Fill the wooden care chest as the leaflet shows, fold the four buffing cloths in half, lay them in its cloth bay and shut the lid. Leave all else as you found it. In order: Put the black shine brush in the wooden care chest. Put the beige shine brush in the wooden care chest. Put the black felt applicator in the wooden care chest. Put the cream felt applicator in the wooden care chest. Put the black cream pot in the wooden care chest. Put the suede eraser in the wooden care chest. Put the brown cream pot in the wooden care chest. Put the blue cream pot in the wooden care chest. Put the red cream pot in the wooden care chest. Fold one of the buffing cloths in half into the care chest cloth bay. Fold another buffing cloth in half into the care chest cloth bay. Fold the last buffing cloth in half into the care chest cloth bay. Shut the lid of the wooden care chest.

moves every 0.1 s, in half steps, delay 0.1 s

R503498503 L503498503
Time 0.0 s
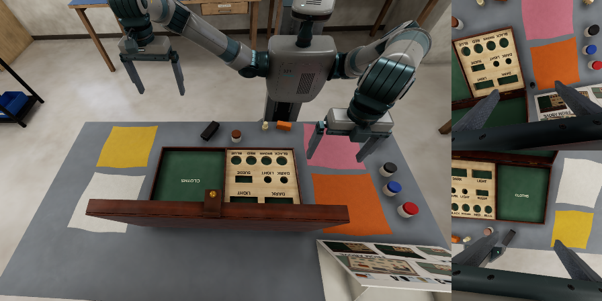C555 R440617390500600500401500511128e445589466 L570636335500600500599500490128e620590401

E505510
E518535
E533565
E543586
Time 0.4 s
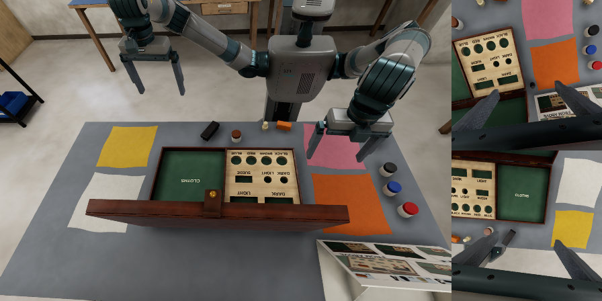C555 R440617391500600500401500510128e445589466 L570636335500600500599500490128e620590401

E543586
E532564
hold
hold
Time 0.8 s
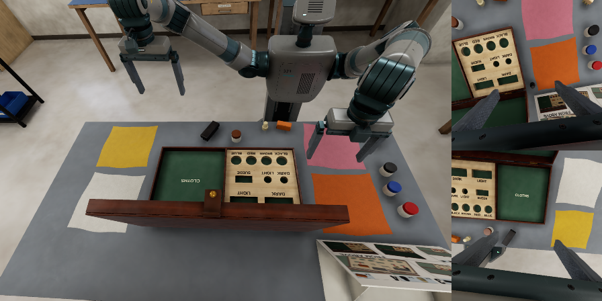C555 R440617391500600500401500510128e445589466 L570636335500600500599500490128e620590401

hold
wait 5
R500496504
R499496506500502500500
R495496511498504500500
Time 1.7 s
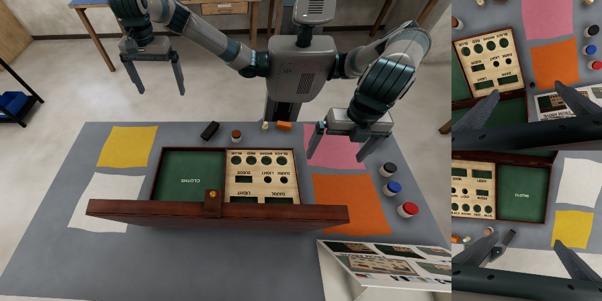C555 R440617391500600500401500511128e445589466 L570636335500600500599500490128e620590401

R494496515498506500500
R492496519498506500500
R488496521498508500500e498498516
R487496526498508500500e498496520
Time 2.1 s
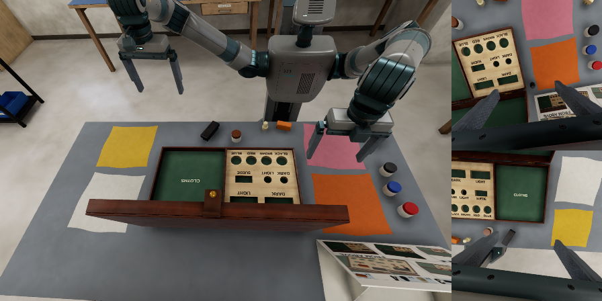C555 R438616392500600499401500513128e444589468 L570636335500600500599500490128e620590401

R483494528498510500500e497496524
R481496532498512500500e493500527
R478498537498514500500e489502531
R476500541496516500500e488504537
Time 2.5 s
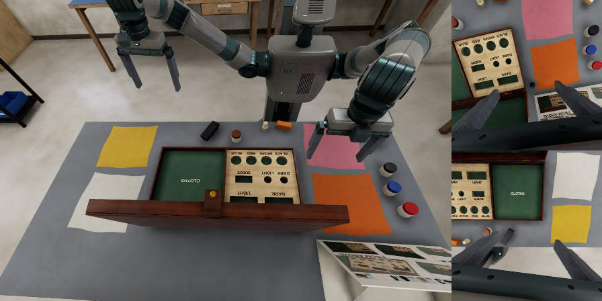C555 R435616397500600498402501520128e442589474 L570636335500600500599500490128e620590401

R474500543496516498500e488506539
R473502547496518498500e488506543
R473504549498518496500e486508544
R471508551498518496500e485510548
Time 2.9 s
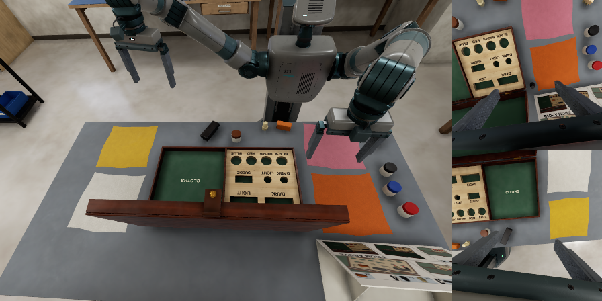C555 R430617404501600495404502529128e440590483 L570636335500600500599500490128e619591401

R471512553498520496500e483514550
R472514555495520494500e483516552
R472518555495522494500e484520554
R472522557495522492500e482522556
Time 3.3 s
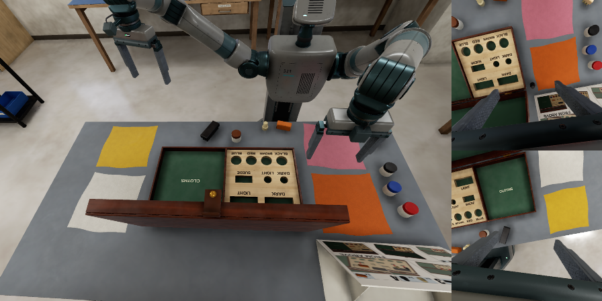C555 R425619412503600494408505539128e438592490 L570636335500600500599500490128e620590401

R474528557497522492500e482526556
R476532557497522490500e480530556
R478538557497522488500e480534554
R480540554497522488500e480538554
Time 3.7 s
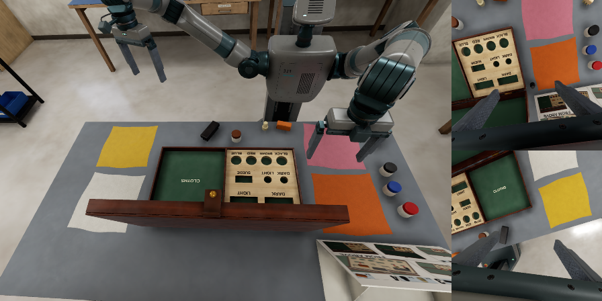C555 R420624422507599490415511551128e434598503 L570636335500600500599500490128e620590401

R483546552499520486500e479542552
R487550550499520486500e479546550
R493556545498520484500e479550548
R496558541498518484500e479554546
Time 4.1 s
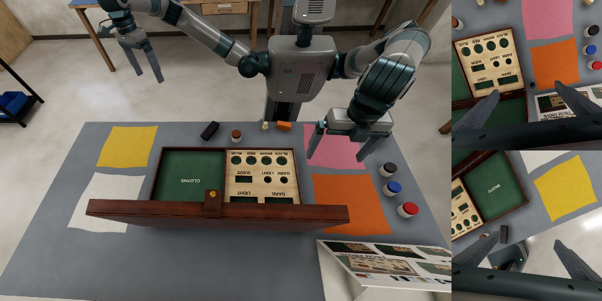C555 R417631430513598488422518560128e431603511 L570636335500600500599500490128e620590401

R502562536500518482500e478556541
R507564531500516482500e478560537
R513568527500516482500
R518568520500514480500
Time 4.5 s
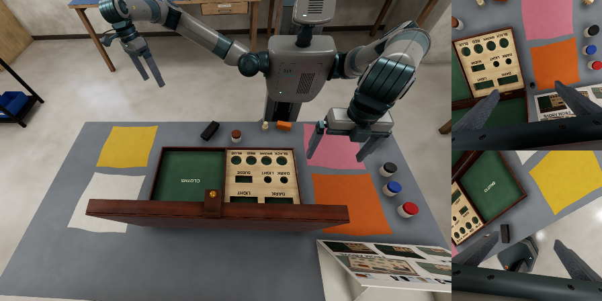C555 R416642436521596485431526568128e427613519 L570636335500600500599500490128e620591401

R522568516502512482500
R524568514502508484500e478568516
R523568512505506485500e477570510
R525568509505504487500e477574506
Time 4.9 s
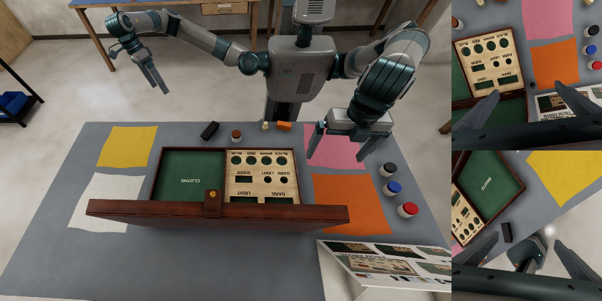C555 R419655439531593483441533573128e423627525 L570636335500600500599500490128e619591401

R527566505505500489500e478572500
R530564499505498491500e477572490
R536560494505496491500e478568484
R539556490505496491500e480566480
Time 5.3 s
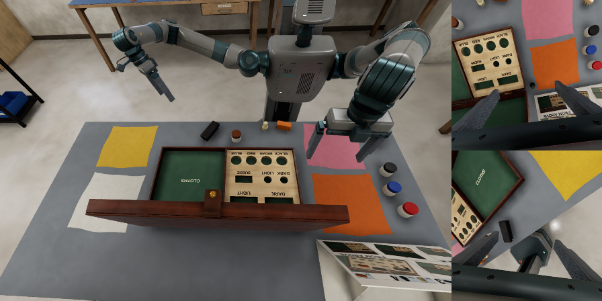C555 R423666439537592485443535574128e420636525 L570636335500600500599500490128e620591401

R543552485505494493500e482562478
R546548483504494496500e483556472
R548544481504492498500e482554466
R550540479504490498500e484548463
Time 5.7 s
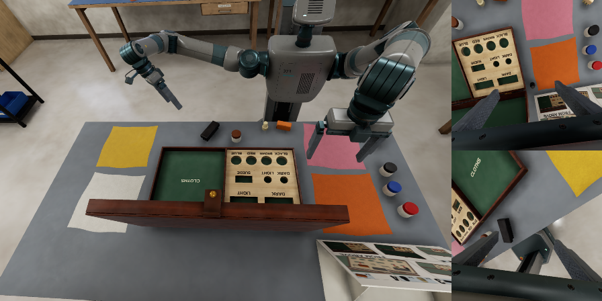C555 R431676437541590489442535574128e417649521 L570636335500600500600500490128e619591401

R552534476504490500500e483548457
R554532476504490500500e485542453
R554526476502490502500e487534453
R552522476502490504500e489524455
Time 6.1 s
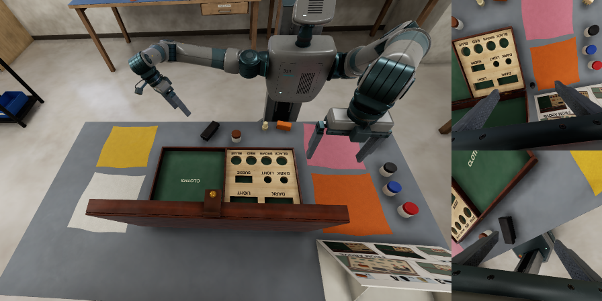C555 R438682433542590493439534571128e415654516 L570636335500600500599500490128e620591401

R552518478503490506500e489518453
R550514479503488508500e489516451
R550510481503488508500e491510451
R546508481501488508500e491506451
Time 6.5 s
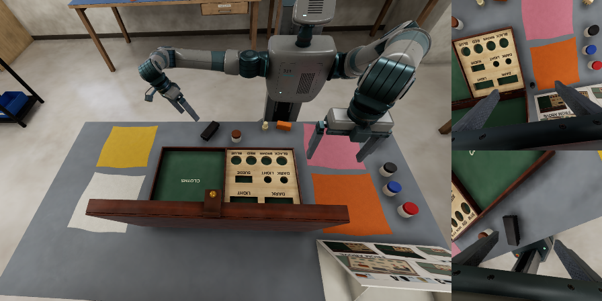C555 R447686429540592497434531568128e413658509 L570636335500600500600500490128e620590401

R544504483501490510500e493502454
R543502485501490510500e495498456
R541500488499492512500
R537500488499492512500
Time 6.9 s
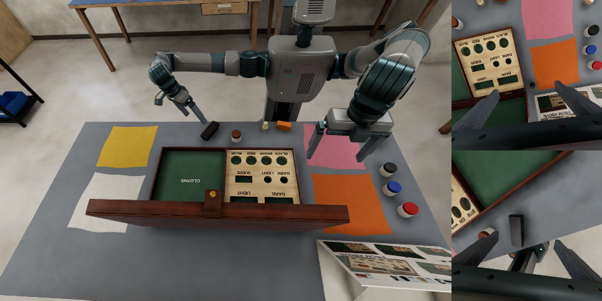C555 R454687426535594500428527564128e412659501 L570636335500600500599500490128e620591401

R535498490499492514500
R531496493499492514500e500488460
R529496493499492514500e500480466 Le496502496
R526494495499494512500e503478470
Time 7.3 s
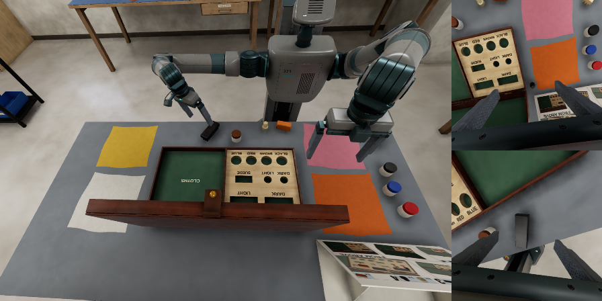C555 R460688424527596502423521560128e412657494 L570636335500600500599500490128e620590401

R524492496499494514500e503474470
R524490497499494514500e503472470
R522490500500494516500e503468474
R518492500497496514500
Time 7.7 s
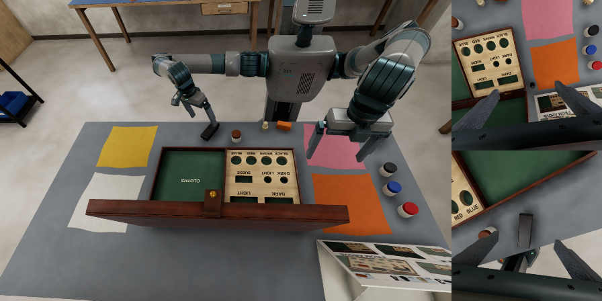C555 R464687422519598502419514557128e412653488 L570636335500600500599500490128e620590401

R514492501497498512500
R510492501497498512500
R510492503499498510500e503476490
R508492503499498510500
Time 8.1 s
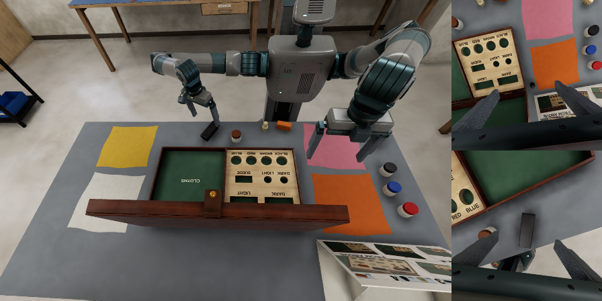C555 R466686422511599501417508556128e413649486 L570636335500600500599500490128e620590401

R508492503499498510500
R506492503499498510500
R506494503499498508500
R504494504499500506500e504484496
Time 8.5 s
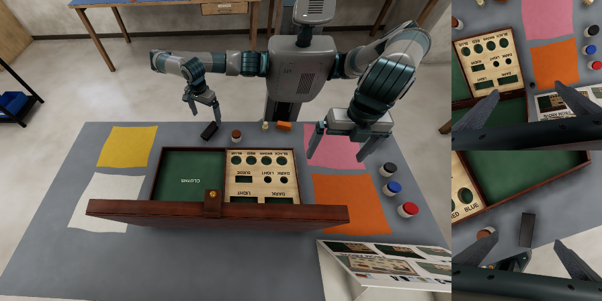C555 R467685423505600501416504555128e413646484 L570636335500600500599500490128e620590401

R504494504499500506500
R504494504499500506500
hold
R502496502498500504500
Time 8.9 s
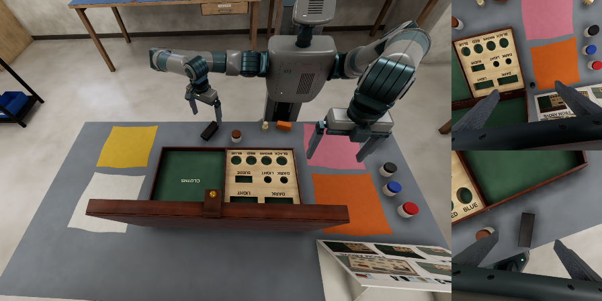C555 R467684423501600500416501554128e414644484 L570636335500600500599500490128e619591401

hold
hold
hold
hold
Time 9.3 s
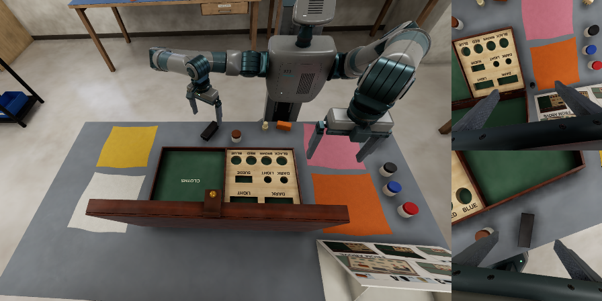C555 R467684423500600500416500554128e414643483 L570636335500600500599500490128e619591401

hold
R504496504
hold
R504496504
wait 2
L507500505500498500500
L511502509500494500500e518500498
L520506516500488500500e538494496
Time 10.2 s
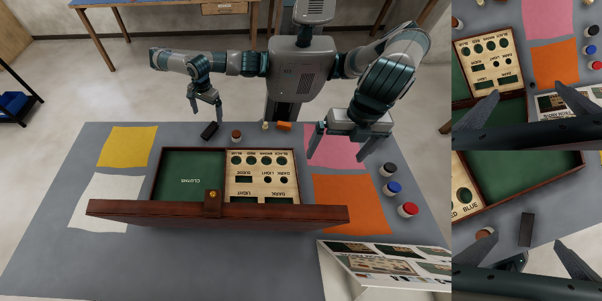C555 R467684423500600500416500554128e414643483 L570636335500600500600500490128e620591401

L530508521500482500496e554490498
L541512528500476500500e567484507
L548516535500470502497e574476516
L557520542500464502500
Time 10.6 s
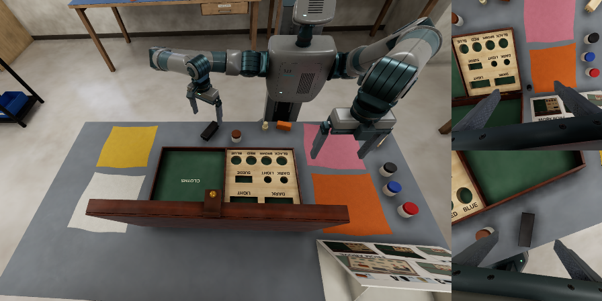C555 R467684423500600500416500554128e414643483 L575638339500600500600500502121e632587403

L563522548500460500497e585474527
L568524551500458500500e589482523
L568526551500456500497e592492516
L568524549500456502500e588494519
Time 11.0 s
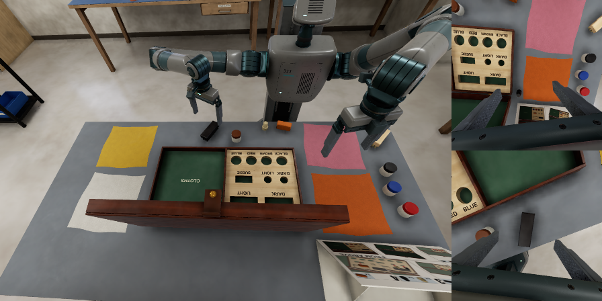C555 R467684423500600500416500554128e414643483 L584641345500600500598500522118e643583407

L568524549500456502497e586496519
L568524549502458500500e583500521
L568524551502458500497e584508515
L568526549502456500500e580508520
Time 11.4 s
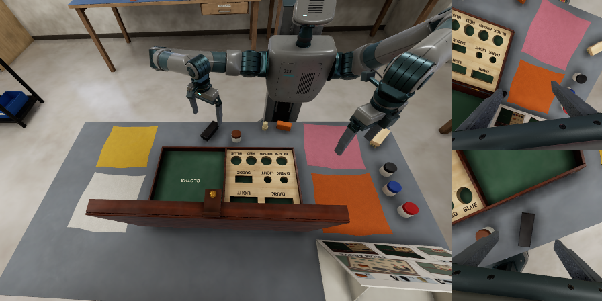C555 R467684423500600500416500554128e414643484 L596646354500600500587500549109e662582412

L570524549500456500497e581510522
L570524549500456500500e579512524
L568524549500456500497e580522520
L568526549502456500500e580528518
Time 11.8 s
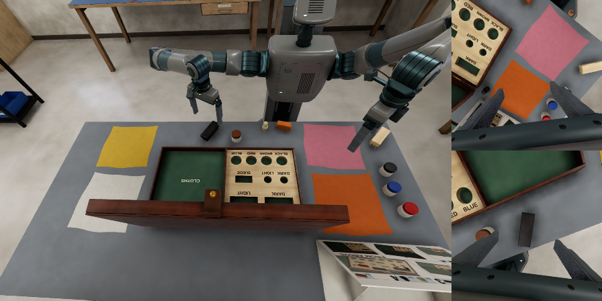C555 R467684423500600500416500554128e414643484 L606650361500600499574501567106e673583415

L567526547500458500497e580534516
L568526549500458500500e577528524
L567526547500456500500e573528526
L565528547502456500500e571532525
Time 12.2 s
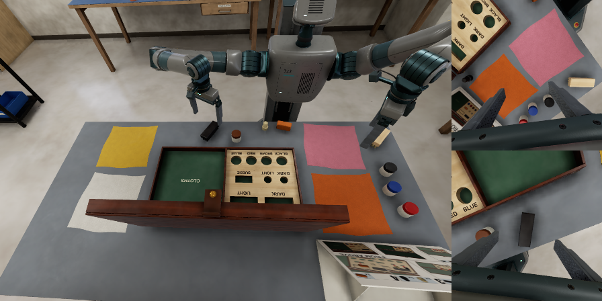C555 R467684423500600500416500554128e414643484 L617655369500600499555501583100e687588419

L565530545502456500495e572542519
L563530544502456500500e569540523
L563532544500456500497e567542525
L561532544500458500500e565544525
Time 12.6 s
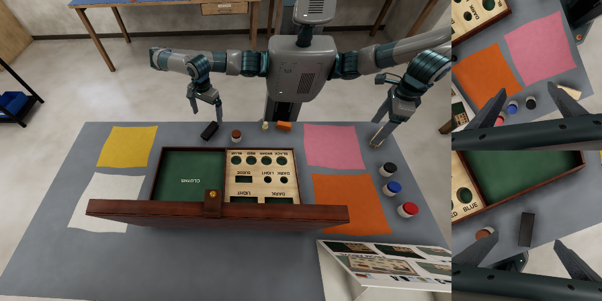C555 R467684423500600500416500554128e414643484 L628660377500600500532500595095e700594423

L561532544500458500500e567554521
L561532542500458500500e565552525
L561534542502456500495e561548530
L561534542502456500500e561556530
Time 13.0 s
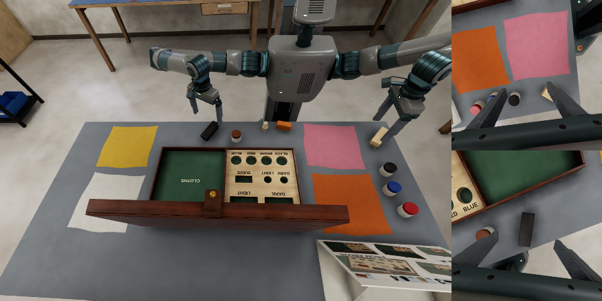C555 R468684423500600500416500554128e414643484 L638665384500600499507501600092e711602428

L561534544502456500497e559560530
L561534544500456500500
L561532544500456500500
L561532544500456500500
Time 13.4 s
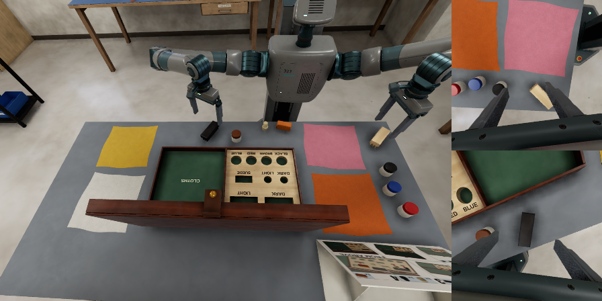C555 R468684423500600500416500554128e414643483 L648672391500600500481500598084e722611434

L561534542500458500495e551564541
L559534542500458500500e550578535
L561534542502458500500e548582535
L557532540502458500500
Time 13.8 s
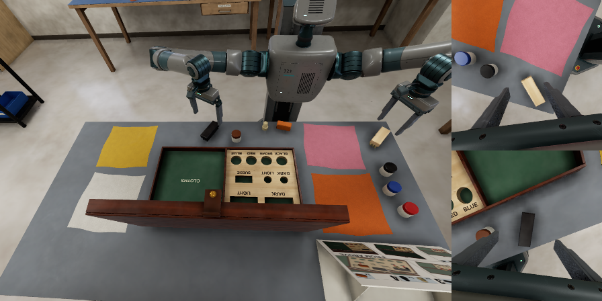C555 R468684423500600500416500554128e414643483 L658677398499600499457500590079e731622441

L552528537502462500497
L544524532500468498500
L537518526500474498500
L526512519500482500500
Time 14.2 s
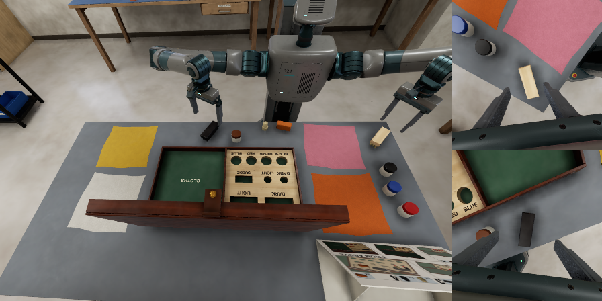C555 R468684423500600500416500554128e414643483 L667682404499600500437500578076e738634448

L518508514500488500500
R500498502
hold
hold
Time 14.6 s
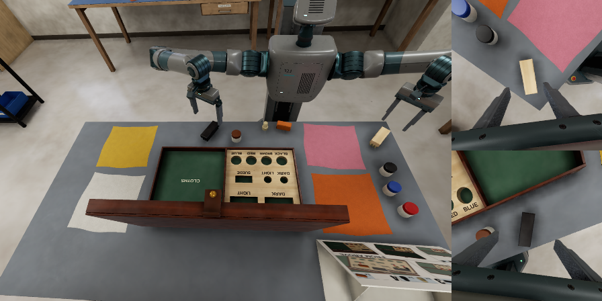C555 R468684423500600500416500554128e414643483 L671685406499600500431500572076e740639451

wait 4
L502498504
hold
hold
L500498502
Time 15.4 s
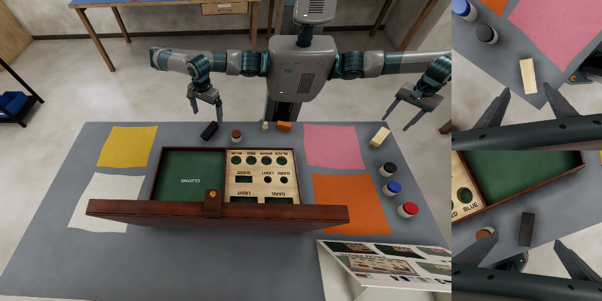C555 R468684423500600500416500554128e414643483 L671684406500600500431500572076e740640452

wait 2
R500502502500500500495 L498502502
R500508502500500500482 L496508500500498500497
R500518502 L494518501
R500528500500498500483 L492526501500498500497
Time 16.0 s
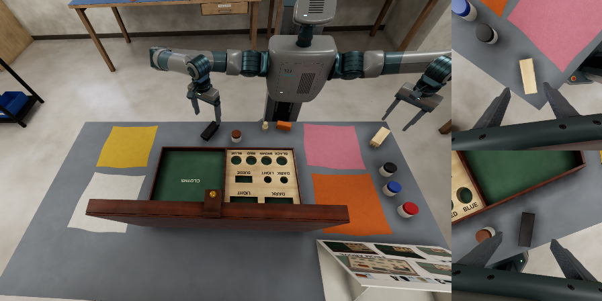C555 R468684423500600500416500554110e414643483 L671685406500600500430500572073e740640451

R500538500 L488536501
R500546500500498500484 L488544499500500500497
R500552500 L488550499500498500500
R498556500500498500491 L488554499500498500497
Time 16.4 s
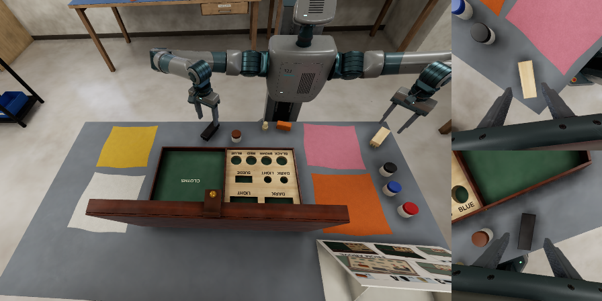C555 R468690423500600500416500554077e413646484 L669691406500600500430500571067e740641450

R500554500 L490552501
R498550502498500500495 L494550501
R500544502498500500500 L496544502
R500538502 L498538502500500500496
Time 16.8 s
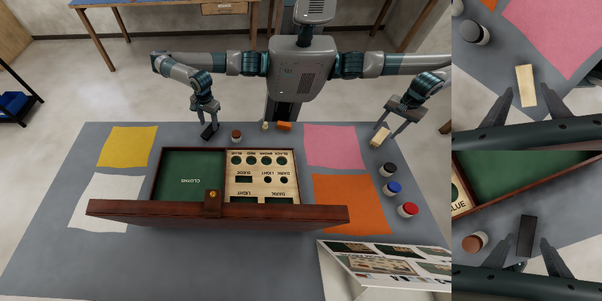C555 R467700423500600500415500553063e413650485 L667700406500600500429500571064e740643449

R500532502 L500530502
R500524502500500500497 L500524502
R500518502 L500518502
L500512502
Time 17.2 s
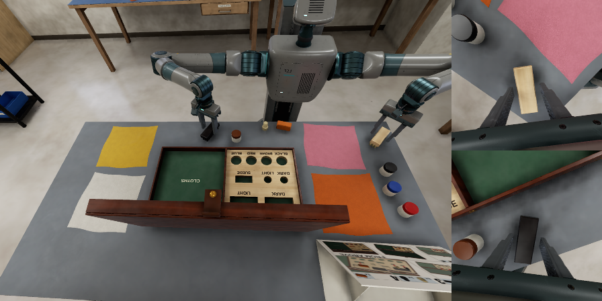C555 R467706423500600500415500553060e413652486 L667706406500600500429500571060e740645449

R500504500
hold
hold
R500500502
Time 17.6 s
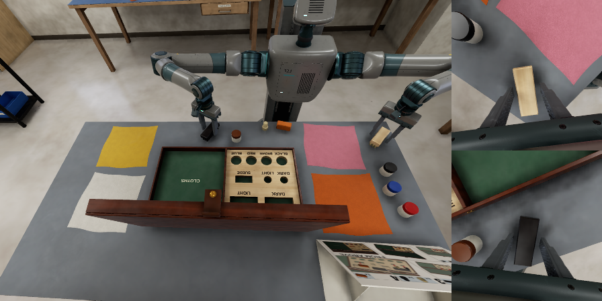C555 R467707423500600500415500553060e413652486 L667707406500600500429500571060e740646449

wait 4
R498498502
hold
hold
hold
R500500502500500500494 L500498502500500500494
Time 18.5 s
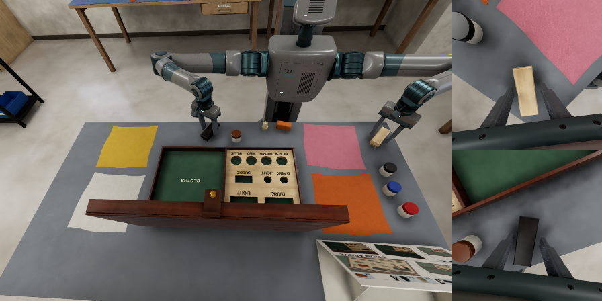C555 R467707423500600500415500553060e412653487 L667707406500600500429500571060e740646449

hold
R500500502500500500494 L500498502500500500494
hold
R500498500500500500494 L500498502500500500494
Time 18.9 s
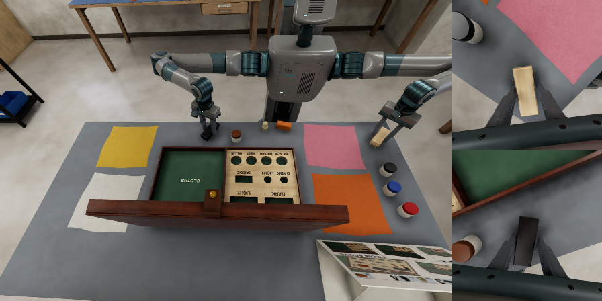C555 R467708423500600500415500553048e412653487 L667707406500600500429500571048e740646449

hold
R500498502500500500494 L500500500500500500494
hold
R500498502500500500494 L500500500498500500494
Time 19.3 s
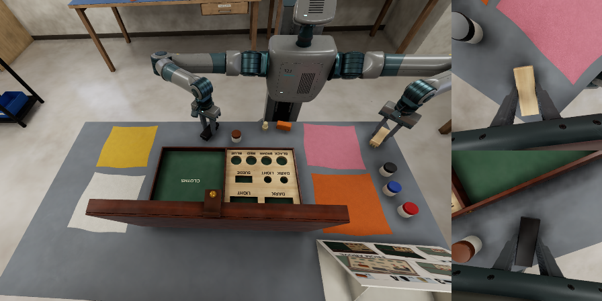C555 R467708423500600500415500553039e413653486 L667707406500600501429500571039e740646449

hold
hold
hold
R502494502 L500496502
R502488502 L500490502
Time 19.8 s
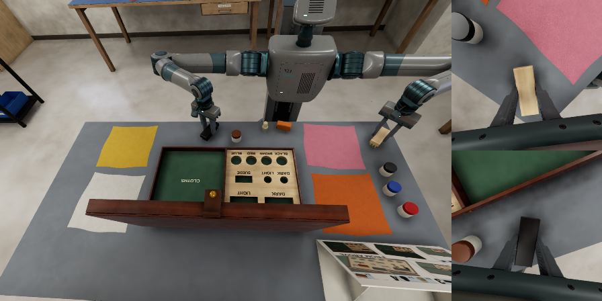C555 R467708423500600500415500553039e413653486 L667707406500600500429500571039e740646449

R500478502 L500480502
R500470502 L500470502
R502460500e502476496 L500462502
R504452498500502500500e503472490 L500454500
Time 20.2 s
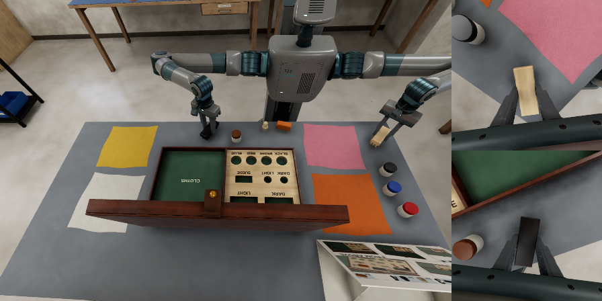C555 R467704423500600500415500553039e413651486 L667704406500600500429500571039e740645449

R511446487500504500500e506462477 L496450496500502500500
R518446476500508500500 L491448495
R528452461500512500500 L483454490502504500500e484456480
R537460448500518500500 L476462484500506500500e479450474
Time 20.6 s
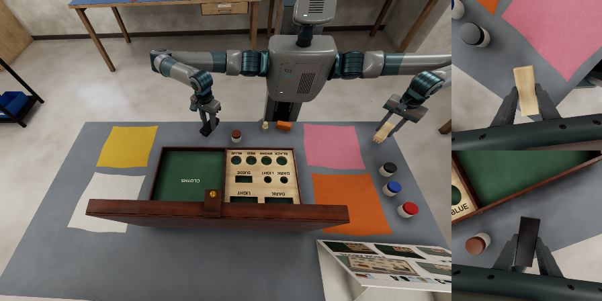C555 R469697421500600500416500555039e413646483 L666697405500600500430500571039e739641448

R547470435500522500500 L469470477500508500500
R556476422498526500500 L465478474500510500500
R563482413498528500500 L461486472500510500500
R565484409498528500500e548434402 L458488468500510502500
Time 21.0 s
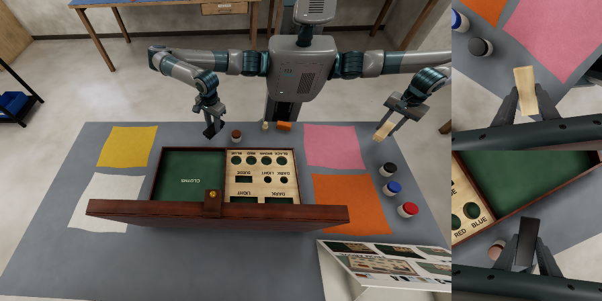C555 R476691410500600501424499564039e417635470 L662692402500600500433500574039e735633443

R567486409498530500500e552438404 L456490468498510502500
R567486409498530498500e558444405 L456490468498512502500
R567486409498530498500e561450407 L457490470498512500500
R567488407498530498500 L456490468500512500500
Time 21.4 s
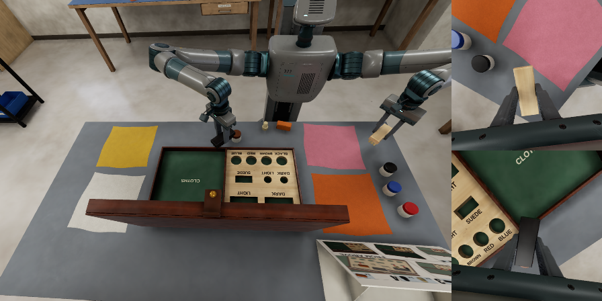C555 R487689395499600501436499577039e426624454 L655690396500600500437500578039e730627435

R567490409498530500500 L456488468500512500500
R569492408498530500500 L454490469500512502500
R571496410498528500500 L454490469498510502500
R573500412498528500500e578478415 L456490468498510500500e460470460
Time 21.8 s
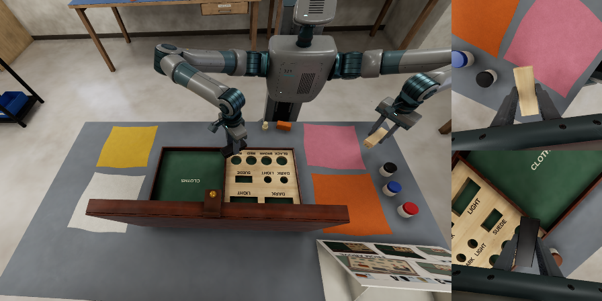C555 R498687379500600501450499587039e438617438 L647689390500600500443500582039e723621428

R573504414498528500500e580480419 L459490470498510500500e460472464
R573506414498528500500e584486421 L463490474500510500500e462476468
R575508414498528498500e584494423 L470492479500508500500
R575508414498528498500 L474494483500506500500
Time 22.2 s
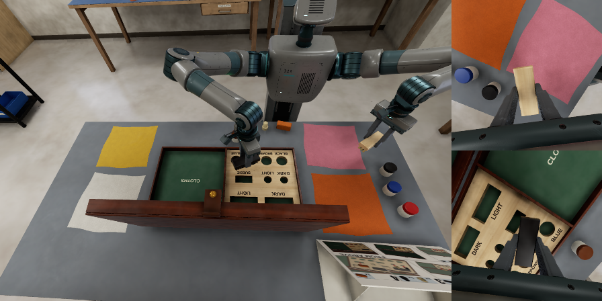C555 R510688364499600501466499594039e451614424 L640687385500600500448500585039e717616422

R576510416498528500500 L483494488500504500500
R576508416498526500500 L487496493498504502500
R576510416498526500500 L494496497
R574510418496526500500
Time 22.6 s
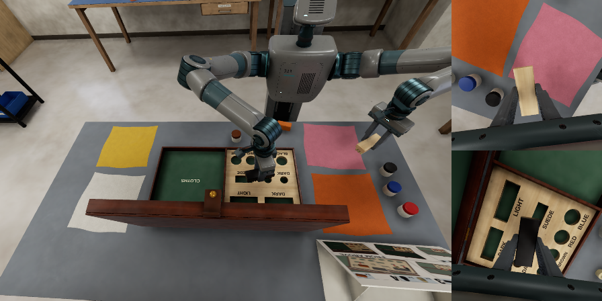C555 R523690349500600501481499598039e466614411 L637687382500600500451500587039e713614419

R566512425496526500500 L498496502500500500500
R559514433498522500500
R546516445498518500500
R538518456498514498500e559520470 L498498502
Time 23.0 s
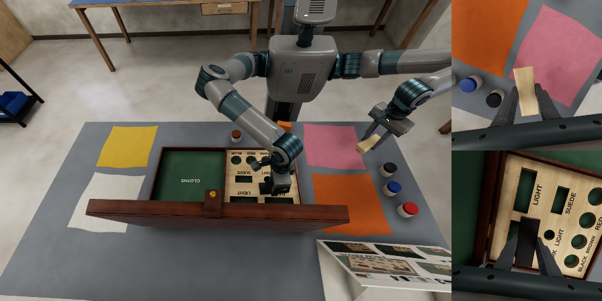C555 R535692335499600501496499600039e482617402 L636687382499600500451500587039e713614419

R525518471498510498500
R514516482
R505512493
R500510498498502500500
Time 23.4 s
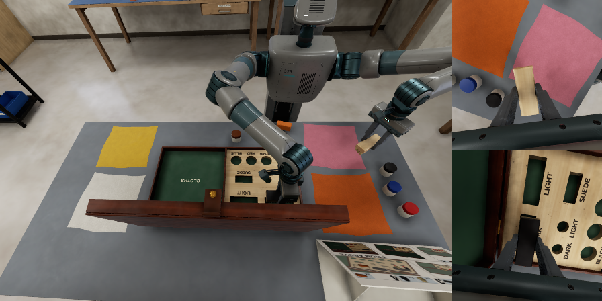C555 R541696329500600500503500600039e490620397 L636687382499600500451500587039e713614419

hold
hold
R498498502500500500500
hold
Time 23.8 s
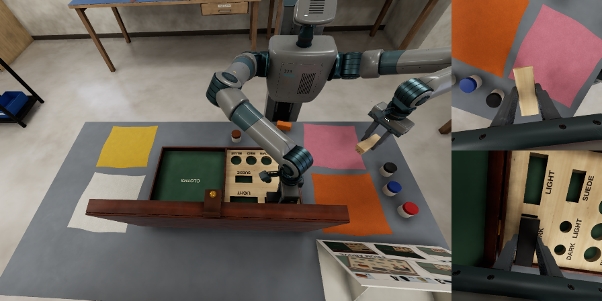C555 R541697329500600499504501600039e490620397 L636687382499600500451500587039e713614419

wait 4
R498496504 L496496502
hold
hold
hold
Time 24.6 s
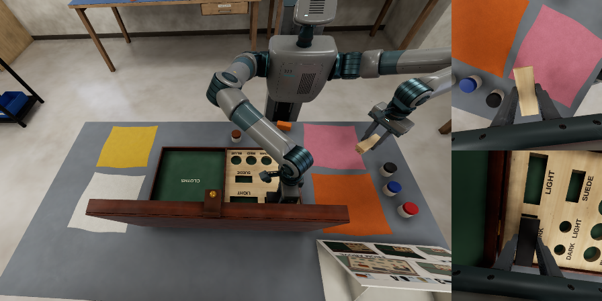C555 R541697329500600500504500600039e490620397 L636687382499600500451500587039e713614419

R498498502
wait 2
R498500502
R498502502
R498506502
R496508502
R496510502
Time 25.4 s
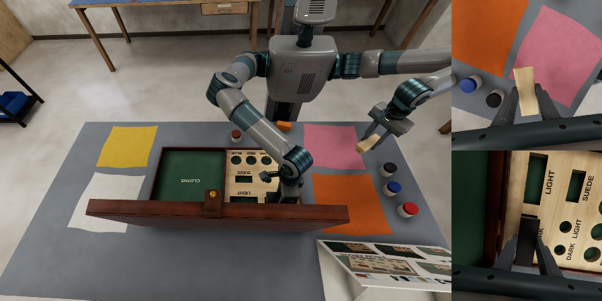C555 R541698329500600500504500600039e490621397 L636686382499600500451500587039e713614419

R496512502
R498512502
R498512502
R498510502
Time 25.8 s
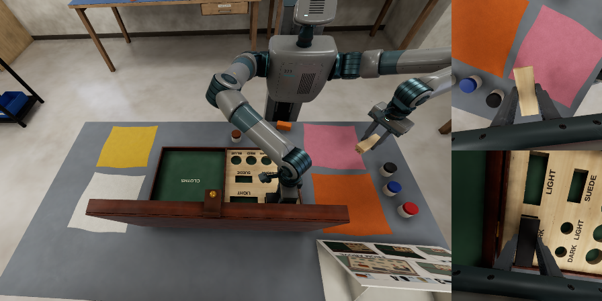C555 R541700329500600500504500600039e489622397 L636686382499600500451500587039e713614419

R498510502
R498508502
R498508502
R498508502
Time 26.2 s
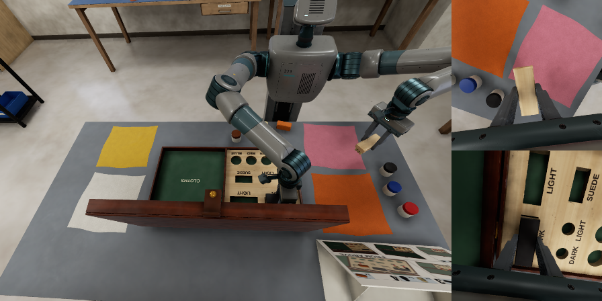C555 R541702329500600500504500600039e489623396 L636686382499600500451500587039e713614419

R498508502
R498508502
R498508502
R498508502
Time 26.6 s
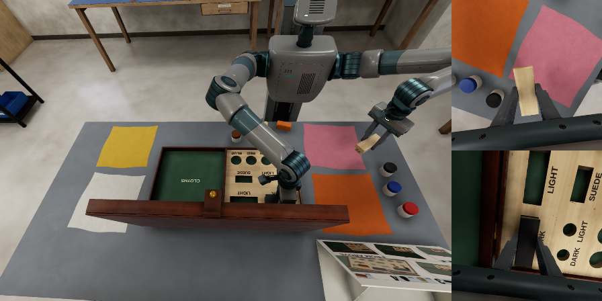C555 R541704329500600500504500600039e489624396 L636686382499600500451500587039e713614419

R498508502
R498508502
R498508502
R498506502
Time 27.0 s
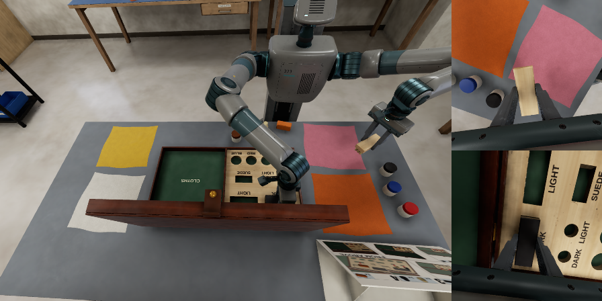C555 R541706329500600500504500600039e489625396 L636686382499600500451500587039e713614419

R498506504
R498498502
hold
hold
hold
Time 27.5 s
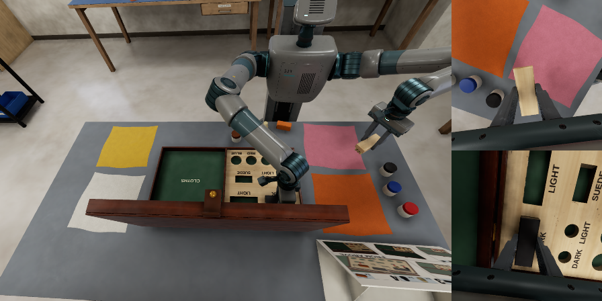C555 R541706329500600500504500600039e489625396 L636687382499600500451500587039e713614419

hold
hold
R498498502500500500519
hold
hold
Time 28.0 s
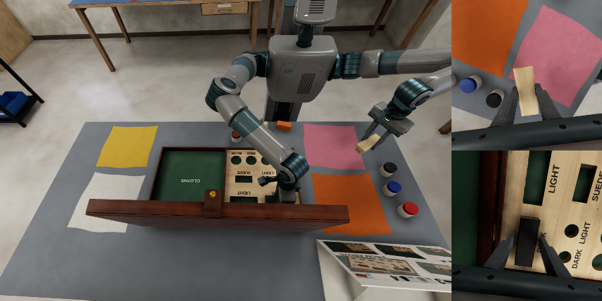C555 R541706329500600500504500600058e489625396 L636686382499600500451500587039e713614419

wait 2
R500496504
R500490504
R500482502
R498470502
R496460504
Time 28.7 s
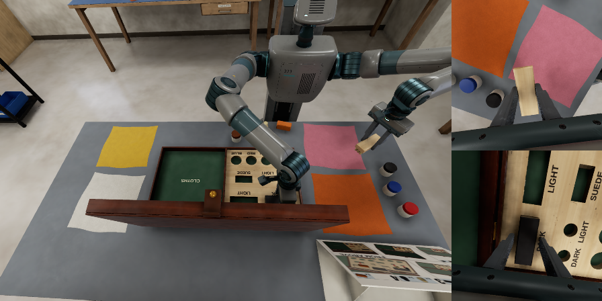C555 R541704329500600500504500600058e489624396 L636686382499600500451500587039e713614419

R495450511
R492448521
R489448533
R485452550
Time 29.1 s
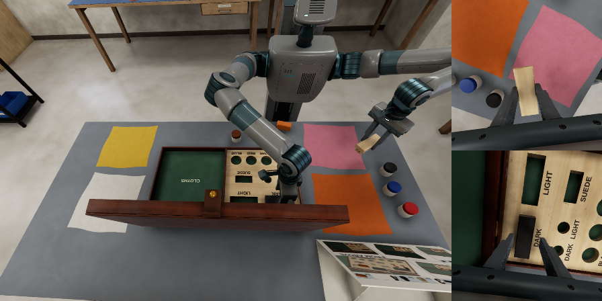C555 R540695331500600500504500600058e487619399 L636687382499600500451500587039e713614419

R483458566
R478466581502502500500
R476476593e441464546
R473482603e437466551
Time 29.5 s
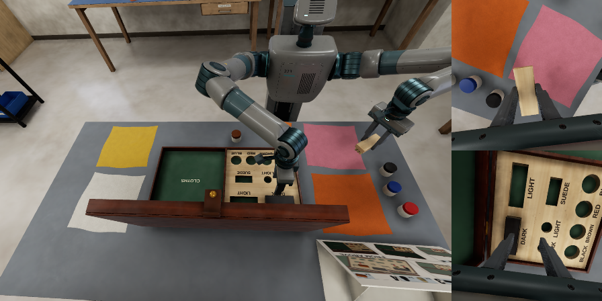C555 R537689343500600500504500600058e478613405 L636686382499600500451500587039e713614419

R471488610502502500497e435470553
R470488612502502500497e435476555
R469488610e437478555
R471488610e440480557
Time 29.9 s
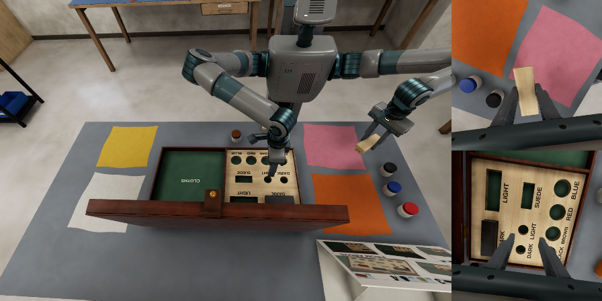C555 R532687361500600500505500600055e467607415 L636686382499600500451500587039e713614419

R471488610e442484556
R471490610502502500500e444486558
R471488610e446488560
R473488605e450490558
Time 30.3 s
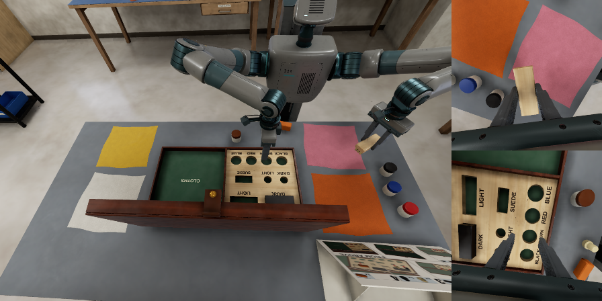C555 R528686377500600500506500600055e459605423 L636686382499600500451500587039e713614419

R474490597e455494553
R479490583e462496544
R481492568502502500500e470498537
R487494552e479498526
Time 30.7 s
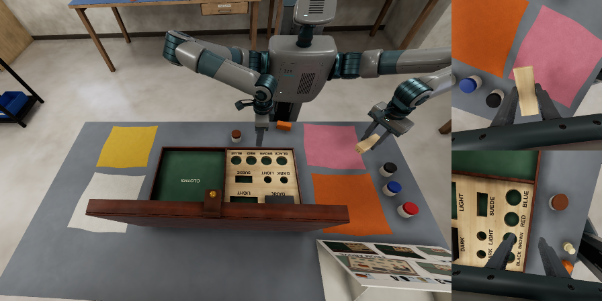C555 R524684393500600500506500600055e451603433 L636686382499600500451500587039e713614419

R490496537
R495498525
R497498512
hold
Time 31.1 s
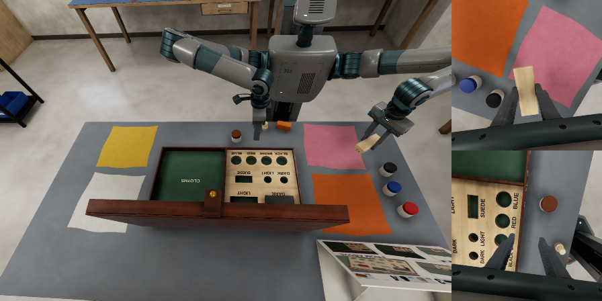C555 R522684399500600500507500600055e448603437 L636686382499600500451500587039e713614418

hold
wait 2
B500498500
B500490500
B500475500
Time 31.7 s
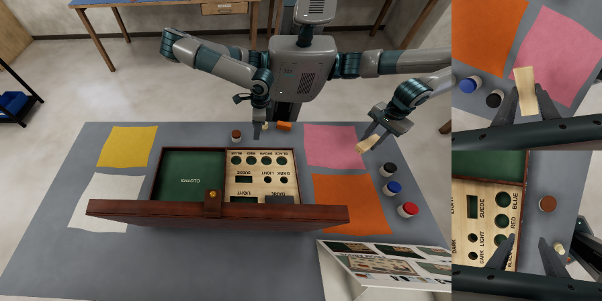C555 R521684399500600501507499600055e446603438 L635687382499600500451500587039e712614419

B500459500
B500449500
B500447500
B500453500
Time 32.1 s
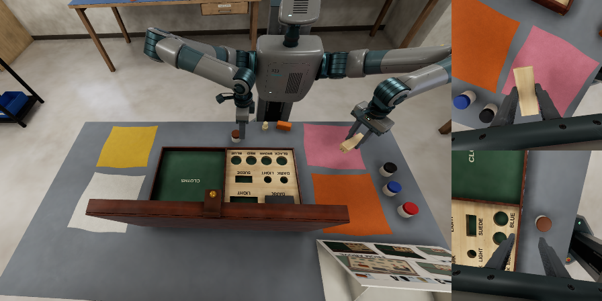C555 R503684401500600501507499600055e432603439 L617686384500600500451500587039e698614420

B500465500
B500482500
hold
hold
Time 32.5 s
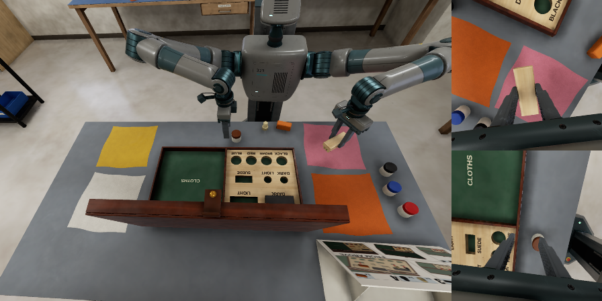C555 R491684402501600500507500600055e417603441 L605686385500600500451500587039e683614422

hold
hold
hold
hold
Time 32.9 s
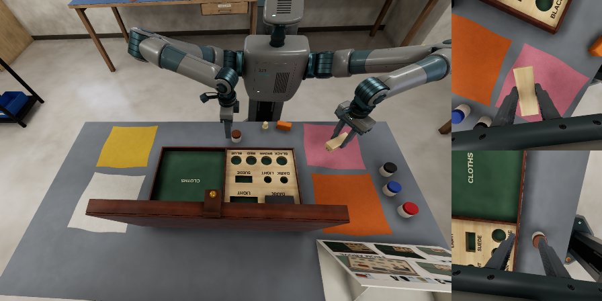C555 R492684402500600501507499600055e418603441 L606686385499600500451500587039e683614422

hold
hold
L494498499
L485498494500502500500
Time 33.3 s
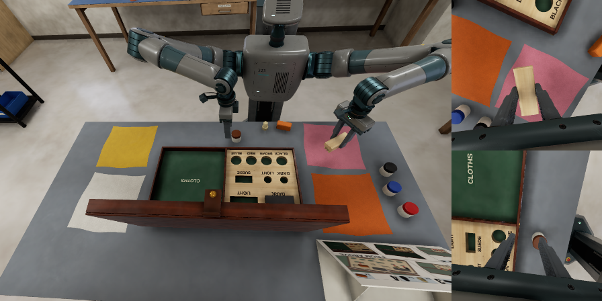C555 R492684402500600500507499600055e417603441 L606686385499600500451500587039e683614422

L472498485500504500500
L461496478500508500500
L446496467500510500500
L431496459500512500500
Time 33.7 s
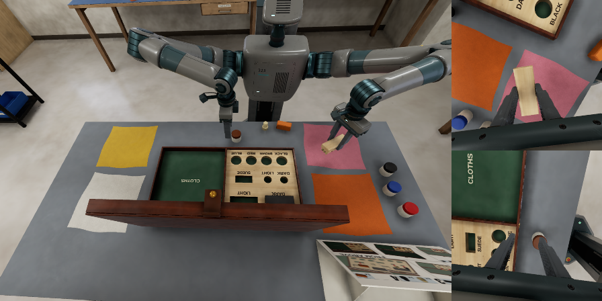C555 R492684402500600500507500600055e417603441 L601686382500600500454500589039e679613418

L418496450498514500500e419480440
L410496445498516500500e409482437
L404496444498518500500e405486438
L401496442498518500500e401494438
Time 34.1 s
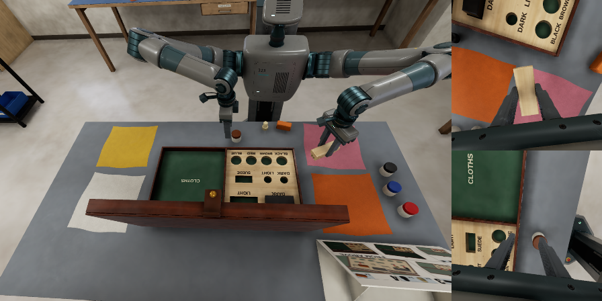C555 R492684402500600500507500600055e417603441 L585686372500600500463500593039e663609406

L401496440498518500500e399498442
L403496440498518502500e400502446
L403496442498516502500
L401496442498516502500
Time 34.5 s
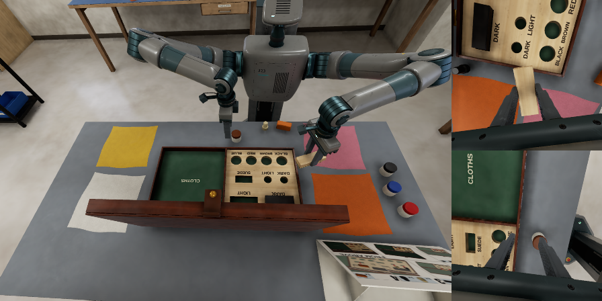C555 R492684402500600500507500600055e417603441 L569686362500600500472500596039e646609397

L402498444498516500500
L400500446498516500500
L400502448500516500500
L398504450500516500500
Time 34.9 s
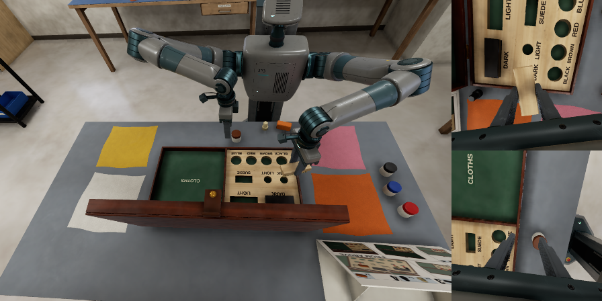C555 R492684402500600500507500600055e417603441 L552686352500600500481500598039e628612390

L398504452498514500500e384524472
L396506453498514500500e381524478
L398506452498514502500
L398506452498514502500
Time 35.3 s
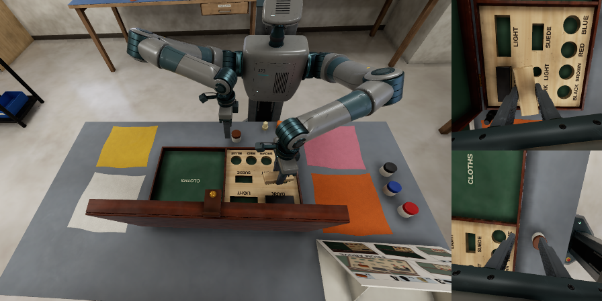C555 R491684402500600500507500600055e417603441 L534687344500600501490499599039e608616386

L398506452498514502500
L401506454498514500500
L409508459498512500500
L420512464498512500500
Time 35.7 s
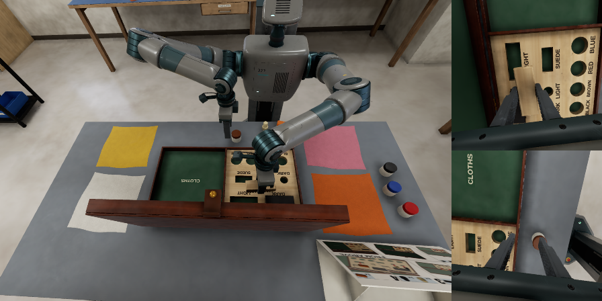C555 R491684402500600500507500600055e417603441 L519688336500600501497499600039e592621385

L437518470
L451522477498508500500
L468526483
L481528490
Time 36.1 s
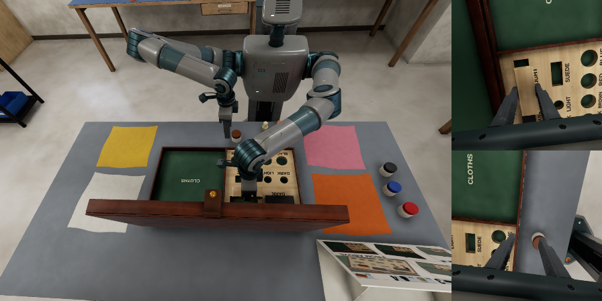C555 R491684402500600500507500600055e417602441 L508692331500600501502499600039e574628386

L492524497
L498522500
L502514502
L502510502
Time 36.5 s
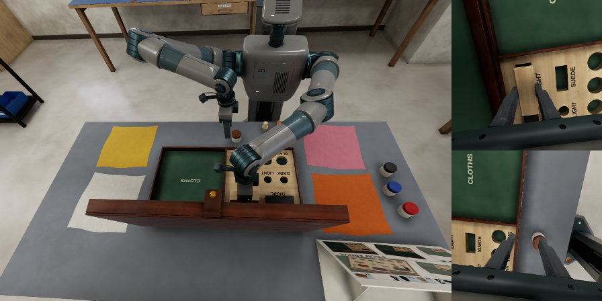C555 R491684402500600500507500600055e417602441 L506696330500600500503500600039e570633387

hold
hold
L502498504
hold
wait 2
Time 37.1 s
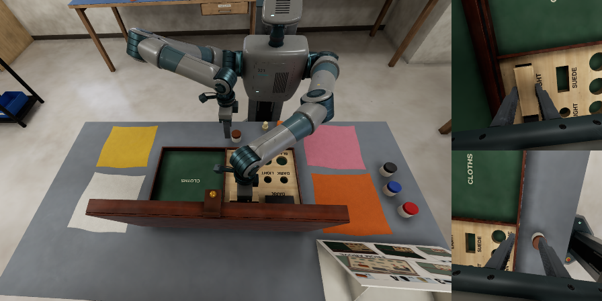C555 R491684402500600500507499600055e417603441 L506697330500600500503500600039e570633386

hold
L504498504
L506498503
hold
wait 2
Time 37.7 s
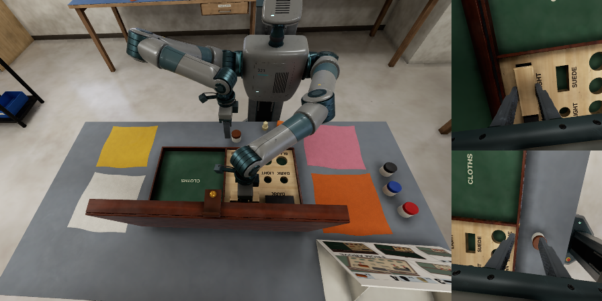C555 R491684402500600500507499600055e417603441 L506697330500600500503500600039e571633386

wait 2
L502500502
L502506502
L500510502
L500512502
L500512502498502500500
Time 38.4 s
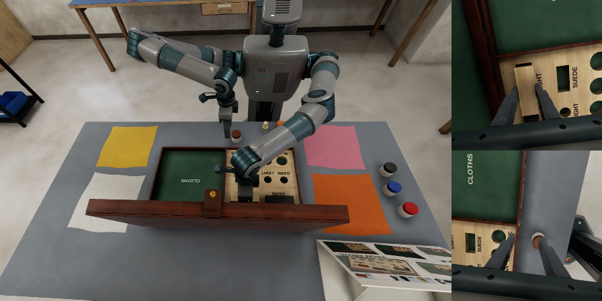C555 R491684402500600500507500600055e417603441 L506698330500600500503500600039e571633386

L502512502
L502510502
L502510502
L502510502
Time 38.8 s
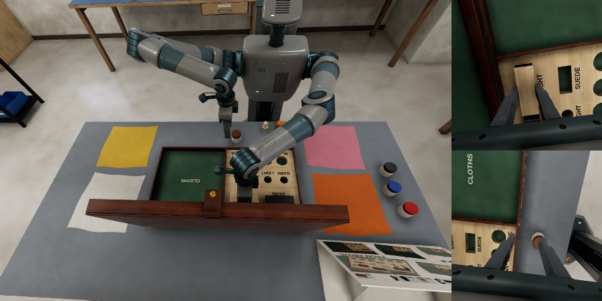C555 R491684402500600500507500600055e417603441 L506701330500600499504501600039e571634386

L502510502
L502508502
L502508502
L502508504
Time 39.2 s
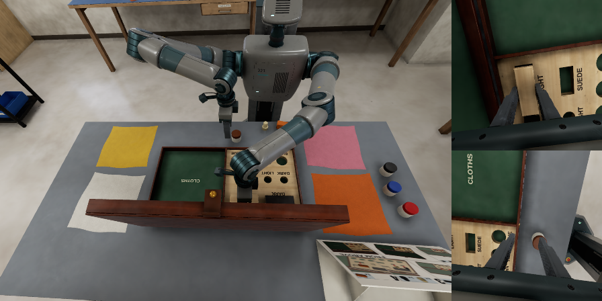C555 R491684402500600500507499600055e417603441 L506703330500600500504500600039e571635385

L502510504
L504510504
L504510502
L504508502
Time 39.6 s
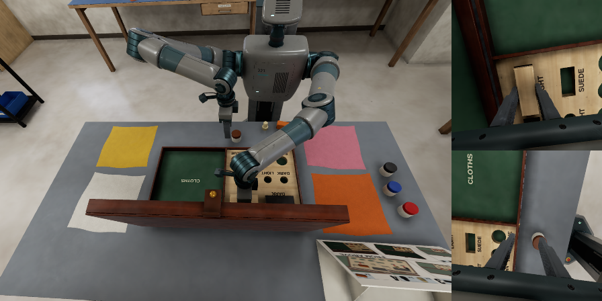C555 R491684402500600500507500600055e417603441 L506705330500600500504500600039e572636385

L502506502
L502506502
L502498502
hold
hold
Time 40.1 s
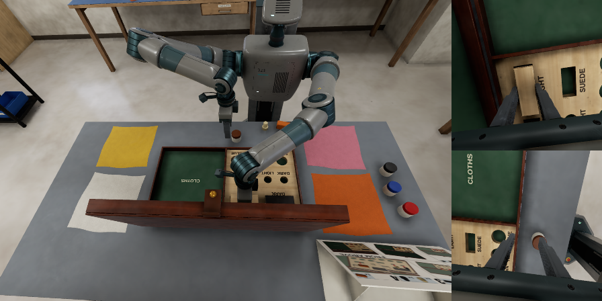C555 R491684402500600500507500600055e417603441 L506705330500600500504500600039e572637385

hold
hold
hold
L502498502500500500517
hold
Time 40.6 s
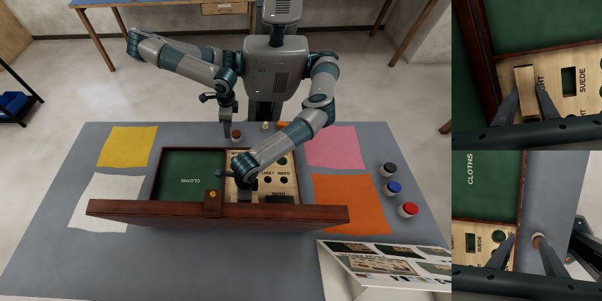C555 R491684402500600500507499600055e417603441 L506705330500600500504500600039e572637385

hold
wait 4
L502494504
L502488504
L502476504
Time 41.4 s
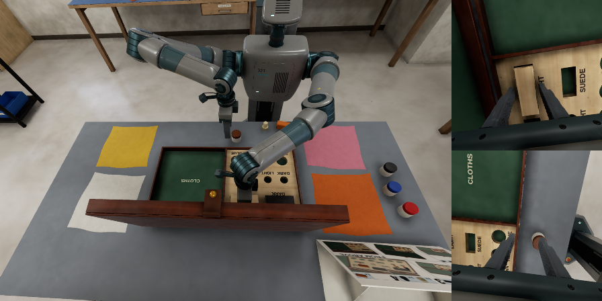C555 R491684402500600500507500600055e417603441 L506705330500600500504500600056e571637385

L504464502
L510454503
L519448506
L535446510
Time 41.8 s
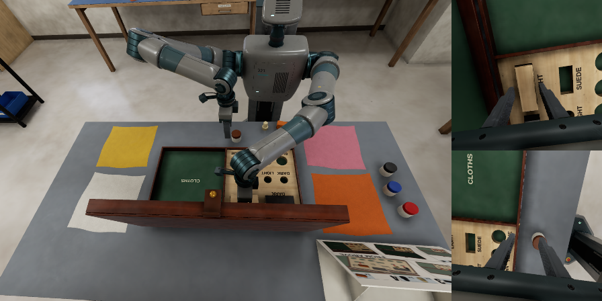C555 R491684402500600500507499600055e417603441 L506701330500600500504500600056e571634386

L552448513
L570454517
L586464519
L599472522
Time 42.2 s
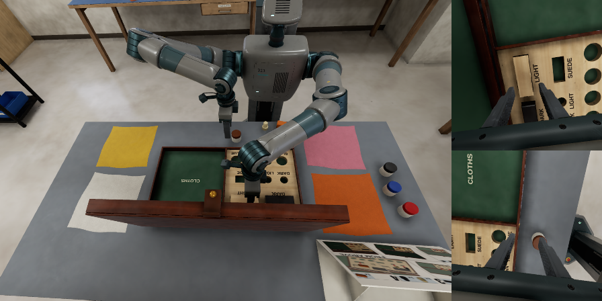C555 R491684402500600500507499600055e417603441 L513692331500600499504501600056e581628385

L609478525
L613482522502500502500
R504498504 L615486520502500504497e621480501
R513500509 L614488514503500506500
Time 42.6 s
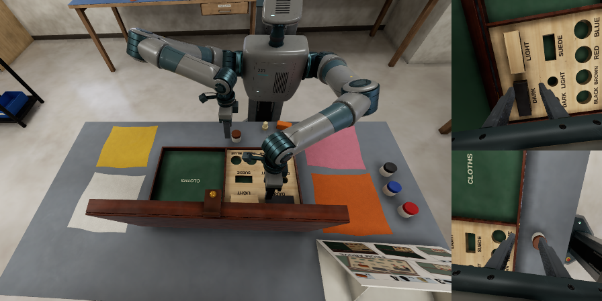C555 R492684402500600500507499600055e417603441 L533688335500600499504501600056e607621383

R522500514 L613490508503500508500
R532502521 L613492500501500512500
R541502524500502500497 L614494494501500514495
R552502531 L611496488502500516500
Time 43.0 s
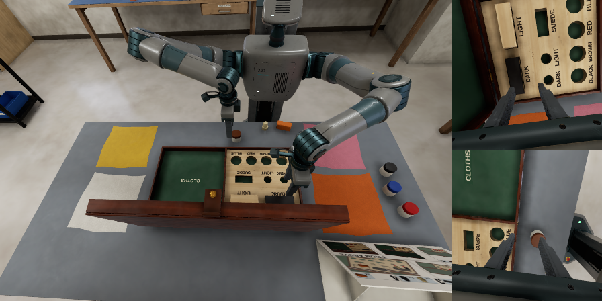C555 R494684404500600500507500600055e419602440 L549687336495600500504500600053e623620385

R562504538 L607498485502500518500
R569506541e556468474 L596500478502500516500e588526519
R571506543 L586502473501500514497
R571506545500502500500 L565504465501500512500
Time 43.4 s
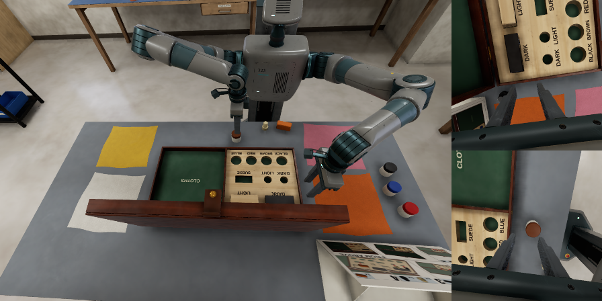C555 R504685409500600500508500600052e426597436 L567687333485599501504500600048e642623388

R571506545500502500496 L548506459
R573508545 L525510449499500506500
R573508545 L508512443
R571508545500502498500e576470478 L496514442
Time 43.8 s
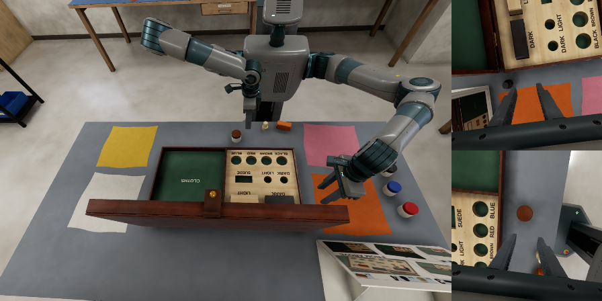C555 R516686416499600500509500600048e438591432 L576688326480598501504500600045e647627389

R571506545 L490512445
R567504543 L489510453
R561504540500502500497 L488508461
R550504533 L491504471
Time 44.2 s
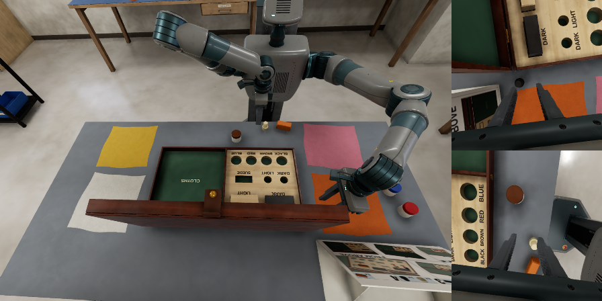C555 R528688423500600500510500600048e451586429 L576690317479598501504500600045e640631385

R541504528 L494504481
R530504521
R522502516
hold
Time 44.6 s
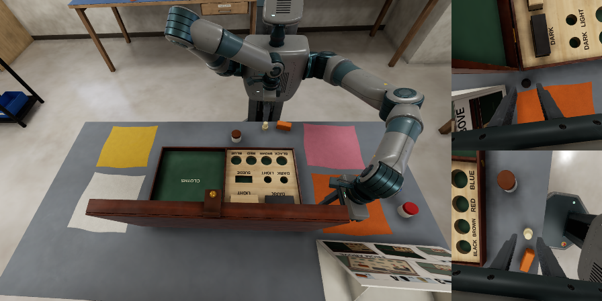C555 R536689428499600500510500599045e461583427 L574691312479598501504500600045e635632383

hold
hold
hold
hold
hold
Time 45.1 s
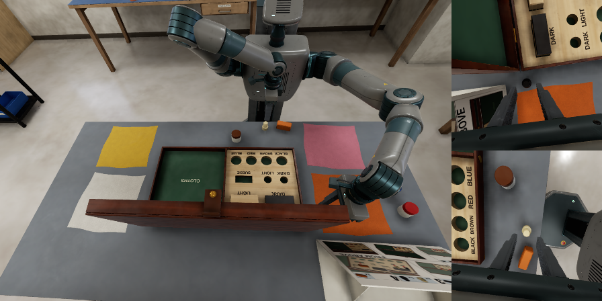C555 R537689429499600500510500599045e462582427 L574691312479598501504500600045e635632383

L496496500
hold
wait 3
R500502502 L498502502
R500508502 L496506502
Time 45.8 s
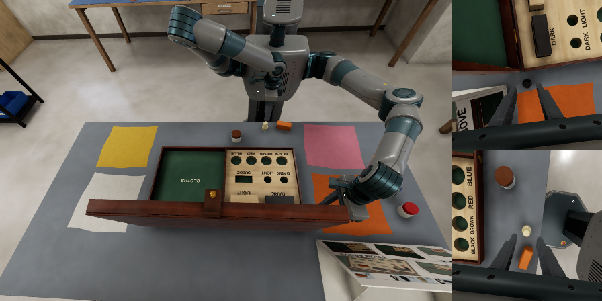C555 R537689429499600500510500599045e462582427 L574691312479598501504500600045e635632383

R498520502500500498500 L494514505
R498528502500500498497e507510487 L492520505500500500497
R498538502e512512485 L492528505
R498542502e518512482 L490532503
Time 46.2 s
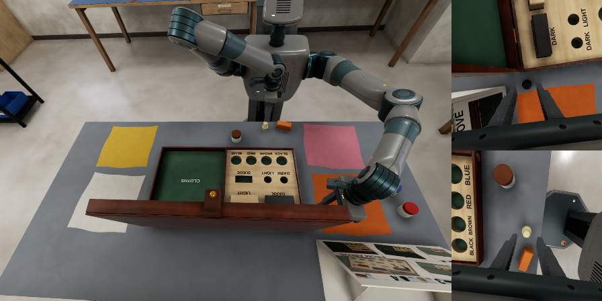C555 R537692429500600500510500599044e463583426 L573693312479598501504500600044e635633383

R498544502 L492534505
R498542502 L492534505
R498538502 L494532505
R500534502 L496532502
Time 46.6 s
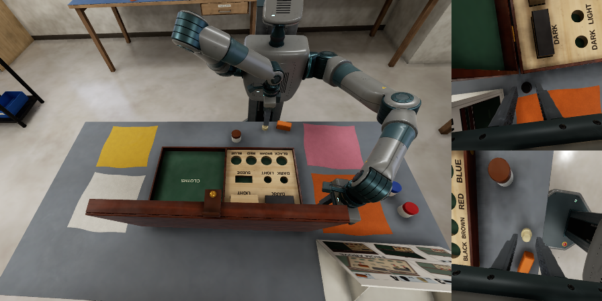C555 R537699429500600500510500599042e466585423 L572699312479598501504500600042e635636382

R500530502 L498528502
R500524502500500500497 L500524502500500500497
R498518502 L500516502
R498512502 L500510502
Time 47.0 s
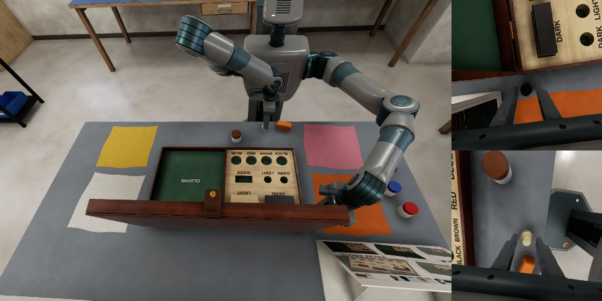C555 R537705429500600500510500599039e470587420 L572705312479598501504500600039e636639381

L498504502
hold
hold
hold
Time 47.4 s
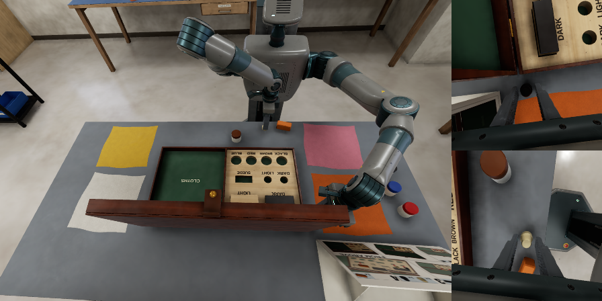C555 R537706429500600500510500599039e470588419 L572706312479598501504500600039e636639381

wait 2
R500498502500500500495 L498498502500500500495
hold
R500498502500500500495 L498498502500500498495
hold
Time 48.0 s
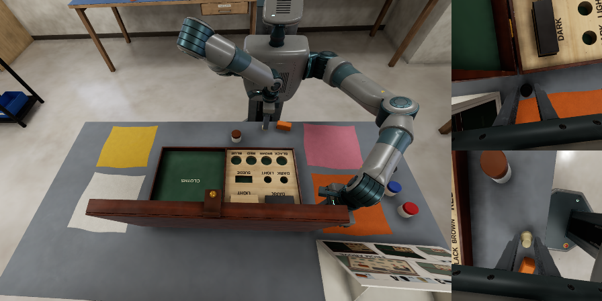C555 R537706429500600500510500599030e470588419 L572706312479598501504500600029e636640381

R498498502500500500495 L500498502500500500495
hold
R498500502500500498495 L500498504500500500495
R500500502
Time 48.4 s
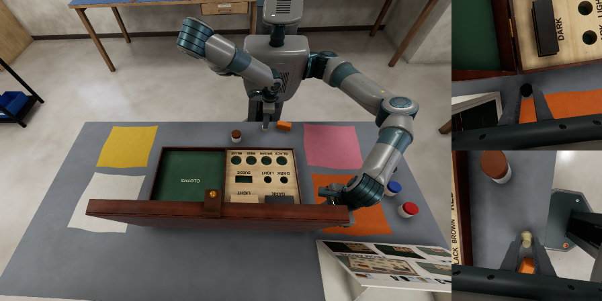C555 R537706429500600500510500599021e470588419 L572706312479598501504500600021e636640381

R500500502498500500495 L498498504500500500495
hold
hold
R498500500500500500500
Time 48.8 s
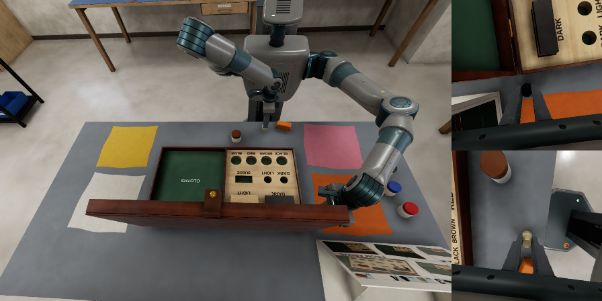C555 R537706429500600500510500599020e470587419 L572706312479598501504500600021e636640381

hold
hold
hold
R500496502 L500494502
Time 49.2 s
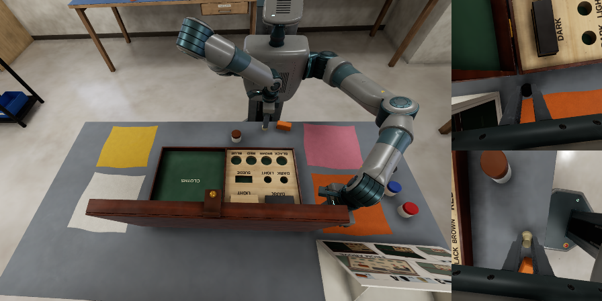C555 R537706429501600500510500599020e470588419 L572706312479598501504500600021e636640381

R500490502 L500488502
R500482502 L500478502
R498472502 L498468502
R498462502e478490516 L496458504e486476501
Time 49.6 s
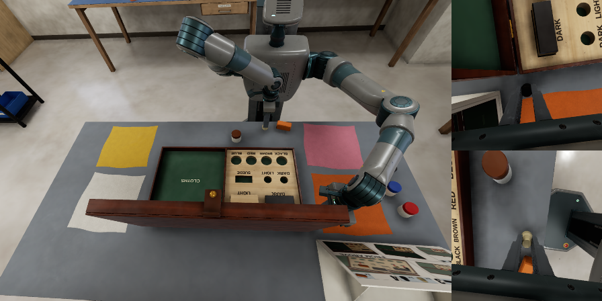C555 R537705429500600500510500599020e469587420 L572705312479598501504500600021e636639381

R496456500e472488521 L497450508
R490452497e464490522 L496446519
R483452494e454496521 L495448531
R474456487500498500500e446502518 L491456547500500498500
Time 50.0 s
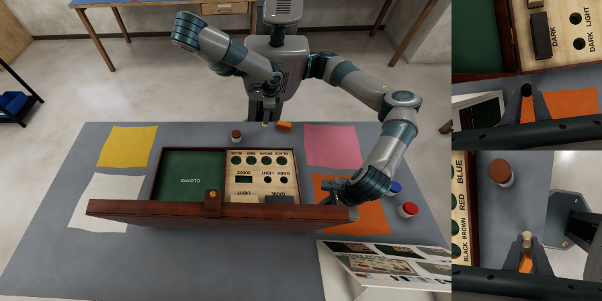C555 R536697428500600500510500599020e465585423 L572697314479598501504500600021e635634383

R464464482e441508516 L485464564
R453474475e433516513 L476474581
R442484468500498500500e429522512 L471482591
R436490463500496500500 L462490599
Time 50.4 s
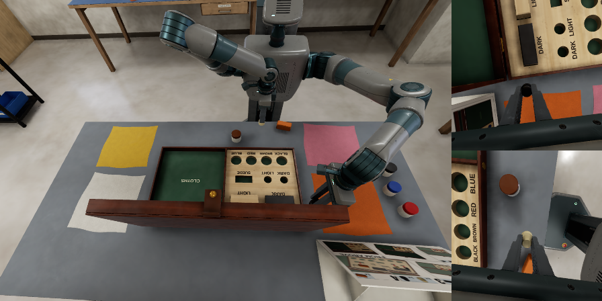C555 R530692425501600500509500600020e456585427 L569691324480598500504501600021e640629386

R431494459 L452496598
R429496459498496502500 L444502594
R429498459498496502500 L437504587
R429498459 L438508577
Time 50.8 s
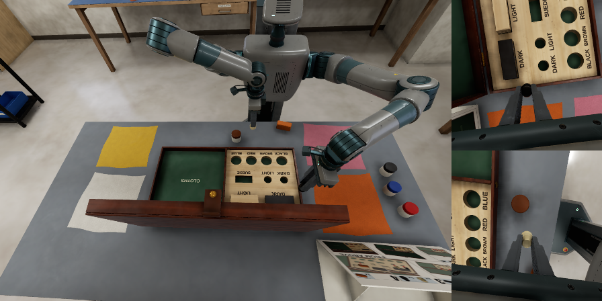C555 R517691417501600500507500600020e439592430 L559691342480598500504500600021e644624389

R432498461500496502500 L441514567
R436496463e444530520 L451518553
R442496466e452526519 L460520540
R451496471498498500500e462522518 L477518527
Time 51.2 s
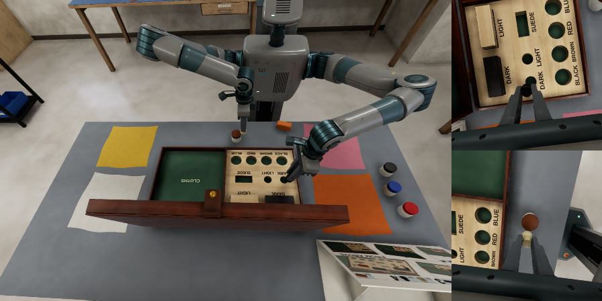C555 R507691411501600500505500600020e431597432 L551694351480598501504500600021e642623388

R461498478498498500500 L486516516
R472498485 L493512509
R483498490 L498510504
R491498495
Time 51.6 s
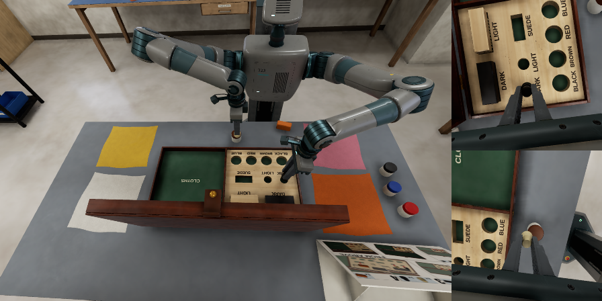C555 R501690407501600500504500600020e424600435 L548696353480598501504500600021e640624387

hold
hold
R500498502
L500498502
hold
hold
hold
R502498502
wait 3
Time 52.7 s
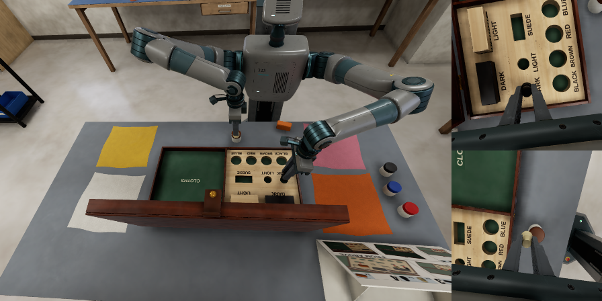C555 R500690406500600500504500600020e423600436 L549697353480598501504500600021e640625387

L500500502
L502502502
L502506502498500502500
L504510502
R502498502 L502510502
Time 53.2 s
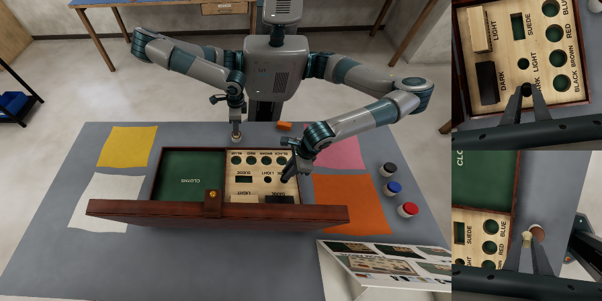C555 R500690406500600500504500600020e423600436 L549698353479598501504500600021e641625387

L502510502
L502510502
L502510502
L500510502
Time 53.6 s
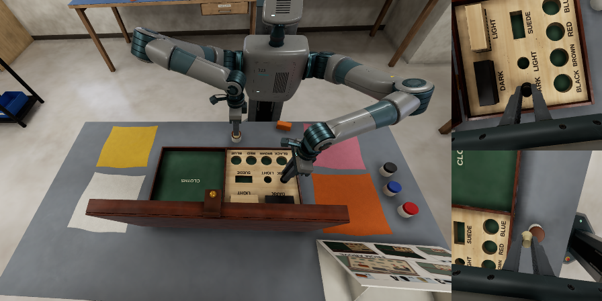C555 R500690406500600500504500600020e424600436 L549700353479598500504500600021e641626387

L500510502
L500510502
L500510502
L500508502
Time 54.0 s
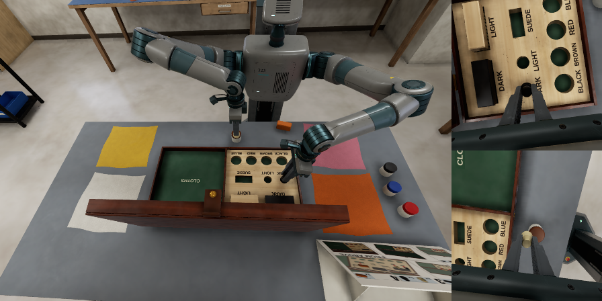C555 R500690406500600500504500600020e424600436 L549702353479598500504500600021e641627386

L500508502
L500508502
L500510500e496502498
L500510500
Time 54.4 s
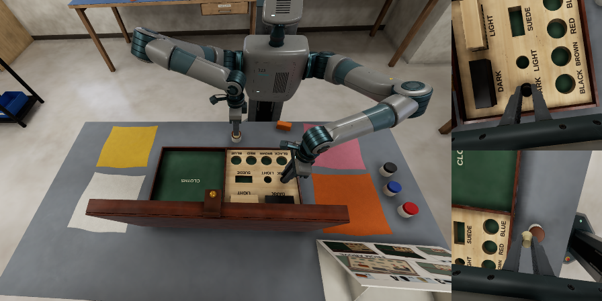C555 R500690406500600500504500600020e424600436 L549704353479598500504500600021e641628386

L500508502
L500498502
hold
hold
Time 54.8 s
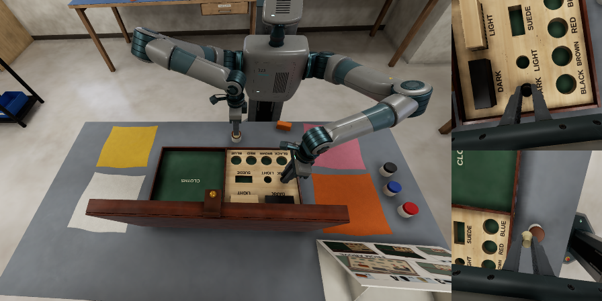C555 R500690406500600500504500600020e424600436 L549704353479598500504501600021e641628386

hold
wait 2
L502498502500500500517
hold
hold
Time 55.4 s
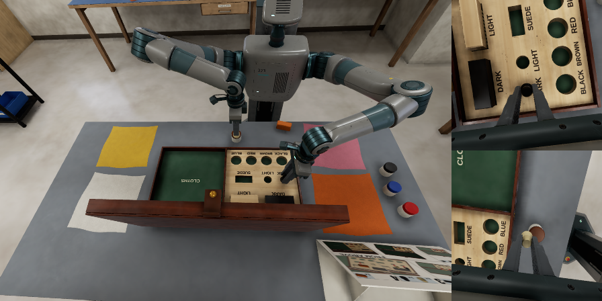C555 R500690406500600500504500600020e424600436 L549704353479598500504500600038e641628386

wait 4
L500492502
L500486502
L500474502
L502464502
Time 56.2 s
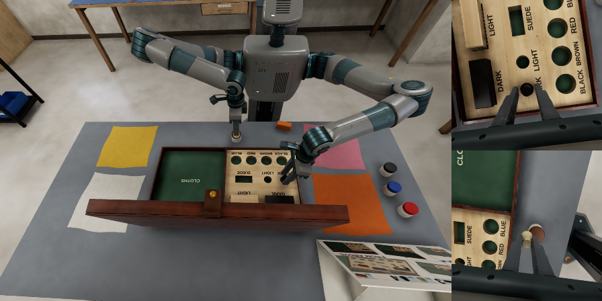C555 R500690406500600500504500600020e424600436 L549704353479598501504500600038e641627386

L510454503500498500500
L523450504500496498503
L539448504500494496500
L555452504501490494503
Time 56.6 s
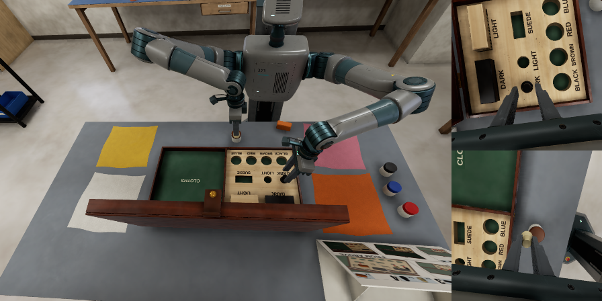C555 R500690406500600500504500600020e424600436 L551696353480598500503500600041e643623389

L575462506501488492500
L591472507501484492504
R504498498 L606482509503482490500
R507498491 L613486508503480490503e566492537
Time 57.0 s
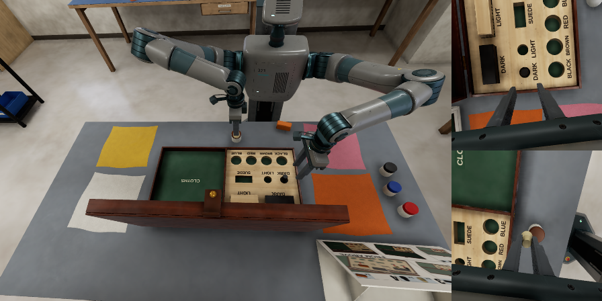C555 R500690406501600500504500600020e424600436 L561690354483599499497500600048e649621392

R514498480 L618490510503480488500e567492541
R519498470 L620490510503480488504e565494541
R528500459 L620490510503480488500e563498542
R533498448 L620490510503480488503e563500544
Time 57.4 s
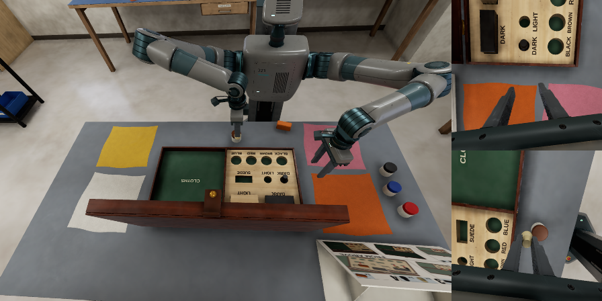C555 R502690403500600500504500600020e426600433 L581689355489599499485499599055e661620399

R540500438 L620492510501478488500
R543498431 L620494512501478488500
R545498427 L618494512501478490500
R545498427 L616496512501478492505
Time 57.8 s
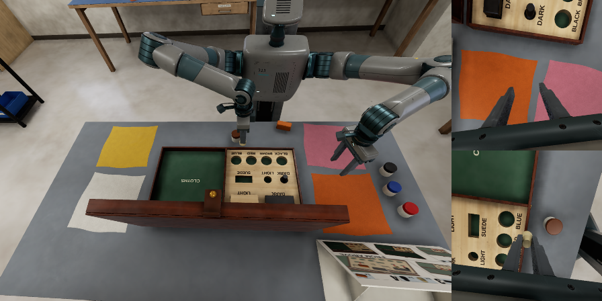C555 R508690393500600500504500600020e433601426 L601687356496600499473500596058e673620408

R547498427e559508454 L616500514501478494500e560518550
R547498427 L616502516502478496500e560520554
R545498427 L615504518502478498500
R545500427 L615506518502476498503
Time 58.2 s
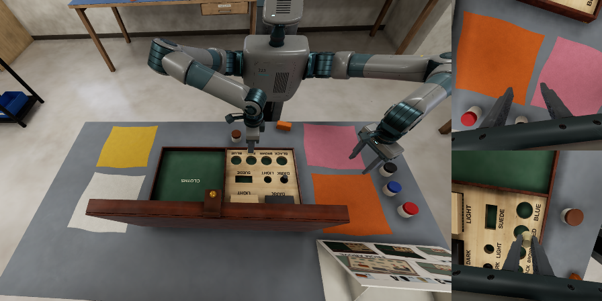C555 R517690379500600500504500600020e445602417 L623688359499600500459500591063e687624419

R545500427498500500500 L612508516500476498500
R545500427 L610506517500476498500
R541500429 L604506515500478498500
R537502436 L596504516500480498500e537528546
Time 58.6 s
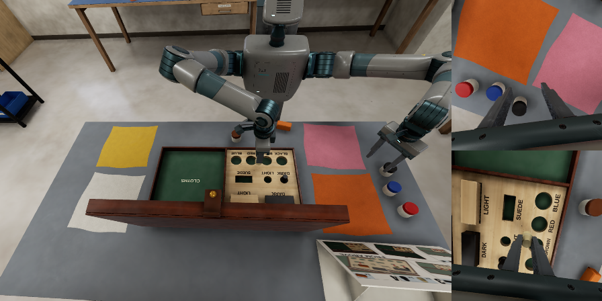C555 R524690368500600500504500600020e453605411 L640689361499600500448500586066e694630427

R532508444 L580504514500482498500e528520539
R527514453 L564502511500486500503
R521518466 L545500509500490500500
R514520476 L531500507
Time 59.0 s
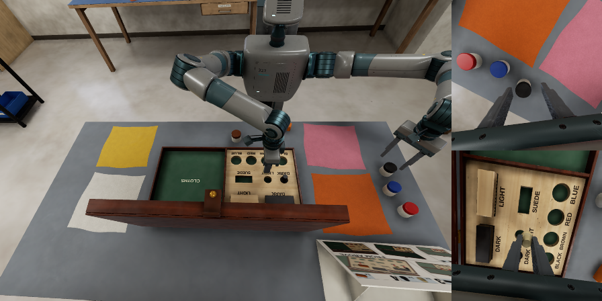C555 R530692357500600500504500600020e461609406 L655690363500600500439500579069e700634435

R507522487 L515498505500496498500
R502520496
R500514500
R498510502 L498498502
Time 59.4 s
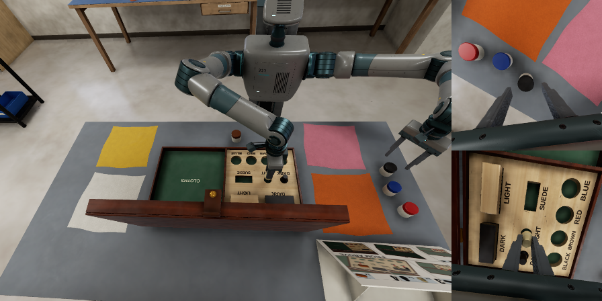C555 R532696354500600500504500600020e464612403 L659690363500600500437500578069e702635437

hold
hold
hold
hold
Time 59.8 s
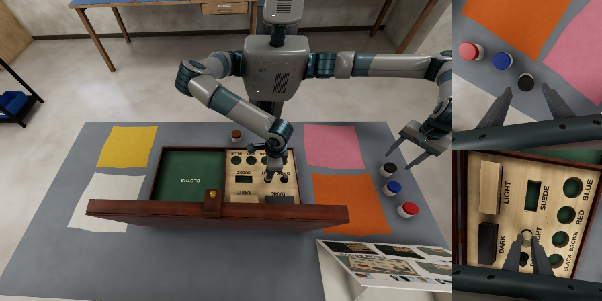C555 R532697354500600500504500600020e464612403 L659690363500600500437500577069e702635437

hold
hold
R496498502e508496499
Re508496499
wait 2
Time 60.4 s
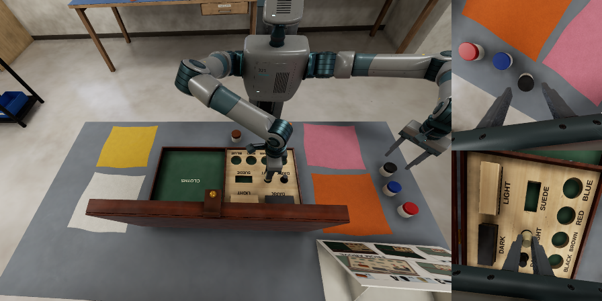C555 R532697354500600500504500600020e464612403 L659690363500600500437500577069e702635437

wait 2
R498500502500498500500
R500504502
R500506502
R500508502
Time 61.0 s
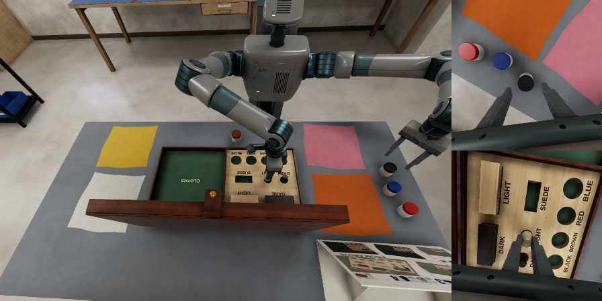C555 R532698354500600500503500600020e464612403 L659690363500600500437500577069e702635437

R500510502
R498510502
R498510502
R498510502
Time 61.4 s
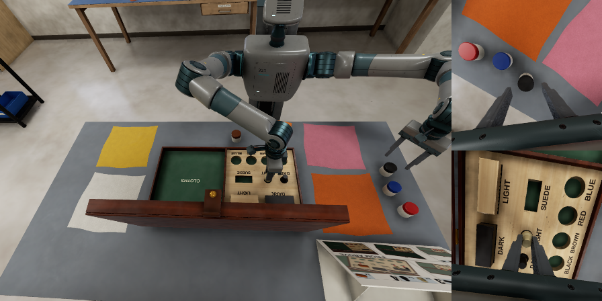C555 R533699354500600500503500600020e464613403 L659690363500600500437500577069e702635437

R498510502
R498510502
R498510502
R498510502
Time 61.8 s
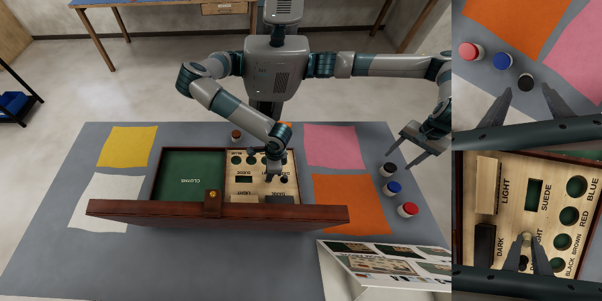C555 R532702354500600500503500600020e464614402 L659690363500600500437500577069e702635437

R498510502
R498508502
R498508502
R498508502
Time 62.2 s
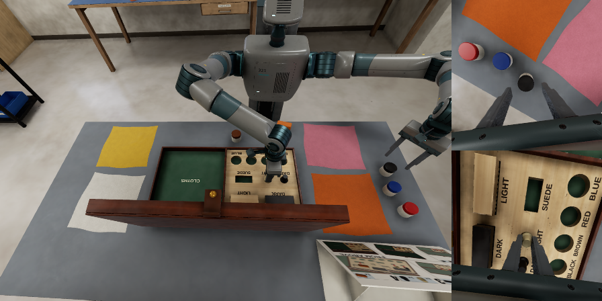C555 R532704354500600500503500600020e464615402 L659690363500600500437500577069e702635437

R498508502
R498508502
hold
R498498502
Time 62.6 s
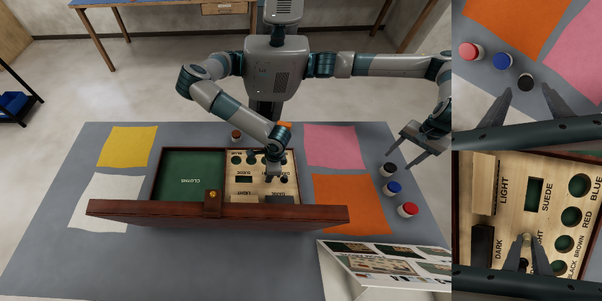C555 R532704354500600500503500600020e464615401 L659690363500600500437500577069e702635437

hold
hold
hold
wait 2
R500498500500500500518
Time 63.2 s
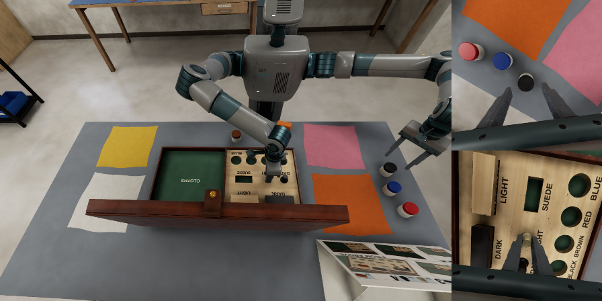C555 R532704354500600500503500600020e464615401 L659690363500600500437500577069e702635437

hold
hold
R498498502
hold
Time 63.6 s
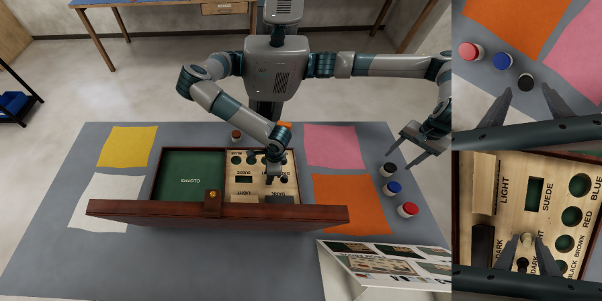C555 R533704354500600500503500600038e464615401 L659690363500600500437500577069e702635437

hold
R498496502
R498490502
R498482502
R498470504
R501462510
R504456518500502500500
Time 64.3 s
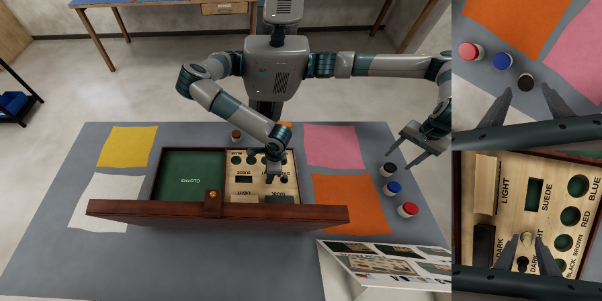C555 R532701354500600500503500600038e464613402 L659690363500600500437500577069e702635437

R511454531500504500500
R515456547500506500500
R521462564500508500503
R526474580502508500500e506462521
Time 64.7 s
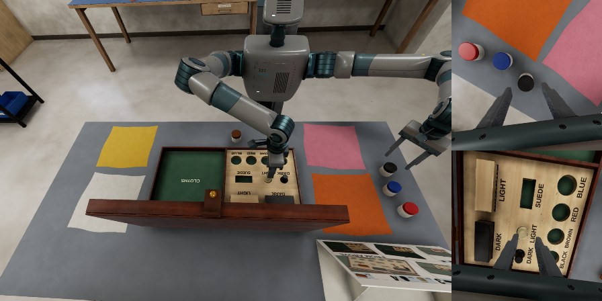C555 R534695358500600500505500600038e464610404 L659690363500600500437500577069e702635437

R532482593502510500500
R537490603502512500500
R540494608500512500504
R540496610500512500500
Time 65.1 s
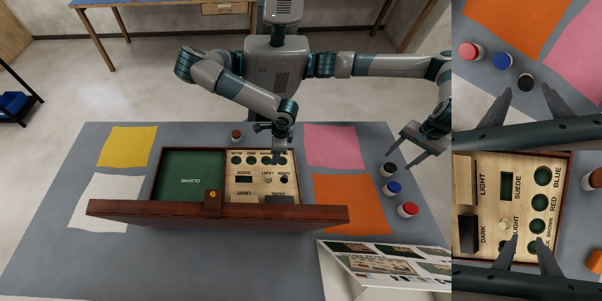C555 R540691375500600500512500599045e466601410 L659690363500600500437500577069e702635437

R538496611500512500500e527458523
R538496611502514498500e531458525
R540496610502514498504
R540496610502514498500
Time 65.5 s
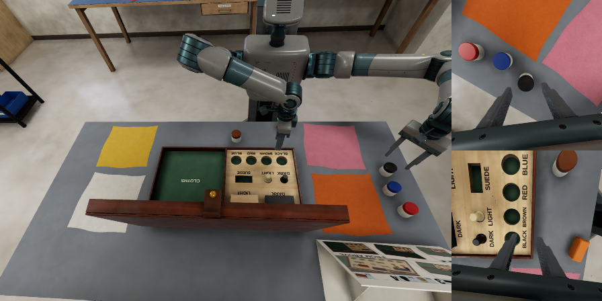C555 R547691393500600500519500598049e470593414 L659690363500600500437500577069e702635437

R538496609502512500500
R535498607502512500500 L498500502
R535502599502510500500e549464527 L498504502
R532506591500508500500e551468525 L498510502
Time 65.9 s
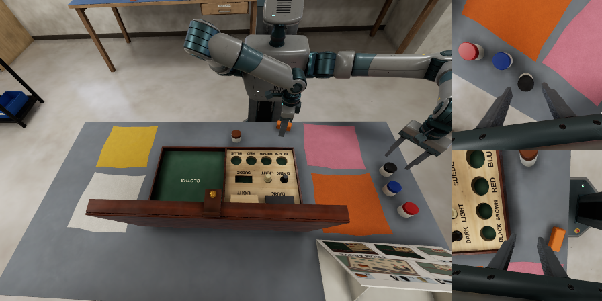C555 R554691411500600500526500596049e478586419 L659691363500600500437500577069e702635437

R526512580500506500503e548474521 L498516502500500500497
R523516570500506500500 L498524502500500500497
R518522554 L498532500
R512528541 L498536500
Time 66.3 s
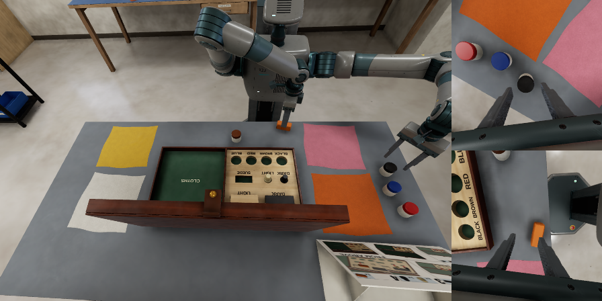C555 R558692423499600500530501595052e484582422 L659693363500600500437500577066e702636436

R507532529502500498500 L498538500
R504534520 L496538500
R501534512 L496536500
R501534506 L498532502
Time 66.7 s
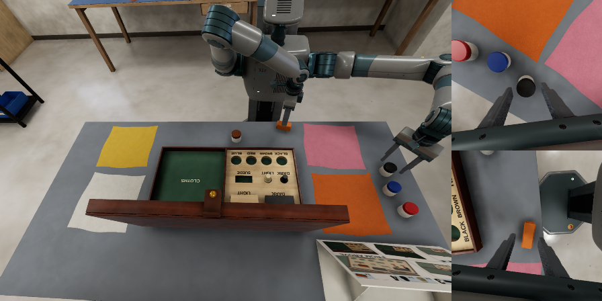C555 R560698429500600500531500595052e491583422 L659701363500600500437500577066e702639436

R498534504 L500526502
R498532504 L498520502
R498528502 L498514502
R498522502 L498510502
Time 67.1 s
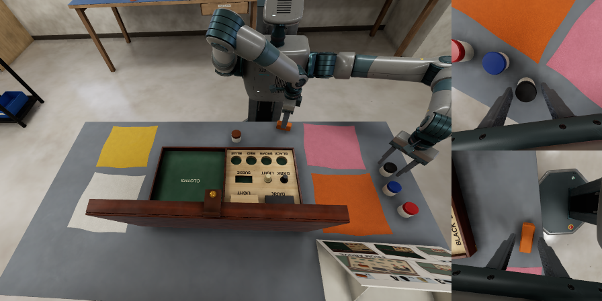C555 R560704429500600501531499595052e493584420 L659705363500600500437500577066e703641436

R498518500
R498512502
R498508502
hold
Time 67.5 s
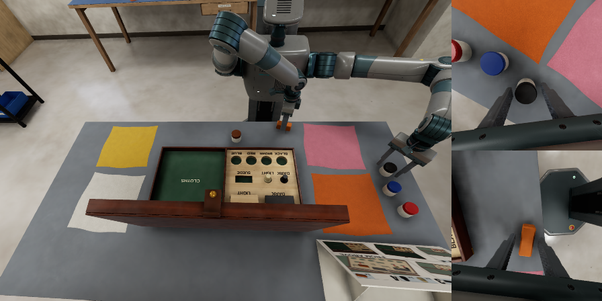C555 R560707429500600501531499595052e495585419 L659707363500600500437500577066e703641436

hold
hold
R498498502500500500496 L498498502500500500496
hold
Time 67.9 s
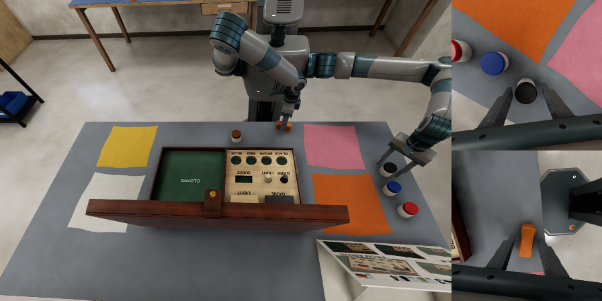C555 R560708429500600501531499595052e495585419 L659707363500600500437500577065e703641436

R500498502500500500496 L498498502500500500496
R500498502500500500496
R500498502500500500496 L498496502500500500496
R498498502500500500496
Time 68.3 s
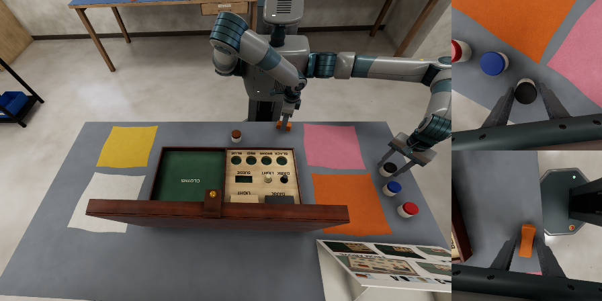C555 R560708429500600501531499595043e495586419 L659707363500600500437500577054e703641436

R498498502500500500496 L498496502500500500496
R498500502500500500496
R498500502498500500496 L498498502500500500496
R498500502498500500496
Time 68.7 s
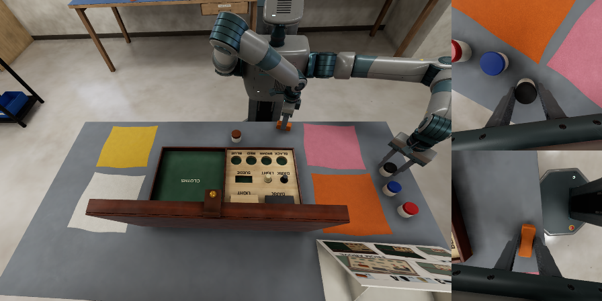C555 R560708429500600501531499595035e496586419 L659707363500600500437500577046e703641436

R498498502500500500496 L498498502500500500496
R498498502500500500496e502500500
R498498500500500500496e502500500 L498498502500500500496
Re502498502
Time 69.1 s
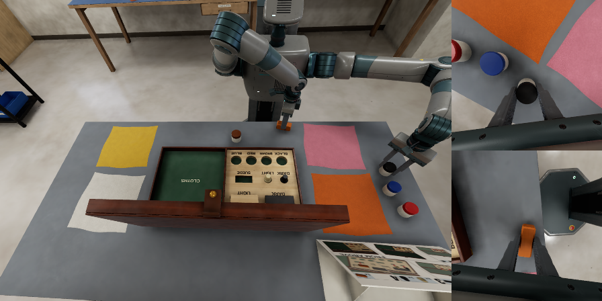C555 R560708429500600500531500595029e496585420 L659707363500600500437500577044e703641436

R498498502500500500496 L498498502500500500496
L498498502500500500505
R498498502500500500505
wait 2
R500494502 L498494502
R498488502 L498490502
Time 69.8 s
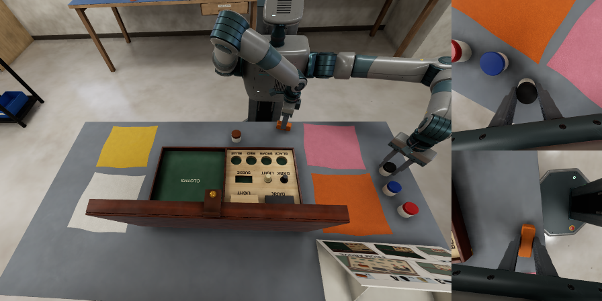C555 R560708429500600501531500595028e496585420 L659707363500600500437500577043e703641436

R498478502 L498482502
R498470502 L498474502
R498458500 L498464502
R494450497 L498456502e496480500
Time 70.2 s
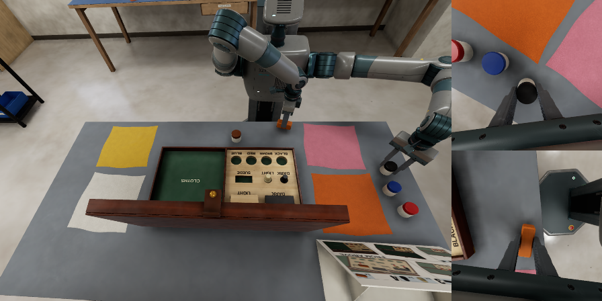C555 R560703429500600500531500595028e493584421 L659704363499600500437499577043e703641436

R487448487500498500500 L496452502500502498500
R477450476500496500500 L492450503
R468458461 L484454504500504498500
R460466448500494500500 L478460504500506500500
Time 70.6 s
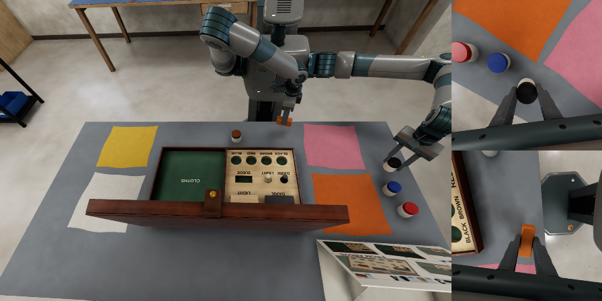C555 R557695425500600500529500596028e485583422 L658696363500600500438500578043e702637436

R449478435500492500500 L471468507500508500500
R439484422500490500500e424528484 L463476510500510500500
R433490415498490500500 L453484511500512500500
R428494409498490500500 L447490512500514500500
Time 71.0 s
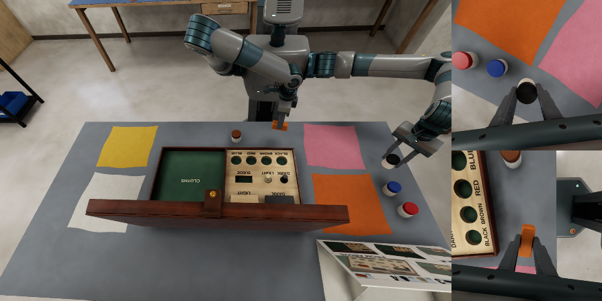C555 R550692415500600501525499597028e475586420 L654692364500600500441500581043e701635435

R428496409498488500500 L443494512500516500500
R428496409498488500500 L443494512500516500500
R428496409498488500500e436540489 L443494512500516500500e482482478
R428494409498490500500e443536492 L443494512500516502500e482480478
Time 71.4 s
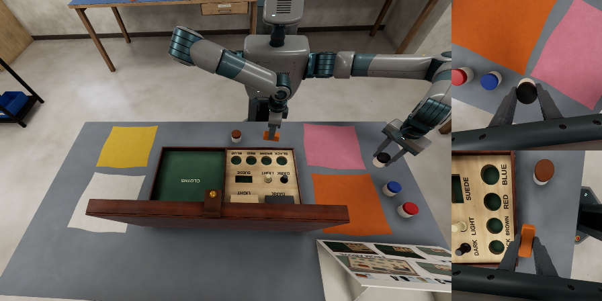C555 R537692397501600501517499598028e459594417 L643691366501600500450500586043e697632431

R428494409498490500500e449538491 L443496512500516502500
R428494409498490500500e453538491 L443496512500516500500
R428496409498490500500e459540490 L443496512500516500500
R428496409498490500500e465538490 L441494512500516500500
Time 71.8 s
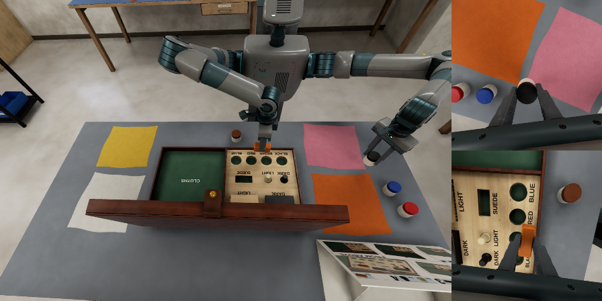C555 R526691383501600500512500599028e452599416 L635691367500600500457500590043e695630428

R432498413498490500500e470538487 L443494512500514500500
R437498416498490500500e478536486 L443494512500514500500
R442502424498492500500e484534486 L447496512500514500500
R449506431498494500500e490532485 L451496509500514502500
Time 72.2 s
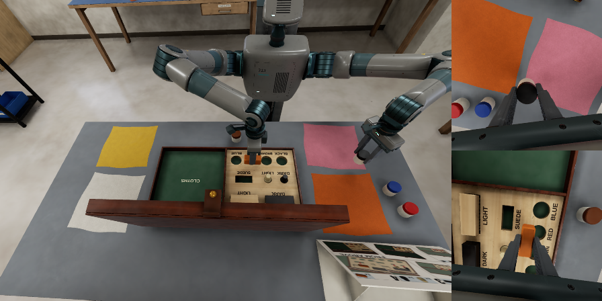C555 R514691366501600500506500600028e445606414 L624691369501600500466500594043e690626423

R458514442 L459496508500512502500
R469518453 L467496508498510500500
R478522466500498500500 L475496507
R486524477 L483496506500504500500
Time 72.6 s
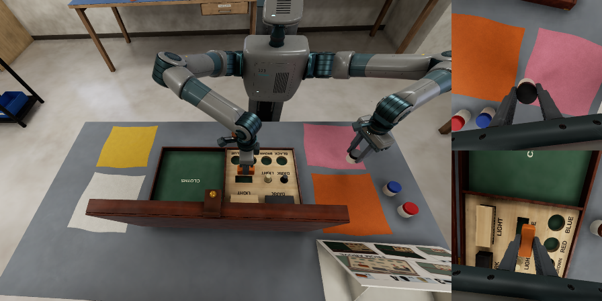C555 R508694357501600500504500600028e444611412 L618691370500600500472501596043e687625420

R491522487
R493518493498500500500
R496514496
R498510500
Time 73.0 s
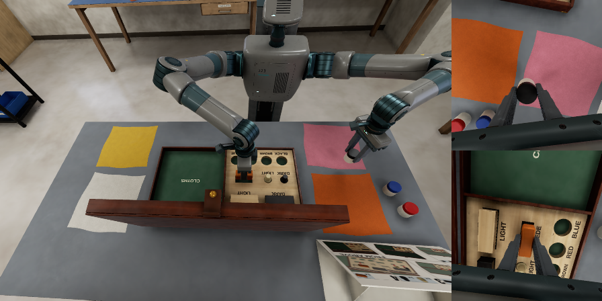C555 R507698355500600500504500600028e443613411 L617690370500600500473500596043e687624420

hold
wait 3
R498498502
R498500502
R498504502
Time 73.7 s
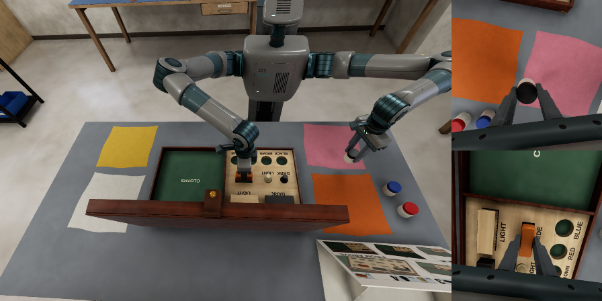C555 R507699355501600500504500600028e443614410 L617690370500600500473500596043e687624420

R498506502500500502500
R498508502
R498510502
R498510502
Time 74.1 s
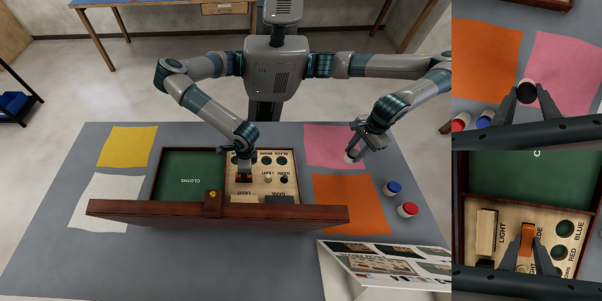C555 R507700355500600500504500600028e444614410 L617690370500600500473500596043e687624420

R498510502
R498510502
R498510502
R498510502
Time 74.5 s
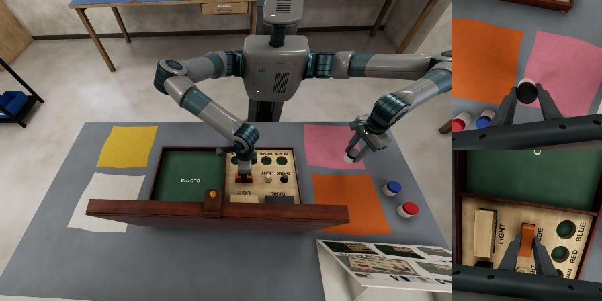C555 R507702355500600500504500600028e444615409 L617690370500600500473500596043e687624420

R498508502
R498508502
R498508502
R498510502
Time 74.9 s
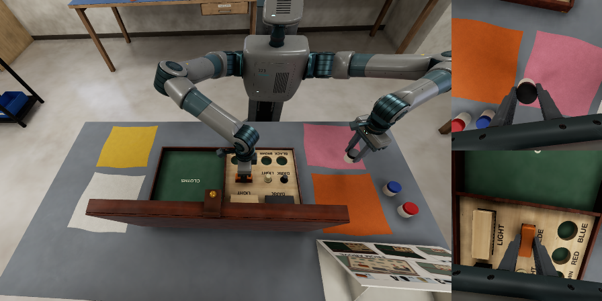C555 R507704355499600500504500600028e444616409 L617690370500600500473500596043e687624420

R498510502
R498508502
R498508502
R498506502
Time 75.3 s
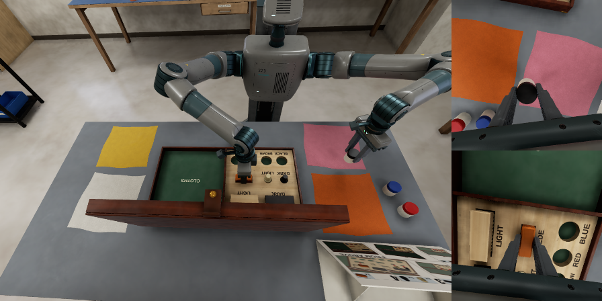C555 R507706355500600500504500600028e444617408 L617690370500600500473500596043e687624420

R498498502
hold
hold
hold
hold
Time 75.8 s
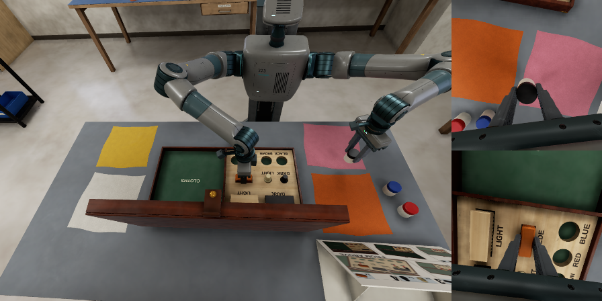C555 R507706355500600500504500600028e443617408 L617690370500600500473500596043e687624420

hold
R498498502500500500517
hold
hold
hold
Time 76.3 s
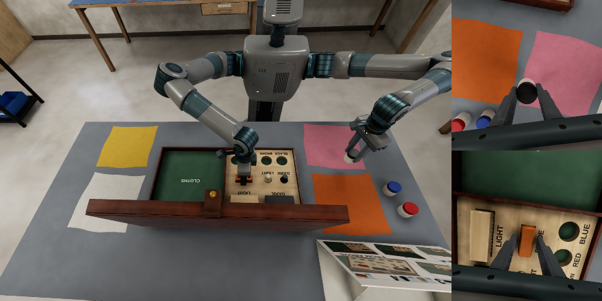C555 R507706355500600500504500600045e443617408 L617690370500600500473500596043e687624420

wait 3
R500496502
R500490502
R500480502
R498470502
R497460506 L496496502
R497454514500500500503 L490498503
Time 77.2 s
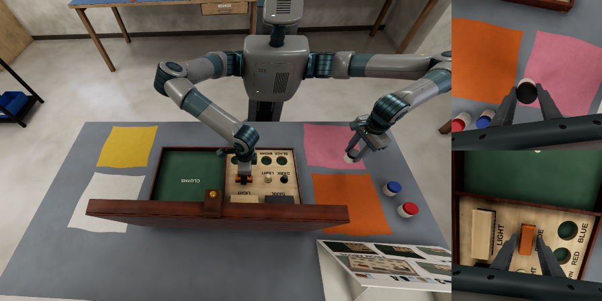C555 R507702355500600500504500600045e443615409 L617690370500600500473500596043e687624420

R495452529 L480498504500502500500
R494452541500500500506 L468498505500504500500
R492458559 L454496507500506500500
R490468575502500500504e470470537 L443496508500508500500
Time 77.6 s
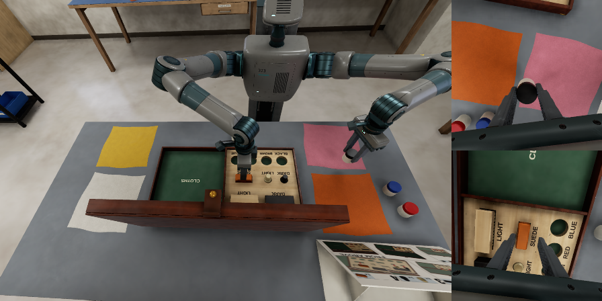C555 R506696358500600500504500600051e442612412 L615691371500600500474500596043e685624418

R488478592 L431498509500510500500
R485486602502500500503 L421498510500512500500
R485492610 L413498511500512500500e439474456
R486494612500500498504 L411498511498512500500
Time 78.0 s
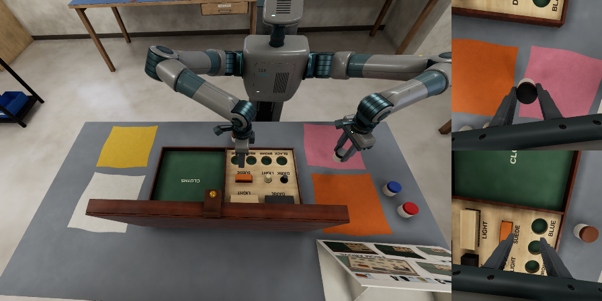C555 R504691374499600500504500600058e434606421 L603690372500600500480500598043e676620411

R486496614e457482549 L411498511498512500500
R486496612e461482548 L411498511500512502500
R487498606e468484544 L413500511500512502500
R488504600502500500503e472492535 L412500509500512502500
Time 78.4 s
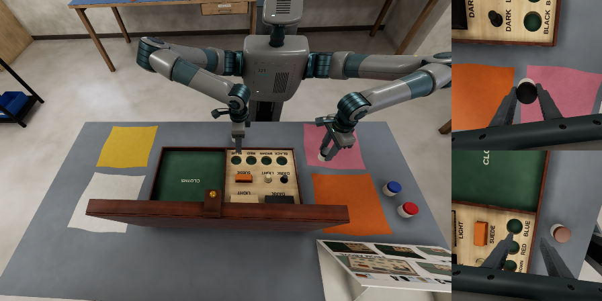C555 R502691393500600499504501600062e427603430 L587690373500600500487500599043e665616404

R491510587e477496529 L412498509500512500500
R492514577 L412498509500512500500
R494520561 L413500511500512500500
R495526547 L413500511500512502500
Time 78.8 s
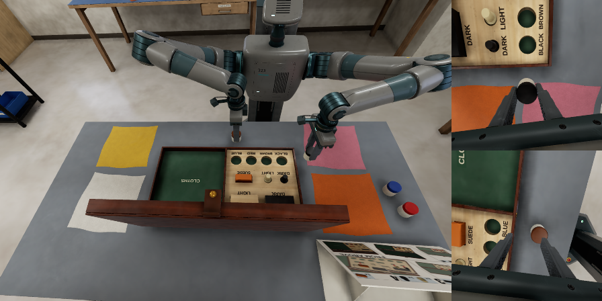C555 R500693407500600499504501600065e423602435 L573691375501600500494500600043e652613397

R499530532 L415500511498510502500
R500534522 L418502509498510500500e423490474
R499534514 L429506510500510500500e429494477
R499536508 L439512508500508500500
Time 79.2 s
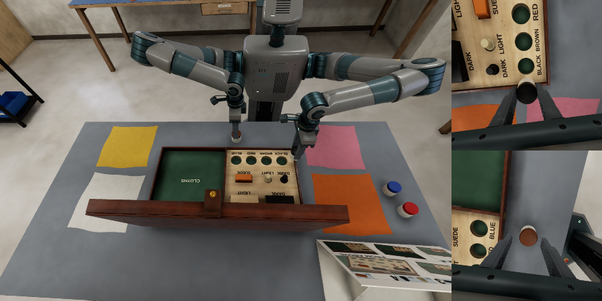C555 R500697412500600500504500600065e422603434 L560691376500600500499500600043e643612394

R500534504 L454518507500506502500
R502530502 L468522505
R502526502e505510485 L482522504
R502520502 L490520503500502500500
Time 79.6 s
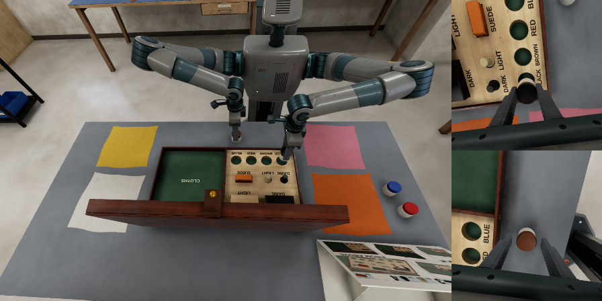C555 R500703413500600500504500600065e422606432 L551694377500600500503500600043e634613391

R502516502 L496516502
R500510502 L500512502
R500506502 L502508502
hold
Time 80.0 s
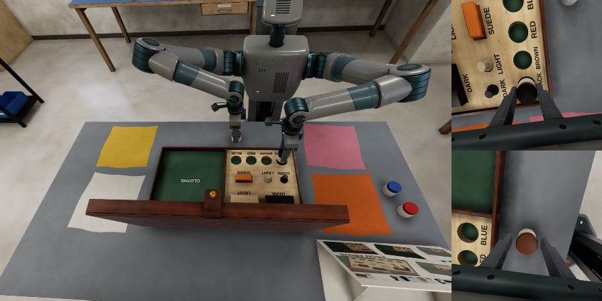C555 R500706413500600500504500600065e423607430 L550697377500600500504500600043e632614389

hold
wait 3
R502498502
R504498502 L502498502
hold
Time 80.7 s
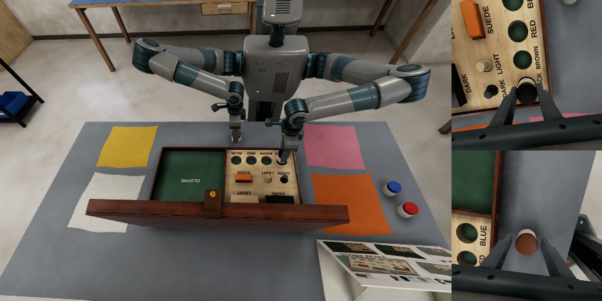C555 R500707413500600500504500600065e423607430 L550698377500600500504500600043e632615389

hold
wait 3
L502500502
L502502500
L502506500498500500500
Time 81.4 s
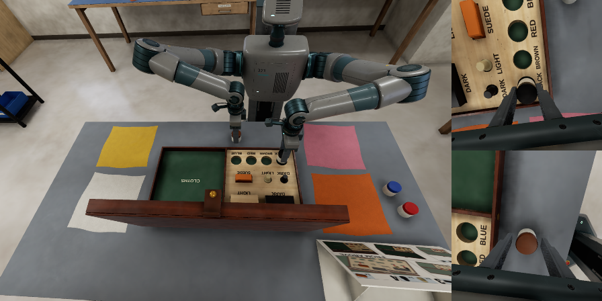C555 R500707413500600500504500600065e423607430 L550698377500600500504500600043e633615389

L500508500
L500510502
L500510502
L500510502
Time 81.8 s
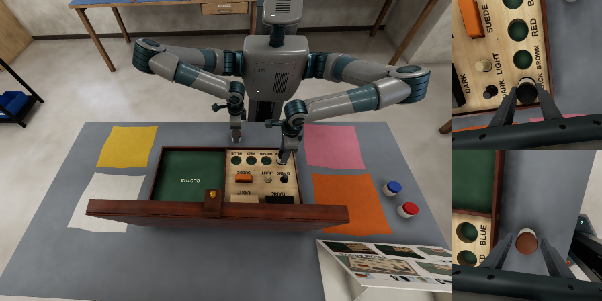C555 R500707413500600500504500600065e423607430 L550700377500600499504501600043e633616389

L500508502
L500508502
L500508502
L502508502
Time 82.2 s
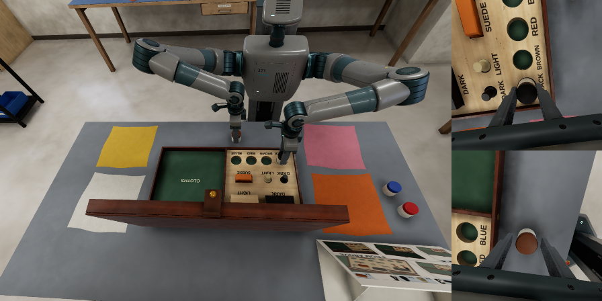C555 R500707413500600500504500600065e423607430 L550702377500600499504501600043e632616388

L502508502
L502508502
L500510502
L500510502
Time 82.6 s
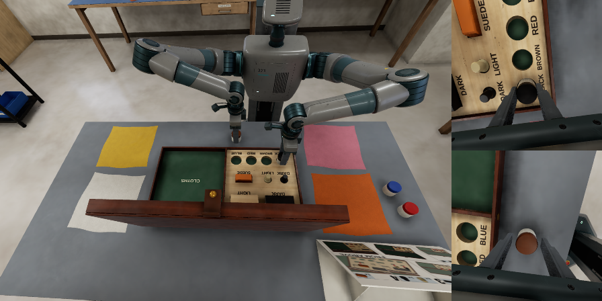C555 R500707413500600500504500600065e423607430 L550704377500600500504500600043e632618388

L500508502
L502508502
L502506502
L500498502
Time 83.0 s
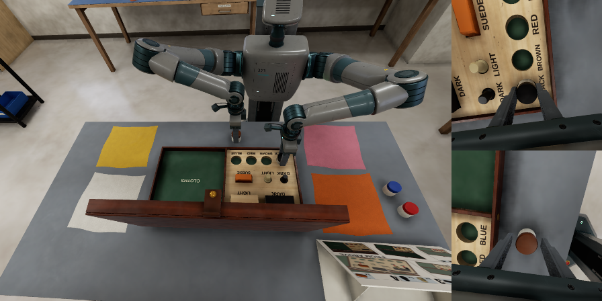C555 R500707413500600500504500600065e423607430 L550705377500600499504501600043e632618387

hold
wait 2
L502498502
hold
R500498502500500500496 L502498502500500500519
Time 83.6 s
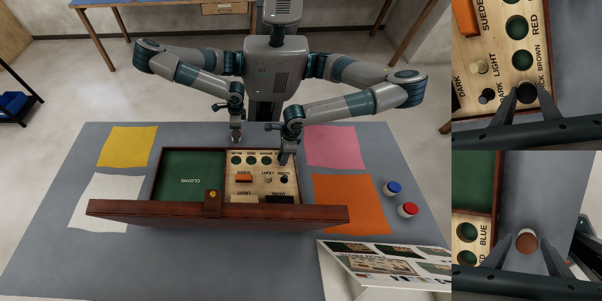C555 R500707413500600500504500600065e423607430 L550705377500600499504501600043e632618387

hold
R500498502500500500496
hold
R502498502500500500496
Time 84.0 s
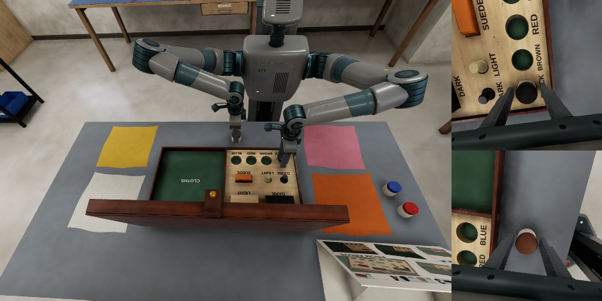C555 R500707413500600500504500600058e423607430 L550705377500600500504500600062e632618387

hold
R502498502500500500496
hold
R500500502500500500496
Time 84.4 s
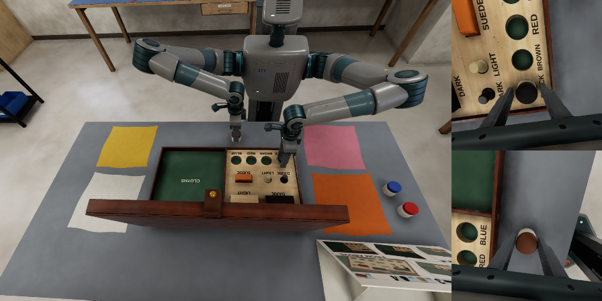C555 R500707413500600500504500600050e423607430 L550705377500600500504500600062e632618387

hold
R500500502500500500496
hold
R500498502500500500496
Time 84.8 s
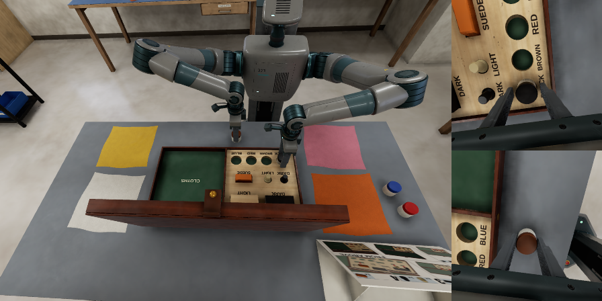C555 R500707413500600500504500600044e423607430 L550705377500600500504500600062e632618387

hold
R500498502500500500496
R502498502500500500505
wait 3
L500494502
L500486502
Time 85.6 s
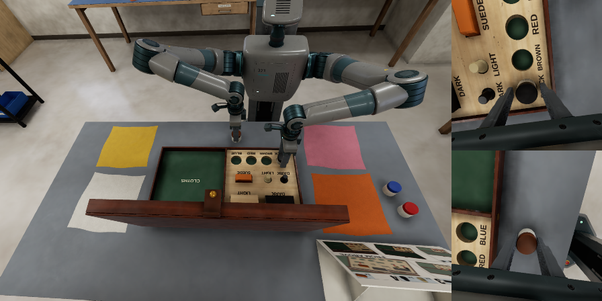C555 R500707413501600501504499600043e423607430 L550705377500600500504500600062e632618387

L502476502
L504466502
L510456499500498500500
L518452496500496500500
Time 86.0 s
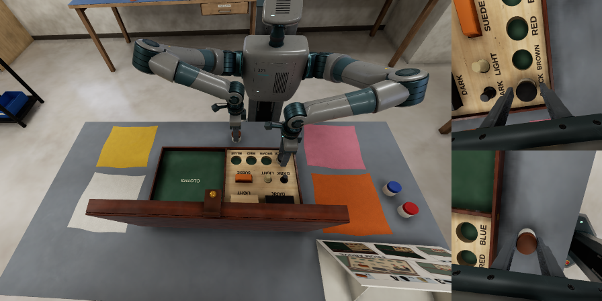C555 R500707413501600501504499600043e423607430 L550702377500600500504500600062e633617388

R500496502 L533452490500492500500
R500492502 L549456485500490500500
R500486502 L566466479500486500500
R502478502 L582476475500484500500e569498527
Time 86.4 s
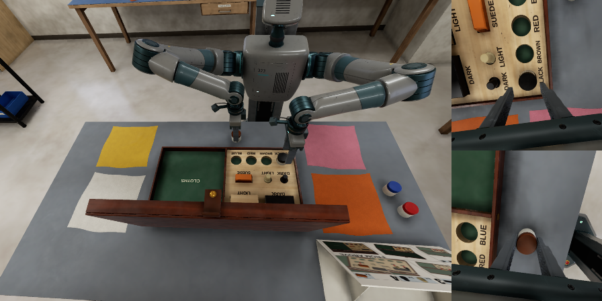C555 R500706413501600501504499600043e423607430 L556693375500600500499500600062e640614392

R502470502 L595486470500480500500
R502460500 L603492467500478500500
R502454500 L609496466500476500500
R502450500 L609498466500476500500
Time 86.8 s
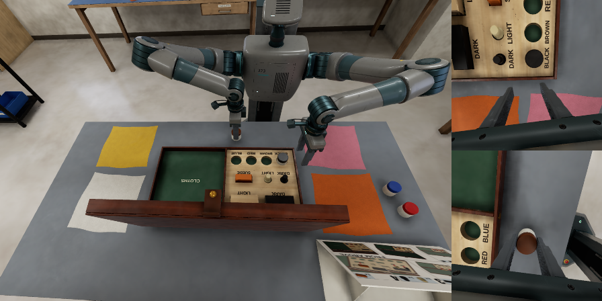C555 R500701413501600500504500600043e422605433 L572691369500600500488500599062e654615397

R506452497e505476514 L611498466500476500500e574518538
R511456493 L611498466500478500503
R516462484 L609498464500478500500
R522470478 L609498464500476498500
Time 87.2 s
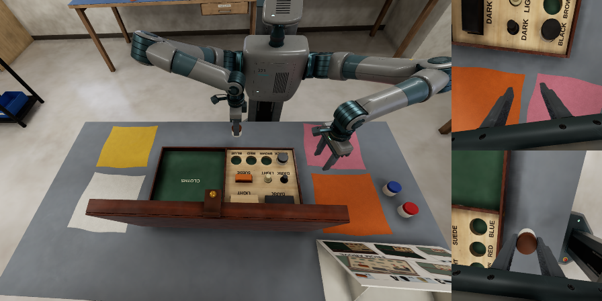C555 R501694412501600500504500600043e424601435 L590691363499600500475500597062e668619404

R529480469 L609498464500476498500
R534488464498500500500 L609498464500476498500e552520535
R538494460 L611498466500478498500e550520535
R542496457 L611498464500476498500e544518534
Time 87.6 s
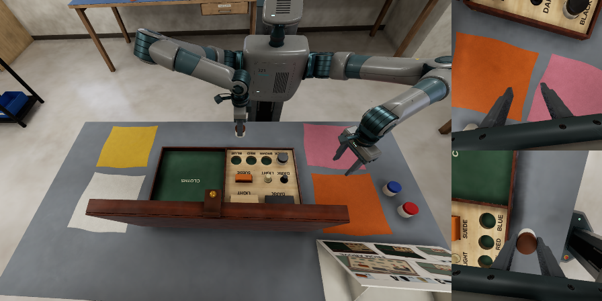C555 R506691407500600501504499600043e427600432 L606691358499600500463500593065e675622409

R542498457 L609496464500478500500e539520530
R542498455 L609498464500476500500
R542498455 L607498467498478500500
R542498457 L603498467498478498500
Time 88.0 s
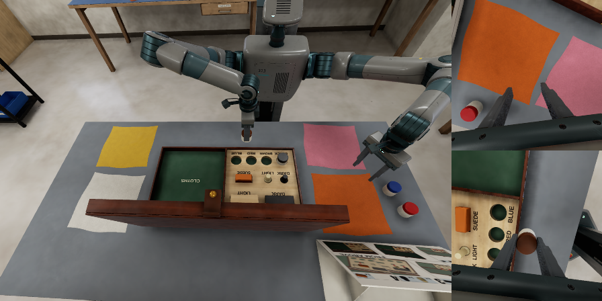C555 R513690400500600500504500600043e435599426 L625691351499600501451499587065e683625415

R542498457 L597502470500480498500
R540498458e549500467 L589506470500482498500
R540498456 L578512476500486498500
R540498456 L566516479500490498500
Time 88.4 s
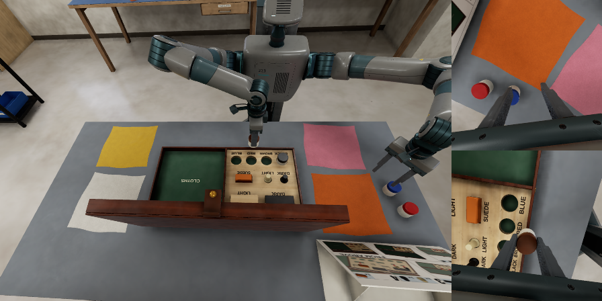C555 R520690392500600500504500600043e443600420 L642691346499600500441499580065e688629418

R540498458498500500500 L553522484
R540498458 L537526488
R536502462 L525530493
R532506464 L516532496
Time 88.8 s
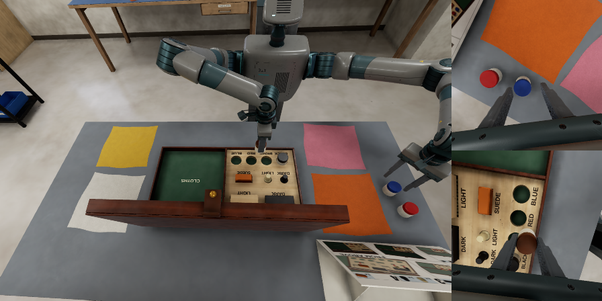C555 R527690385500600500504500600043e451600415 L652695342499600501437499578065e689632419

R525512471 L510534499e502510500
R520516478 L502532500
R513522487 L500530502
R509524491 L498528502
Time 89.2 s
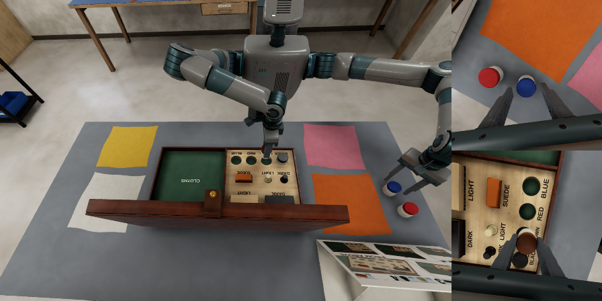C555 R532693379500600500503500600043e457603411 L655702341500600500437499578065e690634419

R504522496 L498524502
R500520500 L498520502
R498514502 L498514502
R498510504 L498508502
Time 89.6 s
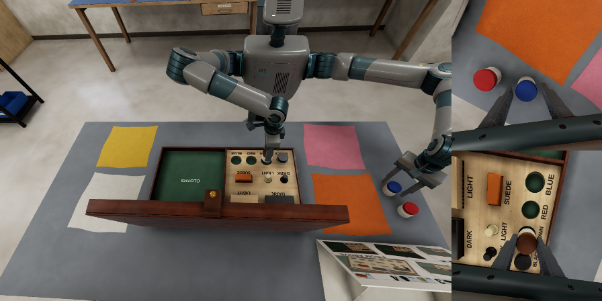C555 R533696378500600500504500600043e458605409 L655706341500600500437499578065e691636419

hold
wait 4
L496496502
R496498500
hold
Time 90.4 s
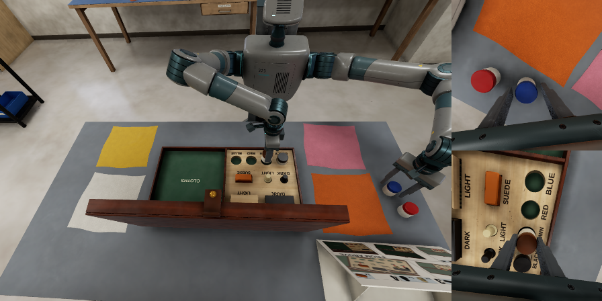C555 R533698378500600500504500600043e458606409 L655708341500600500437500578065e691636419

L496496502
R498498502
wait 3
R498500502
R500502504
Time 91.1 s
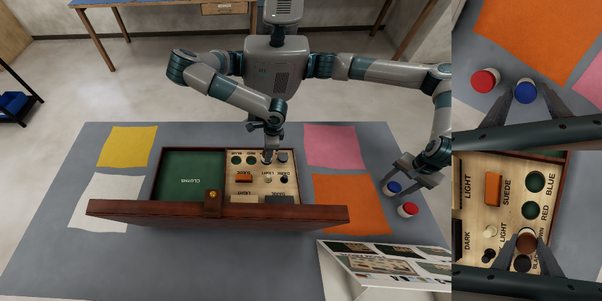C555 R533698378500600500504500600043e457606409 L654707342500600500437500578065e691636419

R500506504e508502497
R500508504e510502495
R498508502
R498508502
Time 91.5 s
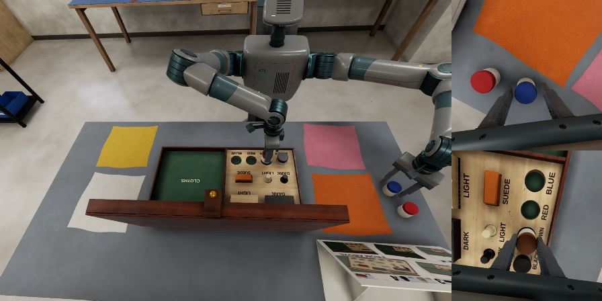C555 R533699378500600500504500600043e458606409 L654708342500600500437500578065e691636419

R498508502
R498508502
R498508502
R498510502
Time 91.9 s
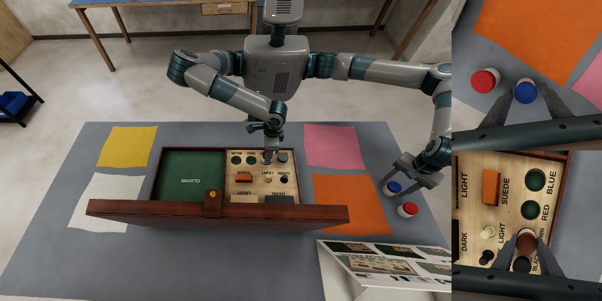C555 R533701378500600500504500600043e458606408 L654707341500600500437500578065e691636419

R498510502
R498510502
R498508502
R498508502
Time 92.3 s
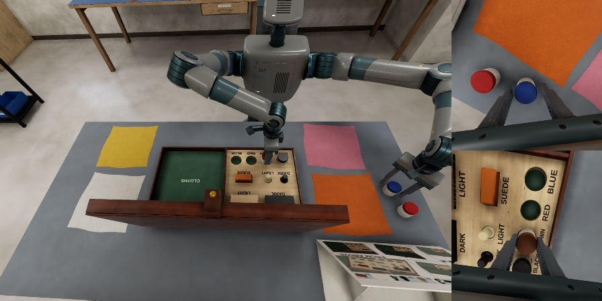C555 R533703378500600500504500600043e458607408 L654707342500600500437500578065e691636419

R498508502
R498508502
R500508502
R500506502
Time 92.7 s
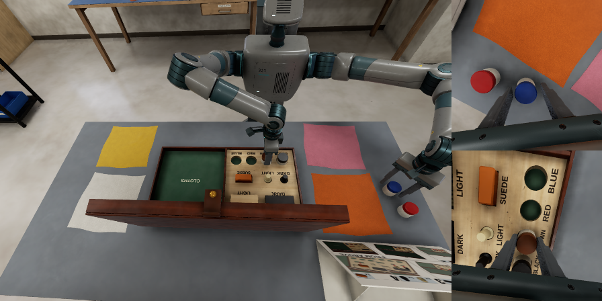C555 R533705378500600500504500600043e458608407 L654707342500600500437500578065e691636419

R498498502
R498498502
hold
hold
hold
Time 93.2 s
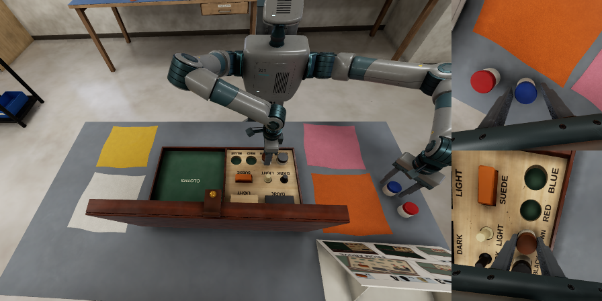C555 R533705378500600500504500600043e458608407 L654707342500600500437500578065e691636419

hold
R498498502500500500519 L498496502500500500496
hold
L498498502500500500496
L498498502500500500496
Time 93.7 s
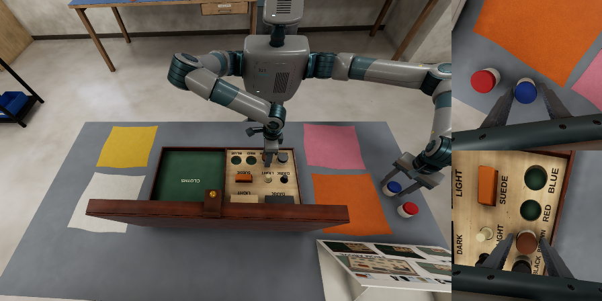C555 R533705378500600500504500600062e458608407 L654707342500600500437499578059e691636419

L498498502500500500496
L498498502500500500496
L498496502500500500496
L498496502500500500496
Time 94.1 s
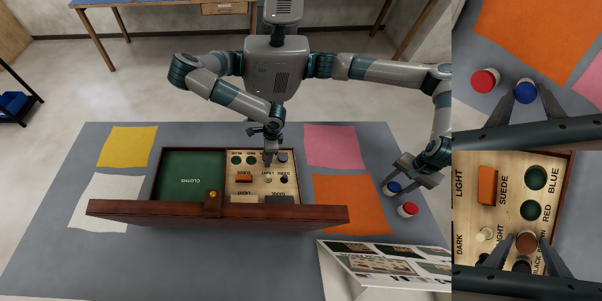C555 R533705378500600500504500600062e458608407 L654708342499600501437499578051e691636419

L498496502500500500496
L498498502500500500496
L498498502500500500496
L498498502500500500496
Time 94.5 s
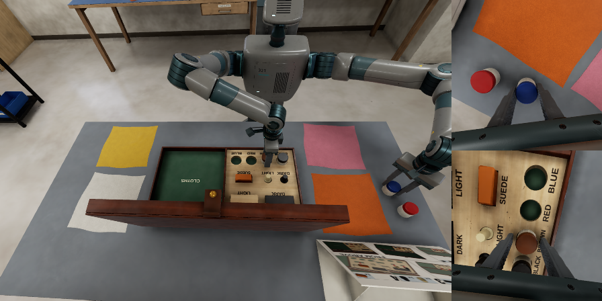C555 R533705378500600500504500600062e458608407 L654707342499600501437499578045e691636419

hold
L498498502500500500496
L498498502500500500505
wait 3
R500494502 L498494502
R500488502 L498488502
R498476502 L498478502
R496466502 L498468502
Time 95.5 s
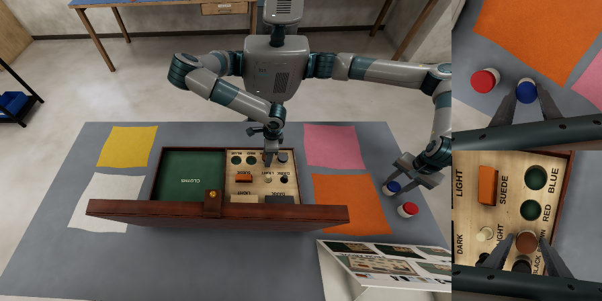C555 R534704378500600500504500600062e458608407 L654707342499600501437499578043e691636419

R492458505 L498456502
R485454508 L496448502
R473452511 L490442505500502498500
R461452516 L483442508
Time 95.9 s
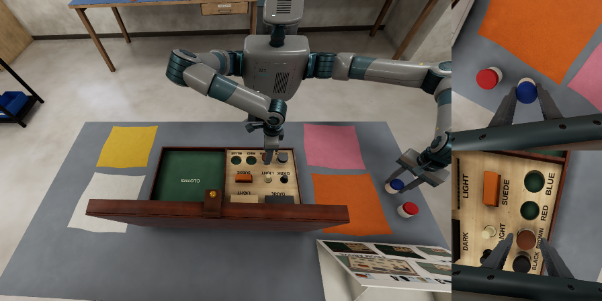C555 R533698378500600500504500600062e457606409 L654701342499600501437499578043e690634419

R448460522 L469446513500506498500
R434468527502500500497e443488536 L454454517500508500500
R421478530 L436464523500510500500e483476490
R413486533 L420472526500512500500e478476486
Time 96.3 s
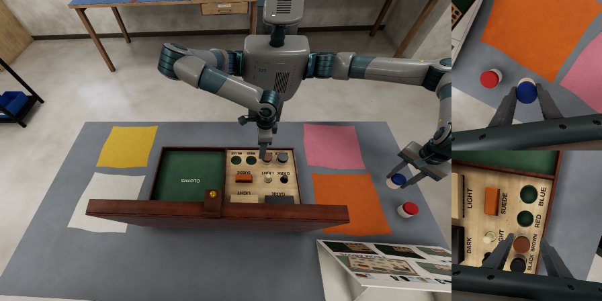C555 R523691382500600500504500600059e446602416 L649692343500600500440500580043e688630418

R409488536 L407482530500516500500e476478482
R407490536 L399490533500518500500e472478479
R407492536 L393492535500518500500
R407492536500500502497 L391494538500518500500
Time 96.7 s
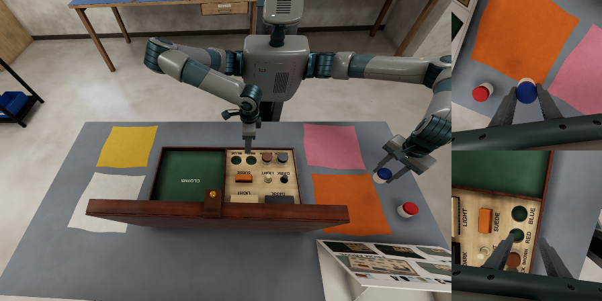C555 R508689387500600500503500600059e432603425 L633689348500600500447500585043e684625416

R405492536 L389492538500518502500
R405492536 L389494538500520502500
R407492536e424522564 L389494538500520502500
R407492538e429524568 L391494538500520500500
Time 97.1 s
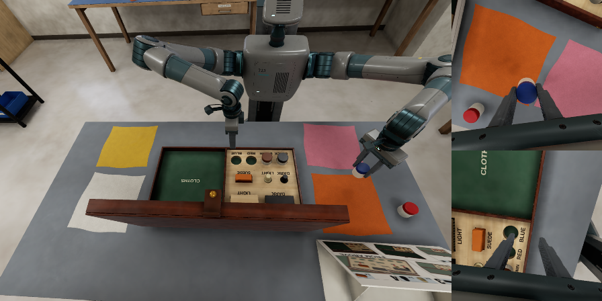C555 R493688393500600500503500600056e418607436 L615689354500600500457500590043e677622410

R407492536e431526570 L391494536500518500500e442472464
R407492538500500500497e433532571 L391494536500518500500e438472462
R407490536e435536571 L391492536500518502500e434474463
R407490536e439538573 L391494536500518502500e432478463
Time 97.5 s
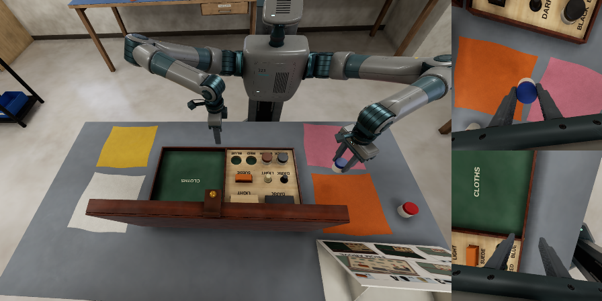C555 R477687399500600500503500600053e406612449 L597688360501600500467500594043e667617404

R409492536 L393494537500518502500e428480463
R409492536 L393496537500518500500e422480464
R409492536 L393494533500518500500e418482462
R411492535502500502500 L391496532500518500500e412484463
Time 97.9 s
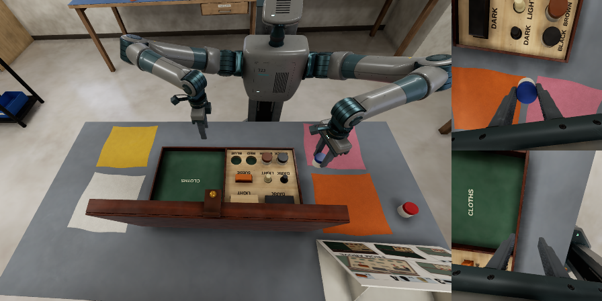C555 R461685404501600500503500600053e396619462 L578687365501600500477500597043e654614398

R417492533502500502497 L390498528500516502500e410486465
R425492530 L390500526500514502500
R436492527 L392500523500512502500
R448494524 L392502521500510500500
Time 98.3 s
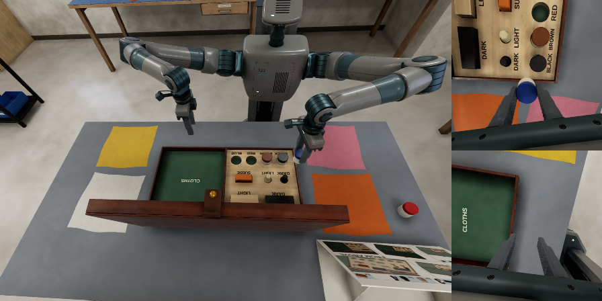C555 R447684409501600500503500600050e390627473 L559687370501600500486500599043e639611393

R463496516 L389502520498510500500
R477496510 L389502520498510502500e393494481
L389502518500510502500
R496496504 L389502520500510502500
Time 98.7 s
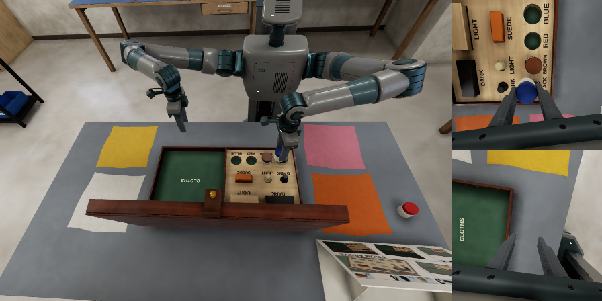C555 R441684412500600501503499600050e388631477 L540688373501600500492500600043e621610389

L389502520500510502500
L389504518498510500500
L393504517498510500500
L399506517498510500500
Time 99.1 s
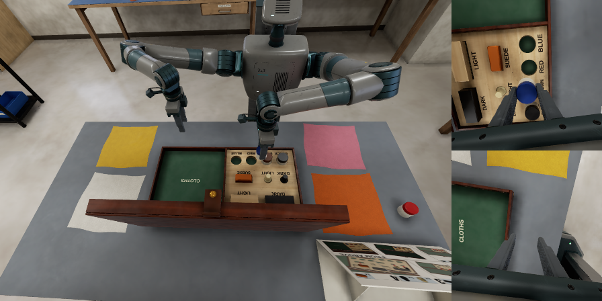C555 R440684412500600501503499600050e388631477 L521689376501600500498500600043e602611388

L409508516500508502500
L421512514500506502500e420516504
L437520511500504502500e434516505
L451524509498504502500
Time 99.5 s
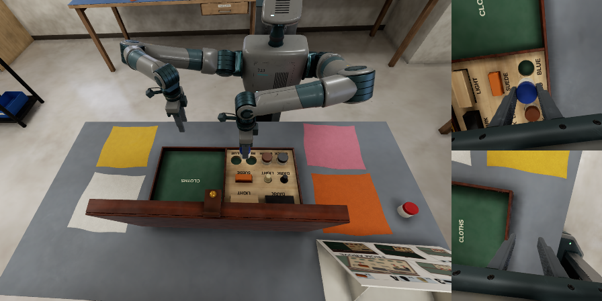C555 R440684412500600501503499600050e388631477 L507690378501600500502500600043e591613388

L467528508
L478526504
L488524503
L494520503
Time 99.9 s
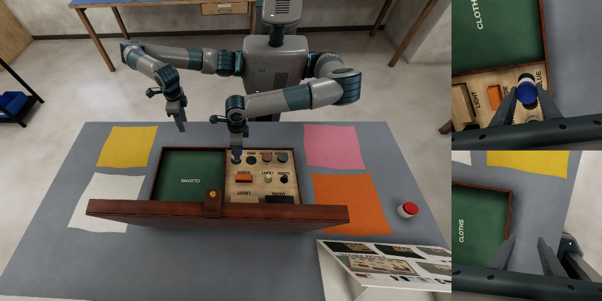C555 R440684412500600501503499600050e388631477 L500695379500600499504501600043e584615389

L496516502
L500510502
L500504502
hold
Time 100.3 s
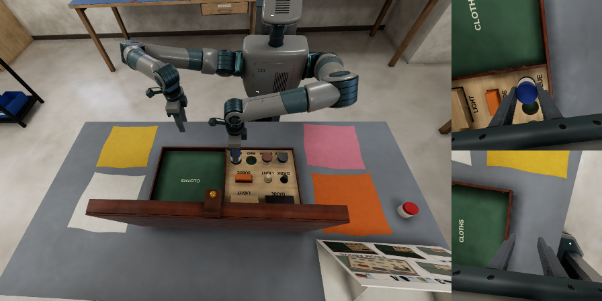C555 R440684412500600501503499600050e388631477 L499698379500600499504501600043e583617388

L502498502
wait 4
R506498501 L506498501
hold
hold
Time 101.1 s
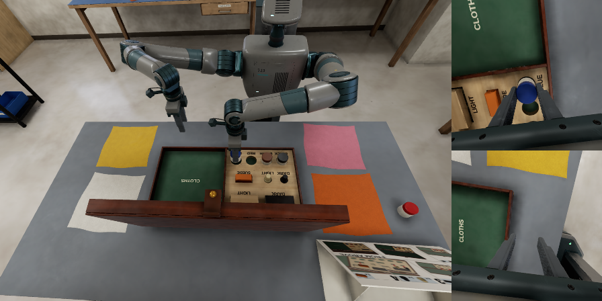C555 R440684412500600501503499600050e388631477 L499699379500600499504501600043e583617388

hold
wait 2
L502500502
hold
L502504502502500500500
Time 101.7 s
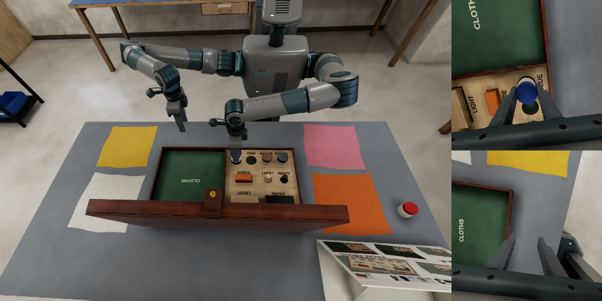C555 R441684412500600501503499600050e388631476 L499699379500600499504501600043e583617388

L502506502
L502508502
L502508502
L502508502
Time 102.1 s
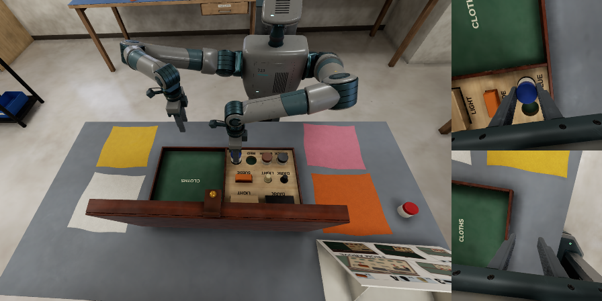C555 R441684412500600501503499600050e388631476 L499700379500600500504500600043e583619387

L502508502
L500508502
L500508502
L502510502
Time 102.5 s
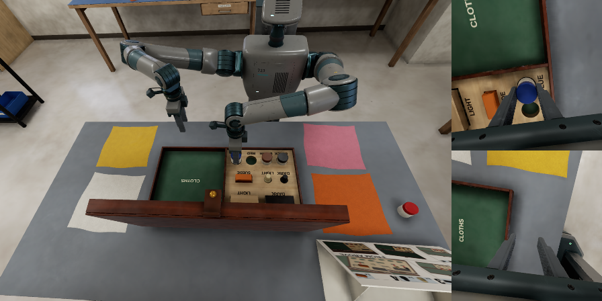C555 R441684412500600501503499600050e388631476 L499702379500600500504500600043e583619387

L502510502
L502508502
L502508502
L502508502
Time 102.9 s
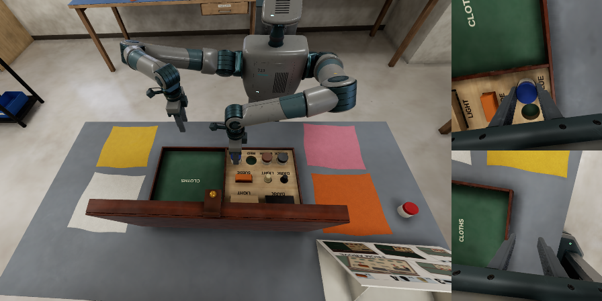C555 R441684412500600501503499600050e388631476 L499704379500600500504500600043e583621387

L502508502
L502508502
L502506502
L502498502
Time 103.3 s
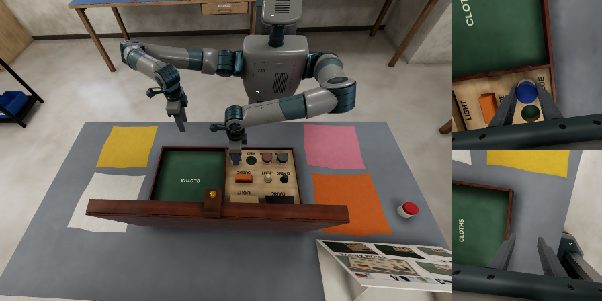C555 R441684412500600501503499600050e388631476 L499705379500600500504500600043e583621386

hold
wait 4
L502498502500500500519
hold
hold
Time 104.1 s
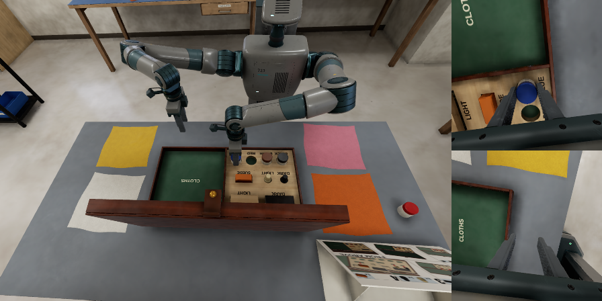C555 R441684412500600501503499600050e388631476 L499705379500600500504500600062e583621386

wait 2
L502494502
L502490502
L502480502
L502468502
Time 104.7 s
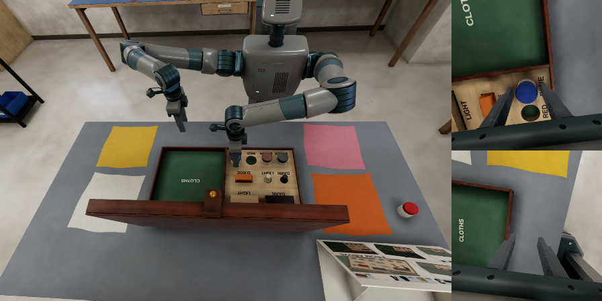C555 R441684412500600501503499600050e388631476 L499705379500600500504500600062e583621386

L508458499
L516452496500498500500
L529452491500496500500
L543452487500494500500
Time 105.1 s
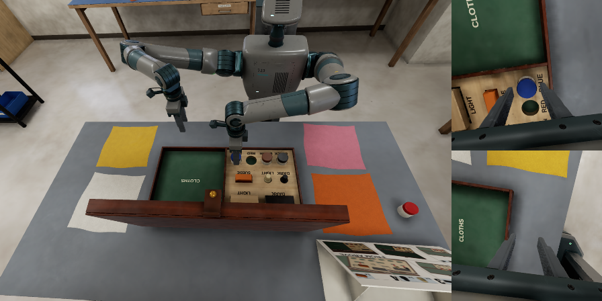C555 R441684412500600501503499600050e388631476 L501698378500600500503500600062e585617387

L562460479500492500500
L578470474500490500500
L593482468500488500500
L603490465500486500500
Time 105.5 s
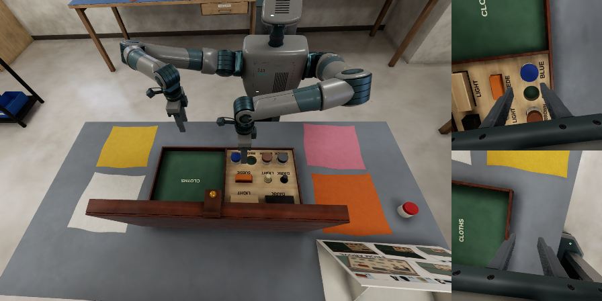C555 R441684412500600501503499600050e388631476 L509693375500600500499500600062e593615387

L609496464500486500500e594496496
L611498462500486500500e595496500
L611498462500486500500
L611496462500486500500
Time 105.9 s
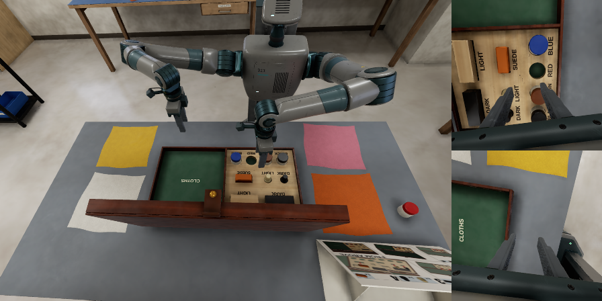C555 R441684412500600501503499600050e388631476 L526692369500600500492500600062e609614387

L613498462500484500500
L612498460500484498500
L611498462500484498500
L611496462500486498500e582510516
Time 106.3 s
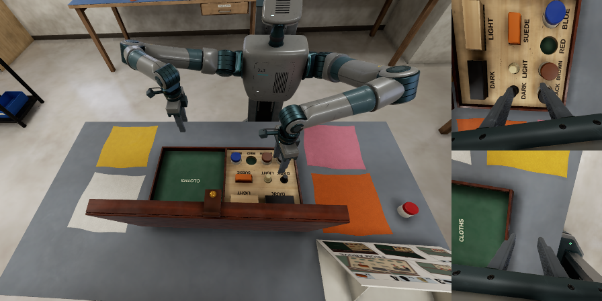C555 R441684412500600501503499600050e388631476 L547691361500600500482500598062e630615388

L611496462500486500500e581508520
L613498462500486500503
L611498462500486500500
L613498462500486498500
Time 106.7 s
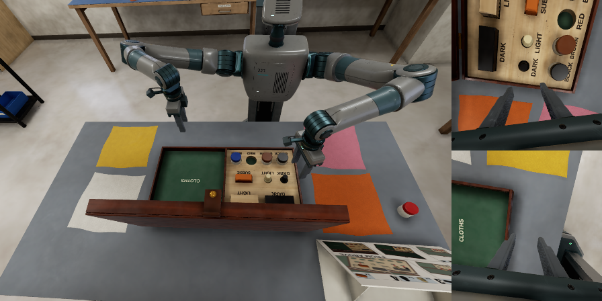C555 R441684412500600501503499600050e388631477 L563691355500600500474500597065e641616391

L611498462500484498500
L610498460500484500500e563514524
L611498462500484500500
L613498462500486500500
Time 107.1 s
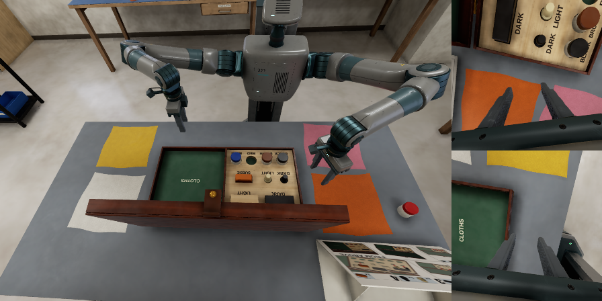C555 R441684412500600501503499600050e388631477 L582691349500600501466499594065e653619395

L611498462498486500500
L612498460498486498500
L613498462500484498500
L611498462500484498500e538514520
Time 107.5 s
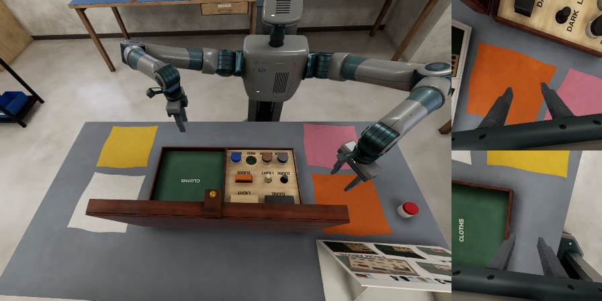C555 R441684412500600501503499600050e388631477 L600691342499600500458500591065e664622400

L611498462500484500500e534512519
L611496462498486500500
L611498462500486500500
L610498460500486498500
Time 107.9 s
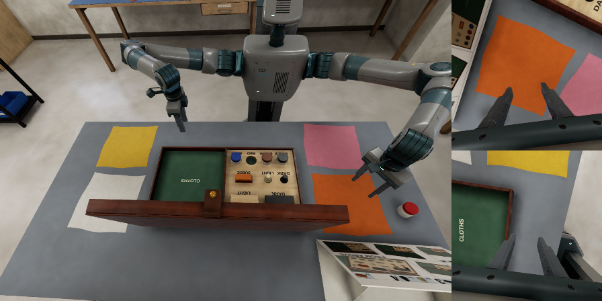C555 R441684412500600501503499600050e388631477 L621691334499600500449499586065e672625404

L608498460500486498500
L607498463498486498500
L603500465498486498500
L597504468498488498500
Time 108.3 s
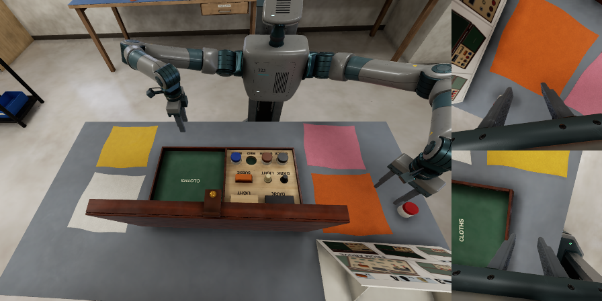C555 R441684412500600501503499600050e388631477 L639691327499600500442499582065e675628405

L587510471500490498500e497512494
L576516474500492500500
L560520480
L547524485
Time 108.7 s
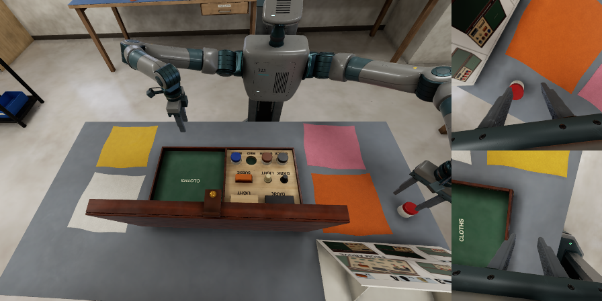C555 R441684412500600501503499600050e388631477 L652692323500600500438499578065e675630405

L533528490
L523532494
L514534497
L508534499
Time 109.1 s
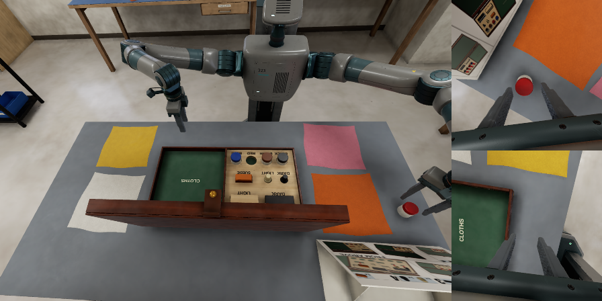C555 R441684412500600501503499600050e388631477 L660698320499600500437499578065e676634404

L502534500
L500532502
L500528502
L500522502
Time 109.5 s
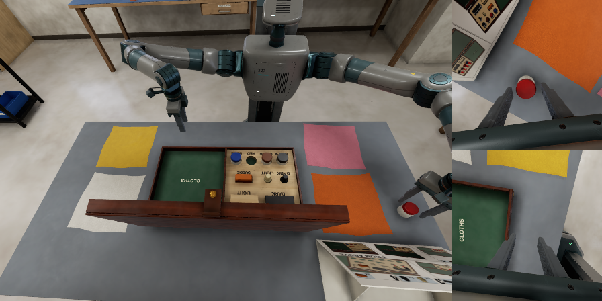C555 R441684412500600501503499600050e388631477 L660703320500600500437499578065e676636404

L500516502
L500510502
L500506502
hold
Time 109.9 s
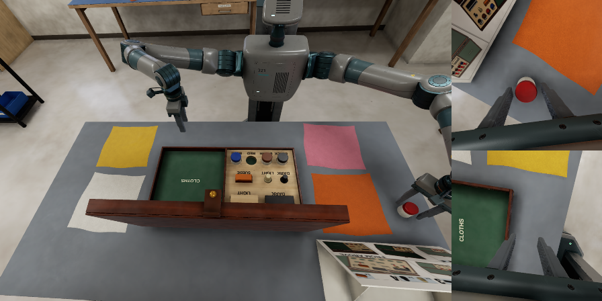C555 R441684412500600501503499600050e388631477 L660707320500600500437500578065e677638404

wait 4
L498498502
hold
hold
hold
L498498502500500500496
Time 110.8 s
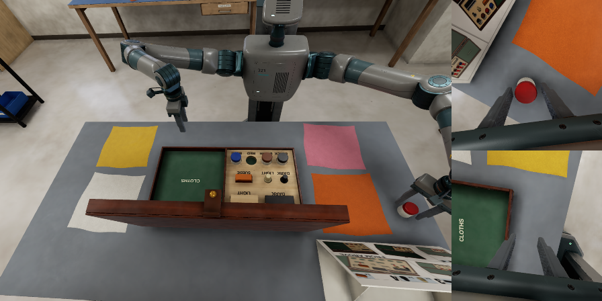C555 R441684412500600501503499600050e388631477 L660707320500600500437500578065e677638404

hold
L500498502500500500496
hold
L500498502500498500496
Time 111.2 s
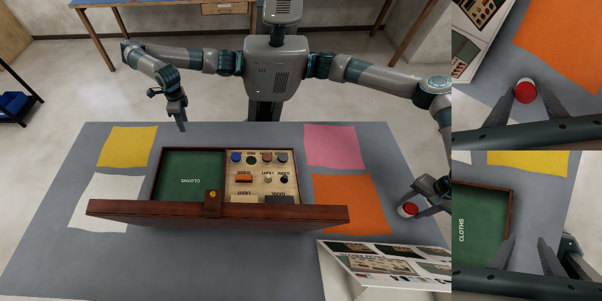C555 R441684412500600501503499600050e388631477 L660707320500600500437500578058e677638404

hold
L500498502500500500496
hold
L500498502498500500496
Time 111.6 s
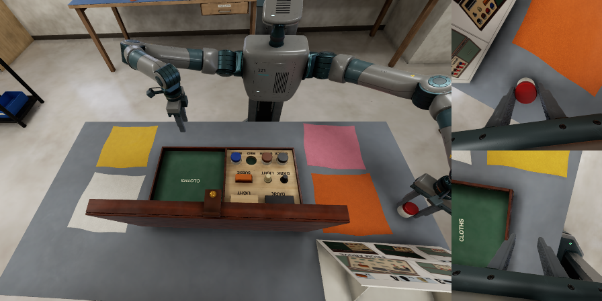C555 R441684412500600501503499600050e388631477 L660707320500600500437499578050e677638404

hold
L500496502500500500496
hold
hold
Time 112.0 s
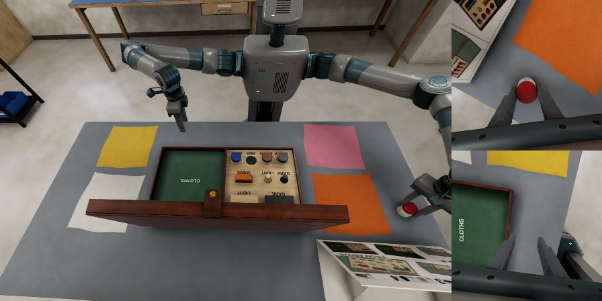C555 R441684412500600501503499600050e388631477 L660707320500600500437500578044e677638404

L500498502500500500496
L500498504500500500496
L500498504500500500505
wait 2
L500492502
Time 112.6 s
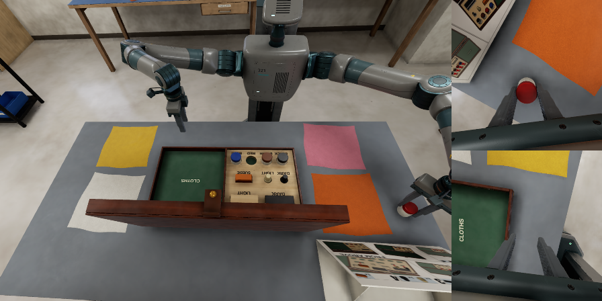C555 R441684412500600501503499600050e388631477 L660707320500600500437500578043e677638404

L500488502
L498478502
L498470502
L496458502
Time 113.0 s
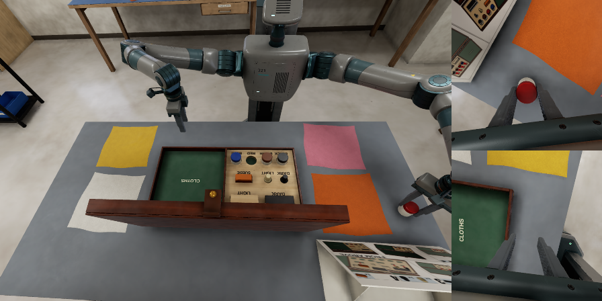C555 R441684412500600501503499600050e388631477 L660705320500600500437500578043e677637404

L494452505
L485448510500502500500
L475448515500504500500e492472505
L458452523500508500500e495472507
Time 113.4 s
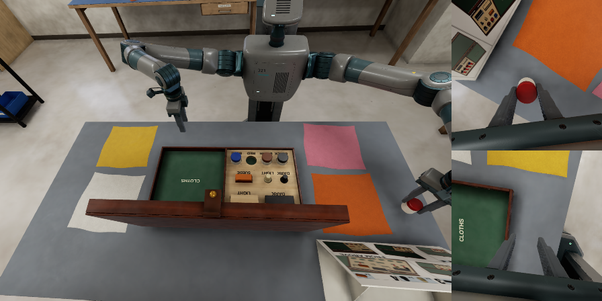C555 R441684412500600501503499600050e388631477 L658697321500600500438500578043e676633405

L445462530500510500500e497472508
L428472538500512500500
L416480545500514500500
L407486548500516500500
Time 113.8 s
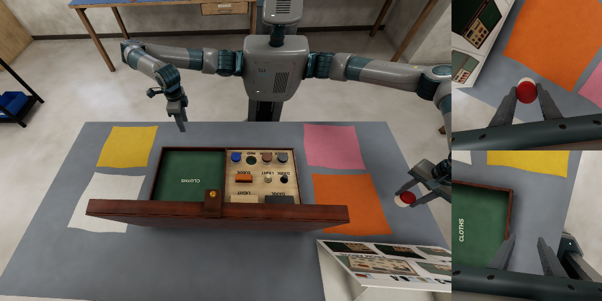C555 R441684412500600501503499600050e388631476 L647692326500600500443500582043e676628407

L401488551500516500500
L399490553500516502500
L397490553500516502500
L397490553500518502500e479480492
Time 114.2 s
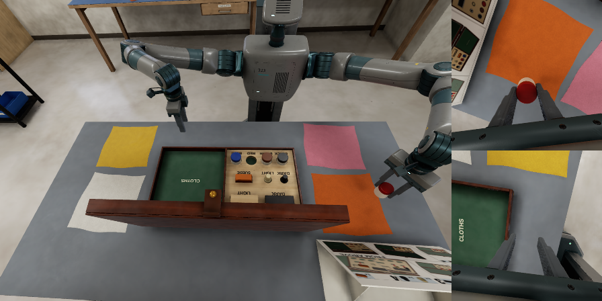C555 R441684412500600501503499600050e388631476 L630690335500600499451501587043e676626407

L397490553500518500500e472478487
L399490553500518500500e470478485
L399490553502516502500e466480481
L399492553502516502500e464480482
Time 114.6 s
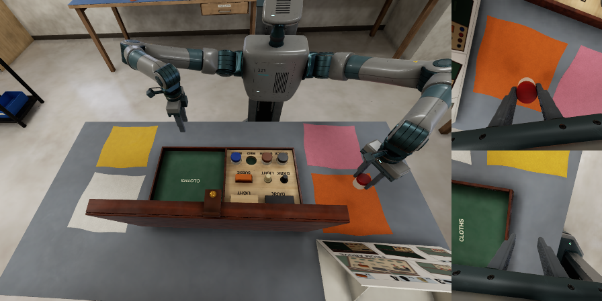C555 R441684412500600501503499600050e388631476 L615689342501600499459501591043e673623406

L399492553500516502500e457480478
L399492553500518500500e455480477
L399490553500518500500e451480475
L399492551500518500500e445480474
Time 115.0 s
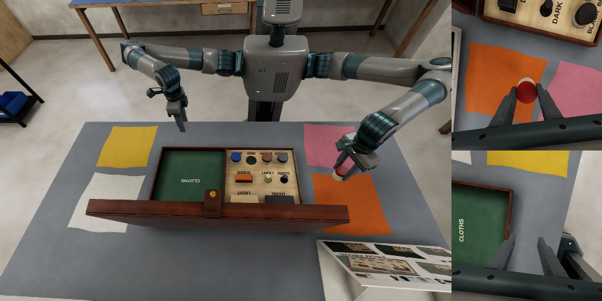C555 R441684412500600501503499600050e388631476 L597688351501600499468501595043e666619403

L397492549500516502500e441480474
L396494547500516502500e435480473
L396494545500514502500e429480471
L396496541500514500500e422482470
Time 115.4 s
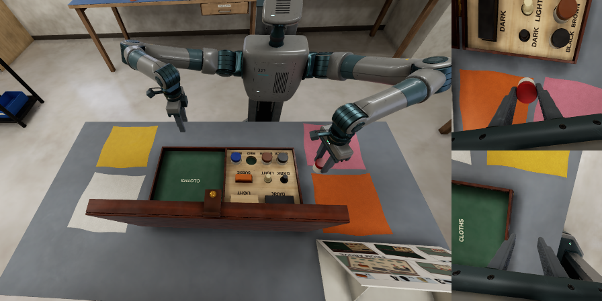C555 R441684412500600501503499600050e388631476 L580687359500600499478501597043e657615399

L396496539500514500500e418484470
L393498537500514502500e414488471
L393498535500514502500e411490473
L393500533500512502500e407492476
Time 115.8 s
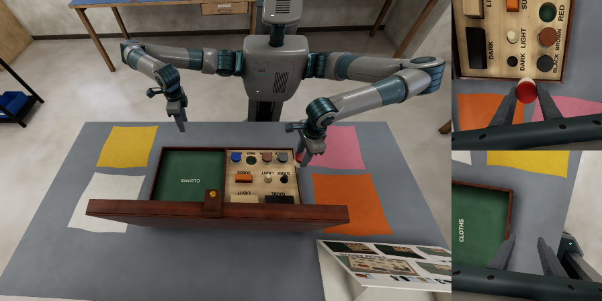C555 R441684412500600501503499600050e388631476 L561687365501600499486501599043e643612394

L393500533500512500500e403492478
L393500533500512502500e401494480
L391498534500512502500
L393500533500512502500
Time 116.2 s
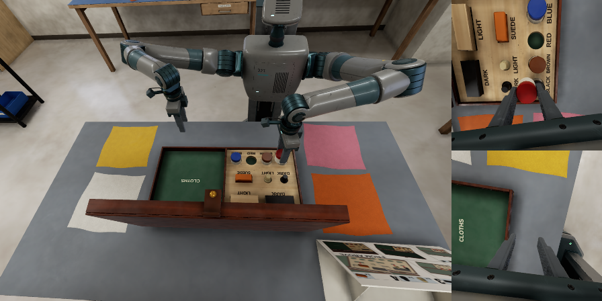C555 R441684412500600501503499600050e388631476 L541687371501600500494500600043e623610390

L397500533500512500500
L405504530500512500500
L416506527500510502500
L432514521500508502500
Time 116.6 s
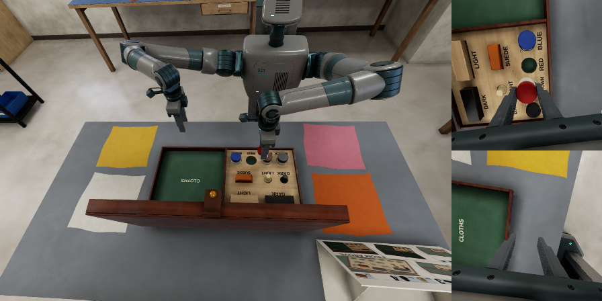C555 R441684412500600501503499600050e388631476 L525688375501600500500500600043e611610388

L448518518500506502500
L465524512
L479528508498504500500
L490530505e485512495
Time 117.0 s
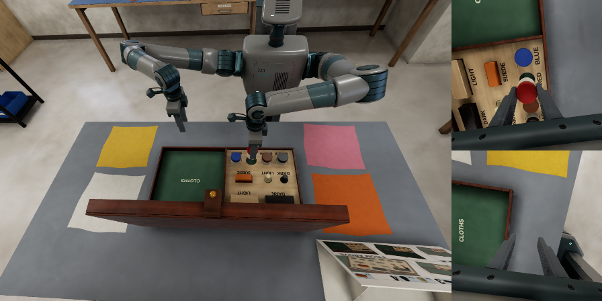C555 R441684412500600501503499600050e388631476 L516692378501600500503500600043e600613387

L498530504e491512495
L502526502e495512494
L504522502e497512494
L502514502
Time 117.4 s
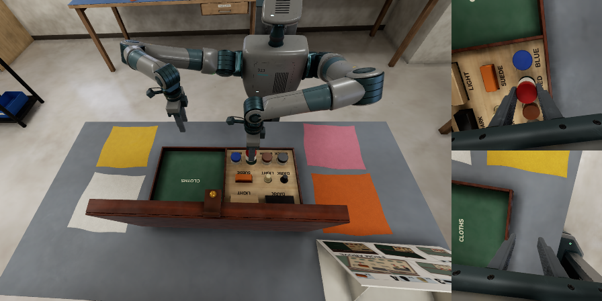C555 R441684412500600501503499600050e388631476 L516697378501600499504501600043e599614387

L502508502
hold
L502500502
hold
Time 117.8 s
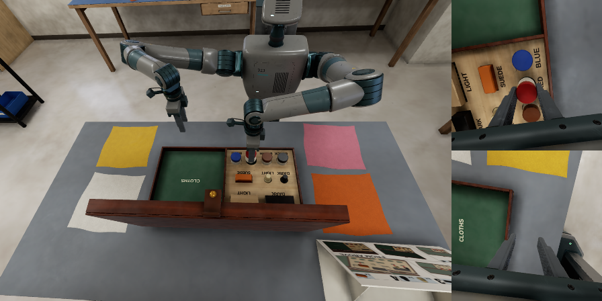C555 R441684412500600501503499600050e388631476 L516698378501600499504501600043e599615386

hold
hold
hold
L504498502
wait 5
L502500502
L502502502500500502500
L504506502
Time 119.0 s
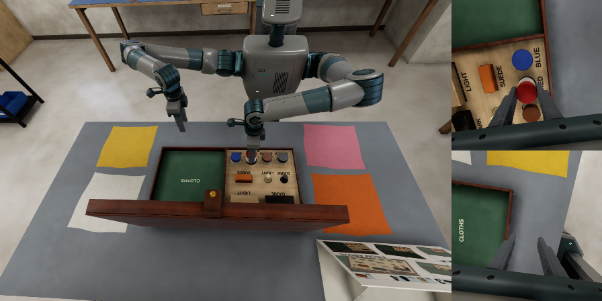C555 R441684412500600501503499600050e388631476 L516699378501600499504501600043e599615386

L504508502
L502508502
L502508502
L502508502
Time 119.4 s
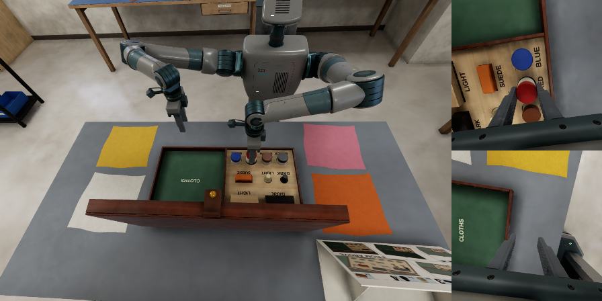C555 R441684412500600501503499600050e388631476 L516700378500600500504500600043e600616386

L502510502
L502510502
L502510502
L502508502
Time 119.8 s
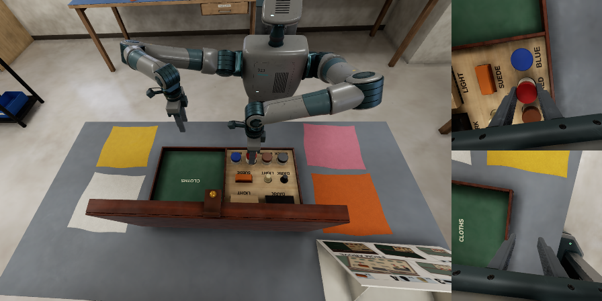C555 R441684412500600501503499600050e388631476 L516702378500600500504500600043e600617385

L502508502
L502508502
L502508502
L500508502
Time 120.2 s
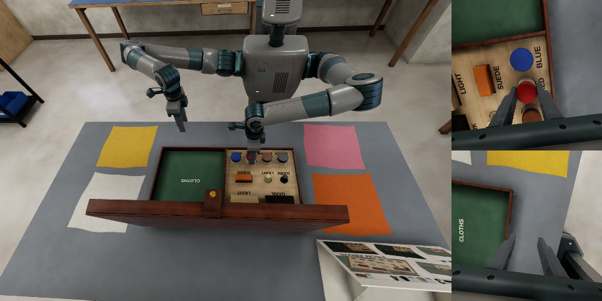C555 R441684412500600501503499600050e388631476 L516704378500600500504500600043e600618385

L500508502
L500508502
L502506502
L502506502
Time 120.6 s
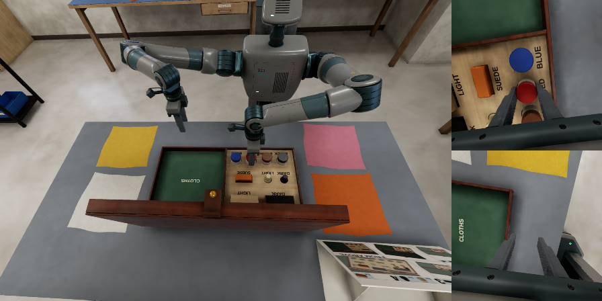C555 R441684412500600501503499600050e388631476 L516705378500600500504500600043e599619385

L502498502
hold
hold
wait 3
L502498500500500500519
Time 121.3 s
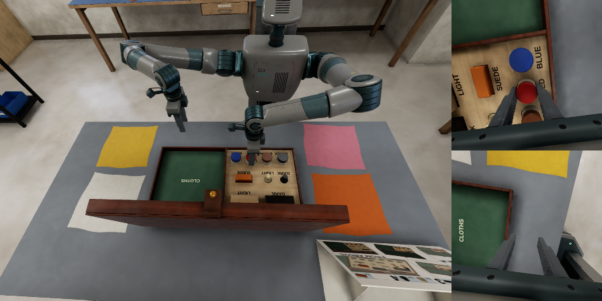C555 R441684412500600501503499600050e388631476 L516705378500600500504500600043e600619385

hold
hold
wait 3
R506498501 L502496502
R512498501 L502490502
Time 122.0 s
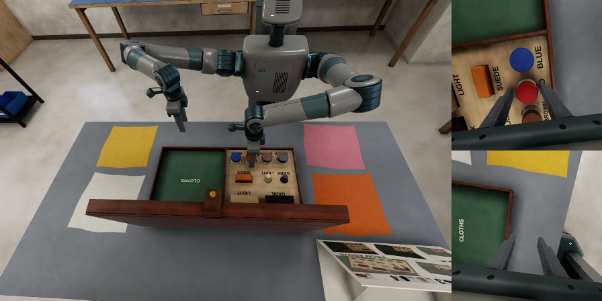C555 R441684412500600501503499600050e388631476 L516705378500600500504500600062e599619384

R522498500 L502480502
R536498500 L502468502
R552500499 L506458503
R568500499500502498500 L512450503
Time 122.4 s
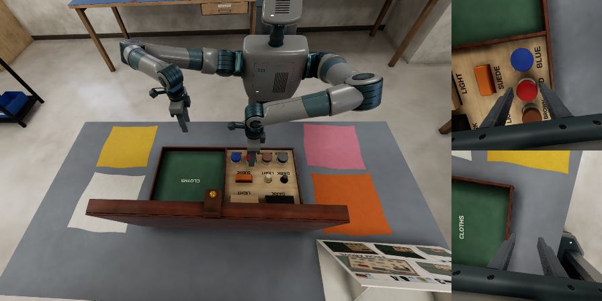C555 R445684412500600501503499600050e389629475 L516702378500600500504500600062e600618385

R584500495e527456453 L523448506
R598500496e536448442 L537448508500500502500
R606502495500502498500e543444435 L556454512
R610502494e549446429 L574466512
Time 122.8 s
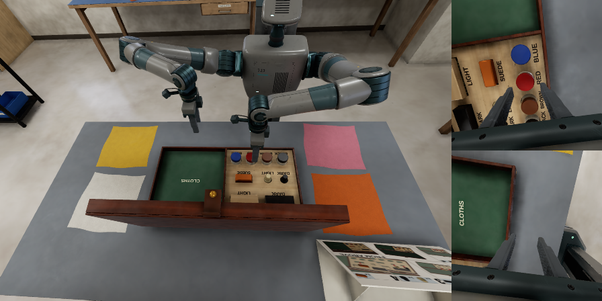C555 R461685411501600501504499600050e395620464 L521693379499600500504500600062e606612387

R610502494500502496500e553448430 L588478515502502502497
R610502494500502496500e559446429 L598488518
R608502495 L605494521502502502500
R610502494498502496500 L609496521500502502500
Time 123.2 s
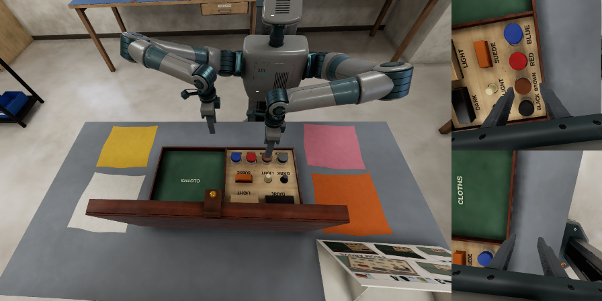C555 R479685409502600501506499600050e405610452 L537690381498600500505500600059e622611389

R610502494 L611496521500502502500e611504523
R610502494500502496500 L611496521500502502500e612506528
R610502494 L611496521500502502497e610510533
R610502494500502496500 L611498523e610516537
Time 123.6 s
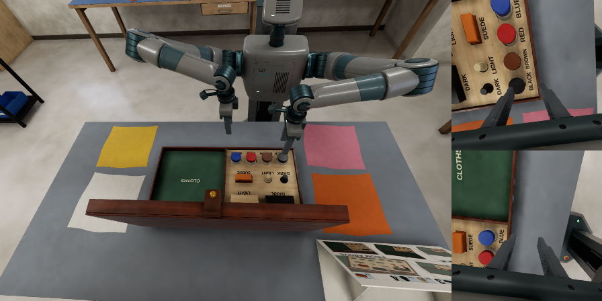C555 R497686408503600500507500600050e418602440 L555690384496600500506500600056e642612394

R608502495 L611498521502502502500e609520541
R608502495500502496500 L611498521
R608502495e594472442 L609496521502502502500
R608502495500502496500e599474445 L609498523
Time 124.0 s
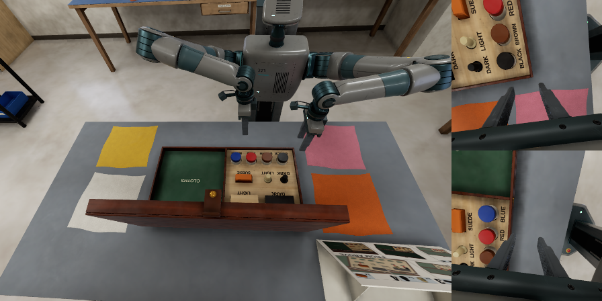C555 R513687407504600500508500600050e430598432 L572690387495600501507500600056e656614399

R608502495e599476449 L609498523500502502497
R608504495e599484451 L609498521500502500500
R608504495498502496500e600488455 L609496521500502500500
R606504495e598492460 L607496521500502500500
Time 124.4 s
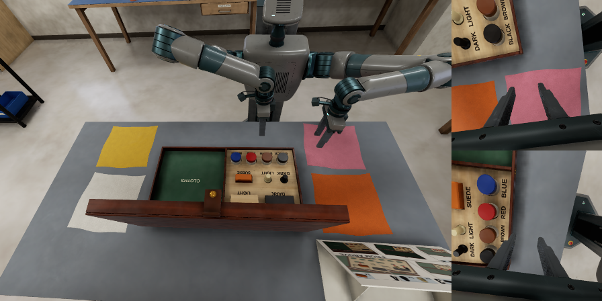C555 R534687406505600500509500600050e451593421 L592689391493600501508500600053e679621413

R606502495500502496500e599494465 L607496521500502502500
R606502495500502496500 L607498521
R606502493 L607498521502502502497
R606502493498502496500 L603502519
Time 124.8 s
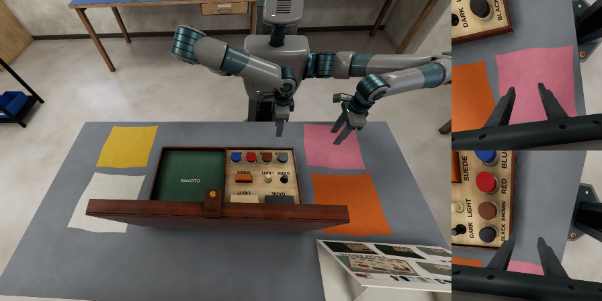C555 R550688405506600500510500600050e464592417 L609689394492600501509500600052e691627423

R602506495 L596508518500502500500
R598510496 L590514517500502500500
R592516498500502498500e591512482 L582522516
R586520499 L574530512
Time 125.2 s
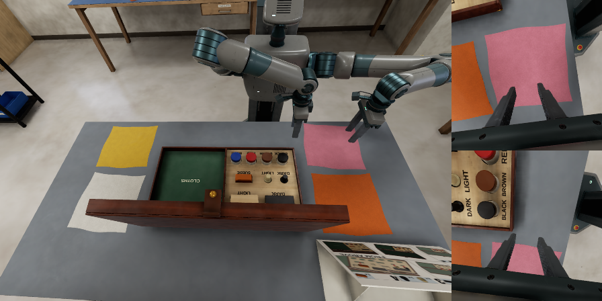C555 R569690403507600499511500599050e485593412 L627691397490600502511499599050e704640440

R577528502 L563540509
R569536503 L553544508
R557542504 L541548508
R547546505 L529546507
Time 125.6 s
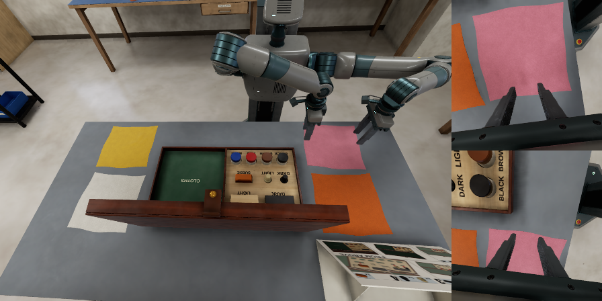C555 R582696404507600500511500599050e498596410 L637699398491600502511499599050e709648448

R535546504 L519546504
R526546503 L510542503
R517544504500500498500 L504536504
R508540503 L500528502
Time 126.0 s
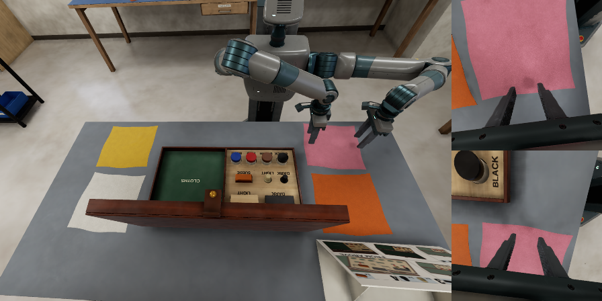C555 R587704404507600499511500599050e504601408 L640707398491600502511499599050e710652451

R502534504 L498520502
R498528502 L498514502
R498520502 L498508502
R498514502e510502499
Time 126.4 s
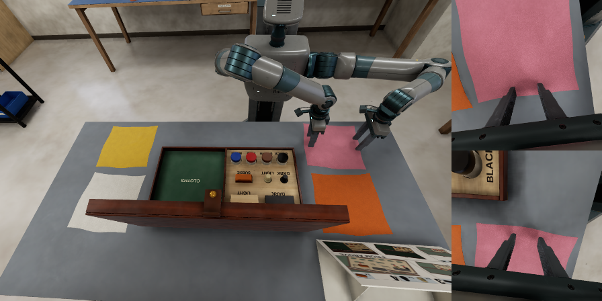C555 R588709404508600499511500599050e506603407 L640710398491600502511499599050e710652451

Re508500501
hold
hold
hold
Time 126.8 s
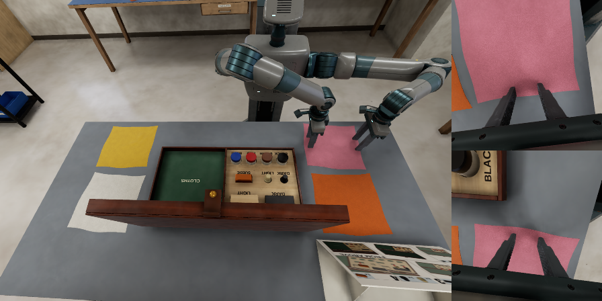C555 R588710404508600499511500599050e507603407 L640710398491600502511499599050e710653451

hold
hold
R496498500 L496498502
hold
hold
R496500502
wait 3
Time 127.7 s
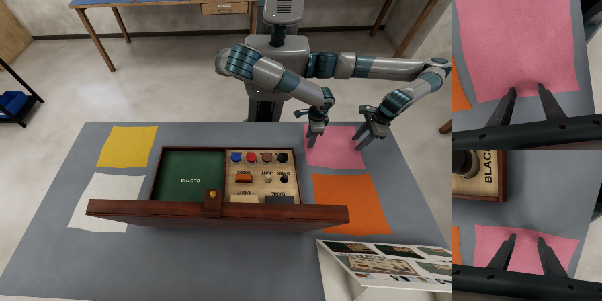C555 R587710404508600499511500599050e506603407 L639710398491600502511499599050e710653451

hold
R498500502 L498500500
R500502502 L496502500
R500504502 L496504502
R500504502 L498504502
R498506502 L498504502
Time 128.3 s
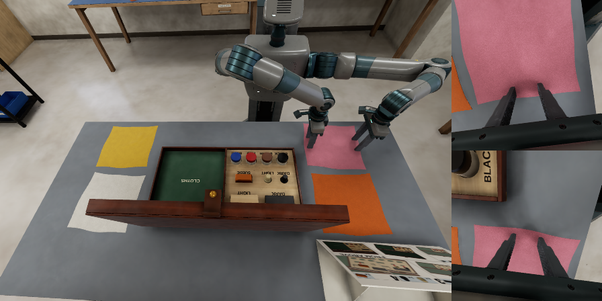C555 R587711404508600499511500599050e507603407 L639711398491600502511499599050e710653451

R498506502 L498504502
R498506502 L498504502
R500504502 L498504502
R500504502
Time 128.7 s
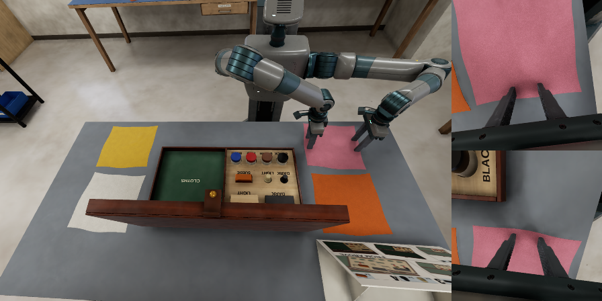C555 R587712404508600499511500599050e507604406 L639712398491600502511499599050e710653451

R500504502500500500494 L498500502500500500494
R500506502
L498500502
R498504502
R498504502500500498493 L498502500500500500495
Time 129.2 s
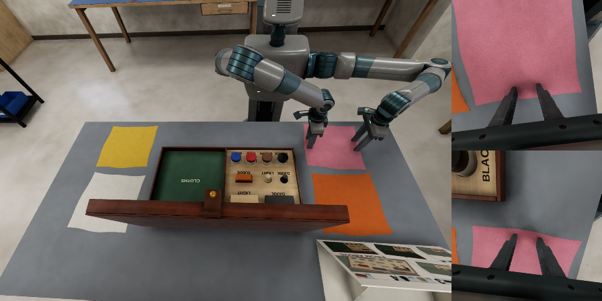C555 R587713404508600499511500599045e508604406 L639712398491600502511499599044e710653451

hold
L498502502
R498504502500500500500
R500502502500500500494 L498502502500500500493
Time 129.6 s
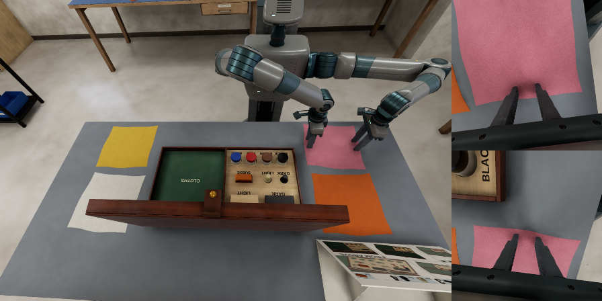C555 R587713404509600499511500599038e507604406 L639713398491600502511499599039e710653451

R500504502
R500504502500500500494 L498504502500500500494
hold
R498502502500500500494 L498502502500500500494
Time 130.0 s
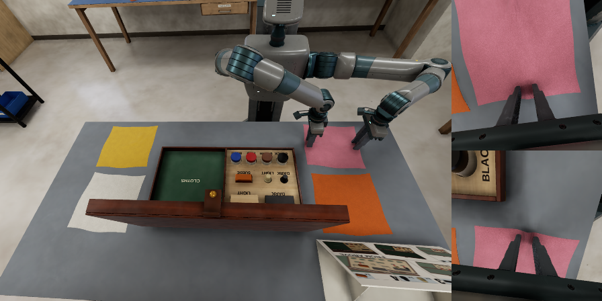C555 R587713404508600499511500599027e507604406 L639713398491600501511500599027e710653451

hold
R498504502500500500494 L498502502500500500494
L498504502
R498504500500500500494 L498504504502500500494
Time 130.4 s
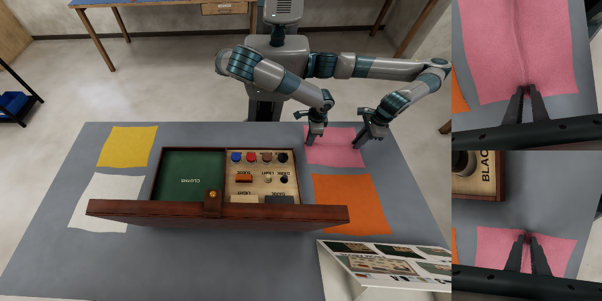C555 R587713404508600499511500599016e507604406 L639712398491600501511500599016e710653451

hold
R498504500500500500497 L500502502500500500496
hold
R498504502498500500495 L500504502500502500495
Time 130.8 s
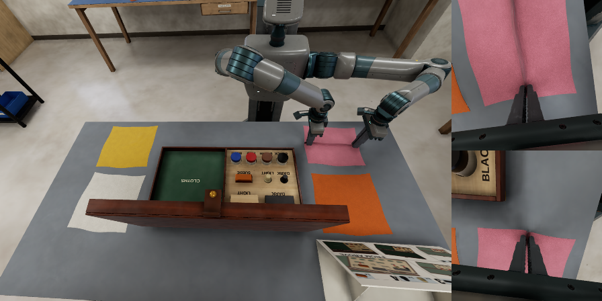C555 R587713404508600499511500599006e507604406 L639713398491600502511499599005e710653451

hold
hold
R498504500500500500500
L500502502
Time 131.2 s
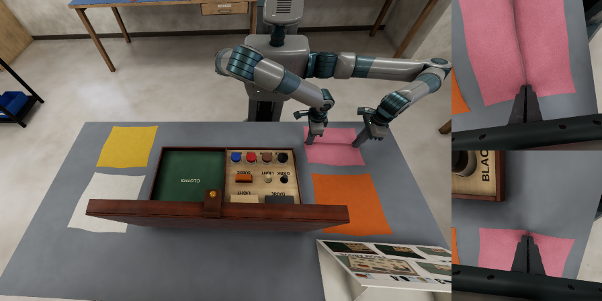C555 R587713404508600499511500599002e508604406 L639712398491600502511499599002e710653451

hold
hold
R498500502 L500498502500498498500
R498496502500498498500 L498494502
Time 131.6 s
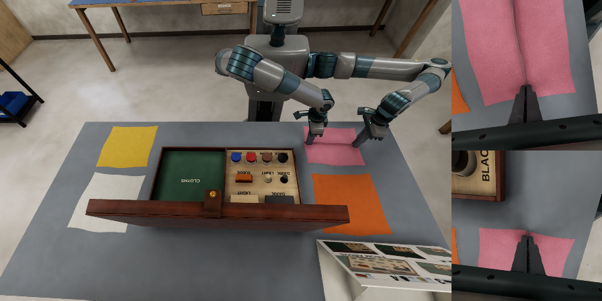C555 R587713404508600499511500599002e507604406 L639712398491600502511499599002e710653451

R498486502 L498486502
R498476502 L498476502
R498464502500500500500 L498464502
R498456502 L498454500
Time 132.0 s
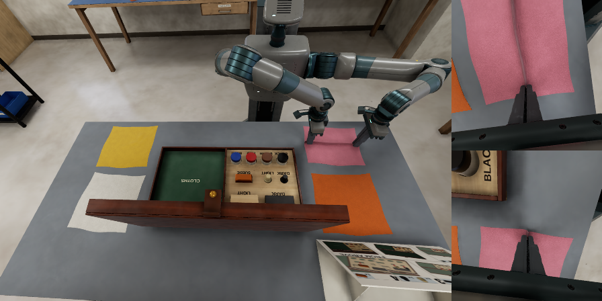C555 R588710404509600499511500599002e506603406 L639710398491600502511499599002e710653450

R498450502 L498448500
R498444502 L498444500
R496442502 L498440502
R498440502 L498440502
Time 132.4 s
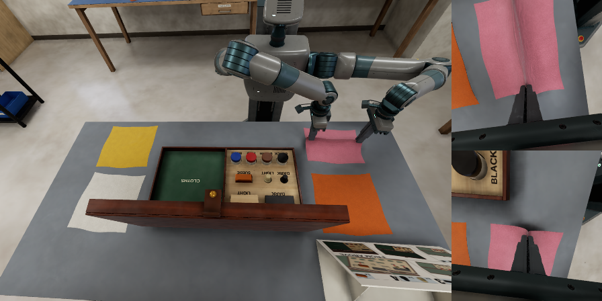C555 R587701404509600499511500599002e503599409 L639701398491600501511500599002e709650449

R498440502 L498440502
R498440502 L498440502
R496440502 L496440502
R490440503 L492442501
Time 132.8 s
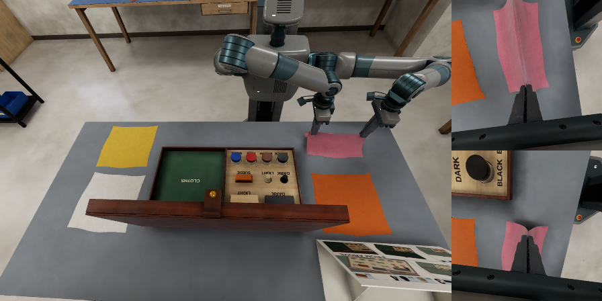C555 R587691404509600499511500599002e501596411 L639691398491600501511500599002e709647448

R482442500e482476516 L484444500e488468483
R472446499e471478515 L474446501
R460448498 L462448500
R449452497 L450450499
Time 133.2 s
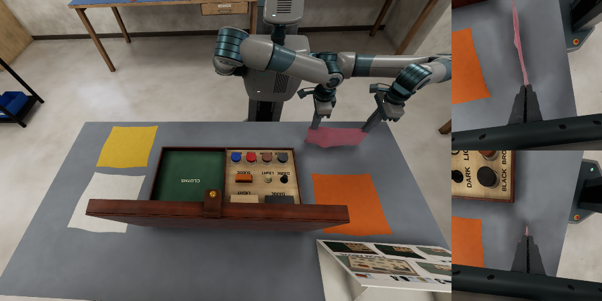C555 R585683404509600499511500599002e498593413 L636683398491600501511500599002e707643445

R437454495500498502500 L438454499500498500500
R427458494 L429456497
R421460494 L421460498500496500500
R415464495500498500500 L417464499e454444448
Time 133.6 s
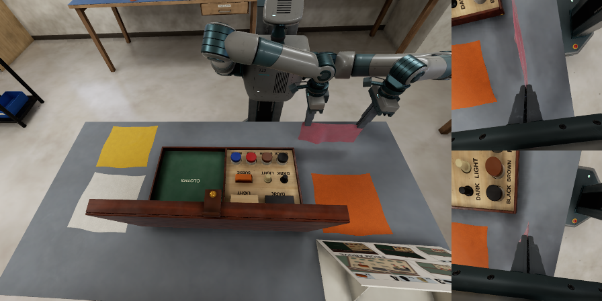C555 R574675402509600499510500600002e488590415 L626675397492600501510499600002e702635438

R411470495500496500500 L411470499e450444447
R407476498 L409476499500498500500e446444447
R405482498 L403482500
R401486498500498502500e410504522 L401486500498496500500
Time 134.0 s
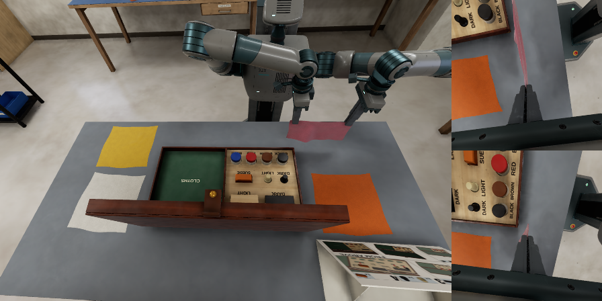C555 R560670401509600499508500600002e473589417 L611670397492600501508499600002e694625429

R397492499e408510524 L398490503
R395494499500498502500e406512526 L396494503
R395494499500498502500e406518526 L396494503500498502500
R395494499500496502500e406520528 L396496501
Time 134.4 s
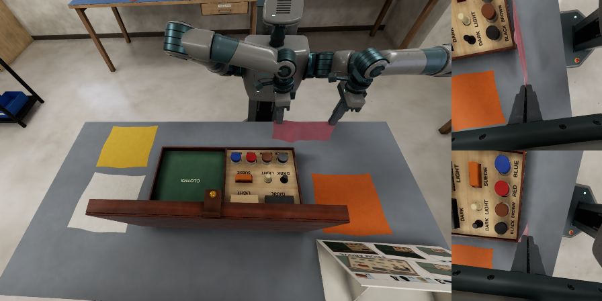C555 R541669401509600499507500600002e453591423 L592669397492600501507500600002e679614417

R395496499e407526530 L396496501500498502500
R395496499e407528534 L396496503
R395496499500498502500e409530536 L396494503500496500500
R397494499e411532537 L398494503
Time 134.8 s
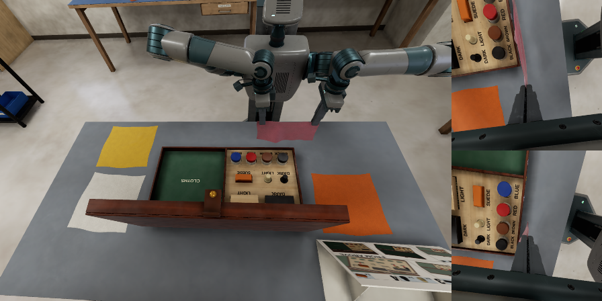C555 R523668400509600500506500600002e437595428 L575668397492600501505500600002e664607409

R401494500500498502500e420532539 L402494502
R409496499500498502500e428530538 L410496501
R424496500e441526532 L424496502498498502500
R440496500500498502500e454522525 L440496502
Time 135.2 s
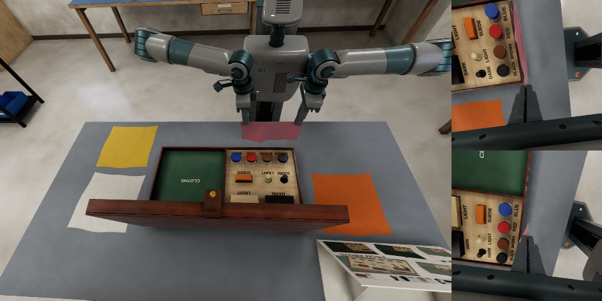C555 R509668399509600500505500600002e427599434 L561668397493600501504499600002e652603404

R458496500e468514519 L458498502
R472496501 L472498501
hold
R494498501 L494498501
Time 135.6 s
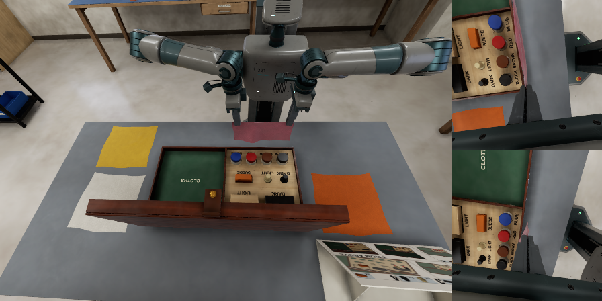C555 R501667399508600500504500600002e420602438 L553668397492600500504500600002e643601401

hold
hold
hold
hold
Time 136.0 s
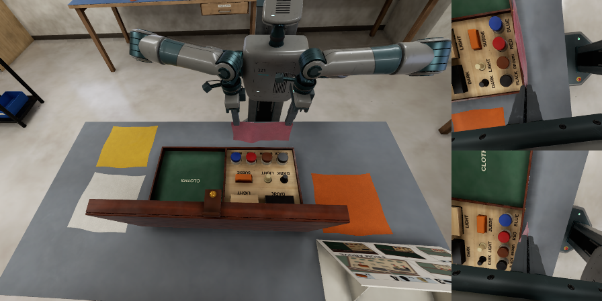C555 R501668399508600500504500600002e420602438 L552667397492600500504500600002e643601401

hold
R502498502 L504500502
hold
L504500502
R502498504
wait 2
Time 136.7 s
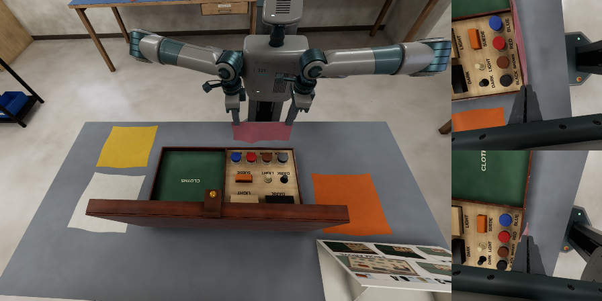C555 R501667399508600500504500600002e420602438 L553668397491600500504500600002e644601401

hold
hold
B500499500
B500493500
B500481500
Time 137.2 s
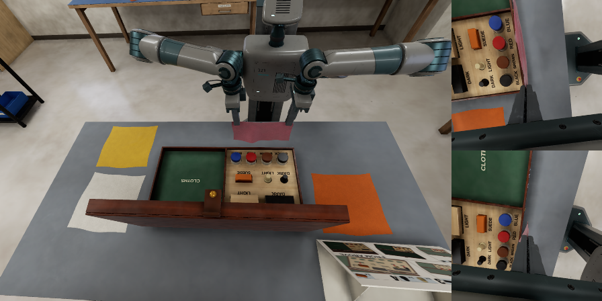C555 R501667399508600500504500600002e419602438 L553668397491600500504500600002e643601401

R496500502500500498500 B500466500
B500453499
B500444499
B500439499
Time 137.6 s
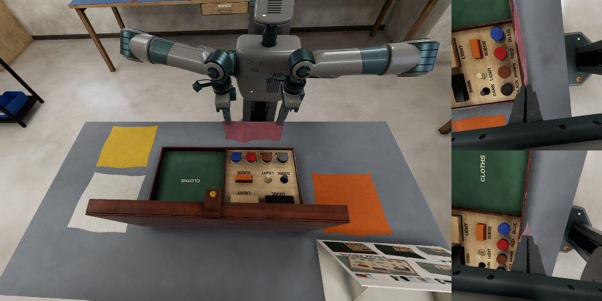C555 R486668401509600500504500600002e400602440 L537668398491600500504500600002e624601403

B500438500
B500439500
B500444499
B500452499
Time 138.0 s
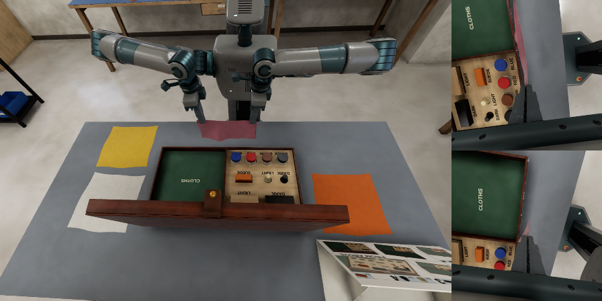C555 R462668403509600500504500600002e381602442 L514668401492600500504500600002e604601405

B500464499
B500477500
B500490500
hold
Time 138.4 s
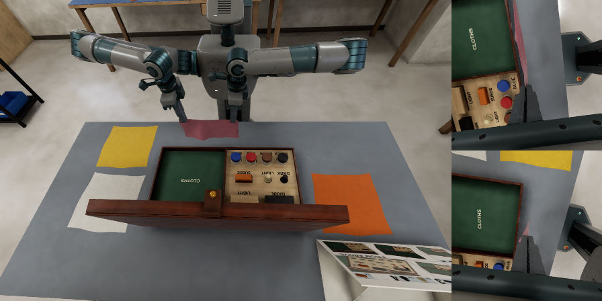C555 R445668405510600500504500600002e364602444 L496668403492600500504500600002e588601407

hold
hold
hold
hold
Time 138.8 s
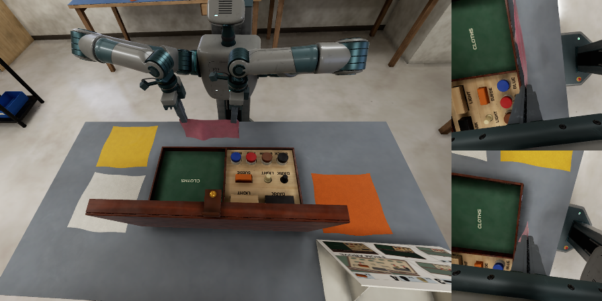C555 R446668405509600500504500600002e364602444 L497668402491600500504500600002e587601407

hold
hold
hold
R498498498 L498498498500502500500
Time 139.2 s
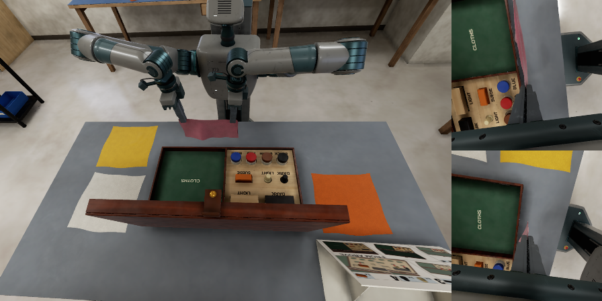C555 R445668405509600500504500600002e364602444 L497668403492600500504500600002e587601407

R495498492498502502500 L495498492
R488498481496502502500 L488498481498502500500
R483498472494502501500 L483498472496500500500
R475498458494500501500 L478498460492500501500
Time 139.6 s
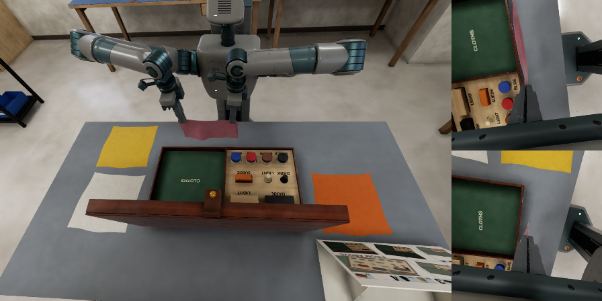C555 R444668404508600499505500600002e364602444 L496668401491600500505500600002e586601406

R468498449492500501500 L470498451492500501500
R463498440490498501500 L463496442490500501500
R460496432490500501500e491516495 L460496432490498501500
R458496428488500501500e493514495 L458496430488498501500
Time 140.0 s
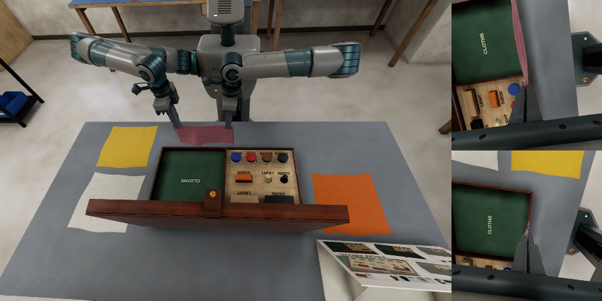C555 R439667394508600495505505600002e361606444 L490667392491600496505505600002e580602403

R456496426488500501500e493514495 L458496428488498501500
R456496426488498501500e495516492 L458496428488500501500
R458496426488498501500 L458496426488500501500
R460496424488498501500 L460498426488500501500e452506487
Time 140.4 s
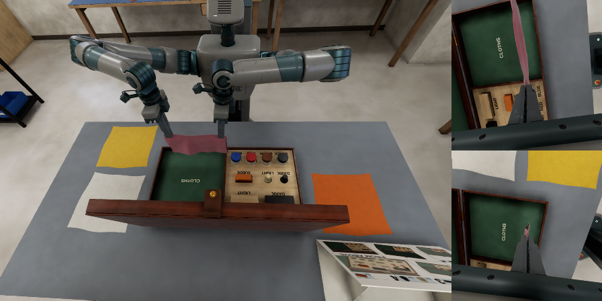C555 R432667383508599490505510599002e360608443 L484667381491599491504510599002e574603401

R463498424488500501500 L464498426488498501500
R470500425488500501500 L472498425488498501500
R476500424488500501500 L478500426488500501500
R484500423488500501500 L486502423488500499500
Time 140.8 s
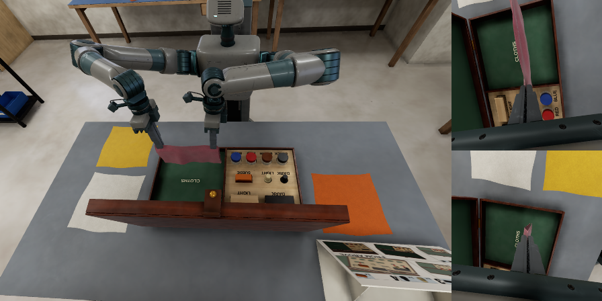C555 R425667368508598483504517599002e361611440 L476667366491598484504517599002e565604398

R490502423488500501500e521508470 L490504423488500499500
R494504422488500501500e525506467 L494504422488500499500
R495504420488500501500 L497504422488500501500
R497504420488500501500 L497504422488500501500
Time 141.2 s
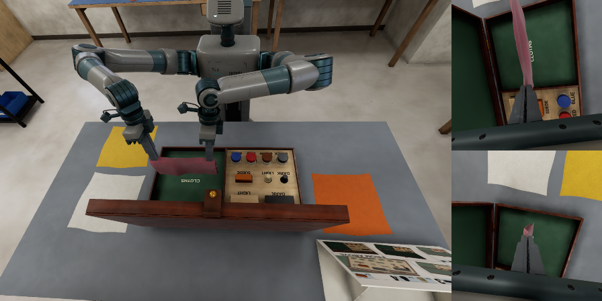C555 R423668355508597477504522597002e364612435 L474668353491597478504522597002e561607396

R499504420486500502500 L499504420486500502500
R498506424486500502500 L499506422488500501500
R498506426488500501500 L500506426488500501500
R499508432490500501500 L501510432490498501500
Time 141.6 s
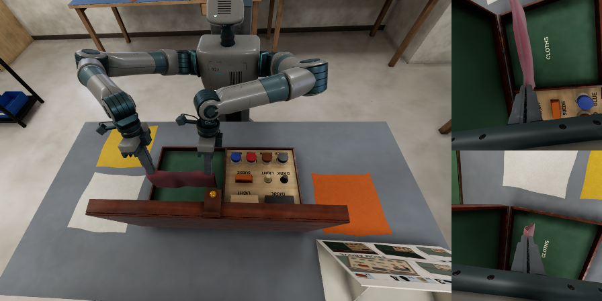C555 R422669341508595471504529596002e368615429 L474669339490595472504529596002e558610394

R499512438490500501500 L499514438490498501500
R500516448 L500518448492500501500e481518490
R499522458492500501500 L501520458492500501500
R499524470e512514483 L501522470
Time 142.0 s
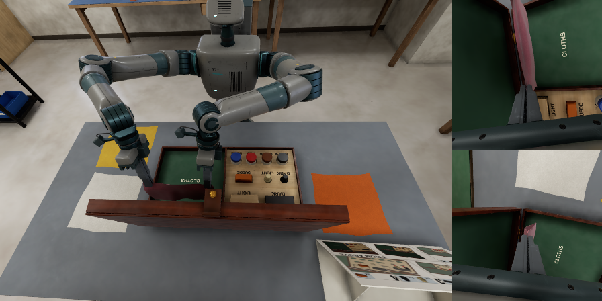C555 R422671332507594467503533594002e371617426 L473672330490594468503533594002e555613393

R500528480494500501500 L502528482494500499500
R501528490 L501528490
R502526496496500500500 L501526494496500500500
R500522498496500500500 L502522498496500500500
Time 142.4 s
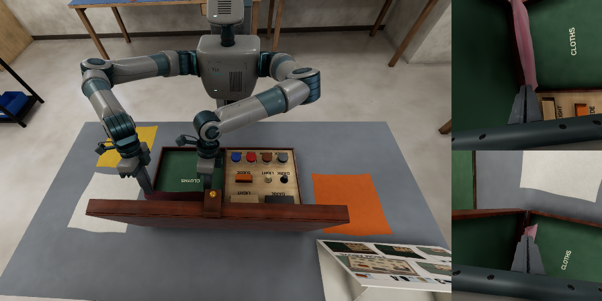C555 R422676327507593465503535594002e372619424 L473676325490593465504536593002e554615391

R502518500 L502518500
R502512502 L502514502
R502508502498502500500
hold
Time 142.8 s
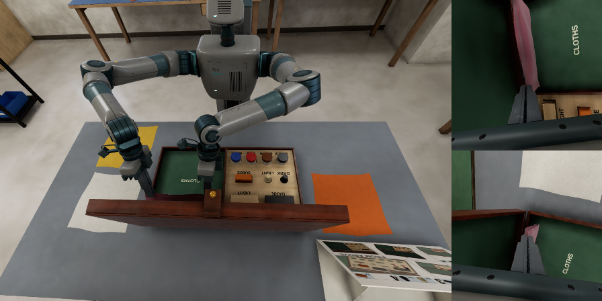C555 R422680327507593463503537593002e371621424 L473680325490593463504537593002e555617391

L502500502498500500500
hold
hold
hold
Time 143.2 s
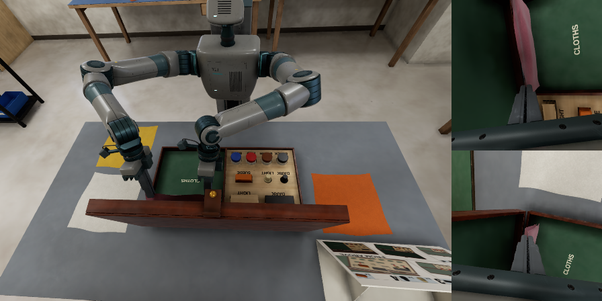C555 R422681327507592462504537593002e371621424 L473681325490592463504538593002e555617391

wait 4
R501500506498498500500 L503500506
R501502508 L503502508
R502506514496498500500 L504506514496500500500
R502508518494500501500 L504510518494500501500
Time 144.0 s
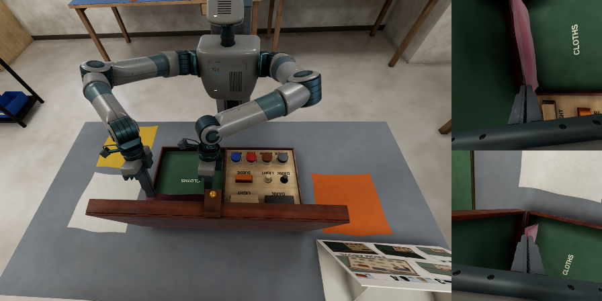C555 R422681327508592462503538592002e369621425 L473681325490592462504538592002e556617391

R503514524492500501500 L503516524492500501500
R503516528490500501500 L503518528490500501500
R503522530490500501500 L503522532490500501500
R501522532488500499500 L503524532488500501500
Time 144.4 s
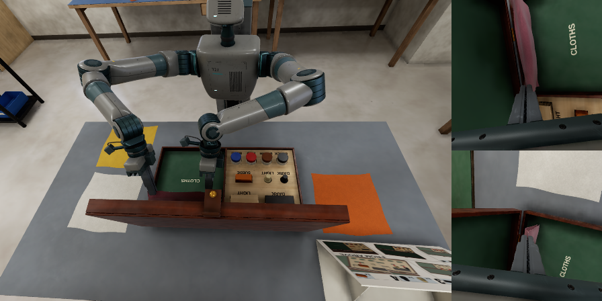C555 R422684331507590458503542591002e366622427 L473684329489590458504542591002e558616391

R503526532488500499500 L503526532488500501500
R502526534486500500500 L503526532488500501500
R504528534486500502500e474508523 L504528534486498500500
R504528534486500502500 L504530534486500500500
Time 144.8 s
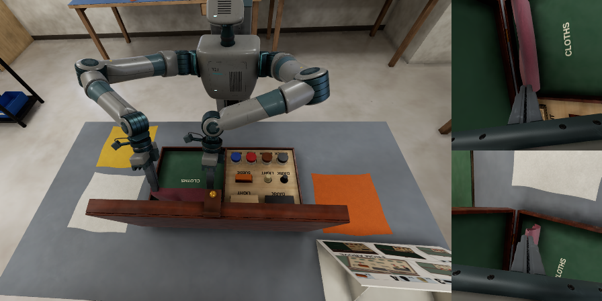C555 R422689337507586450503550587002e359624433 L474689335489586451503550587002e562615392

R504528534486500502500 L502530536486500500500
R502528534486500502500 L502528534486500502500
R504528534486500500500 L504528534486500502500
R501528532488500499500 L503528532488500501500
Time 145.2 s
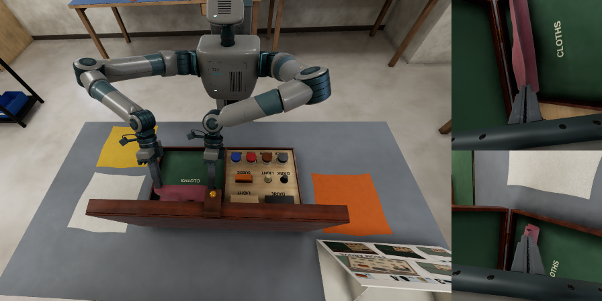C555 R422694341506582444503556583002e356626436 L474694339489583445503556583002e562615392

R503528532488500499500 L503526532488500499500e490502497
R503526530488500501500 L503526530488500499500e486502498
R503526530488500501500 L503526532488500499500
R501524530488500501500 L503526532488500501500
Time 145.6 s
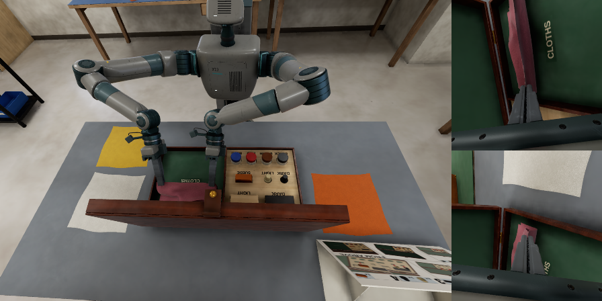C555 R422699346506578438503562578002e352629439 L474699344489578439503562578002e561615392

R503524530488500501500 L503526530488500501500
R503524530488500501500 L503524530488500501500
R503522526488500501500 L503522526488500499500
R501518524490500501500 L503518524490498501500
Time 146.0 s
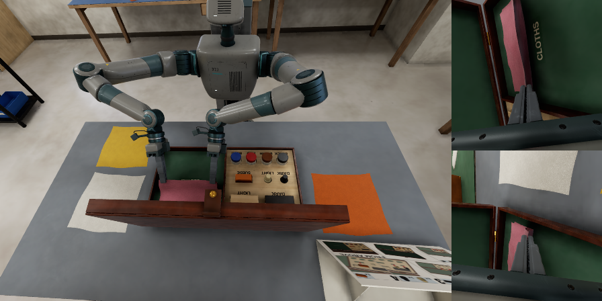C555 R422703351506574433503567574002e349634441 L474703349488574433503567574002e559617391

R502514518492500501500 L502514518492498501500
R502508514 L502510514
hold
R502500504
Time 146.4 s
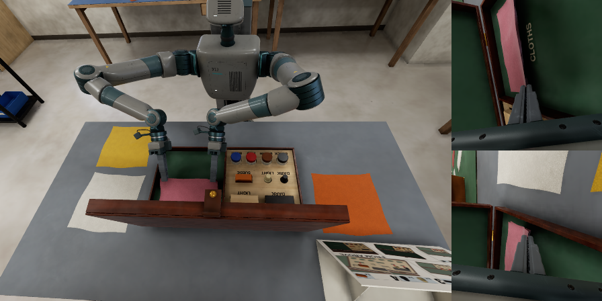C555 R422706354506571430502570571002e347638442 L474706352489571430502570571002e557619390

hold
hold
R502498502498500500514 L502498502498500500514
hold
hold
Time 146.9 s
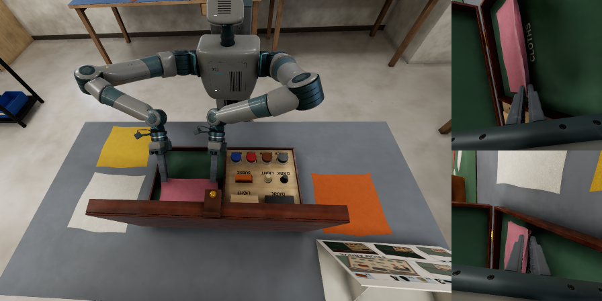C555 R423706354506570429502571571016e347638442 L474706352489570430502571571016e557619390

R502498502500500500500 L502498502500500500500
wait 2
R502496502 L502496502
R501494506 L503496506500502500500
R501494510 L503494510
R502492516e497492506 L504492516
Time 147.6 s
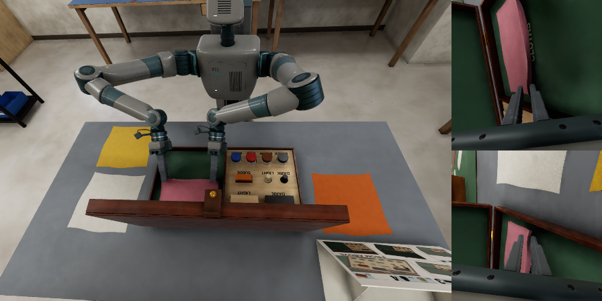C555 R423706354506570429502571571016e347638442 L474706352489571430502571571016e557619390

R504488522 L504488522
R505482528502500500500 L505482528502500500500
R507476529508500499506 L505476530508500499506e503474512
R507466527514500498500 L507466527514500498500
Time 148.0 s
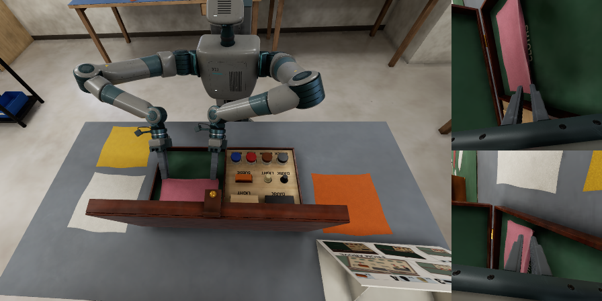C555 R423704357506571429502571571016e346637444 L475704355488571430503570571016e557617390

R511458523522500500507 L511458523522500498507
R514450519530500499500 L514450519530500499500
R521446512536500500506 L522446514536500498506
R531444507540500500500e549432472 L531446507540498500500
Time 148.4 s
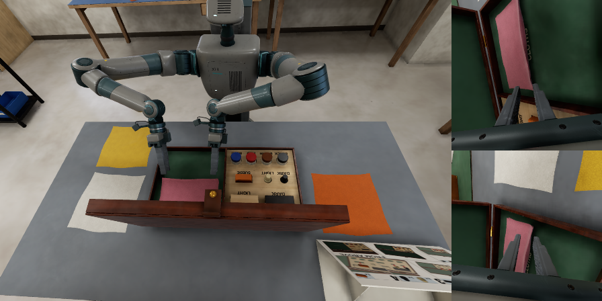C555 R424697361507579440503560580035e349627444 L476697360489580440504560580035e563610395

R542448501542500499505e562436457 L540448502542500499505
R556452496542500497500e572446444 L552454498542500499500
R567458491542498497503e581458433 L564458493542500499503
R575464488542498497500 L573466490542498499500
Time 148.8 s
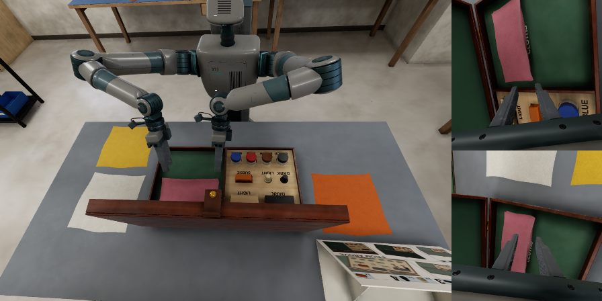C555 R431689361507592460503539592043e360617436 L483689360490592461504539592043e574609397

R579468485542498499504 L577468488542498499504
R581470485540498500500 L579470487540498498500
R575472488536498500500 L573472488536500498500
R565474489532498499500 L563476489532500499500
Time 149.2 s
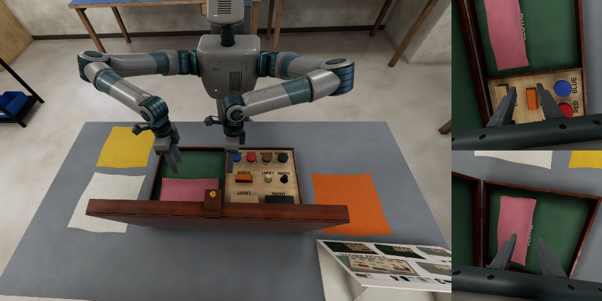C555 R442684359508598481503519598047e372614427 L494684357491598482503519598047e581613397

R549480493524500497503 L549480493524498499503
R536486494516500498500 L534486496518498498500
R520490498510500499500 L520490500
R510494501
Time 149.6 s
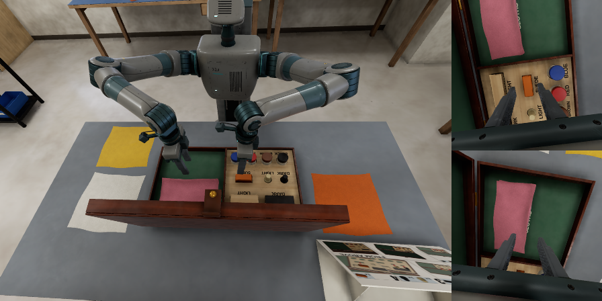C555 R452681357509600498502502600050e386614417 L504681355491600499502501600050e585616397

hold
L500498500500500500500
hold
hold
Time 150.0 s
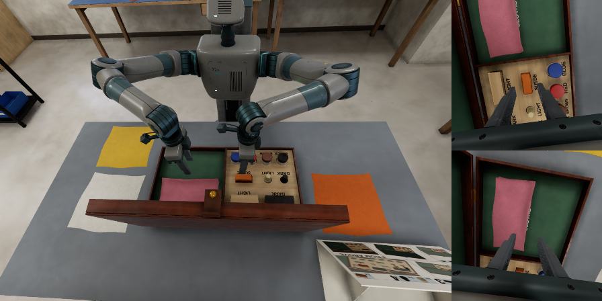C555 R453680357509600500502500600050e386614417 L505680355492600500502501600050e585616397

L500498502
hold
R498498502
hold
L498498502
R498498502
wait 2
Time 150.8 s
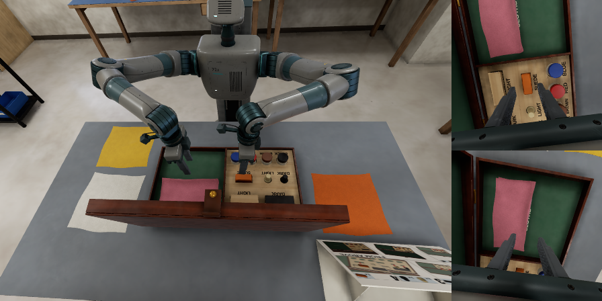C555 R453681356509600500502500600050e386614417 L504680355491600500502500600050e585616397

hold
hold
B500506500
B500516500
B500529500
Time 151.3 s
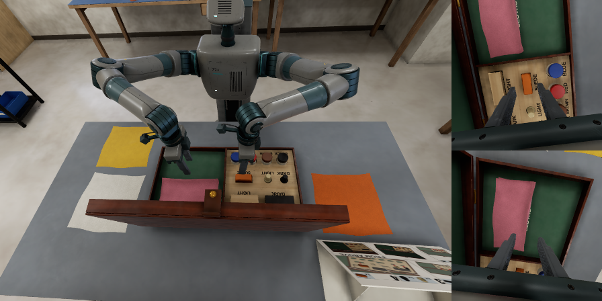C555 R453681356509600500502500600050e387614417 L505680355492600500502500600050e586616397

B500540500
B500549500
B500556500
B500562500
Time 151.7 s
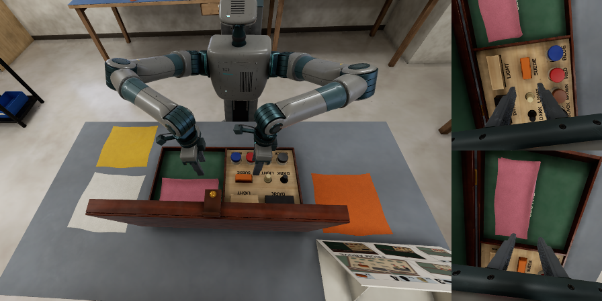C555 R472680354509600500502500600050e409614414 L524680353492600500502500600050e608616394

B500566500
B500567500
B500566500
B500563500
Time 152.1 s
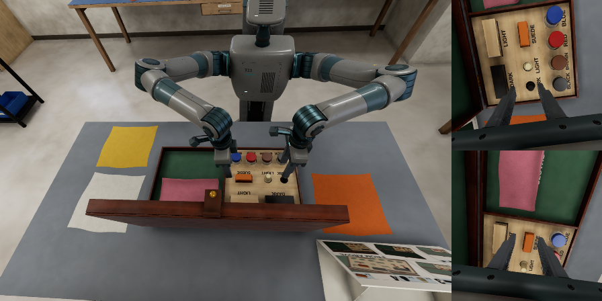C555 R496680352509600500502500600050e430614412 L548680351492600500502500600050e629616392

B500558500
B500551501
B500542501
B500532500
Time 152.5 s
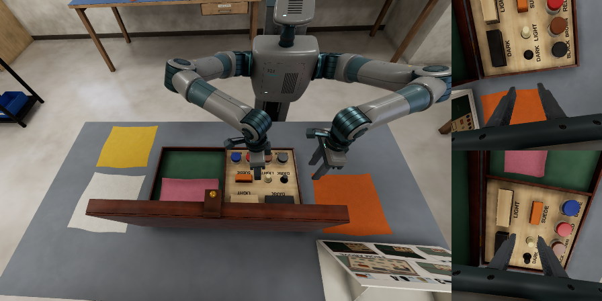C555 R524680349509600500502500600050e459614409 L576680348491600500502500600050e658616389

B500521500
hold
hold
hold
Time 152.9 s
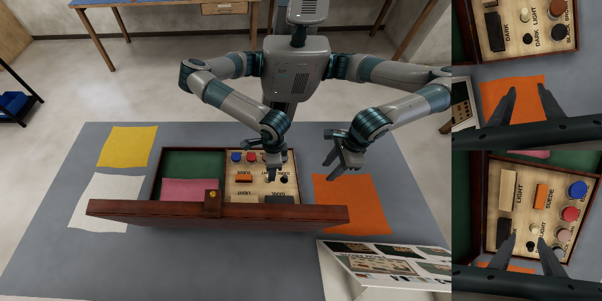C555 R532680348509600500502500600050e464614408 L583680347491600500502500600050e663616388

hold
hold
hold
hold
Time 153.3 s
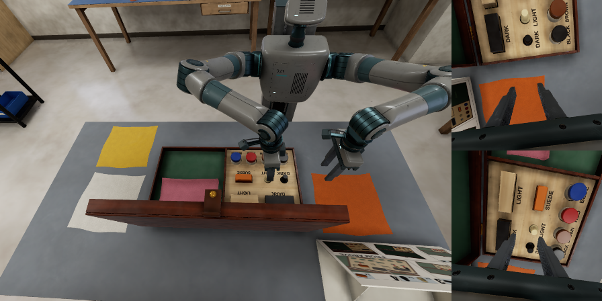C555 R531680348509600500502500600050e464614408 L583680347491600500502500600050e663616388

hold
R504500502 L506500501
R512500499 L514500498
R526502495 L529502493
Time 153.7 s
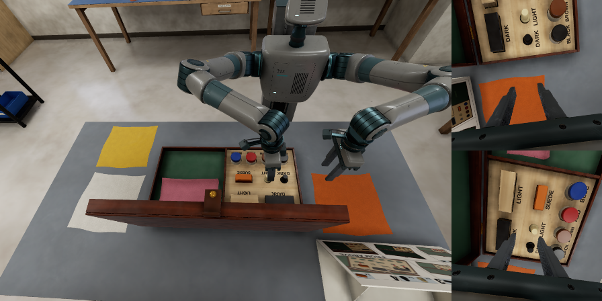C555 R531681348509600500502500600050e464614408 L583680347492600500502500600050e663616388

R539504490 L541504490
R555508486 L557508484
R568510481 L571512482
R580512477 L584514477
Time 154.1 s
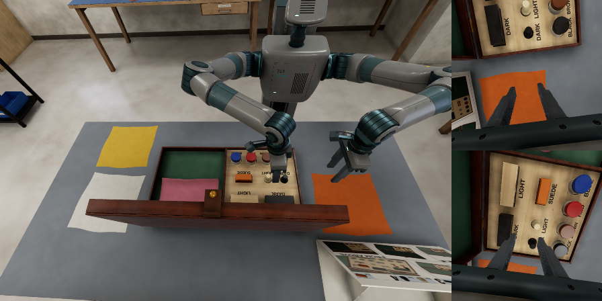C555 R538682346509600500502500600050e472615404 L590682345491600500502500600050e670619390

R590514474 L592514476
R596514474500502500500 L596514474e552522516
R598514473 L597514471e552522518
R598514473 L597514471e548522519
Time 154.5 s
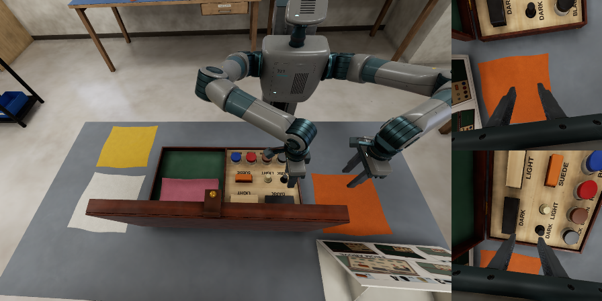C555 R551684342509600500502500600050e482617399 L604684341491600500502500600050e678622392

R594516474 L596516474500502500500e546524517
R590520476 L590518474
R582522477 L582520475
R572528480 L572526480500500498500
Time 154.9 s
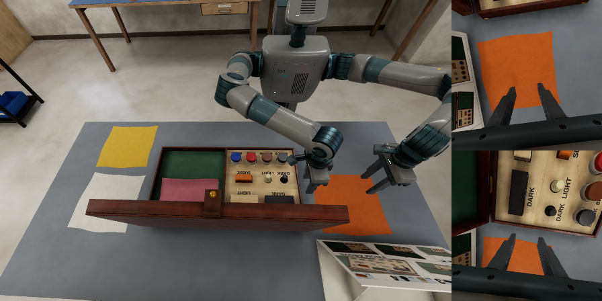C555 R568687337509600501503499600050e498620395 L620687336491600500503500600050e687625396

R561532483 L563532483
R547536487 L549538487
R537542490 L537540488
R525544493e535528490 L525544491
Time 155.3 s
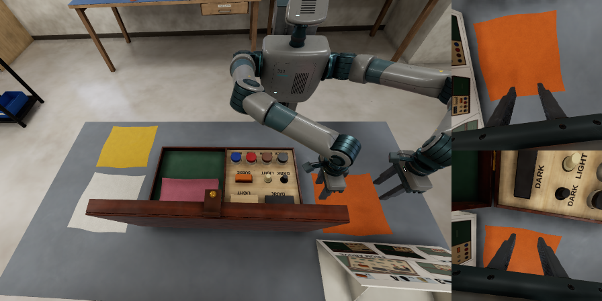C555 R580693334509600501503499600050e512626391 L632693332491600500503500600050e693631398

R517546494 L518546496
R512546497 L512546497
R508546499 L508544499
R504542500 L504542500
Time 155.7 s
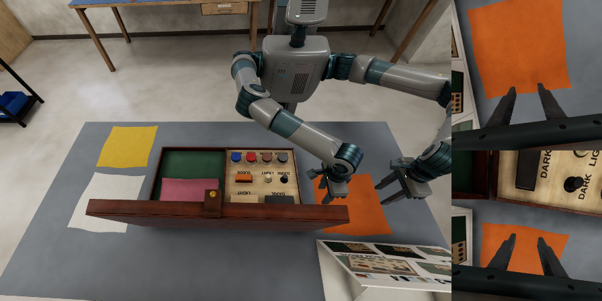C555 R583700332509600500503499600050e514629391 L635700331491600500503500600050e694634398

R500538502 L500536502
R500530502 L498530502e497510494
R498522502 L498524502
R498516502 L498516502
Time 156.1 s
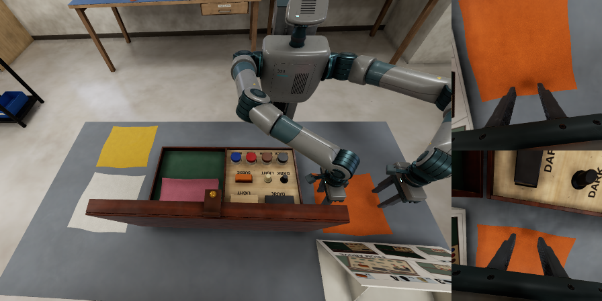C555 R584707332509600500503500600050e514632389 L636707330491600500503500600050e695637398

R498510502 L498510502
R498506502
hold
hold
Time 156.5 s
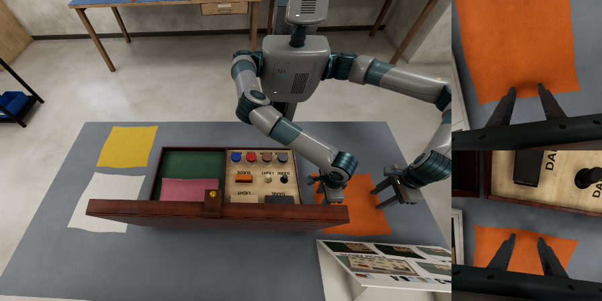C555 R584710332509600500503500600050e514634389 L636710330491600500503500600050e695638397

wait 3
L498498502
R498502502 L498502502
R498504502 L498504502
R498506502 L498506502
R500506502 L498506502
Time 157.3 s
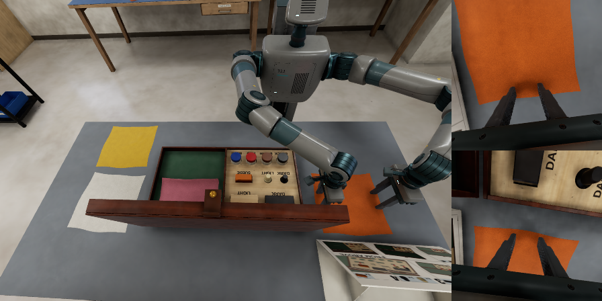C555 R584711332509600500503500600050e514634389 L636711330491600500503500600050e695638397

R500506502 L498506502
R500506502 L498506502
R498506502 L498504502
R498506502 L496502502
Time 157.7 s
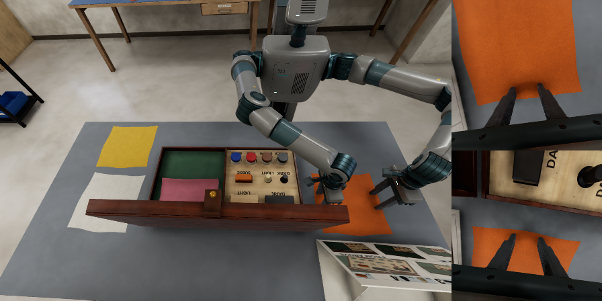C555 R584712332509600500503500600050e514635389 L636712330491600500503500600050e695639397

R498506504
R498508504500500500493 L498500502500500500494
R498506502 L498502500
L498504500
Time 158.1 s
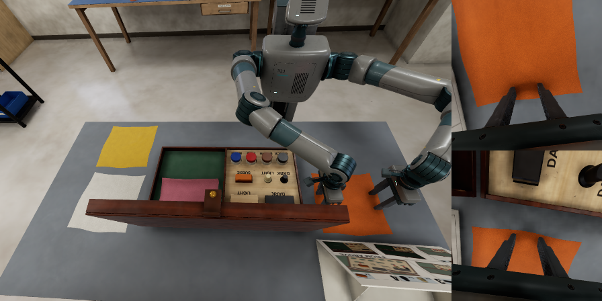C555 R584712332509600500503500600044e514635389 L636713331491600500503500600044e695639397

R498504502 L498504500
R498504502500500500494 L498506500500500500494
hold
R498506502 L498504502
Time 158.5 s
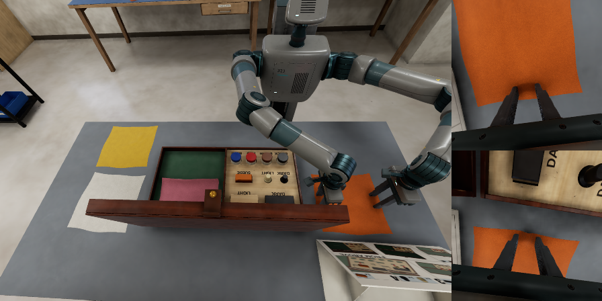C555 R584712332509600500503500600038e515635389 L636713330491600500503500600039e695639397

hold
R498504502500500500494 L500502502500500500493
hold
L500504500
hold
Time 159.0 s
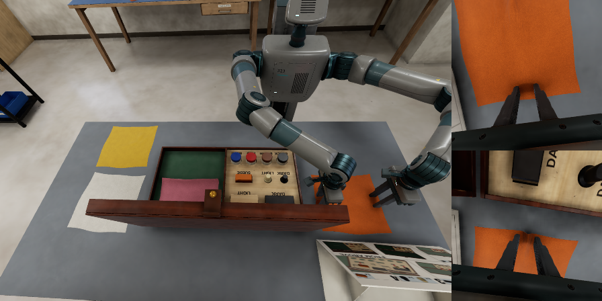C555 R584712332509600500503500600033e515635389 L636713330491600500503500600032e695639397

R498506502500500500494 L498504500500500500495
hold
R498504502 L498502502
hold
R498504502500500500494 L498504502500500500494
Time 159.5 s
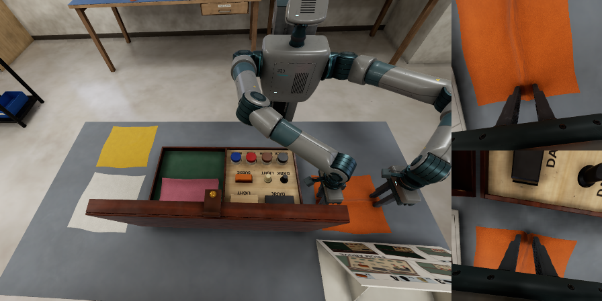C555 R584712332509600500503500600027e515635389 L636713330491600500503500600028e694639397

hold
hold
hold
R498506502500500500494 L500504502500500500493
hold
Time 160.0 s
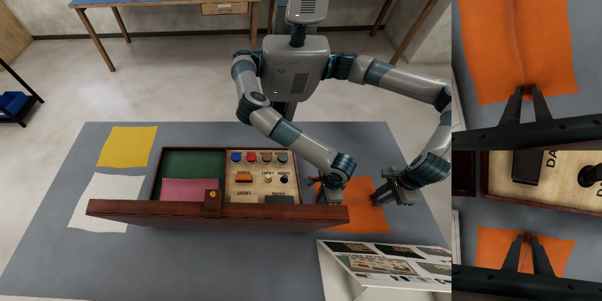C555 R584712332509600500503500600022e515635389 L636713330492600500503500600022e694639397

R498504502
hold
R498504502500500500494 L500504502500500500495
hold
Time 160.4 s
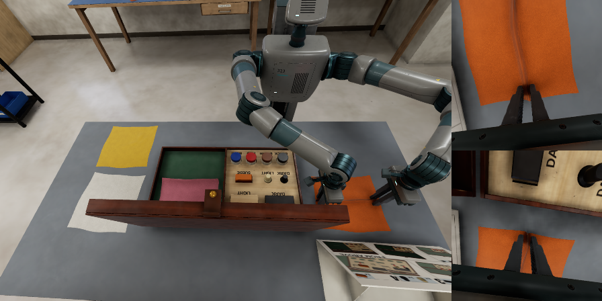C555 R584712332508600500503500600011e515635389 L636713330491600500503500600011e695639397

R498506502
hold
R498504502500500500496 L500504502500500500496
hold
R498504502500500500503 L500504502500500498503
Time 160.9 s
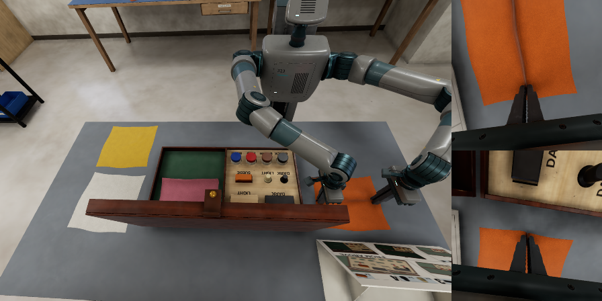C555 R584712332508600500503500600005e515635389 L636713330491600500503500600005e695639397

hold
R498506502500500500495 L500506502500500498495
hold
L500504502
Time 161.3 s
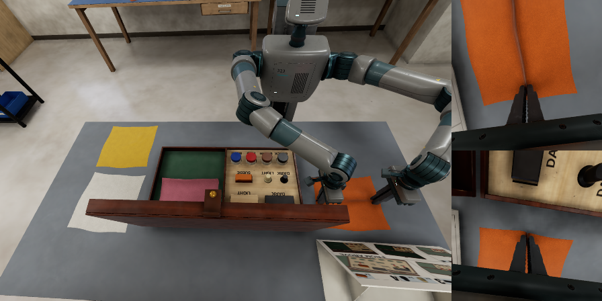C555 R584712332508600499503500600002e515635389 L636713330492600500503501600005e695639397

R498504502
hold
hold
R498506502
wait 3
R498502502 L500502502502502500500
R498498502500502498500 L500496502
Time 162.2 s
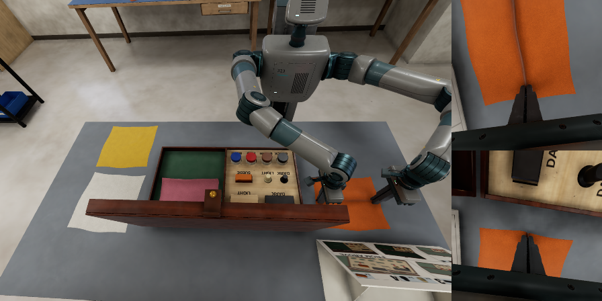C555 R584712332508600499503500600002e515635389 L636713330492600500503501600002e695639397

R498488502 L498488502
R498478502 L498478502
R498466502 L498466504
R498456502 L498456504
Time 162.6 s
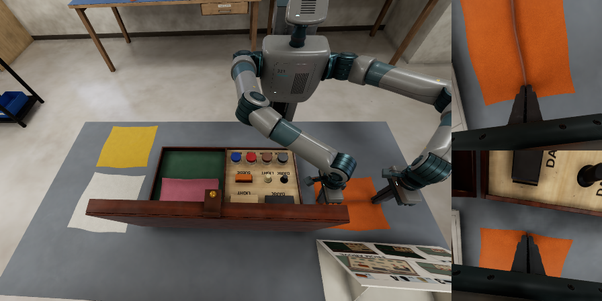C555 R584711332509600499504500600002e514634389 L636711330491600501504500600002e694638397

R498450502 L500448504
R498444502 L498442502
R498440502 L498440502
R498438502 L498438502
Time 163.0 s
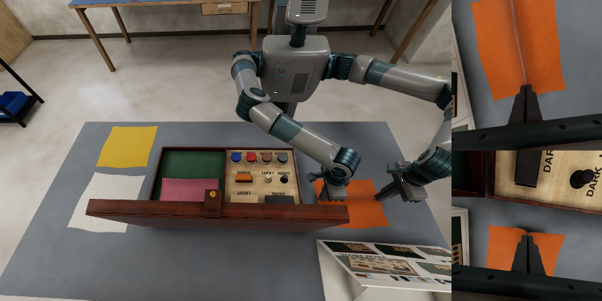C555 R584704332509600499504500600002e514631390 L636704330491600500503500600002e694636398

R498438502 L500438502
R498438502 L500438502
R496438504500498500500 L498438504
R495438507 L496436504e486470502
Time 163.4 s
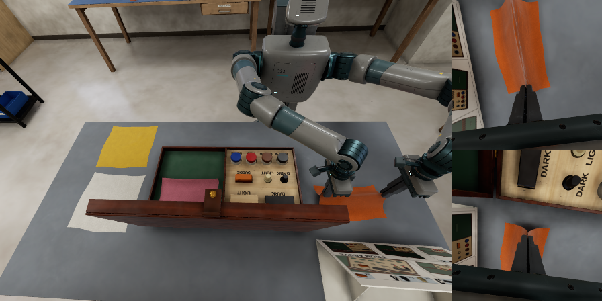C555 R584692332509600499503500600002e516625392 L636693330491600501504500600002e693631398

R491438509498500500500 L493436507498500500500
R489438511494500501500 L491438511496500500500
R486438516492500501500 L488438515492500499500
R484438520490500501500 L484438518490500499500
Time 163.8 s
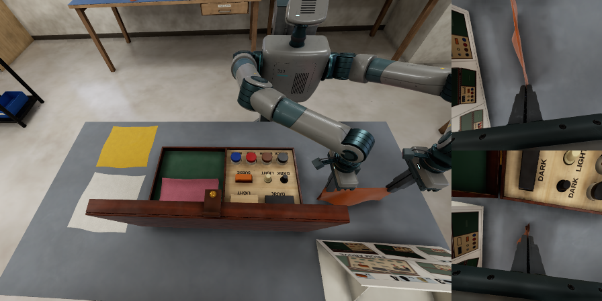C555 R583683332509600498503501600002e515621393 L635683331491600500504501600002e692626399

R480440522488502501500 L480438520486500500500
R477440525486502500500 L478440522486500502500
R477444525486502500500e463452526 L478444522486502502500
R479448524488500499500 L480448522488502501500
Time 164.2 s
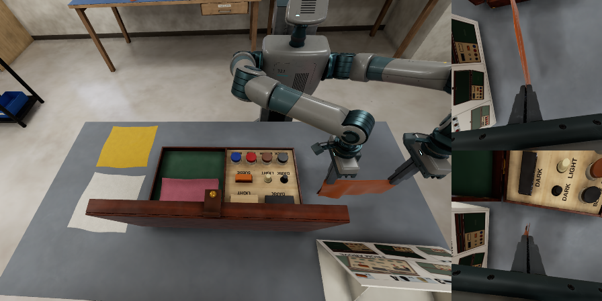C555 R580673336508599491504508600002e510613397 L632673334491599492503508600002e693622402

R482458522490500501500 L484458518490502499500
R486466518492500501500 L488466515490500499500e501480512
R489476511494502501500 L489474511
R491482509 L493482509496500500500
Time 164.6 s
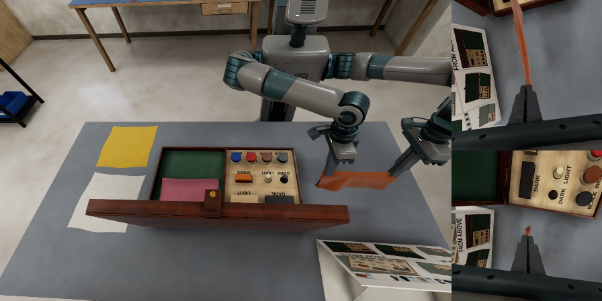C555 R578666339508598485504515599002e504606401 L630666337491599486504514599002e694619405

R495490507496500500500 L495488507498500500500
R496494504498500500500
hold
hold
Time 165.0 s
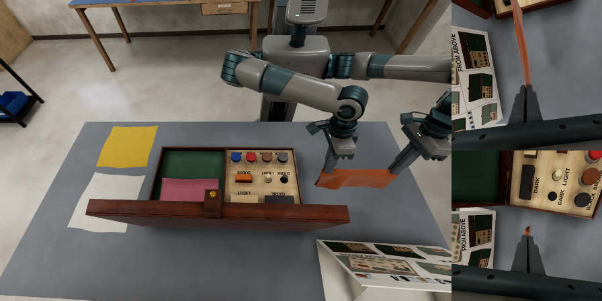C555 R577664340508598483504517598002e503604402 L629664338491598484504516599002e695617406

hold
hold
B500498500
B500493500
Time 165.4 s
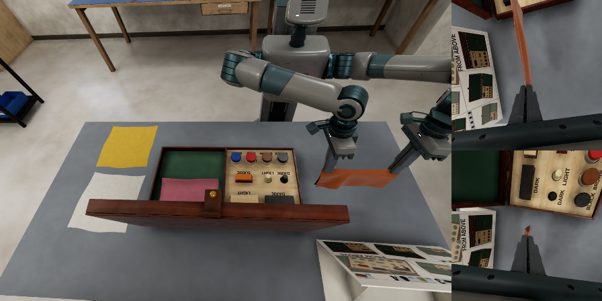C555 R577664340508598483504517598002e502604402 L629664338491598484504516599002e694617406

B500485500
B500477500
R492498503 B499469500
B499463500
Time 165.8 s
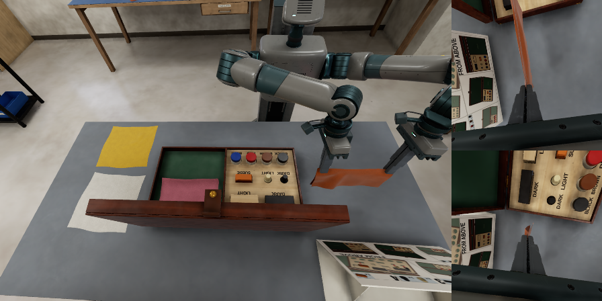C555 R570664341508598483504517598002e493604404 L622664338490598484504516599002e685617407

B499457501
L500498502 B499451501
B499445500
B499440500
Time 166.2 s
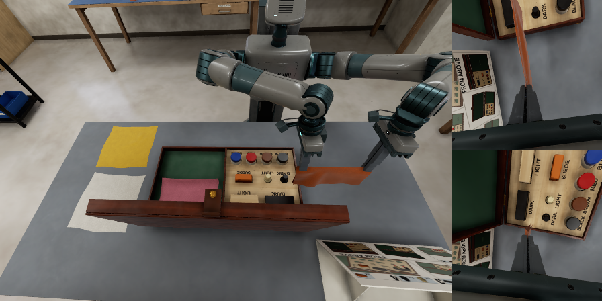C555 R554664343508598483504517598002e479604405 L606664341490598484504516599002e671617409

B499436500
B499433500
B499430500
B499428501
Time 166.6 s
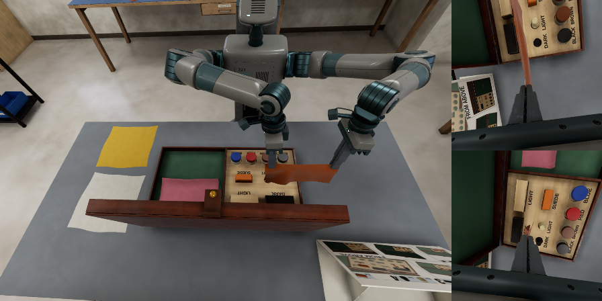C555 R527664346508598483504517598002e452604408 L579664344491598484504516599002e644617412

B499427501
B499427500
B499428500
B499429500
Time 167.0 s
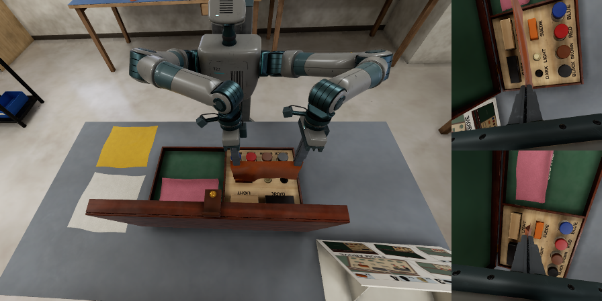C555 R496664350508598483504517598002e422604412 L548664348491598484504516599002e614617416

B499431500
B498433500
B499437500
B499442500
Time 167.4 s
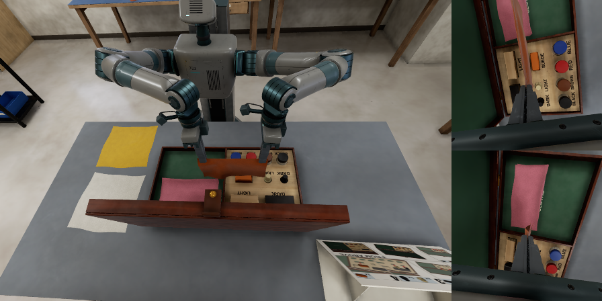C555 R463664354508598483504517598002e386604416 L515664352491598484504516599002e578617421

B499447500
B499452501
B499458501
B499465500
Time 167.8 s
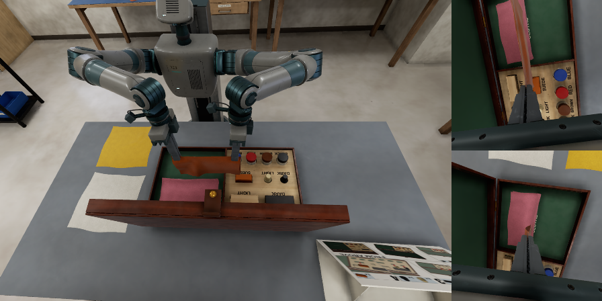C555 R443664356509598483504517598002e369604418 L495664354491598484504516599002e561617423

B500472500
B500480500
B500487500
hold
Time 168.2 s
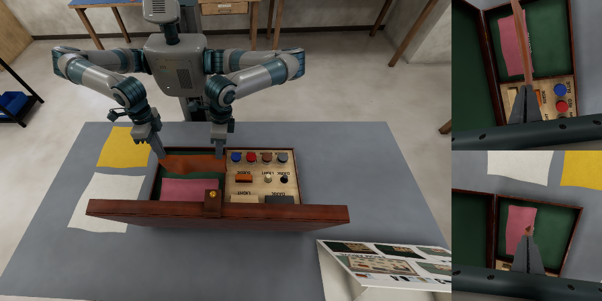C555 R430664358509598483504517598002e356604420 L482664356491598484504516599002e548617425

hold
hold
hold
hold
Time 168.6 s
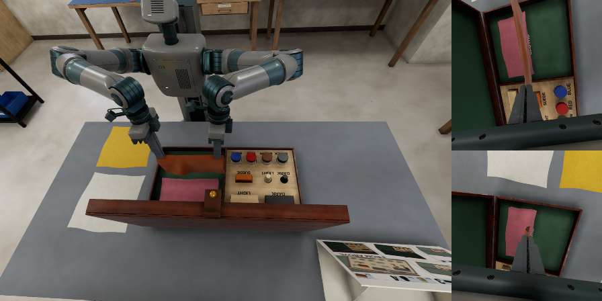C555 R430664358508598483504517598002e356604420 L482664356490598484504516599002e548617425

hold
R498498502
hold
hold
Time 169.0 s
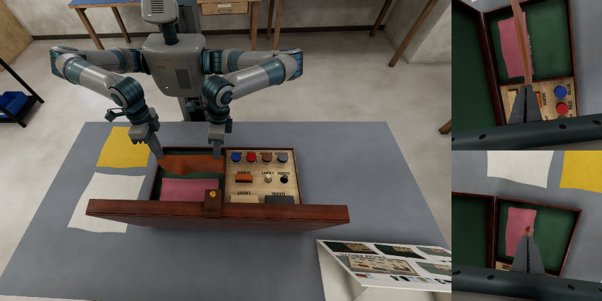C555 R430664358508598483504517598002e355604420 L482664356491598484504516599002e548617425

hold
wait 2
R494500503 L494500503
R490504503 L490504501498500500500
R480512502498500500500 L482512502496500500500
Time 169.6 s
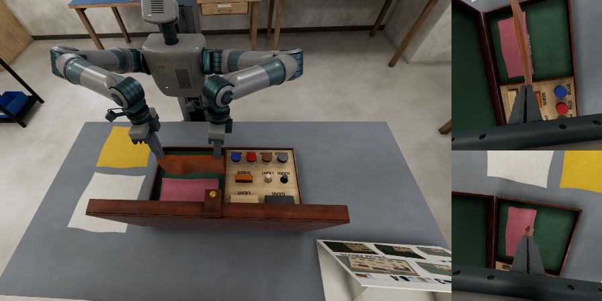C555 R430664358508598483504517598002e356604420 L482664356491598484504516599002e548617425

R472518501 L474518501
R464524500496500500500 L464524500494500501500
R460530500494500501500 L460528500
R462534500494500501500 L462532500494500499500
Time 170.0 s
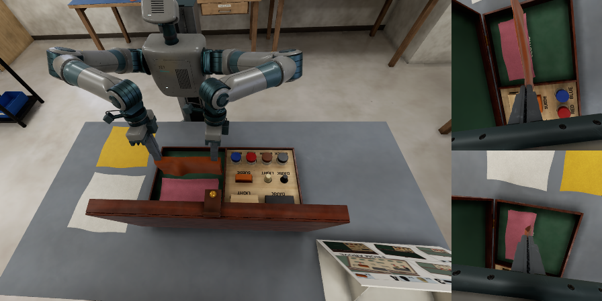C555 R426668357508598481504518598002e350605420 L477668355490598482504519598002e546618423

R468534501494500501500 L468532501494500499500
R476534502496500500500 L478536500494500499500
R486536501494500501500 L486536501494500501500
R492536505494500501500 L492536505494500501500
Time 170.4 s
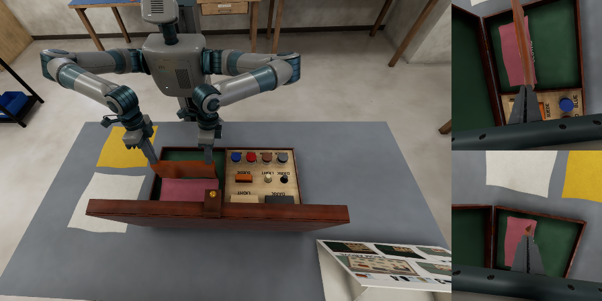C555 R421674357508597478504521598002e344607420 L473674355491597479504522598002e546620421

R497534508494500501500 L497532508494500501500
R497530514494500499500 L497530514494500501500
R498528518494500499500 L498528518492500501500
R498526524494500499500 L500526524492500501500e519510512
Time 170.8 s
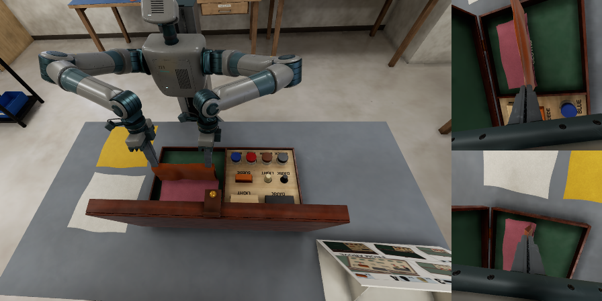C555 R420679358508597475504524597002e343608420 L472679356491597476504525597002e547622422

R499526528492500501500 L499524528492500501500
R499526530492500501500 L501524530492500501500
R499526532492500501500e493492507 L499526532492500501500
R499526532492500499500 L499528532492500501500
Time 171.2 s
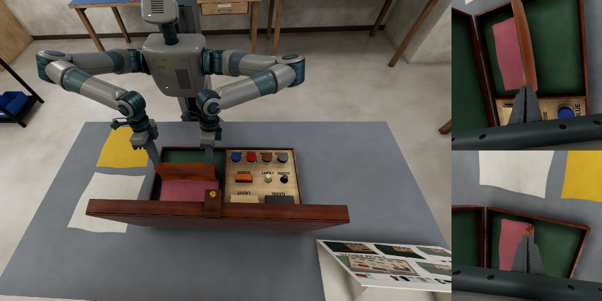C555 R420685363508595471504529596002e340607421 L472684361490595471503530595002e552624425

R499528532490500501500 L499528532492500501500
R500530534490500501500 L499528532490500499500
R500530534490500501500 L500530534490500499500
R500530534490500499500 L500530534490500499500
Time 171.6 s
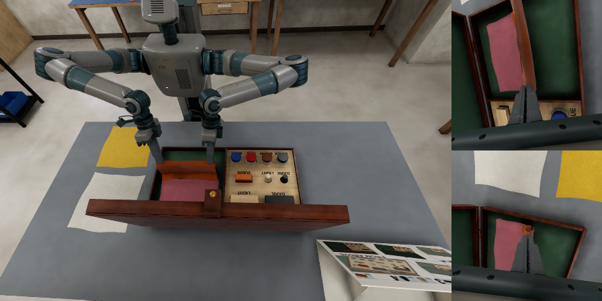C555 R420689367507594466504534594002e339606422 L472689365490594466503534594002e555626426

R500530534490500499500 L500530534492500501500
R500528534492500499500 L500530534492500501500
R500528534492500501500 L501530534492500501500
R501528532492500501500 L501528532492500501500
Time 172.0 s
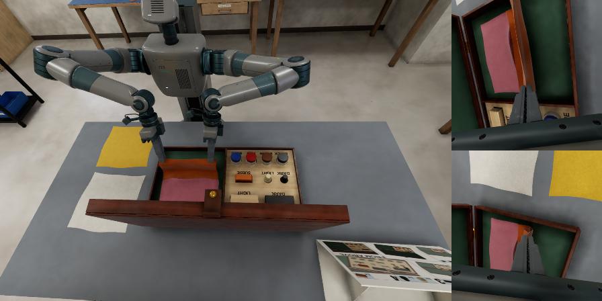C555 R421694372507592461504539592002e338605423 L473694370490592461503539592002e558629428

R501528532492500501500 L499526530492500501500e511510507
R499528530494500501500 L499526530492500501500
R499526530494500501500 L499526530492500499500
R499526530494500501500e512502497 L499526530494500499500
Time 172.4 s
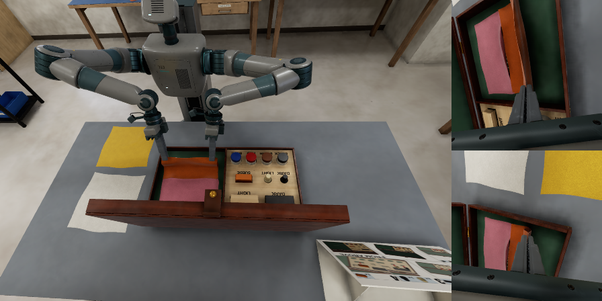C555 R421699377507590457504543590002e340605422 L473699375490590457503544590002e560631430

R499526530492500501500e514502497 L499524530494500499500
R499524528e512502495 L499522528494500501500
R500520524494500499500e509506493 L498520524
R500514518 L500516518496500500500
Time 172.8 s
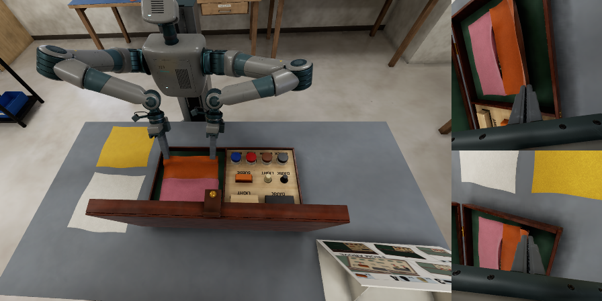C555 R421704382507588453503547588002e342605422 L473704380490588454503547588002e562634430

R499510514 L499510512
R499506508498500500500
hold
hold
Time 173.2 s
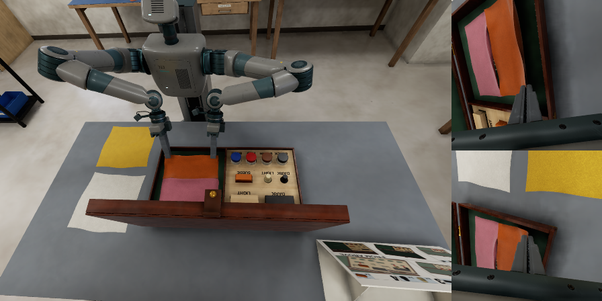C555 R421706385507587452504548588002e343605421 L473706382490587452503548587002e562635431

hold
R498498502500500500512 L498498502498500500512
hold
hold
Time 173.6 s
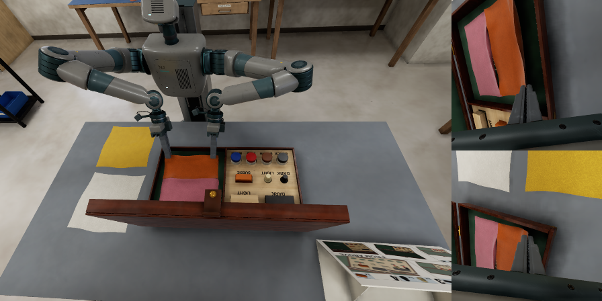C555 R421707385507587451503548587013e343605421 L473706382490587452503548587004e562635431

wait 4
R498496502 L500496504
R498492504 L501494506502502498500
R499488508 L499488508
R499484512502500500500 L499484510
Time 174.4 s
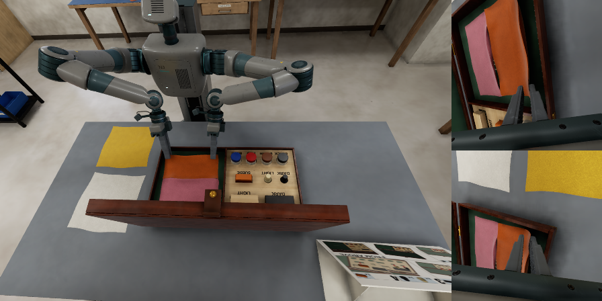C555 R421706385507587451503548587014e343605421 L473706383490587452503549587014e563635431

R499478514504500500500 L497478514502500500500
R498474516506500499504 L498474518504500502504
R496468517508498499500 L496468519508500501500
R494464517512500501507 L494464517512500501507
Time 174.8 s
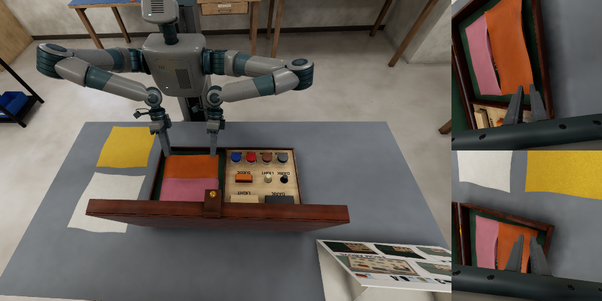C555 R421703386507588453503547588018e342603423 L473703385490588453504547588018e563634432

R487458513518500500500 L487458513518500498500
R479456510524500500509e466490518 L481456510524500498509e472458487
R469454507528500499500 L469454509530500497500
R459454508530500499507 L457454508532500499507
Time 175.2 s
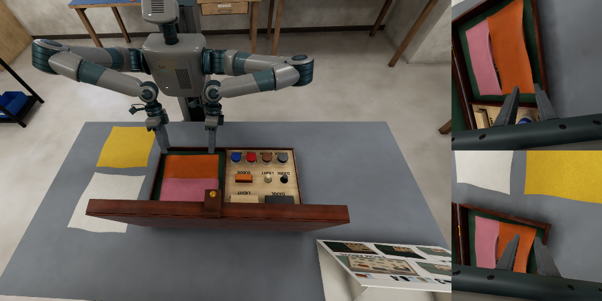C555 R420697389507592461503539592034e338601426 L472697387490592461504539592034e561629432

R449458509530498497500 L445456510530500499500
R439462510530498497505 L437462511528498499505
R429470511528500499500 L429468513526498499500
R425474514524500500503 L425474516524498500503
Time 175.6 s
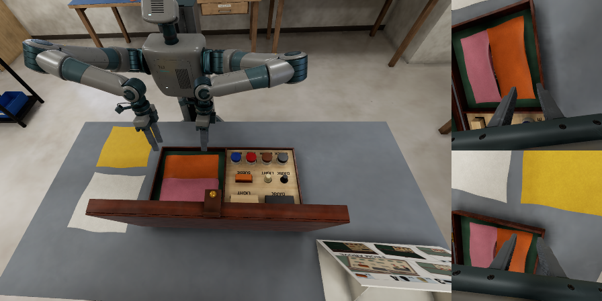C555 R412690390508597478503522598046e327602428 L464690388491597478504522597046e552622426

R431480513520500500500 L431480515520500500500e432474461
R441484512516498500500 L441484512516500500500
R457488510512500501500 L457488510512500499500
R471492507508500501500 L471492507
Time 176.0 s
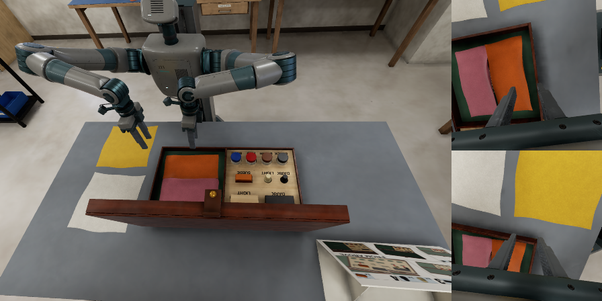C555 R400686391509599491503509600049e317606431 L452687390491599491503509600049e540617419

L484494506504500500500
R494496503502500500500
hold
R500498502
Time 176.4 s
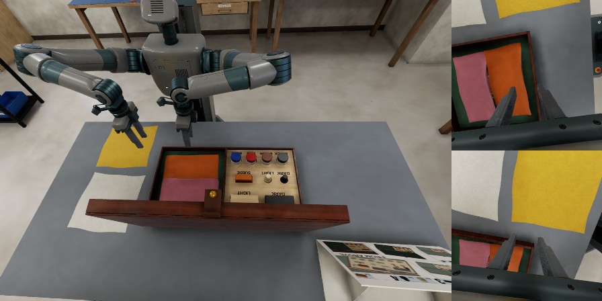C555 R396685392508599494503505600049e315607432 L448686391492600495503506600049e536616417

hold
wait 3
Re506496499
hold
R500498502
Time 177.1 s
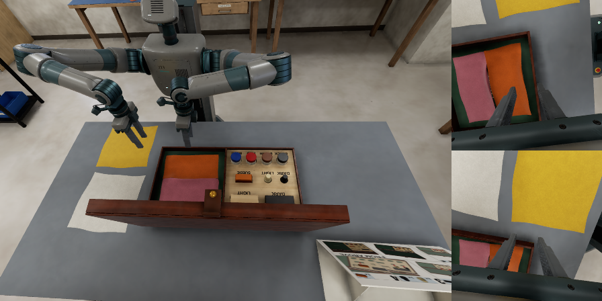C555 R396685392509599495503505600049e314607432 L448686391492600495503506600049e536616417

R500498502
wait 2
R494498503 L494500503500498502500
R486500505500498500500 L488500505
R473500509 L475500509
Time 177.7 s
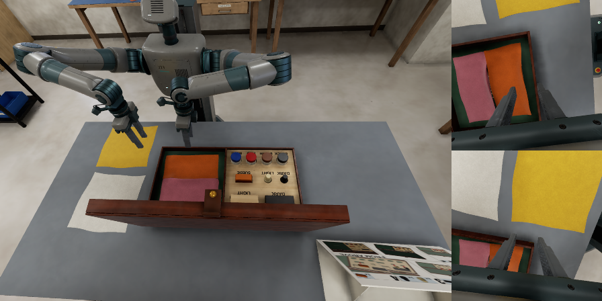C555 R396685392509599494503505600049e314606433 L448686391491599495503506600049e536616417

R459502514 L461500514
R444502518502500500500 L446500520502500500500
R432502523 L432502523
R420502526 L420502526e429484471
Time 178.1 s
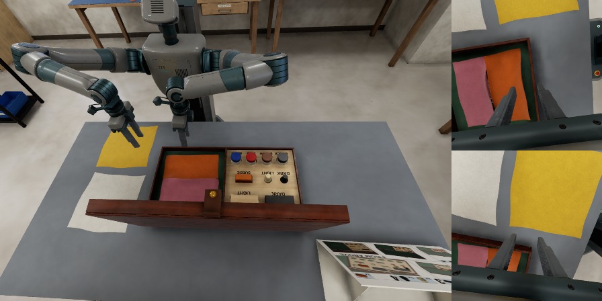C555 R391686393509599495502505600049e309608435 L443686392491599495502505600049e532615415

R411504529502500500500 L413504529502500502500e419482472
R405504532504500502500 L407504532504500502500
R403504532e429524556 L405504532
R405504530e432524557 L405504530
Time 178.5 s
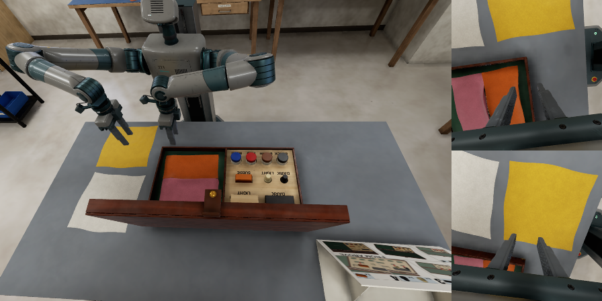C555 R374687398509600496502504600049e294612445 L427687397491600497502503600049e515611409

R405504530504500500500e434528559 L405504530502500500500
R407506532e436532559 L407504532502498500500
R409506530e440534560 L409506532504498500500
R414510527502500502500 L415508529
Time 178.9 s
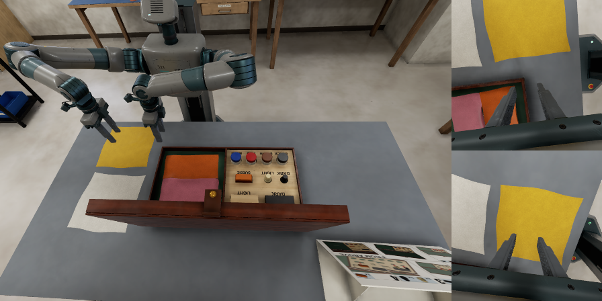C555 R360688403509600498502502600049e285616453 L413688402491600498502502600049e503609406

R422514526 L420514526502500502500
R432520521502498502500 L432520521
R444526518 L443528516
R455534513 L457534512
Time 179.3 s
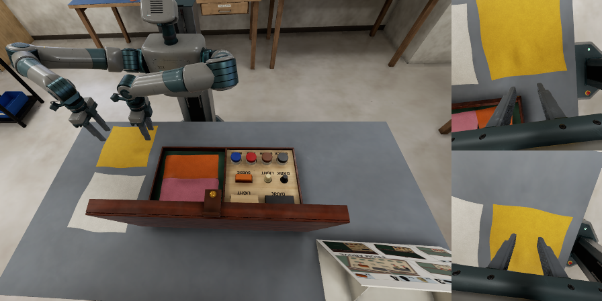C555 R346690407509600499502501600049e276622463 L398690406492600500501500600049e488609404

R467540509 L467540509
R479544506 L477544506
R484546506e492520503 L484544504
R490546503 L490544503
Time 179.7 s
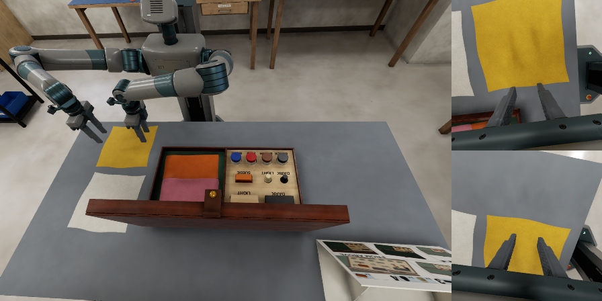C555 R339698408509600499501501600049e271629467 L391698407491600500502500600049e480614402

R492542503 L494544503e485522489
R498538502 L496540502e487520491
R500536502 L498536502e489516493
R502528502 L500530502
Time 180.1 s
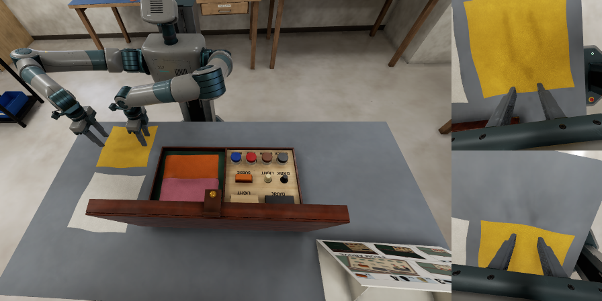C555 R337705409509600500501500600049e270631467 L390704408491600500501500600049e478616401

R502522502 L502524502
R502516502 L502516502
R502510502 L502510502
R502504502
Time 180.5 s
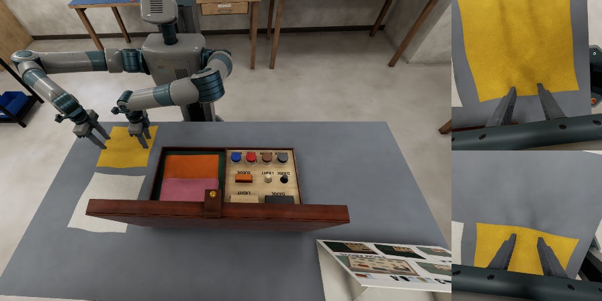C555 R337709409509600499501500600049e270632467 L390709408491600500501500600049e477618400

hold
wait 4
L504498500
R504496500
hold
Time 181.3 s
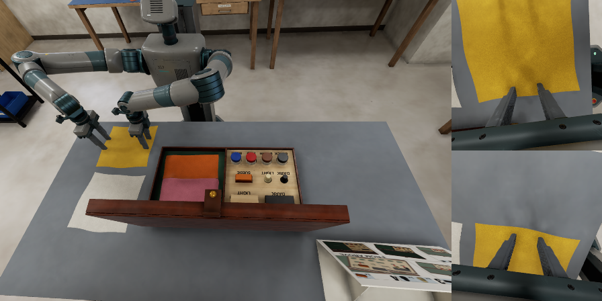C555 R337710409509600499501500600049e270633467 L390710408491600500501501600049e477618400

hold
R502498502
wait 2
L502500502
R502502502 L502502502
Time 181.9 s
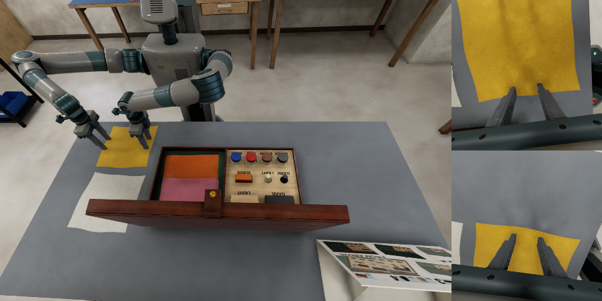C555 R338710408509600499501501600049e270633466 L390710407491600500501501600049e477618400

R502504502
R502506502 L502502502
R502504502 L502504502
R502504502 L502504502
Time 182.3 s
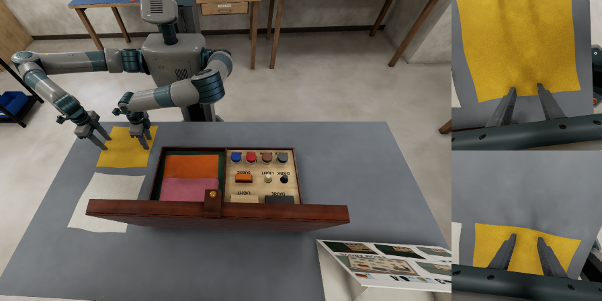C555 R338711408509600499501500600049e270633466 L390711407491600500501501600049e477619400

R502506502 L502504502
R502506502
R502506502
R502504502 L500500502
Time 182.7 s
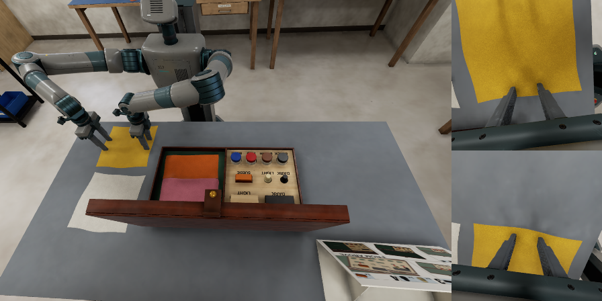C555 R338712408509600499501501600049e270634466 L390711407491600500501501600049e477619400

R502504502502500500495 L500502502500500500495
R502506502 L500504502
R502504500500500500497 L500504500
L502506500
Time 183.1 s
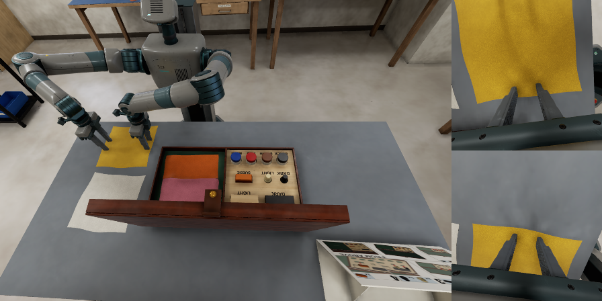C555 R338712408509600500501500600042e270634466 L390712408491600500501500600044e477619399

R502504502500500500495 L500506500500500500495
R502502502 L502506502
L500506502
hold
L500504502
R502504502
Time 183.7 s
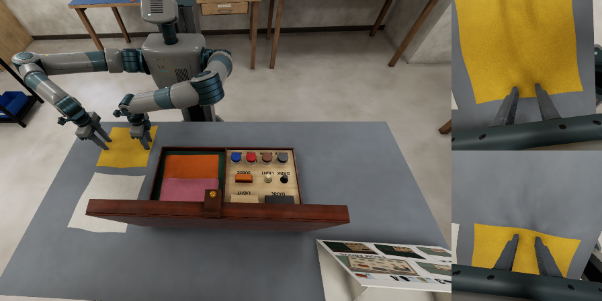C555 R338712408509600500501500600037e270634465 L390713407491600500501500600039e477620399

L502502502
R502502502
hold
L500504502
hold
hold
L502502502
R502504502
hold
L500504502
R502502502
hold
hold
L502502502
R502504502
hold
R502502502 L500504502
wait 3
R502504502 L502502502
hold
hold
R502502502 L500504502
hold
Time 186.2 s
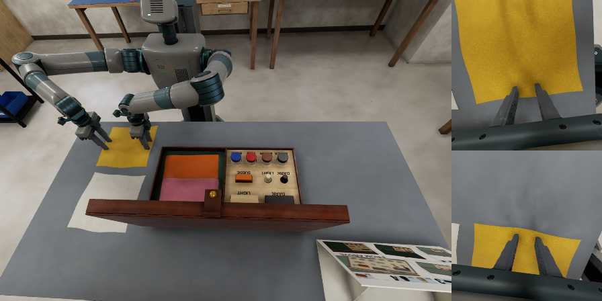C555 R338712408509600500501500600037e270634465 L390713407491600500501500600039e477620399

hold
hold
R502504502
L502502502
hold
R502502502 L500504502
hold
hold
hold
R502504502 L502502502
hold
hold
R502502502 L500504502
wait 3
R502504502
L502502502
hold
R502502502500500500494 L500504502500500502493
hold
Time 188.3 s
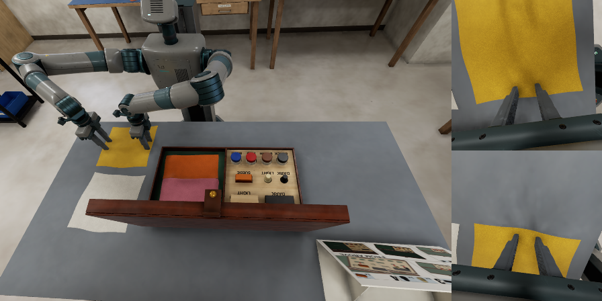C555 R338712408509600500501500600037e270634465 L390713407491600500501500600038e477620399

hold
hold
R502504502500500500494 L502502500500500500494
hold
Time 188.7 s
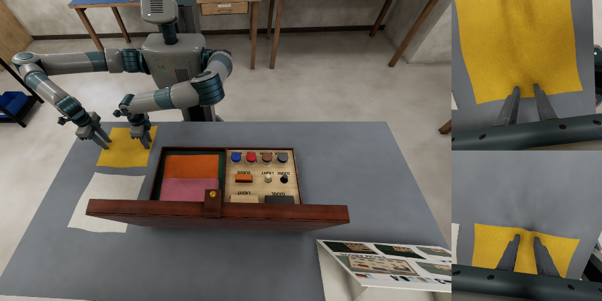C555 R338712408508600500501500600026e270634465 L390713408491600500501500600026e477621399

hold
R502502502 L502504502
R502502502500500500494 L502504502500500500495
hold
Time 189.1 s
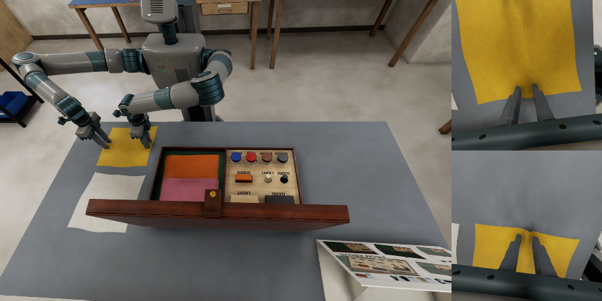C555 R338712408508600500501500600021e270634465 L390713407491600500501500600022e477621399

hold
hold
R502504502500500500494 L502504502500500500493
hold
hold
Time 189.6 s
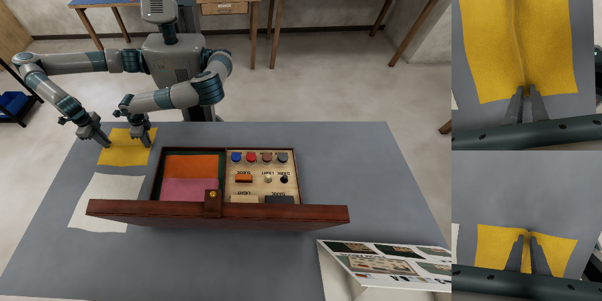C555 R338712408508600500501500600015e270634465 L390713407491600500501500600015e477620399

R500502502
R500502502500500498495 L502504502500500500495
hold
hold
R502504500
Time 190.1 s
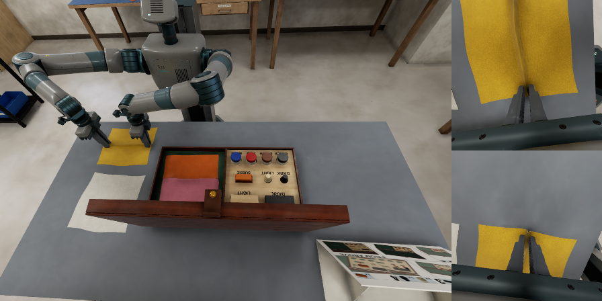C555 R338712409509600500501500600011e270634466 L390713407491600500501500600011e477620399

R502504500500500500496 L504504502500500500496
hold
R500502502500500502503 L504504502500500500503
hold
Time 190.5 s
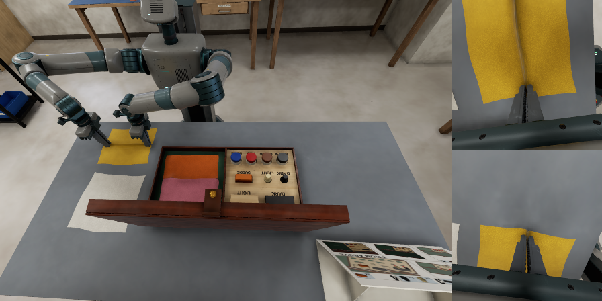C555 R338712408509600500501500600005e270634466 L390713407491600500501500600005e477621399

R500504502500500500495 L502504502500500500495
hold
hold
hold
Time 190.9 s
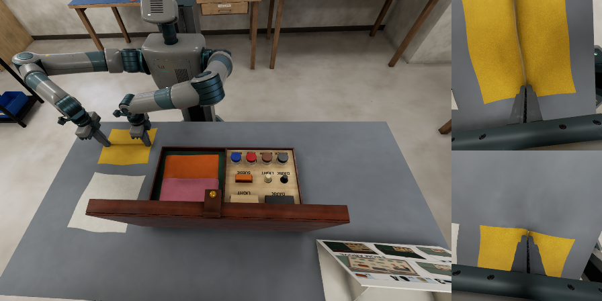C555 R338712408509600500501500600002e270634466 L390713407491600500501500600002e477621399

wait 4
R502498500500500502500 L502502502500502500500
R502494500500502502500 L502496502
R502484500 L502486502
R502474502 L502476502500502500500
R502460502 L502462504
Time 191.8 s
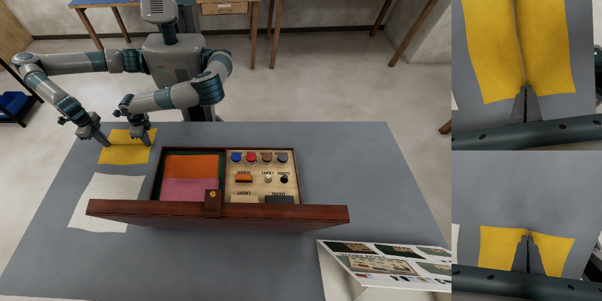C555 R338712408508600500502500600002e270634465 L390712407491600500502500600002e477620399

R502452502 L504452504
R502444502 L502444502
R502438502 L502438502
R502434502e508472503 L502436502
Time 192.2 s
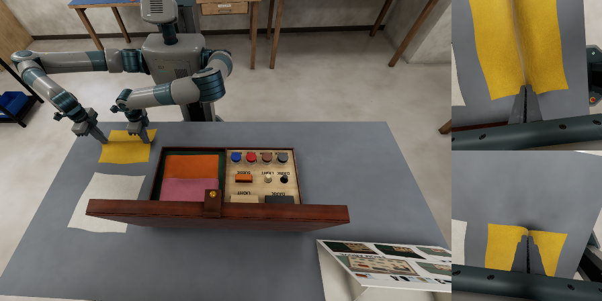C555 R338705408508600500502500600002e270632466 L390705407491600500503500600002e478617400

R502434502e510470503 L502434502
R502434500e510470501 L502434502500500498500
R504434500e510472501 L504434502
R506434497 L508434499
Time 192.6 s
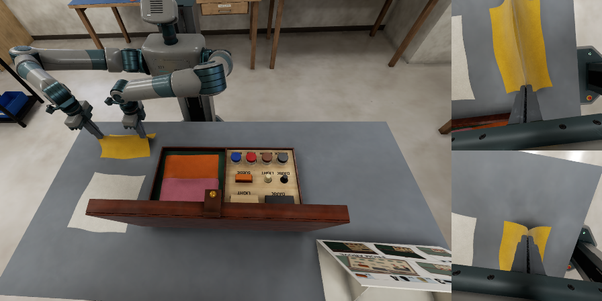C555 R338693408508600500502500600002e272626468 L390693407491600500503500600002e480611404

R514434497500498500500 L514436495
R521436492498498500500 L521436492498498500500
R531438487 L531436487496498500500
R540440480496500500500 L540440480e538472516
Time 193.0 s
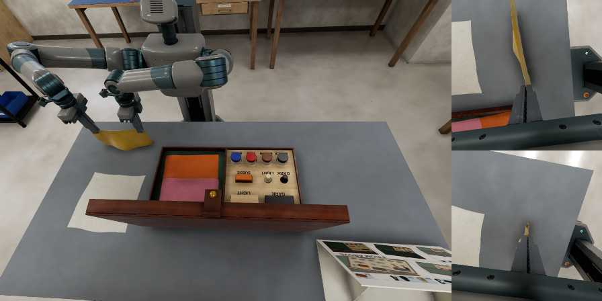C555 R340683407508600499502500600002e274622467 L391684407492600500502500600002e482607405

R550444475494500501500 L550444475494500499500e546476515
R559450468494500501500 L559450468494500499500e554482515
R567458463494500501500 L567458463494502499500e560492512
R572468458494500501500 L572468458494502501500
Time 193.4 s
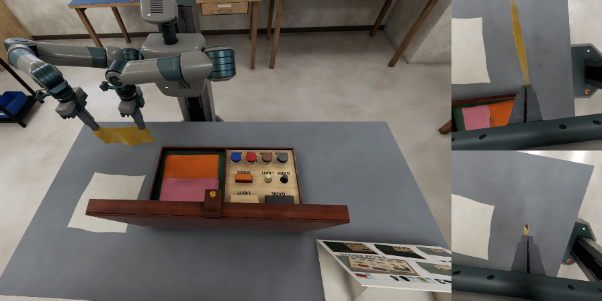C555 R348673402508600497502503600002e281614460 L400673402492600496502504600002e492602409

R578476454494500499500e557464448 L578476454494500501500
R581484451494502499500 L581486449494500499500
R585490449494502499500 L585490447494500499500
R587494447492500501500 L587494445494500499500
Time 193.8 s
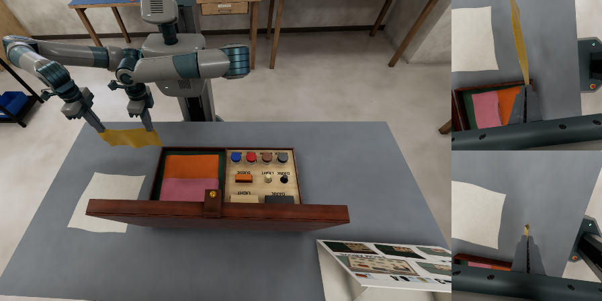C555 R359669395508599494502506600002e289609454 L411670395491599494502507600002e501603410

R587496445492500501500 L587496445494500501500
R587496445e574482442 L587496445494500501500
R587496447494502499500e577484444 L587496445494500499500
R587496447494500499500e579486446 L587496445494500499500
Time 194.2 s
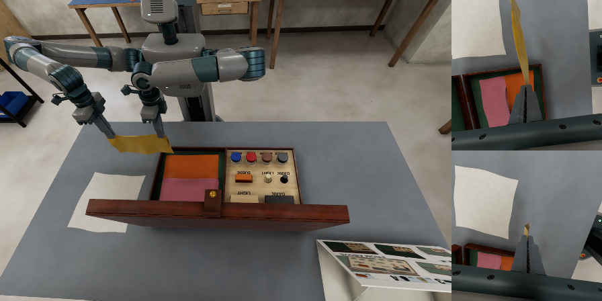C555 R376669385508599491502509600002e304605441 L427669384491599490503510599002e517607412

R587496447494500501500 L587496445494502499500
R587496445494500501500 L587496445494502499500
R587496445494502499500 L587496443494500499500e556522516
R585496447492502499500 L585496445494500501500e552520517
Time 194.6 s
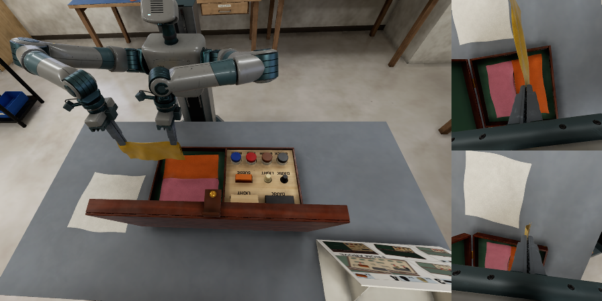C555 R388668377508599488502512599002e314603435 L440668375491599488503513599002e525610413

R585496447 L585496445494500501500e550522517
R583496447492500501500 L583496445494500499500e548524515
R583498447 L583498445494500499500e544524514
R577502452492500499500 L577500450494500499500e539524512
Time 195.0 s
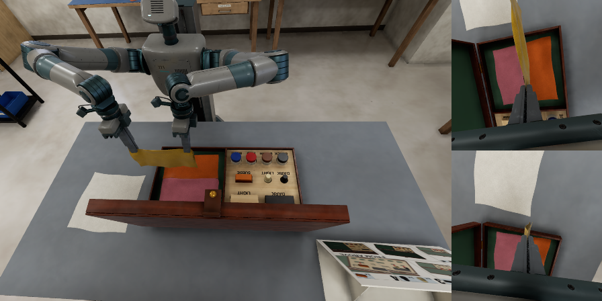C555 R405668366507599485503515599002e333603426 L456668364491598484503516599002e536615417

R570506457492500499500 L570504457494500499500e537524512
R559510464492500499500 L559508464494500499500e531522511
R549514471492500499500 L549514471494500499500
R536520480 L536520478494500499500
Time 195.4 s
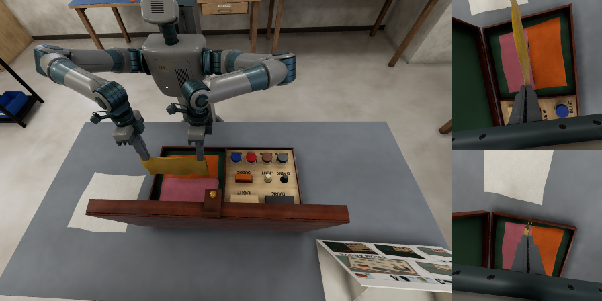C555 R416669359508598482503518598002e341604422 L467669357491598482504519598002e541618419

R527526487494500499500 L527526485494500501500
R516528494494500501500 L515526492494500501500
R510528497 L510526497494500501500
R504522500496500500500 L504522502
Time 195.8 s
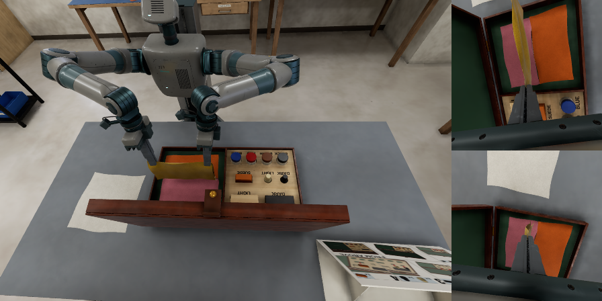C555 R421673356508597478503521598002e346606420 L472673354491597479504522598002e545621420

R500518502 L500518502
R498514502 L498512502498500500500
R498508502498500498500 L498508502
hold
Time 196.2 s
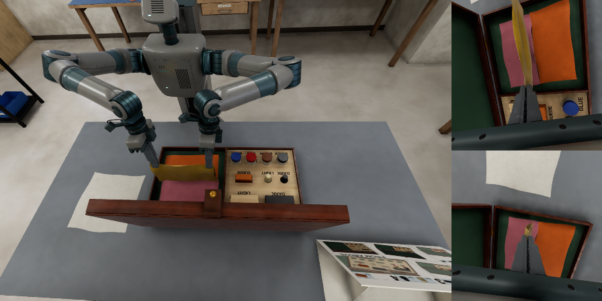C555 R422677356507597477503523597002e346607419 L473677354491597477504523597002e546623421

R498500502
hold
hold
hold
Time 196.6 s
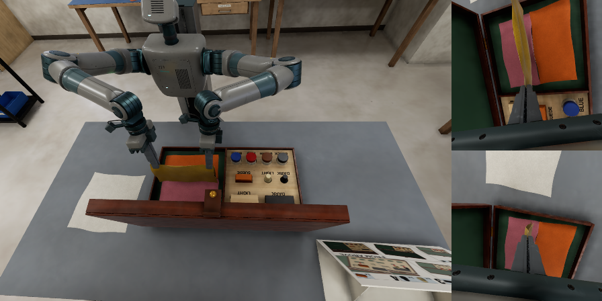C555 R422678356508597476503524597002e345607419 L473678354491597477504524597002e547623421

hold
R496498504 L496498502
R494498505
hold
R496498502 L496496502
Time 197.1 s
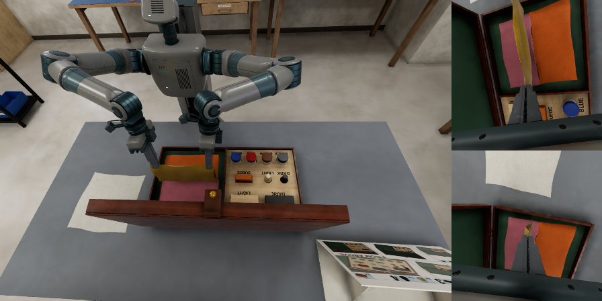C555 R422678356508597476503524597002e345607419 L473678354491597477504524597002e547623421

hold
hold
hold
hold
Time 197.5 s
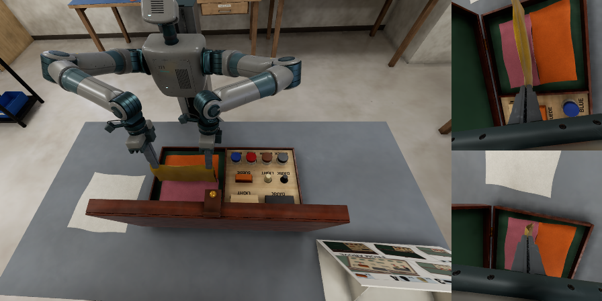C555 R421678356508597476503524597002e345607419 L473678354491597477504524597002e547623420

hold
hold
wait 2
R498500504498502500500 L499500506498502500500
R499502508 L499504508
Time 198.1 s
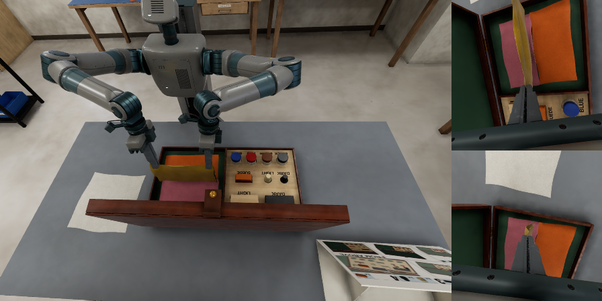C555 R421678356508597476503524597002e345607419 L473678354491597477504524597002e547623421

R499508514496502500500 L499508514496500500500
R500512518494500501500 L500512518494500501500
R498516522494500501500e493492507 L498518524494500501500
R499520526492500501500 L499520528492500501500
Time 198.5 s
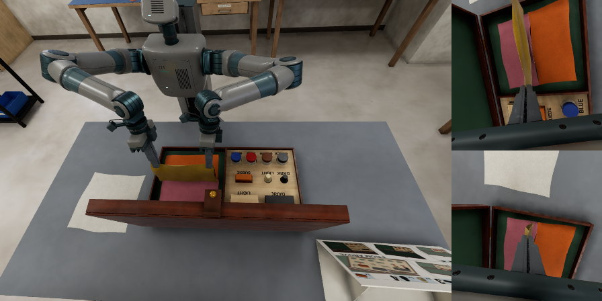C555 R422679357507596474504525597002e344607420 L473679355490596475504526597002e548624422

R499524530492500501500 L499524530492500501500
R499526532492500501500 L501526532492500501500
R500526534492500499500 L500528534492500501500
R500528534490500499500 L500528534490500501500e522510516
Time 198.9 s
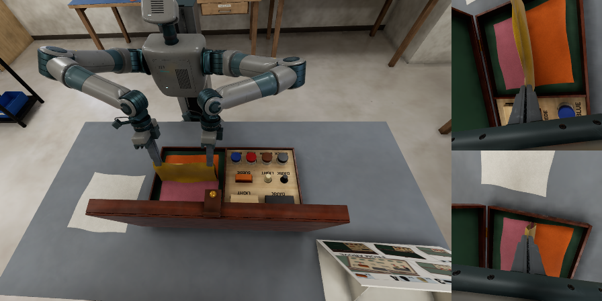C555 R422683362507595470504530595002e343605422 L473683360490595470504530595002e552626424

R500530534490500501500 L500528534490500501500
R500530536490498501500 L500530536490500501500
R500532536490498501500 L500530536490500501500
R500532534490500499500 L500532534490500499500
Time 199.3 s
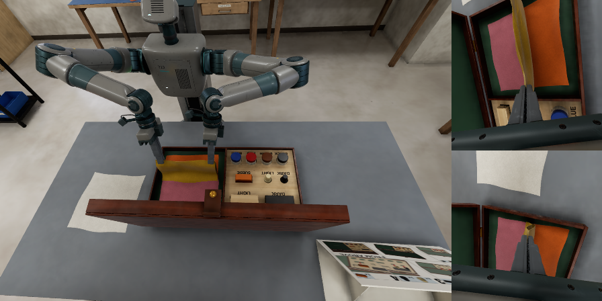C555 R422688367507593465504535593002e341603423 L473688365489593465504535593002e556628427

R500530534492500499500 L500530534490500499500
R500528534492500499500 L500528534492500501500
R500528534492500501500 L499526532492500501500
R499528532492500501500 L501526532492500501500
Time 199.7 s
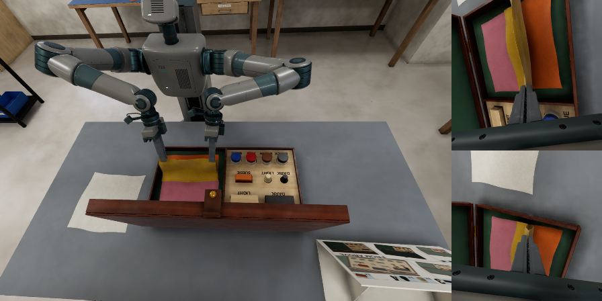C555 R422694373507591460503540591002e341602423 L473694371489591460504541591002e560631429

R501526532492500501500 L499528532492500499500
R499526530492500501500e516496500 L499528532492500499500
R499526532492500501500 L499526530492500501500
R499526530492500501500 L499524530492500501500
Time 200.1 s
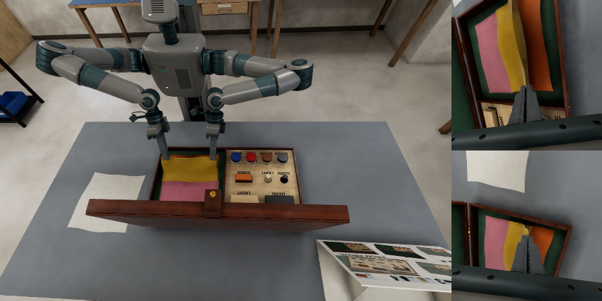C555 R422699378507589455503545589002e343602424 L474699376489589456504545589002e562634431

R501524530492500499500 L499522528492500501500e509510505
R500520524494500499500 L499520526
R498516520494500501500 L498514520496500500500
R497510514 L499510514496500500500
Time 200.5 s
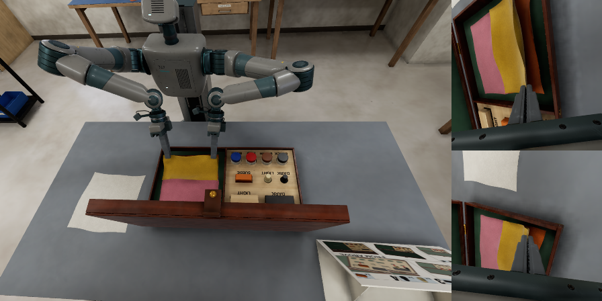C555 R422703382507587451503549587002e345601423 L474703381489587452503549587002e563636432

R499506508
hold
hold
R498498502
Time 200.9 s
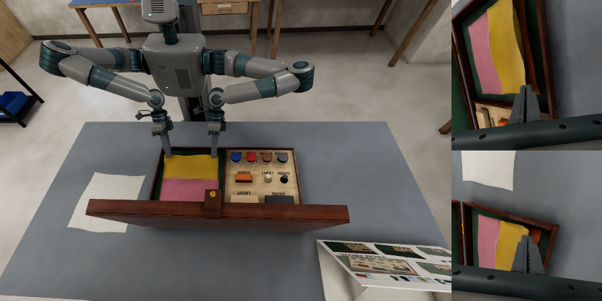C555 R423705384506586450503550587002e346602423 L474705382489586450503550586002e564637432

hold
hold
R498498502500500498512 L498498502500500500512
hold
hold
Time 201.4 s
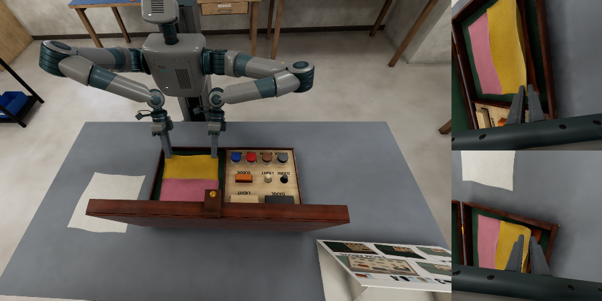C555 R422705384506586450503550587014e346602423 L474705382489586450503550586014e564637432

hold
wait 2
R498496502 L498496502500500498500
R498494504 L498494504
R499492506500498498500 L499492506
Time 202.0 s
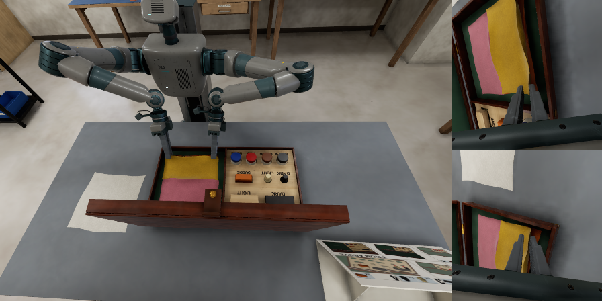C555 R422705384507586450503550587014e346602423 L474705382489586451503550587014e564637432

R499488510 L499488510502498498500
R499484514502500498500 L499484512
R500478516504500500500 L498478516504500500500
R498474518506500499503 L496474519506500499503
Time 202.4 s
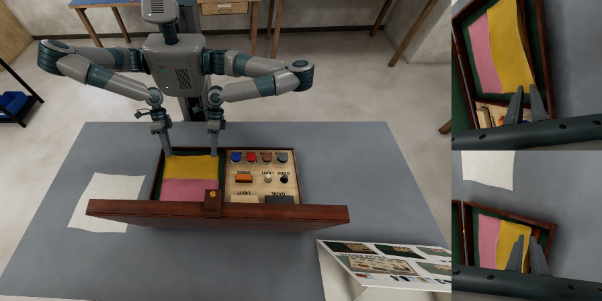C555 R422703385508587450503549587014e345601423 L474703383490587451503549587014e563636432

R496468517510500499500 L496468517510500501500
R489464513514500501507 L491464513514500499507
R485458508520500500500 L487460507520500500500
R478456502526500499508 L478456502526500499508
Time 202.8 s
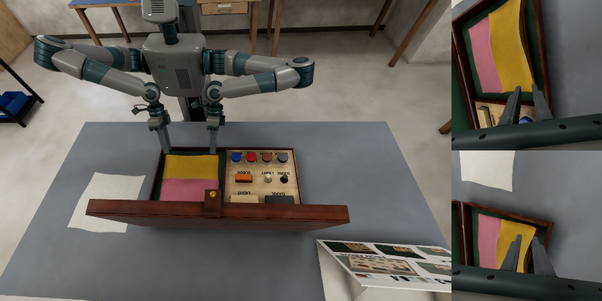C555 R422698388508589456503544590024e342599426 L473698386490590457503544590024e563633433

R469456493530502499500e455506511 L471456493530500499500e459460474
R462458486530500499506 L460456486530502499506
R454462479530500497500 L452460479528502499500
R447468473526500497505 L445466472526502499505
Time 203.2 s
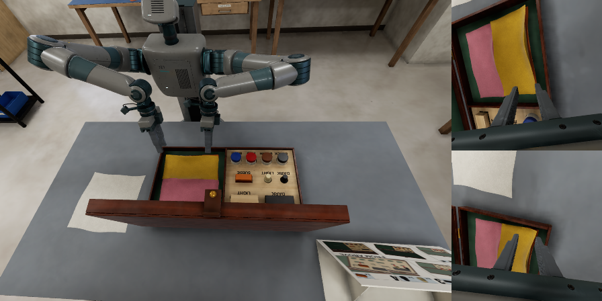C555 R417691386508596471504528596038e335599428 L468691384490596472504528596038e557627429

R438474468524502498500 L438472464524500498500
R436478464520502500504 L436478460520500498504
R434482463518502500500 L433480459518502498500
R438484464516502500500 L438484462514502501500
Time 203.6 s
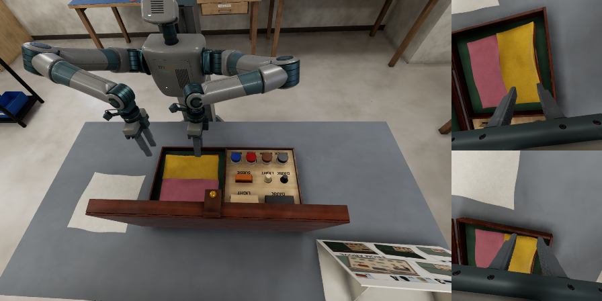C555 R406686379509599486505513599047e325605427 L457686377491599488505513599047e542622418

R447486469512502501500 L446486467512502501500
R459488476510500499503 L459488474510500501503
R472490485506500499500 L472490483506500499500e462492480
R483494492504500500500 L483494490
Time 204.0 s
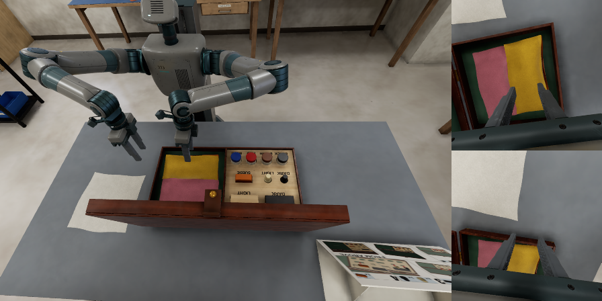C555 R398684375509599493505506600050e321609427 L449684372491599495505506600050e532621412

R492496497
hold
hold
hold
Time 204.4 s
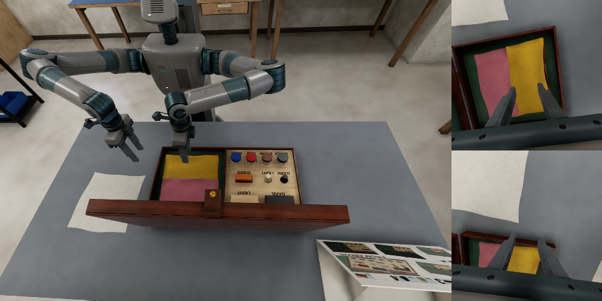C555 R397684374509599494505505600050e321609427 L448684371491600495505506600050e531620411

hold
R492498501500500502500 L494498501
R486498499500502502500 L488498499500502502500
R473498495 L477498494
R461500492 L465498492
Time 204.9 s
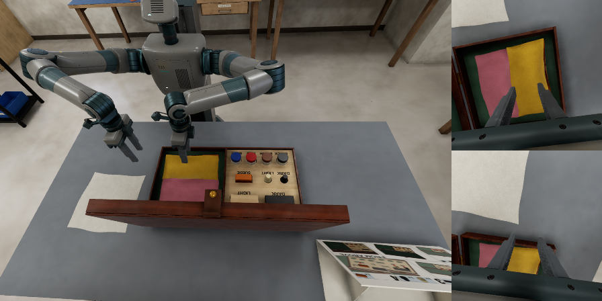C555 R396684374508599494506505600050e321609427 L447684371491599495506506600050e530620411

R444500488e471508511 L450500485502500500500
R432500485 L436500482
R420498480500502500500 L423500478502502500500
R411500479 L413498477
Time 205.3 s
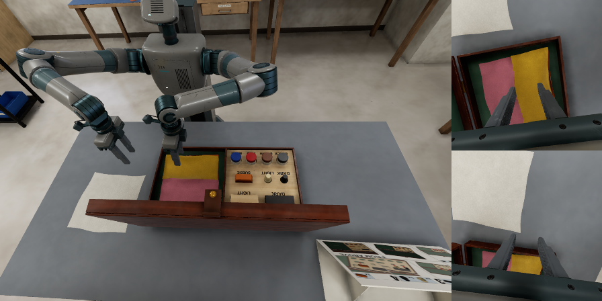C555 R387684371508599494506505600050e316610429 L439684368491599496506504600050e524620408

R405500478 L407498473
R405500478500502500500 L405500474500502500500e401500472
R405498478 L405500474
R405498478502502502500e465518516 L407500473
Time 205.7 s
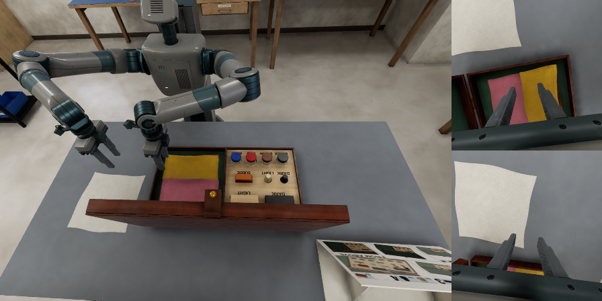C555 R371685367509599494507505600050e308613432 L423685363491600497507503600050e509620402

R405500478502502502500e469516515 L407498473498502500500
R407500475 L407498471
R409500475500502500500 L409500471500502500500
R413502473500502500500 L410502469
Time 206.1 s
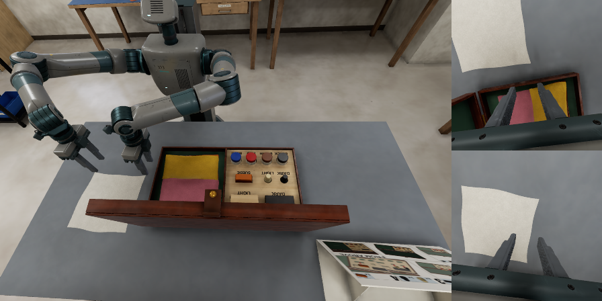C555 R353685362509600496508504600050e300617436 L405685357492600497508503600050e487621399

R419506470 L420506466500502502500
R430510463500502502500 L430512461500502502500
R443516458502502502500 L445518455
R457522450 L457524450502500500500
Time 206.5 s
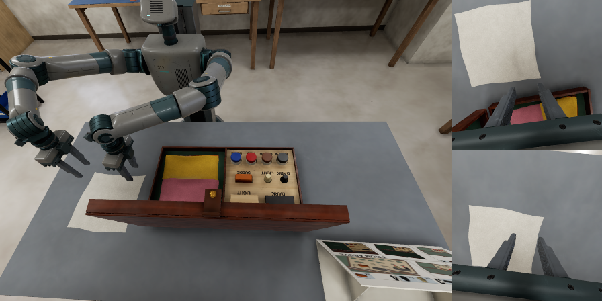C555 R341686357509600496509503600050e297620437 L394686352491600499509502600050e474624398

R470530445 L470530445
R480536444502500502500 L480538444502500500500
R489540447 L490542445
R495542452502500500500 L495544450500500500500
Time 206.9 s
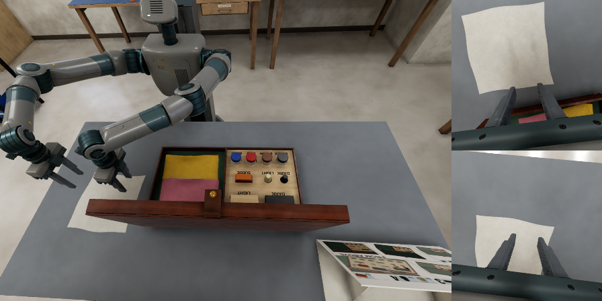C555 R335692347509600498510501600050e301625431 L388692342491600501510500600050e460631398

R498544460 L498546460500500500500
R499546470500500500500e533530464 L499546472
R498546480 L500546482500500500500
R501542488 L501544490
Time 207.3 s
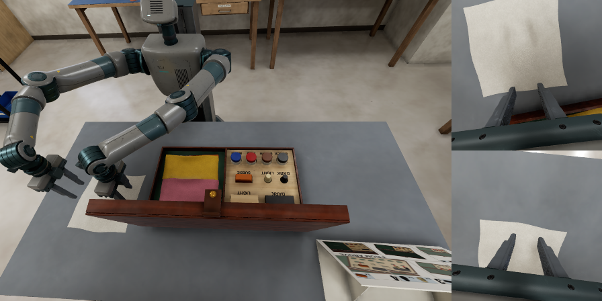C555 R335701340509600499510500600050e308631424 L387701335491600501510499600050e450640398

R501540494 L502540496
R502536498 L502536500
R502528500 L502530502
R502522502 L504524502
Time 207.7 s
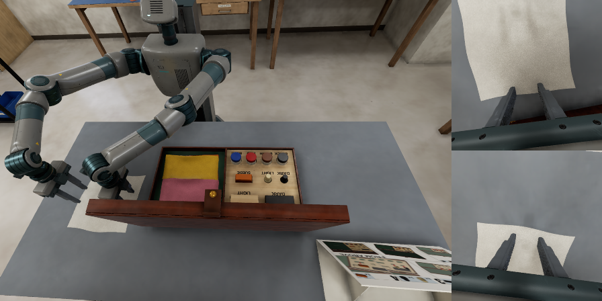C555 R335707339509600499509500600050e308634423 L387707334491600501510499600050e449643398

R502516504 L504514504
R502510502 L502508504
L502504504
hold
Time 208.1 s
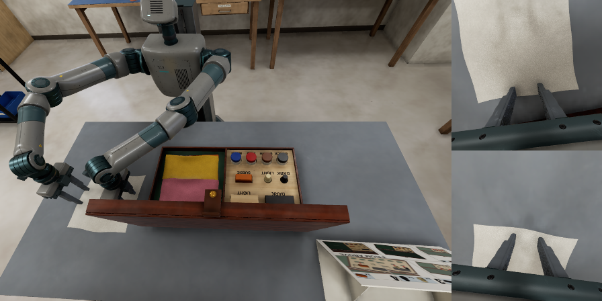C555 R335710339509600499510500600050e307636423 L387710334491600501510500600050e450645397

hold
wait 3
L505498506
R504496504 L507498505
hold
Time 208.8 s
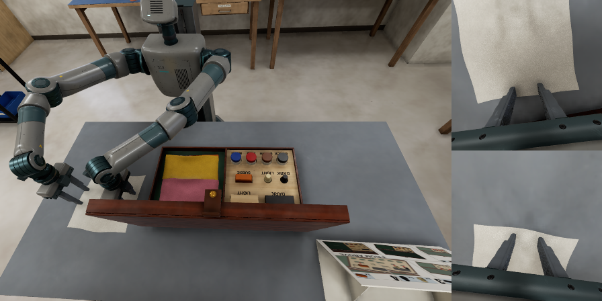C555 R335710339509600499510500600050e307636423 L387710334491600501510500600050e450645397

hold
R502496502
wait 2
L504498504
R502500502 L504500504
R502502502 L504502504
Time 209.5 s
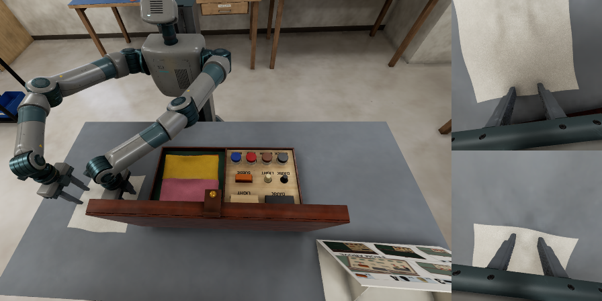C555 R335710339509600499510500600050e307636423 L387710334491600501510500600050e451645397

R504506502 L502504504
R504506502 L502506504
R502506502 L502506504
R502506502 L502508504
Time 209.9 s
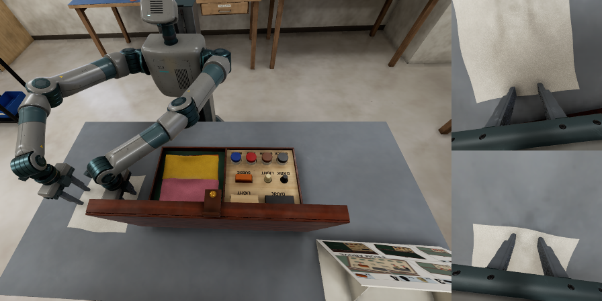C555 R335711339509600499510500600050e307636422 L388711334491600501510500600050e451645397

R502506504 L502506504
R502506504 L502506504
R502506504 L502504504
R502506502500500500494 L502506504500500500494
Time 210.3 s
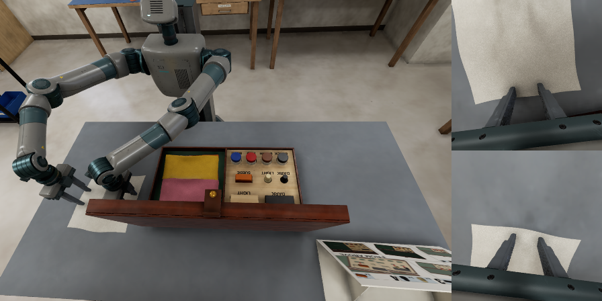C555 R335712339509600499510500600050e307637422 L387713334491600501510500600050e451646397

R502506502 L502506504
hold
hold
R502506500500500500493 L500506504500500500493
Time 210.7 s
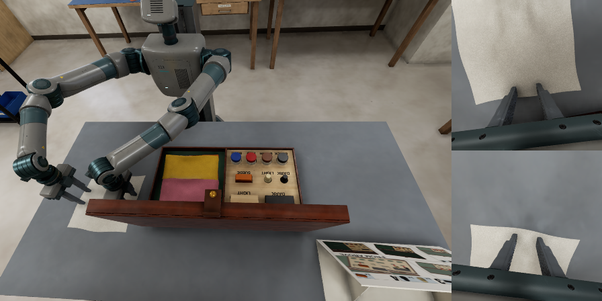C555 R335712339509600499510500600044e307637422 L387713334491600501510500600045e451646397

hold
R502506500500500500494 L502506504500500500494
L502504504
R502504502500500500494 L502504502500500500494
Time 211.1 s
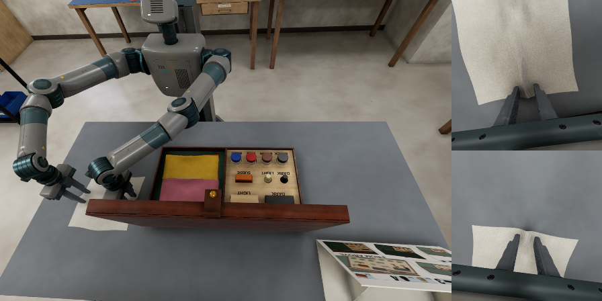C555 R335712339509600499510500600032e308637422 L387713334492600501510500600032e451646397

hold
R502506502500500500494 L502504502500500502494
hold
R502504502500500500494 L502506502500500502494
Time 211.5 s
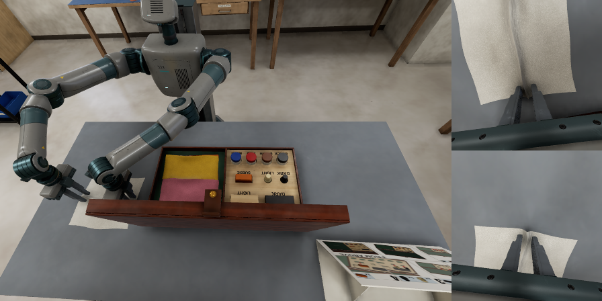C555 R335712339509600499510500600022e308637422 L387713334492600501510500600022e451646397

hold
R500506502500500500494 L502504502500500500494
hold
R500506502500500500497 L502504504500500500497
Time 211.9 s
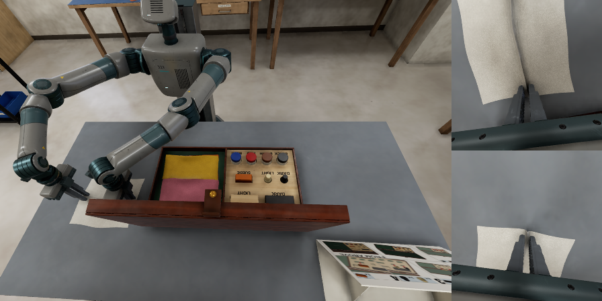C555 R335712339509600499510500600011e308637422 L387713334491600501509500600011e451646397

hold
R502506502500500500495 L502504504500500500495
hold
R502504502
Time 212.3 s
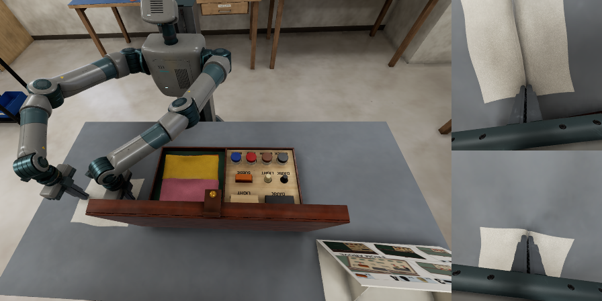C555 R335712339509600499510500600002e308637422 L387713334491600501509500600002e451646397

L502506504
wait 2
R500502502 L502502504
R500496502498500500500 L502496504
R500488502 L502488504498500500500
R502476504496500500500 L502476504
R502462504494500501500 L503462506494500501500
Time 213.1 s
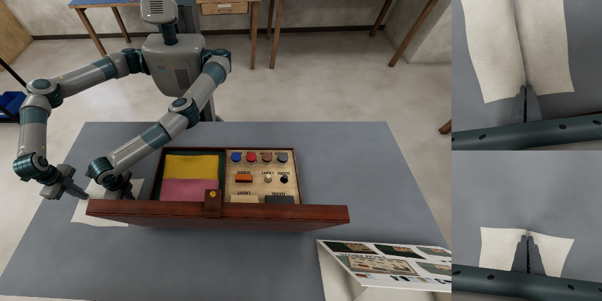C555 R335711339509600498510501600002e307637423 L387712334491600500510501600002e452645397

R503452506494500501500 L503452506494500501500
R502444504492500501500 L503444506492500501500
R503440506492500501500 L502440504492500501500
R503438506492500501500 L502438504490500501500
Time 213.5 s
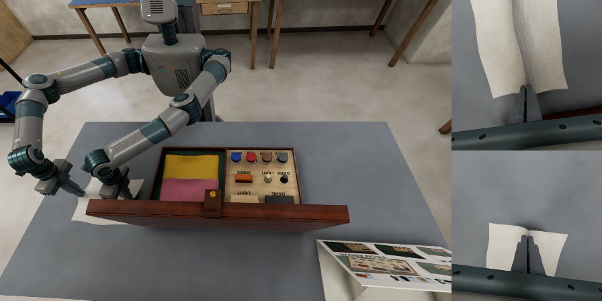C555 R335704339508600495510505599002e305633425 L387704335491600497509504599002e454641397

R503436506492500501500 L503436506490500501500
R503436506492500501500 L505436506490500501500
R502434504490500501500 L505434506492500503500
R504434504490500501500 L507434505490500503500
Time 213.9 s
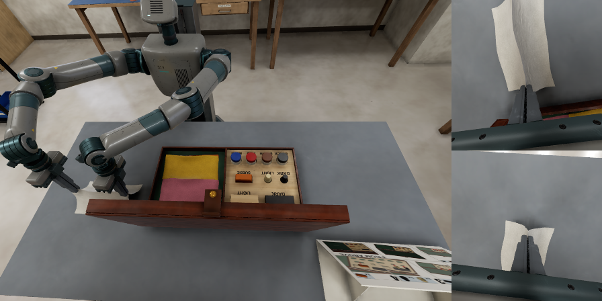C555 R335694340508599490510509599002e304628428 L387694335491599491509510599002e457634398

R509432505488500501500e498466516 L509434507490500501500
R515432509486500501500 L515432509486500501500
R521430510484498502500 L521432512484500502500
R529432509484498502500 L529432513482498502500
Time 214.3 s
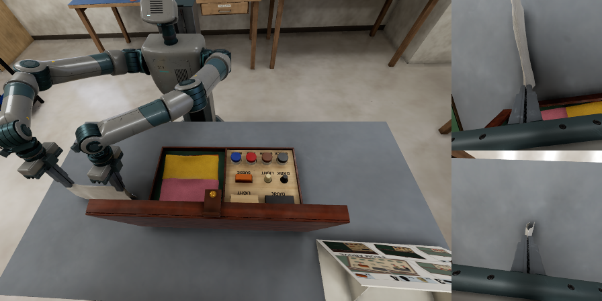C555 R337682341507598481509518598002e301620433 L389681336490598483509518598002e464624399

R539436508484498502500 L539436512484498502500
R551444505484498502500 L551442509484498502500
R561452502484498502500 L561452506486498501500
R572462499488498501500 L573462503488498501500
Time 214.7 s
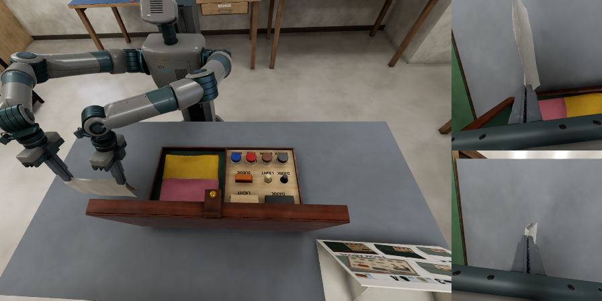C555 R343673341506596474508526596002e301616435 L395673337489596475508526596002e472618400

R582470496490498501500e539476484 L580472498492498501500
R589482489e550482475 L590482493494498501500
R593490486496498500500e557484470 L595490490
R599496484 L599494488e579498508
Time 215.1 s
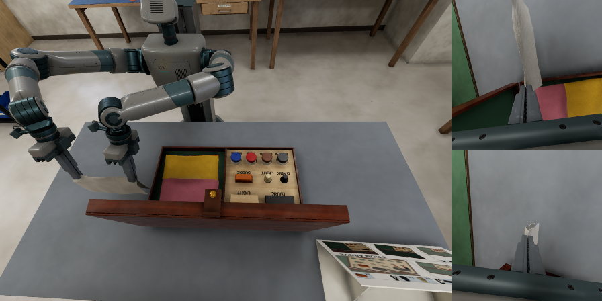C555 R357668340506595469507531595002e306612434 L408668336489595470507531595002e486614402

R601496484496498500500 L599498488500498500500
R601496484 L601498488
R599496484 L599498488498498500500
R599498484498498498500 L599496486
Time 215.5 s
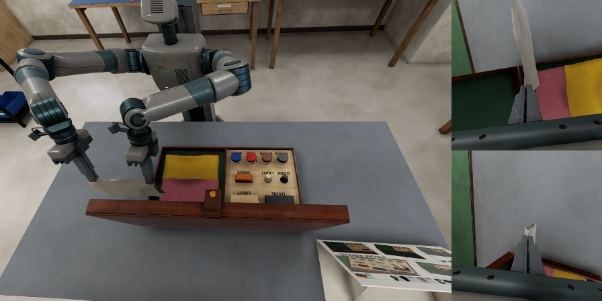C555 R373668337506594468506532595002e317610429 L425668334489595469506531595002e500614403

R599498484 L599496486498498498500
R599498484 L599496486
R599496484498498500500 L599498488
R599496484 L599498488498498500500
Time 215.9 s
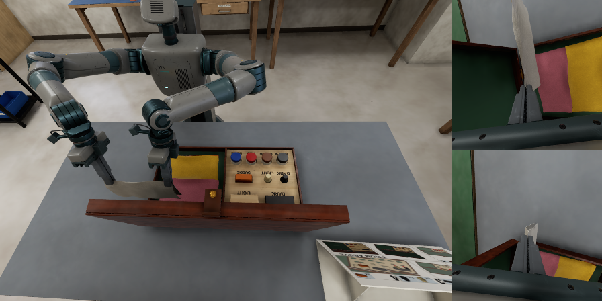C555 R392668333507594467505532594002e333610421 L444668331490594468505532594002e516616407

R597498484496496500500 L599498486
R593500482e588508475 L593498486498498500500e554512519
R587502483 L587500487
R577504484 L577504486498498498500
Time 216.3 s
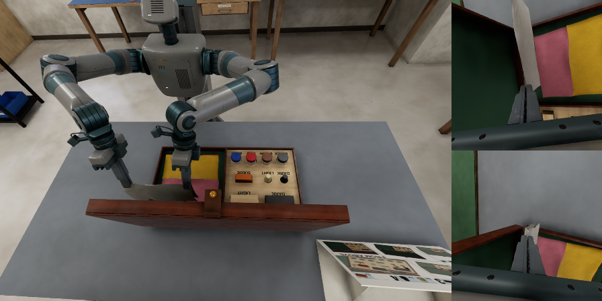C555 R406668331507594467504533594002e343610418 L458668328490594468504533594002e525618409

R567508483 L567510485
R553514485496500498500 L553516485496498498500
R541520486 L541520488
R527524489494498501500 L527524489496500500500
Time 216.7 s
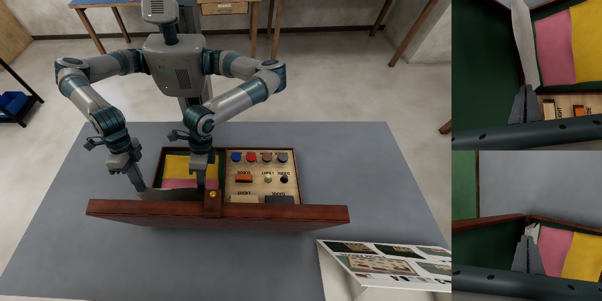C555 R418671327507594465504534594002e357613415 L471671325490594466504534594002e532621412

R515526492 L517526492496500500500
R508528495496500500500 L510526495
R504526498 L504524498
R502522500 L500520498498500500500
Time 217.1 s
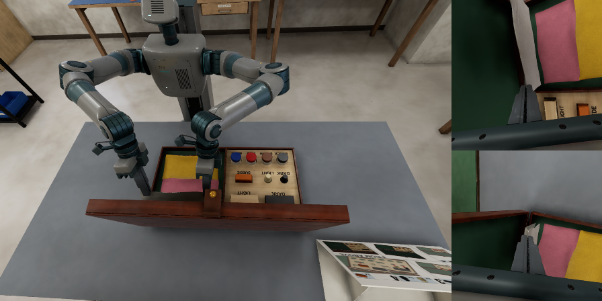C555 R421675326507593463503536593002e358615414 L473675324490593465504536593002e535624412

R500518502498500500500 L500516500
R500512502 L500512502498500500500
R498506502 L498508504498500500500
R498502502
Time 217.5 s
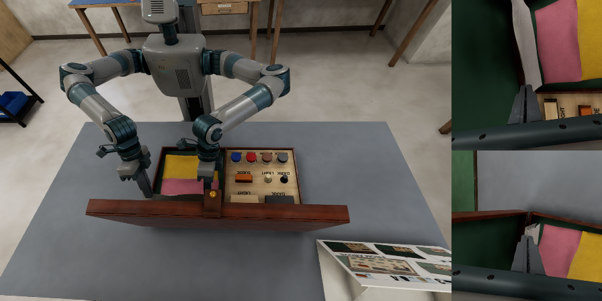C555 R421678325507593463504537593002e358616413 L473678324490593464504537593002e536625412

L498500502
hold
hold
hold
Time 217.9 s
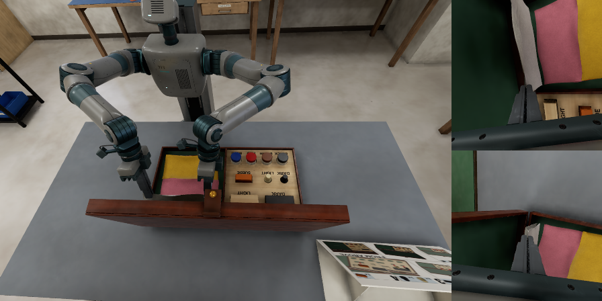C555 R421679325507593463503537593002e358616413 L473679324490593464504537593002e536625412

hold
hold
R496498502 L496496502
R494498503 L494496501
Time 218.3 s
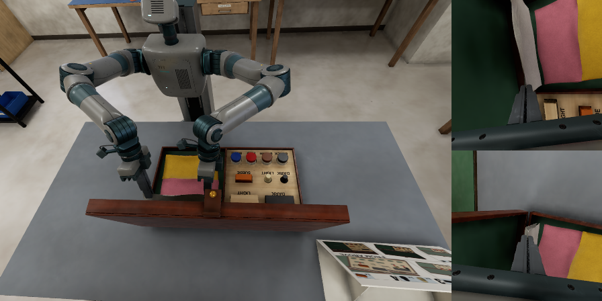C555 R421679325507593463503537593002e358616413 L473679324490593464504537593002e536625412

hold
R494498503
L496498502
hold
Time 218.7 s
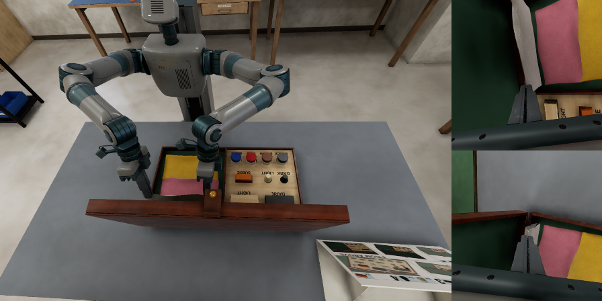C555 R421679325507593463503537593002e357616413 L473678323490593464504537593002e536625412

hold
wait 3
R499500506498500498500 L498498504
R499502508 L499502508498500498500
R499506512496500498500 L499506512494500499500
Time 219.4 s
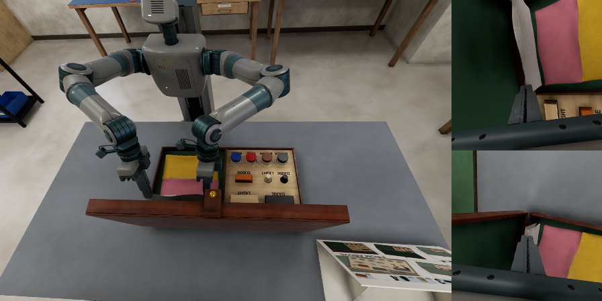C555 R421679325507592463503537593002e357616413 L473678323490593464504537593002e536625412

R500510516494500499500 L500512516492500499500
R500516520492500499500 L500516522492500501500
R501522526490500501500 L501520526492500501500e526506513
R499524528490500501500 L501524528490500501500
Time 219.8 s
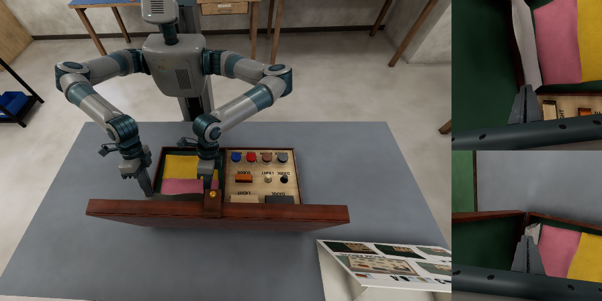C555 R421681328508591460504540592002e354615414 L473680326490591460504540591002e539626413

R499524530488500501500 L499526530488500501500
R499526532488498499500 L499526532488500501500
R501526532488498499500 L499526532488500501500
R500528534488500499500e489488509 L500528534488500501500
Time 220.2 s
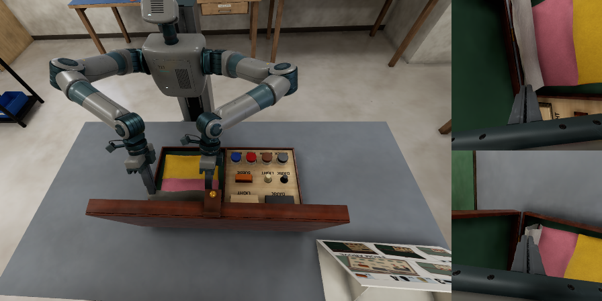C555 R421686333507588453503547588002e348612416 L473686331490588454503547588002e546628418

R500530534488500501500e495486509 L500528534488500501500
R500528534488500501500 L500528534488500501500
R500528534488500501500 L500526534488500501500
R500528534488500499500 L499528532488500501500
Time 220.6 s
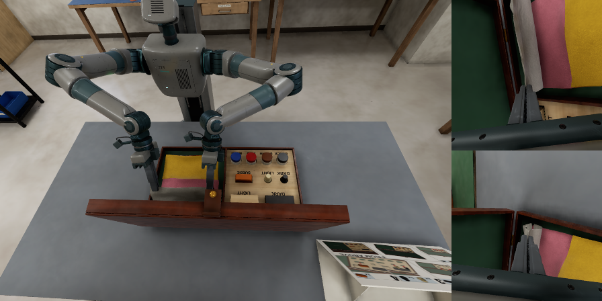C555 R421691338507584446503553584002e347609418 L473691336489584448503553585002e551631421

R499528532488500499500 L499528532488500499500
R499526530488500499500 L499526530488500499500
R499524530488500501500 L499524530488500499500
R501524530490500501500 L499524530488500501500
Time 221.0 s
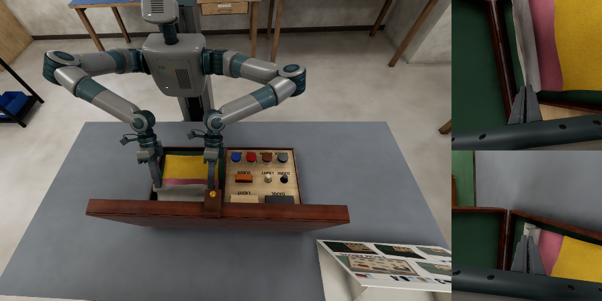C555 R421695342507581441503559581002e347608419 L473695340489581442503558581002e554633422

R501524530490500501500 L499524530488500501500
R499526530490500501500 L499524530488500501500
R499524530488500499500 L499522530490500501500e513514509
R499522526490500499500e508508495 L499522526490500499500
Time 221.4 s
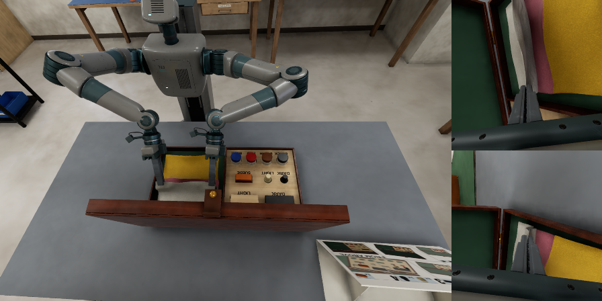C555 R422700348506576436503564577002e347609418 L474700346489576436502564577002e558638425

R500518524492500499500 L498518522492500499500
R500512518494500501500 L498514518494500499500
R499508514 L499508512496500500500
R499504508496500500500 L499502508
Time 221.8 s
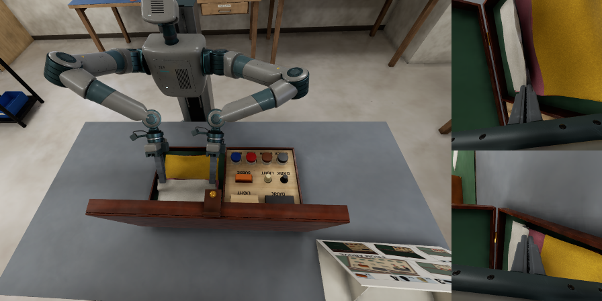C555 R422703351507574433503567574002e348609418 L474703349489574433503567574002e559639425

R498502504498500500500
hold
hold
hold
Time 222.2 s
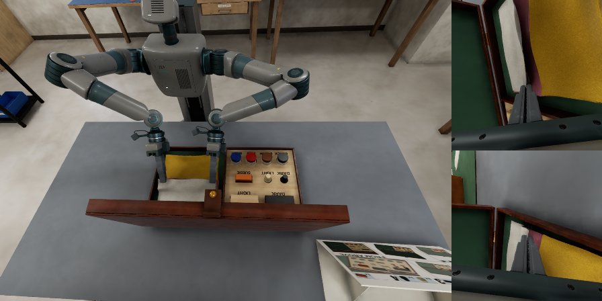C555 R422704352506573432503568573002e348609418 L474704350489573433502568573002e559640426

hold
hold
R498498502500500500514 L500498502498500500514
hold
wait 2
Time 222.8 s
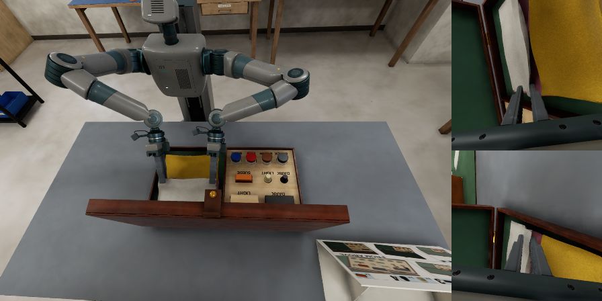C555 R422704352506573432503568573016e348609418 L474704350489573432502568573016e559640426

hold
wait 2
R498496504 L498496502
R499496506 L499496506
R499492510 L499492510
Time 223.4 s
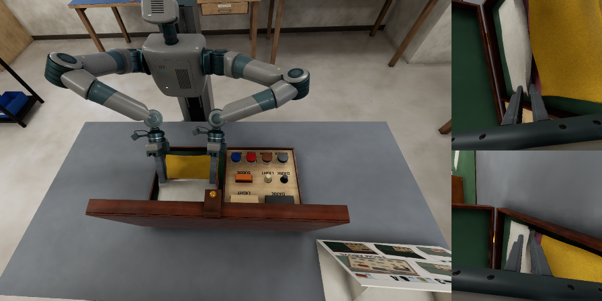C555 R422704352506573432503568573016e348609418 L474704350489573432502569573016e559640426

R500490516 L500490516
R500486522502500500500 L498486520502500498500
R499482526502500500503 L499482526504500498503
R499476530506500499500 L499476530506500499500
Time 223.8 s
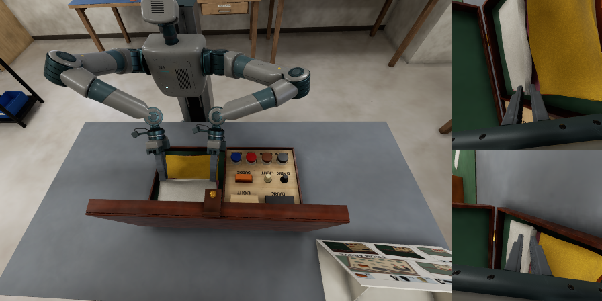C555 R422703354506573432503568573018e348608418 L474703352489573432503568573016e560640427

R499470530510500499505 L499470530510500501506
R501462528514500499500 L501462528514500501500
R501454526518500500506e493464525 L501454526518500498507
R498444522522500500500e491464525 L498446522522500498500
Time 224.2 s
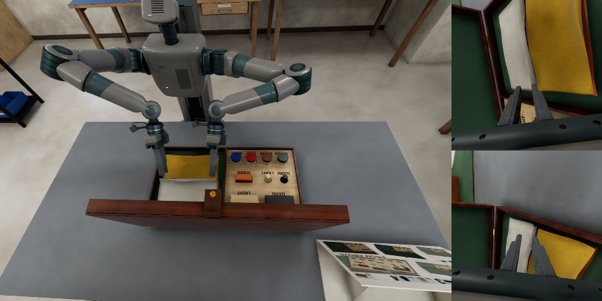C555 R422698359507577436503564577030e346604421 L474698357489577437503564577031e561637428

R500436520524500500507e489468525 L498436520524500498507
R500428516524500498500e486476522 L498428516524500500500
R499424512522500498507 L497424514522500500507
R499420510518500498500 L497420510518500500500e482454504
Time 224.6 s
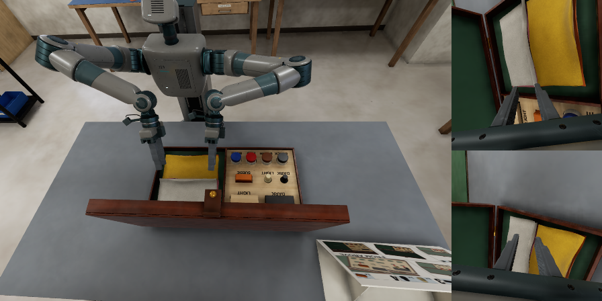C555 R422687362507585447503553585044e344598426 L474687360490585448503553585045e559629430

R499418506514500499504 L497418508514502499504e480454502
R499424506512500499500 L498422504510500499500e482460502
R498432504510500499500 L498432504508500499500e484470500
R498448502 L498448502506500499500e486478497
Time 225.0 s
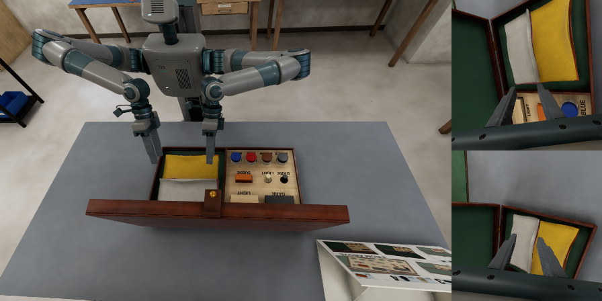C555 R422674363507589455503545589048e342595429 L474674361490589455503545589048e556622431

R498462500504500500500 L498462502504500500500e488484497
R498476502 L498476502
R498488502500500500503 L498488502502500500500
hold
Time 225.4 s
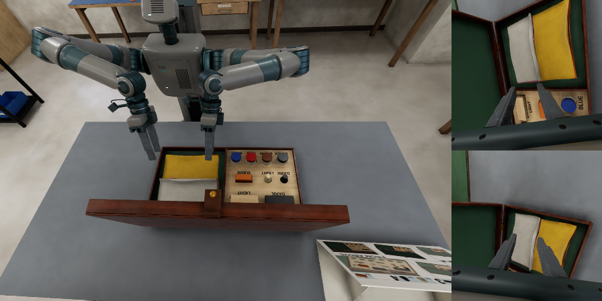C555 R422668363508590457503542590051e342593430 L474668361490590458503543590048e555618431

hold
hold
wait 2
R495498507502500500500 L500492500498498500500
R491498509 L500488498498496502503
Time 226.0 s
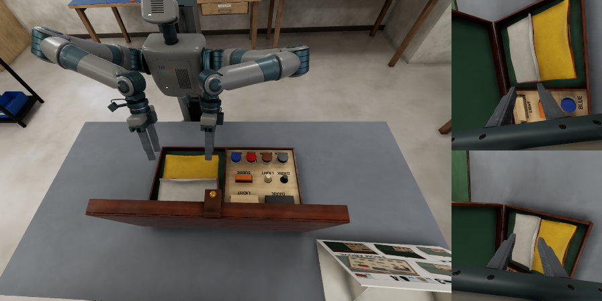C555 R422668362508590457503543590051e342593430 L474668361490590458503543590048e555618431

R482500516504500500500 L501478492499492506500
R474500523506500499500 L501470488497486510500
R465500534508500499500 L502460484495480515500
R458502541510500501500 L504450479496476517500
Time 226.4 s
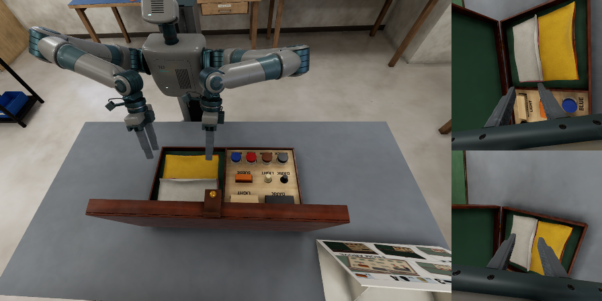C555 R419668365508591460504540591051e340593431 L475665359488589456497544590051e555618431

R447502548512500501500 L505440473494472519500
R441504554514500501500 L507434469494470521503
R437502557516500498500 L507432467492468523500e495482507
R436502559516500498500 L507430467493466525503
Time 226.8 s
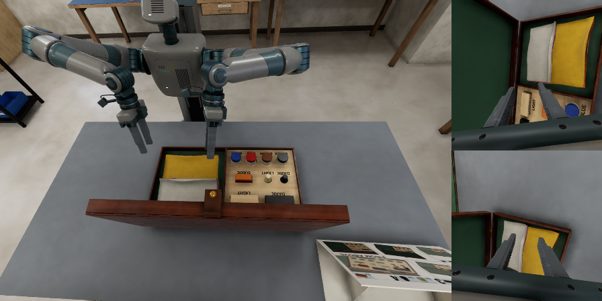C555 R410669374508594467504533594051e329594434 L476654353486586451474545586054e555616432

R436502561516500500500e442506526 L507428467493466525500
R436502561516500500500e445506528 L507428467493466525500
R436502559516502500500 L507428467492466523500
R436502559516502500500 L509428467492466523500
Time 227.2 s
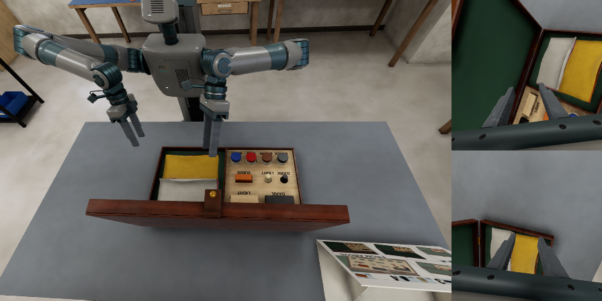C555 R399670384508597475504524597051e318595440 L477642347484582445452542577056e553612433

R436504559516500500500 L509428467494466523500
R436504559516500500500 L511428467493466525503
R436504559516500498500 L508428465493466525500
R436502559516500498500e445516532 L508430463493466525500e478474498
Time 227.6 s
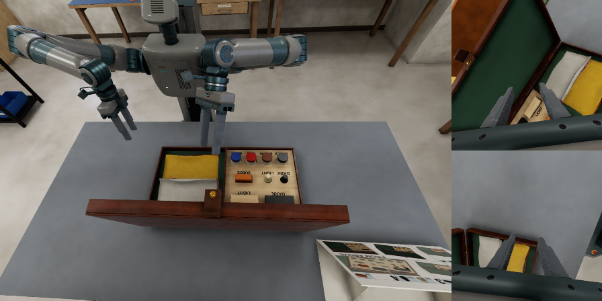C555 R388670393508598484504516599051e308597445 L479630341484577439432537563059e551609433

R436502561516500500500 L508434459492466523500
R438502559516500500500 L509438453492466523504
R441502554516500500500 L510444445492466523500
R447502550514502501500 L512448436493466525500
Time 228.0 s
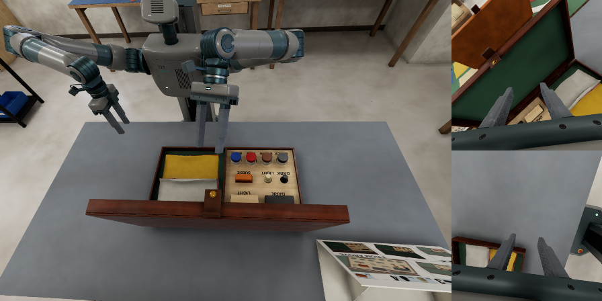C555 R378671403509599493504507600051e299600451 L481620333487573433416528547063e546605432

R456500541512500501500 L509454431493466525500
R465500534 L510458425493466525504
R474498525506500499500 L510462421492466523500
R482500518 L510466419492466523500
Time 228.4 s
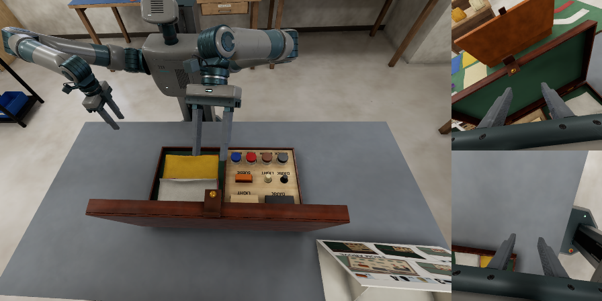C555 R372671408509600498504502600051e294602454 L482614322490569429407518531067e541603429

R491500511504500500500 L510468425492468521500
L509470431492470521503
L508474443494476517500
L507478453495480513500
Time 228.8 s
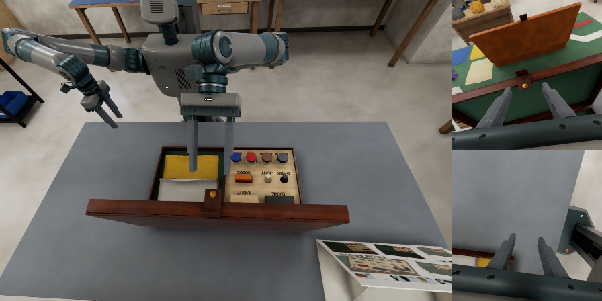C555 R370671409509600500504500600051e292603455 L484609309494566425401506513070e532602423

L505482467495486509500
L502486480497490506500
hold
hold
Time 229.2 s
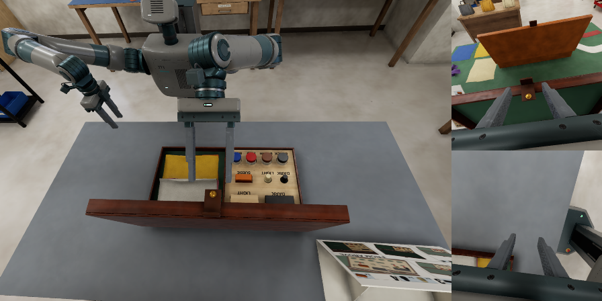C555 R370671409509600500504499600051e292603455 L485606303497564424400501504070e526601420

L500498500
hold
hold
hold
hold
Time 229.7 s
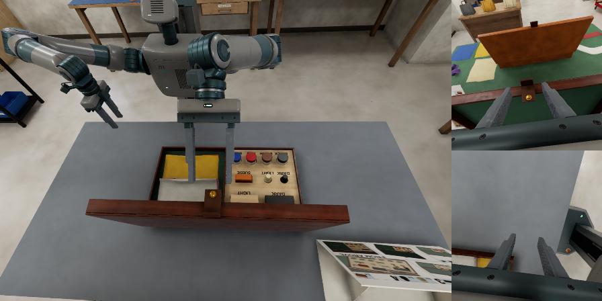C555 R370671409509600500504500600051e292603455 L485606303497564423400500504070e526602420

hold
R502498502 L502498504
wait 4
L498500500
L500504496500498500497
L499512488
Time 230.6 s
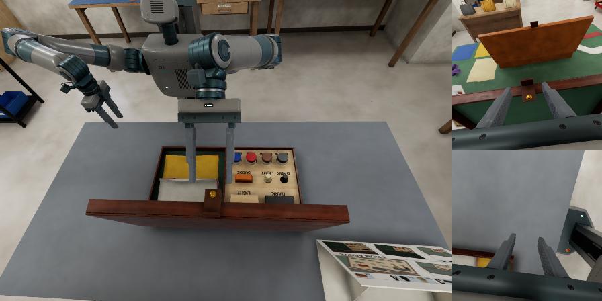C555 R370671409509600500504500600051e292603455 L485606303497564423400500504070e526602420

L498518482500500500495
L497526474
L499530468
L499532466
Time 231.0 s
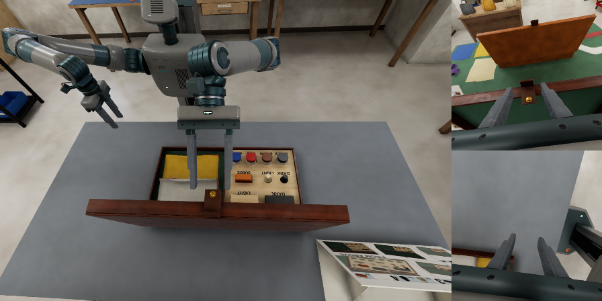C555 R370671409509600500504500600051e292603455 L485609300497564423400500504063e525603418

L499530466498498502496
L497526470
L497524474
L500520478500500500500
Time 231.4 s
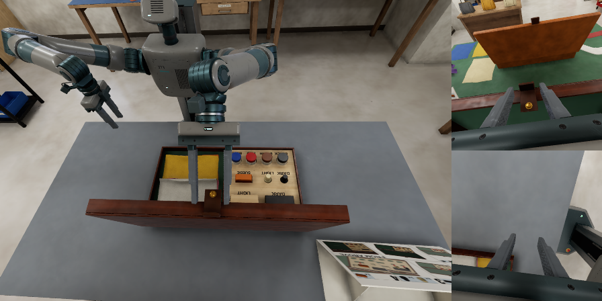C555 R370671409509600500504500600051e292603455 L484615294497564423400500503059e522606415

L500518480500500500497
L500514484
L499512486
L499506492
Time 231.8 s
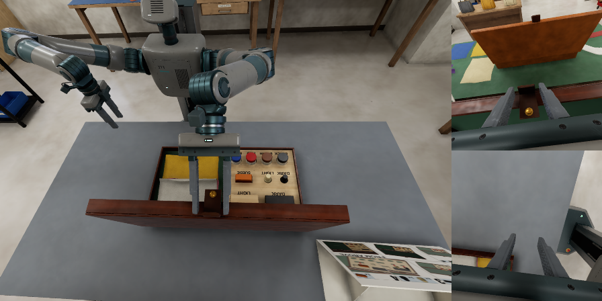C555 R370671409509600500504500600051e292603455 L484618290497564423400499503056e520608412

L499504494
hold
hold
hold
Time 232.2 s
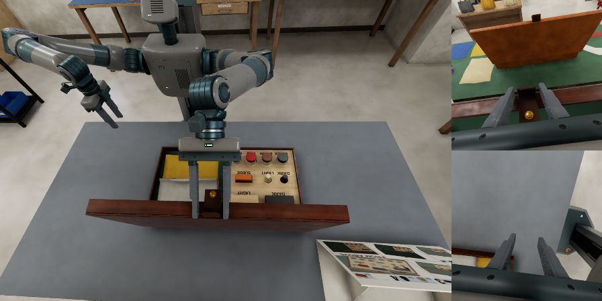C555 R370671409509600500504500600051e292603455 L484620288497564423400499503056e519609411

hold
L500498504500500500495
hold
L500498504500500500495
hold
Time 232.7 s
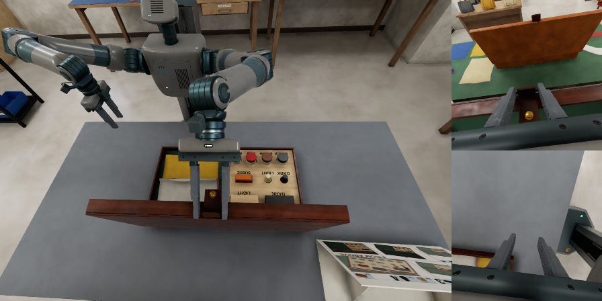C555 R370671409509600500504500600051e292603455 L484620288497564423400499503051e519609411

L500498502500500500495
hold
L500498502500500500495
hold
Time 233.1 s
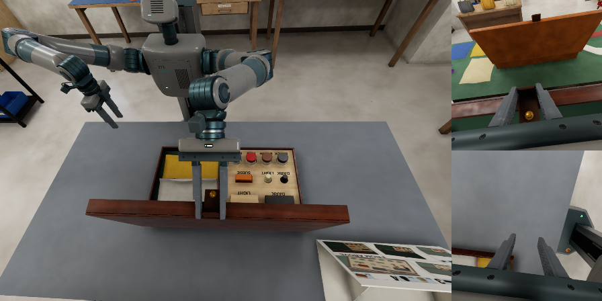C555 R370671409509600500504500600051e292603455 L484620288497564423400500503040e519609411

L498498504500500500495
Le494496501
hold
hold
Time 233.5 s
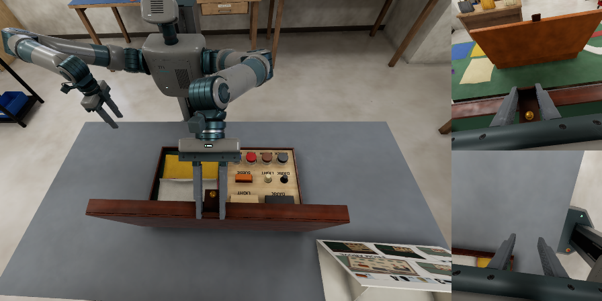C555 R370671409509600500504500600051e292603455 L484620288498564423400500503040e519609412

hold
hold
L499498506
L499496508
L499496512
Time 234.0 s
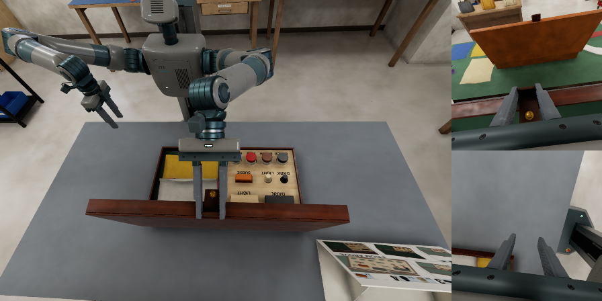C555 R370671409509600500504499600051e292603455 L484620288498564423400500503040e519608412

L500494516
L500494520502500500500
L500494520
L500494520504502500500
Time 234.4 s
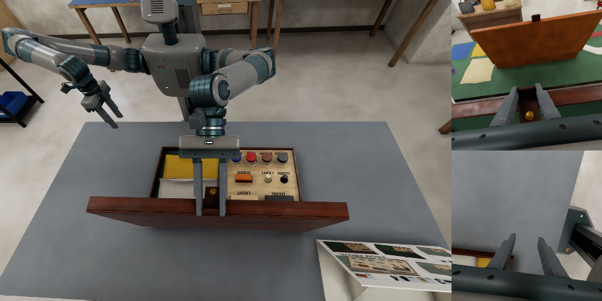C555 R370671409509600500504499600051e292603455 L484619290497564423400500503040e521608413

L500496520
L500496520
L500496518
L500496518
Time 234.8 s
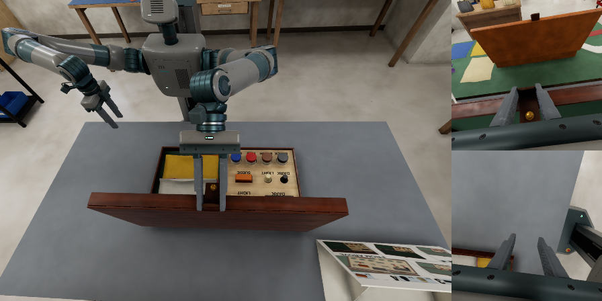C555 R370671409509600500504500600051e292603455 L484619292497564424400500504040e523607414

L500496518
L500496520
L500496520504500500500
L500496520
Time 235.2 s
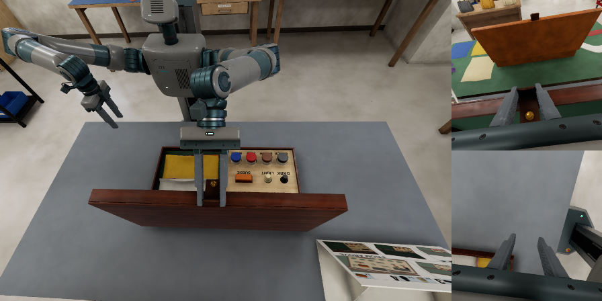C555 R370671409509600500504499600051e292603455 L484618295497565424400500504040e525607416

L500496518
L500496518
L500496518
L500496518
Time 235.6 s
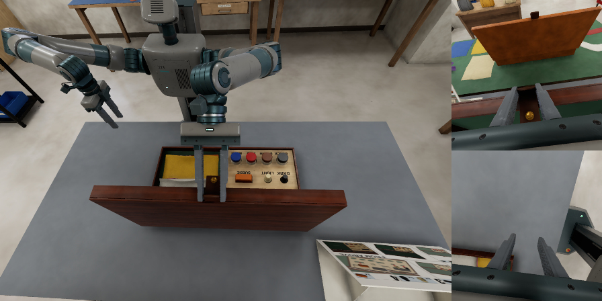C555 R370671409509600500504499600051e292603455 L485618297497565424400500504040e526606417

L500496518
L500496518
L500496520504500500500
L500496520
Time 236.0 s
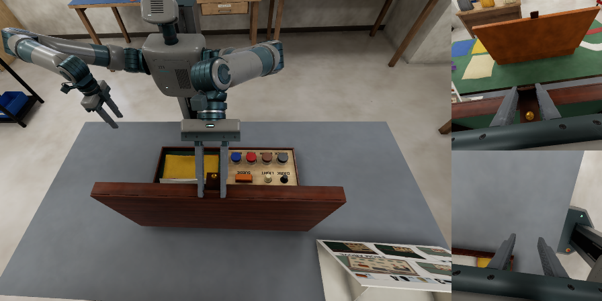C555 R370671409509600500504499600051e292603455 L485617300497565424400500504040e528606418

L500496520
L500496518
L500496518
L500496518
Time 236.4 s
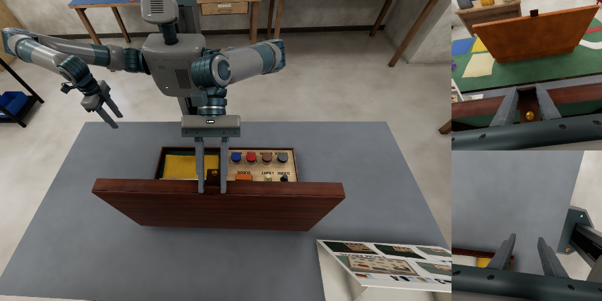C555 R370671409509600500504499600051e292603455 L485617303497566425400500503040e530605419

L500496518
L500496520
L500496520
L500496520504500500500
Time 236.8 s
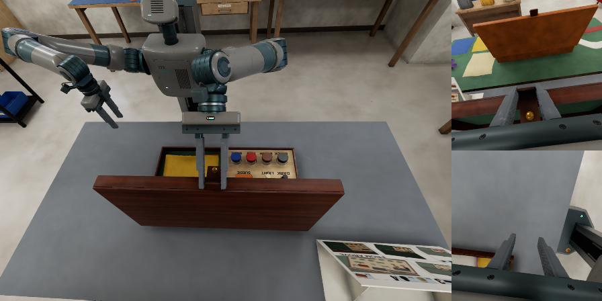C555 R370671409509600500504499600051e292603455 L485617305497566425400500503040e531605420

L500496518
L500496518
L500496518
L500496518
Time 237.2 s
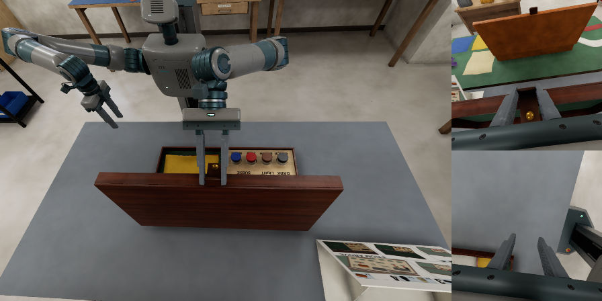C555 R370671409509600500504499600051e292603455 L485617307497567426400500504040e532604422

L500496520
L500496518
L500496516
L499496512
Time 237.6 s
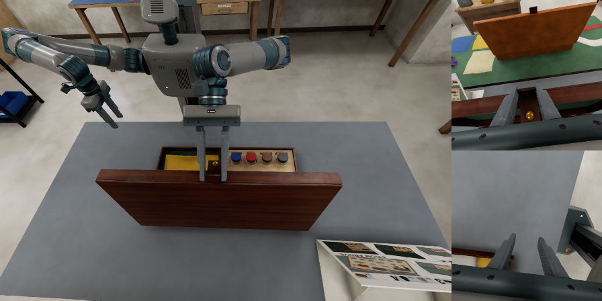C555 R370671409509600500504499600051e292603455 L485617310497567426400500503040e534604423

L499496508502500500500
hold
hold
hold
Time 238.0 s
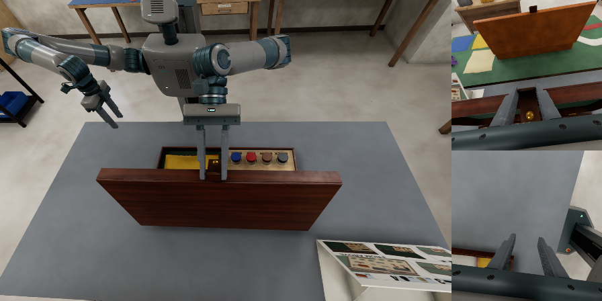C555 R370671409509600500504499600051e292603455 L485617310497568426400500503040e534604423

L499496508
L499496514
L499496526502500500500
L500498536
L501498548504502500500
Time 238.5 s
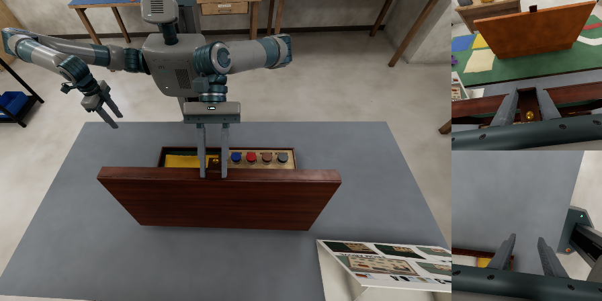C555 R370671409509600500504499600051e292603455 L485617313497568427400500503040e536604425

L500500556504502500500
L500502562506500499500e525492526
L501504566506500499500
L501506568506500499500
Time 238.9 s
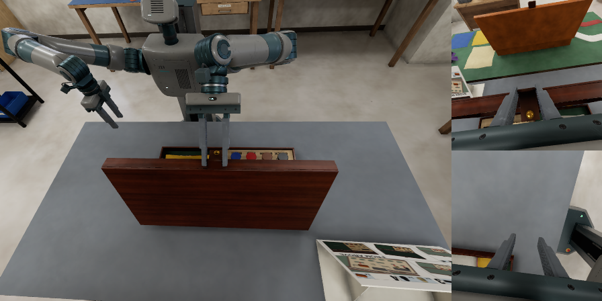C555 R370671409509600500504499600051e292603455 L486617321497569428400500504040e540604428

L501506568506500499500
L501508568506502499500
L501510568506500499500
L501512568506500499500
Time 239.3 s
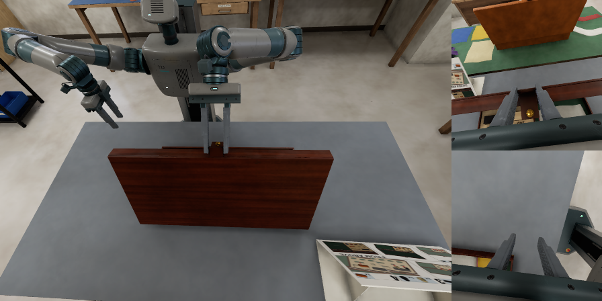C555 R370671409509600500504499600051e292603455 L486620333497571430400500504040e547603434

L501514568
L501516566506500499500
L501516566e523502524
L501518564506500499500e523502524
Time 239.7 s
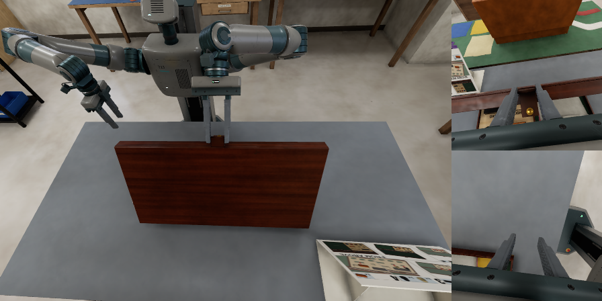C555 R370671409509600500504499600051e292603455 L486623344497573432400500503040e552605438

L501520564506502499500e523504524
L501522564506500499500
L501524564506500499500
L500526562506500499500
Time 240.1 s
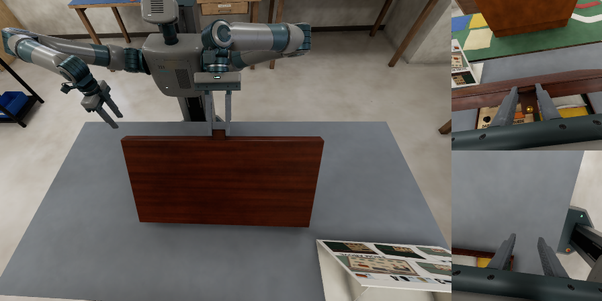C555 R370671409509600500504499600051e292603455 L487627353497575434400500504040e555605441

L500528560
L500528558506500499500
L500528554
L501526548506500499500
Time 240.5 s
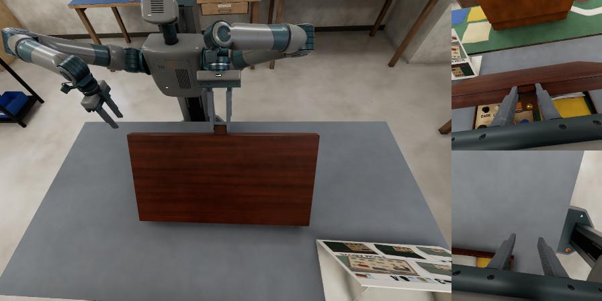C555 R370671409509600500504499600051e292603455 L487632362498576436400500504040e559607445

L500522540
L499514530
L498508522
L499502514502502500500
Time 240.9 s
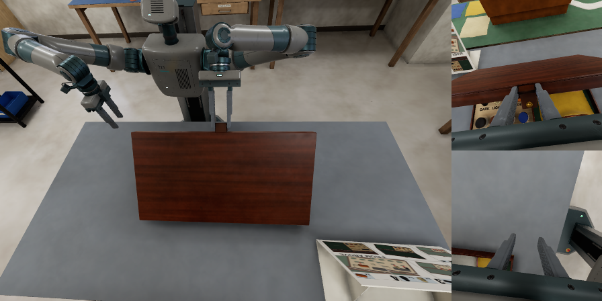C555 R370671409509600500504499600051e292603455 L487637368498578437400500504040e561609446

L499498510
hold
hold
L498494504500500500500
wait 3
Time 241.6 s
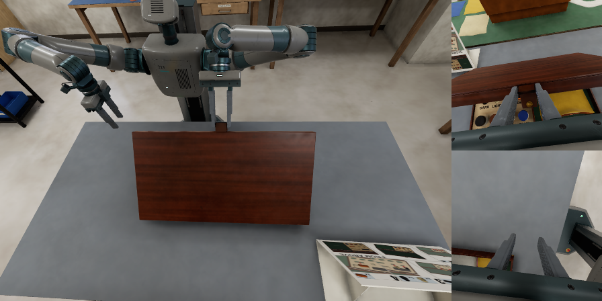C555 R370671409509600500504499600051e292603455 L487637369498578438400500504040e562610447

L499496506
L499500510e500496504
L498508518
L498514524502500500500
L497522532504500500500
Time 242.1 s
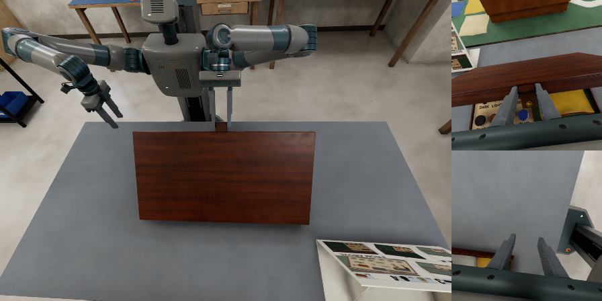C555 R370671409509600500504499600051e292603455 L487639371498578437400500504040e563610448

L498528536506500499500
L498534540506500499500
L498538542506500499500
L498540542506500499500
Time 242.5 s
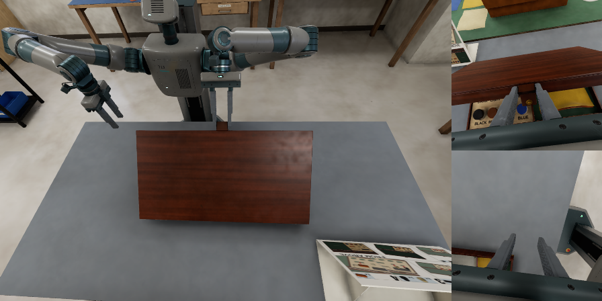C555 R371671409509600500504499600051e292603455 L488644376498580439400500504040e565612449

L498542540506500499500
L498542538506500499500
L498544538506500499500e509512505
L498544536506500499500e509512505
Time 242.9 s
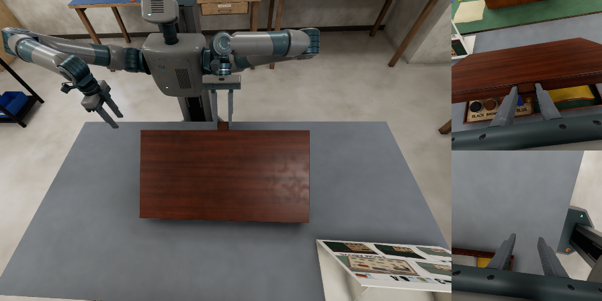C555 R371671409509600500504499600051e292603455 L488652383498581442400500504040e567615450

L498546536508500499500e508512503
L498546534e508514501
L497548532508500499500e506514499
L497548530508500499500e506516495
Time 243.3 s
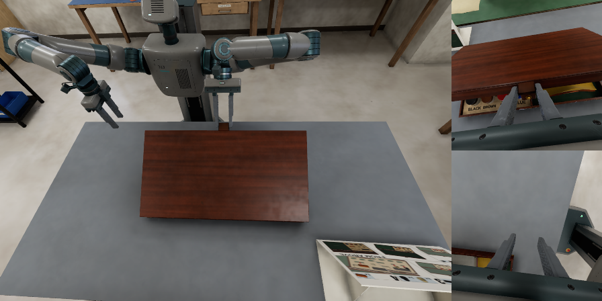C555 R371671409509600500504499600051e292603455 L488660388498583444400500504040e569617451

L497550530508500499500e506516495
L497550528508500499500e506516495
L497552526508500499500e506516495
L496550524508500499500e503516492
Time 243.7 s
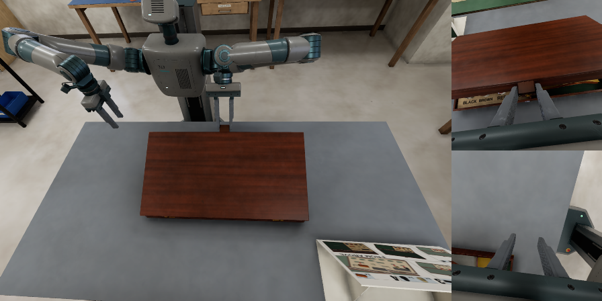C555 R371671409509600500504500600051e292603455 L488668392498585447400500504040e570620451

L496550522508500499500e505516491
L496550522508500499500e505516491
L496550521508500499500e501514490
L496544517e499512490
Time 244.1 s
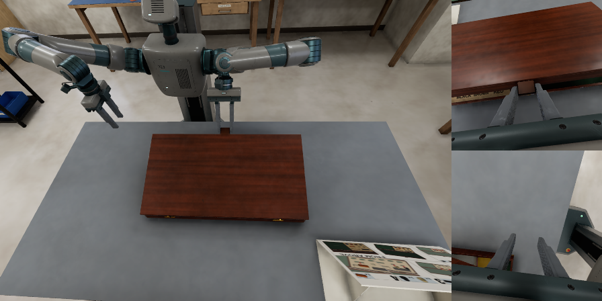C555 R371671409509600500504500600051e292603455 L488677396498587451400500504040e571623451

L495534515506500499500
L495524511
L495516507504500500500
hold
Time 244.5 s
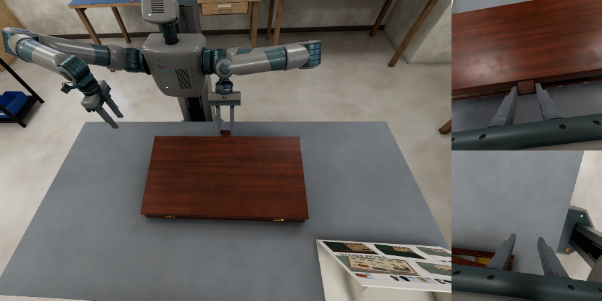C555 R371671409509600500504499600051e292603455 L489682398498588453400500504040e572625450

hold
L496498502
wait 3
L494498503502500500500
L494500503
L492504503504500500500
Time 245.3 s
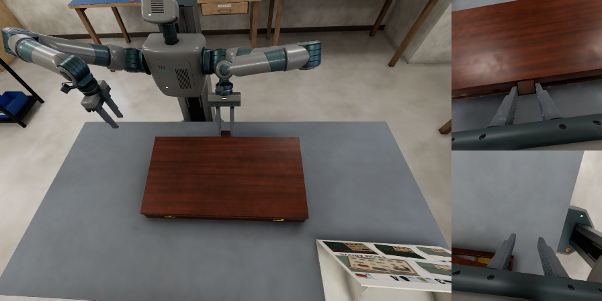C555 R371671409509600500504499600051e292603455 L489684398499589454400500503040e572625450

L492508503
L492510503506500501500
L492510503
L492510503506500501500
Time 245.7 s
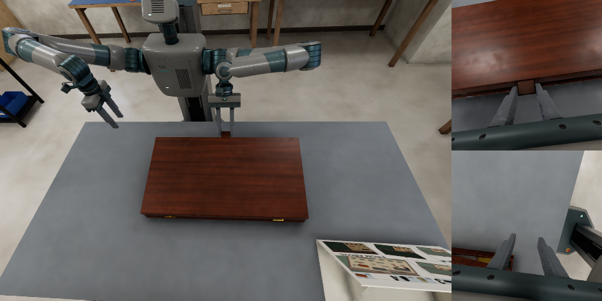C555 R371671409509600500504500600051e292603455 L489685398499590456400500503040e571626449

L492512503504500500500
L492512503504500500500
L492512503504500500500
L492512503504500500500
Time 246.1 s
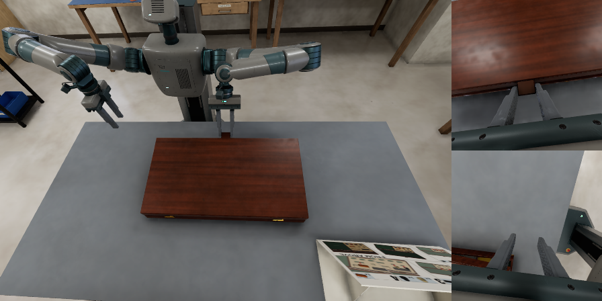C555 R371671409509600500504500600051e292603455 L489687399499591458400500503040e571626448

L492512503504500500500
L492512503504500502500
L492512503504500502500
L492512503506500501500
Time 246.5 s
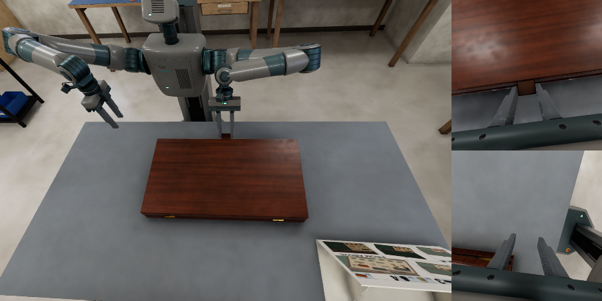C555 R371671409509600500504500600051e292603455 L489690399499592460400500503040e571627447

L492512503
L492512503506500499500
L492510503
L492510503504500500500
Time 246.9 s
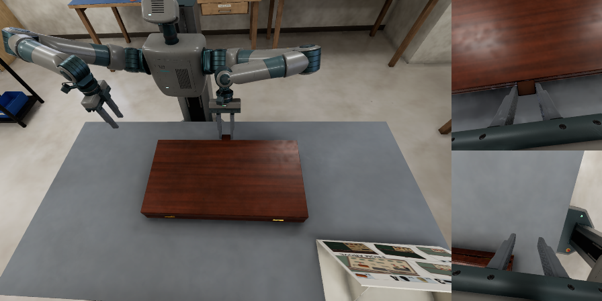C555 R371671409509600500504500600051e292603455 L489693400499593463400500503040e571628446

L492512503504500502500e495498494
L492512503504500502500
L492512503504500502500
L492510503504500502500
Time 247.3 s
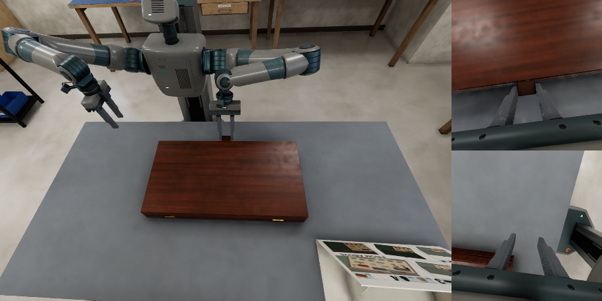C555 R371671409509600500504500600051e292603455 L489695400499594465400500503040e571628446

L492512503504500502500
L492510503504500500500
L492510503
L492510503
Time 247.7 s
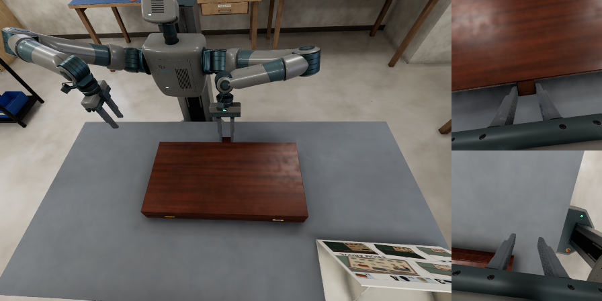C555 R371671409509600500504499600051e292603455 L489698400499594467400500503040e571629445

L492514503
L496496502
L494494503
hold
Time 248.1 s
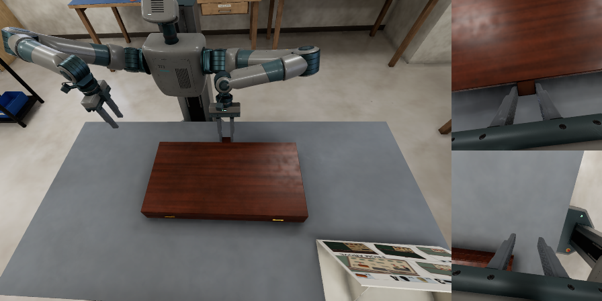C555 R371671409509600500504500600051e292603455 L489698400500594467400501504040e570629445

hold
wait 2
L498494502500500500500
hold
hold
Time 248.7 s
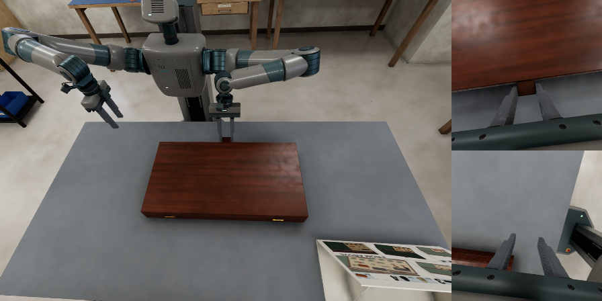C555 R370671409509600500504499600051e292603455 L489698400500595468400501503040e571629445

hold
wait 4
R498498502500500500503 L498498502500500500522
hold
hold
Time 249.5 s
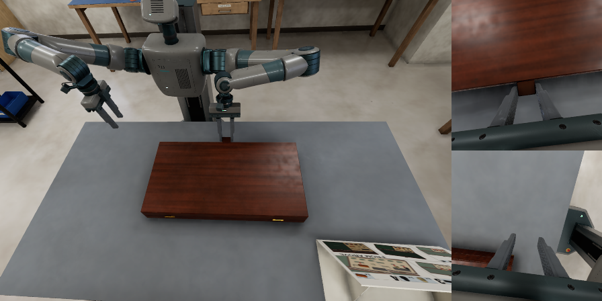C555 R370671409509600500504499600054e292603455 L489698400499595468400501504052e571629445

hold
R500500502500500500509
hold
R500498502500500500516
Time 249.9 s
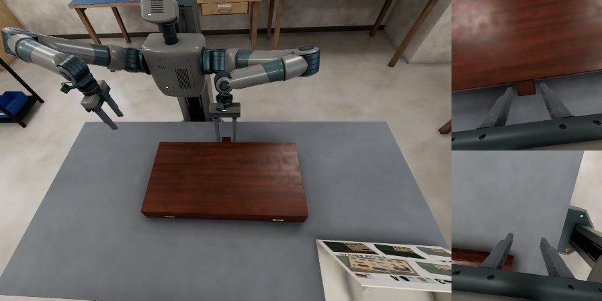C555 R370671409509600500504499600063e292603455 L489698400500595468400501504062e571629445

L496494502
R498498502500500500520 L494490505500500502505
L495484507
R498498502500500500516 L497478508498500502507
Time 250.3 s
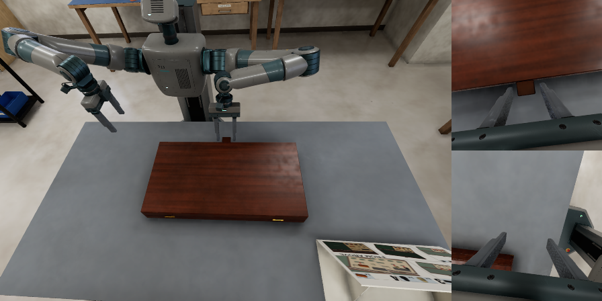C555 R370671409509600500504499600099e293603455 L488697401499595468400500504067e570629445

L499468510500500500500
R500498502500500500509 L503460514500500500510
L508450515502500500500
R500500502498500500504 L512444515504500500512
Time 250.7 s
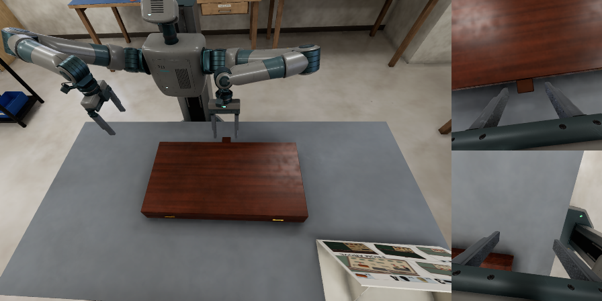C555 R370671409509600501504499600124e293603455 L488692402499595468400500504084e571627447

L517438512506500499500
L521434512510500499513e508482523
R498498502 L527432511512500499500e508484523
L531432509512500501510e504484524
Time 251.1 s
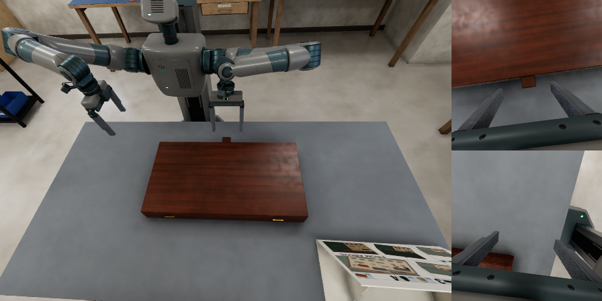C555 R370671409508600500504500600128e293603455 L491682404499596472400499504109e572625451

L531436507512500501500
L529442507512500499507
L525450505510500499500
L521460506508500499500
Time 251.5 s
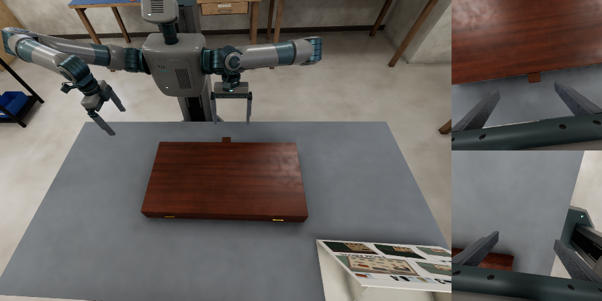C555 R370671409508600500504500600128e292603455 L496671405498598479400499504126e573623454

L515470505506500499500
L510480503
hold
L502494502
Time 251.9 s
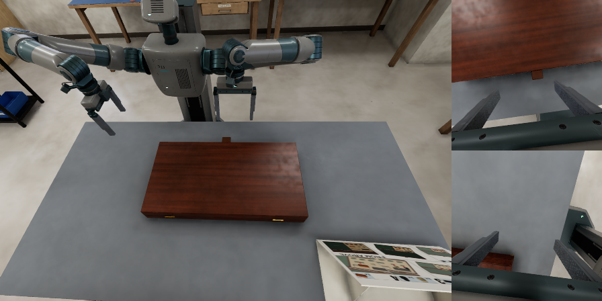C555 R370671409508600500504500600128e292603455 L499667405498598482400499504126e573623455

hold
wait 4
R498498502 L496498502
hold
hold
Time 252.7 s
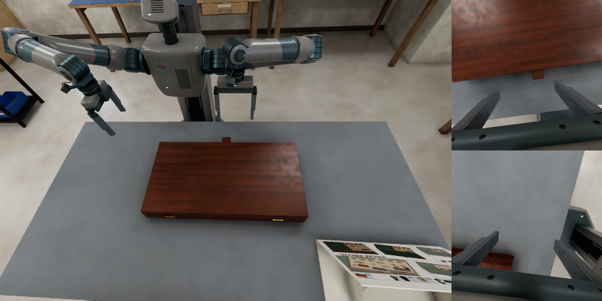C555 R370671409508600500504500600128e292603455 L499666405498598482400499504126e573622455

hold
hold
hold
hold
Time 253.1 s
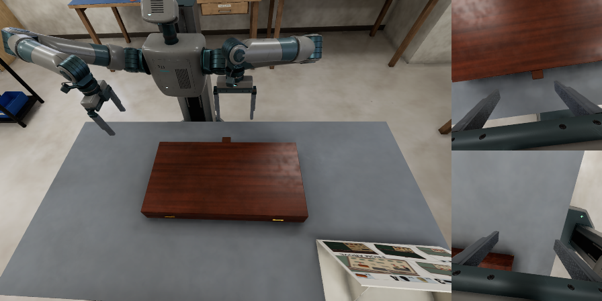C555 R370671409508600500504500600128e292603455 L499666405498598482400499504126e573622455

hold
hold
hold
hold
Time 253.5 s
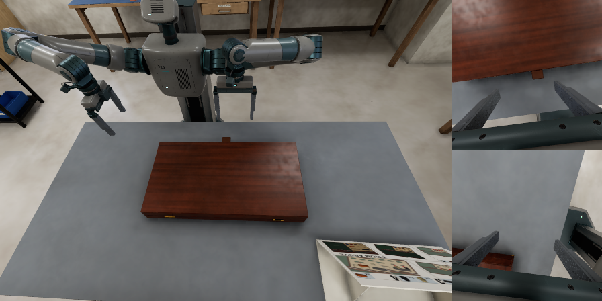C555 R370671409508600500504500600128e292603455 L499666405498598482400499504126e573622455

done
